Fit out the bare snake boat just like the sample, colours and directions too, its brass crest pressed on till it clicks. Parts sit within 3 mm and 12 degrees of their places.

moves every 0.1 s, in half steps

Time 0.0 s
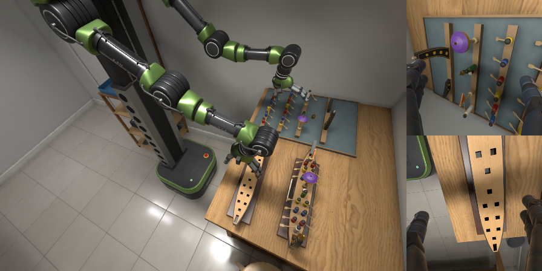C550 R515670347500600500587500450126t500425646i512574647m488574647e459584378 L587663431541588476424548544126t500575645i512426647m488426647e501600480

R495496503 L496498502t500499500i500501500m500501500
R503496501497500495500 L482498500497502495500t500491500i500509500m500509500
R515496495494500488500 L458498497492504488500t500488500i500512500m500512500
R531494491486498476500 L417496499488508481500t500489500i500511500m500511500
R542488490479498463500 L377490509485510474500t500489500i500511500m500511500
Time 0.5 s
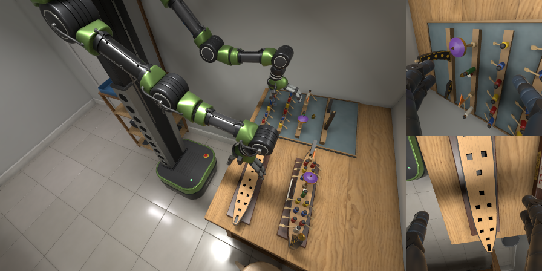C550 R519670345507600496587492451126t500425646i512574647m488574647e457587379 L580663431546584472428554543108t500563646i512438647m488438647e495606483

R537480497475496454500 L347488526485512474500t500489500i500511500m500511500
R521470510473496451500 L335488541485512479500t500489500i500511500m500511500
R492468529473494451500 L337496555488510486500t500489500i500511500m500511500
R464470548473494451500 L346508564494510492500t500489500i500511500m500511500
R430480565476494456500 L353522572499508498500t500489500i500511500m500511500
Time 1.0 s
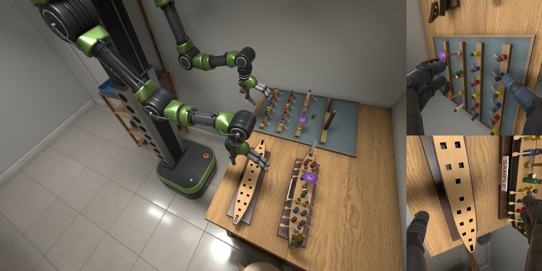C550 R522666348536591481581459457126t500425646i512574647m488574647e439608391 L552662438554575462438566543078t500548646i512453647m488453647e463623500

R394496578480496465500 L355528577502506504500t500489500i500512500m500512500
R369514586487496475500 L356530584505504506500t500489500i500512500m500512500
R356530588 L357530586506504508500t500488500i500512500m500512500
R353538586497498495500 L359528589507504510500t500488500i500512500m500512500
R352540584500498500500 L361524593507504510500t500487500i500513500m500513500
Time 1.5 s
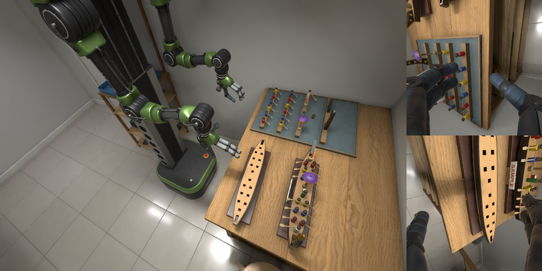C550 R498668363552582474573442464126t500425646i512574647m488574647e405624409 L523668454550578462438562547045t500531646i512470647m488470647e438624518

R351538582502498504500 L373518586507504510500t500487500i500513500m500513500
R351536582504498507500 L394514574507504510500t500495499i500504499m500504499
R350534580505498511500 L426508553t500486495i500511497m500511497
R349534578506500512500 L459504530t500496499i500503499m500503499
R349532578507500514500 Lt500487496i500510497m500510497
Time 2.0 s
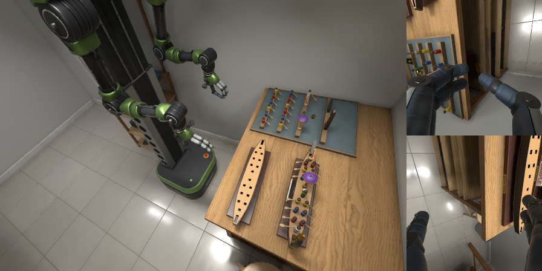C550 R465676381547585477577447463126t500425646i512574647m488574647e377624423 L502670468544582465435557551014t500515644i512484645m488484645e422620531

R348528577508500516500 L495500503501500502500t500503502i500499501m500499501
R348522577508498516500 Lt500497500i500503500m500503500
R348518577509498518500 Lt500506503i500497502m500497502
R361512570509498518500 Li500498501m500498501
R382508559508500516500
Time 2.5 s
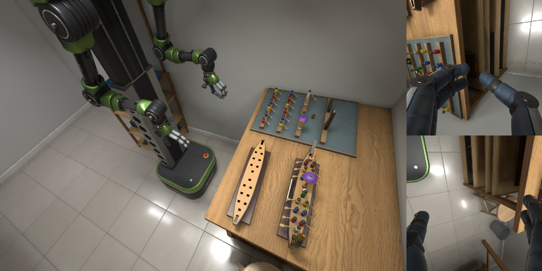C550 R435680396538591482582458461126t500425646i512574647m488574647e352615434 L502671468544583465435556551015t500517645i512484646m488484646e422620531

R418504541505500511500
R454504523 Lt500501500
hold
hold
hold
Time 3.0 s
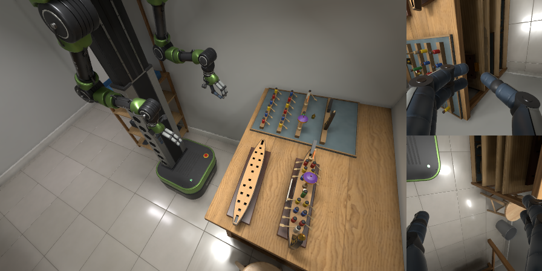C550 R427681400534592484584462460126t500425646i512574647m488574647e345610437 L502671468544583465435556551017t500518646i512484646m488484646e422620531

hold
B500500499
B503501493
B507503482
B512506467
B517508454
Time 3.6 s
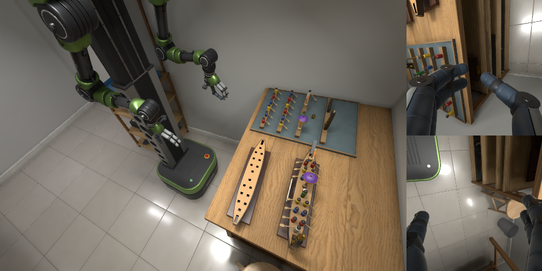C550 R425681399534592482582462456126t500425646i512574647m488574647e346610440 L504670463542583463438556554017t500518646i512484646m488484646e427620530

B522509442
B526510433
B528511426
B529512422
B530511421
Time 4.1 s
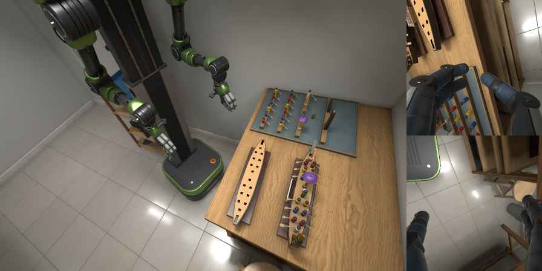C550 R421681392528593475569462438126t500425646i512574647m488574647e353610452 L513671436532583454452556568017t500518646i512484646m488484646e453620520

B530511422
B528511425
B525510431
B522509440
B519508451
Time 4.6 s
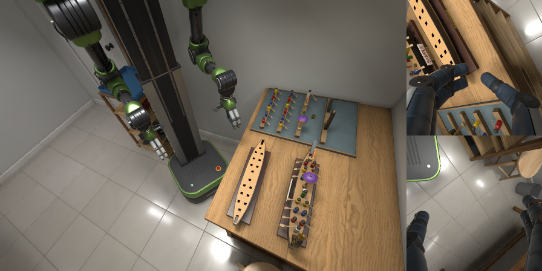C550 R414681387521593469551462423126t500425646i512574647m488574647e363610461 L514671406519583447471556578017t500518646i512484646m488484646e478620502

B514506463
B509504477
B503501490
hold
hold
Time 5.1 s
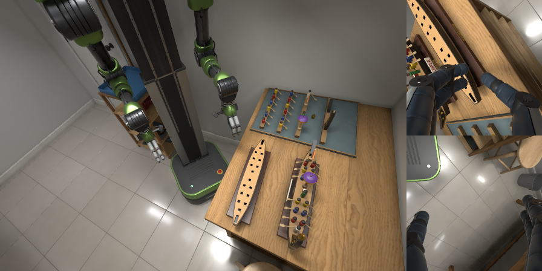C550 R412681385518593467545462419126t500425646i512574647m488574647e367610464 L513671397515583446477556580017t500518646i512484646m488484646e484620495

hold
hold
hold
hold
hold
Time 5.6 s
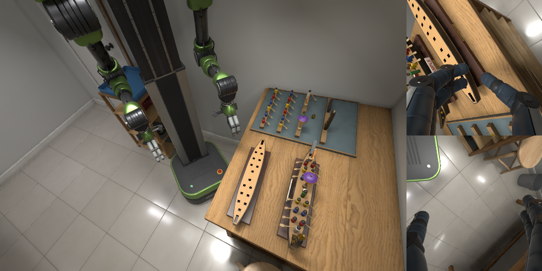C550 R412681386519593467545462419126t500425646i512574647m488574647e367610464 L512671397515583446477556579017t500518646i512484646m488484646e484620496

hold
hold
E510500
E535501
E569502
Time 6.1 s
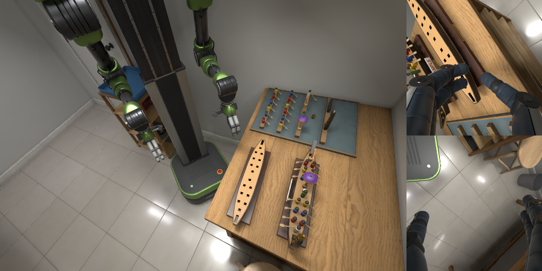C550 R412681386519593467545462419126t500425646i512574647m488574647e367610464 L512671397515583446477556579017t500518646i512484646m488484646e484620496

E600503
E617504
E615503
E593503
E558502
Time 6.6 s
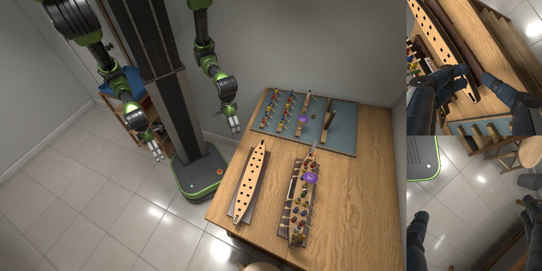C550 R412681386519593467545462419126t500425646i512574647m488574647e367610464 L512671397515583446477556579017t500518646i512484646m488484646e484620496

hold
hold
hold
hold
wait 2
L500474500
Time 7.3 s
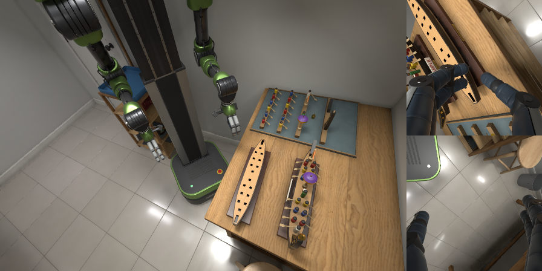C550 R412681386519593467545462419126t500425646i512574647m488574647e367610464 L512671397515583446477556579017t500518646i512484646m488484646e484620496

L502448499497500499500
L511412486489502496500
L525390473481504491500
L551378471475508483500
L575380482476512476500
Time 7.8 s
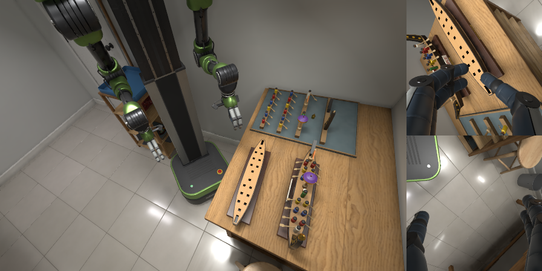C550 R412681386519593467545462419126t500425646i512574647m488574647e367610464 L516654394517577439481563575017t500518646i512484646m488484646e483620494

L603404520490518467500
L619432561508522464500
L627462599526526464500
L625484624538526468500
L616498639546524475500
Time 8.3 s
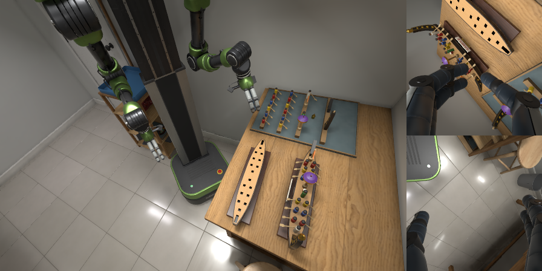C550 R412681386519593467545462419126t500425646i512574647m488574647e367610464 L536641402524574437504564577017t500518646i512484646m488484646e475621488

L606508650551522482500
L594514657554520489500
L586520663556520497500
L577526665553518507500
L572534667550518515500
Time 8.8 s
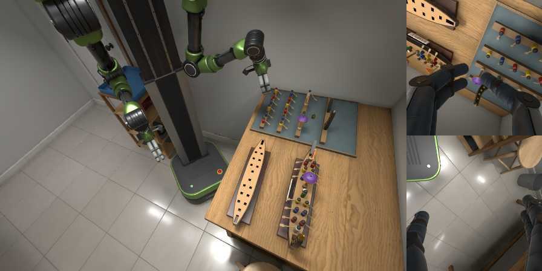C550 R412681386519593467545462419126t500425646i512574647m488574647e367610464 L557643436521591464524531592017t500518646i512484646m488484646e471622476

L571544665546518519500
L574554662542520521500
L580562655538524521500
L585570646534526518500
L582582626529526511500
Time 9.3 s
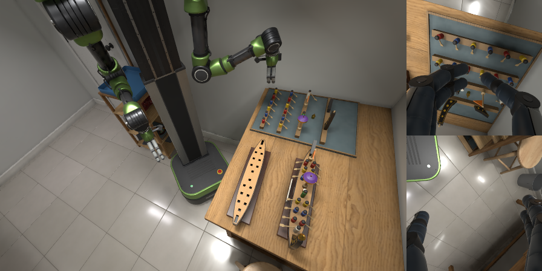C550 R412681386519593467545462419126t500425646i512574647m488574647e367610464 L572654469505599488535509593017t500518646i512484646m488484646e482624466

L572594604523522507500
L555604574517516503500
L537606549512512501500
L520598526
L509582511
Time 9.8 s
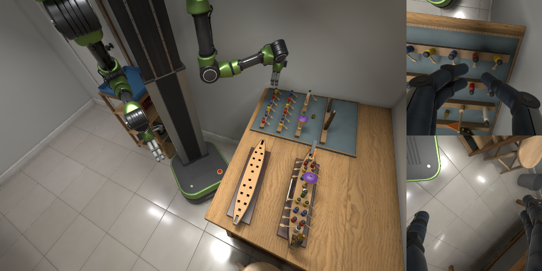C550 R412681386519593467545462419126t500425646i512574647m488574647e367610464 L583673484500600499546501589017t500518646i512484646m488484646e489625465

L503554503
hold
hold
hold
L497500499
hold
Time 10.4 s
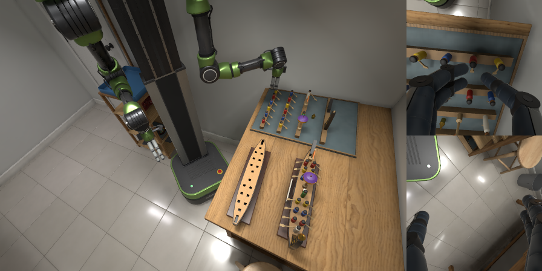C550 R412681386519593467545462419126t500425646i512574647m488574647e367610464 L583680485500600500546500589017t500518646i512484646m488484646e489625465

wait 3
L498498501
hold
hold
L500514500
L502530499
L502546499500502500500
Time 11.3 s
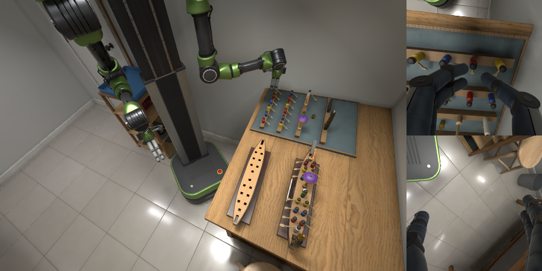C550 R412681386519593467545462419126t500425646i512574647m488574647e367610464 L583682485500600500546500589017t500518646i512484646m488484646e489625465

L502552499
L500552500
L500552500
L500548500
L498542501
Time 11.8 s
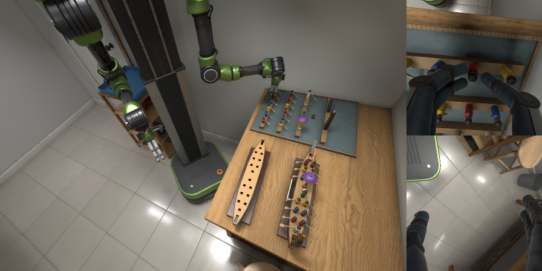C550 R412681386519593467545462419126t500425646i512574647m488574647e367610464 L584693485500600500547500588017t500518646i512484646m488484646e490625465

L498528501
hold
hold
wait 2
Lt500495500i500504500m500504500
hold
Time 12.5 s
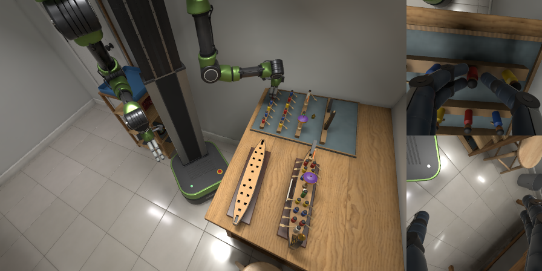C550 R412681386519593467545462419126t500425646i512574647m488574647e367610464 L584696485500600500547500588016t500517646i512484646m488484646e491625465

Lt500495500i500504500m500504500
Lt500495500i500504500m500504500
Lt500499500i500504500m500502500
Li500505500m500499500
Lt500496498i500501499m500502499
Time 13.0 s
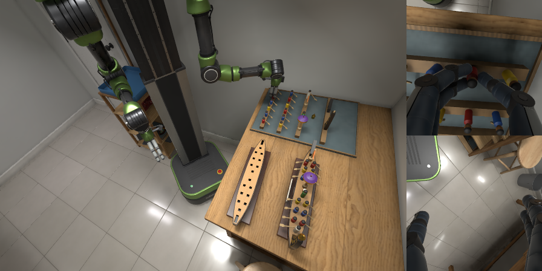C550 R412681386519593467545462419126t500425646i512574647m488574647e367610464 L584696485500600500547500588008t500513646i512489647m488487647e490625465

Lt500491496i500503498m500506498
Lt500490496i500503498
Lt500492497i500505498m500507498
L500486500
L500464500m500508497
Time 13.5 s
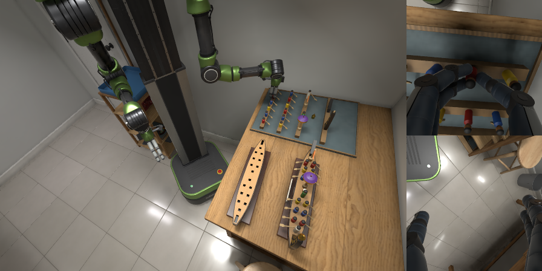C550 R412681386519593467545462419126t500425646i512574647m488574647e367610464 L584696485500600500547500588006t500511645i512489646m488487647e490625465

L499438498
L498416496500498500500i500505498
L493404484501486497500
L485398461500468491500
L478414431497446484500t500492497i500506498m500509497
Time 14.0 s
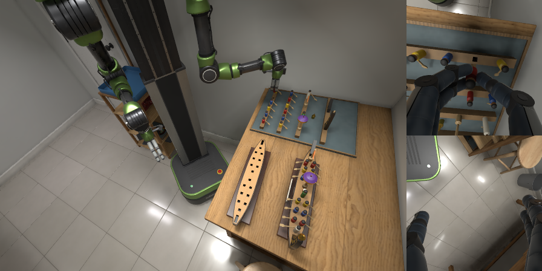C550 R412681386519593467545462419126t500425646i512574647m488574647e367610464 L583680483502600500541499591006t500511645i512489646m488487647e489625465

L475444399491426475500t500491496i500507497m500510496
L478474376484414470500
L485496362474408466500
L494504358463408466500
L497510359454412470500
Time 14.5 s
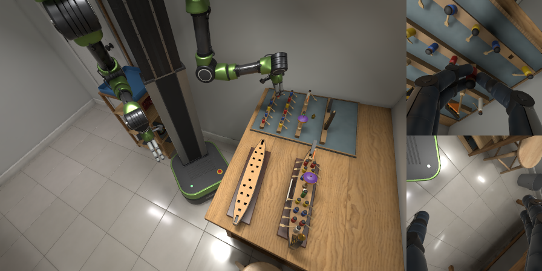C550 R412681386519593467545462419126t500425646i512574647m488574647e367610464 L580673459524597495487508599005t500511645i512490646m488488646e486625467

L494510363448412477500
L489510367444414483500
L480508376444412492500
L471506381444412501500
L461504388446410511500
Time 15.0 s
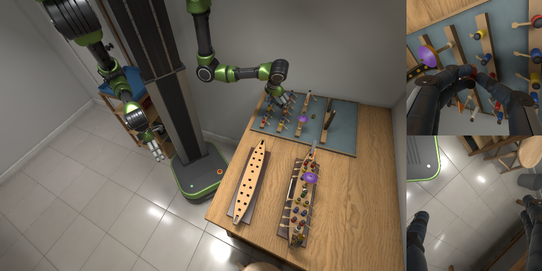C550 R412681386519593467545462419126t500425646i512574647m488574647e367610464 L579675435542589484442540571005t500511645i512490646m488488646e488625467

L453502394447410519500
L440502400451410528500
L431500404457410537500
L419498407465410544500
L410494411472410550500
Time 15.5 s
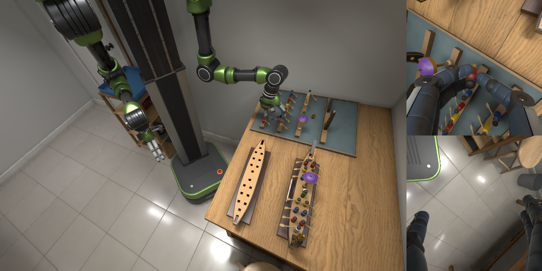C550 R412681386519593467545462419126t500425646i512574647m488574647e367610464 L567675412539590481409540502005t500511645i512490646m488488646e489625468

L402494412480412553500
L397492412489412555500
L394494414502412554500
L389496418514410551500
L398498414519410542500
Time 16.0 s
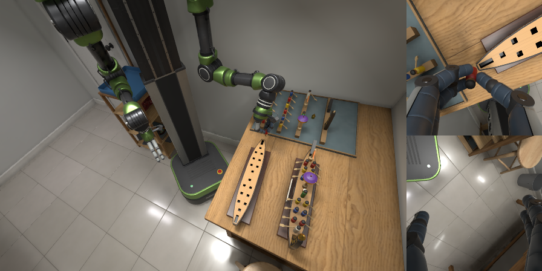C550 R412681386519593467545462419126t500425646i512574647m488574647e367610464 L549674397517598492414511450005t500511645i512490646m488488646e491625467

L420500404515408528500
L449508405508418514500
L472518423502438505500
L487522451498460501500
L494516476
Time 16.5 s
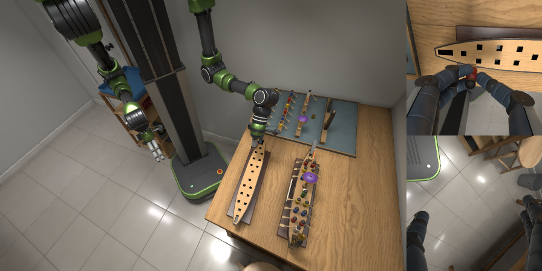C550 R412681386519593467545462419126t500425646i512574647m488574647e367610464 L536676379502600506454506412005t500511645i512490646m488488646e495625463

hold
hold
hold
L500500500
L500502500
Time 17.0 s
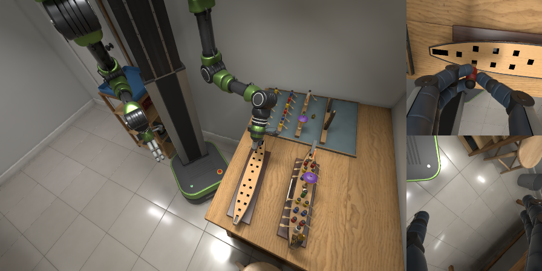C550 R412681386519593467545462419126t500425646i512574647m488574647e367610464 L536677378502600505457505410005t500511645i512490646m488488646e494625463

L499510498503504503500
L499518498504508505500
L499522498504508505500
L500522500
L500520500t500492497i500506498m500511495
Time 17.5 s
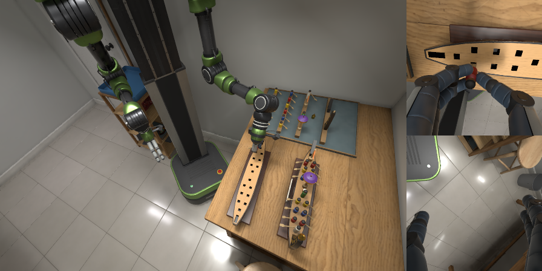C550 R412681386519593467545462419126t500425646i512574647m488574647e367610464 L536680378500600507454506412005t500511645i512490646m488488646e496625461

L500520500
L500520500
L498522501
L498524501
L498522501
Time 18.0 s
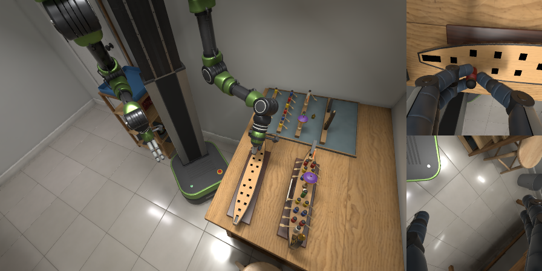C550 R412681386519593467545462419126t500425646i512574647m488574647e367610464 L536685377500600507453506412005t500511645i512490646m488488646e496625461

L499516503
hold
hold
hold
Lt500496498i500503499m500505498
Lt500500501i500501500m500501500
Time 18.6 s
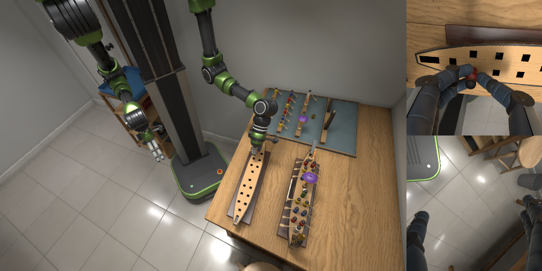C550 R412681386519593467545462419126t500425646i512574647m488574647e367610464 L536686377500600507453506412005t500511645i512490646m488488646e496625461

Lt500502500i500498500m500499500
Lt500503500i500497500m500497500
Lt500503499i500496500m500497500
hold
Lm500498500
Lt500502500m500499500
Li500499500
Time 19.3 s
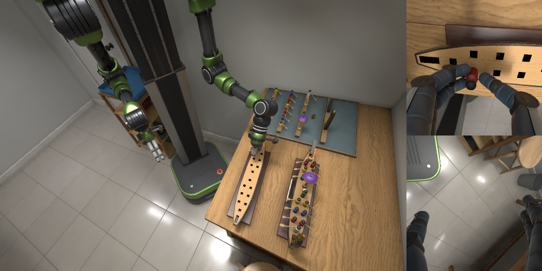C550 R412681386519593467545462419126t500425646i512574647m488574647e367610464 L536687378500600507453506412014t500516645i512486646m488484646e496625461

L500498500i500498500
L500486500
L500464500
L503436512
L509410529
L524416564498500501500
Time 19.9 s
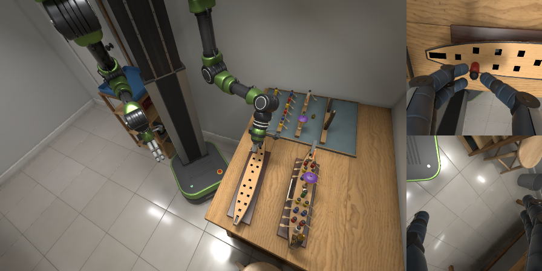C550 R412681386519593467545462419126t500425646i512574647m488574647e367610464 L536679379500600506453506412016t500517645i512484646m488484646e495625461

L539450603
L550494638496500502500
L557526654496500500500
L558540660496500500500
L560544659496500500500
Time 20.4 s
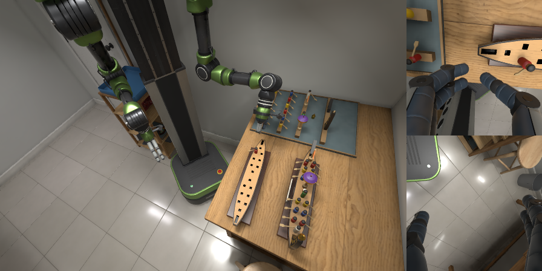C550 R412681386519593467545462419126t500425646i512574647m488574647e367610464 L545675400500600504453503412016t500517645i512484646m488484646e487625470

L558544656496500500500
L557544652
L546544628497500499500
L532546591
L519538553
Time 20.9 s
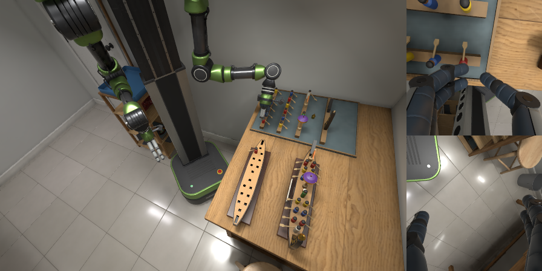C550 R412681386519593467545462419126t500425646i512574647m488574647e367610464 L556684431499600500454499411016t500517645i512484646m488484646e481624468

hold
hold
hold
hold
L498518501t500501501i500499501m500499501
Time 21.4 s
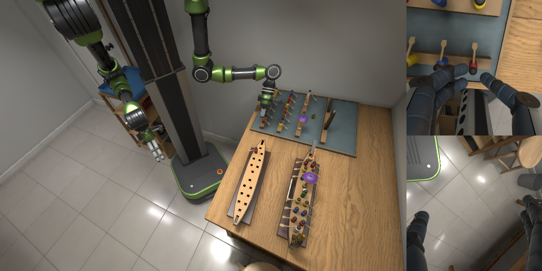C550 R412681386519593467545462419126t500425646i512574647m488574647e367610464 L557687434500600500454500411016t500517645i512484646m488484646e482624468

L498536501499502498500
L498550501m500499500
L500548500
L498534501500500500500
L498518501
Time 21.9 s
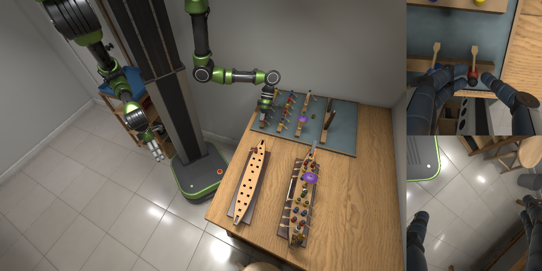C550 R412681386519593467545462419126t500425646i512574647m488574647e367610464 L557696434500600500453500412018t500518646i512483647m488483646e482624467

hold
hold
hold
Lt500495500i500505500m500504500
Lt500494500i500506500m500505500
Lt500494499
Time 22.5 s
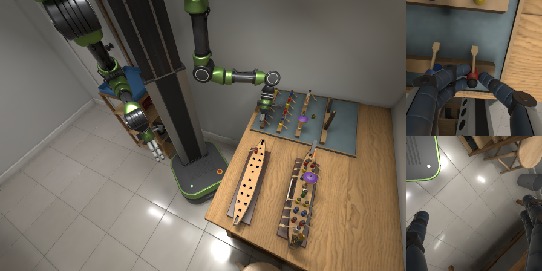C550 R412681386519593467545462419126t500425646i512574647m488574647e367610464 L557696434500600500453500412010t500514646i512487647m488486647e482624467

Lt500494499i500506499m500505500
Lt500499499i500501499m500505500
Li500502499m500501500
Lt500495498i500505498m500502498
L500500500t500491496i500508497m500504497
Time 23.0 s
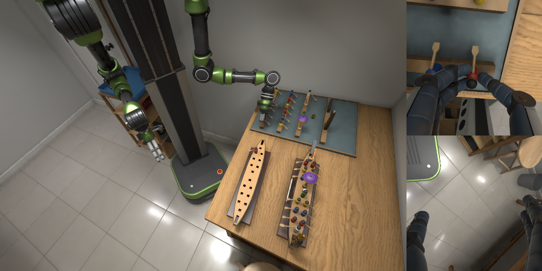C550 R412681386519593467545462419126t500425646i512574647m488574647e367610464 L557696434500600500453500412008t500513645i512488647m488488647e482624467

L500496500t500491497i500507498
L500478500
L499454498m500504499
L495432489
L490422472i500508497
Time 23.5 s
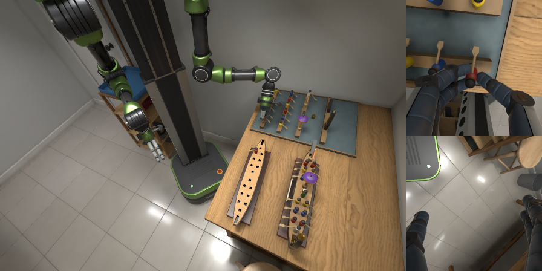C550 R412681386519593467545462419126t500425646i512574647m488574647e367610464 L557689433500600500453500412006t500511645i512488647m488489646e482624468

L479434428502498499500
L468454383
L460470347504498498500
L456476331504496498500i500509497m500506498
L454478328t500492496i500510496
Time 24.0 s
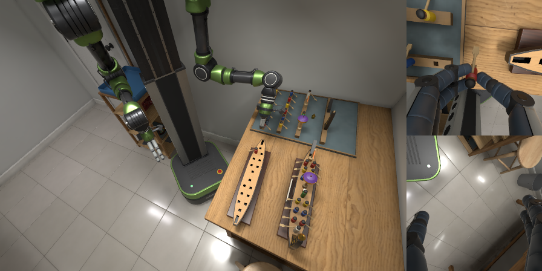C550 R412681386519593467545462419126t500425646i512574647m488574647e367610464 L551680409501600503454503411005t500511645i512488647m488489646e485625470

L453478326501496497500t500491496m500507497
L454480332
L456482342501498497500
L466496379500498500500m500506498
L475510419500498500500
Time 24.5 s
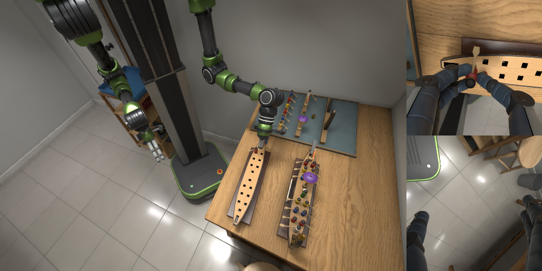C550 R412681386519593467545462419126t500425646i512574647m488574647e367610464 L543678378503600505456506410005t500511645i512488647m488489646e496625461

L487514460
L494510485
hold
hold
hold
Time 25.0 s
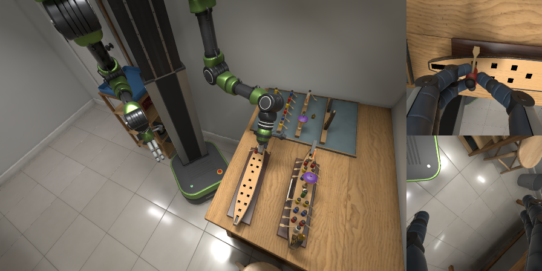C550 R412681386519593467545462419126t500425646i512574647m488574647e367610464 L542679375502600505456505410005t500511645i512488647m488489646e498625458

hold
hold
L499502498501492497500
L499504498504486494500
L499506498
L500506500503492497500
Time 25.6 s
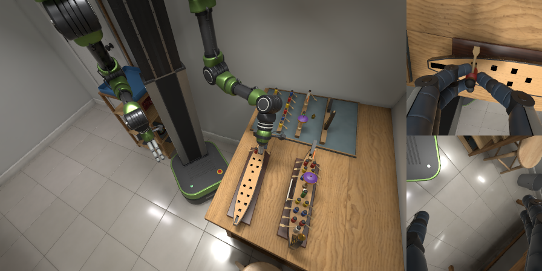C550 R412681386519593467545462419126t500425646i512574647m488574647e367610464 L542680374504600506461507408005t500511645i512488647m488489646e498625458

L500506500
L500508500
L498512501
L499516503
L499520503
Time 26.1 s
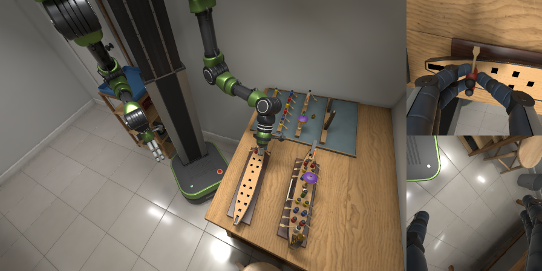C550 R412681386519593467545462419126t500425646i512574647m488574647e367610464 L542682374505600507463508408005t500511645i512488647m488489646e498625458

L499522503
L500522500
L500522500
hold
hold
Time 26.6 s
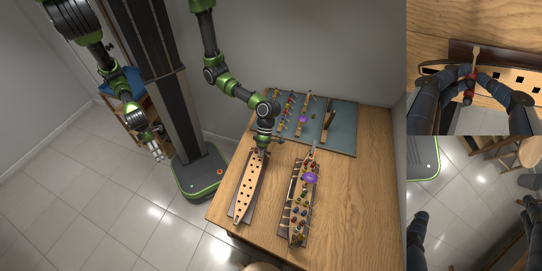C550 R412681386519593467545462419126t500425646i512574647m488574647e367610464 L542687374504600507462508408005t500511645i512488647m488489646e498625458

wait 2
Lt500496498i500505498m500503499
Lt500499500i500501500m500501500
Lt500502500i500498500m500498500
Lt500503500i500497500m500497500
Lt500503500i500497500m500496500
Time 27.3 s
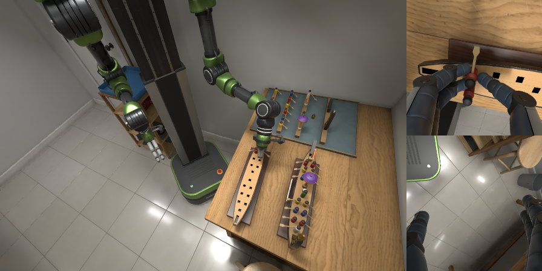C550 R412681386519593467545462419126t500425646i512574647m488574647e367610464 L542687374505600507462508408010t500513645i512486647m488487646e498625458

hold
Li500498500
Lt500502500
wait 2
L498486501
L499466503t500501500
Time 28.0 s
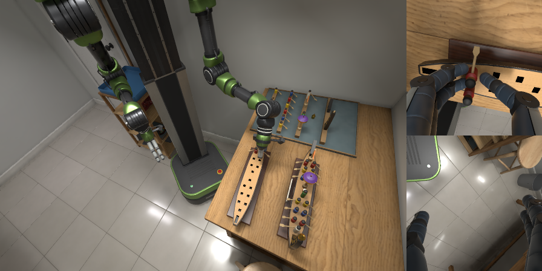C550 R412681386519593467545462419126t500425646i512574647m488574647e367610464 L542687374505600507462508408015t500516645i512484647m488485646e498625458

L503436512m500499500
L508408527
L520410561498502501500
L535440603498504501500
L545482640497504503500
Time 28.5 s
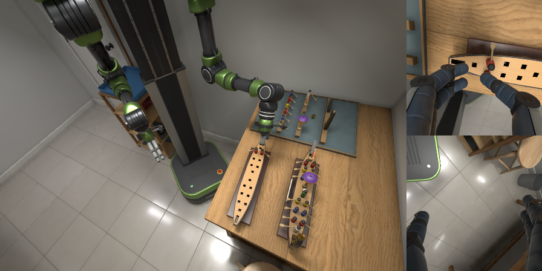C550 R412681385519593467545462419126t500425646i512574647m488574647e367610464 L546672385504600506461507408016t500517645i512484647m488484646e495625462

L553510658497504503500
L553524665497506503500
L556530666
L556530666498506501500
L556532666499506503500
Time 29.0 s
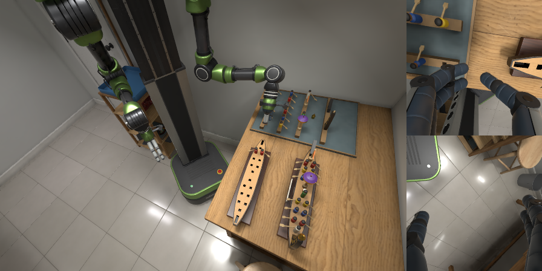C550 R412681386519593467545462419126t500425646i512574647m488574647e367610464 L557676417502600503458503409016t500517645i512484647m488484646e486625469

L554532666497506503500
L556532666499506503500
L554532662499506503500
L552530656499506503500
L544532634
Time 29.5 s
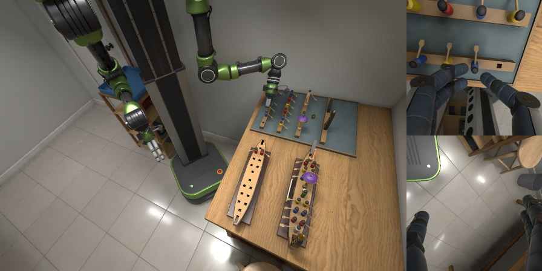C550 R412681386519593467545462419126t500425646i512574647m488574647e367610464 L567683449500600500454500411016t500517645i512483647m488484646e488625465

L531536595500504500500
L520532555
L509522525
hold
hold
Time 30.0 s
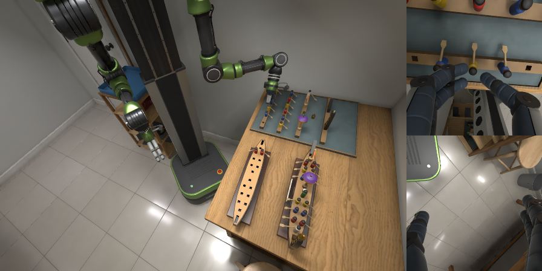C550 R412681386519593467545462419126t500425646i512574647m488574647e367610464 L570687459500600499453500412016t500517645i512483647m488484646e493625465

L498500501
hold
L498502501t500501500m500499500
L498516501
L497532499
L497544499
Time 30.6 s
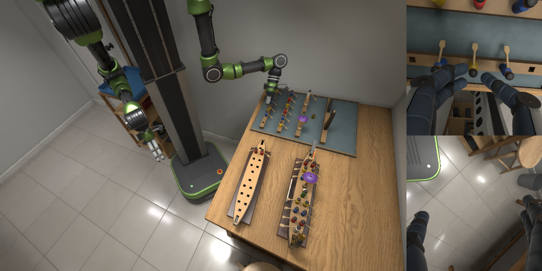C550 R412681386519593467545462419126t500425646i512574647m488574647e367610464 L570691459500600500453500412018t500518645i512483647m488483646e493625465

L499546498
L500534500
hold
L498506501
hold
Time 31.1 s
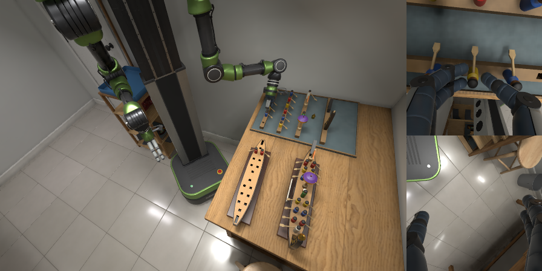C550 R412681386519593467545462419126t500425646i512574647m488574647e367610464 L570696459500600500453500412018t500518645i512483647m488483646e494625465

hold
Lt500496500i500506499m500504500
hold
Lm500504500
Lt500496500i500505500m500504500
Lt500501500i500499500m500504500
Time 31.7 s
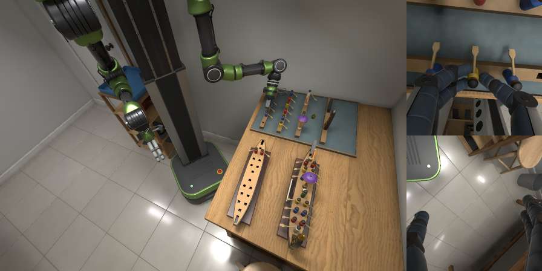C550 R412681386519593467545462419126t500425646i512574647m488574647e367610464 L570696459500600500453500412010t500514645i512488647m488487646e494625465

Li500499500m500504500
Lm500505500
Lt500497499i500503499m500501499
Lt500493498i500506498m500503498
Lt500494499i500505499m500502499
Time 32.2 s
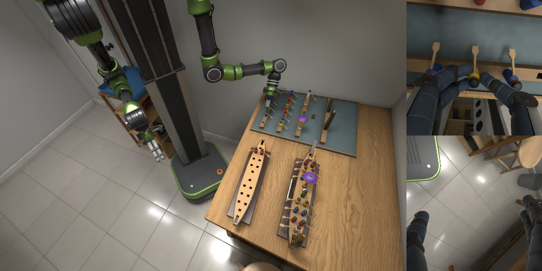C550 R412681386519593467545462419126t500425646i512574647m488574647e367610464 L570696459500600500453500412008t500514645i512489646m488490646e494625465

L500488500t500495498i500505498m500503498
L500466500t500495498i500506498m500504499
L502444499t500494497i500507497m500504498
L508426499500498496500t500494498
L520418496500492491500
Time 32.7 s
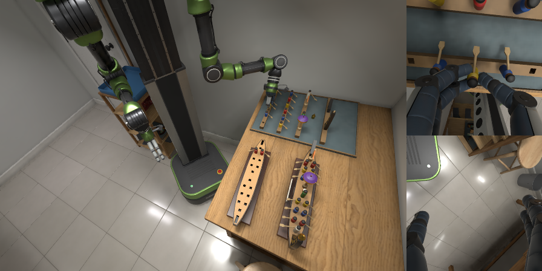C550 R412681386519593467545462419126t500425646i512574647m488574647e367610464 L571689459501600500453500412006t500513644i512489646m488491646e493625465

L534412487500488485500
L531410471497486484500t500494498
L513408446496488486500
L484420415496494495500i500508498m500504499
L456440386496498502500t500493497i500508497
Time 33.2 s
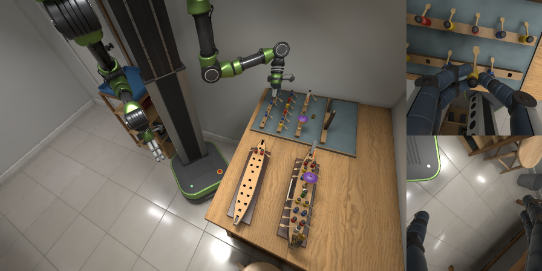C550 R412681386519593467545462419126t500425646i512574647m488574647e367610464 L575673454510600500460503408006t500513645i512489646m488491645e491625465

L435462365499504507500t500492496i500509496m500505498
L420480354500506509500t500491497
L415490347502508510500i500509496
L412498346505506511500m500505498
L419498341504506509500
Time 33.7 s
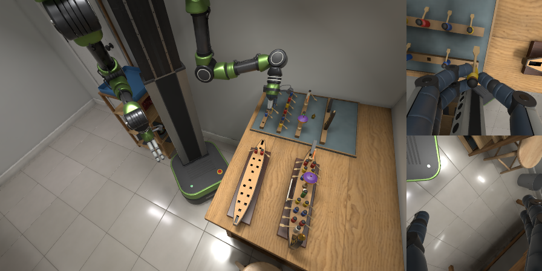C550 R412681386519593467545462419126t500425646i512574647m488574647e367610464 L560666423504600501457503410005t500512645i512489646m488492645e486625468

L424500339502504505500
L429498335502502504500
L432498333503500501500
L434500332
L437502333500498500500
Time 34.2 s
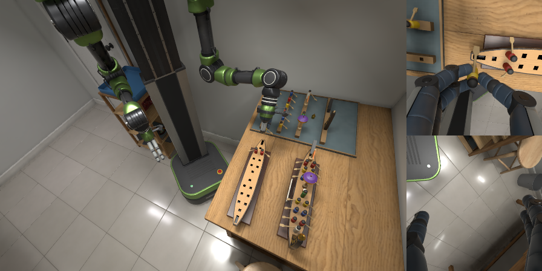C550 R412681386519593467545462419126t500425646i512574647m488574647e367610464 L547666390502600504456505410005t500512645i512489646m488492645e494625464

L444518350500498500500
L456544375499498498500
L468564413
L483572453
L493558479
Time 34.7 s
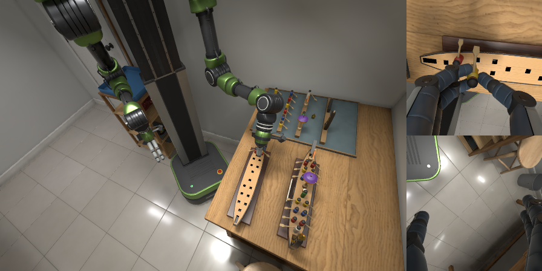C550 R412681385519593467545462419126t500425646i512574647m488574647e367610464 L538674367503600505457506410005t500512645i512489646m488492645e500624454

L498536496
hold
hold
hold
hold
hold
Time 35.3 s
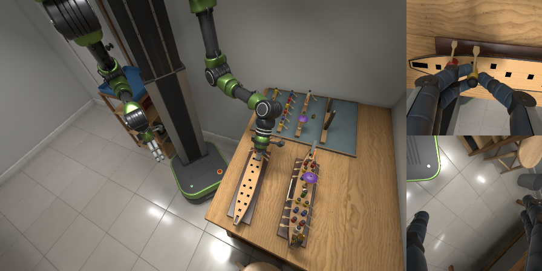C550 R412681386519593467545462419126t500425646i512574647m488574647e367610464 L538679366503600504457505410005t500512645i512489646m488492645e500624453

Li500510496m500504499
hold
L501498502
hold
hold
L500502504496492502500
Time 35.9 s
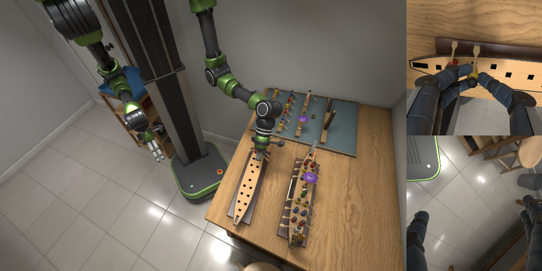C550 R412681386519593467545462419126t500425646i512574647m488574647e367610464 L538679366503600504457505410005t500512645i512489646m488491646e500624453

L499504507495486502500
L499506507495486502500
L500506504496490502500
L499506503
L498508501
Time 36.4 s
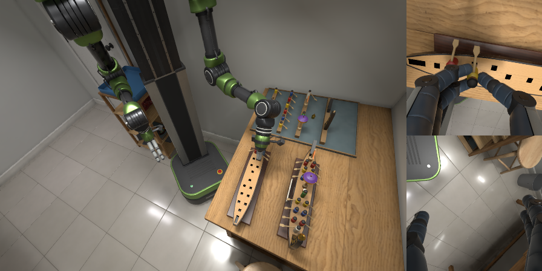C550 R412681386519593467545462419126t500425646i512574647m488574647e367610464 L538680367501600502464502407005t500512645i512489646m488491646e499624455

L498512501
L498516501
L501520502
L501522502
L501522502
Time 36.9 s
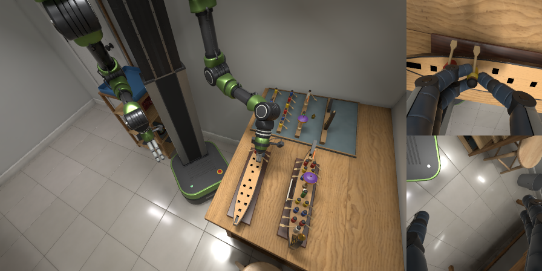C550 R412681386519593467545462419126t500425646i512574647m488574647e367610464 L538684367501600502464502407005t500512645i512489646m488491646e499624455

L498522501
hold
L498508501
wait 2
Lt500494498i500508497m500503499
Lt500498499i500503499m500501500
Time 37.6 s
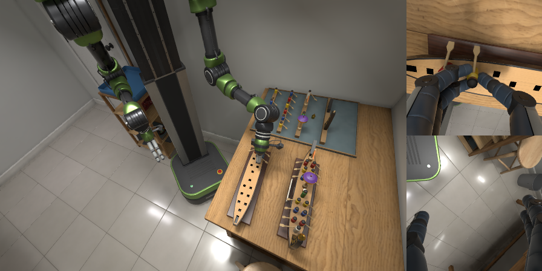C550 R412681386519593467545462419126t500425646i512574647m488574647e367610464 L538686366501600502464502407005t500512645i512489646m488491646e499624455

Lt500501500i500499500m500499500
Lt500502500i500498500m500498500
Lt500503500i500497500m500496500
hold
Li500497500
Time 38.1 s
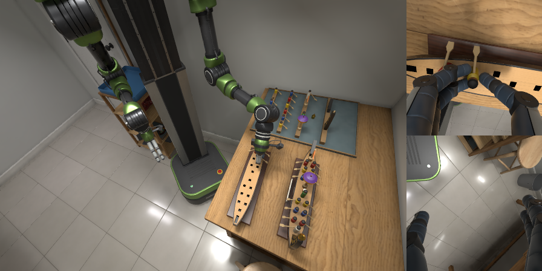C550 R412681386519593467545462419126t500425646i512574647m488574647e367610464 L538687366501600502464502407011t500516645i512487646m488488646e499624455

Li500497500
Lt500499500i500497500
Li500496501
L501494502
L499478503
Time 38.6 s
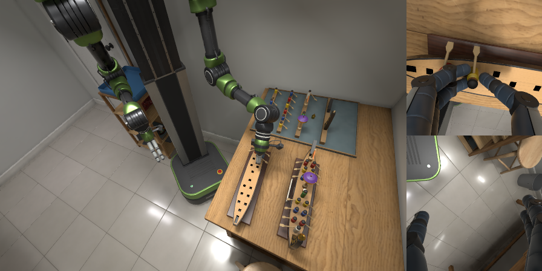C550 R412681386519593467545462419126t500425646i512574647m488574647e367610464 L538687366501600502464502407012t500515645i512486646m488487646e499624455

L502456505i500496501
L512434523
L531422545500502500500t500501500i500499500m500498500
L554442581500504500500i500501500
L573470610500506500500m500498500
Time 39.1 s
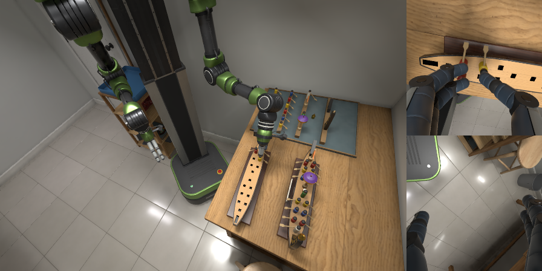C550 R412681386519593467545462419126t500425646i512574647m488574647e367610464 L542675372501600502463502407014t500516645i512483647m488486646e498625458

L586498630498506501500t500501501
L591508637498506501500
L592512639500506500500m500499500
L592512639500506500500
L592512639500506500500
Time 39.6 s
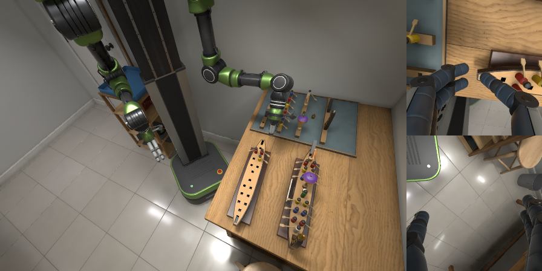C550 R412681386519593467545462419126t500425646i512574647m488574647e367610464 L560676399500600500459500409015t500517646i512484647m488485646e496625463

L594512638500506500500
L594512638503508501500
L594516638503508501500
L587524628
L574538612500504500500
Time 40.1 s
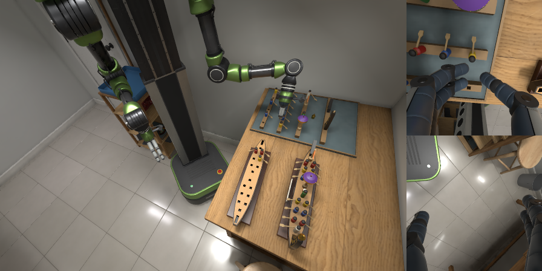C550 R412681386519593467545462419126t500425646i512574647m488574647e367610464 L578679426500600500455499411016t500517646i512484647m488484646e503624463

L549548577
L528550542502502499500
L509536516
hold
hold
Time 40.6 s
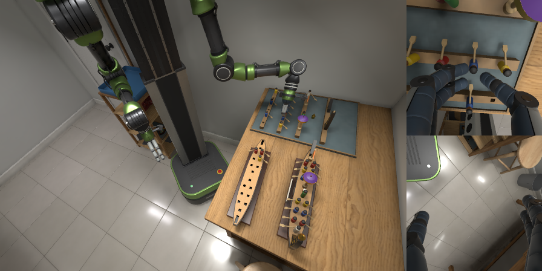C550 R412681386519593467545462419126t500425646i512574647m488574647e367610464 L585687436499600500454499411016t500517646i512484647m488484646e508624463

hold
L498500501
hold
L498508501t500501500i500499500m500499500
L497526499500502500500
L497540499
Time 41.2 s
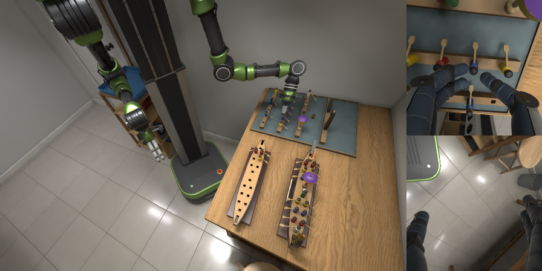C550 R412681386519593467545462419126t500425646i512574647m488574647e367610464 L584689436500600500454500411017t500517646i512484647m488484646e508624463

L499548498
L499540498
L500526500
hold
L498502501
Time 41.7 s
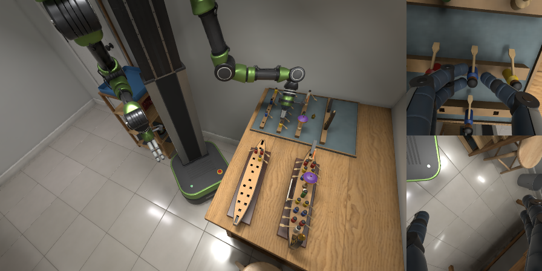C550 R412681386519593467545462419126t500425646i512574647m488574647e367610464 L585696435499600500453500412017t500518646i512483647m488483646e509623463

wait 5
L497498499
hold
hold
hold
Lt500495500i500505500m500504500
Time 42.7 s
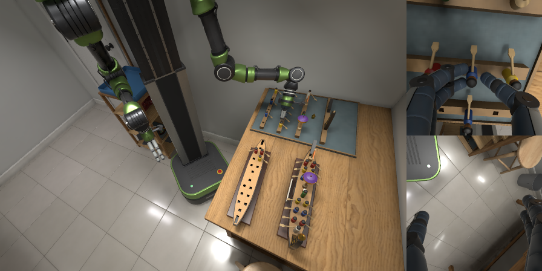C550 R412681386519593467545462419126t500425646i512574647m488574647e367610464 L584696435500600500453500412017t500518646i512483647m488483646e509624463

Lt500494500
Lt500494500i500505500m500505500
Lt500494500i500506500m500505500
Lt500499499i500501499m500505500
Lt500497499i500502499m500501500
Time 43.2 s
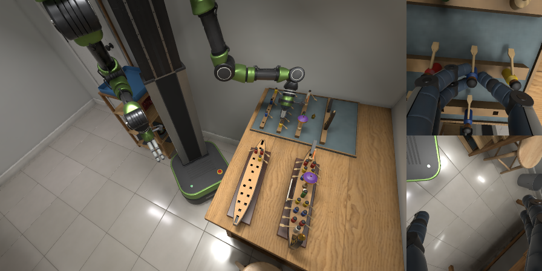C550 R412681386519593467545462419126t500425646i512574647m488574647e367610464 L584696435500600500453500412008t500513646i512487647m488489647e509624463

Lt500493497i500505498m500503499
Lt500489495i500508497m500505497
L500496500t500491496
L500476500
L497452499i500509497
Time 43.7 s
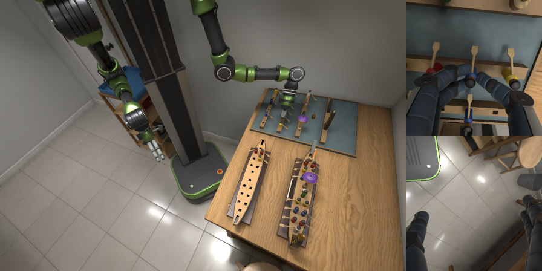C550 R412681386519593467545462419126t500425646i512574647m488574647e367610464 L585694435500600500453500412005t500510645i512487647m488489646e509624463

L492428492m500505498
L481414478
L459414442t500492497
L436418406502498499500t500491497i500510497m500506498
L417426377t500490496i500511496m500507497
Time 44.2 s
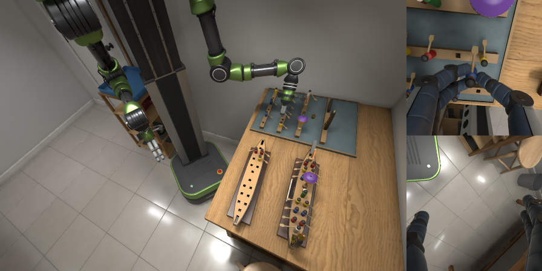C550 R412681386518593467545462419126t500425646i512574647m488574647e367610464 L580680428500600501453501412005t500510645i512487647m488489646e504624463

L407432364502498499500
L402438358502498499500
L401444356
L400450354500498500500
L400460354500498500500
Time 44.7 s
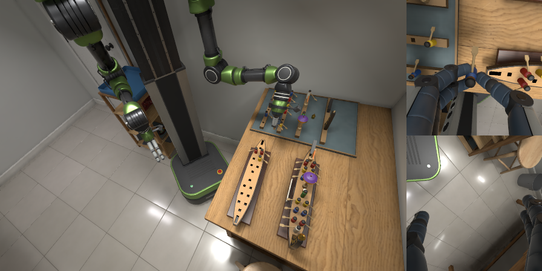C550 R412681386519593467545462419126t500425646i512574647m488574647e367610464 L561668400501600503454503411005t500510645i512488647m488489646e498625462

L401472351500496500500
L399486350
L400500349500496500500
L403516355
L419542376500498500500
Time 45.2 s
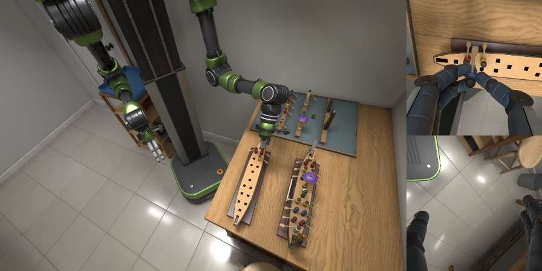C550 R412681386519593467545462419126t500425646i512574647m488574647e367610464 L540666367501600505456505410005t500510645i512488647m488489646e501624453

L435566404
L459576442500500500500
L481570471
L494548492
L499526498
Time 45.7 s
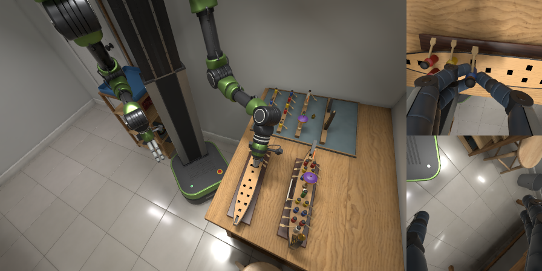C550 R412681385519593467545462419126t500425646i512574647m488574647e367610464 L533678357502600505456505410005t500510645i512488647m488489646e502623447

hold
hold
hold
hold
Li500512495
hold
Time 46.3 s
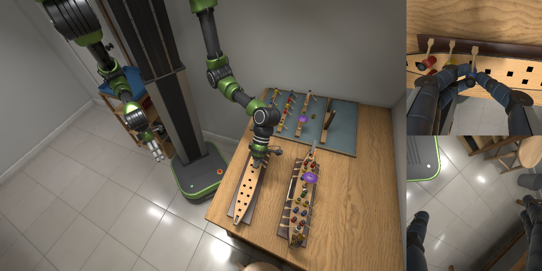C550 R412681386519593467545462419126t500425646i512574647m488574647e367610464 L533679357502600505456505410005t500510645i512488647m488489646e502623447

L502498504
hold
hold
hold
hold
L497504503497492497500
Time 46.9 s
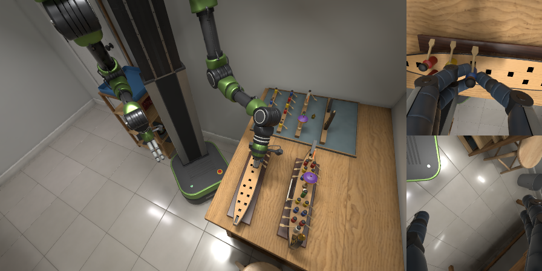C550 R412681386519593467545462419126t500425646i512574647m488574647e367610464 L534679357502600505457505410005t500510645i512488647m488489646e502623447

L498506505496488495500
L498510505496488495500
L497512503
L499516503
L499518503
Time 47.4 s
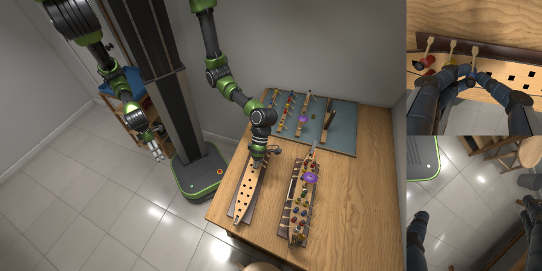C550 R412681386519593467545462419126t500425646i512574647m488574647e367610464 L533681357504600503462504408005t500510645i512488647m488489646e500623450

L501520502
L501522502
L499524503
L498522501
L498514501
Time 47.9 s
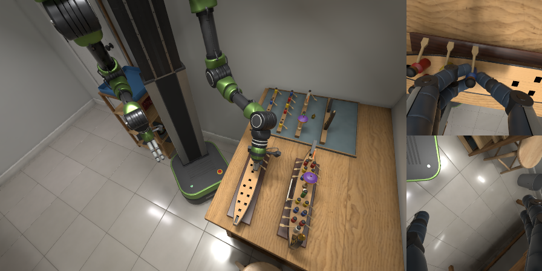C550 R412681386519593467545462419126t500425646i512574647m488574647e367610464 L534686358504600503462504408005t500510645i512488647m488489646e500623450

L498508501
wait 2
Lt500493497i500509496m500505498
Lt500498499i500503499m500502500
Lt500501500i500499500m500499500
Lt500502500i500498500m500498500
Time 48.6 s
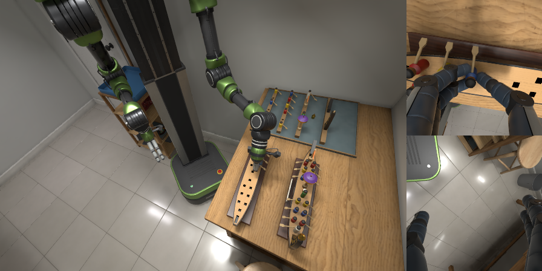C550 R412681386519593467545462419126t500425646i512574647m488574647e367610464 L533686357504600503462504408006t500511645i512487647m488489646e500623449

Lt500503500i500497500m500496500
Lt500504500i500496500m500496500
Lt500503500
Li500497500m500499500
Lm500501500
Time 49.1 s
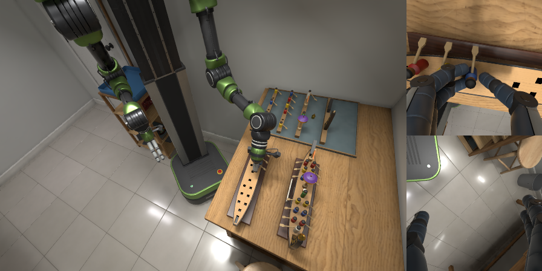C550 R412681385519593467545462419126t500425646i512574647m488574647e367610464 L533687357504600503462504408014t500515645i512484647m488485646e500623449

hold
L501494502i500497500
L499476503
L502454505
L513432525t500501500i500499500
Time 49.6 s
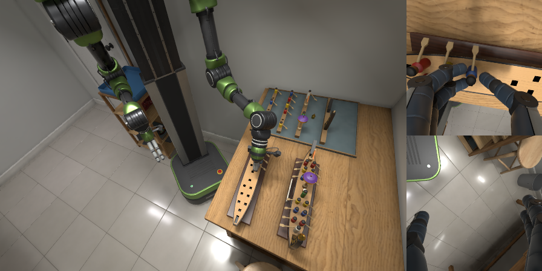C550 R412681386519593467545462419126t500425646i512574647m488574647e367610464 L533685357504600503462504408015t500516645i512481647m488486646e500623450

L532420547i500502500m500499500
L554438583498502501500t500501500i500503500
L574464612499504503500
L587488632499506503500m500499501
L593498640499506503500
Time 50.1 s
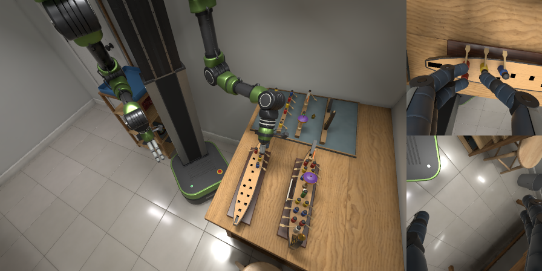C550 R412681386519593467545462419126t500425646i512574647m488574647e367610464 L542674370503600502461503408015t500517646i512483647m488485646e498625457

L596502641499506503500
L596502641501506502500
L596502641501506502500
L593504640500506500500
L592508639500506500500
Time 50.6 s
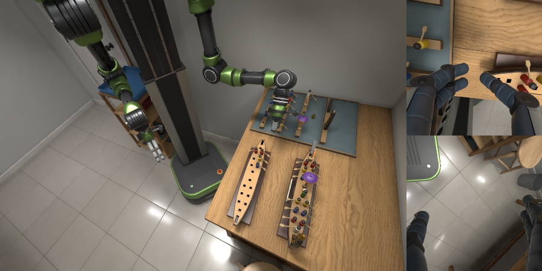C550 R412681386519593467545462419126t500425646i512574647m488574647e367610464 L563674401501600500457501410016t500517646i512484647m488484647e497625462

L589516631500506500500
L575538609501506502500
L556560582
L533570551
L516564526
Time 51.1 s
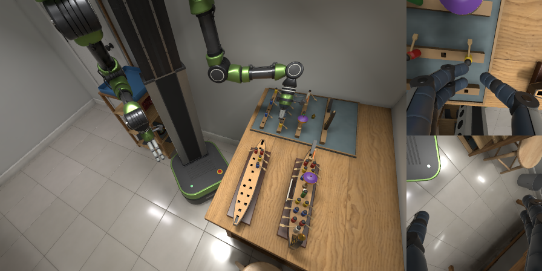C550 R412681386519593467545462419126t500425646i512574647m488574647e367610464 L577682422500600499454499411016t500517646i512484647m488484647e503624462

L505542511
hold
L498506501
hold
hold
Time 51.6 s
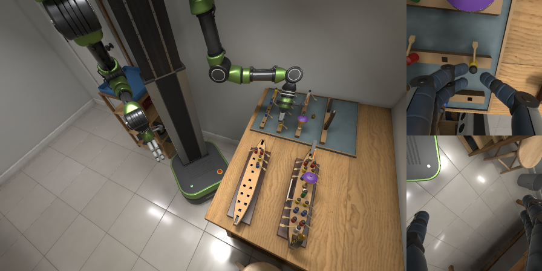C550 R412681386519593467545462419126t500425646i512574647m488574647e367610464 L578687423500600500454500411016t500517646i512484647m488484647e503624462

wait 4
L499498498
hold
hold
hold
L498516501t500501500i500499500m500499500
L500534500500502500500
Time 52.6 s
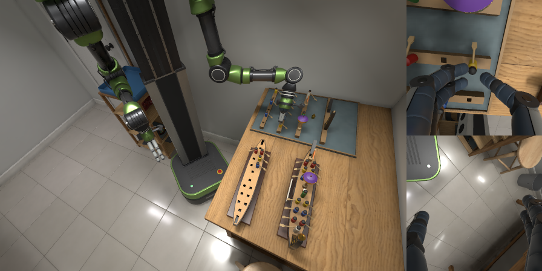C550 R412681386519593467545462419126t500425646i512574647m488574647e367610464 L578689423500600500454500411016t500517646i512484647m488484647e503624462

L500548500
L500548500t500501500
L498534501
hold
hold
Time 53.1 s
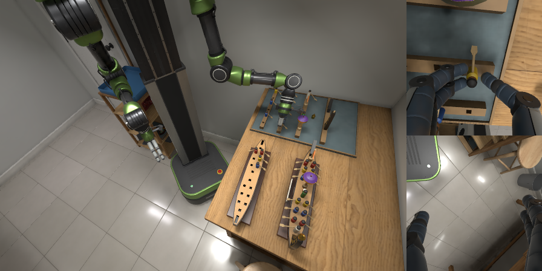C550 R412681386519593467545462419126t500425646i512574647m488574647e367610464 L578696423500600500453500412018t500518646i512483647m488483647e505624462

L498500501
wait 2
Lt500495500i500505500m500506500
hold
Lt500495500i500505500m500506500
Lt500495500i500506500m500506500
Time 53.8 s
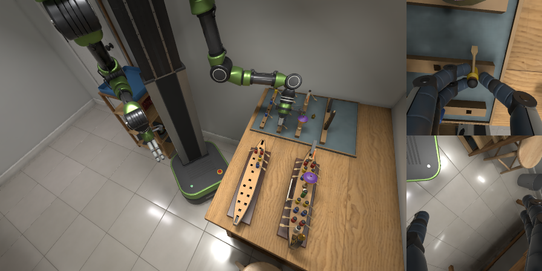C550 R412681386519593467545462419126t500425646i512574647m488574647e367610464 L578696423500600500453500412010t500514646i512487647m488488647e505624462

Lt500499500i500506500m500506500
Lt500497499i500502499m500503499
Lt500493497i500505497m500505497
Lt500488495i500507496m500507496
L498488501
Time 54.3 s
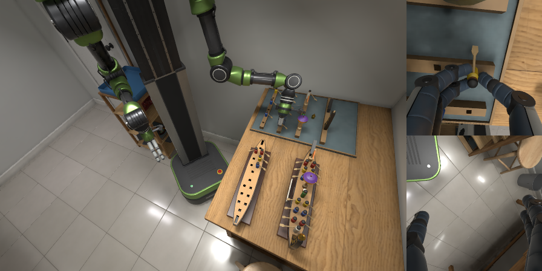C550 R412681386519593467545462419126t500425646i512574647m488574647e367610464 L578696423500600500453500412006t500512645i512489647m488491647e505624462

L498466501i500509497m500508497
L498440501t500490496
L497418499
L491404489i500510496
L481396471
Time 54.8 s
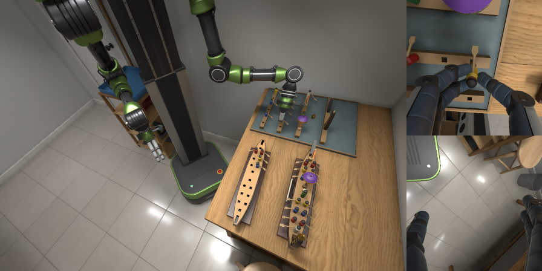C550 R412681386519593467545462419126t500425646i512574647m488574647e367610464 L578685423500600500453500412005t500512645i512488647m488491647e503624462

L461402441500498500500
L439420407
L420440378502498499500
L410456361
L404466352502498499500
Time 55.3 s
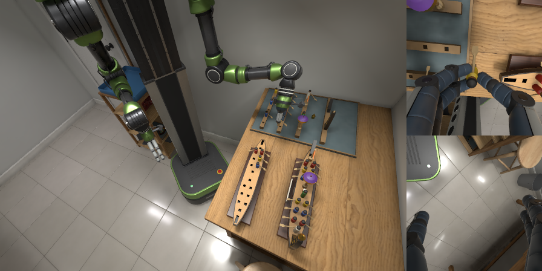C550 R412681386519593467545462419126t500425646i512574647m488574647e367610464 L566669405501600502454502411005t500512645i512489647m488491647e500625461

L402476349
L402484349500498500500
L401492347500498500500
L401502347
L401512347500498500500
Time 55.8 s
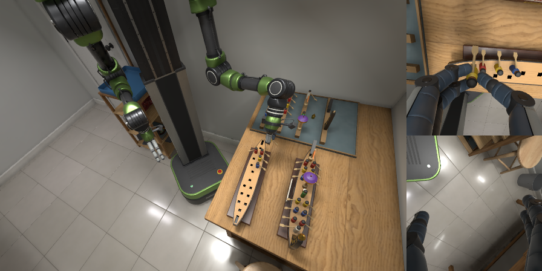C550 R412681386519593467545462419126t500425646i512574647m488574647e367610464 L549666377501600503455503411005t500512645i512489647m488491647e501624454

L402524349500498500500
L402532349
L406538353500498500500
L409540359499498498500
L423542381499498498500
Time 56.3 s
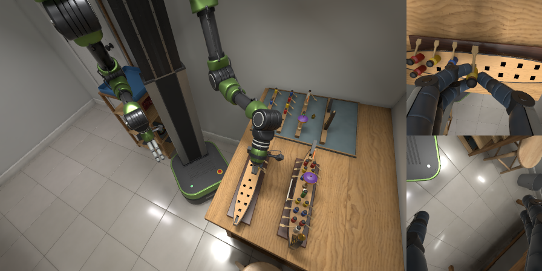C550 R412681386519593467545462419126t500425646i512574647m488574647e367610464 L529672344502600505456505410005t500512645i512489647m488491647e504620437

L446542417499498498500
L470536452
L487524482
hold
hold
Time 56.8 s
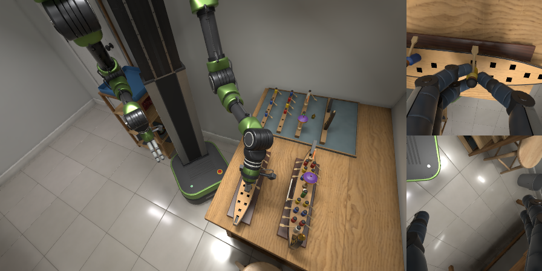C550 R412681385519593467545462419126t500425646i512574647m488574647e367610464 L521678333502600505457505410005t500512645i512489647m488491647e503617429

hold
hold
hold
hold
hold
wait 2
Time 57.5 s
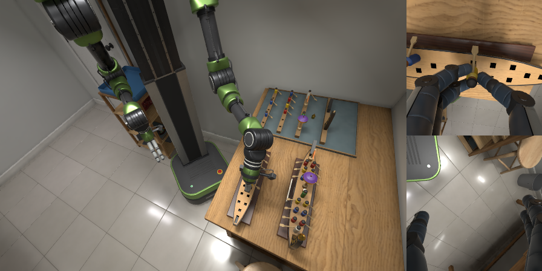C550 R412681385519593467545462419126t500425646i512574647m488574647e367610464 L522679333502600504457505410005t500512645i512489647m488491647e503617429

L502502504498498501500
L502506505496496500500
L502510505
L502512505496498500500
L501514502
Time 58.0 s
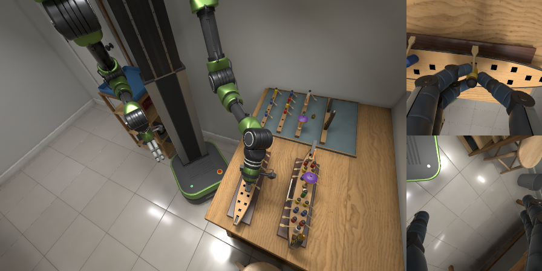C550 R412681386519593467545462419126t500425646i512574647m488574647e367610464 L522681333502600502458503409005t500512645i512489647m488491647e503618430

L499518503
L499520503
L498522501
L499524503
L499522503
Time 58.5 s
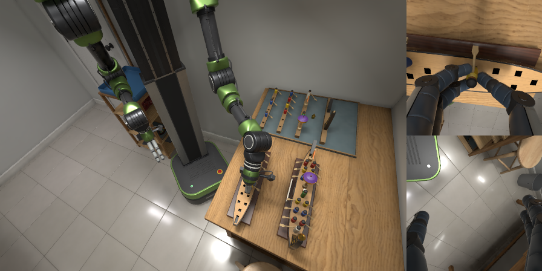C550 R412681385519593467545462419126t500425646i512574647m488574647e367610464 L522685333502600502458503409005t500512645i512489647m488491647e503618430

L501514502
hold
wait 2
Lt500492497i500508497m500505498
Lt500497499i500503499m500502499
Lt500501500i500499500m500499500
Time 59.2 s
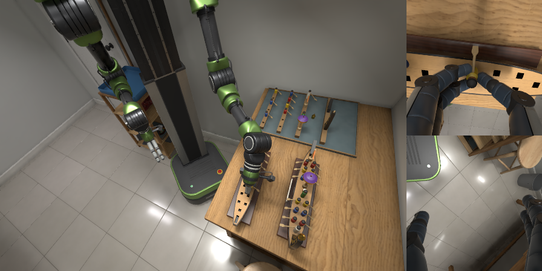C550 R412681386519593467545462419126t500425646i512574647m488574647e367610464 L522686333502600502458503409006t500512645i512488647m488491647e503617430

Lt500502500i500498500m500498500
Lt500503500i500497500m500497500
Lt500504500i500496500m500496500
Lm500496500
Lt500501500i500498500m500496500
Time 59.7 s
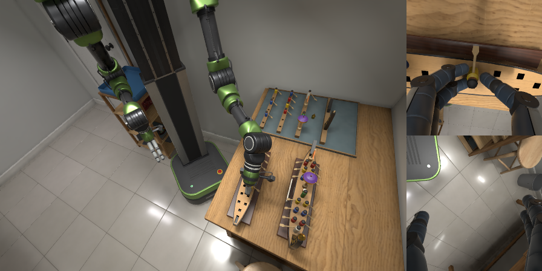C550 R412681385519593467545462419126t500425646i512574647m488574647e367610464 L522687333502600502458503409014t500517645i512484647m488487647e503617430

Lm500497500
hold
L498494501t500501500
L498474501t500501500
L502450505500502500500
L516424526500518500500
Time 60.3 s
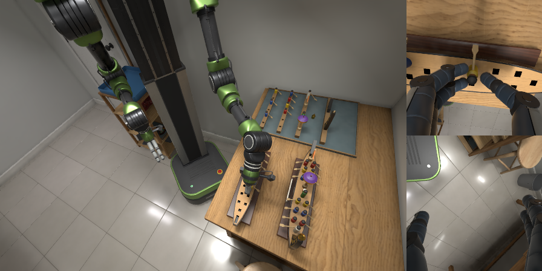C550 R412681386519593467545462419126t500425646i512574647m488574647e367610464 L522684333502600502458503409016t500517645i512484647m488484647e503618430

L534410553500538500500
L560420585497562499500
L585440607494582496500
L608458614488592492500
L626468611483596486500
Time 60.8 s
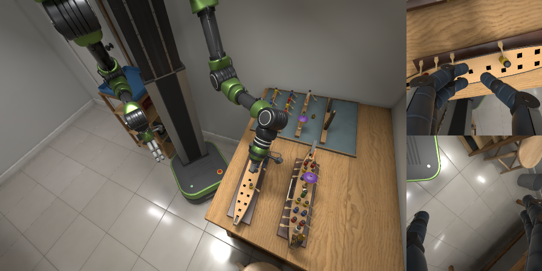C550 R412681386519593467545462419126t500425646i512574647m488574647e367610464 L534670348505600497426502433016t500517645i512484647m488484647e506620438

L639474596480594474500
L649480585478590461500
L653486574481586452500
L650492571488582444500
L640496574497580440500
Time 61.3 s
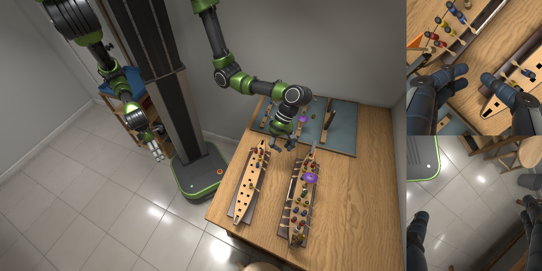C550 R412681386519593467545462419126t500425646i512574647m488574647e367610464 L564666365522595476403519487016t500517645i512484647m488484647e512621444

L628498577506580438500
L614502585515582441500
L603502590526582445500
L589504598535582451500
L579502605542582457500
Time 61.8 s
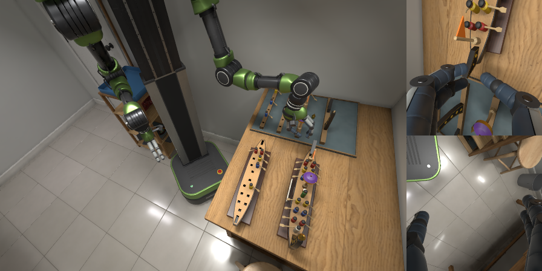C550 R412681386519593467545462419126t500425646i512574647m488574647e367610464 L587666381541585466425552541016t500517645i512484647m488484647e513621448

L566504615549582467500
L555504624555582476500
L542506639559582485500
L532508650563580494500
L519512662563578505500
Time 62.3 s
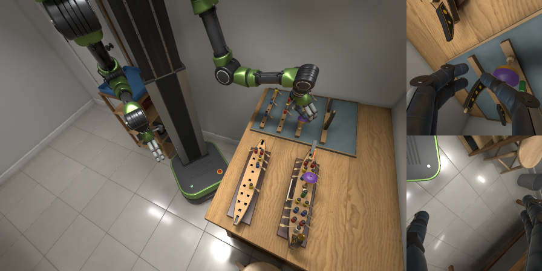C550 R412681386519593467545462419126t500425646i512574647m488574647e367610464 L598666403538588472466541585016t500517645i512484647m488484647e512622453

L508514671561574514500
L498518678554572524500
L491522681548570529500
L487528678537568534500
L487538668529564535500
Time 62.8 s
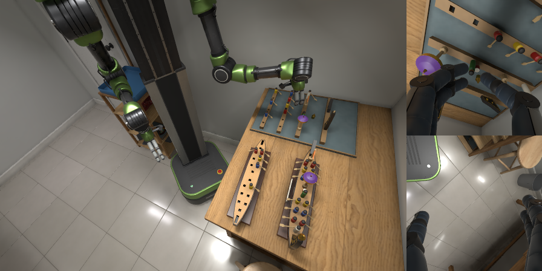C550 R412681386519593467545462419126t500425646i512574647m488574647e367610464 L598671441514599494517504599016t500517645i512484647m488484647e508624459

L496558640518558527500
L505578605512548517500
L509582564506534508500
L507574532
L503550512
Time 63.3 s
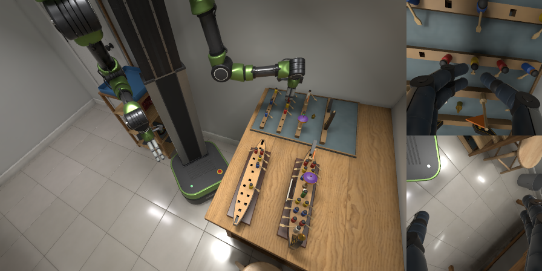C550 R412681386519593467545462419126t500425646i512574647m488574647e367610464 L598683461500600499545501589016t500517645i512484647m488484647e506624463

hold
hold
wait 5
L497498499
hold
hold
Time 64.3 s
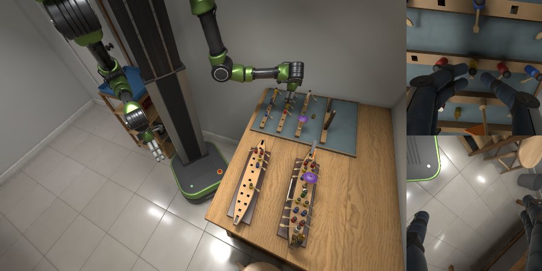C550 R412681386519593467545462419126t500425646i512574647m488574647e367610464 L598688461500600500546500589016t500517645i512484647m488484647e506624463

L500516500t500501500m500499500
L500534500
L500546500
L499546498m500499500
L499532498499502498500
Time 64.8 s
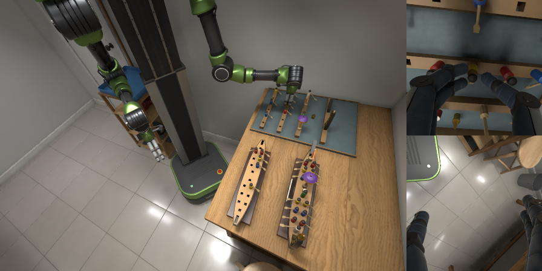C550 R412681386519593467545462419126t500425646i512574647m488574647e367610464 L598694461500600500546500589018t500518645i512484647m488484647e507624462

hold
hold
L498500501500500500500
hold
hold
Lt500495500i500506500m500505500
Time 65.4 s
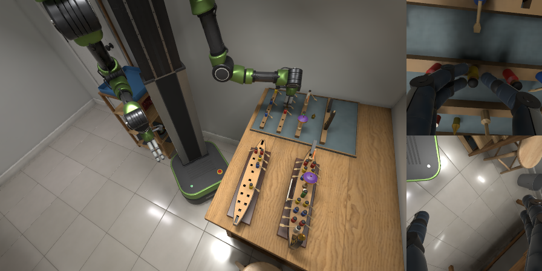C550 R412681386519593467545462419126t500425646i512574647m488574647e367610464 L598696461500600500547500588018t500518645i512484647m488483647e507624462

hold
Lt500495500m500505500
Lt500495500i500506500m500505500
Lt500500499i500501500m500505500
Li500501499m500506500
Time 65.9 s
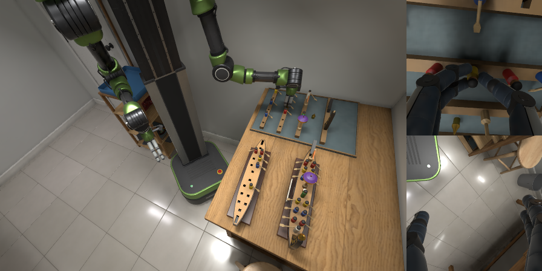C550 R412681386519593467545462419126t500425646i512574647m488574647e367610464 L598696461500600500547500588008t500514646i512489648m488489647e507624462

Lt500496498i500504498m500502499
Lt500491497i500507497m500503498
Lt500489497i500507498m500503498
Lt500491497m500505497
L498486501i500508497m500506497
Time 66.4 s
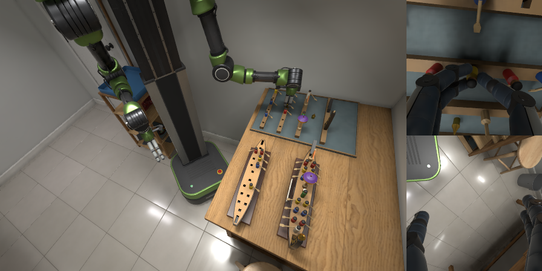C550 R412681386519593467545462419126t500425646i512574647m488574647e367610464 L598696461500600500547500588006t500512645i512489647m488489647e507624462

L498466501t500493498
L498440501
L500420500
L502404495498498496500
L505396487499494494500
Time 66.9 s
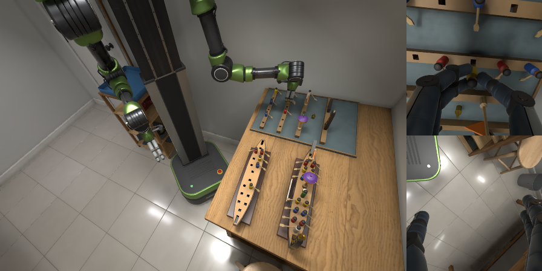C550 R412681386519593467545462419126t500425646i512574647m488574647e367610464 L599685461501600500547500588006t500512645i512489647m488490646e506624463

L510392467498484486500
L516394443495472478500t500491496i500509496m500507497
L520406412489454470500t500490496i500510496m500508497
L518426383477438464500
L516448364468426462500
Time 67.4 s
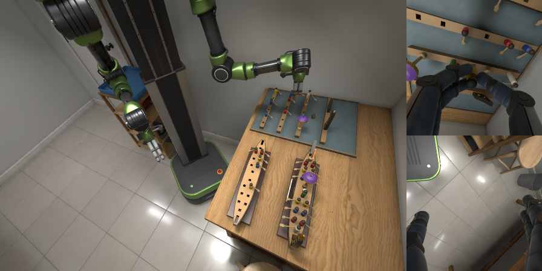C550 R412681386519593467545462419126t500425646i512574647m488574647e367610464 L602665448517599497526499597005t500512645i512490647m488490646e508624460

L512466355456422465500
L508478356446422472500
L502486361439422477500
L491492371434422485500
L481494379434422494500
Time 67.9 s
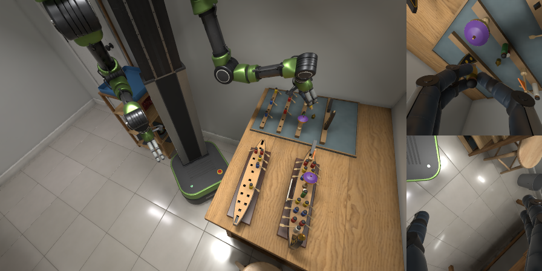C550 R412681386519593467545462419126t500425646i512574647m488574647e367610464 L605660419543588480476532592005t500512645i512490647m488490646e511623455

L471496390434422503500
L464496398434422514500
L453498405437422521500
L443498411441422530500
L430500417446420537500
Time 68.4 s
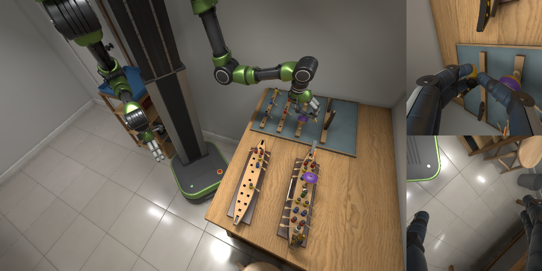C550 R412681386519593467545462419126t500425646i512574647m488574647e367610464 L598659398551580470433559545005t500512645i512490647m488490646e511622453

L420500424452420545500
L408500431459420551500
L397500436466422557500
L384504442475422562500
L372508448483422565500
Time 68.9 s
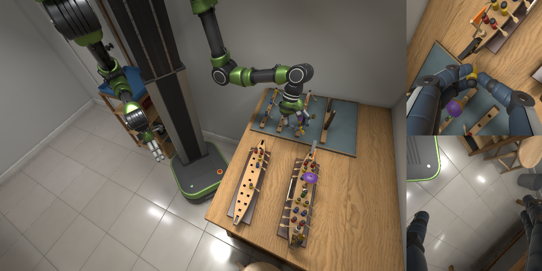C550 R412681386519593467545462419126t500425646i512574647m488574647e367610464 L580660384539588473408536485005t500512645i512490647m488490646e508623453

L358514456493422564500
L347522465505422561500
L339530473515420554500
L336538481527422547500
L349546475527420536500
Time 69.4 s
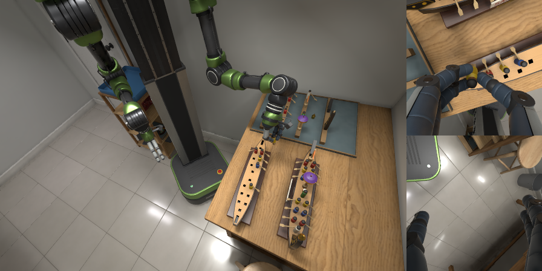C550 R412681386519593467545462419126t500425646i512574647m488574647e367610464 L550665376512599492422504437005t500512645i512490647m488490646e501624456

L374554462521418523500
L410560455512428512500
L445564465504452505500
L474554481501474502500
L491534495
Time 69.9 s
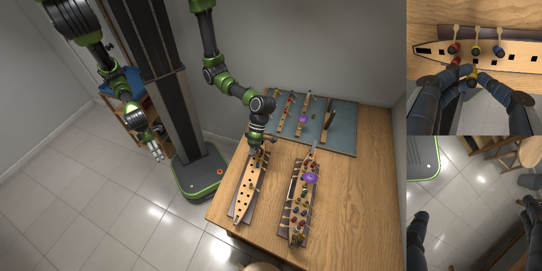C550 R412681386519593467545462419126t500425646i512574647m488574647e367610464 L531677370502600505455505411005t500512645i512490647m488490646e497625458

Lt500494498i500507498m500506498
L501504502
hold
Lt500493497i500507497m500506497
L500498500499502498500
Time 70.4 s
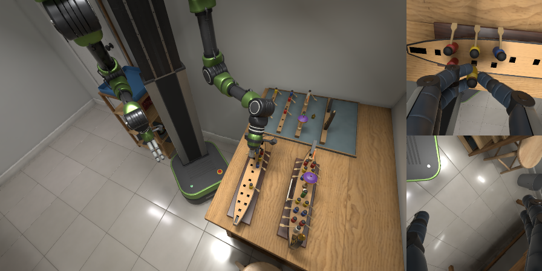C550 R412681386519593467545462419126t500425646i512574647m488574647e367610464 L531679369502600504456505410005t500512645i512490647m488490646e497625458

L501500502496508500500
L501504502491514500500
L501506502
L501508502
L501508502
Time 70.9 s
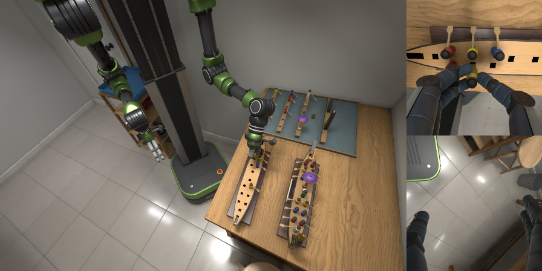C550 R412681386519593467545462419126t500425646i512574647m488574647e367610464 L532679369502600500451502413005t500512645i512490647m488490646e496625459

L501510502
L501512502
L498516501
L498518501
L498522501
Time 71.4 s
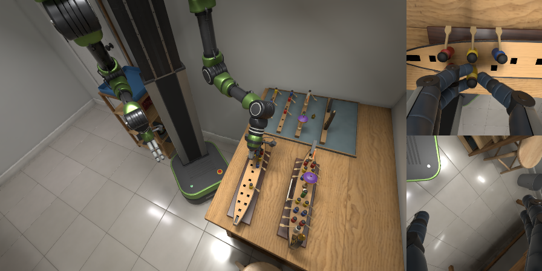C550 R412681386519593467545462419126t500425646i512574647m488574647e367610464 L532683369502600500451501413005t500512645i512490647m488490646e496625459

L499524503
L501522502
L501514502
L500508500
hold
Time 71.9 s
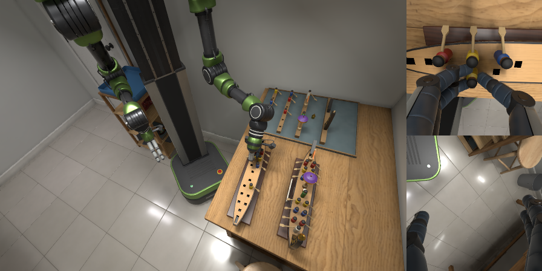C550 R412681386519593467545462419126t500425646i512574647m488574647e367610464 L532686369502600501451502413005t500512645i512490647m488490646e496625459

hold
hold
Lt500497499i500504499m500503499
Lt500501500i500501500m500501500
Lt500502500i500498500m500498500
Lt500503500i500497500m500497500
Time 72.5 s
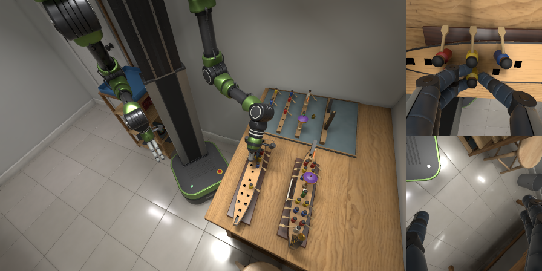C550 R412681386519593467545462419126t500425646i512574647m488574647e367610464 L532686369502600500451501413008t500514645i512488647m488488646e496625459

Lt500503500i500496500m500496500
hold
hold
Li500498500
L499498503
hold
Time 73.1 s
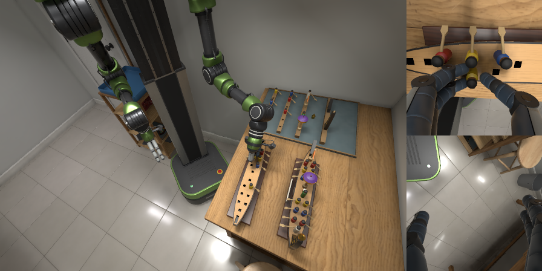C550 R412681386519593467545462419126t500425646i512574647m488574647e367610464 L532686369502600500451501413015t500516645i512484647m488485646e496625459

L499486503
L499468503i500500499m500499500
L504444514t500501500
L514426536
L529432570
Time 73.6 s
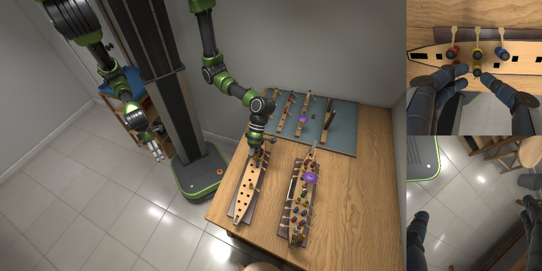C550 R412681386519593467545462419126t500425646i512574647m488574647e367610464 L533678372502600500451501413016t500517645i512484646m488484646e496625460

L545458607
L556486637501498502500
L562504650
L564510655
L564512655
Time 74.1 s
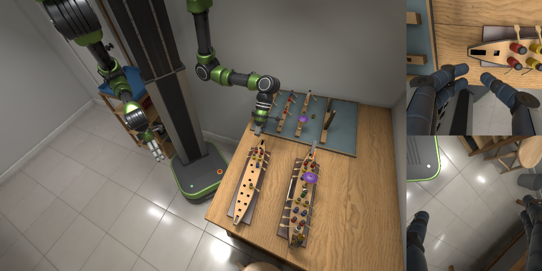C550 R412681386519593467545462419126t500425646i512574647m488574647e367610464 L544675399501600500452500412016t500517645i512484646m488484647e488625470

L564514655500498500500
L564514653
L564514653
L564514655503498501500
L561520648
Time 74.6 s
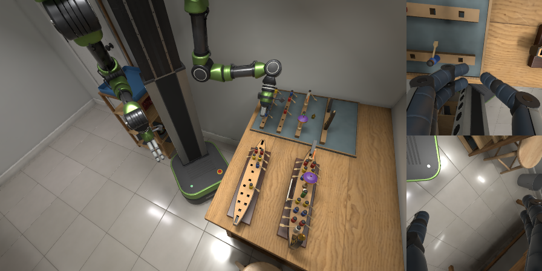C550 R412681386519593467545462419126t500425646i512574647m488574647e367610464 L557678430501600499453499412016t500517645i512484646m488484647e481624469

L558532636
L544544605
L529552566
L514546531
L505530511
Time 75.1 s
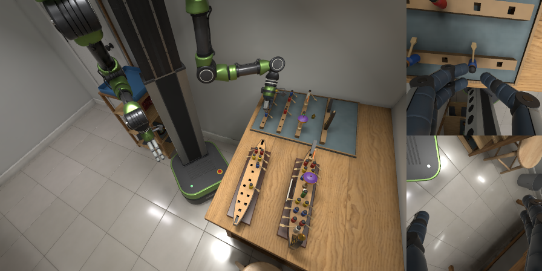C550 R412681386519593467545462419126t500425646i512574647m488574647e367610464 L564686446500600499453500412016t500517645i512484646m488484647e486625465

hold
L500504500500500500500
hold
hold
L498516501t500501500i500499500m500499500
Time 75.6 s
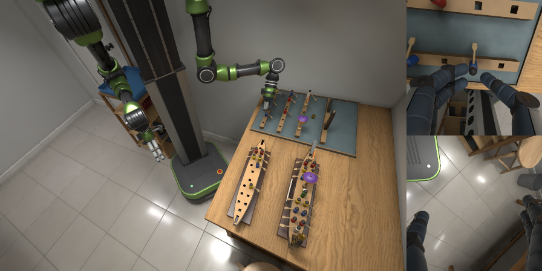C550 R412681386519593467545462419126t500425646i512574647m488574647e367610464 L564687446500600500453500412016t500517645i512484646m488484647e486625465

L498534501
L498546501
L498548501
L498534501
hold
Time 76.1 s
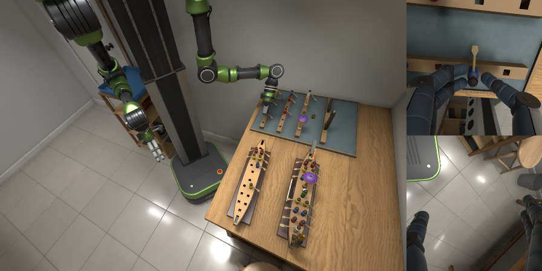C550 R412681386519593467545462419126t500425646i512574647m488574647e367610464 L564696447500600500453500412018t500518645i512483646m488483647e487625465

hold
hold
hold
Lt500495500i500504500m500505500
hold
Lt500495500i500505500m500505500
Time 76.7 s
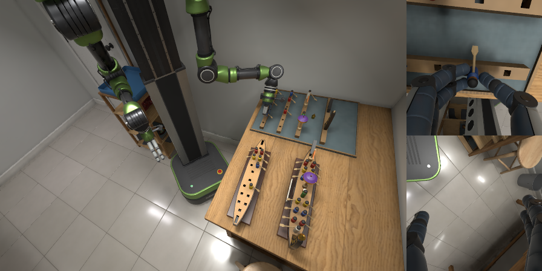C550 R412681386519593467545462419126t500425646i512574647m488574647e367610464 L564696447500600500453500412012t500515645i512485646m488486647e487625465

Lt500495500i500505500m500505500
Lt500499500i500505500m500505500
Li500501500m500501500
Lt500495498i500503499m500503499
Lt500490496i500505497m500505497
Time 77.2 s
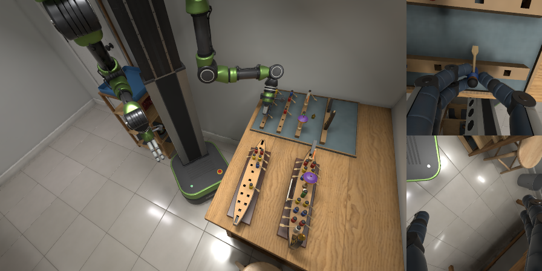C550 R412681386519593467545462419126t500425646i512574647m488574647e367610464 L564696447500600500453500412007t500513646i512488647m488489647e487625465

Lt500488494i500508496m500507496
Lt500490495
L500488500t500490496i500510496m500507497
L500466500
L500442500t500491497
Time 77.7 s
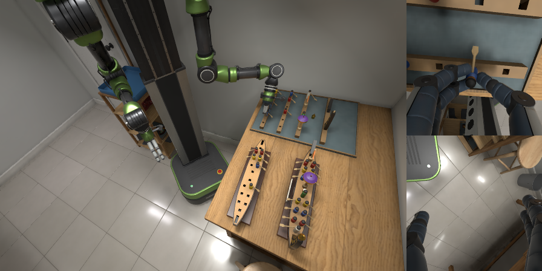C550 R412681386519593467545462419126t500425646i512574647m488574647e367610464 L564693447500600500453500412005t500511645i512488646m488490646e487625465

L500424500
L501410493499498498500
L502402486500496496500
L497402464
L483408437498496496500
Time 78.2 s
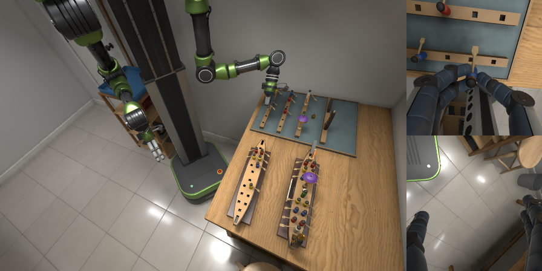C550 R412681386519593467545462419126t500425646i512574647m488574647e367610464 L564675443502600500454501411005t500511645i512488646m488490646e485625466

L465426406500498500500
L447450377
L436472356501502502500
L431486345501502502500
L429494339
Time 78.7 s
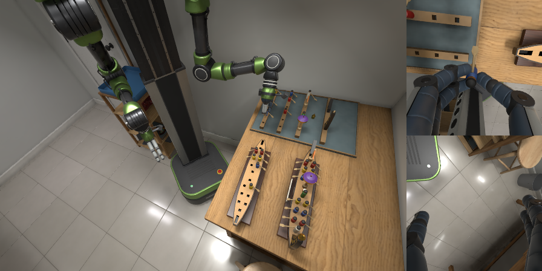C550 R412681386519593467545462419126t500425646i512574647m488574647e367610464 L555667421502600501454502411005t500511645i512488646m488490646e484624469

L431496336501500502500
L432498333
L432498333
L434500332500498500500
L435500334
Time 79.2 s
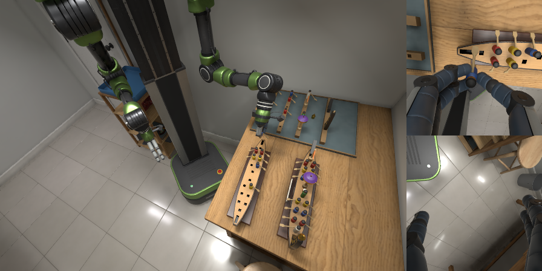C550 R412681386519593467545462419126t500425646i512574647m488574647e367610464 L541666385502600503455503411005t500511645i512488646m488490646e492625466

L435498334
L435498334
L434496332500498500500
L436498331
L437498333499496498500
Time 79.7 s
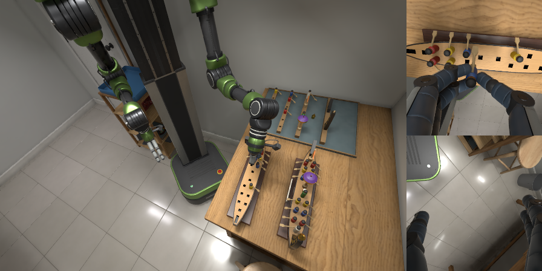C550 R412681386519593467545462419126t500425646i512574647m488574647e367610464 L529666355502600504456504411005t500511645i512488646m488490646e501623446

L438500335
L443516352
L454544381
L469564420500500500500
L482570455
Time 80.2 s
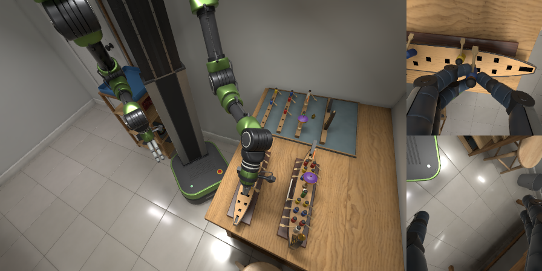C550 R412681385519593467545462419126t500425646i512574647m488574647e367610464 L518673326502600505457505410005t500511645i512488646m488490646e503615424

L494556481
L500536496
hold
hold
hold
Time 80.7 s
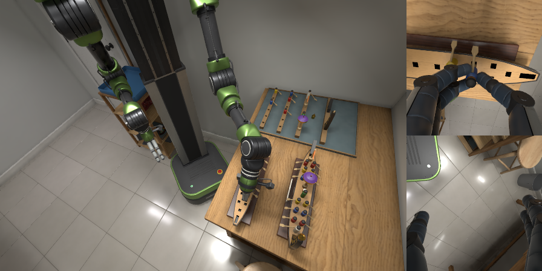C550 R412681386519593467545462419126t500425646i512574647m488574647e367610464 L518679324502600504457505410005t500511645i512488646m488490646e504613421

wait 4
L500498504
hold
hold
L501498502i500511495m500506498
hold
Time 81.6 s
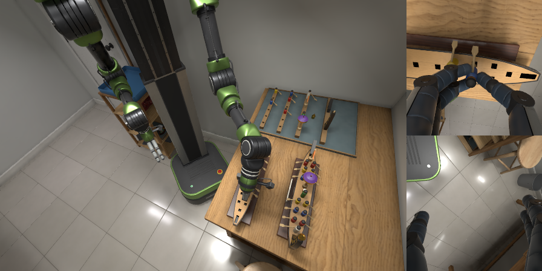C550 R412681386519593467545462419126t500425646i512574647m488574647e367610464 L518679324502600504457505410005t500511645i512488646m488490646e504613421

hold
L498502501497498497500
L496506502497496497500
L496510502497496497500
L498510501
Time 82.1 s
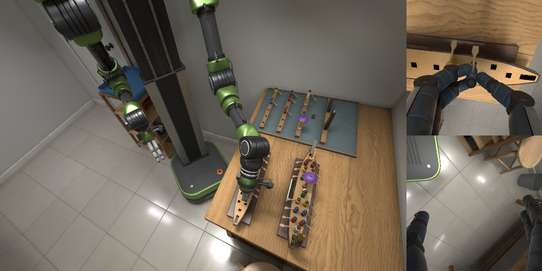C550 R412681385519593467545462419126t500425646i512574647m488574647e367610464 L518680324503600503458504409005t500511645i512488646m488490646e503614422

L499514503499498498500
L501518502
L501520502
L501522502
L499522503
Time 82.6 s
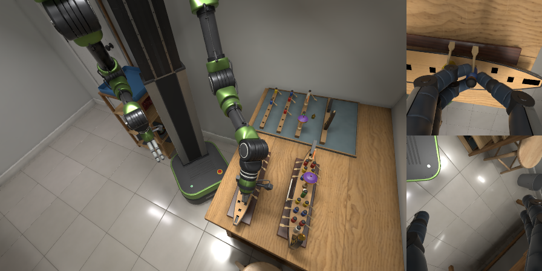C550 R412681386519593467545462419126t500425646i512574647m488574647e367610464 L518683324504600503459504409005t500511645i512488646m488490646e503614422

L499522503
hold
hold
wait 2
Lt500493497i500508497m500505498
Lt500498499i500503499m500502499
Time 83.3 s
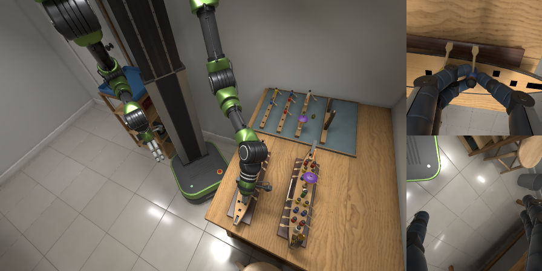C550 R412681386519593467545462419126t500425646i512574647m488574647e367610464 L518686324504600503459504409005t500511645i512488646m488490646e503613421

Lt500501500i500499500m500499500
Lt500502500i500498500m500498500
Lt500503500i500497500m500496500
hold
Li500498500
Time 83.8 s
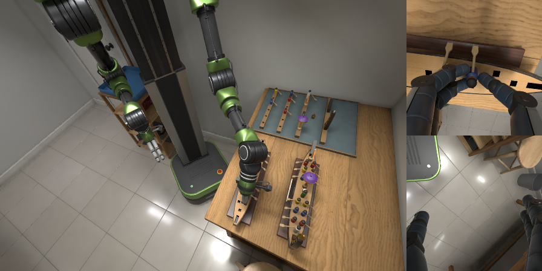C550 R412681386519593467545462419126t500425646i512574647m488574647e367610464 L518686324504600503459504409011t500514645i512485646m488487646e503613421

hold
Li500498500
hold
L501494502
L501476502i500498500
L502452505500502500500
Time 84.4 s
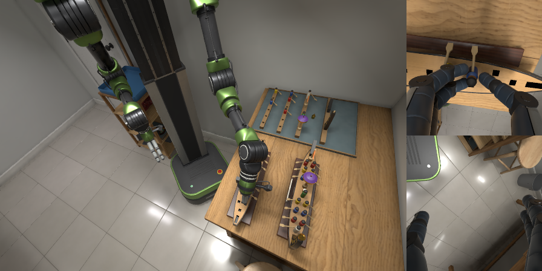C550 R412681385519593467545462419126t500425646i512574647m488574647e367610464 L518685324504600503459504409013t500515645i512483646m488486646e503614421

L510428528500514500500t500501500i500501500m500499500
L524416559501530502500
L543430601501552502500t500502500m500498500
L560452631499570503500
L575472650497582499500
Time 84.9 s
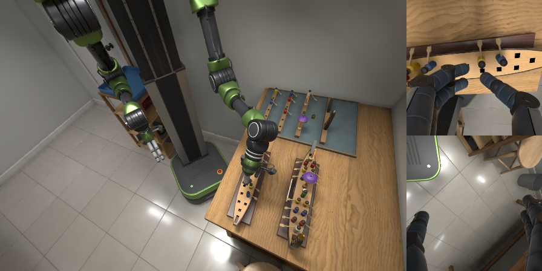C550 R412681385519593467545462419126t500425646i512574647m488574647e367610464 L523672337504600502439504421015t500517645i512485646m488485646e504618432

L588482654494586496500
L600484646488586488500i500499500
L613488636483582481500
L626492621480578470500
L636498610480574459500
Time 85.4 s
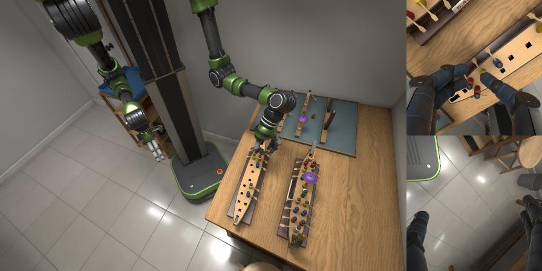C550 R412681386519593467545462419126t500425646i512574647m488574647e367610464 L547669367513598486405509470016t500517645i512484646m488484646e505622447

L641502606484572450500
L638506605493574444500
L629508609504576441500
L618508614515578441500
L604508620527578447500
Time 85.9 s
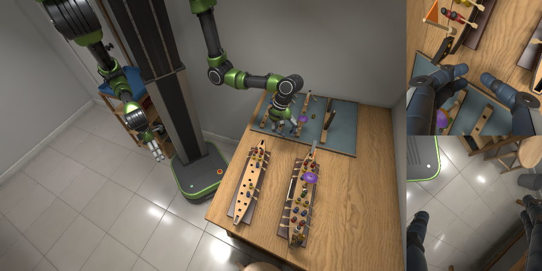C550 R412681386519593467545462419126t500425646i512574647m488574647e367610464 L573670388537588470412544519016t500517645i512484646m488484646e503624456

L591508626536580453500
L575510635545580463500
L562512645551580471500
L546512657558578483500
L532512665560576493500
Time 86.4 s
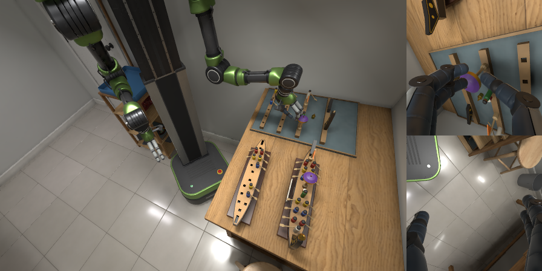C550 R412681386519593467545462419126t500425646i512574647m488574647e367610464 L587672415541588475449545573016t500517645i512484646m488484646e500625460

L515512673559572505500
L504514676557566514500
L491518677552560523500
L482522676545556528500
L480524677538554531500
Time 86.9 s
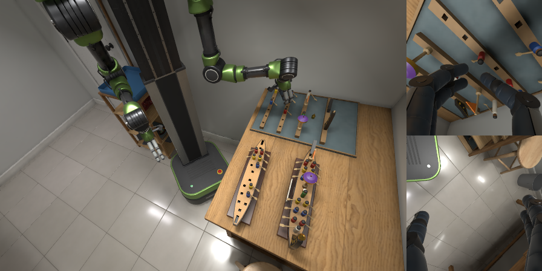C550 R412681386519593467545462419126t500425646i512574647m488574647e367610464 L587676450522597492485512598016t500517645i512484646m488484646e496625464

L482528676530556533500
L491532677522560530500
L501534675514564527500
L519536667509568520500
L533534654507570510500
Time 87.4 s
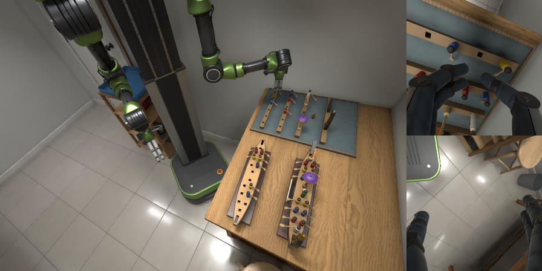C550 R412681386519593467545462419126t500425646i512574647m488574647e367610464 L586682484501600498526502597016t500517645i512484646m488484646e494625465

L534536616504556505500
L526536578504538500500
L515528539504520498500
hold
hold
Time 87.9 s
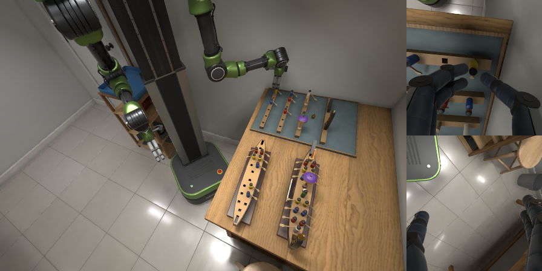C550 R412681386519593467545462419126t500425646i512574647m488574647e367610464 L590688497500600499546500589016t500517645i512484646m488484646e497625466

L498502501
hold
hold
L500516500t500501500m500499500
L502532499
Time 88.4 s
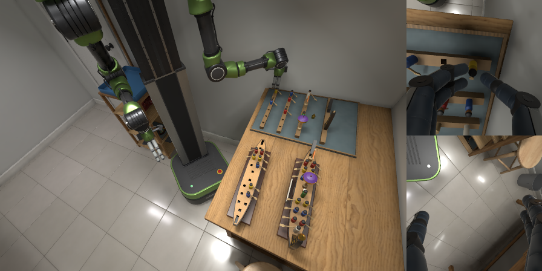C550 R412681386519593467545462419126t500425646i512574647m488574647e367610464 L590689497500600500546500589017t500518645i512484646m488484646e497625466

L502546499
L502546499
L499532498
L499518498500502500500
L497506499
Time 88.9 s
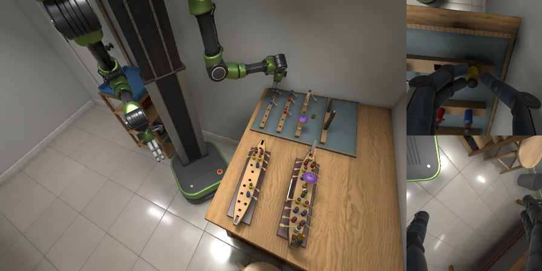C550 R412681386519593467545462419126t500425646i512574647m488574647e367610464 L590696497500600500547500588018t500518645i512484646m488483646e499625466

L498500501
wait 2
Lt500496500i500504500m500504500
hold
Lt500496500
Lt500496500i500504500m500504500
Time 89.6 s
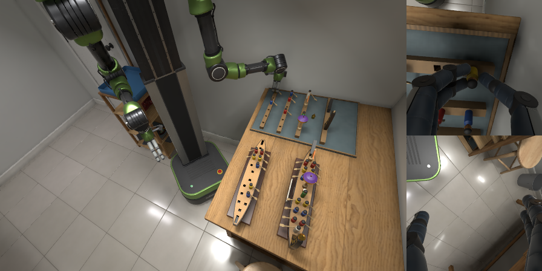C550 R412681386519593467545462419126t500425646i512574647m488574647e367610464 L590696497500600500547500588012t500515645i512487646m488486646e499625466

Lt500496500i500504500m500504500
Lt500501500i500504500m500504500
Lt500498499i500501499m500501499
Lt500494497i500503498m500503498
Lt500489495i500505497m500505497
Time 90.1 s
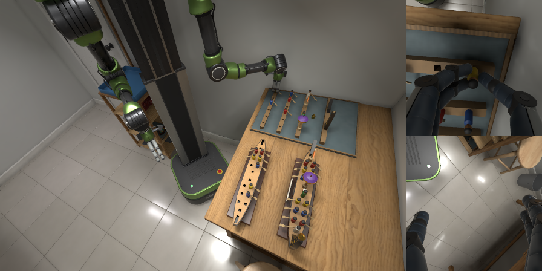C550 R412681386519593467545462419126t500425646i512574647m488574647e367610464 L590696497500600500547500588008t500514645i512489646m488489646e499625466

Li500507497m500507497
L498486501
L498464501t500492497
L499438498500498500500
L498416495500496500500
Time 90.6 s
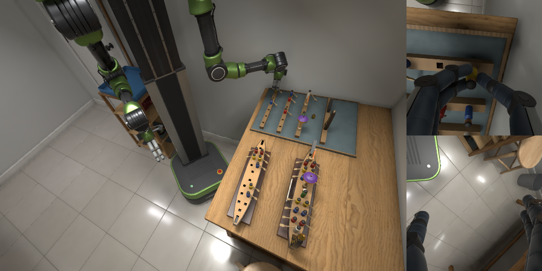C550 R412681386519593467545462419126t500425646i512574647m488574647e367610464 L590692497500600500547500588005t500511644i512489646m488488646e498625466

L489408470499484498500
L475412430500464496500
L468426387498444490500
L469442352497432484500
L480454332491428475500
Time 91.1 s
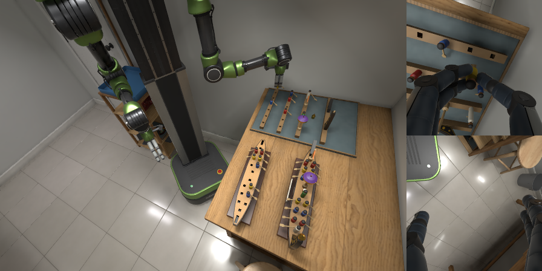C550 R412681386519593467545462419126t500425646i512574647m488574647e367610464 L587676482505600500524499597005t500511644i512489646m488488646e494625465

L496462323486432469500
L508470321476438465500
L519474321466442463500
L519480321456442465500
L514482319448440471500
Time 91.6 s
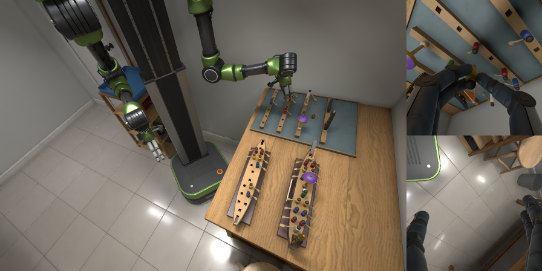C550 R412681386519593467545462419126t500425646i512574647m488574647e367610464 L589669447530595492481514597005t500511644i512489646m488488646e496625464

L501486320440436478500
L488488324434430490500
L471490331432426500500
L459490343433422512500
L442492355439420525500
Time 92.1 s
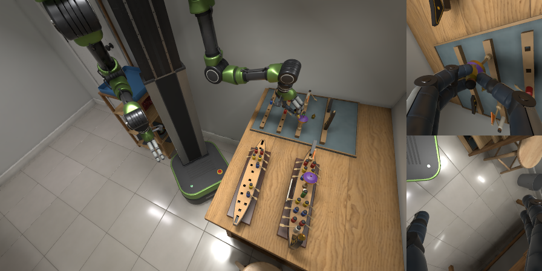C550 R412681386519593467545462419126t500425646i512574647m488574647e367610464 L587667412547584473444552564005t500511644i512489646m488488646e499625461

L427492366444420536500
L412494375453420547500
L395494382461420555500
L379494390473422562500
L362496397484424568500
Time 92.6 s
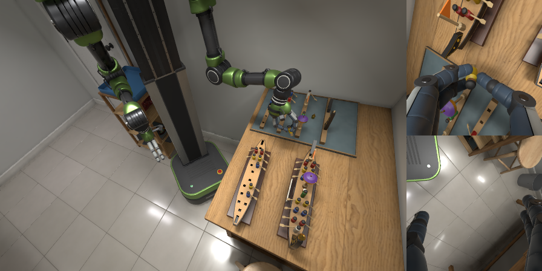C550 R412681386519593467545462419126t500425646i512574647m488574647e367610464 L570665386538588472409542506005t500511644i512489646m488488646e501624458

L350498403498426569500t500493498m500508497
L341502409511428565500
L340506407521426556500
L343512399527424545500
L354518383525418533500
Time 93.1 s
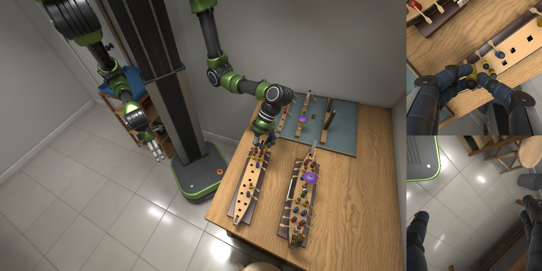C550 R412681386519593467545462419126t500425646i512574647m488574647e367610464 L540666368510599491409506458005t500511645i512490646m488489646e502623451

L368522366520412520500
L387528358513410510500
L405536356506412504500
L429544380501428502500
L456554421496452500500
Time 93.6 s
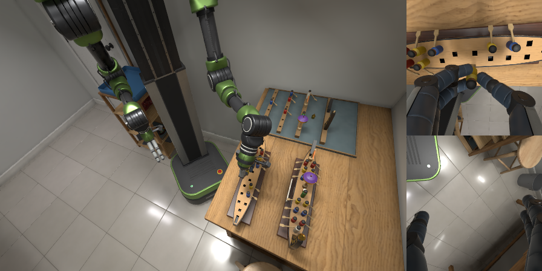C550 R412681385519593467545462419126t500425646i512574647m488574647e367610464 L519672343503600506443506418005t500511645i512490646m488489646e502620435

L478550461
L492534488496490500500
hold
hold
hold
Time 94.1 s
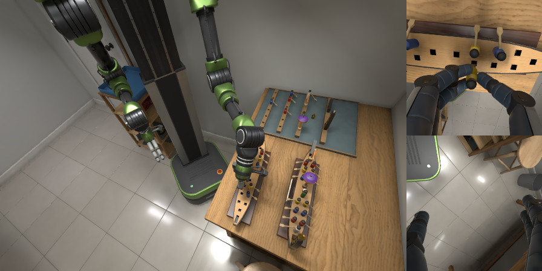C550 R412681386519593467545462419126t500425646i512574647m488574647e367610464 L515679336502600504456505410005t500511645i512490646m488489646e501619433

hold
L502502499499504503500
L504506498496506506500
L504510500
L503512501497504503500
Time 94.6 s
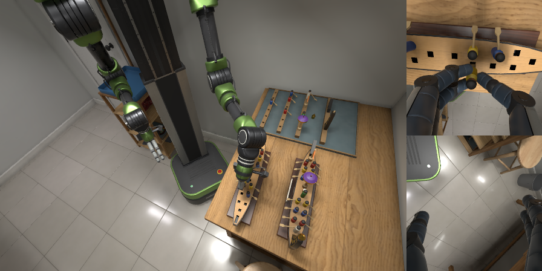C550 R412681385519593467545462419126t500425646i512574647m488574647e367610464 L516680335501600503455503411005t500511645i512490646m488489646e501619433

L501516502
L501518502
L499520503
L499522503
L498522501
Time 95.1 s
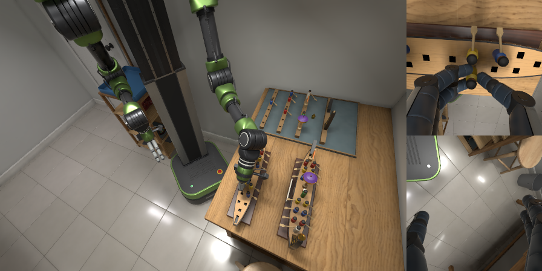C550 R412681386519593467545462419126t500425646i512574647m488574647e367610464 L516683336500600503453502412005t500511645i512490646m488489646e502619433

L501522502
L500516500
hold
hold
hold
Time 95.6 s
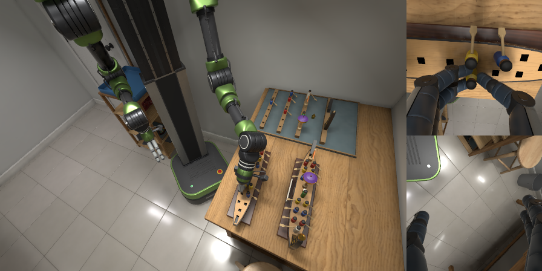C550 R412681386519593467545462419126t500425646i512574647m488574647e367610464 L516687335500600502453502412005t500511645i512490646m488488646e502618432

Lt500495498i500504499m500506498
Lt500498499i500502499m500502499
Lt500501500i500499500m500499500
L499500503t500502500i500498500m500498500
Lt500503500i500497500m500498500
Li500498500
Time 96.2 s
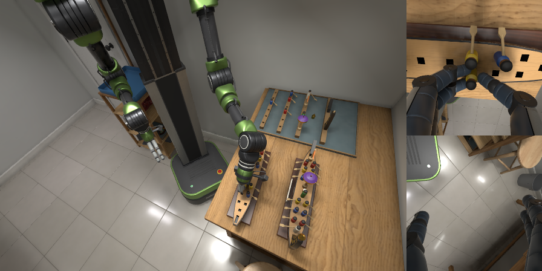C550 R412681385519593467545462419126t500425646i512574647m488574647e367610464 L516687335500600503453502412010t500514645i512487646m488486646e502619432

Lm500499500
hold
L501494502
L501474502t500501500
L503450507500502500500i500499500
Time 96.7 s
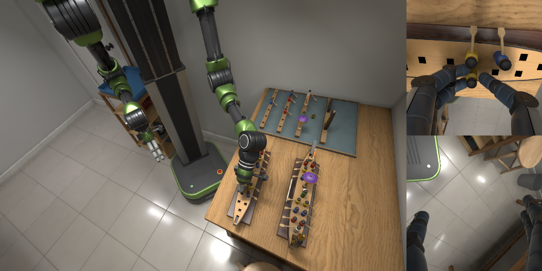C550 R412681386519593467545462419126t500425646i512574647m488574647e367610464 L516685335500600502453502412012t500515645i512486646m488485646e502619432

L517424528500516500500t500502501i500498501
L536412556500532500500m500499501
L565424592497556499500
L591444617493572499500
L615460626488582492500
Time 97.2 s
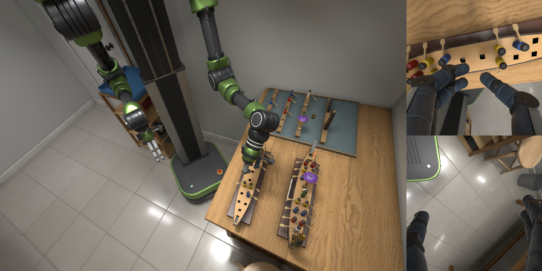C550 R412681385519593467545462419126t500425646i512574647m488574647e367610464 L524672347501600501433501425015t500517646i512485647m488484647e503621440

L630468620482582488500
L643474605479578477500
L652478592477572469500
L658484581479566457500
L661488577482564449500
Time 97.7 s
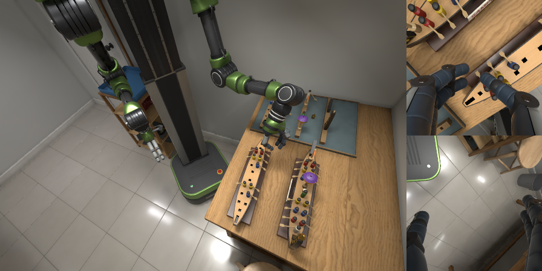C550 R412681386519593467545462419126t500425646i512574647m488574647e367610464 L553666367513598483405507468015t500517646i512485647m488484647e507622448

L660494580491566440500
L654496587500570436500
L644498593514574437500
L631498602523576439500
L614500609535578445500
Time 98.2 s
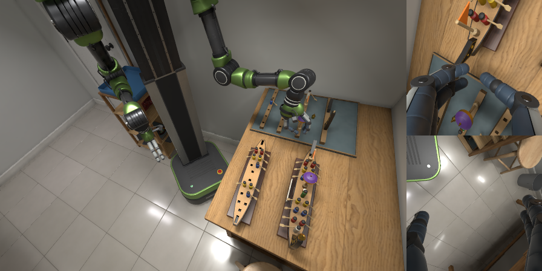C550 R412681386519593467545462419126t500425646i512574647m488574647e367610464 L584665384539587469412545514015t500517646i512485647m488484647e510622451

L600500617542580453500
L583502627552580464500
L570502638558580472500
L556504650563580485500
L543504660566578495500
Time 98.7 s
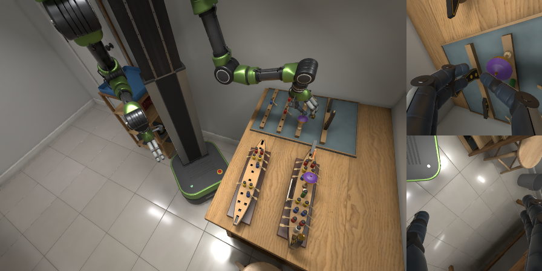C550 R412681386519593467545462419126t500425646i512574647m488574647e367610464 L602666412543587475453546575015t500517646i512485647m488484647e511623454

L529506669565574508500
L515508677563568518500
L506512681556564528500
L500516682548562534500
L502520683538562536500
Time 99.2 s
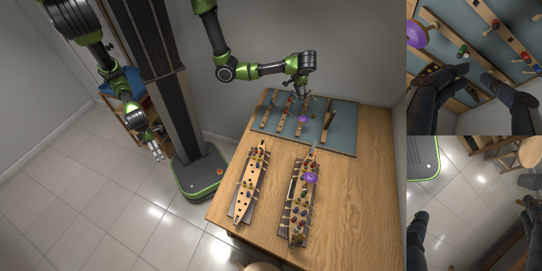C550 R412681386519593467545462419126t500425646i512574647m488574647e367610464 L604668447521597493492509599015t500517646i512485647m488484647e512623459

L509526682529566535500
L522530678521570532500
L535538668511572526500
L540556640507564516500
L537576604504552509500
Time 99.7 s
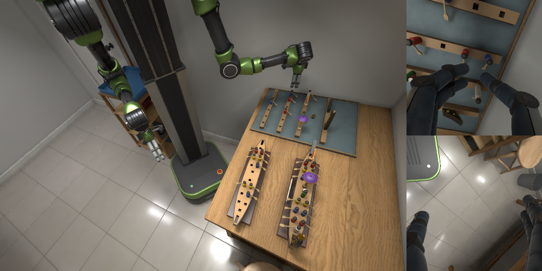C550 R412681386519593467545462419126t500425646i512574647m488574647e367610464 L608675478501600498532501595015t500517646i512485647m488484647e515622465

L526582563503534503500
L516572530502520499500
L505550511
hold
hold
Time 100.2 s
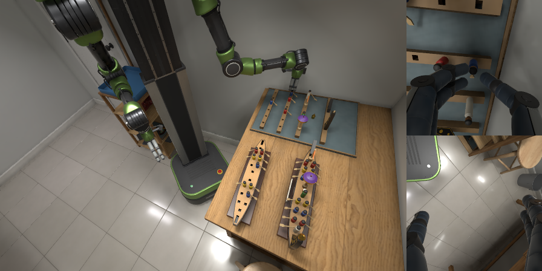C550 R412681386519593467545462419126t500425646i512574647m488574647e367610464 L612687486500600499547501588015t500517646i512485647m488484647e518622466

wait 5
L497498499
hold
hold
L497516499t500501500i500498500m500499500
L497532499
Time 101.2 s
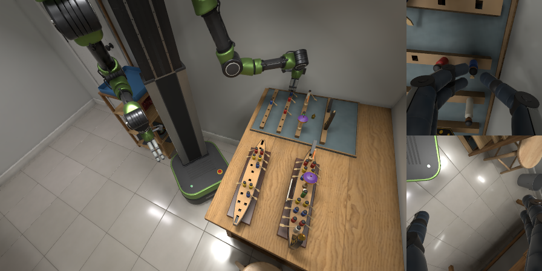C550 R412681386519593467545462419126t500425646i512574647m488574647e367610464 L611688486500600500547500588016t500517646i512484647m488484647e517622466

L498544501
L500544500
L500532500
hold
hold
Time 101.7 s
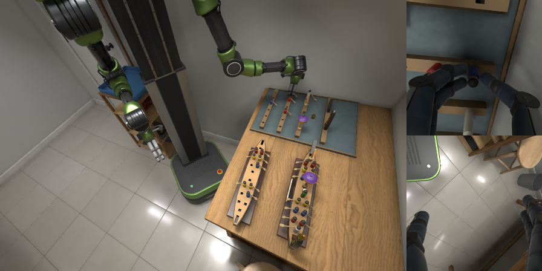C550 R412681386519593467545462419126t500425646i512574647m488574647e367610464 L611696486500600500547500588018t500518646i512483647m488483647e519621466

hold
hold
Lt500495500i500505500m500506500
hold
Lt500495500i500505500m500506500
Lt500494500i500505500m500506500
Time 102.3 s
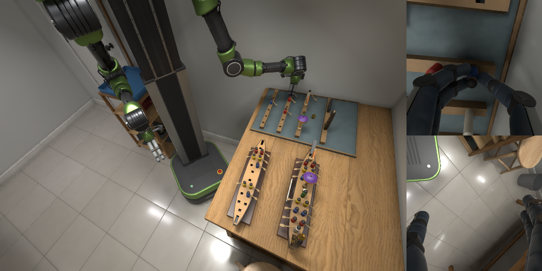C550 R412681386519593467545462419126t500425646i512574647m488574647e367610464 L611696486500600500547500588009t500514646i512487647m488488647e519621466

Lt500499500i500506500m500506500
Lt500496498i500503499m500503498
Lt500492496i500505497m500506496
Lt500487494i500507496m500507496
L498486501
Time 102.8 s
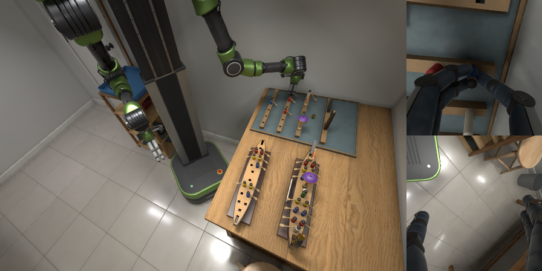C550 R412681386519593467545462419126t500425646i512574647m488574647e367610464 L611696486500600500547500588006t500512645i512489646m488490647e519621466

L498464501m500508497
L498436501t500490496
L497416499m500509497
L495402493502496499500
L491394484501490497500
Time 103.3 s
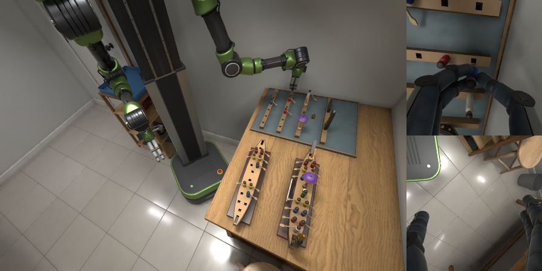C550 R412681386519593467545462419126t500425646i512574647m488574647e367610464 L611682485501600500546500589005t500511645i512489646m488490647e517622466

L483396462500476496500
L473404429500456489500
L467426390496436482500
L466454355490422474500
L474478334481414467500
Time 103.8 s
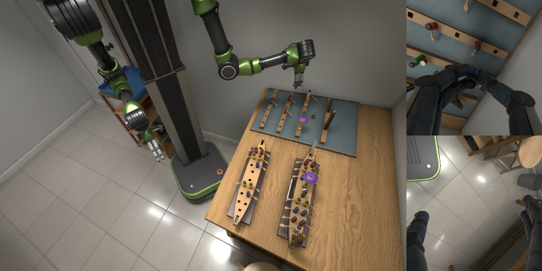C550 R412681386518593467545462419126t500425646i512574647m488574647e367610464 L607667467512599500512499599005t500511645i512489646m488490647e514623463

L485494323470416463500
L493502321459418461500
L495506327450420465500
L488506335444420472500
L479504345439420481500
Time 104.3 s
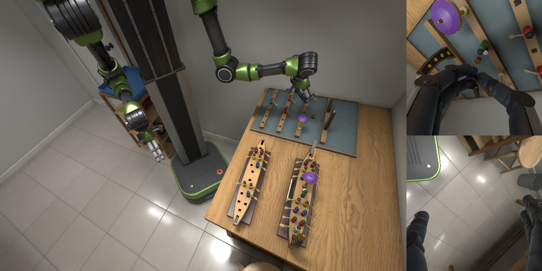C550 R412681386519593467545462419126t500425646i512574647m488574647e367610464 L606667432540591486460530586005t500511645i512489646m488490647e512623458

L468502354437418491500
L456502366437416502500
L442502375438416514500
L430500382443416523500
L416498390449416533500
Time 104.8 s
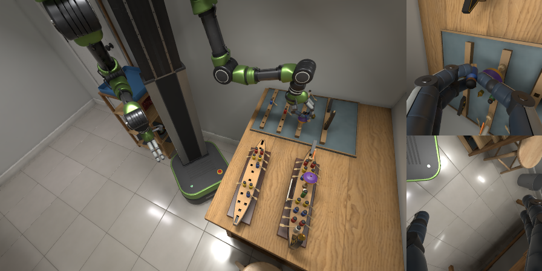C550 R412681386519593467545462419126t500425646i512574647m488574647e367610464 L597667405548584477422553533005t500511645i512489646m488490647e510623455

L402498397455416542500
L385496402464418551500
L369496407471418557500
L353494414481420561500
L340494420492422561500
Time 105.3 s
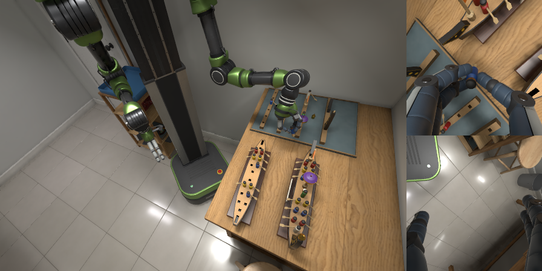C550 R412681386519593467545462419126t500425646i512574647m488574647e367610464 L573666386530594481407525474005t500511645i512489646m488490647e506623455

L333492425502424558500
L330494427509424551500
L330498422516420541500
L336502415520414530500
L356518413518416521500
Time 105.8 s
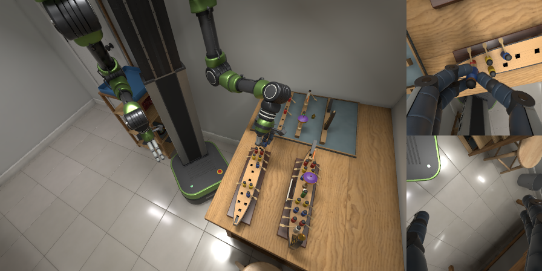C550 R412681386519593467545462419126t500425646i512574647m488574647e367610464 L540666371507600500431505428005t500511645i512489646m488490647e501624454

L388546416510424513500
L427568434504442505500
L459574457499464503500
L482560479498482501500
L493538494
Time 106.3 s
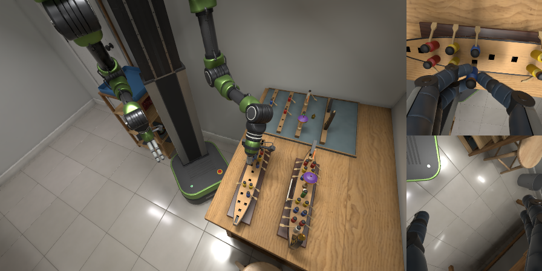C550 R412681385519593467545462419126t500425646i512574647m488574647e367610464 L527678360502600505456506410005t500511645i512489646m488490647e499624452

hold
hold
hold
hold
L500502500503510501500
L500504500505520502500
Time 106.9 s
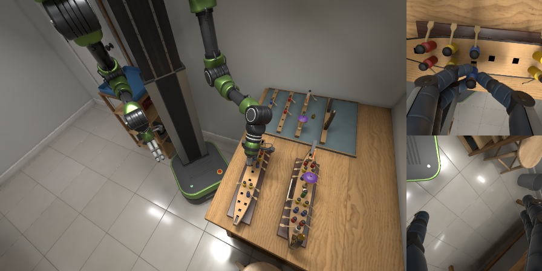C550 R412681386519593467545462419126t500425646i512574647m488574647e367610464 L527679361502600505456506410005t500511645i512489646m488490647e499624452

L500506500505520502500
L500508500
L501508502
L501508502
L499510503
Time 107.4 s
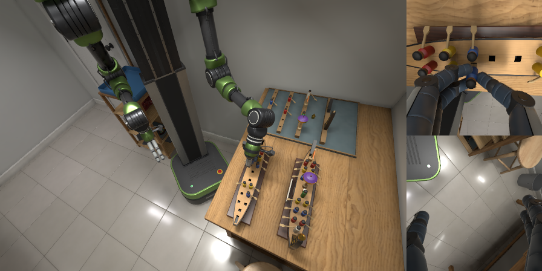C550 R412681386519593467545462419126t500425646i512574647m488574647e367610464 L528681360502600507448507415005t500511645i512489646m488490647e500623450

L499516503
L499520503
L498522501
L498522501
L498522501
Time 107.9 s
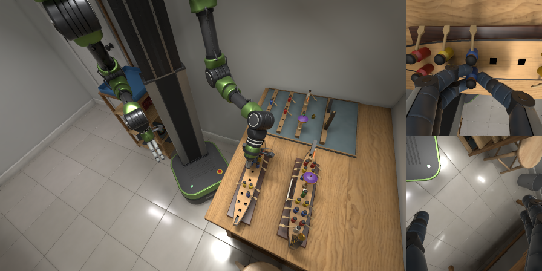C550 R412681386519593467545462419126t500425646i512574647m488574647e367610464 L527685360502600507448507415005t500511645i512489646m488490647e500623450

hold
L501508502
hold
Lt500491497i500508497m500510496
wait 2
Lt500496498i500504498m500505498
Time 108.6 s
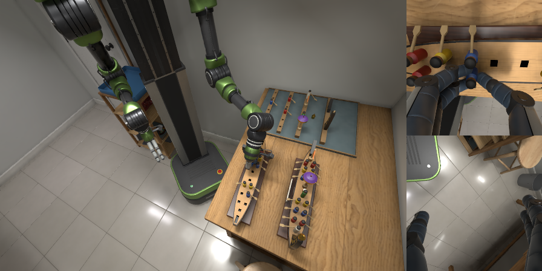C550 R412681386519593467545462419126t500425646i512574647m488574647e367610464 L527687360502600507448507415006t500512645i512489646m488490647e500623450

Lt500500499i500500501m500501500
Lt500502500i500498500m500498500
Lt500503500i500497500m500497500
L498500501t500503500i500496500m500496500
Li500497500
hold
Lt500501500m500497500
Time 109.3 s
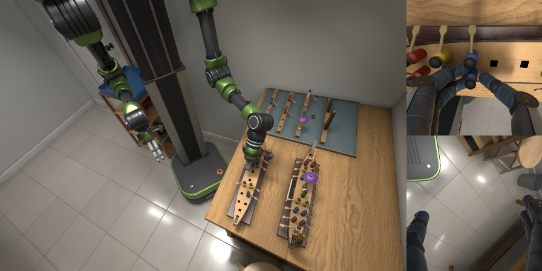C550 R412681386519593467545462419126t500425646i512574647m488574647e367610464 L527687360502600507448507415013t500516645i512485647m488486647e500623450

hold
Lm500499500
L501486502
L501464502t500501501
L507432510
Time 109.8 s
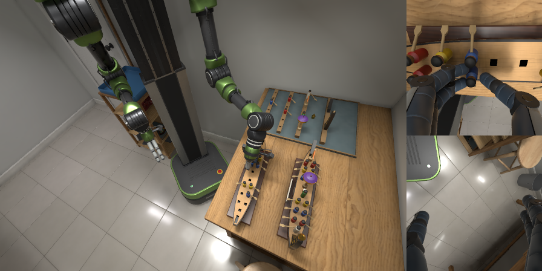C550 R412681386519593467545462419126t500425646i512574647m488574647e367610464 L527685360502600507448507415015t500516645i512484647m488484647e500623450

L518404527t500501500
L541408558498498501500
L566442595
L589482627498498501500
L602508641498498501500
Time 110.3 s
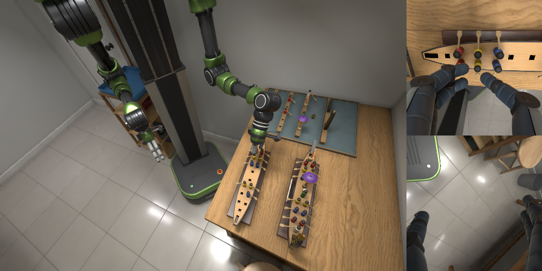C550 R412681385519593467545462419126t500425646i512574647m488574647e367610464 L536671373502600506449506414016t500517645i512484647m488484647e498624457

L606520645498498501500
L607524647498496501500
L607528647497496499500
L607526647
L607528647497498499500
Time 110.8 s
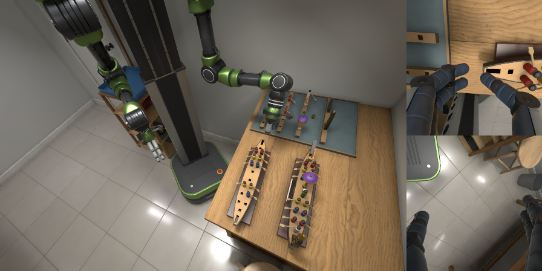C550 R412681386519593467545462419126t500425646i512574647m488574647e367610464 L558676402501600503451503413016t500517645i512484647m488484647e495625464

L607528647498498501500
L607528647498496501500
L607528647
L606526645497498499500
L604526640497498499500
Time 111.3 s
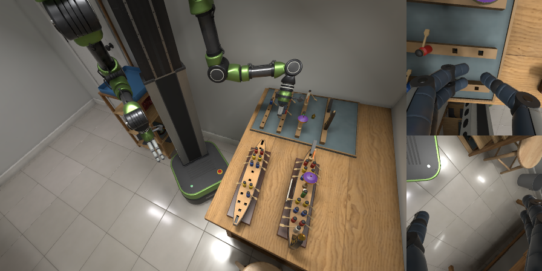C550 R412681386519593467545462419126t500425646i512574647m488574647e367610464 L579681431500600501452500412016t500517645i512484647m488484647e503624463

L588528619
L562532586
L535530550
L515520524
hold
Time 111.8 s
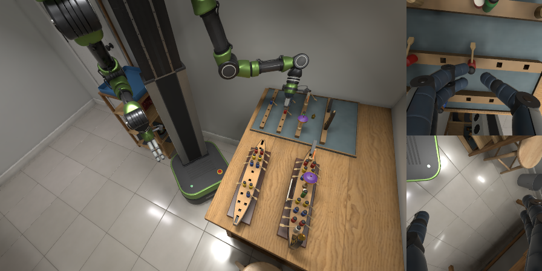C550 R412681386519593467545462419126t500425646i512574647m488574647e367610464 L591687447500600499453499412016t500517645i512484647m488484647e513623465

hold
hold
hold
L497516499t500501500i500499500m500499499
L497532499
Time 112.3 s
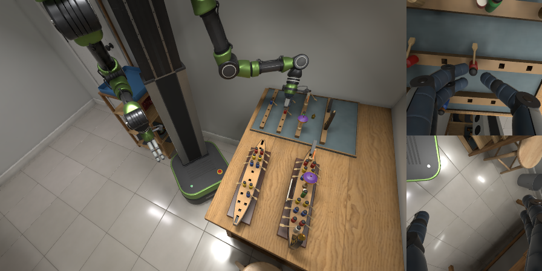C550 R412681386519593467545462419126t500425646i512574647m488574647e367610464 L591689448500600500453500412017t500518645i512484647m488484647e514623465

L497546499m500499500
L497546499
L498532501
L498516501500500500500
hold
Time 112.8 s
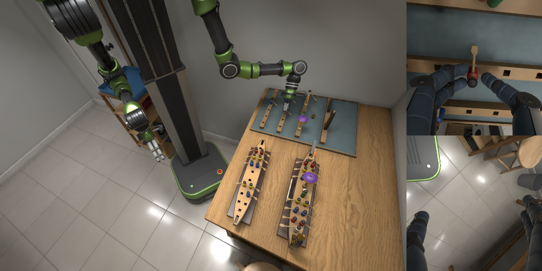C550 R412681386519593467545462419126t500425646i512574647m488574647e367610464 L591696448500600500453500412018t500518645i512483647m488483647e515622465

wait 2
Lt500496500i500505500m500505500
hold
Lt500496500i500505500m500506500
Lt500496500i500505500m500506500
Lt500496500i500505500m500506500
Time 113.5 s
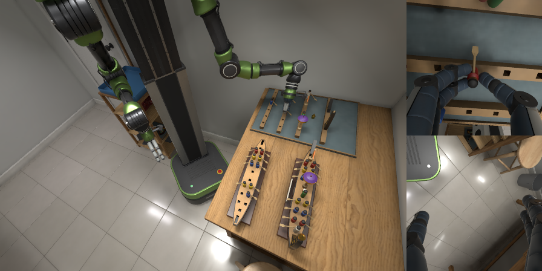C550 R412681386519593467545462419126t500425646i512574647m488574647e367610464 L591696448500600500453500412009t500514645i512488647m488488647e515622465

Lt500499500i500501500m500501500
Lt500496498i500503498m500504498
Lt500492496i500506496m500506496
Lt500489495i500508496m500509496
hold
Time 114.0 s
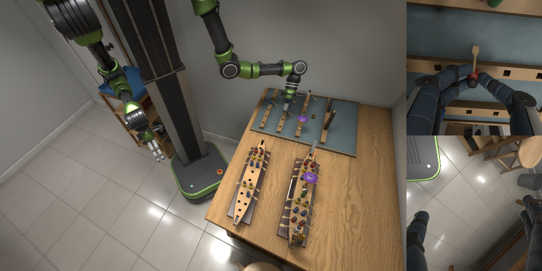C550 R412681386519593467545462419126t500425646i512574647m488574647e367610464 L591696448500600500453500412005t500512645i512489646m488491646e515622465

L497488499i500508497
L497466499m500507497
L495440493
L489420485
L472418458
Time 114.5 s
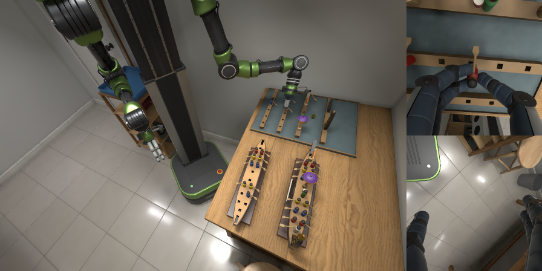C550 R412681386519593467545462419126t500425646i512574647m488574647e367610464 L590687446500600500453500412005t500512644i512490646m488491646e513623465

L448428418
L427440379502498499500
L413448359
L409450350
L407452349500498500500
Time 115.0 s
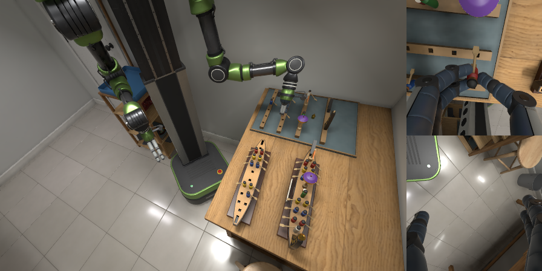C550 R412681386519593467545462419126t500425646i512574647m488574647e367610464 L576675422501600502454502411005t500512644i512490646m488491646e503624463

L408456348
L407460349
L408462346500498500500
L406466347
L407470344
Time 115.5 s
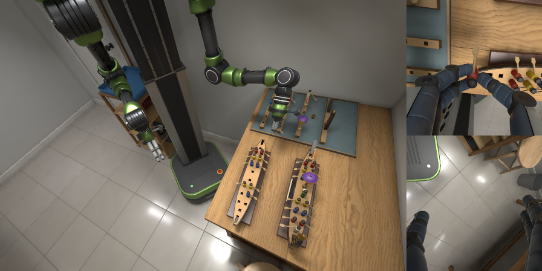C550 R412681386519593467545462419126t500425646i512574647m488574647e367610464 L558667391501600503455503411005t500512644i512490646m488491646e499625460

L407474344
L406480343500498500500
L406484343
L406490343
L406496343
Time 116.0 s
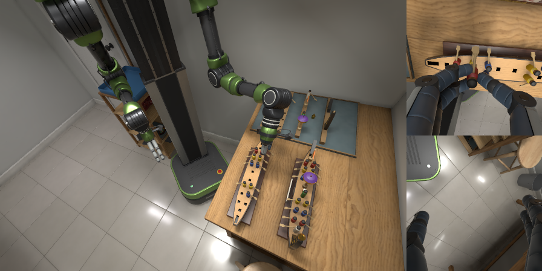C550 R412681386519593467545462419126t500425646i512574647m488574647e367610464 L540664360501600504456504410005t500512644i512490646m488491646e503623449

L406500343499498498500
L406504343
L406506343
L407510344500498500500
L418524359
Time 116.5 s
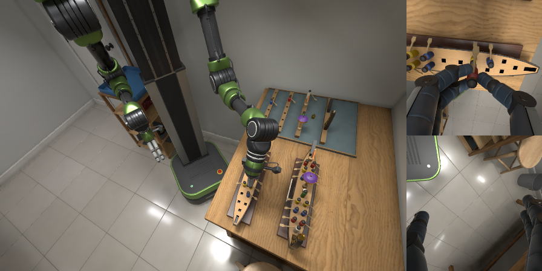C550 R412681385519593467545462419126t500425646i512574647m488574647e367610464 L523665332502600505457505410005t500512644i512490646m488491646e505616427

L432550386
L454568422
L475574459
L490558483
hold
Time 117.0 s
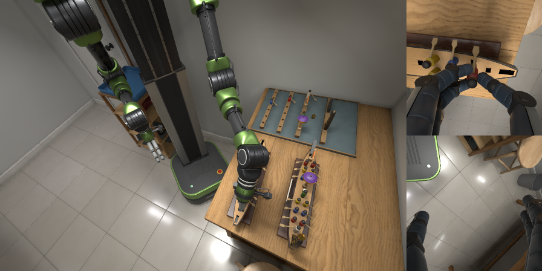C550 R412681385519593467545462419126t500425646i512574647m488574647e367610464 L514678315502600505457505410005t500512644i512490646m488491646e503608412

L501514502
hold
hold
L501500502
L501500502499498498500
L502504504498494501500
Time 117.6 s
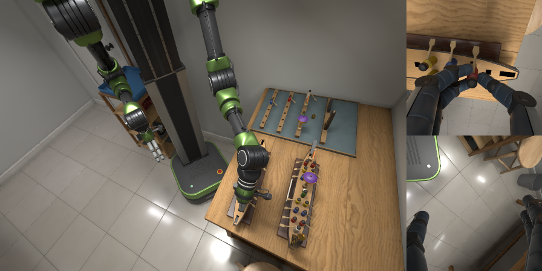C550 R412681385519593467545462419126t500425646i512574647m488574647e367610464 L514679315502600504457505410005t500512644i512490646m488491646e503608412

L501506506496492502500
L501510506496492502500
L502512505
L502514504
L501518502
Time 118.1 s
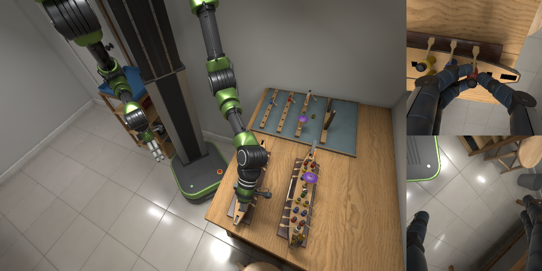C550 R412681386519593467545462419126t500425646i512574647m488574647e367610464 L514681316501600503461503408005t500512644i512490646m488491646e503609414

L500520500
L499522503
L499522503
L499522503
hold
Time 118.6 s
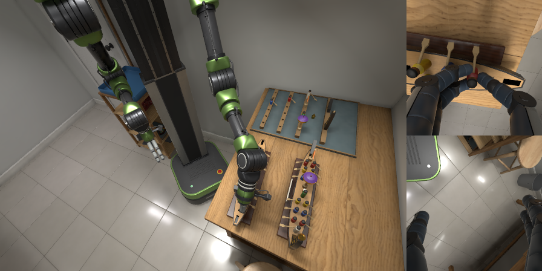C550 R412681385519593467545462419126t500425646i512574647m488574647e367610464 L514685316501600503461503408005t500512644i512490646m488491646e503608413

L501508502
hold
hold
hold
Lt500496499i500504499m500504499
Lt500499500i500501500m500501500
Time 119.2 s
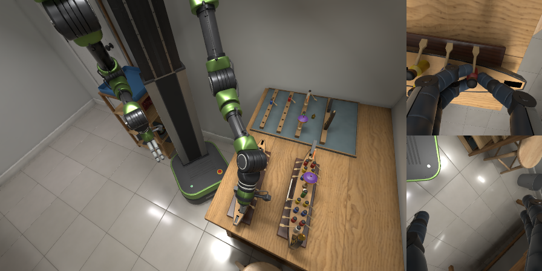C550 R412681386519593467545462419126t500425646i512574647m488574647e367610464 L514686316501600503461503408005t500512644i512489646m488491646e504608412

Lt500502500i500498500m500498500
Lt500503500i500497500m500497500
hold
hold
hold
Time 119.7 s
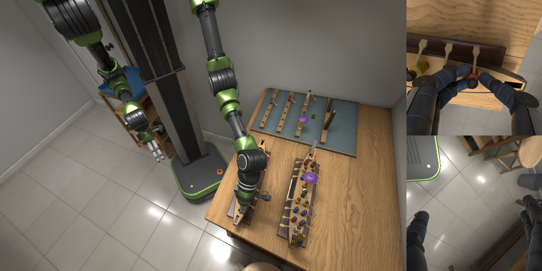C550 R412681385519593467545462419126t500425646i512574647m488574647e367610464 L514687316501600503461503408011t500515645i512486646m488488647e504608412

Li500498500m500497500
hold
hold
L499486503t500501500
L499464503t500501501m500499500
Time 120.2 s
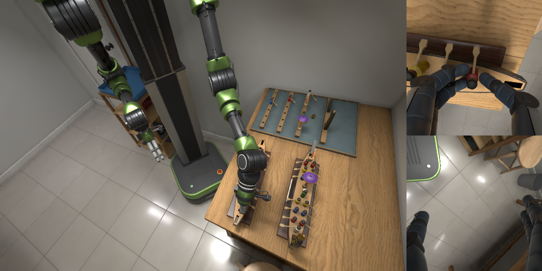C550 R412681386519593467545462419126t500425646i512574647m488574647e367610464 L514687316501600503461503408014t500516645i512485646m488485647e504608412

L503434512500506500500
L510404528500516500500
L525404561500534500500
L543432601499558503500
L558470636499580503500
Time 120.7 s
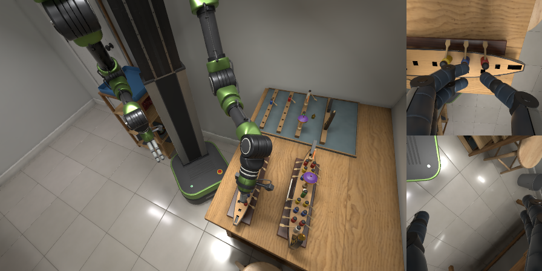C550 R412681385519593467545462419126t500425646i512574647m488574647e367610464 L517671323502600502448503415015t500517646i512485646m488484647e504613421

L571496655498592501500
L581510657494598496500
L591518652488598492500
L602524641484596483500
L611526628480592474500t500501500
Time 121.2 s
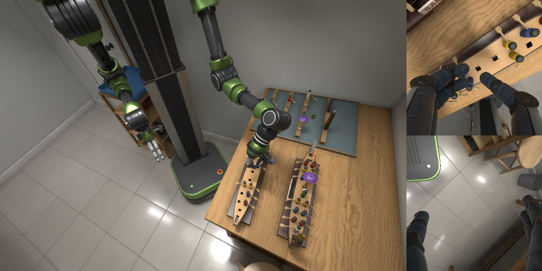C550 R412681386519593467545462419126t500425646i512574647m488574647e367610464 L531672350504600496410502457015t500517646i512485646m488484647e507620439

L619528616479590463500
L621528606483588457500
L618526603490586452500
L609522603500586450500
L598520607509586450500
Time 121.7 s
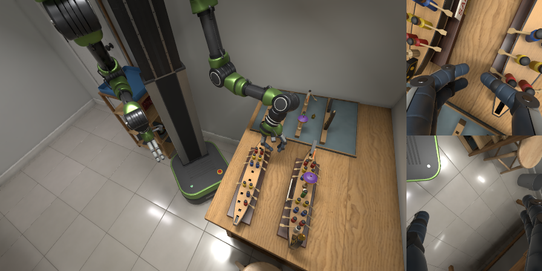C550 R412681386519593467545462419126t500425646i512574647m488574647e367610464 L558678374524594474406529520016t500517646i512484646m488484647e505623450

L589516612516588453500
L576516622526588460500
L567512630533588466500
L554510642541588475500
L542508654547586482500
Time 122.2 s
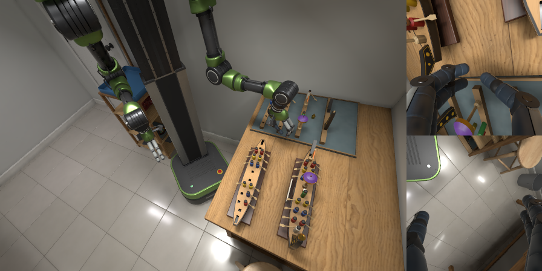C550 R412681386519593467545462419126t500425646i512574647m488574647e367610464 L572680395532590470441543568016t500517646i512484646m488484647e501624458

L530508666551582491500
L518506674551578501500
L506506677550572509500
L498504678546568515500
L487508678540562522500
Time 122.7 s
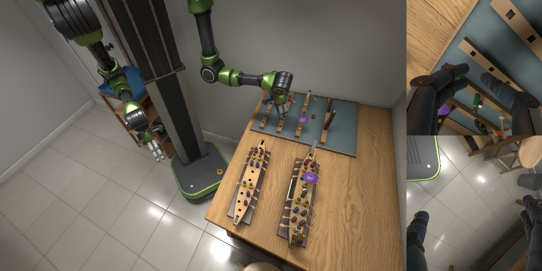C550 R412681386519593467545462419126t500425646i512574647m488574647e367610464 L577682431519597487493515599016t500518646i512484646m488484647e493625465

L478508678534558527500
L485510673525558526500
L501514666518566521500
L516520640512562512500
L520528600507550506500
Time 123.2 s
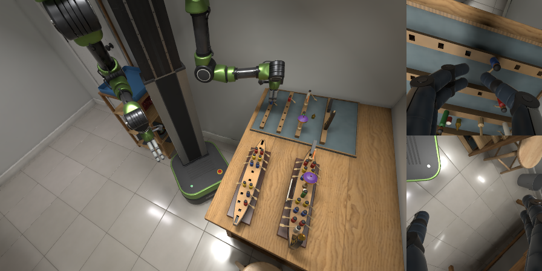C550 R412681386519593467545462419126t500425646i512574647m488574647e367610464 L575683462502600498530502596016t500518646i512485646m488484647e484625467

L515528559504532500500
L508520527
L502510510
hold
L500502500500500500500
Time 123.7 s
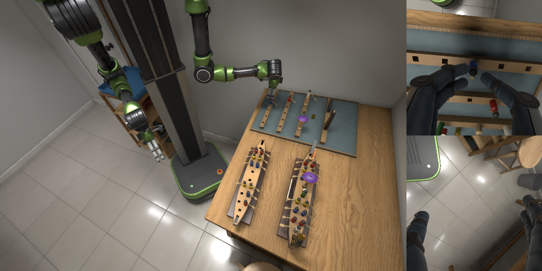C550 R412681386519593467545462419126t500425646i512574647m488574647e367610464 L577687472500600500546500589016t500518646i512484646m488484647e483624466

L500500500
hold
L500502500i500499500m500499500
L503516501
L504534500
L504544500i500499500
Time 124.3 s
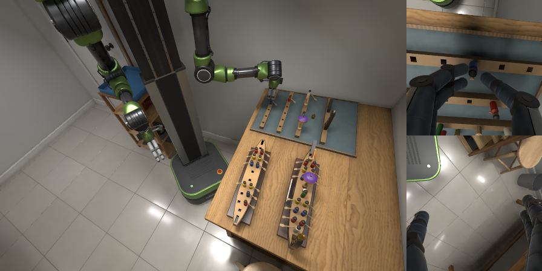C550 R412681386519593467545462419126t500425646i512574647m488574647e367610464 L577689472500600500546500589017t500518646i512484646m488484647e484625466

L502546499
L500534500
hold
hold
hold
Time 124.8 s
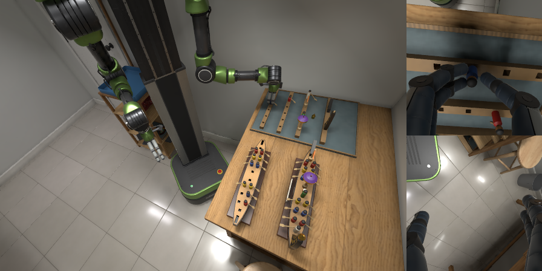C550 R412681386519593467545462419126t500425646i512574647m488574647e367610464 L578696472500600500546500589017t500518646i512483646m488483647e485625466

hold
Lt500494500i500505500m500505500
hold
Lt500494500m500505500
Lt500494500i500505500m500505500
Lt500498500i500501500m500501500
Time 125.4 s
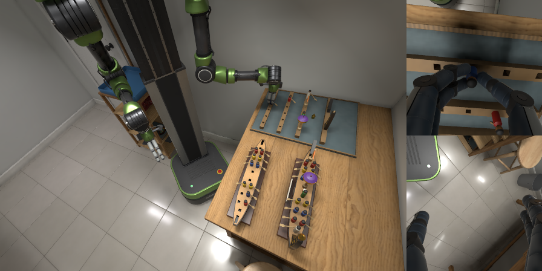C550 R412681386519593467545462419126t500425646i512574647m488574647e367610464 L578696472500600500546500589008t500512647i512487647m488488647e485625466

Lt500495497i500504498m500503498
Lt500491495i500507497m500507497
Lt500489494i500509496m500509496
L500488500
L500466500
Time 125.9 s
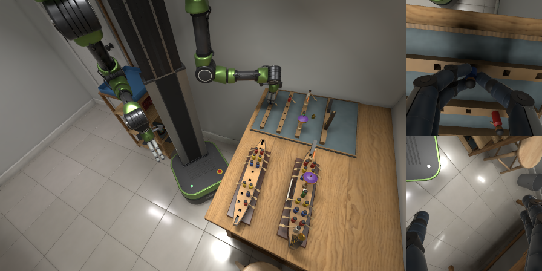C550 R412681386519593467545462419126t500425646i512574647m488574647e367610464 L578695472500600500546500589005t500510645i512488646m488488646e485625466

L498442495500498500500t500491496
L495422485502492499500
L492420453499478494500
L492428407496460486500
L498444367488446479500
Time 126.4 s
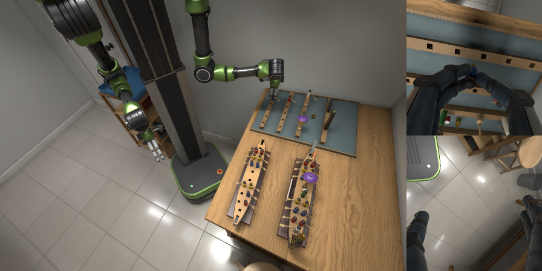C550 R412681386519593467545462419126t500425646i512574647m488574647e367610464 L577681464505600499534499594005t500510645i512488646m488488646e484625467

L506454342482442473500
L515462331474442472500
L518466328465442472500
L517470326458442475500
L511472327449440479500
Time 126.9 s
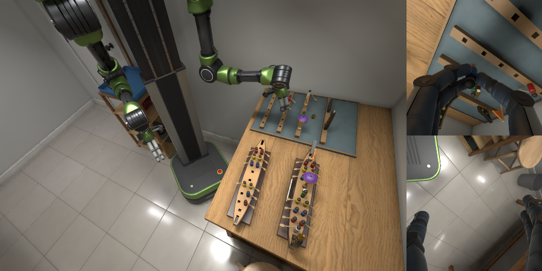C550 R412681386519593467545462419126t500425646i512574647m488574647e367610464 L580674430527595486496515599005t500510645i512488646m488488646e492625466

L500474327443436486500
L489476332438430494500
L477478340439426505500
L464480350439422516500
L450482362444420527500
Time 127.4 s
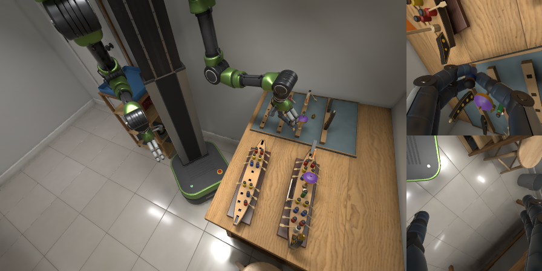C550 R412681386519593467545462419126t500425646i512574647m488574647e367610464 L579670400540586469457548576005t500510645i512488646m488488646e499625460

L440482375450420535500
L426482388458420543500
L414482396465420550500
L402482403475420557500
L392482410486422561500
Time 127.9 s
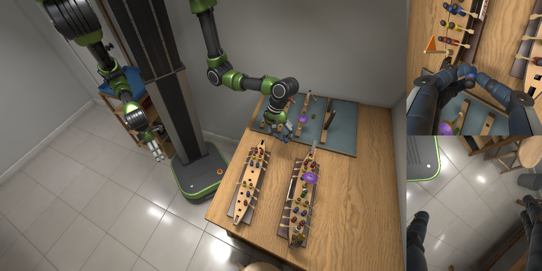C550 R412681386519593467545462419126t500425646i512574647m488574647e367610464 L562666375534588467411541520005t500510645i512488646m488488646e503624454

L381482415495422563500
L368484421509422564500
L362486421518420560500
L359492418527418551500
L365498407529414540500
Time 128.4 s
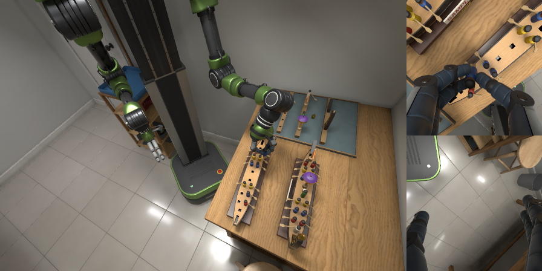C550 R412681386519593467545462419126t500425646i512574647m488574647e367610464 L536664359510599488405506469005t500510645i512488646m488488646e505622446

L372504395526410528500t500492497i500509497m500509496
L386508380521406517500
L400512367513404510500
L416528371508410503500
L436552391502426499500
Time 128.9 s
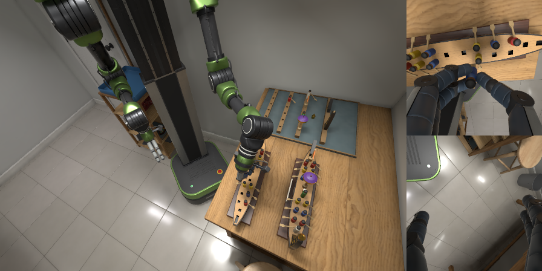C550 R412681385519593467545462419126t500425646i512574647m488574647e367610464 L516667335502600506441506419005t500511645i512489646m488489646e503618431

L457568423499448498500
L478572455497470497500
L491558480
hold
hold
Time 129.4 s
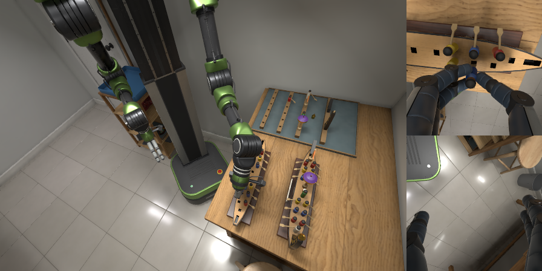C550 R412681386519593467545462419126t500425646i512574647m488574647e367610464 L511678327502600505457506410005t500511645i512489646m488489646e501615424

L501504502498498501500
hold
hold
L501504502498508501500
L499508503497514499500
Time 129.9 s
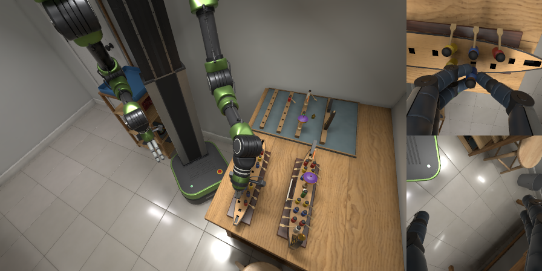C550 R412681385519593467545462419126t500425646i512574647m488574647e367610464 L511679327502600505456505410005t500511645i512489646m488489646e501615425

L499510503497514499500
L499512503
L501514502500504500500
L501516502
L501520502
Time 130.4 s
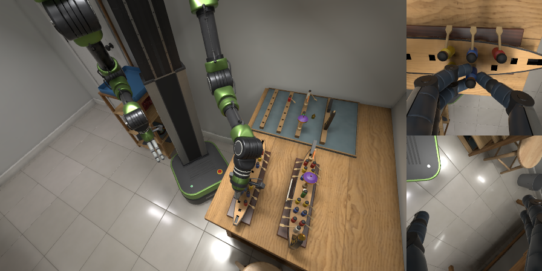C550 R412681386519593467545462419126t500425646i512574647m488574647e367610464 L512682327503600504451505413005t500511645i512489646m488489646e501615424

L501522502
L501524502
L499522503
L499514503
hold
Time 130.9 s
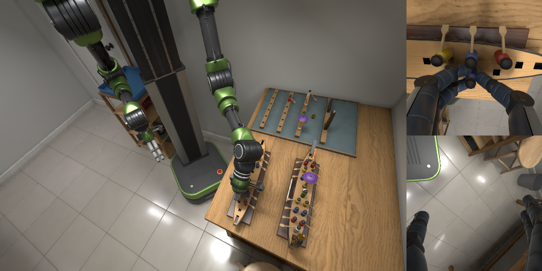C550 R412681386519593467545462419126t500425646i512574647m488574647e367610464 L512687327503600504451505413005t500511645i512489646m488489646e501615423

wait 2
Lt500496499i500504499m500504499
Lt500499500i500501500m500501500
Lt500502500i500498500m500498500
Lt500503500i500497500m500497500
Lt500503500i500497500m500497500
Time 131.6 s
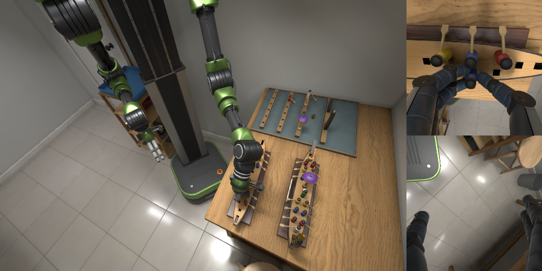C550 R412681385519593467545462419126t500425646i512574647m488574647e367610464 L512687327503600504451505413010t500513645i512486647m488486646e501615423

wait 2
Lt500502500
Lt500502500
Lt500502500m500499500
L501486502
L501464502t500501500
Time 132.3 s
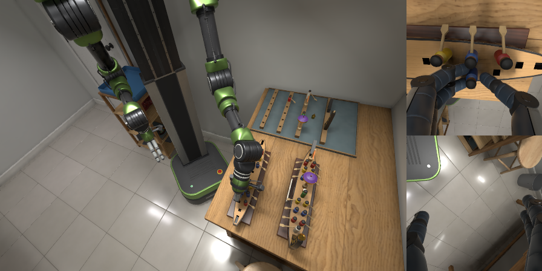C550 R412681386519593467545462419126t500425646i512574647m488574647e367610464 L511687327503600504451505413015t500516645i512485647m488485646e501615424

L508436514500508500500
L523416538501522502500
L548416573499542503500
L573434605498564501500
L599452625493578499500
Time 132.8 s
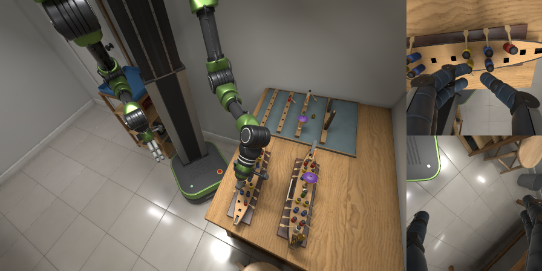C550 R412681385519593467545462419126t500425646i512574647m488574647e367610464 L517673336503600503436504423016t500517645i512485647m488484646e503618431

L616466628489586496500
L632472619484586488500
L642476603478580479500
L651480588475576469500
L658486579475570459500
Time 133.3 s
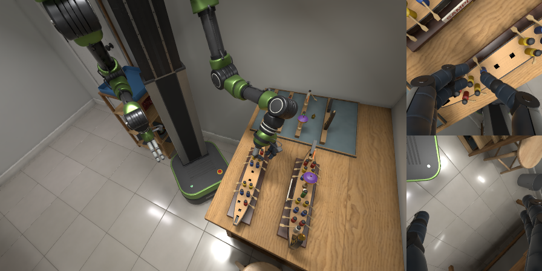C550 R412681386519593467545462419126t500425646i512574647m488574647e367610464 L540667356509599489407504464016t500517645i512485647m488484646e508621442

L659492576482570449500
L656496580489572441500
L648496583501574438500
L636498590512576438500
L622500597522578442500
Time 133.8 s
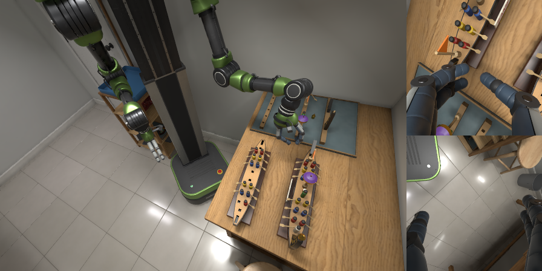C550 R412681386519593467545462419126t500425646i512574647m488574647e367610464 L575665373535588468410541515016t500517645i512485647m488484646e510622448

L608502605531578447500
L595502615541580455500
L582504626549580463500
L569504636556580473500
L557506648560578482500
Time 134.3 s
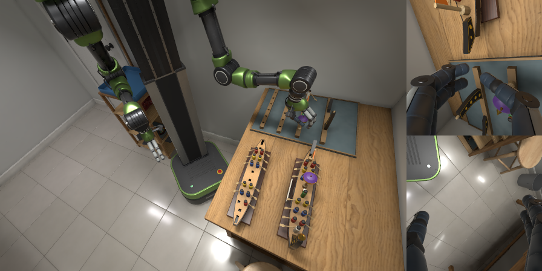C550 R412681386519593467545462419126t500425646i512574647m488574647e367610464 L594666396543585468448551568016t500517645i512485647m488484646e511622452

L545506660563574494500
L532508670563570505500
L519510675561566514500
L509514678554562524500
L503518680548560529500
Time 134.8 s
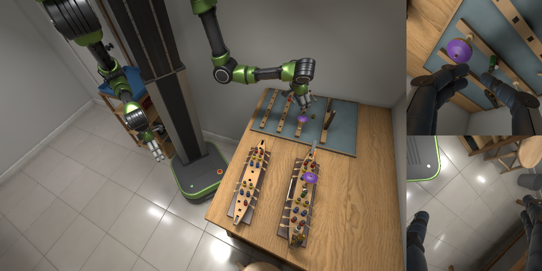C550 R412681386519593467545462419126t500425646i512574647m488574647e367610464 L600667425530594484486520597016t500517645i512485647m488484646e510623457

L503522680539558533500
L507528679530562533500
L516532674520564530500
L524548653513562525500
L528568621507554516500
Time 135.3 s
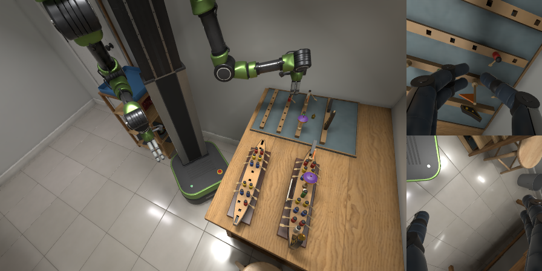C550 R412681386519593467545462419126t500425646i512574647m488574647e367610464 L601674463504600498530501595016t500517645i512485647m488484646e510623462

L525580581505540507500
L518578545503524501500
L508562518502512499500
L502536505
hold
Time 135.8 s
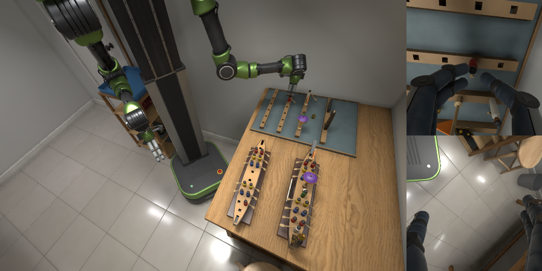C550 R412681386519593467545462419126t500425646i512574647m488574647e367610464 L605687474500600499546501589016t500517645i512485647m488484646e511623464

hold
hold
L498516501t500501500i500498500m500499500
L497532499
L499546498
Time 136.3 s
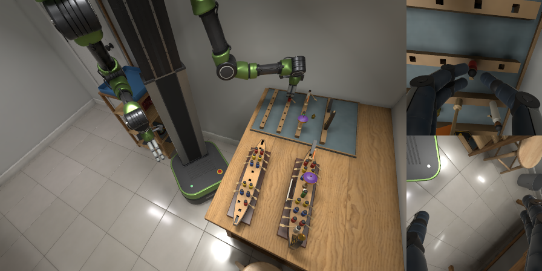C550 R412681386519593467545462419126t500425646i512574647m488574647e367610464 L605690474500600500547500588017t500518645i512483647m488484646e511623464

L499546498
L500532500
hold
L498504501
hold
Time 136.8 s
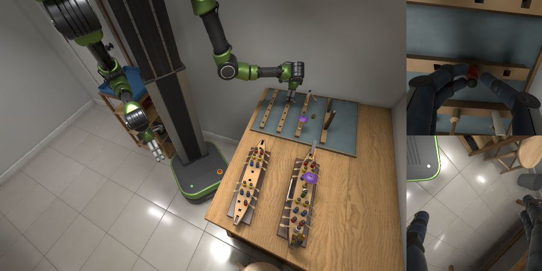C550 R412681386519593467545462419126t500425646i512574647m488574647e367610464 L605696474500600500547500589018t500518645i512483647m488483646e513623464

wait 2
Lt500496500i500505500m500504500
Lt500495500
Lt500495500i500505500m500505500
Lt500495500i500506500m500505500
Lt500495500i500506500m500505500
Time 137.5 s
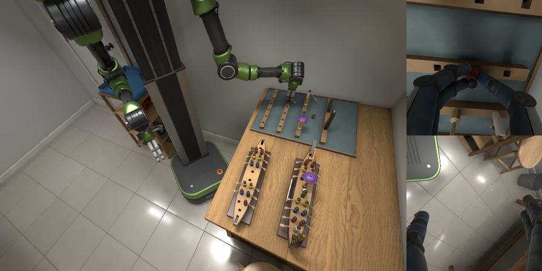C550 R412681386519593467545462419126t500425646i512574647m488574647e367610464 L605696474500600500547500589009t500513646i512487647m488488647e512623464

Lt500499500i500501500m500501500
Lt500495498i500504498m500503499
Lt500491495i500507496m500506497
L498496501t500489494i500509495m500508496
L498478501t500490495i500508496
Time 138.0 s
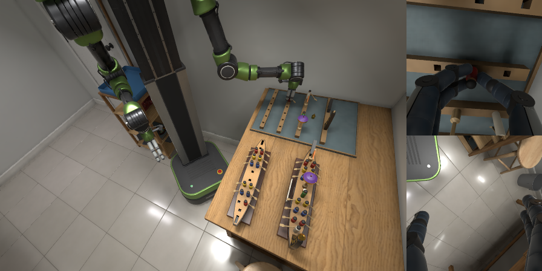C550 R412681386519593467545462419126t500425646i512574647m488574647e367610464 L605696474500600500547500589006t500511645i512489647m488489647e512623464

L498454501t500490496i500508497m500509497
L497428499
L498412495501498497500
L491402480501490497500
L483398457500480496500
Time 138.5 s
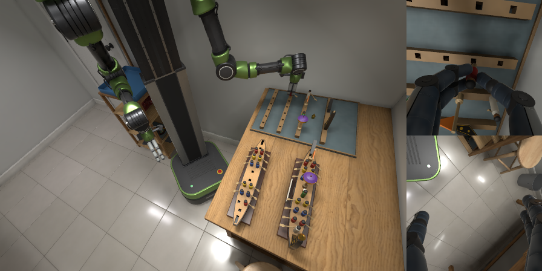C550 R412681386519593467545462419126t500425646i512574647m488574647e367610464 L605685473501600500546500589005t500511645i512489646m488489647e510623464

L475410419498464490500
L470426382495450483500
L472446353489442474500
L480458336483440471500
L490468329473444468500
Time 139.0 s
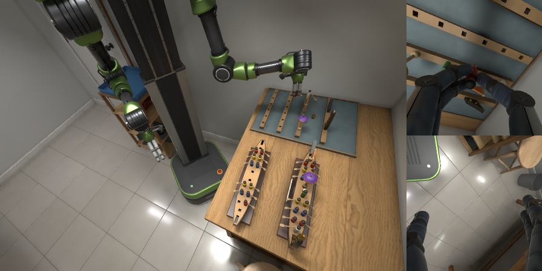C550 R412681386519593467545462419126t500425646i512574647m488574647e367610464 L601669450514599498515500599005t500511645i512489646m488489647e508624460

L497472326466446467500
L497476326456448469500
L493480326449446474500
L483484328440440483500
L473484330435436492500
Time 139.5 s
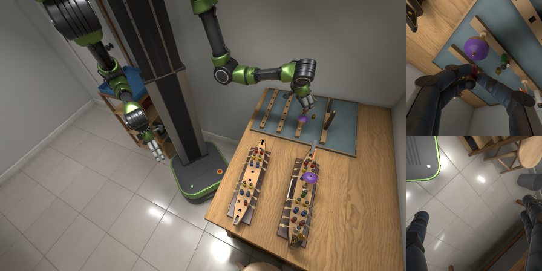C550 R412681386519593467545462419126t500425646i512574647m488574647e367610464 L600664415538591481481528594005t500511645i512489646m488489647e510623454

L459486339434430503500
L446488349436428513500
L435490363441424524500
L424492372445424533500
L409494385451424543500t500491497m500510496
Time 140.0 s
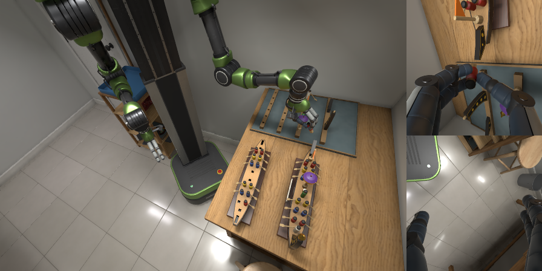C550 R412681386519593467545462419126t500425646i512574647m488574647e367610464 L591661385546582466438557554005t500511645i512489646m488489647e511622449

L396494393459424551500
L382492401470424559500
L370492409480426564500
L356494417492428567500
L346496424503432566500
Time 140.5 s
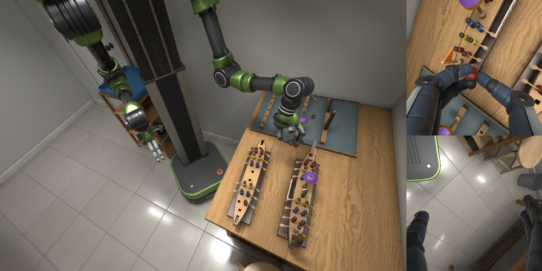C550 R412681386519593467545462419126t500425646i512574647m488574647e367610464 L568660365531590470406533502005t500511645i512489646m488489647e511621445

L338500430514434562500
L336502431524434553500
L337508424528432542500
L342514415530428533500
L353518397525422522500
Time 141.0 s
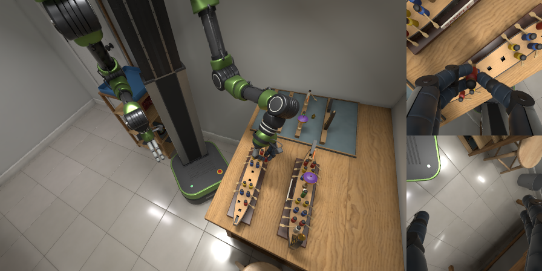C550 R412681386519593467545462419126t500425646i512574647m488574647e367610464 L535662350508599493409504460005t500511645i512489646m488489647e508619436

L367520384519416513500
L381522371511414506500
L394528370504416500500
L415548387499430498500
L437568412497446497500
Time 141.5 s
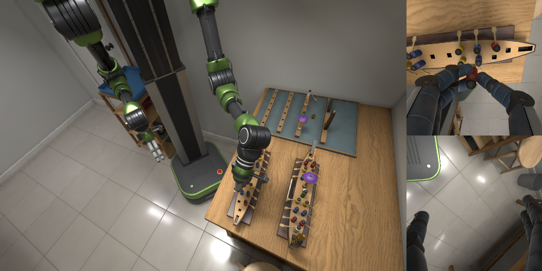C550 R412681385519593467545462419126t500425646i512574647m488574647e367610464 L514666328503600506440506420005t500511645i512489646m488489647e502614421

L463576446497466497500
L483568472
L496546491497492499500
hold
L501508502
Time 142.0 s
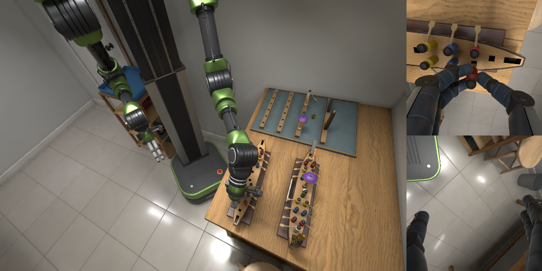C550 R412681385519593467545462419126t500425646i512574647m488574647e367610464 L507679319503600506457506410005t500511645i512489646m488489647e500611416

hold
L501500502
hold
L501500502499504503500
L501504502500512504500
L502508504501514506500
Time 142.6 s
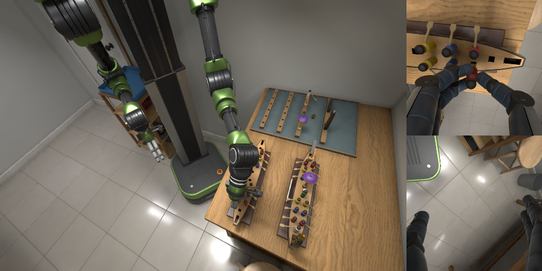C550 R412681385519593467545462419126t500425646i512574647m488574647e367610464 L507680318502600505456505411005t500511645i512489646m488489647e501611416

L501510502500512504500
L501512502
L501514502
L501518502
L501520502
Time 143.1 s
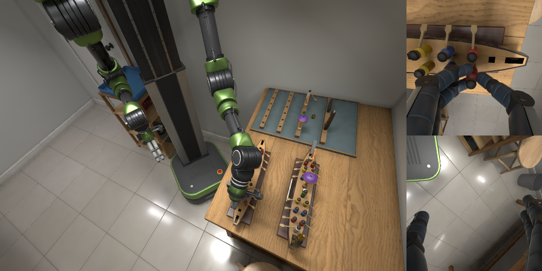C550 R412681385519593467545462419126t500425646i512574647m488574647e367610464 L507682318500600505451504413005t500511645i512489646m488489647e502610415

L502524504
L501522502
L501518502
L499510503
hold
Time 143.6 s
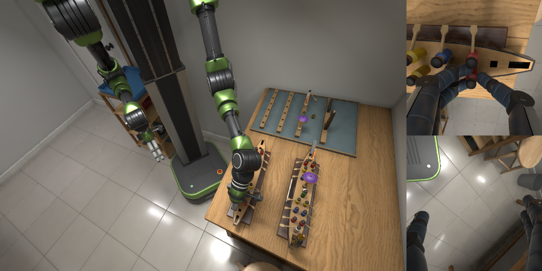C550 R412681386519593467545462419126t500425646i512574647m488574647e367610464 L508686318500600505451505413005t500511645i512489646m488489647e502609414

hold
Lt500493497i500505498m500508496
Lt500498499i500502499m500503499
Lt500501500i500499500m500499500
Lt500502500i500498500m500498500
Lt500503500i500497500m500496500
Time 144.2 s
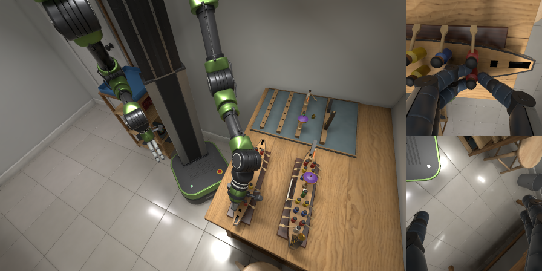C550 R412681386519593467545462419126t500425646i512574647m488574647e367610464 L508687319500600505451504413007t500512645i512488646m488488647e502609414

Lt500503500i500496500m500496500
Lt500503500
hold
Lt500501500
hold
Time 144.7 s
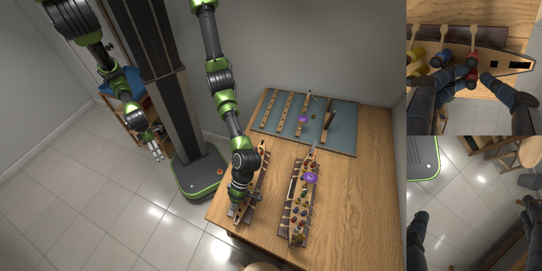C550 R412681385519593467545462419126t500425646i512574647m488574647e367610464 L507687319500600505451504413015t500516645i512484646m488485647e502609414

L501494502
L501474502
L503446503500502500500
L514414516498516501500
L531396535498534501500
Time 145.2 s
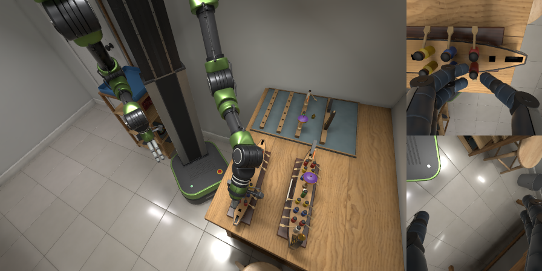C550 R412681385519593467545462419126t500425646i512574647m488574647e367610464 L509678319500600504447504415015t500516645i512484646m488484647e502610416

L557410555496560502500
L579440570494582501500t500501500
L599474576491596500500
L609492572487602495500
L616502564484602489500
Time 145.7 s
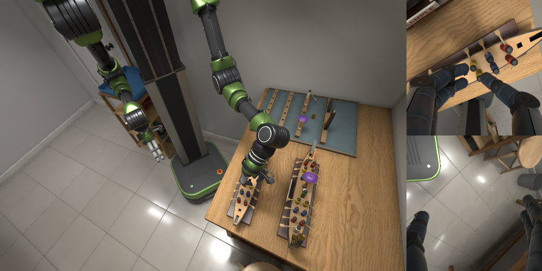C550 R412681386519593467545462419126t500425646i512574647m488574647e367610464 L526669332503600497410501457016t500517645i512484646m488484647e508613422

L621508556481600482500
L624510548482598473500
L626512543481596467500
L623512540483594462500
L616512540488594457500
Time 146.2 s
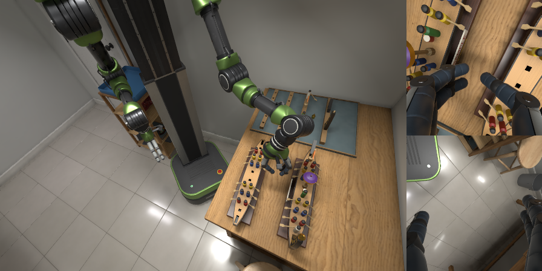C550 R412681386519593467545462419126t500425646i512574647m488574647e367610464 L551671341515596478404520521016t500517645i512484646m488484647e516612424

L607508544493594455500
L601506549499594454500
L594504559507594457500
L586502567515596460500
L580498576523596463500
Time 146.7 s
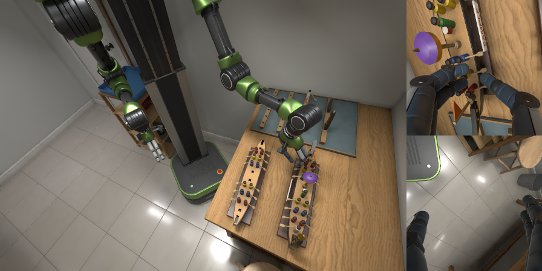C550 R412681386519593467545462419126t500425646i512574647m488574647e367610464 L571672352524591466446541573016t500517645i512484646m488484647e518614428

L573496586529594467500
L567494597535594471500
L559492609540592478500
L555490624545592482500
L550490638548592490500
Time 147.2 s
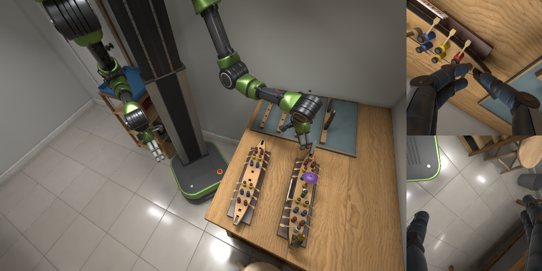C550 R412681386519593467545462419126t500425646i512574647m488574647e367610464 L584671373519595476509523597016t500517645i512484646m488484647e517617435

L547490650549592496500
L545490660547594501500
L546492663542596506500
L550496662535598509500
L557500652526600510500
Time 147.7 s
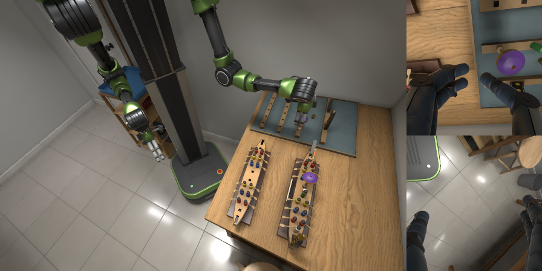C550 R412681386519593467545462419126t500425646i512574647m488574647e367610464 L592670401507599493563501578016t500517645i512484646m488484647e513621448

L561502642519602509500
L568504629511604506500
L572510617506602504500
L570532598503592501500
L562556580501578497500
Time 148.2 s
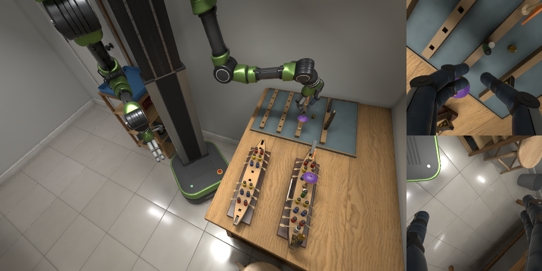C550 R412681386519593467545462419126t500425646i512574647m488574647e367610464 L606672427499600499598501519016t500517645i512484646m488484647e510623458

L543570553501552497500
L524568529499530498500
L508548512
hold
hold
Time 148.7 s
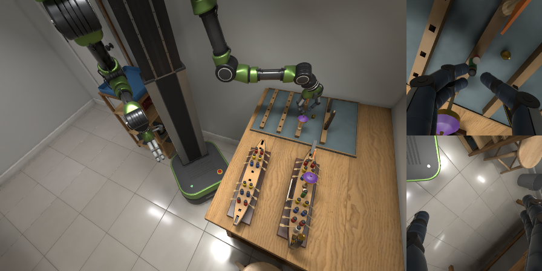C550 R412681386519593467545462419126t500425646i512574647m488574647e367610464 L611684434499600499600501496016t500517645i512484646m488484647e511623460

L497500499
hold
hold
L499514498t500501500i500499500m500499500
L497530499502500499500
L497542499
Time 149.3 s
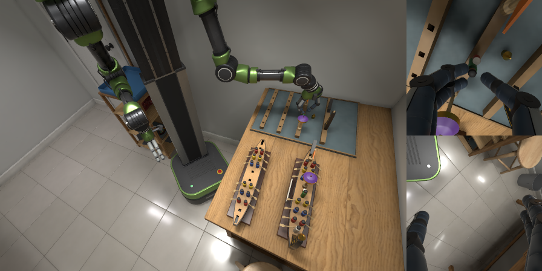C550 R412681386519593467545462419126t500425646i512574647m488574647e367610464 L611686433500600499600500496017t500518645i512484646m488484647e512623459

L497544499
L498530501
L498516501
L498504501
hold
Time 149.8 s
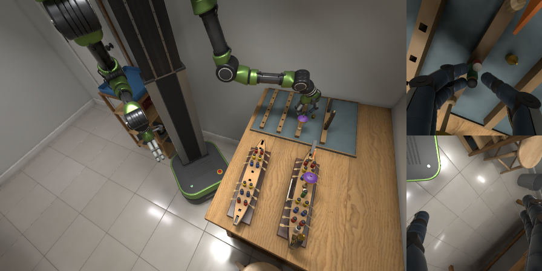C550 R412681386519593467545462419126t500425646i512574647m488574647e367610464 L611692433500600500600500496018t500518645i512483646m488483647e512623459

hold
Lt500496500i500504500m500504500
Lt500495500i500505500m500505500
Lm500505500
Lt500495500i500505500m500505500
Lt500495500i500505500m500505500
Lt500501500i500500499m500505500
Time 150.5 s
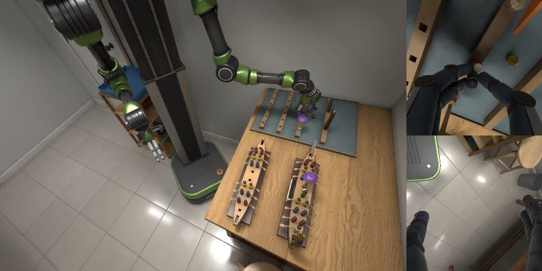C550 R412681386519593467545462419126t500425646i512574647m488574647e367610464 L611692433500600500600500496008t500513646i512488647m488489647e512623459

Lt500497499i500503499m500502499
Lt500493496i500506497m500505497
L498496501t500491496
L498476501
L498452501i500506498m500505498
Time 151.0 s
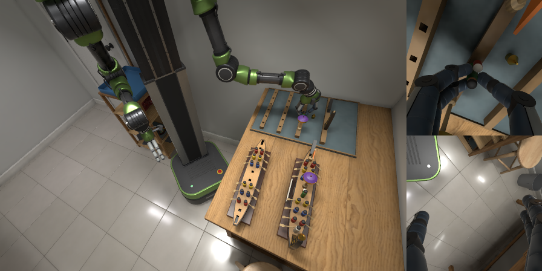C550 R412681386519593467545462419126t500425646i512574647m488574647e367610464 L611692433500600500600500496006t500512645i512489646m488490646e512623459

L498426501
L497410499
L490400493
L479394483500498500500
L459396461
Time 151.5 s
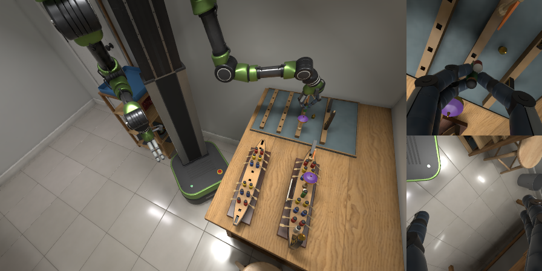C550 R412681386519593467545462419126t500425646i512574647m488574647e367610464 L611677433500600500600500496006t500512645i512489646m488490646e510623459

L437402438t500492497i500507497m500507497
L413422412499500503500t500491497i500508497
L393442392t500490496m500508497
L378460379500500504500
L372472373
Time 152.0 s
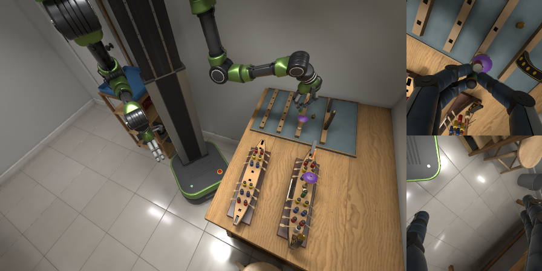C550 R412681386519593467545462419126t500425646i512574647m488574647e367610464 L594660415500600500600500496005t500511645i512489646m488490646e504624458

L371478371499498503500
L371486371499498503500
L370492370499498503500
L370498370500498504500
L370506370
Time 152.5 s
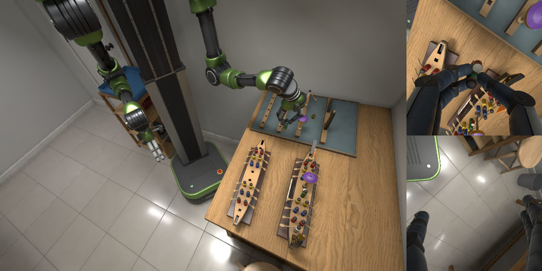C550 R412681386519593467545462419126t500425646i512574647m488574647e367610464 L568657389499600500600501497005t500511645i512489646m488490646e501624455

L370512370
L372520369
L371528371500500504500
L373534372
L374538374500498504500
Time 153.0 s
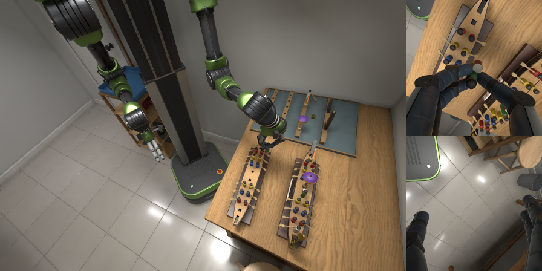C550 R412681386519593467545462419126t500425646i512574647m488574647e367610464 L545660365497600501600503498005t500511645i512489646m488490646e500622442

L382546382
L395554396
L427560429
L457560462
L484544488
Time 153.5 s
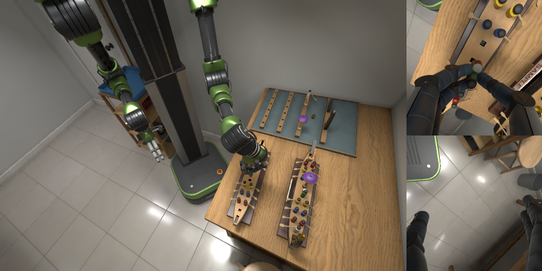C550 R412681385519593467545462419126t500425646i512574647m488574647e367610464 L525671343496600501600504499005t500511645i512489646m488490646e498617428

L495524498
hold
L501500502498500501500
hold
hold
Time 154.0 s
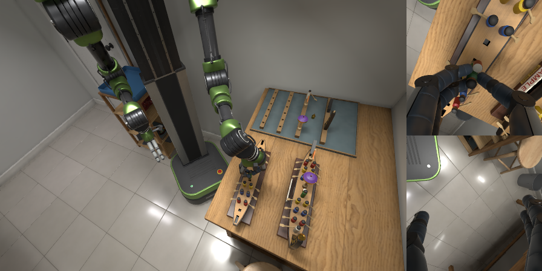C550 R412681386519593467545462419126t500425646i512574647m488574647e367610464 L523675342495600501600505499005t500511645i512489646m488490646e497617428

hold
hold
L500498504
hold
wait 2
L501504502498498501500
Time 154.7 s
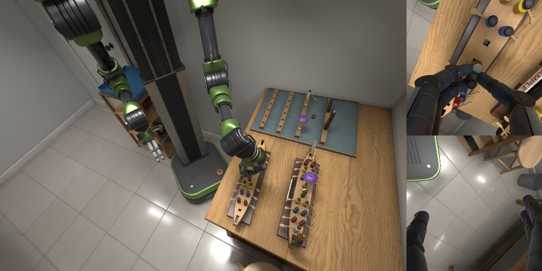C550 R412681386519593467545462419126t500425646i512574647m488574647e367610464 L524675343495600500600505499005t500511645i512489646m488490646e498617428

L503508501498496501500
L503512501
L501512502
L501514502
L499518503
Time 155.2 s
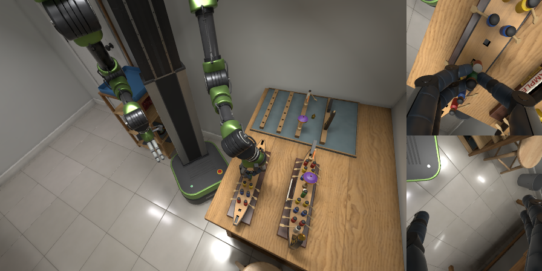C550 R412681386519593467545462419126t500425646i512574647m488574647e367610464 L524677342495600500600505501005t500511645i512489646m488490646e498617428

L499522503
L501522502
L501524502
L501522502
hold
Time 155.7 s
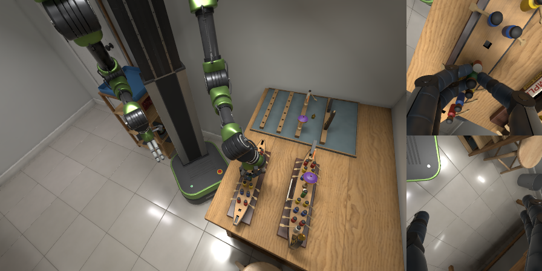C550 R412681386519593467545462419126t500425646i512574647m488574647e367610464 L524682342495600500600505501005t500511645i512489646m488490646e498617428

hold
L499502503t500492497i500509497m500509497
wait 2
Lt500496498i500504498m500504498
Lt500499500i500499500m500499500
Lt500501500i500498500m500498500
Lt500503500i500497500m500497500
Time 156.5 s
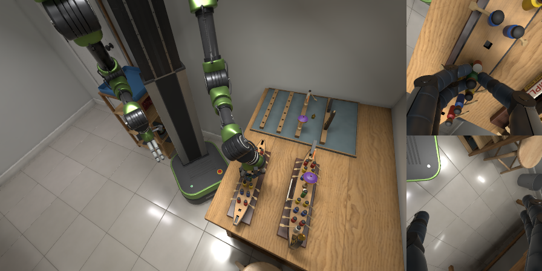C550 R412681386519593467545462419126t500425646i512574647m488574647e367610464 L524683342495600499600505501007t500512645i512488646m488489646e498617428

Lt500504500i500496500m500496500
hold
Lm500496500
Lt500501500
Lt500501500i500499500
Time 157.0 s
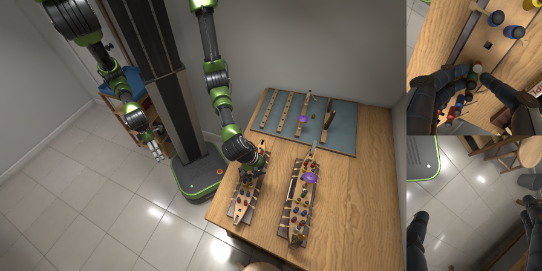C550 R412681385519593467545462419126t500425646i512574647m488574647e367610464 L524683342495600500600505501015t500516645i512484646m488485646e498617428

Lt500502500
L501484502
L501460502
L512434517500496500500
L532416543500490500500
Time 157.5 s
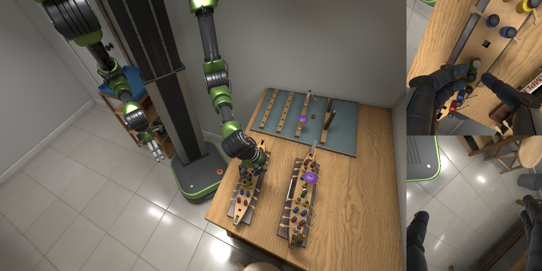C550 R412681385519593467545462419126t500425646i512574647m488574647e367610464 L524678343495600499600505501018t500518645i512483646m488483646e498617428

L560418576502482499500
L590438609502476499500
L606458630502470499500
L616472643502468499500
L617478645501466497500
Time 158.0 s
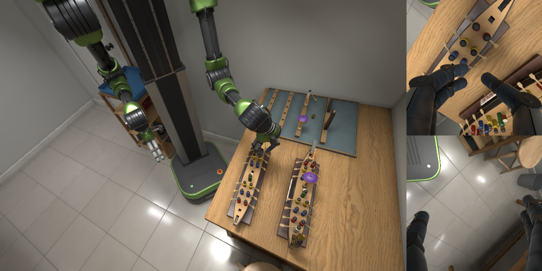C550 R412681386519593467545462419126t500425646i512574647m488574647e367610464 L543666366495600499598505519018t500518645i512483646m488483646e500622442

L619480644503466497500
L619484644503466497500
L619486644503466497500
L618490647504466498500
L618494647504466498500
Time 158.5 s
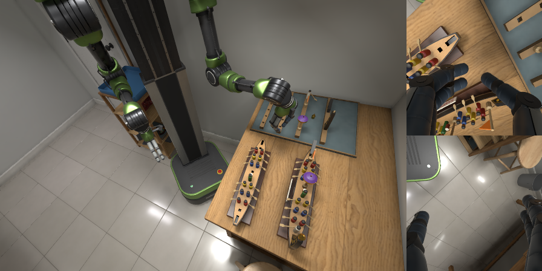C550 R412681386519593467545462419126t500425646i512574647m488574647e367610464 L567663395496600499591504542018t500518645i512483646m488483646e501624454

L620498646501466497500
L620504646503466497500
L620508646503466497500
L620512646503466497500
L621516643503466497500
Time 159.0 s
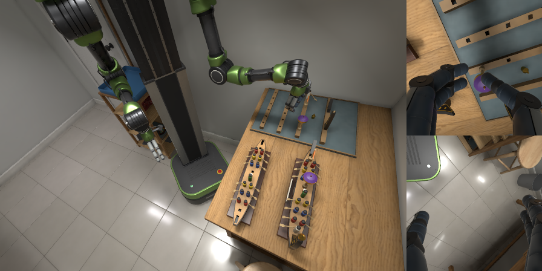C550 R412681386519593467545462419126t500425646i512574647m488574647e367610464 L588664421497600499580503560018t500518645i512483646m488483646e505624457

L621522643501466497500
L621526643501466497500
L621528643501468497500
L619530644503468497500
L619532644503468497500
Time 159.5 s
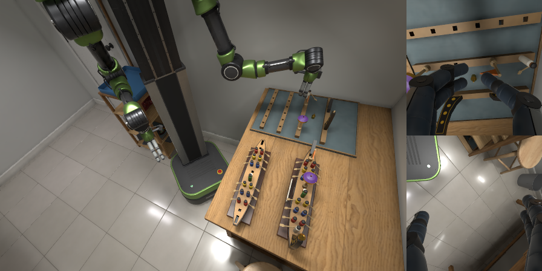C550 R412681386519593467545462419126t500425646i512574647m488574647e367610464 L614670452498600499562502578018t500518645i512483646m488483646e518621458

L614536640503468497500
L608544629501468497500
L586552604501474497500
L556560567
L528552534
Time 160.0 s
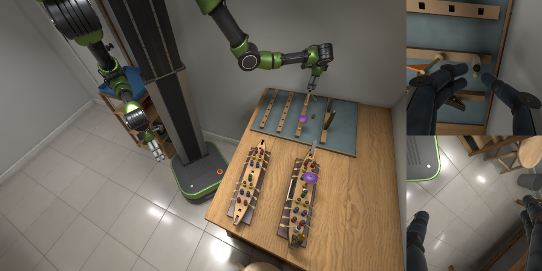C550 R412681386519593467545462419126t500425646i512574647m488574647e367610464 L632680474499600499547501588018t500518645i512483646m488483646e538614463

L509532511501498497500
L501512502
hold
L497500499
hold
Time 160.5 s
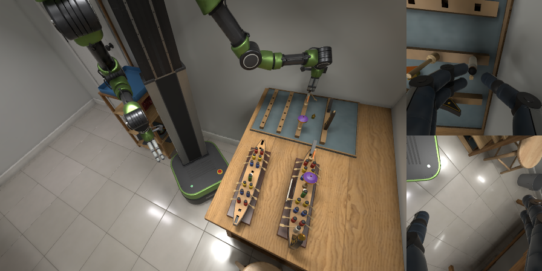C550 R412681386519593467545462419126t500425646i512574647m488574647e367610464 L633683475500600500547500588018t500518645i512483646m488483646e539613463

hold
hold
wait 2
L497498497
L497498499
hold
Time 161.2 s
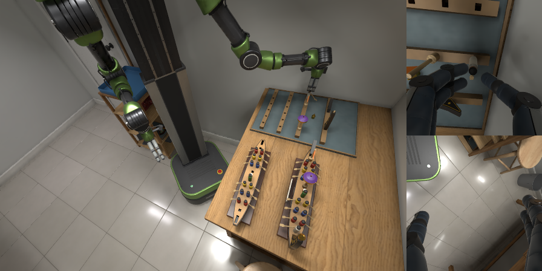C550 R412681386519593467545462419126t500425646i512574647m488574647e367610464 L633683475500600500547500588018t500518645i512483646m488483646e539613463

hold
L496516502
L496532502
L496546502
L498546501
L498532501
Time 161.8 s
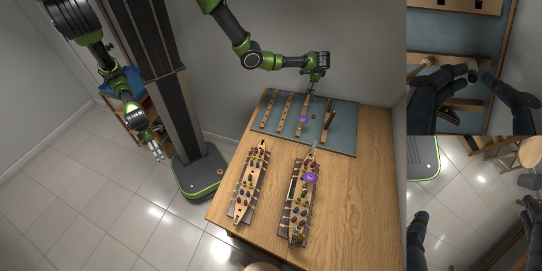C550 R412681386519593467545462419126t500425646i512574647m488574647e367610464 L632688475500600500547501588018t500518645i512483646m488483646e541612463

hold
hold
hold
hold
Lt500496500i500505500m500505500
hold
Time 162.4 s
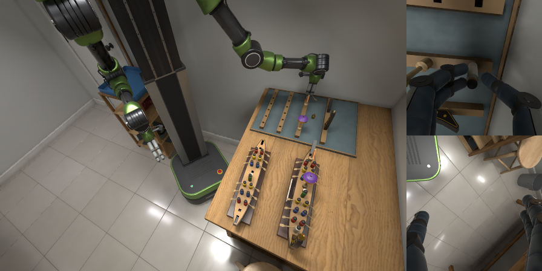C550 R412681386519593467545462419126t500425646i512574647m488574647e367610464 L632691475500600500547500588017t500518645i512484646m488484646e541611463

hold
Lt500496500i500505500m500505500
Lt500496500i500505500m500505500
Lt500501500i500505500m500505500
Lt500497499i500502499m500502499
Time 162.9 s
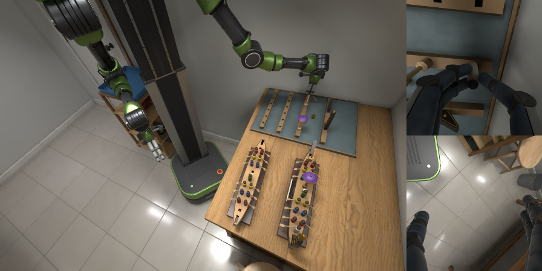C550 R412681386519593467545462419126t500425646i512574647m488574647e367610464 L632691475500600500547500588008t500514646i512490647m488489647e541611463

Lt500493497i500505497m500504497
Lt500488495i500506497m500506497
Li500506497
L498486501i500507497m500508497
L497466499
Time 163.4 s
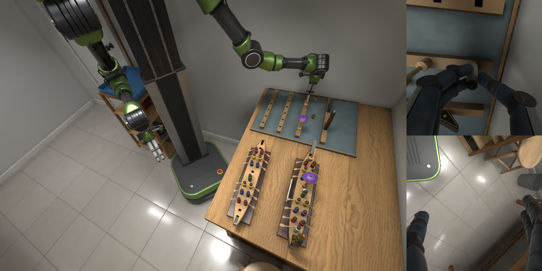C550 R412681386519593467545462419126t500425646i512574647m488574647e367610464 L632691475500600500547500588005t500512644i512490646m488489646e541612463

L498442501
L498420501
L495406498502498499500
L489398490500494500500
L478396470501486497500
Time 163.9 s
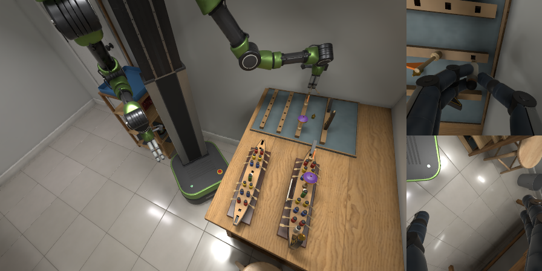C550 R412681386519593467545462419126t500425646i512574647m488574647e367610464 L632679475500600500546500589005t500512644i512491646m488489646e538613463

L468396447500474496500
L455410413499462492500
L445430380496448486500
L444450354493442479500
L455464339487442471500
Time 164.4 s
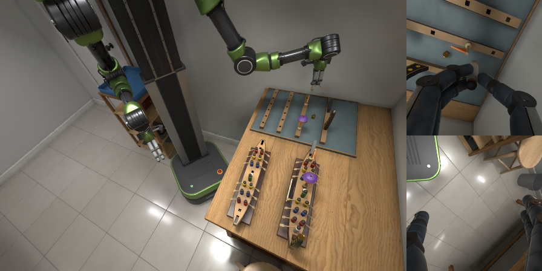C550 R412681386518593467545462419126t500425646i512574647m488574647e367610464 L624660457508600500521499598005t500512644i512491646m488489646e532616457

L466472329480446465500
L478474326472450462500
L482478326462452464500
L480480327453450468500
L474484328445448474500
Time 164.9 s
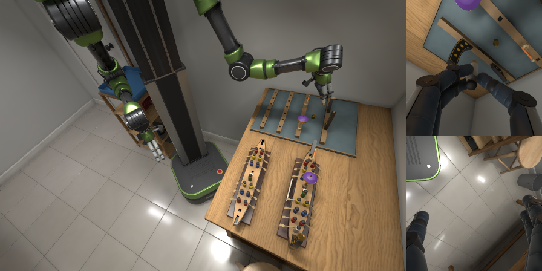C550 R412681386519593467545462419126t500425646i512574647m488574647e367610464 L620655422534593488487517598005t500512644i512491646m488489646e528617448

L466486329437442482500
L457488333433438492500
L445490341432434504500
L432492351432430515500
L419494361435428527500
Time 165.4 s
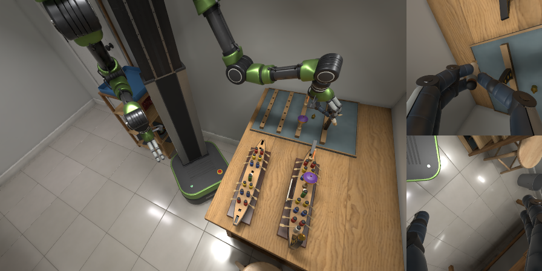C550 R412681386519593467545462419126t500425646i512574647m488574647e367610464 L613652388549581469452555568005t500512644i512491646m488489646e525616442

L405494374442428537500
L392496384449428547500
L378496392459428555500
L364498401468430562500
L353498410481434565500
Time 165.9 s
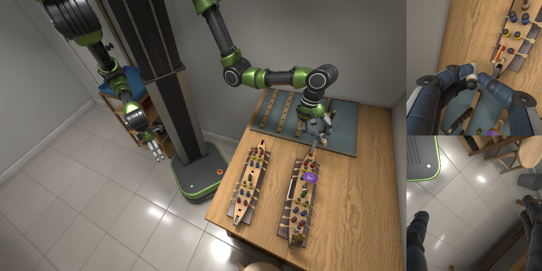C550 R412681386519593467545462419126t500425646i512574647m488574647e367610464 L594652366544583465417552519005t500512644i512491646m488489646e522616438

L343500418492440565500t500492497m500509496
L337502428502444563500
L334506436513448558500
L332510441520448550500
L332514441528450542500
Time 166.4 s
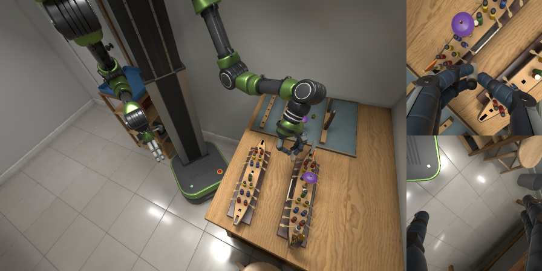C550 R412681386519593467545462419126t500425646i512574647m488574647e367610464 L562653351519595477403514480005t500512644i512491646m488490646e517616433

L335518433528446534500
L341520422528440525500
L349522407523434516500
L360522391517430508500
L371524382511426504500
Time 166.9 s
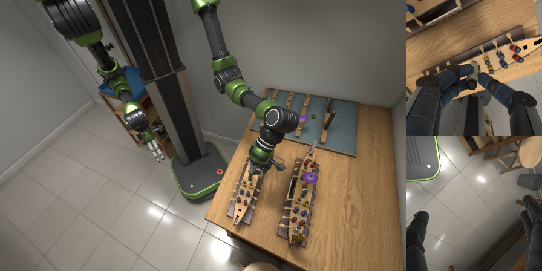C550 R412681386519593467545462419126t500425646i512574647m488574647e367610464 L531657336504600500417503444005t500512644i512491646m488490646e509613423

L380526374504424500500
L398538383499432498500
L420558404497444497500
L449572435497462497500
L474574466497478499500
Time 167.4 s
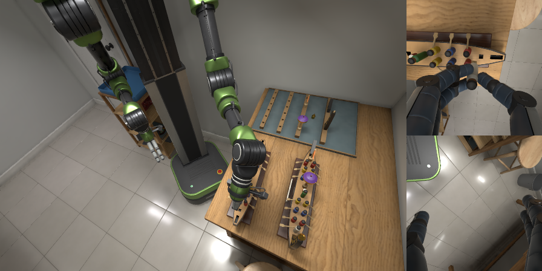C550 R412681385519593467545462419126t500425646i512574647m488574647e367610464 L508667312502600506453506412005t500512644i512491646m488490646e502606409

L492558486497490499500
L501536497
hold
hold
hold
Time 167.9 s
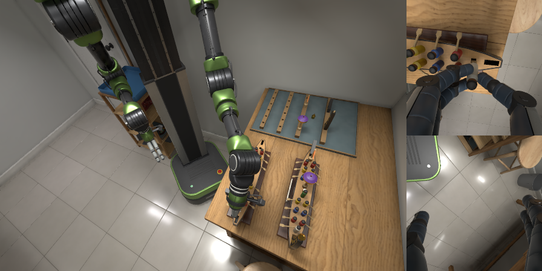C550 R412681386519593467545462419126t500425646i512574647m488574647e367610464 L507674309502600505457506410005t500512644i512491646m488490646e501605407

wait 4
L502498504
hold
hold
hold
L500502504498506501500
L501506506497510503500
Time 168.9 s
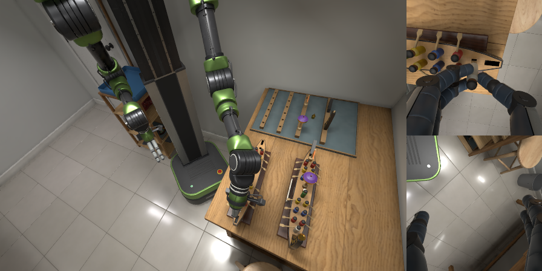C550 R412681385519593467545462419126t500425646i512574647m488574647e367610464 L507675310503600505456505410005t500512644i512491646m488490646e501605407

L501508506
L502510505499506503500
L502512504
L501516502
L501520502
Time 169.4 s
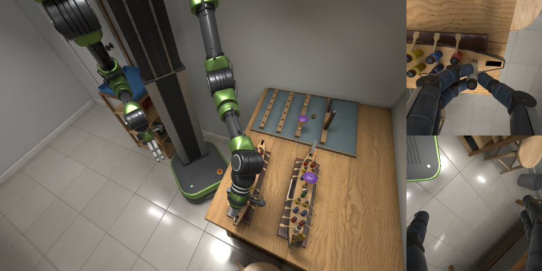C550 R412681386519593467545462419126t500425646i512574647m488574647e367610464 L507677310501600504452504412005t500512644i512491646m488490646e502605408

L499522503
L499522503
L499520503
L499514503
hold
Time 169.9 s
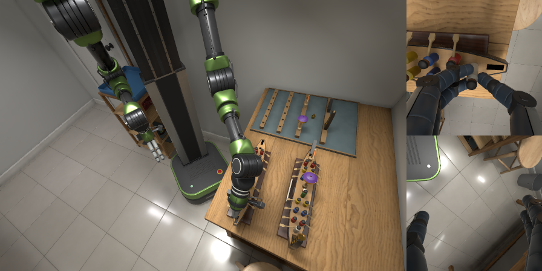C550 R412681385519593467545462419126t500425646i512574647m488574647e367610464 L507681310501600504452504412005t500512644i512491646m488490646e502604406

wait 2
Lt500494498i500505498m500507497
Lt500498499i500502499m500502499
Lt500501500i500499500m500499500
Lt500502500i500498500m500498500
Lt500503500i500496500m500497500
Lt500503500m500497500
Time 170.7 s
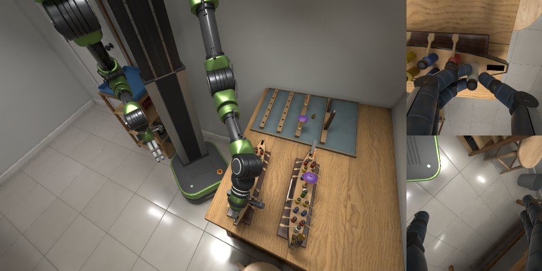C550 R412681385519593467545462419126t500425646i512574647m488574647e367610464 L507682310501600504452504412011t500515645i512488646m488487646e502604406

hold
Lt500501500i500497500m500497500
Li500497500
Lt500501500m500498500
L501494502t500501501
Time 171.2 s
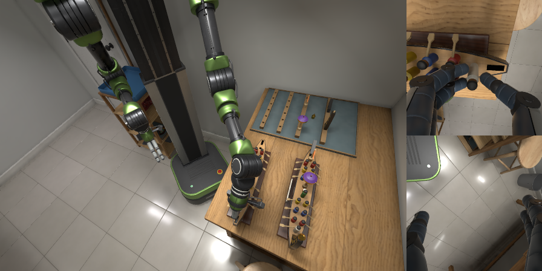C550 R412681385519593467545462419126t500425646i512574647m488574647e367610464 L507682310501600504452504412016t500517645i512484646m488484646e502604406

L501474502
L501456502
L501456502
hold
L500488504
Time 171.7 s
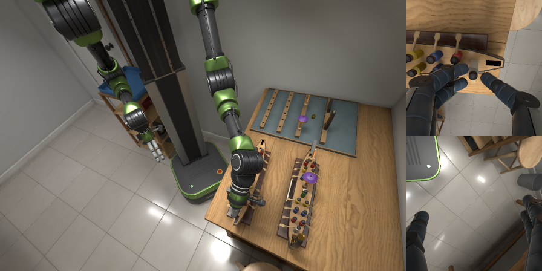C550 R412681386519593467545462419126t500425646i512574647m488574647e367610464 L507676310501600504452504412017t500518646i512484646m488484646e502605408

hold
hold
hold
L519468524t500509500i500491500m500491500
L542444549t500517500i500483500m500483500
L576444587t500519500i500481500m500481500
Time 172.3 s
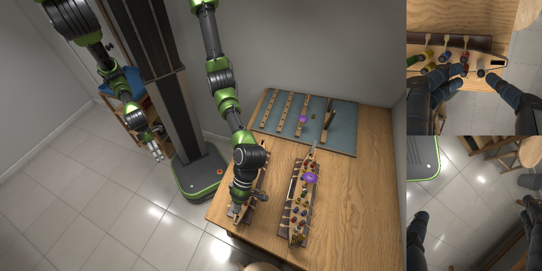C550 R412681385519593467545462419126t500425646i512574647m488574647e367610464 L510672313501600504452504412031t500525646i512477646m488477646e502607411

L600466613i500486500m500486500
L615488631498500501500
L622498636
L622500636
L620502637
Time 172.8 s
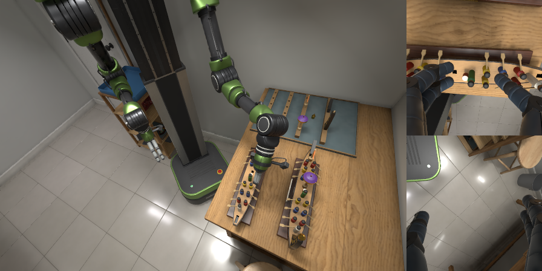C550 R412681386519593467545462419126t500425646i512574647m488574647e367610464 L534668340501600502452502412057t500538646i512464646m488464646e507617431

L619502635500500500500
L619502635
L619500635500498500500
L620500637
L620500637
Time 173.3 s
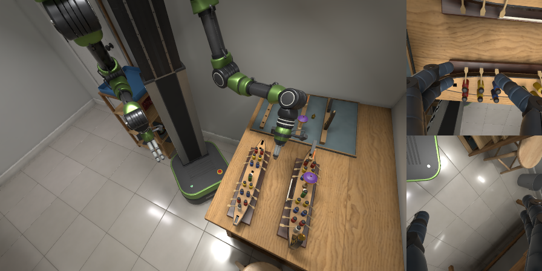C550 R412681386519593467545462419126t500425646i512574647m488574647e367610464 L558669367500600501453501412057t500538646i512464646m488463646e509621445

L620502637500500500500
L621502634
L619502635
L619500635499500498500
L619500635
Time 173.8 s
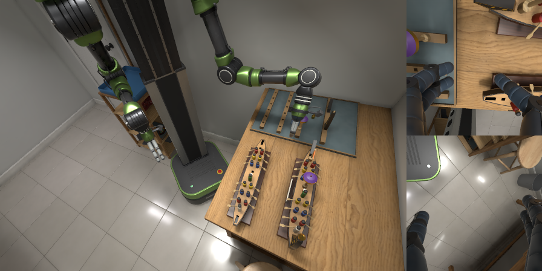C550 R412681386519593467545462419126t500425646i512574647m488574647e367610464 L582669394500600500453500412057t500538646i512464646m488463646e515621452

L617500630
L607502623500500500500
L582510595
L552520562
L525518531
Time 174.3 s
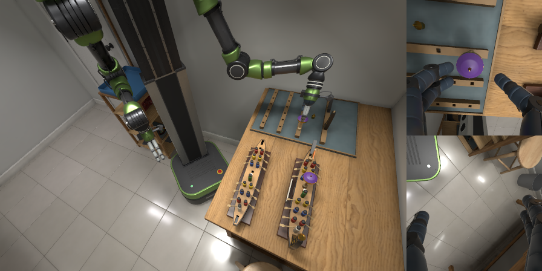C550 R412681386519593467545462419126t500425646i512574647m488574647e367610464 L600672414500600499453499412057t500538646i512463646m488463646e525619455

hold
L502502504
hold
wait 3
L496498500
hold
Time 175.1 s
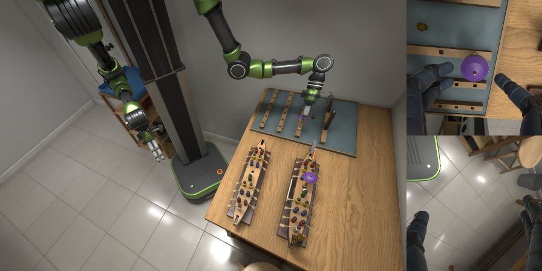C550 R412681386519593467545462419126t500425646i512574647m488574647e367610464 L601673415500600500453500412057t500538646i512463646m488463646e526618455

hold
L496498500
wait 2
L497514499500498500500
L497530499
L497544499
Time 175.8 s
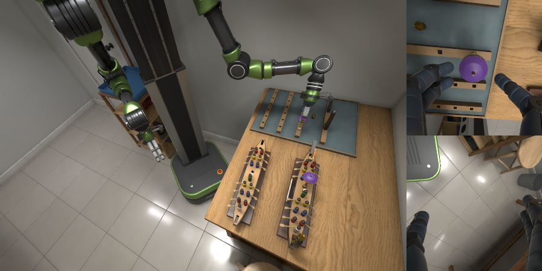C550 R412681386519593467545462419126t500425646i512574647m488574647e367610464 L600674414500600500453500412057t500538646i512463646m488463646e526618455

L498544501
L498532501
hold
hold
hold
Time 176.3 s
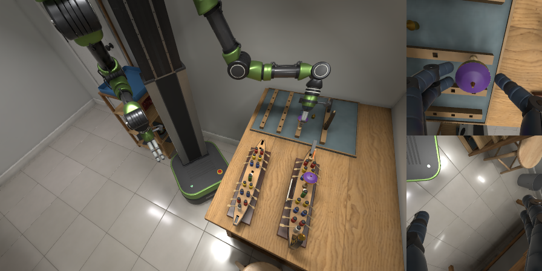C550 R412681386519593467545462419126t500425646i512574647m488574647e367610464 L600681414500600500454500411057t500538646i512463646m488463646e526618455

hold
Lt500496500i500504500m500504500
Lt500495500i500505500m500505500
Lt500495500
Lt500495500i500505500m500505500
Lt500495500i500505500m500505500
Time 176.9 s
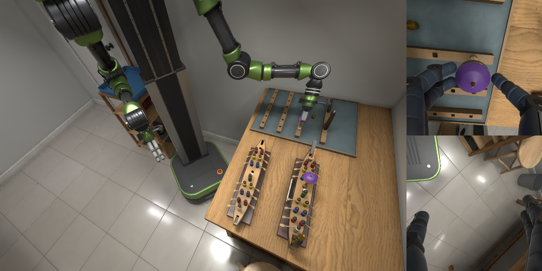C550 R412681386519593467545462419126t500425646i512574647m488574647e367610464 L600681414500600500454500411049t500533646i512468646m488468646e526618455

Lt500495500i500505500m500505500
Lt500499500i500500501m500505500
Lt500497499i500501500m500501500
Lt500493498i500505499m500504499
Lt500489497i500508498m500507498
L498494501t500489497i500509498m500509498
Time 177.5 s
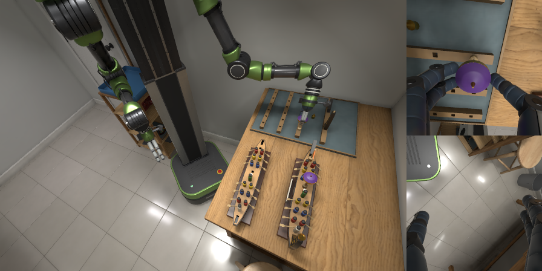C550 R412681386519593467545462419126t500425646i512574647m488574647e367610464 L600681414500600500454500411042t500529645i512470647m488471647e526618455

L498476501t500489497i500509498
L498454501
L496430500
L489414496t500490498
L471406478
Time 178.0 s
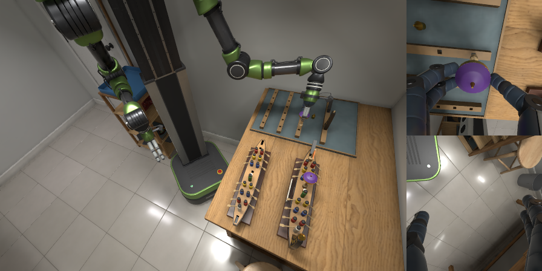C550 R412681386519593467545462419126t500425646i512574647m488574647e367610464 L600672414500600500454500411041t500529645i512470647m488471646e525619455

L446406456
L415414431
L391426413500498500500
L377436399
L370444396
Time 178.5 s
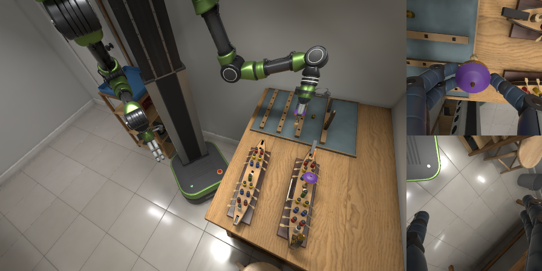C550 R412681386518593467545462419126t500425646i512574647m488574647e367610464 L587656403501600500454500411041t500529645i512470647m488471646e517621453

L369452392498498501500
L369458392
L369468392499498503500
L366476391499498503500
L366490391
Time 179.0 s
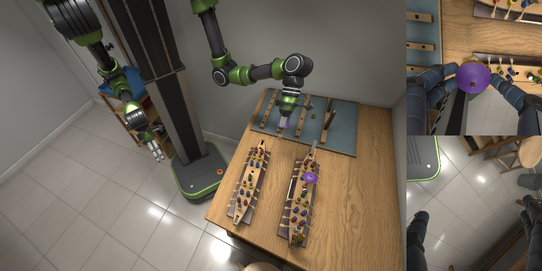C550 R412681386519593467545462419126t500425646i512574647m488574647e367610464 L559647379500600500455501410041t500529645i512470647m488471646e508622450

L365502389498498501500
L369516392
L376528398498498501500
L397550416498498501500
L422568438
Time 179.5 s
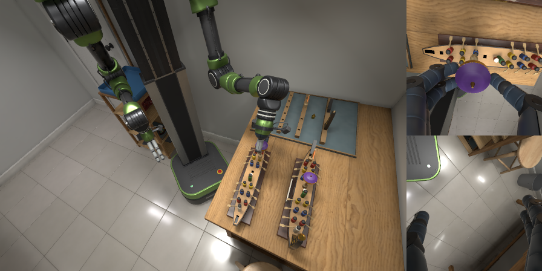C550 R412681386519593467545462419126t500425646i512574647m488574647e367610464 L535650359500600501456501410041t500529645i512470647m488471646e503622445

L453576464
L477568484
L491546495
L498524501
hold
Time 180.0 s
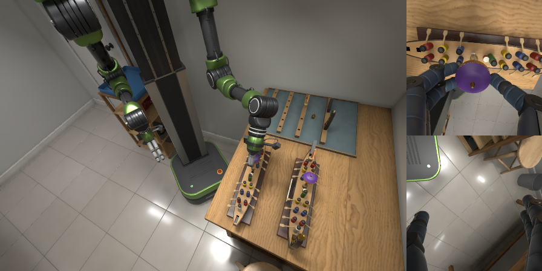C550 R412681386519593467545462419126t500425646i512574647m488574647e367610464 L527663352500600500457500410041t500529645i512470647m488471646e501623446

hold
hold
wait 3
L502498504
hold
hold
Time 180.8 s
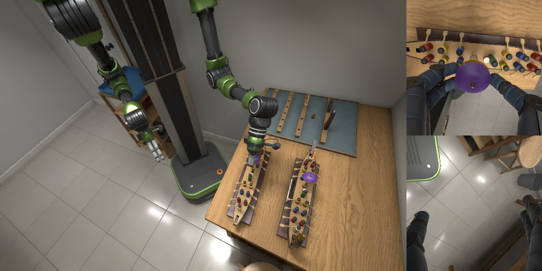C550 R412681386519593467545462419126t500425646i512574647m488574647e367610464 L528663352500600500457500410041t500529645i512470647m488471646e501623446

hold
L497502503502498499500
L496506502
L495510502502498499500
L496512502502498499500
L497516503
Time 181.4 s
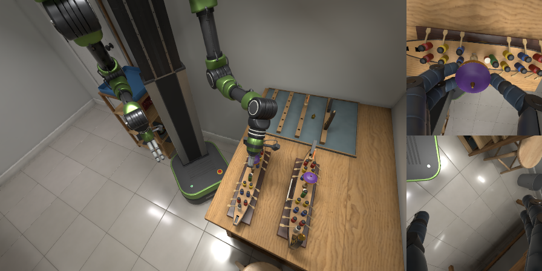C550 R412681386519593467545462419126t500425646i512574647m488574647e367610464 L527665352500600501458501409041t500529645i512470647m488471646e501623446

L499518503i500510498m500509498
L499520503
L501522502
L499522503
L499522503
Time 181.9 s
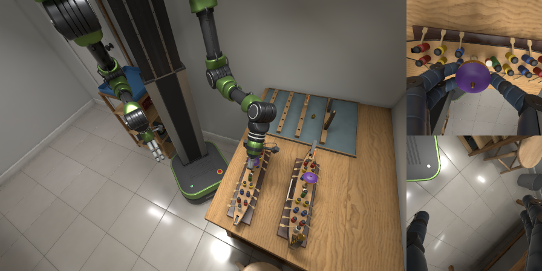C550 R412681386519593467545462419126t500425646i512574647m488574647e367610464 L527669352500600501458502409041t500529645i512471647m488471646e501623446

L499516503
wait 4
Lt500495499i500505499m500505499
Lt500499500i500501500m500501500
L498498501t500502500i500498500m500498500
Lt500503500i500497500m500497500
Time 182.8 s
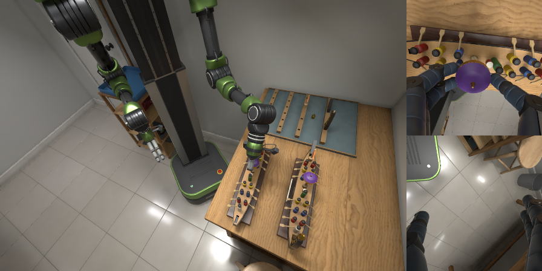C550 R412681386519593467545462419126t500425646i512574647m488574647e367610464 L527671352500600501458501409044t500531645i512469647m488470647e501623447

Lt500504500i500496500m500496500
Lt500506500i500495500m500495500
hold
Lm500497500
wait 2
Lm500499500
L501498502
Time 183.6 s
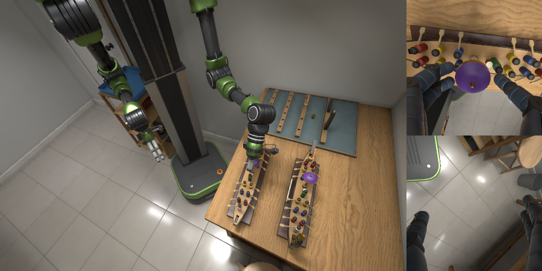C550 R412681386519593467545462419126t500425646i512574647m488574647e367610464 L527671352500600501458501409055t500537645i512464647m488465646e501623447

L501486502
L501466502
L518448516500494500500
L551444541500482500500
L588452570500468500500
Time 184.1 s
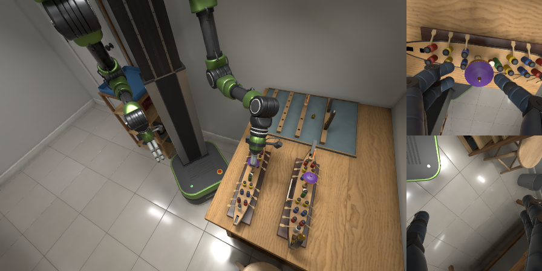C550 R412681385519593467545462419126t500425646i512574647m488574647e367610464 L531664355500600501463501407056t500537645i512464647m488464646e501623447

L618464592500458500500
L631472604500454500500
L637478608499452498500
L639478607499452498500
L639478607499450498500
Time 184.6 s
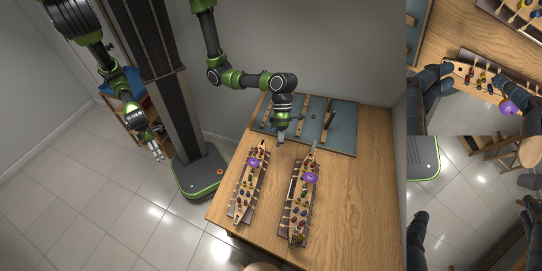C550 R412681386519593467545462419126t500425646i512574647m488574647e367610464 L558658375500600500494500400056t500537645i512464647m488464646e502624454

L638478605502450499500
L638478605502450499500
L639478607502450499500
L639478607501450497500
L639478607501450497500
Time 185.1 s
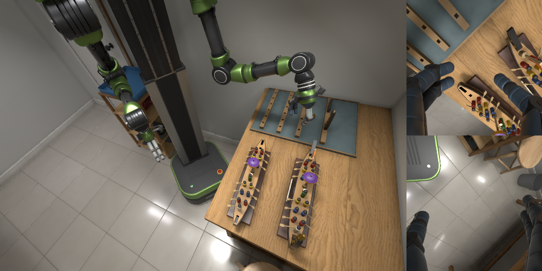C550 R412681386519593467545462419126t500425646i512574647m488574647e367610464 L586654396499600500528500404056t500537645i512464647m488464646e509623455

L637478608501450497500
L639476607501452497500
L637478606499452498500
L637476606499452498500
L637478608500450500500
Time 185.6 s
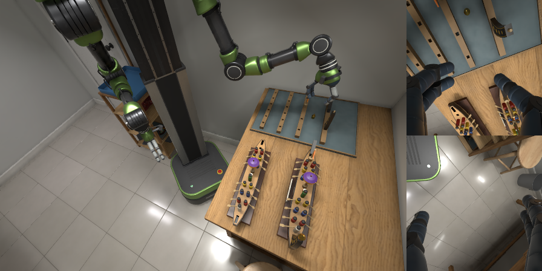C550 R412681386519593467545462419126t500425646i512574647m488574647e367610464 L613650418500600500559500419056t500537645i512464647m488464646e522620456

L637476608502450499500
L637476606502450499500
L633476603501452497500
L629476598501454497500
L611480587501460497500
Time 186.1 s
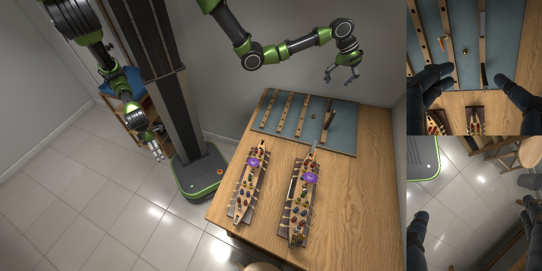C550 R412681386519593467545462419126t500425646i512574647m488574647e367610464 L641646439499600500582500443056t500537645i512464647m488464646e541611459

L587482568501468497500
L555488546499480498500
L528492523
hold
L499496503502498499500
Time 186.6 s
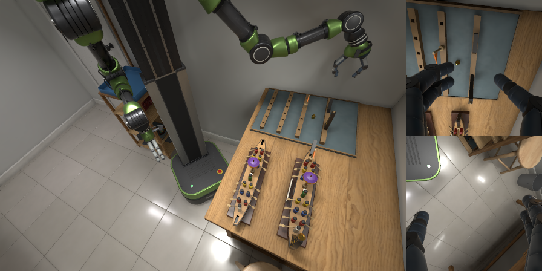C550 R412681386519593467545462419126t500425646i512574647m488574647e367610464 L650644446500600499588500453056t500537645i512464647m488464646e550605461

hold
hold
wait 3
L496498500
hold
hold
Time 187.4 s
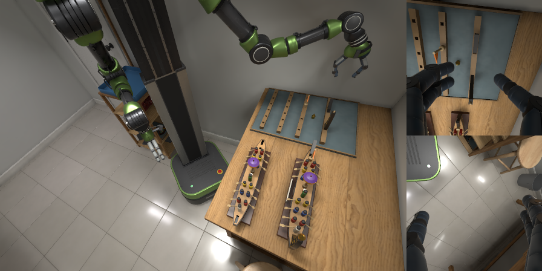C550 R412681386519593467545462419126t500425646i512574647m488574647e367610464 L650644446500600500589500454056t500537645i512464647m488464646e550605461

R498504501 L496500500
R498514501e500514500 L497510499e500514500
R498530501e500530500 L497526499e500530500
R498546501e500546500 L498546501e500546500
R498562501e499554498 L498560501e498554501
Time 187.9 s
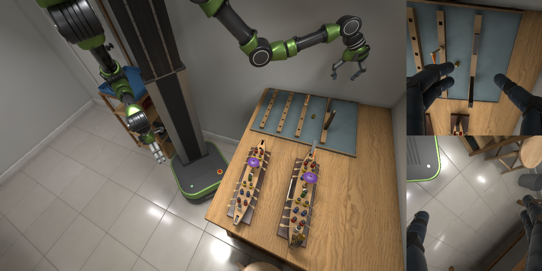C550 R412686386519593467545462419126t500425646i512574647m488574647e367613464 L650649446500600500589500454056t500537645i512464647m488464646e550609461

R498564501e499556498 L498564501e498558501
R497566499e500558500 L496562502e498558501
R496560500e500558500 L496556502e498558501
R496556500e500558500 L496554502e500558500
R496554502e498558501 L498554501e500558500
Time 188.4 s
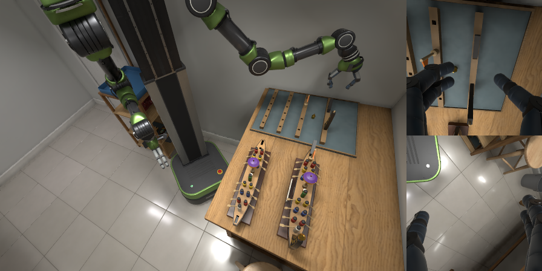C550 R412699386518593467545462419126t500425646i512574647m488574647e367625464 L650662446500600500589500454056t500537645i512464647m488464646e550621461

R498556501e497558499 L498556501e500558500
R498556501e497558499 L498554501e500558500
R498556501e499558498 L498552501e500558500
R498548501e498556501 L498544501e503556501
R498534501e498544501 L498530501e503544501
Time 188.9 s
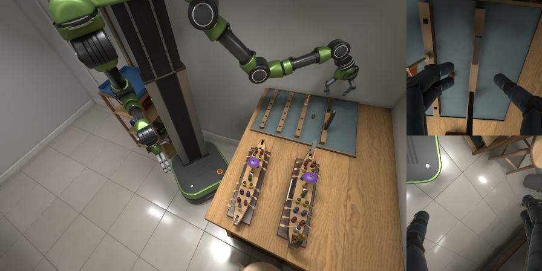C550 R412710386518593467545462419126t500425646i512574647m488574647e367637464 L650673446500600500589500454056t500537645i512464647m488464646e550632461

hold
hold
hold
hold
L497514499
L497530499
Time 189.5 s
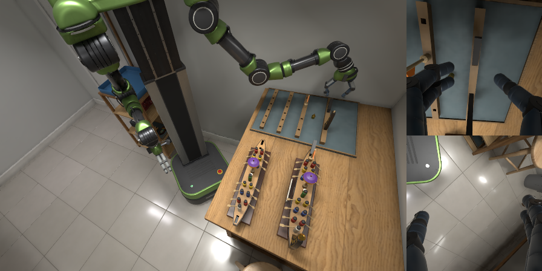C550 R412711386519593467545462419126t500425646i512574647m488574647e367640464 L650674446500600500589500454056t500537645i512464647m488464646e550635461

L497552499
L499562498497500499500
L499560498
L497550499
L497530499
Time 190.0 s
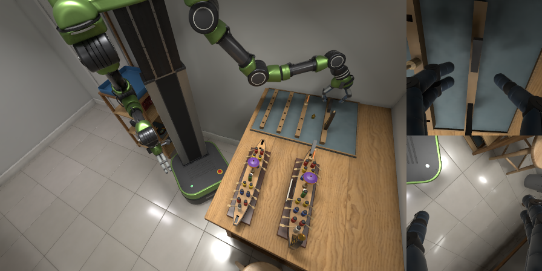C550 R412711386519593467545462419126t500425646i512574647m488574647e367640464 L650684446500600499589500454056t500537645i512464647m488464646e549636461

hold
hold
hold
hold
L498512501t500492500i500508500m500508500
L500524500t500488500i500512500m500512500
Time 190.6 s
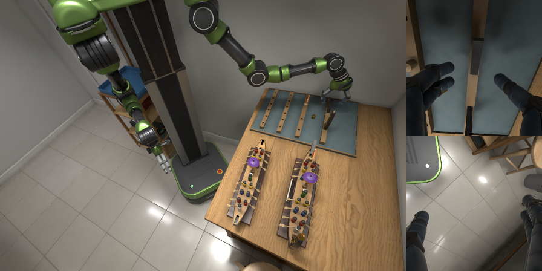C550 R412711386519593467545462419126t500425646i512574647m488574647e367640464 L650688445500600499589500454054t500536645i512465647m488465647e549636461

L500538500t500488500i500512500m500512500
L500542500t500499500i500501500m500501500
L498540501502502499500t500495499i500504499m500504499
L498534501t500499500i500501500m500501500
L498522501t500494499i500505499m500505499
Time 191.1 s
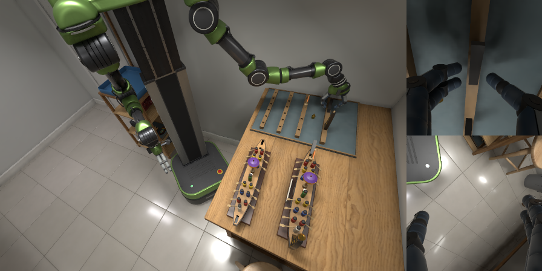C550 R412711386519593467545462419126t500425646i512574647m488574647e367640464 L651696445500600500588500453033t500525645i512475646m488475646e549636461

L498510501t500493498i500507499m500506499
Lt500501500i500500501m500499500
Lt500498500i500502500m500502500
Lt500502502i500500501m500500501
Lt500498500i500503499m500502500
Lt500497501i500505500m500504501
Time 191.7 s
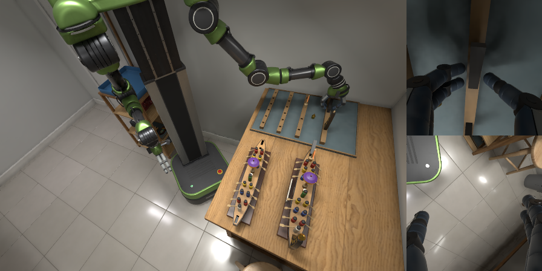C550 R412711386519593467545462419126t500425646i512574647m488574647e367640464 L651697445500600500588500453025t500521645i512480646m488479646e549636461

Lt500496500
Li500504500m500504500
Lt500496500i500504500m500505500
Lt500496500i500504500m500505500
Lt500496500i500504500m500505500
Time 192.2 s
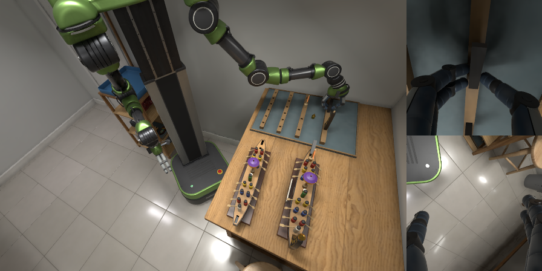C550 R412711386519593467545462419126t500425646i512574647m488574647e367640464 L651697445500600500588500453013t500516645i512486646m488485647e549636461

Lt500496500i500504500m500505500
Lt500501500i500499500m500503500
Lt500493497i500506498m500506498
Lt500485493i500512495m500512495
Lt500479490i500516493m500516492
hold
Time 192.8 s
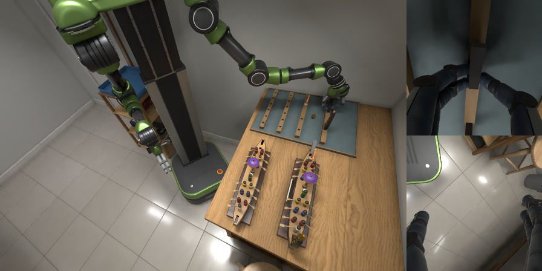C550 R412711386519593467545462419126t500425646i512574647m488574647e367640464 L651697445500600500588500453009t500514644i512487646m488488647e549636461

L498486501i500516493m500516493
L498466501
L498444501
L496424502
L488410503
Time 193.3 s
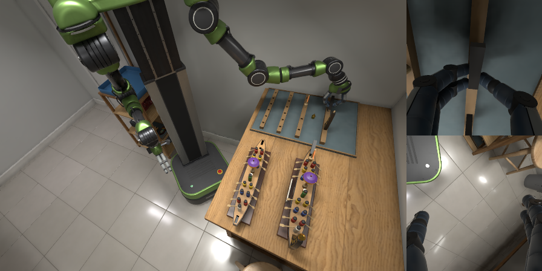C550 R412711386519593467545462419126t500425646i512574647m488574647e367640464 L651691445500600500588500453008t500513644i512488646m488488646e549636461

L475402507
L450402516
L417408526501498502500
L387422537
L362440544502498504500
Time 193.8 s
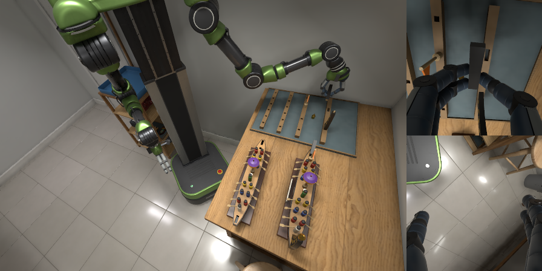C550 R412711386518593467545462419126t500425646i512574647m488574647e367640464 L643674448500600500588500453008t500513644i512488646m488488646e542641462

L346458548502498504500
L338472550
L334484550500498504500
L334496550501498506500
L334506550
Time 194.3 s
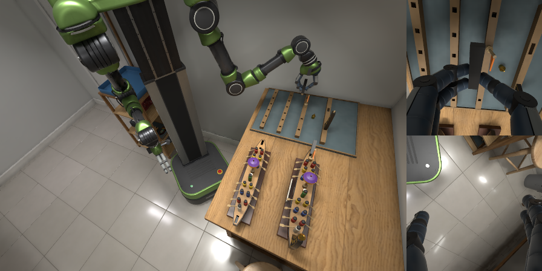C550 R412711386518593467545462419126t500425646i512574647m488574647e367640464 L613667457500600500589501454008t500513644i512488646m488488646e518652465

L336514549502498505500
L340520549
L347526546502498504500
L368526539502498504500
L399524529
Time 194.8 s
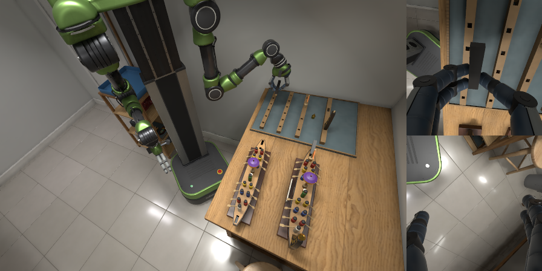C550 R412711386519593467545462419126t500425646i512574647m488574647e367640464 L578670467497600501590503456008t500513644i512488646m488488646e489655465

L434516518
L465510511
hold
L496502502501500502500
hold
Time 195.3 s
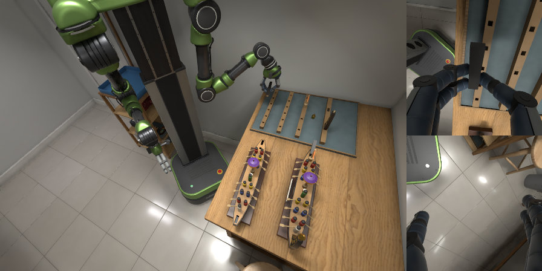C550 R412711386519593467545462419126t500425646i512574647m488574647e367640464 L570673470496600502590504456008t500513644i512488646m488488646e480654463

hold
hold
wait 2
L503500501
Lt500482492m500517493
hold
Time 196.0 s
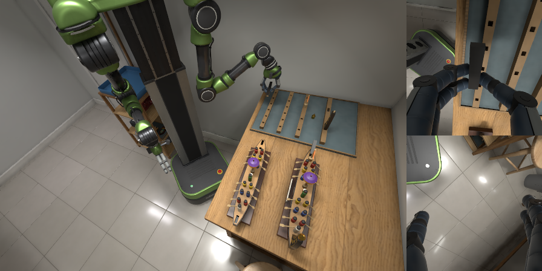C550 R412711386519593467545462419126t500425646i512574647m488574647e367640464 L570673470496600502590505456008t500513644i512488646m488488646e480654463

hold
hold
B502498500
B508493500
B517486500
B526478500
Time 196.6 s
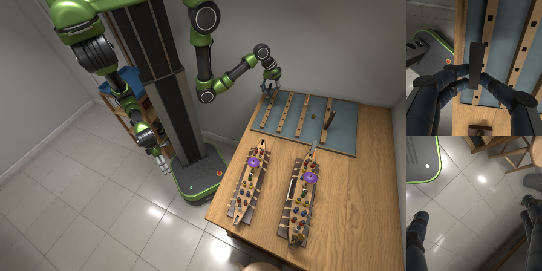C550 R410711381518592466545462419126t500425646i512574647m488574647e366640460 L569673466496600501590505456008t500513644i512488646m488488647e480654459

L495498489 B534470500
B541464500
B546459500
B550456499
B552454499
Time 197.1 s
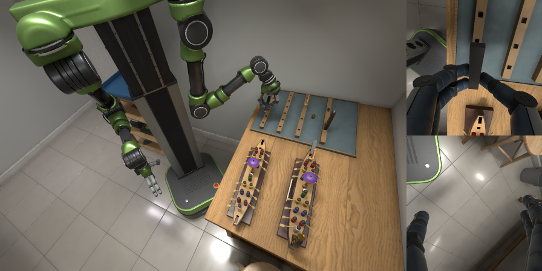C550 R402711355519593467545462419126t500425646i512574647m488574647e358640433 L561673439496600502590505456008t500513644i512488646m488488647e471654432

B553454500
B551455500
B549457500
B545461499
B539466500
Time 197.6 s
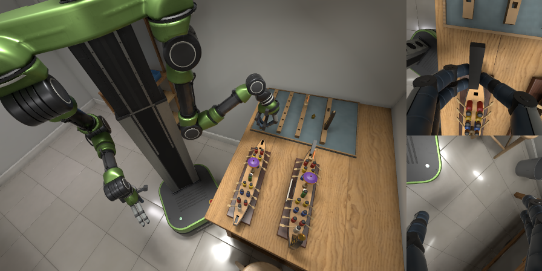C550 R392711319519593467545462419126t500425646i512574647m488574647e348640400 L550673403496600502590505456008t500513644i512488646m488488647e461654399

B532472500
B524479500
B516486500
hold
hold
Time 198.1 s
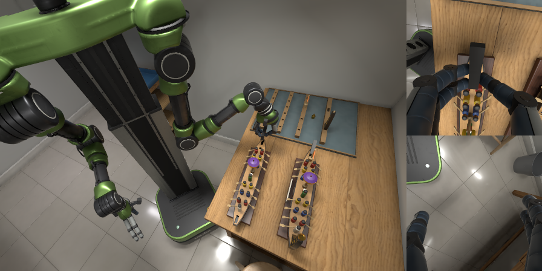C550 R388711307519593467545462419126t500425646i512574647m488574647e343640386 L546673391496600502590505456008t500513644i512488646m488488647e457654385

hold
hold
hold
hold
L498514496
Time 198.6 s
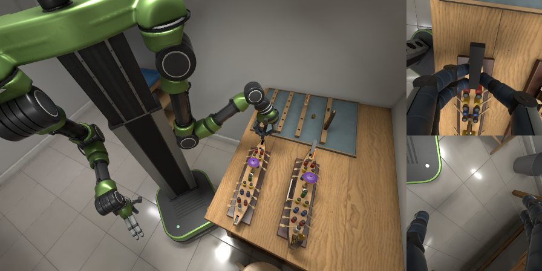C550 R388711308519593467545462419126t500425646i512574647m488574647e344640386 L547673392496600502590505456008t500513644i512488646m488488647e457654385

L497530499
L498542501
L498542501500498500500
L497530499
hold
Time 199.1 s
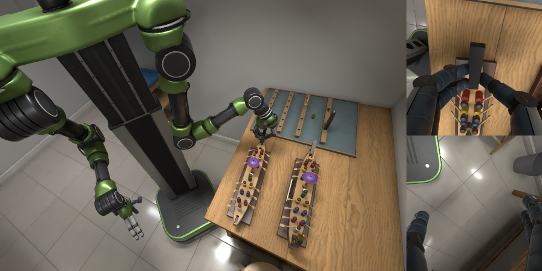C550 R388711308519593467545462419126t500425646i512574647m488574647e344640386 L546680392495600502590505457008t500513644i512488646m488488647e454654385

Lt500483493i500517493m500517492
hold
L500500500
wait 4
L501498502
hold
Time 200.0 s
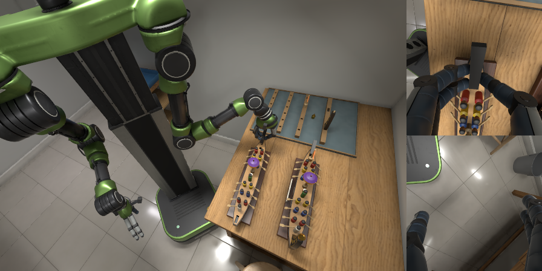C550 R388711308519593467545462419126t500425646i512574647m488574647e344640386 L546680392496600502590505457008t500513645i512488646m488488646e453654385

hold
L500500500
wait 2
L500502504498500496500
L501504506498500495500
L501506506
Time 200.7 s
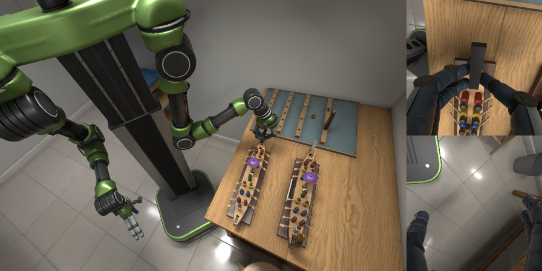C550 R388711308519593467545462419126t500425646i512574647m488574647e344640386 L547681392497600501590504457008t500513645i512488646m488488646e453654384

L500508504
L498508501
L498508501
L500510500
L500512500
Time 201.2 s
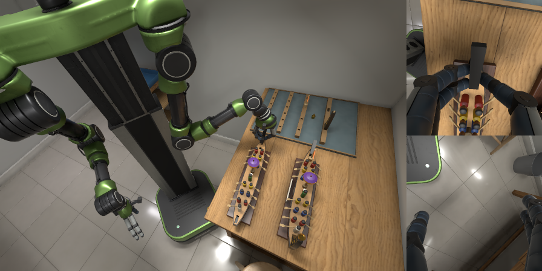C550 R388711308519593467545462419126t500425646i512574647m488574647e344640386 L547682393498600501590502457008t500513645i512488646m488488646e452653384

L500512500
L500512500
hold
hold
L500502500
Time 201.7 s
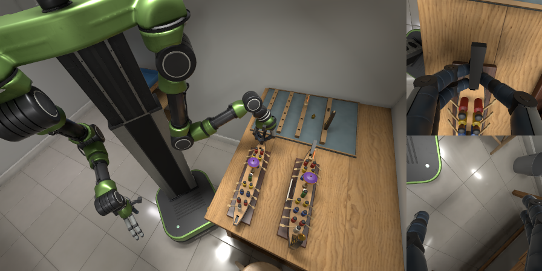C550 R388711308519593467545462419126t500425646i512574647m488574647e344640386 L547684393498600501590502457008t500513645i512488646m488488646e451653384

hold
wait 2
L498506501
L498512501
L498518501
L500518500
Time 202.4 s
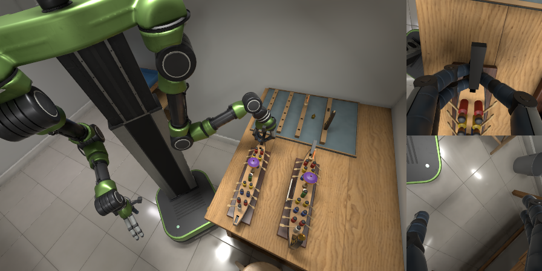C550 R388711308519593467545462419126t500425646i512574647m488574647e344640386 L547686393498600501590502457008t500513645i512488646m488488646e451653384

L500514500
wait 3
Lt500491497i500508497m500509497
Lt500499500i500501500m500501500
Lt500501500i500499500m500498500
Lt500503500i500497500m500497500
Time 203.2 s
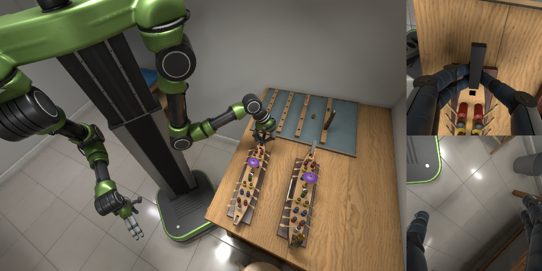C550 R388711308519593467545462419126t500425646i512574647m488574647e344640386 L547688393498600501590502457011t500515645i512487647m488487647e450653384

Lt500504500i500496500m500496500
Lt500505500i500494500m500494500
hold
hold
hold
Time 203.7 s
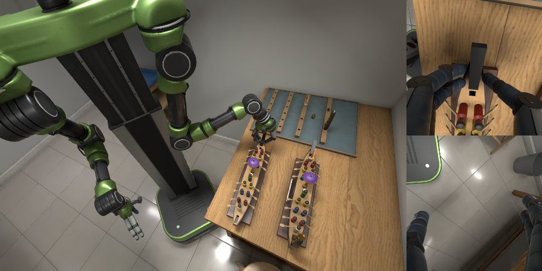C550 R388711308519593467545462419126t500425646i512574647m488574647e344640386 L547688393498600501590502457022t500520645i512481647m488481647e450653384

hold
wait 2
L500486500
L498464501t500501500
L510436509
L528414525
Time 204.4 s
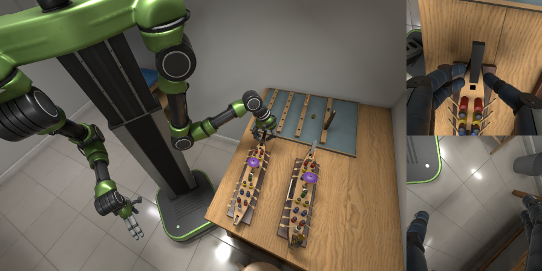C550 R388711308519593467545462419126t500425646i512574647m488574647e344640386 L547682393498600501590502457024t500521645i512480647m488480647e452653384

L563418548500502500500
L595444576
L622474597501502502500
L636490608501502502500
L642496612
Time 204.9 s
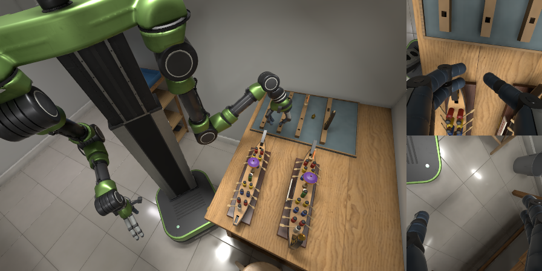C550 R388711308519593467545462419126t500425646i512574647m488574647e344640386 L565673407497600501590503456024t500521645i512480647m488480647e477655390

L642498612503502501500
L640498613
L639498611502502499500
L639498611502502499500
L639498611502502499500
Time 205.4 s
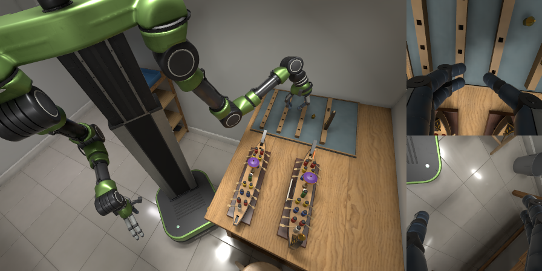C550 R389711308519593467545462419126t500425646i512574647m488574647e344640386 L597673432496600501589504455024t500521645i512480647m488480647e506646404

L637498610502502499500
L632498605502502499500
L612504588502502499500
L579514563
L544520535
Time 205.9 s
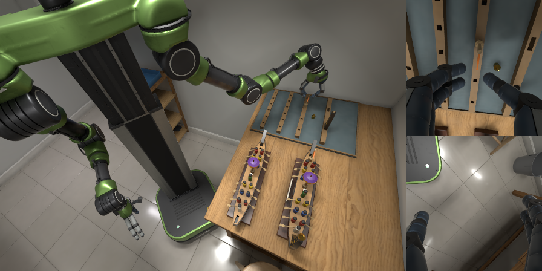C550 R389711308519593467545462419126t500425646i512574647m488574647e344640386 L619674451495600502588505453024t500521645i512480647m488480647e529627418

L519516513
hold
hold
hold
hold
hold
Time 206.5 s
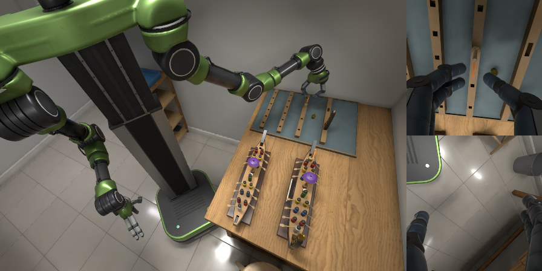C550 R389711308518593467545462419126t500425646i512574647m488574647e344640386 L621676452496600502588505453024t500521645i512480647m488480647e531624419

hold
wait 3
L496512500t500499500i500501500m500502500
L495528502t500492498i500507498m500507498
L495540502t500498500i500502500m500502500
L496540502t500491497i500508498m500507498
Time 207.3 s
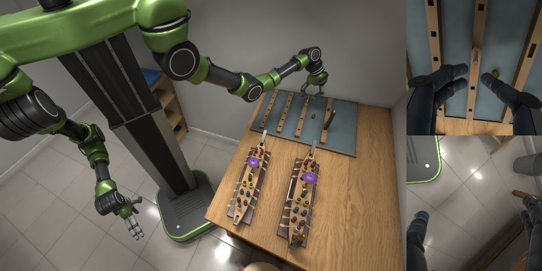C550 R389711308518593467545462419126t500425646i512574647m488574647e344640386 L621680452496600502588505453016t500517644i512484646m488484646e531625419

L497528499t500501501i500499501m500499501
L497516499t500496499i500503499m500504499
Lt500504502i500497501m500497501
hold
hold
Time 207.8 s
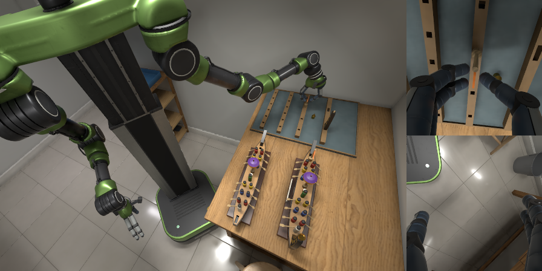C550 R389711308518593467545462419126t500425646i512574647m488574647e344640386 L621684452496600502588505453016t500517645i512484646m488484646e531625419

Lt500497501i500503501m500504501
Lt500495500i500504500m500505500
Lt500495500i500505500m500505500
Lt500494500i500506500m500506500
Lt500495500i500505500m500505500
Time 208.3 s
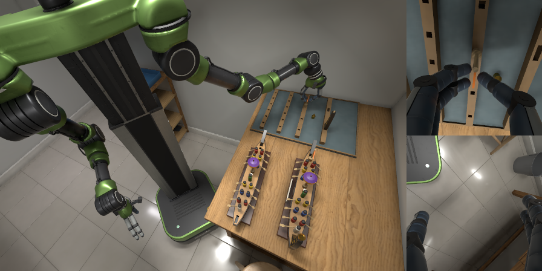C550 R389711308518593467545462419126t500425646i512574647m488574647e344640386 L621684452496600502588505453009t500513646i512488647m488488647e531625419

Lt500495500i500505500m500506500
L497494499t500495500i500506500m500506500
L497476499t500498499i500502499m500502499
L497454499t500494496i500504497m500504497
L497428497t500490494i500507496m500507496
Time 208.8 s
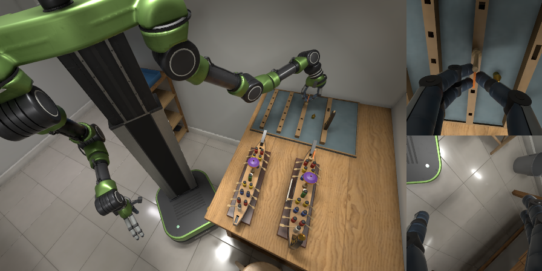C550 R389711308518593467545462419126t500425646i512574647m488574647e344640386 L620681452496600502588505453000t500509646i512492647m488493647e531625419

L490414491t500489494m500508496
L465414470t500491496
L435426442501500502500
L403448414
L383468395502498504500
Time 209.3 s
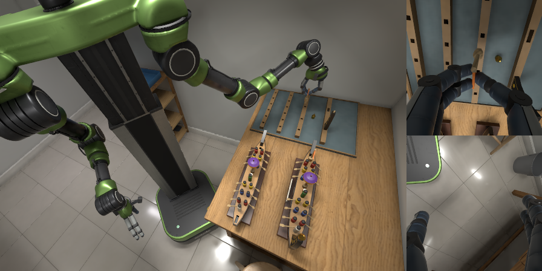C550 R389711308518593467545462419126t500425646i512574647m488574647e344640386 L613666445496600503588505453000t500508644i512492646m488493646e525632415

L369480383
L366486380
L365488379500498504500
L366488380
L366488380500498504500
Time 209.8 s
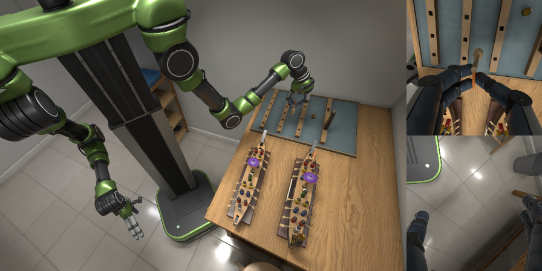C550 R388711308518593467545462419126t500425646i512574647m488574647e344640386 L587663422495600504589507455000t500508644i512492646m488493646e504647401

L366488380500498504500
L366488380
L364488381500498504500
L366488380
L366490382500498504500
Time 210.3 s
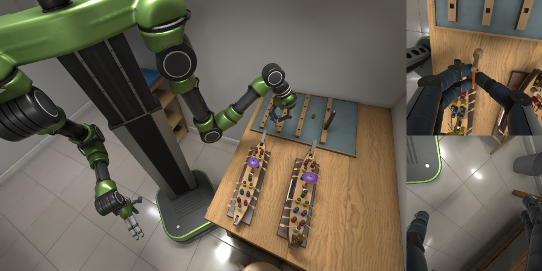C550 R388711308518593467545462419126t500425646i512574647m488574647e344640386 L561660398493600504589508456000t500508644i512492646m488493646e481654390

L373500388
L385514400
L418534429501498502500
L453544459
L482538484
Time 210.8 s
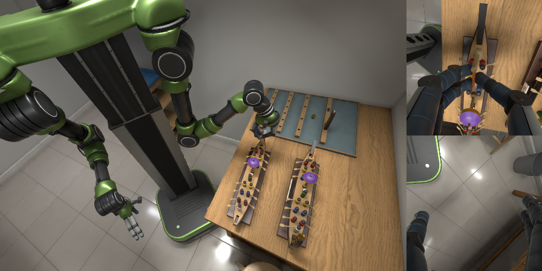C550 R388711308519593467545462419126t500425646i512574647m488574647e344640386 L541664380492600505590510457000t500508644i512492646m488493646e458654388

L494522496498500501500
hold
L500502500
hold
hold
hold
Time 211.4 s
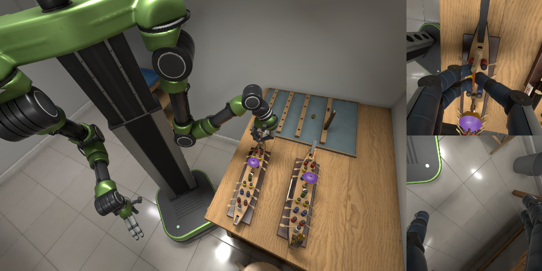C550 R388711308519593467545462419126t500425646i512574647m488574647e344640386 L540666379491600504590510457000t500508644i512492646m488493646e456654388

Lt500492497i500508497
L501500502
hold
hold
L500500500
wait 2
L500506500
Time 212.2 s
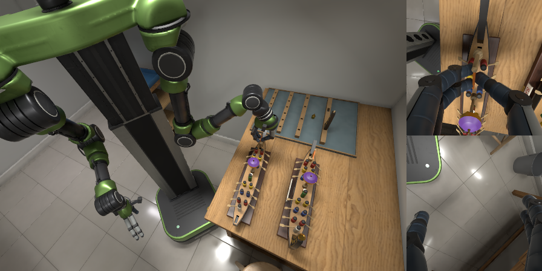C550 R388711308519593467545462419126t500425646i512574647m488574647e344640386 L540667379491600504590510457000t500508645i512493646m488493646e456654388

L500514500502502499500
L500522500
L500524500
L500524500
L500524500
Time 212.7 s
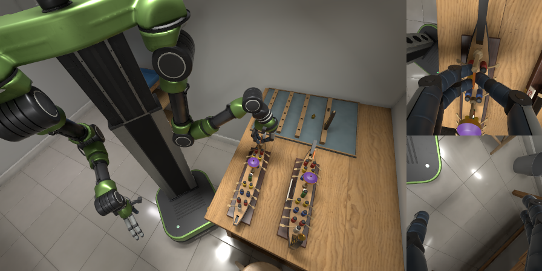C550 R388711308519593467545462419126t500425646i512574647m488574647e344640386 L541670379492600505589510456000t500508645i512493646m488493646e454654388

L500526500
L500524500
L498516501
hold
hold
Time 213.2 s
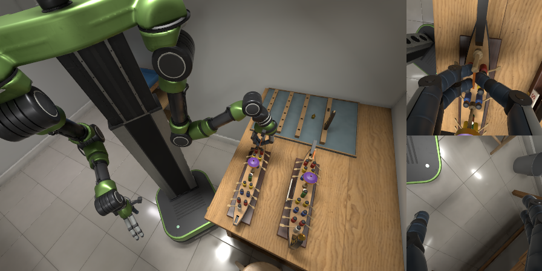C550 R388711308519593467545462419126t500425646i512574647m488574647e344640386 L541674379492600505589510456000t500508645i512493646m488493646e452653389

hold
Lt500494497i500506497m500506497
Lt500498499i500502499m500502499
Lt500501500i500499500m500499500
Lt500502500i500498500m500498500
Lt500503500i500497500m500497500
Lt500504500i500496500m500496500
Lt500511500i500489500m500488500
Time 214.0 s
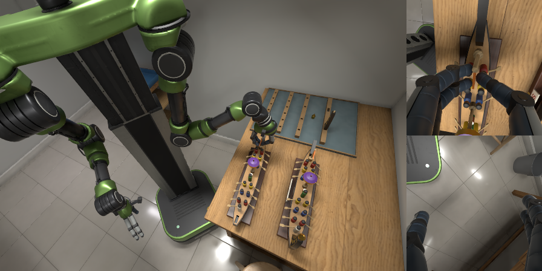C550 R388711308519593467545462419126t500425646i512574647m488574647e344640386 L541675379492600505589510456005t500512645i512490646m488490646e451653389

hold
Li500492500
hold
hold
hold
L500496500
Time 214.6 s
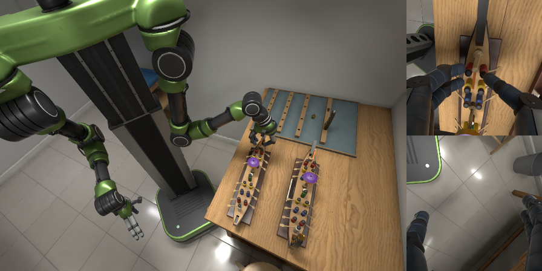C550 R388711308519593467545462419126t500425646i512574647m488574647e344640386 L541674379492600505589510456025t500521645i512480646m488479646e451653389

L500476500
L506454504
L530438519
L562436540
L598458563497502499500
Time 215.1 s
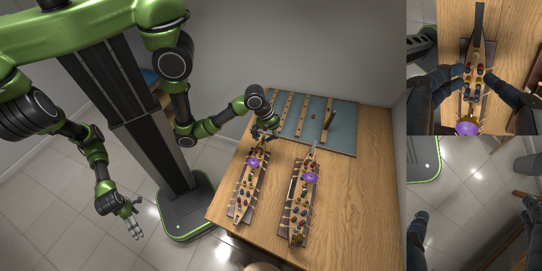C550 R388711308519593467545462419126t500425646i512574647m488574647e344640386 L544666382492600505589509456025t500521645i512479646m488479646e460655388

L625486580497502497500
L639508591
L645516595498502495500
L646518597
L646518597499500494500
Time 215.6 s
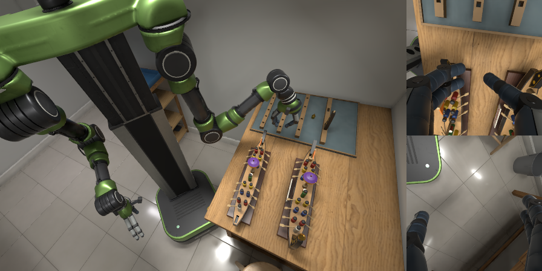C550 R389711308519593467545462419126t500425646i512574647m488574647e344640386 L571666399493600503589507455025t500522645i512479646m488479646e486653391

L646518597499500494500
L647518594499500494500
L647518594498502495500
L647518594497502493500
L644520593
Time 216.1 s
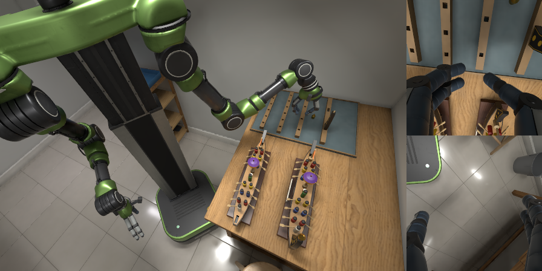C550 R389711308519593467545462419126t500425646i512574647m488574647e344640386 L598670416496600502589505454025t500522645i512479646m488479646e511644401

L641526590499500492500
L626542582499500494500
L607560568
L577580549500500496500
L549592531
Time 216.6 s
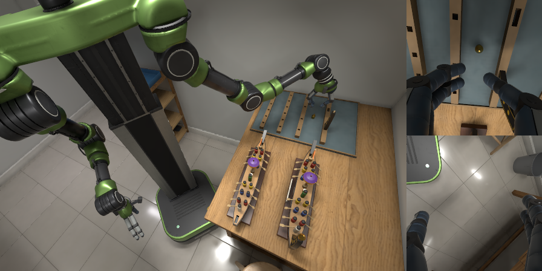C550 R389711308519593467545462419126t500425646i512574647m488574647e344640386 L624678434498600500589502454025t500522645i512479646m488479646e530629411

L526590515
L511576506
L503548501
hold
hold
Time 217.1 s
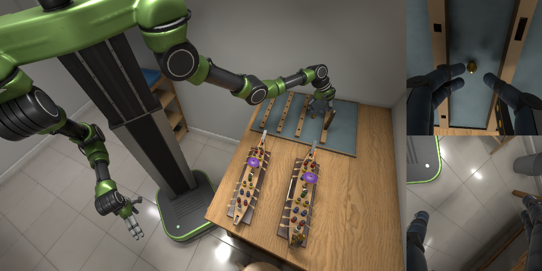C550 R389711308518593467545462419126t500425646i512574647m488574647e344640386 L629693437499600500589501454025t500522645i512479646m488479646e534624413

hold
hold
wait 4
L497498497
hold
hold
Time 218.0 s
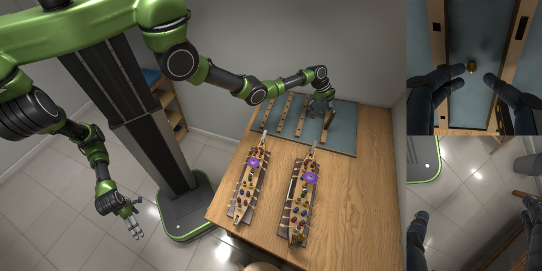C550 R389711308518593467545462419126t500425646i512574647m488574647e344640386 L629693437500600500589500454025t500522645i512479646m488479646e534625413

hold
hold
L496516500
L494532501
L493546499
L496546500
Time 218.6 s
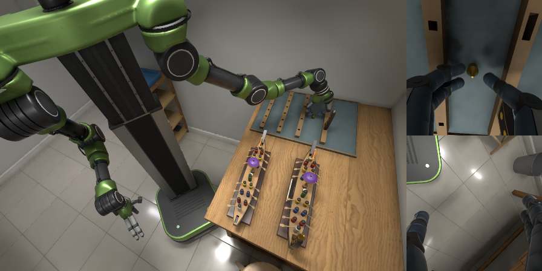C550 R389711308518593467545462419126t500425646i512574647m488574647e344640386 L628699437500600500589500454025t500522645i512479646m488479646e534624413

L497534499
hold
hold
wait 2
Lt500496500i500504500m500504500
hold
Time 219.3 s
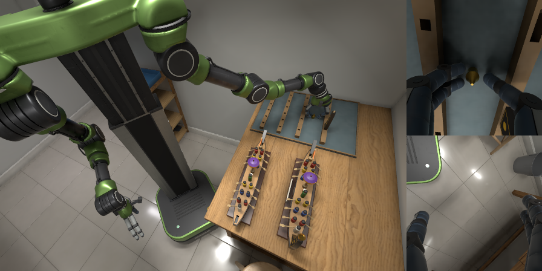C550 R389711308518593467545462419126t500425646i512574647m488574647e344640386 L628702436500600500589500454024t500521645i512480646m488479646e535623414

Lm500504500
Lt500496500i500504500m500504500
Li500504500m500504500
Lt500496500i500504500m500504500
Lt500496500i500504500m500504500
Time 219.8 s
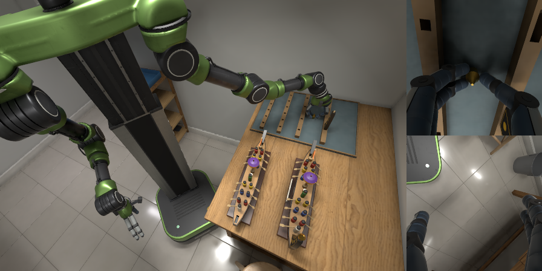C550 R389711308518593467545462419126t500425646i512574647m488574647e344640386 L628702436500600500589500454014t500516645i512485646m488485646e535623414

Lt500501500i500499500m500504500
Lt500499500i500501500m500501500
Lt500496499i500503499m500502499
Lt500492497i500506498m500504498
Lt500494497i500505498m500504498
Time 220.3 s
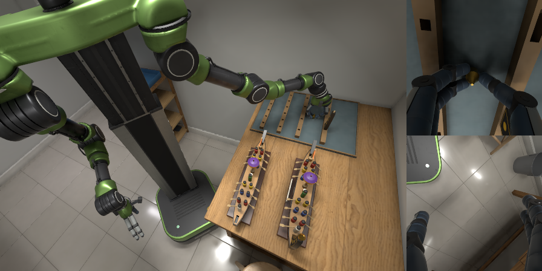C550 R389711308518593467545462419126t500425646i512574647m488574647e344640386 L628702436500600500589500454011t500514645i512486647m488487646e535623414

L498486501t500494498i500505498m500505498
L498466501
L497440499
L498418495m500504499
L501402487
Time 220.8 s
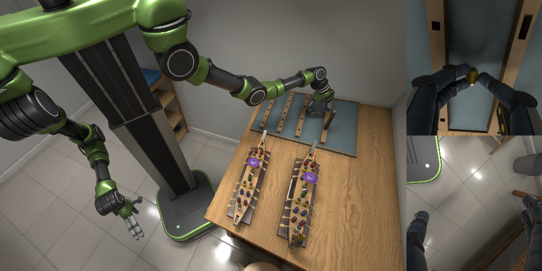C550 R389711308518593467545462419126t500425646i512574647m488574647e344640386 L628693436500600500589500454010t500514645i512486646m488487646e533625413

L503390472500502500500
L508382448i500506498m500505498
L512378420t500493497m500506498
L516380399t500492497i500507498m500507498
L518384389m500506498
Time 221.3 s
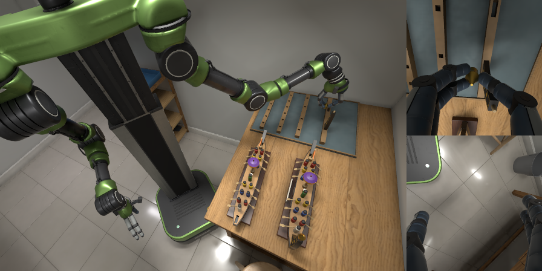C550 R389711308518593467545462419126t500425646i512574647m488574647e344640386 L631670423500600500588500453010t500514645i512486646m488487646e533627408

L515408401
L511446427
L505480456
hold
hold
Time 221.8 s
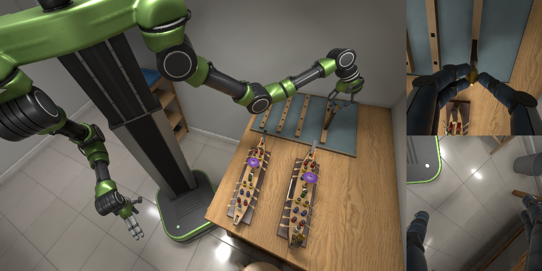C550 R389711308518593467545462419126t500425646i512574647m488574647e344640386 L633662411500600500588500453010t500514645i512486647m488487646e536626402

hold
hold
L499506498501500502500
L499514498502500504500
L501520497
L500520500
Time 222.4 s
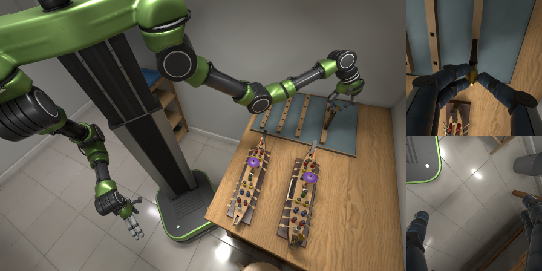C550 R389711308518593467545462419126t500425646i512574647m488574647e344640386 L634664411498600501588502453010t500514645i512486647m488487646e536626402

L498518501
L498516501
L497510499500500500500
L497504499
hold
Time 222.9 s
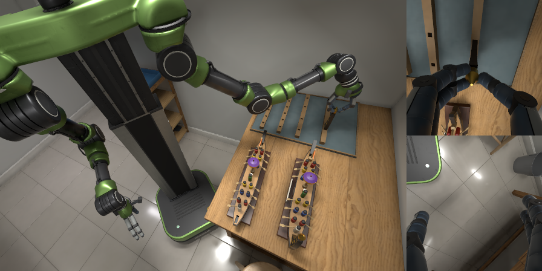C550 R389711308518593467545462419126t500425646i512574647m488574647e344640386 L634667411498600501588502453010t500514645i512486647m488487646e536626401

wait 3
L496498502
hold
hold
Lt500496499i500503499m500503499
Lt500500501i500501500m500501500
Lt500502500i500498500m500498500
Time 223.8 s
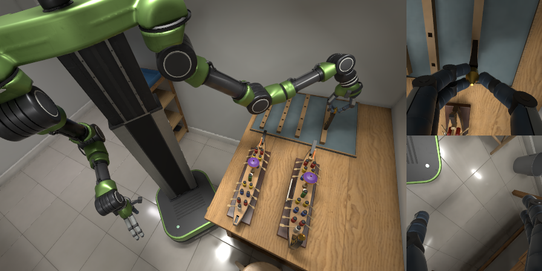C550 R389711308518593467545462419126t500425646i512574647m488574647e344640386 L634667411498600501588502453011t500514645i512486647m488487647e536626401

Lt500502500i500498500m500497500
L498498501t500501499i500498500m500498500
hold
L498490501
L498480501m500499500
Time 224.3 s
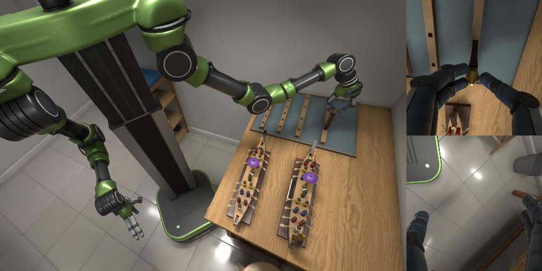C550 R389711308518593467545462419126t500425646i512574647m488574647e344640386 L634667411498600501588502453015t500516645i512484647m488485647e536626401

L498474501
hold
Lt500501501
hold
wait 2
Lt500495500i500506500m500505500
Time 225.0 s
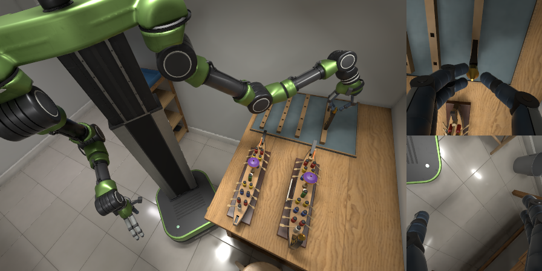C550 R389711308518593467545462419126t500425646i512574647m488574647e344640386 L634664411498600501588502453016t500517646i512484647m488484647e536626402

L496498500t500494500
Lm500505500
Lt500496499i500503499m500503499
L497502499t500491496i500507497m500507497
L497510499498500496500t500499500i500501500m500501500
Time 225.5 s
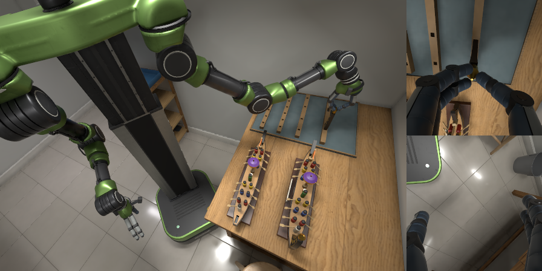C550 R389711308518593467545462419126t500425646i512574647m488574647e344640386 L633664411498600501588502453004t500511645i512490647m488489646e536626402

L497520499t500502501
L497530499498500496500i500499501
L497540499
L497542499
L496544500m500500501
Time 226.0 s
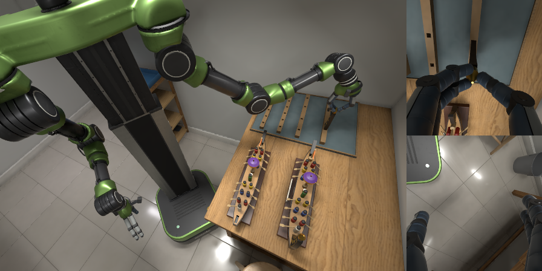C550 R388711308519593467545462419126t500425646i512574647m488574647e344640386 L634666411501600500588499453005t500512646i512490646m488490646e535627402

hold
Lm500499501
Lt500495498i500502500m500501500
Lt500494497i500503499m500502499
Lt500494498
L497534497i500502500m500502500
L497514499t500497499i500500501m500500501
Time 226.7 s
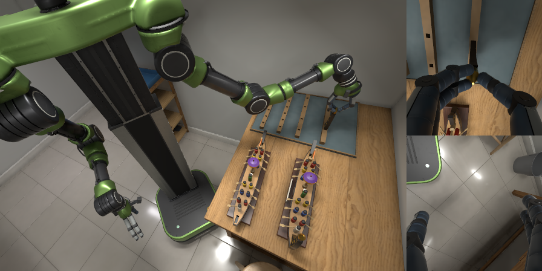C550 R388711308519592467545462419126t500425646i512574647m488574647e344640386 L634666411501600500588499453005t500513645i512491645m488490645e535627402

L497492499t500501500i500496501m500496501
L497488499t500504501i500493502m500494502
Lt500505501i500493502m500493502
L495498498i500493502m500494502
L493504499i500495501m500495501
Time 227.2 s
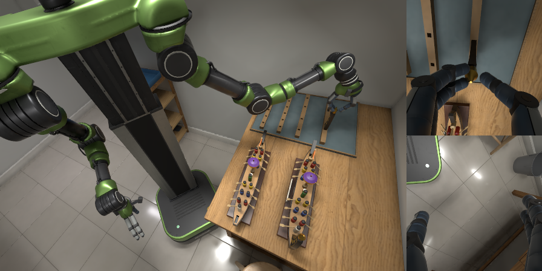C550 R389711308518593467545462419126t500425646i512574647m488574647e344640386 L634666411499600500588500453014t500516646i512485647m488485646e535627402

L494510501i500499500m500498500
L498512501m500501500
L500510500
hold
hold
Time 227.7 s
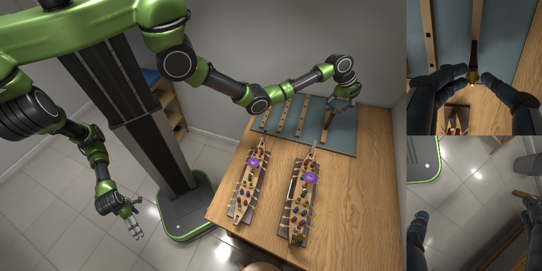C550 R389711308518593467545462419126t500425646i512574647m488574647e344640386 L633668411500600500588500453018t500518646i512483647m488483647e535627402

hold
hold
Lt500494500i500506500m500506500
hold
Li500506500m500506500
Lt500500499i500501499m500506499
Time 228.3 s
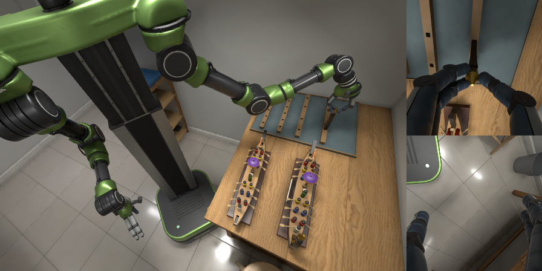C550 R389711308518593467545462419126t500425646i512574647m488574647e344640386 L633668411500600500588500453011t500514646i512486648m488488647e535627401

Lt500496498i500504498m500503498
Lt500492497i500506497m500504498
Lt500490497i500507498m500504498
Lt500492497i500506498
L496494502
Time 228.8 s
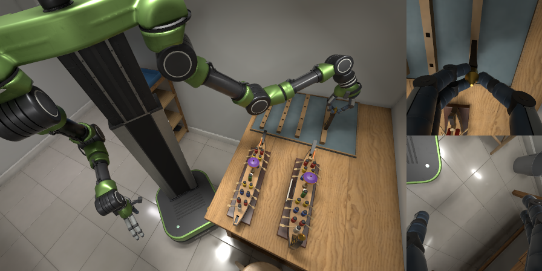C550 R389711308518593467545462419126t500425646i512574647m488574647e344640386 L634668411500600500588500453008t500513645i512486647m488489647e535627401

L496490502i500507497m500505498
L498486501
hold
L497492499
hold
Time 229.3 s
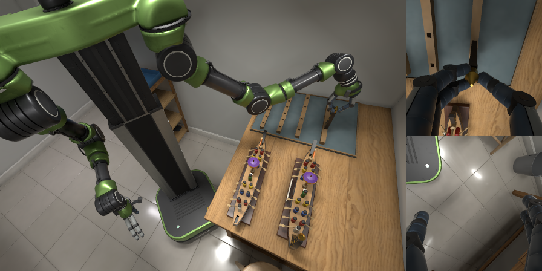C550 R389711308518593467545462419126t500425646i512574647m488574647e344640386 L634666411500600500588500453008t500513645i512487647m488489647e535627402

Lt500492497i500508498m500506498
hold
Li500509497
L498504501
L498508501t500491497
hold
L497504499
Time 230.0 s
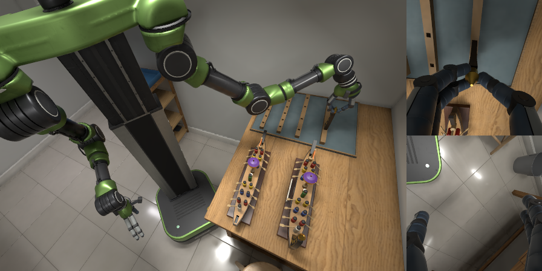C550 R389711308518593467545462419126t500425646i512574647m488574647e344640386 L633667411500600500588500453008t500513645i512487647m488489647e535627402

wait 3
Lt500494497i500506498m500505498
Lt500498499i500502499m500502499
Lt500501500i500499500m500499500
Lt500502500i500498500m500498500
Lt500503500i500497500m500496500
Lt500504500i500496500m500495500
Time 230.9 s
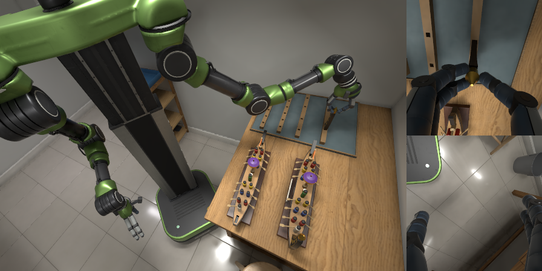C550 R389711308518593467545462419126t500425646i512574647m488574647e344640386 L633668411500600500588500453014t500516646i512484647m488487647e535627401

Lt500510500i500489500m500487500
Li500492500m500490500
hold
Li500499499
L498502501
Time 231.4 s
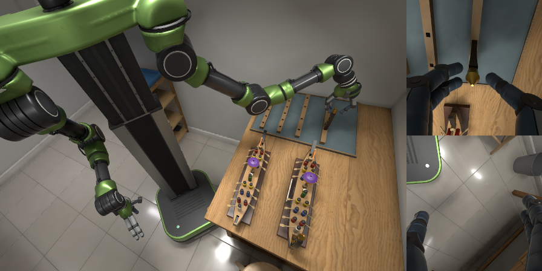C550 R389711308518593467545462419126t500425646i512574647m488574647e344640386 L633668411500600500588500453032t500525646i512476647m488476647e535627401

L495516498
L490534498
L490554498
L493566499
L497568499
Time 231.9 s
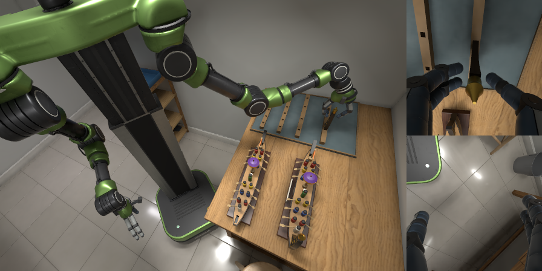C550 R389711308518593467545462419126t500425646i512574647m488574647e344640386 L633675411500600500588500453032t500525646i512476646m488476647e533629401

L497564499
L497542499
L496522500
hold
hold
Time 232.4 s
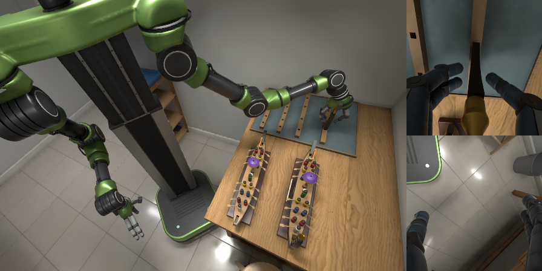C550 R389711308518593467545462419126t500425646i512574647m488574647e344640386 L632684411500600500588500453032t500525646i512476646m488476647e532630401

hold
Lt500496500i500504500m500505500
Lt500495500
Lt500495500i500504500m500505500
Lt500495500i500504500m500506500
Lt500495500i500504500m500505500
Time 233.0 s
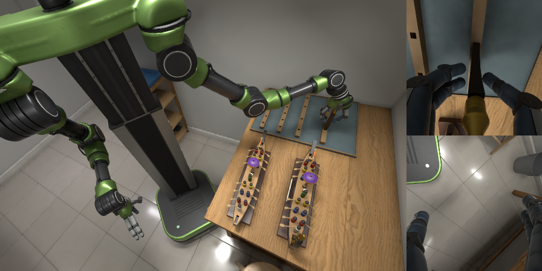C550 R389711308518593467545462419126t500425646i512574647m488574647e344640386 L632684411500600500588500453022t500520646i512481646m488481647e532630401

Lt500495500i500504500m500506500
Lt500495500i500504500m500506500
Lt500495500i500504500m500506500
Lt500499500i500504500m500503500
Li500504500m500501499
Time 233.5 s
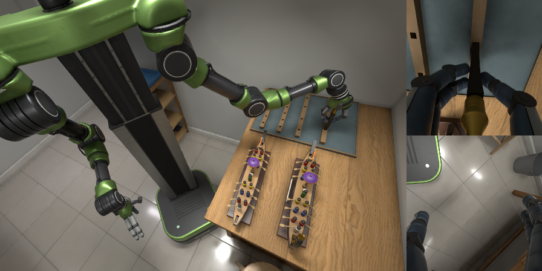C550 R389711308518593467545462419126t500425646i512574647m488574647e344640386 L632684411500600500588500453012t500515646i512486647m488487648e532630401

Lt500498499i500501500m500503499
Lt500490496i500504498m500508497
Lt500483493i500509496m500513495
Lt500479490i500514494m500517493
L498494501
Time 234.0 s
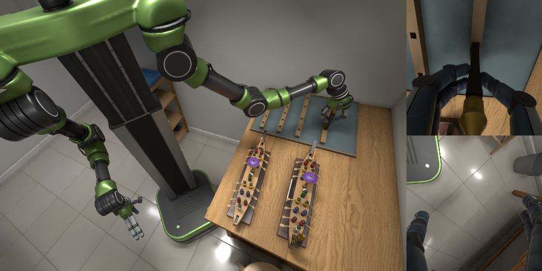C550 R389711308518593467545462419126t500425646i512574647m488574647e344640386 L632684411500600500588500453009t500513645i512487646m488488647e532630401

L498474501
L500450500t500482491
L499424498
L500406496501504497500
L501394487508516492500
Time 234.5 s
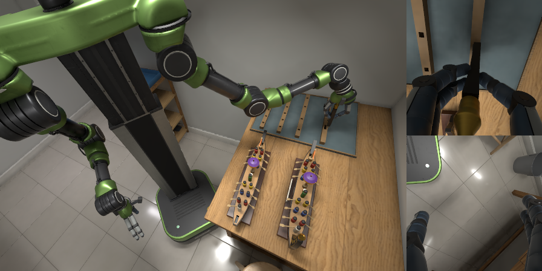C550 R389711308518593467545462419126t500425646i512574647m488574647e344640386 L633674411500600500588500453008t500512645i512487646m488488647e533629401

L506392473516530486500
L510406454530548480500
L514428437542564477500
L517452425550574475500
L516466418555580476500
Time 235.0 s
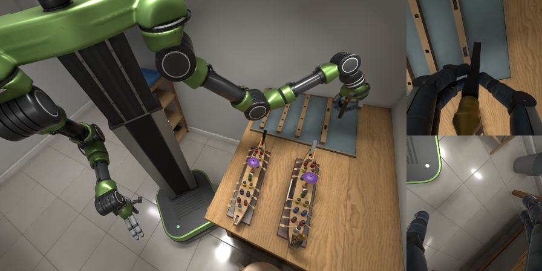C550 R389711308518593467545462419126t500425646i512574647m488574647e344640386 L635658404513598515572501431008t500512645i512487646m488487647e533630395

L516472412555582476500
L513472407555582476500
L512470398552582475500
L508464391552584475500
L506462386552584475500
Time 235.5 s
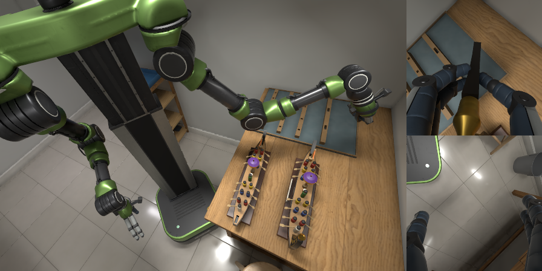C550 R389711308518593467545462419126t500425646i512574647m488574647e344640386 L639652386544583534527525407008t500512645i512487646m488487647e529634385

L501460379552582475500
L494460373552582475500t500483492i500515493m500518492
L485460369552584475500
L476460362550586475500
L466460360550586474500
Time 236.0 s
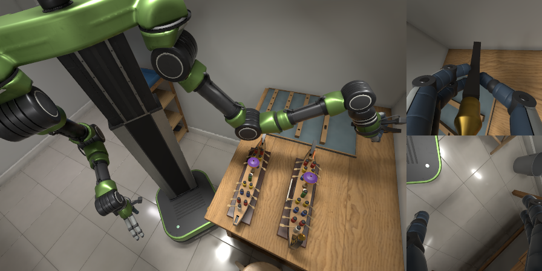C550 R389711308518593467545462419126t500425646i512574647m488574647e344640386 L640644361575560526481557420008t500512645i512487646m488488647e524637375

L458462357550584474500
L450464354551582471500
L439468354551584473500
L427472355550584475500
L414476357551586477500
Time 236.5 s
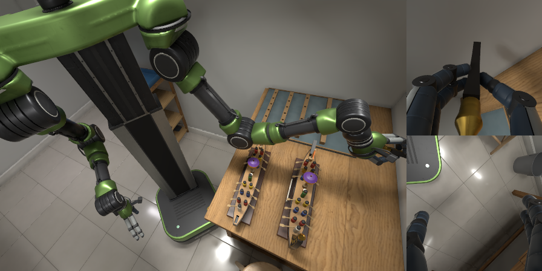C550 R389711308518593467545462419126t500425646i512574647m488574647e344640386 L631636328591540490459586470008t500513645i512487646m488488647e517640368

L404480359549586476500
L395484363549586472500
L387486369548584470500
L378494379549584472500
L369498388551584473500
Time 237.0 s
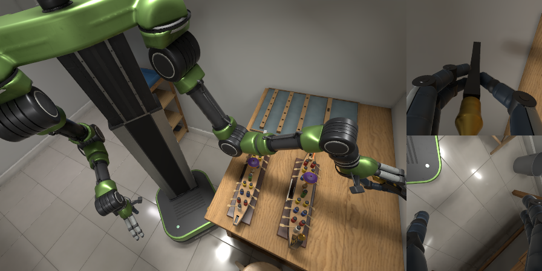C550 R389711308518593467545462419126t500425646i512574647m488574647e344640386 L613634301582534454471594518008t500513645i512487646m488488647e508643362

L360506398550584475500
L356508407550586474500
L351512417547586473500
L348516430546586471500
L346520444548584470500
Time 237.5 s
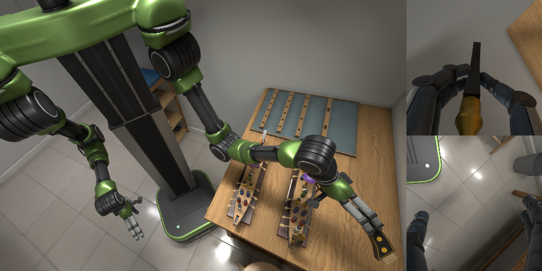C550 R388711308518593467545462419126t500425646i512574647m488574647e344640386 L581636279549544425516580558008t500513645i512487646m488488647e499646360

L344524460551584471500
L344526473551584473500
L346528483550586474500
L350528497550586474500
L355528510549586472500
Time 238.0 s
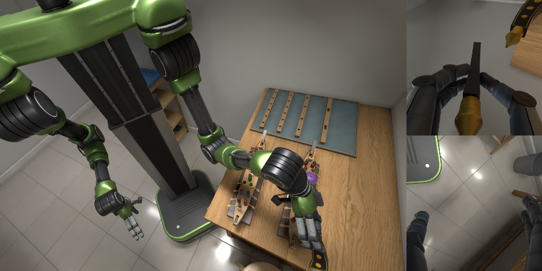C550 R388711308518593467545462419126t500425646i512574647m488574647e344640386 L550642273514565425564551557008t500513645i512487646m488488647e490649360

L362526524551584471500
L369526536551584471500t500484493
L378522546553582472500
L384520554551584473500
L394516562553584472500
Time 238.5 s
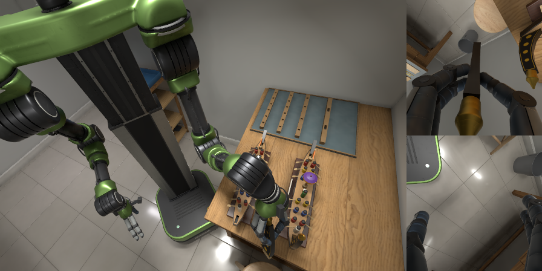C550 R388711308519593467545462419126t500425646i512574647m488574647e344640386 L525647278494585448594523526008t500513645i512487646m488488647e482651362

L404514569552584470500
L413518576553582472500
L422526576552580475500
L436550568546568480500
L452572554536554486500
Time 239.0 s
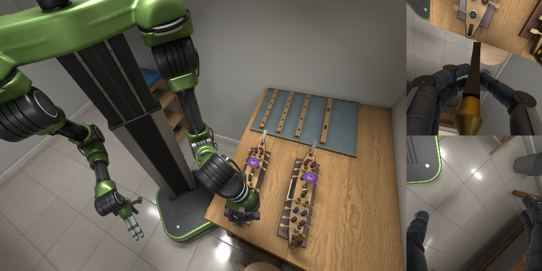C550 R388711308519593467545462419126t500425646i512574647m488574647e344640386 L505653294494599490595503470008t500513645i512487646m488488647e475653368

L470582535523534492500
L483574521512518497500
L493548510
hold
hold
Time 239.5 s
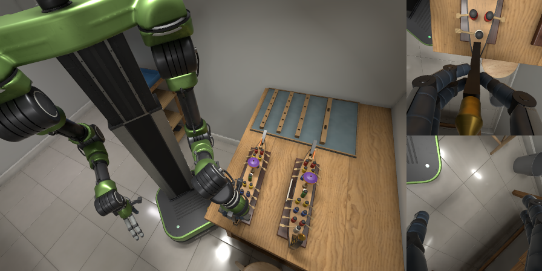C550 R388711308519593467545462419126t500425646i512574647m488574647e344640386 L501666299497600501590504457008t500513645i512487646m488488647e472654377

L500502500
L500500500500500500500
hold
L501502502501502502500
L503506501499506503500
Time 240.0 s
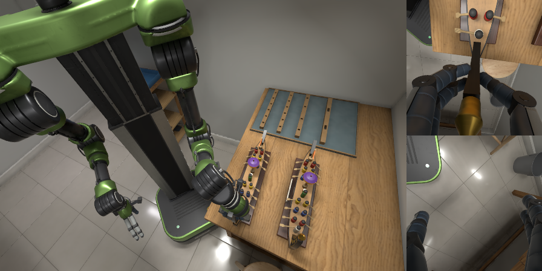C550 R388711308519593467545462419126t500425646i512574647m488574647e344640386 L502666299496600501590504456008t500513645i512487646m488488647e472654377

L504510500500508504500
L503512501
L501516502
L499518503
L499520503
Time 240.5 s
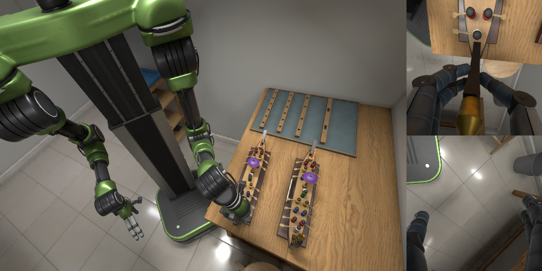C550 R388711308519593467545462419126t500425646i512574647m488574647e344640386 L502669299494600502588506453008t500513645i512487646m488488647e472655379

L501520502
L501522502
L500522500
L499520503
hold
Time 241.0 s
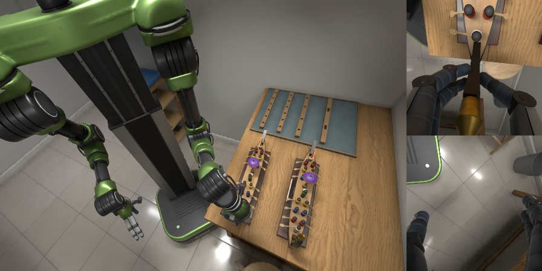C550 R388711308519593467545462419126t500425646i512574647m488574647e344640386 L502674299494600502588506453008t500513645i512487646m488488647e471655381

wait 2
Lt500488495i500512495m500514494
Lt500496499i500504499m500505499
Lt500501500i500499500m500499500
Lt500502500i500498500m500498500
Lt500503500i500497500m500497500
L500500500t500504500i500496500m500496500
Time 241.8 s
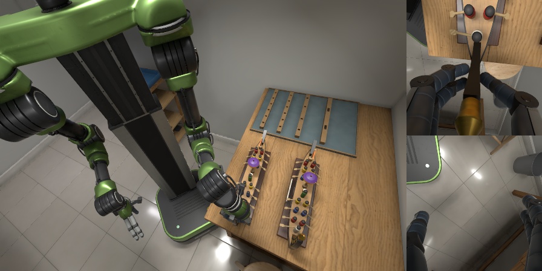C550 R388711308519593467545462419126t500425646i512574647m488574647e344640386 L502674299494600501588506453014t500516645i512484646m488485647e471655382

Lt500513500i500488500m500487499
Lt500511500
hold
Lm500496500
hold
Lt500501500
L501496502
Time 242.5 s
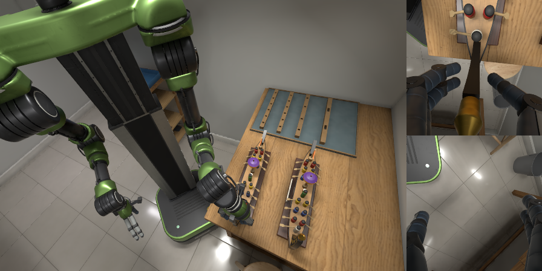C550 R388711308519593467545462419126t500425646i512574647m488574647e344640386 L502674299494600501588506453038t500528645i512473646m488473647e471655381

L499476503
L499450503
L500418500
L499398498499500498500
L500384496
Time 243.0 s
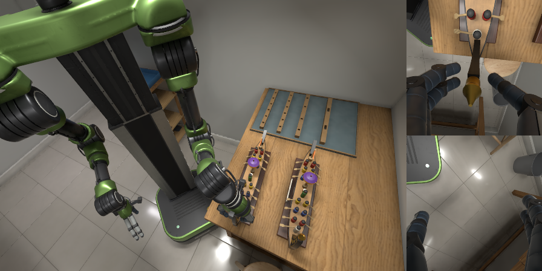C550 R388711308519593467545462419126t500425646i512574647m488574647e344640386 L502664299495600501588505453038t500528645i512473646m488473647e472654376

L492384492497504497500
L458400488497516497500
L413426482495530498500
L370456479496540500500
L346476479496546502500
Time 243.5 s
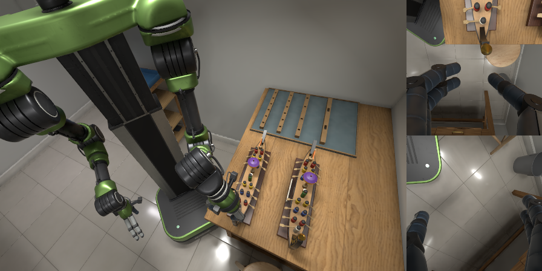C550 R388711308518593467545462419126t500425646i512574647m488574647e344640386 L492646295497600499582502442038t500528645i512473646m488473647e472652365

L338488480498548501500
L343492482499548503500
L370496488499540503500
L402498491499530503500
L441500496
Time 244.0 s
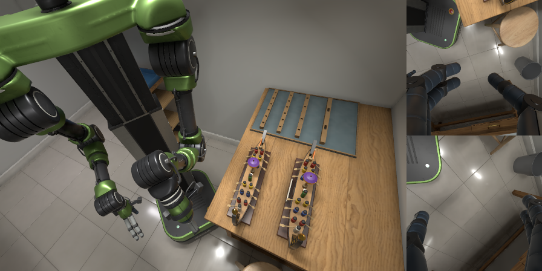C550 R388711308519593467545462419126t500425646i512574647m488574647e344640386 L463644292496600499561502421038t500528645i512473646m488473647e465652363

hold
hold
hold
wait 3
L502500504
L503500503
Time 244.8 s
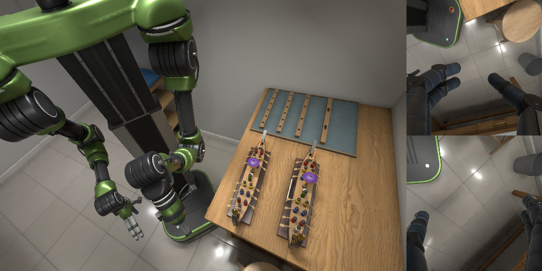C550 R388711308519593467545462419126t500425646i512574647m488574647e344640386 L460644291495600499559502419038t500528645i512473646m488473647e464651363

hold
hold
L501500502
hold
hold
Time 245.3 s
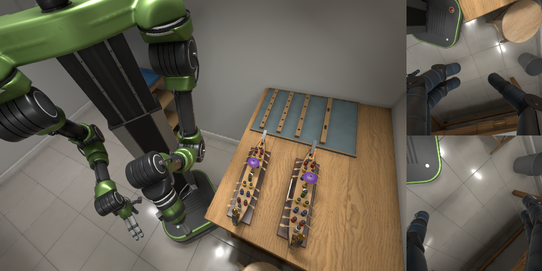C550 R388711308519593467545462419126t500425646i512574647m488574647e344640386 L460644291495600499559502419038t500528645i512473646m488473647e464652363

hold
hold
hold
hold
hold
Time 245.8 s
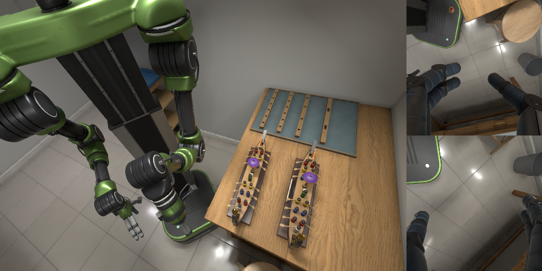C550 R388711308519593467545462419126t500425646i512574647m488574647e344640386 L460644291495600499559502419038t500528645i512473646m488473647e464652363

done
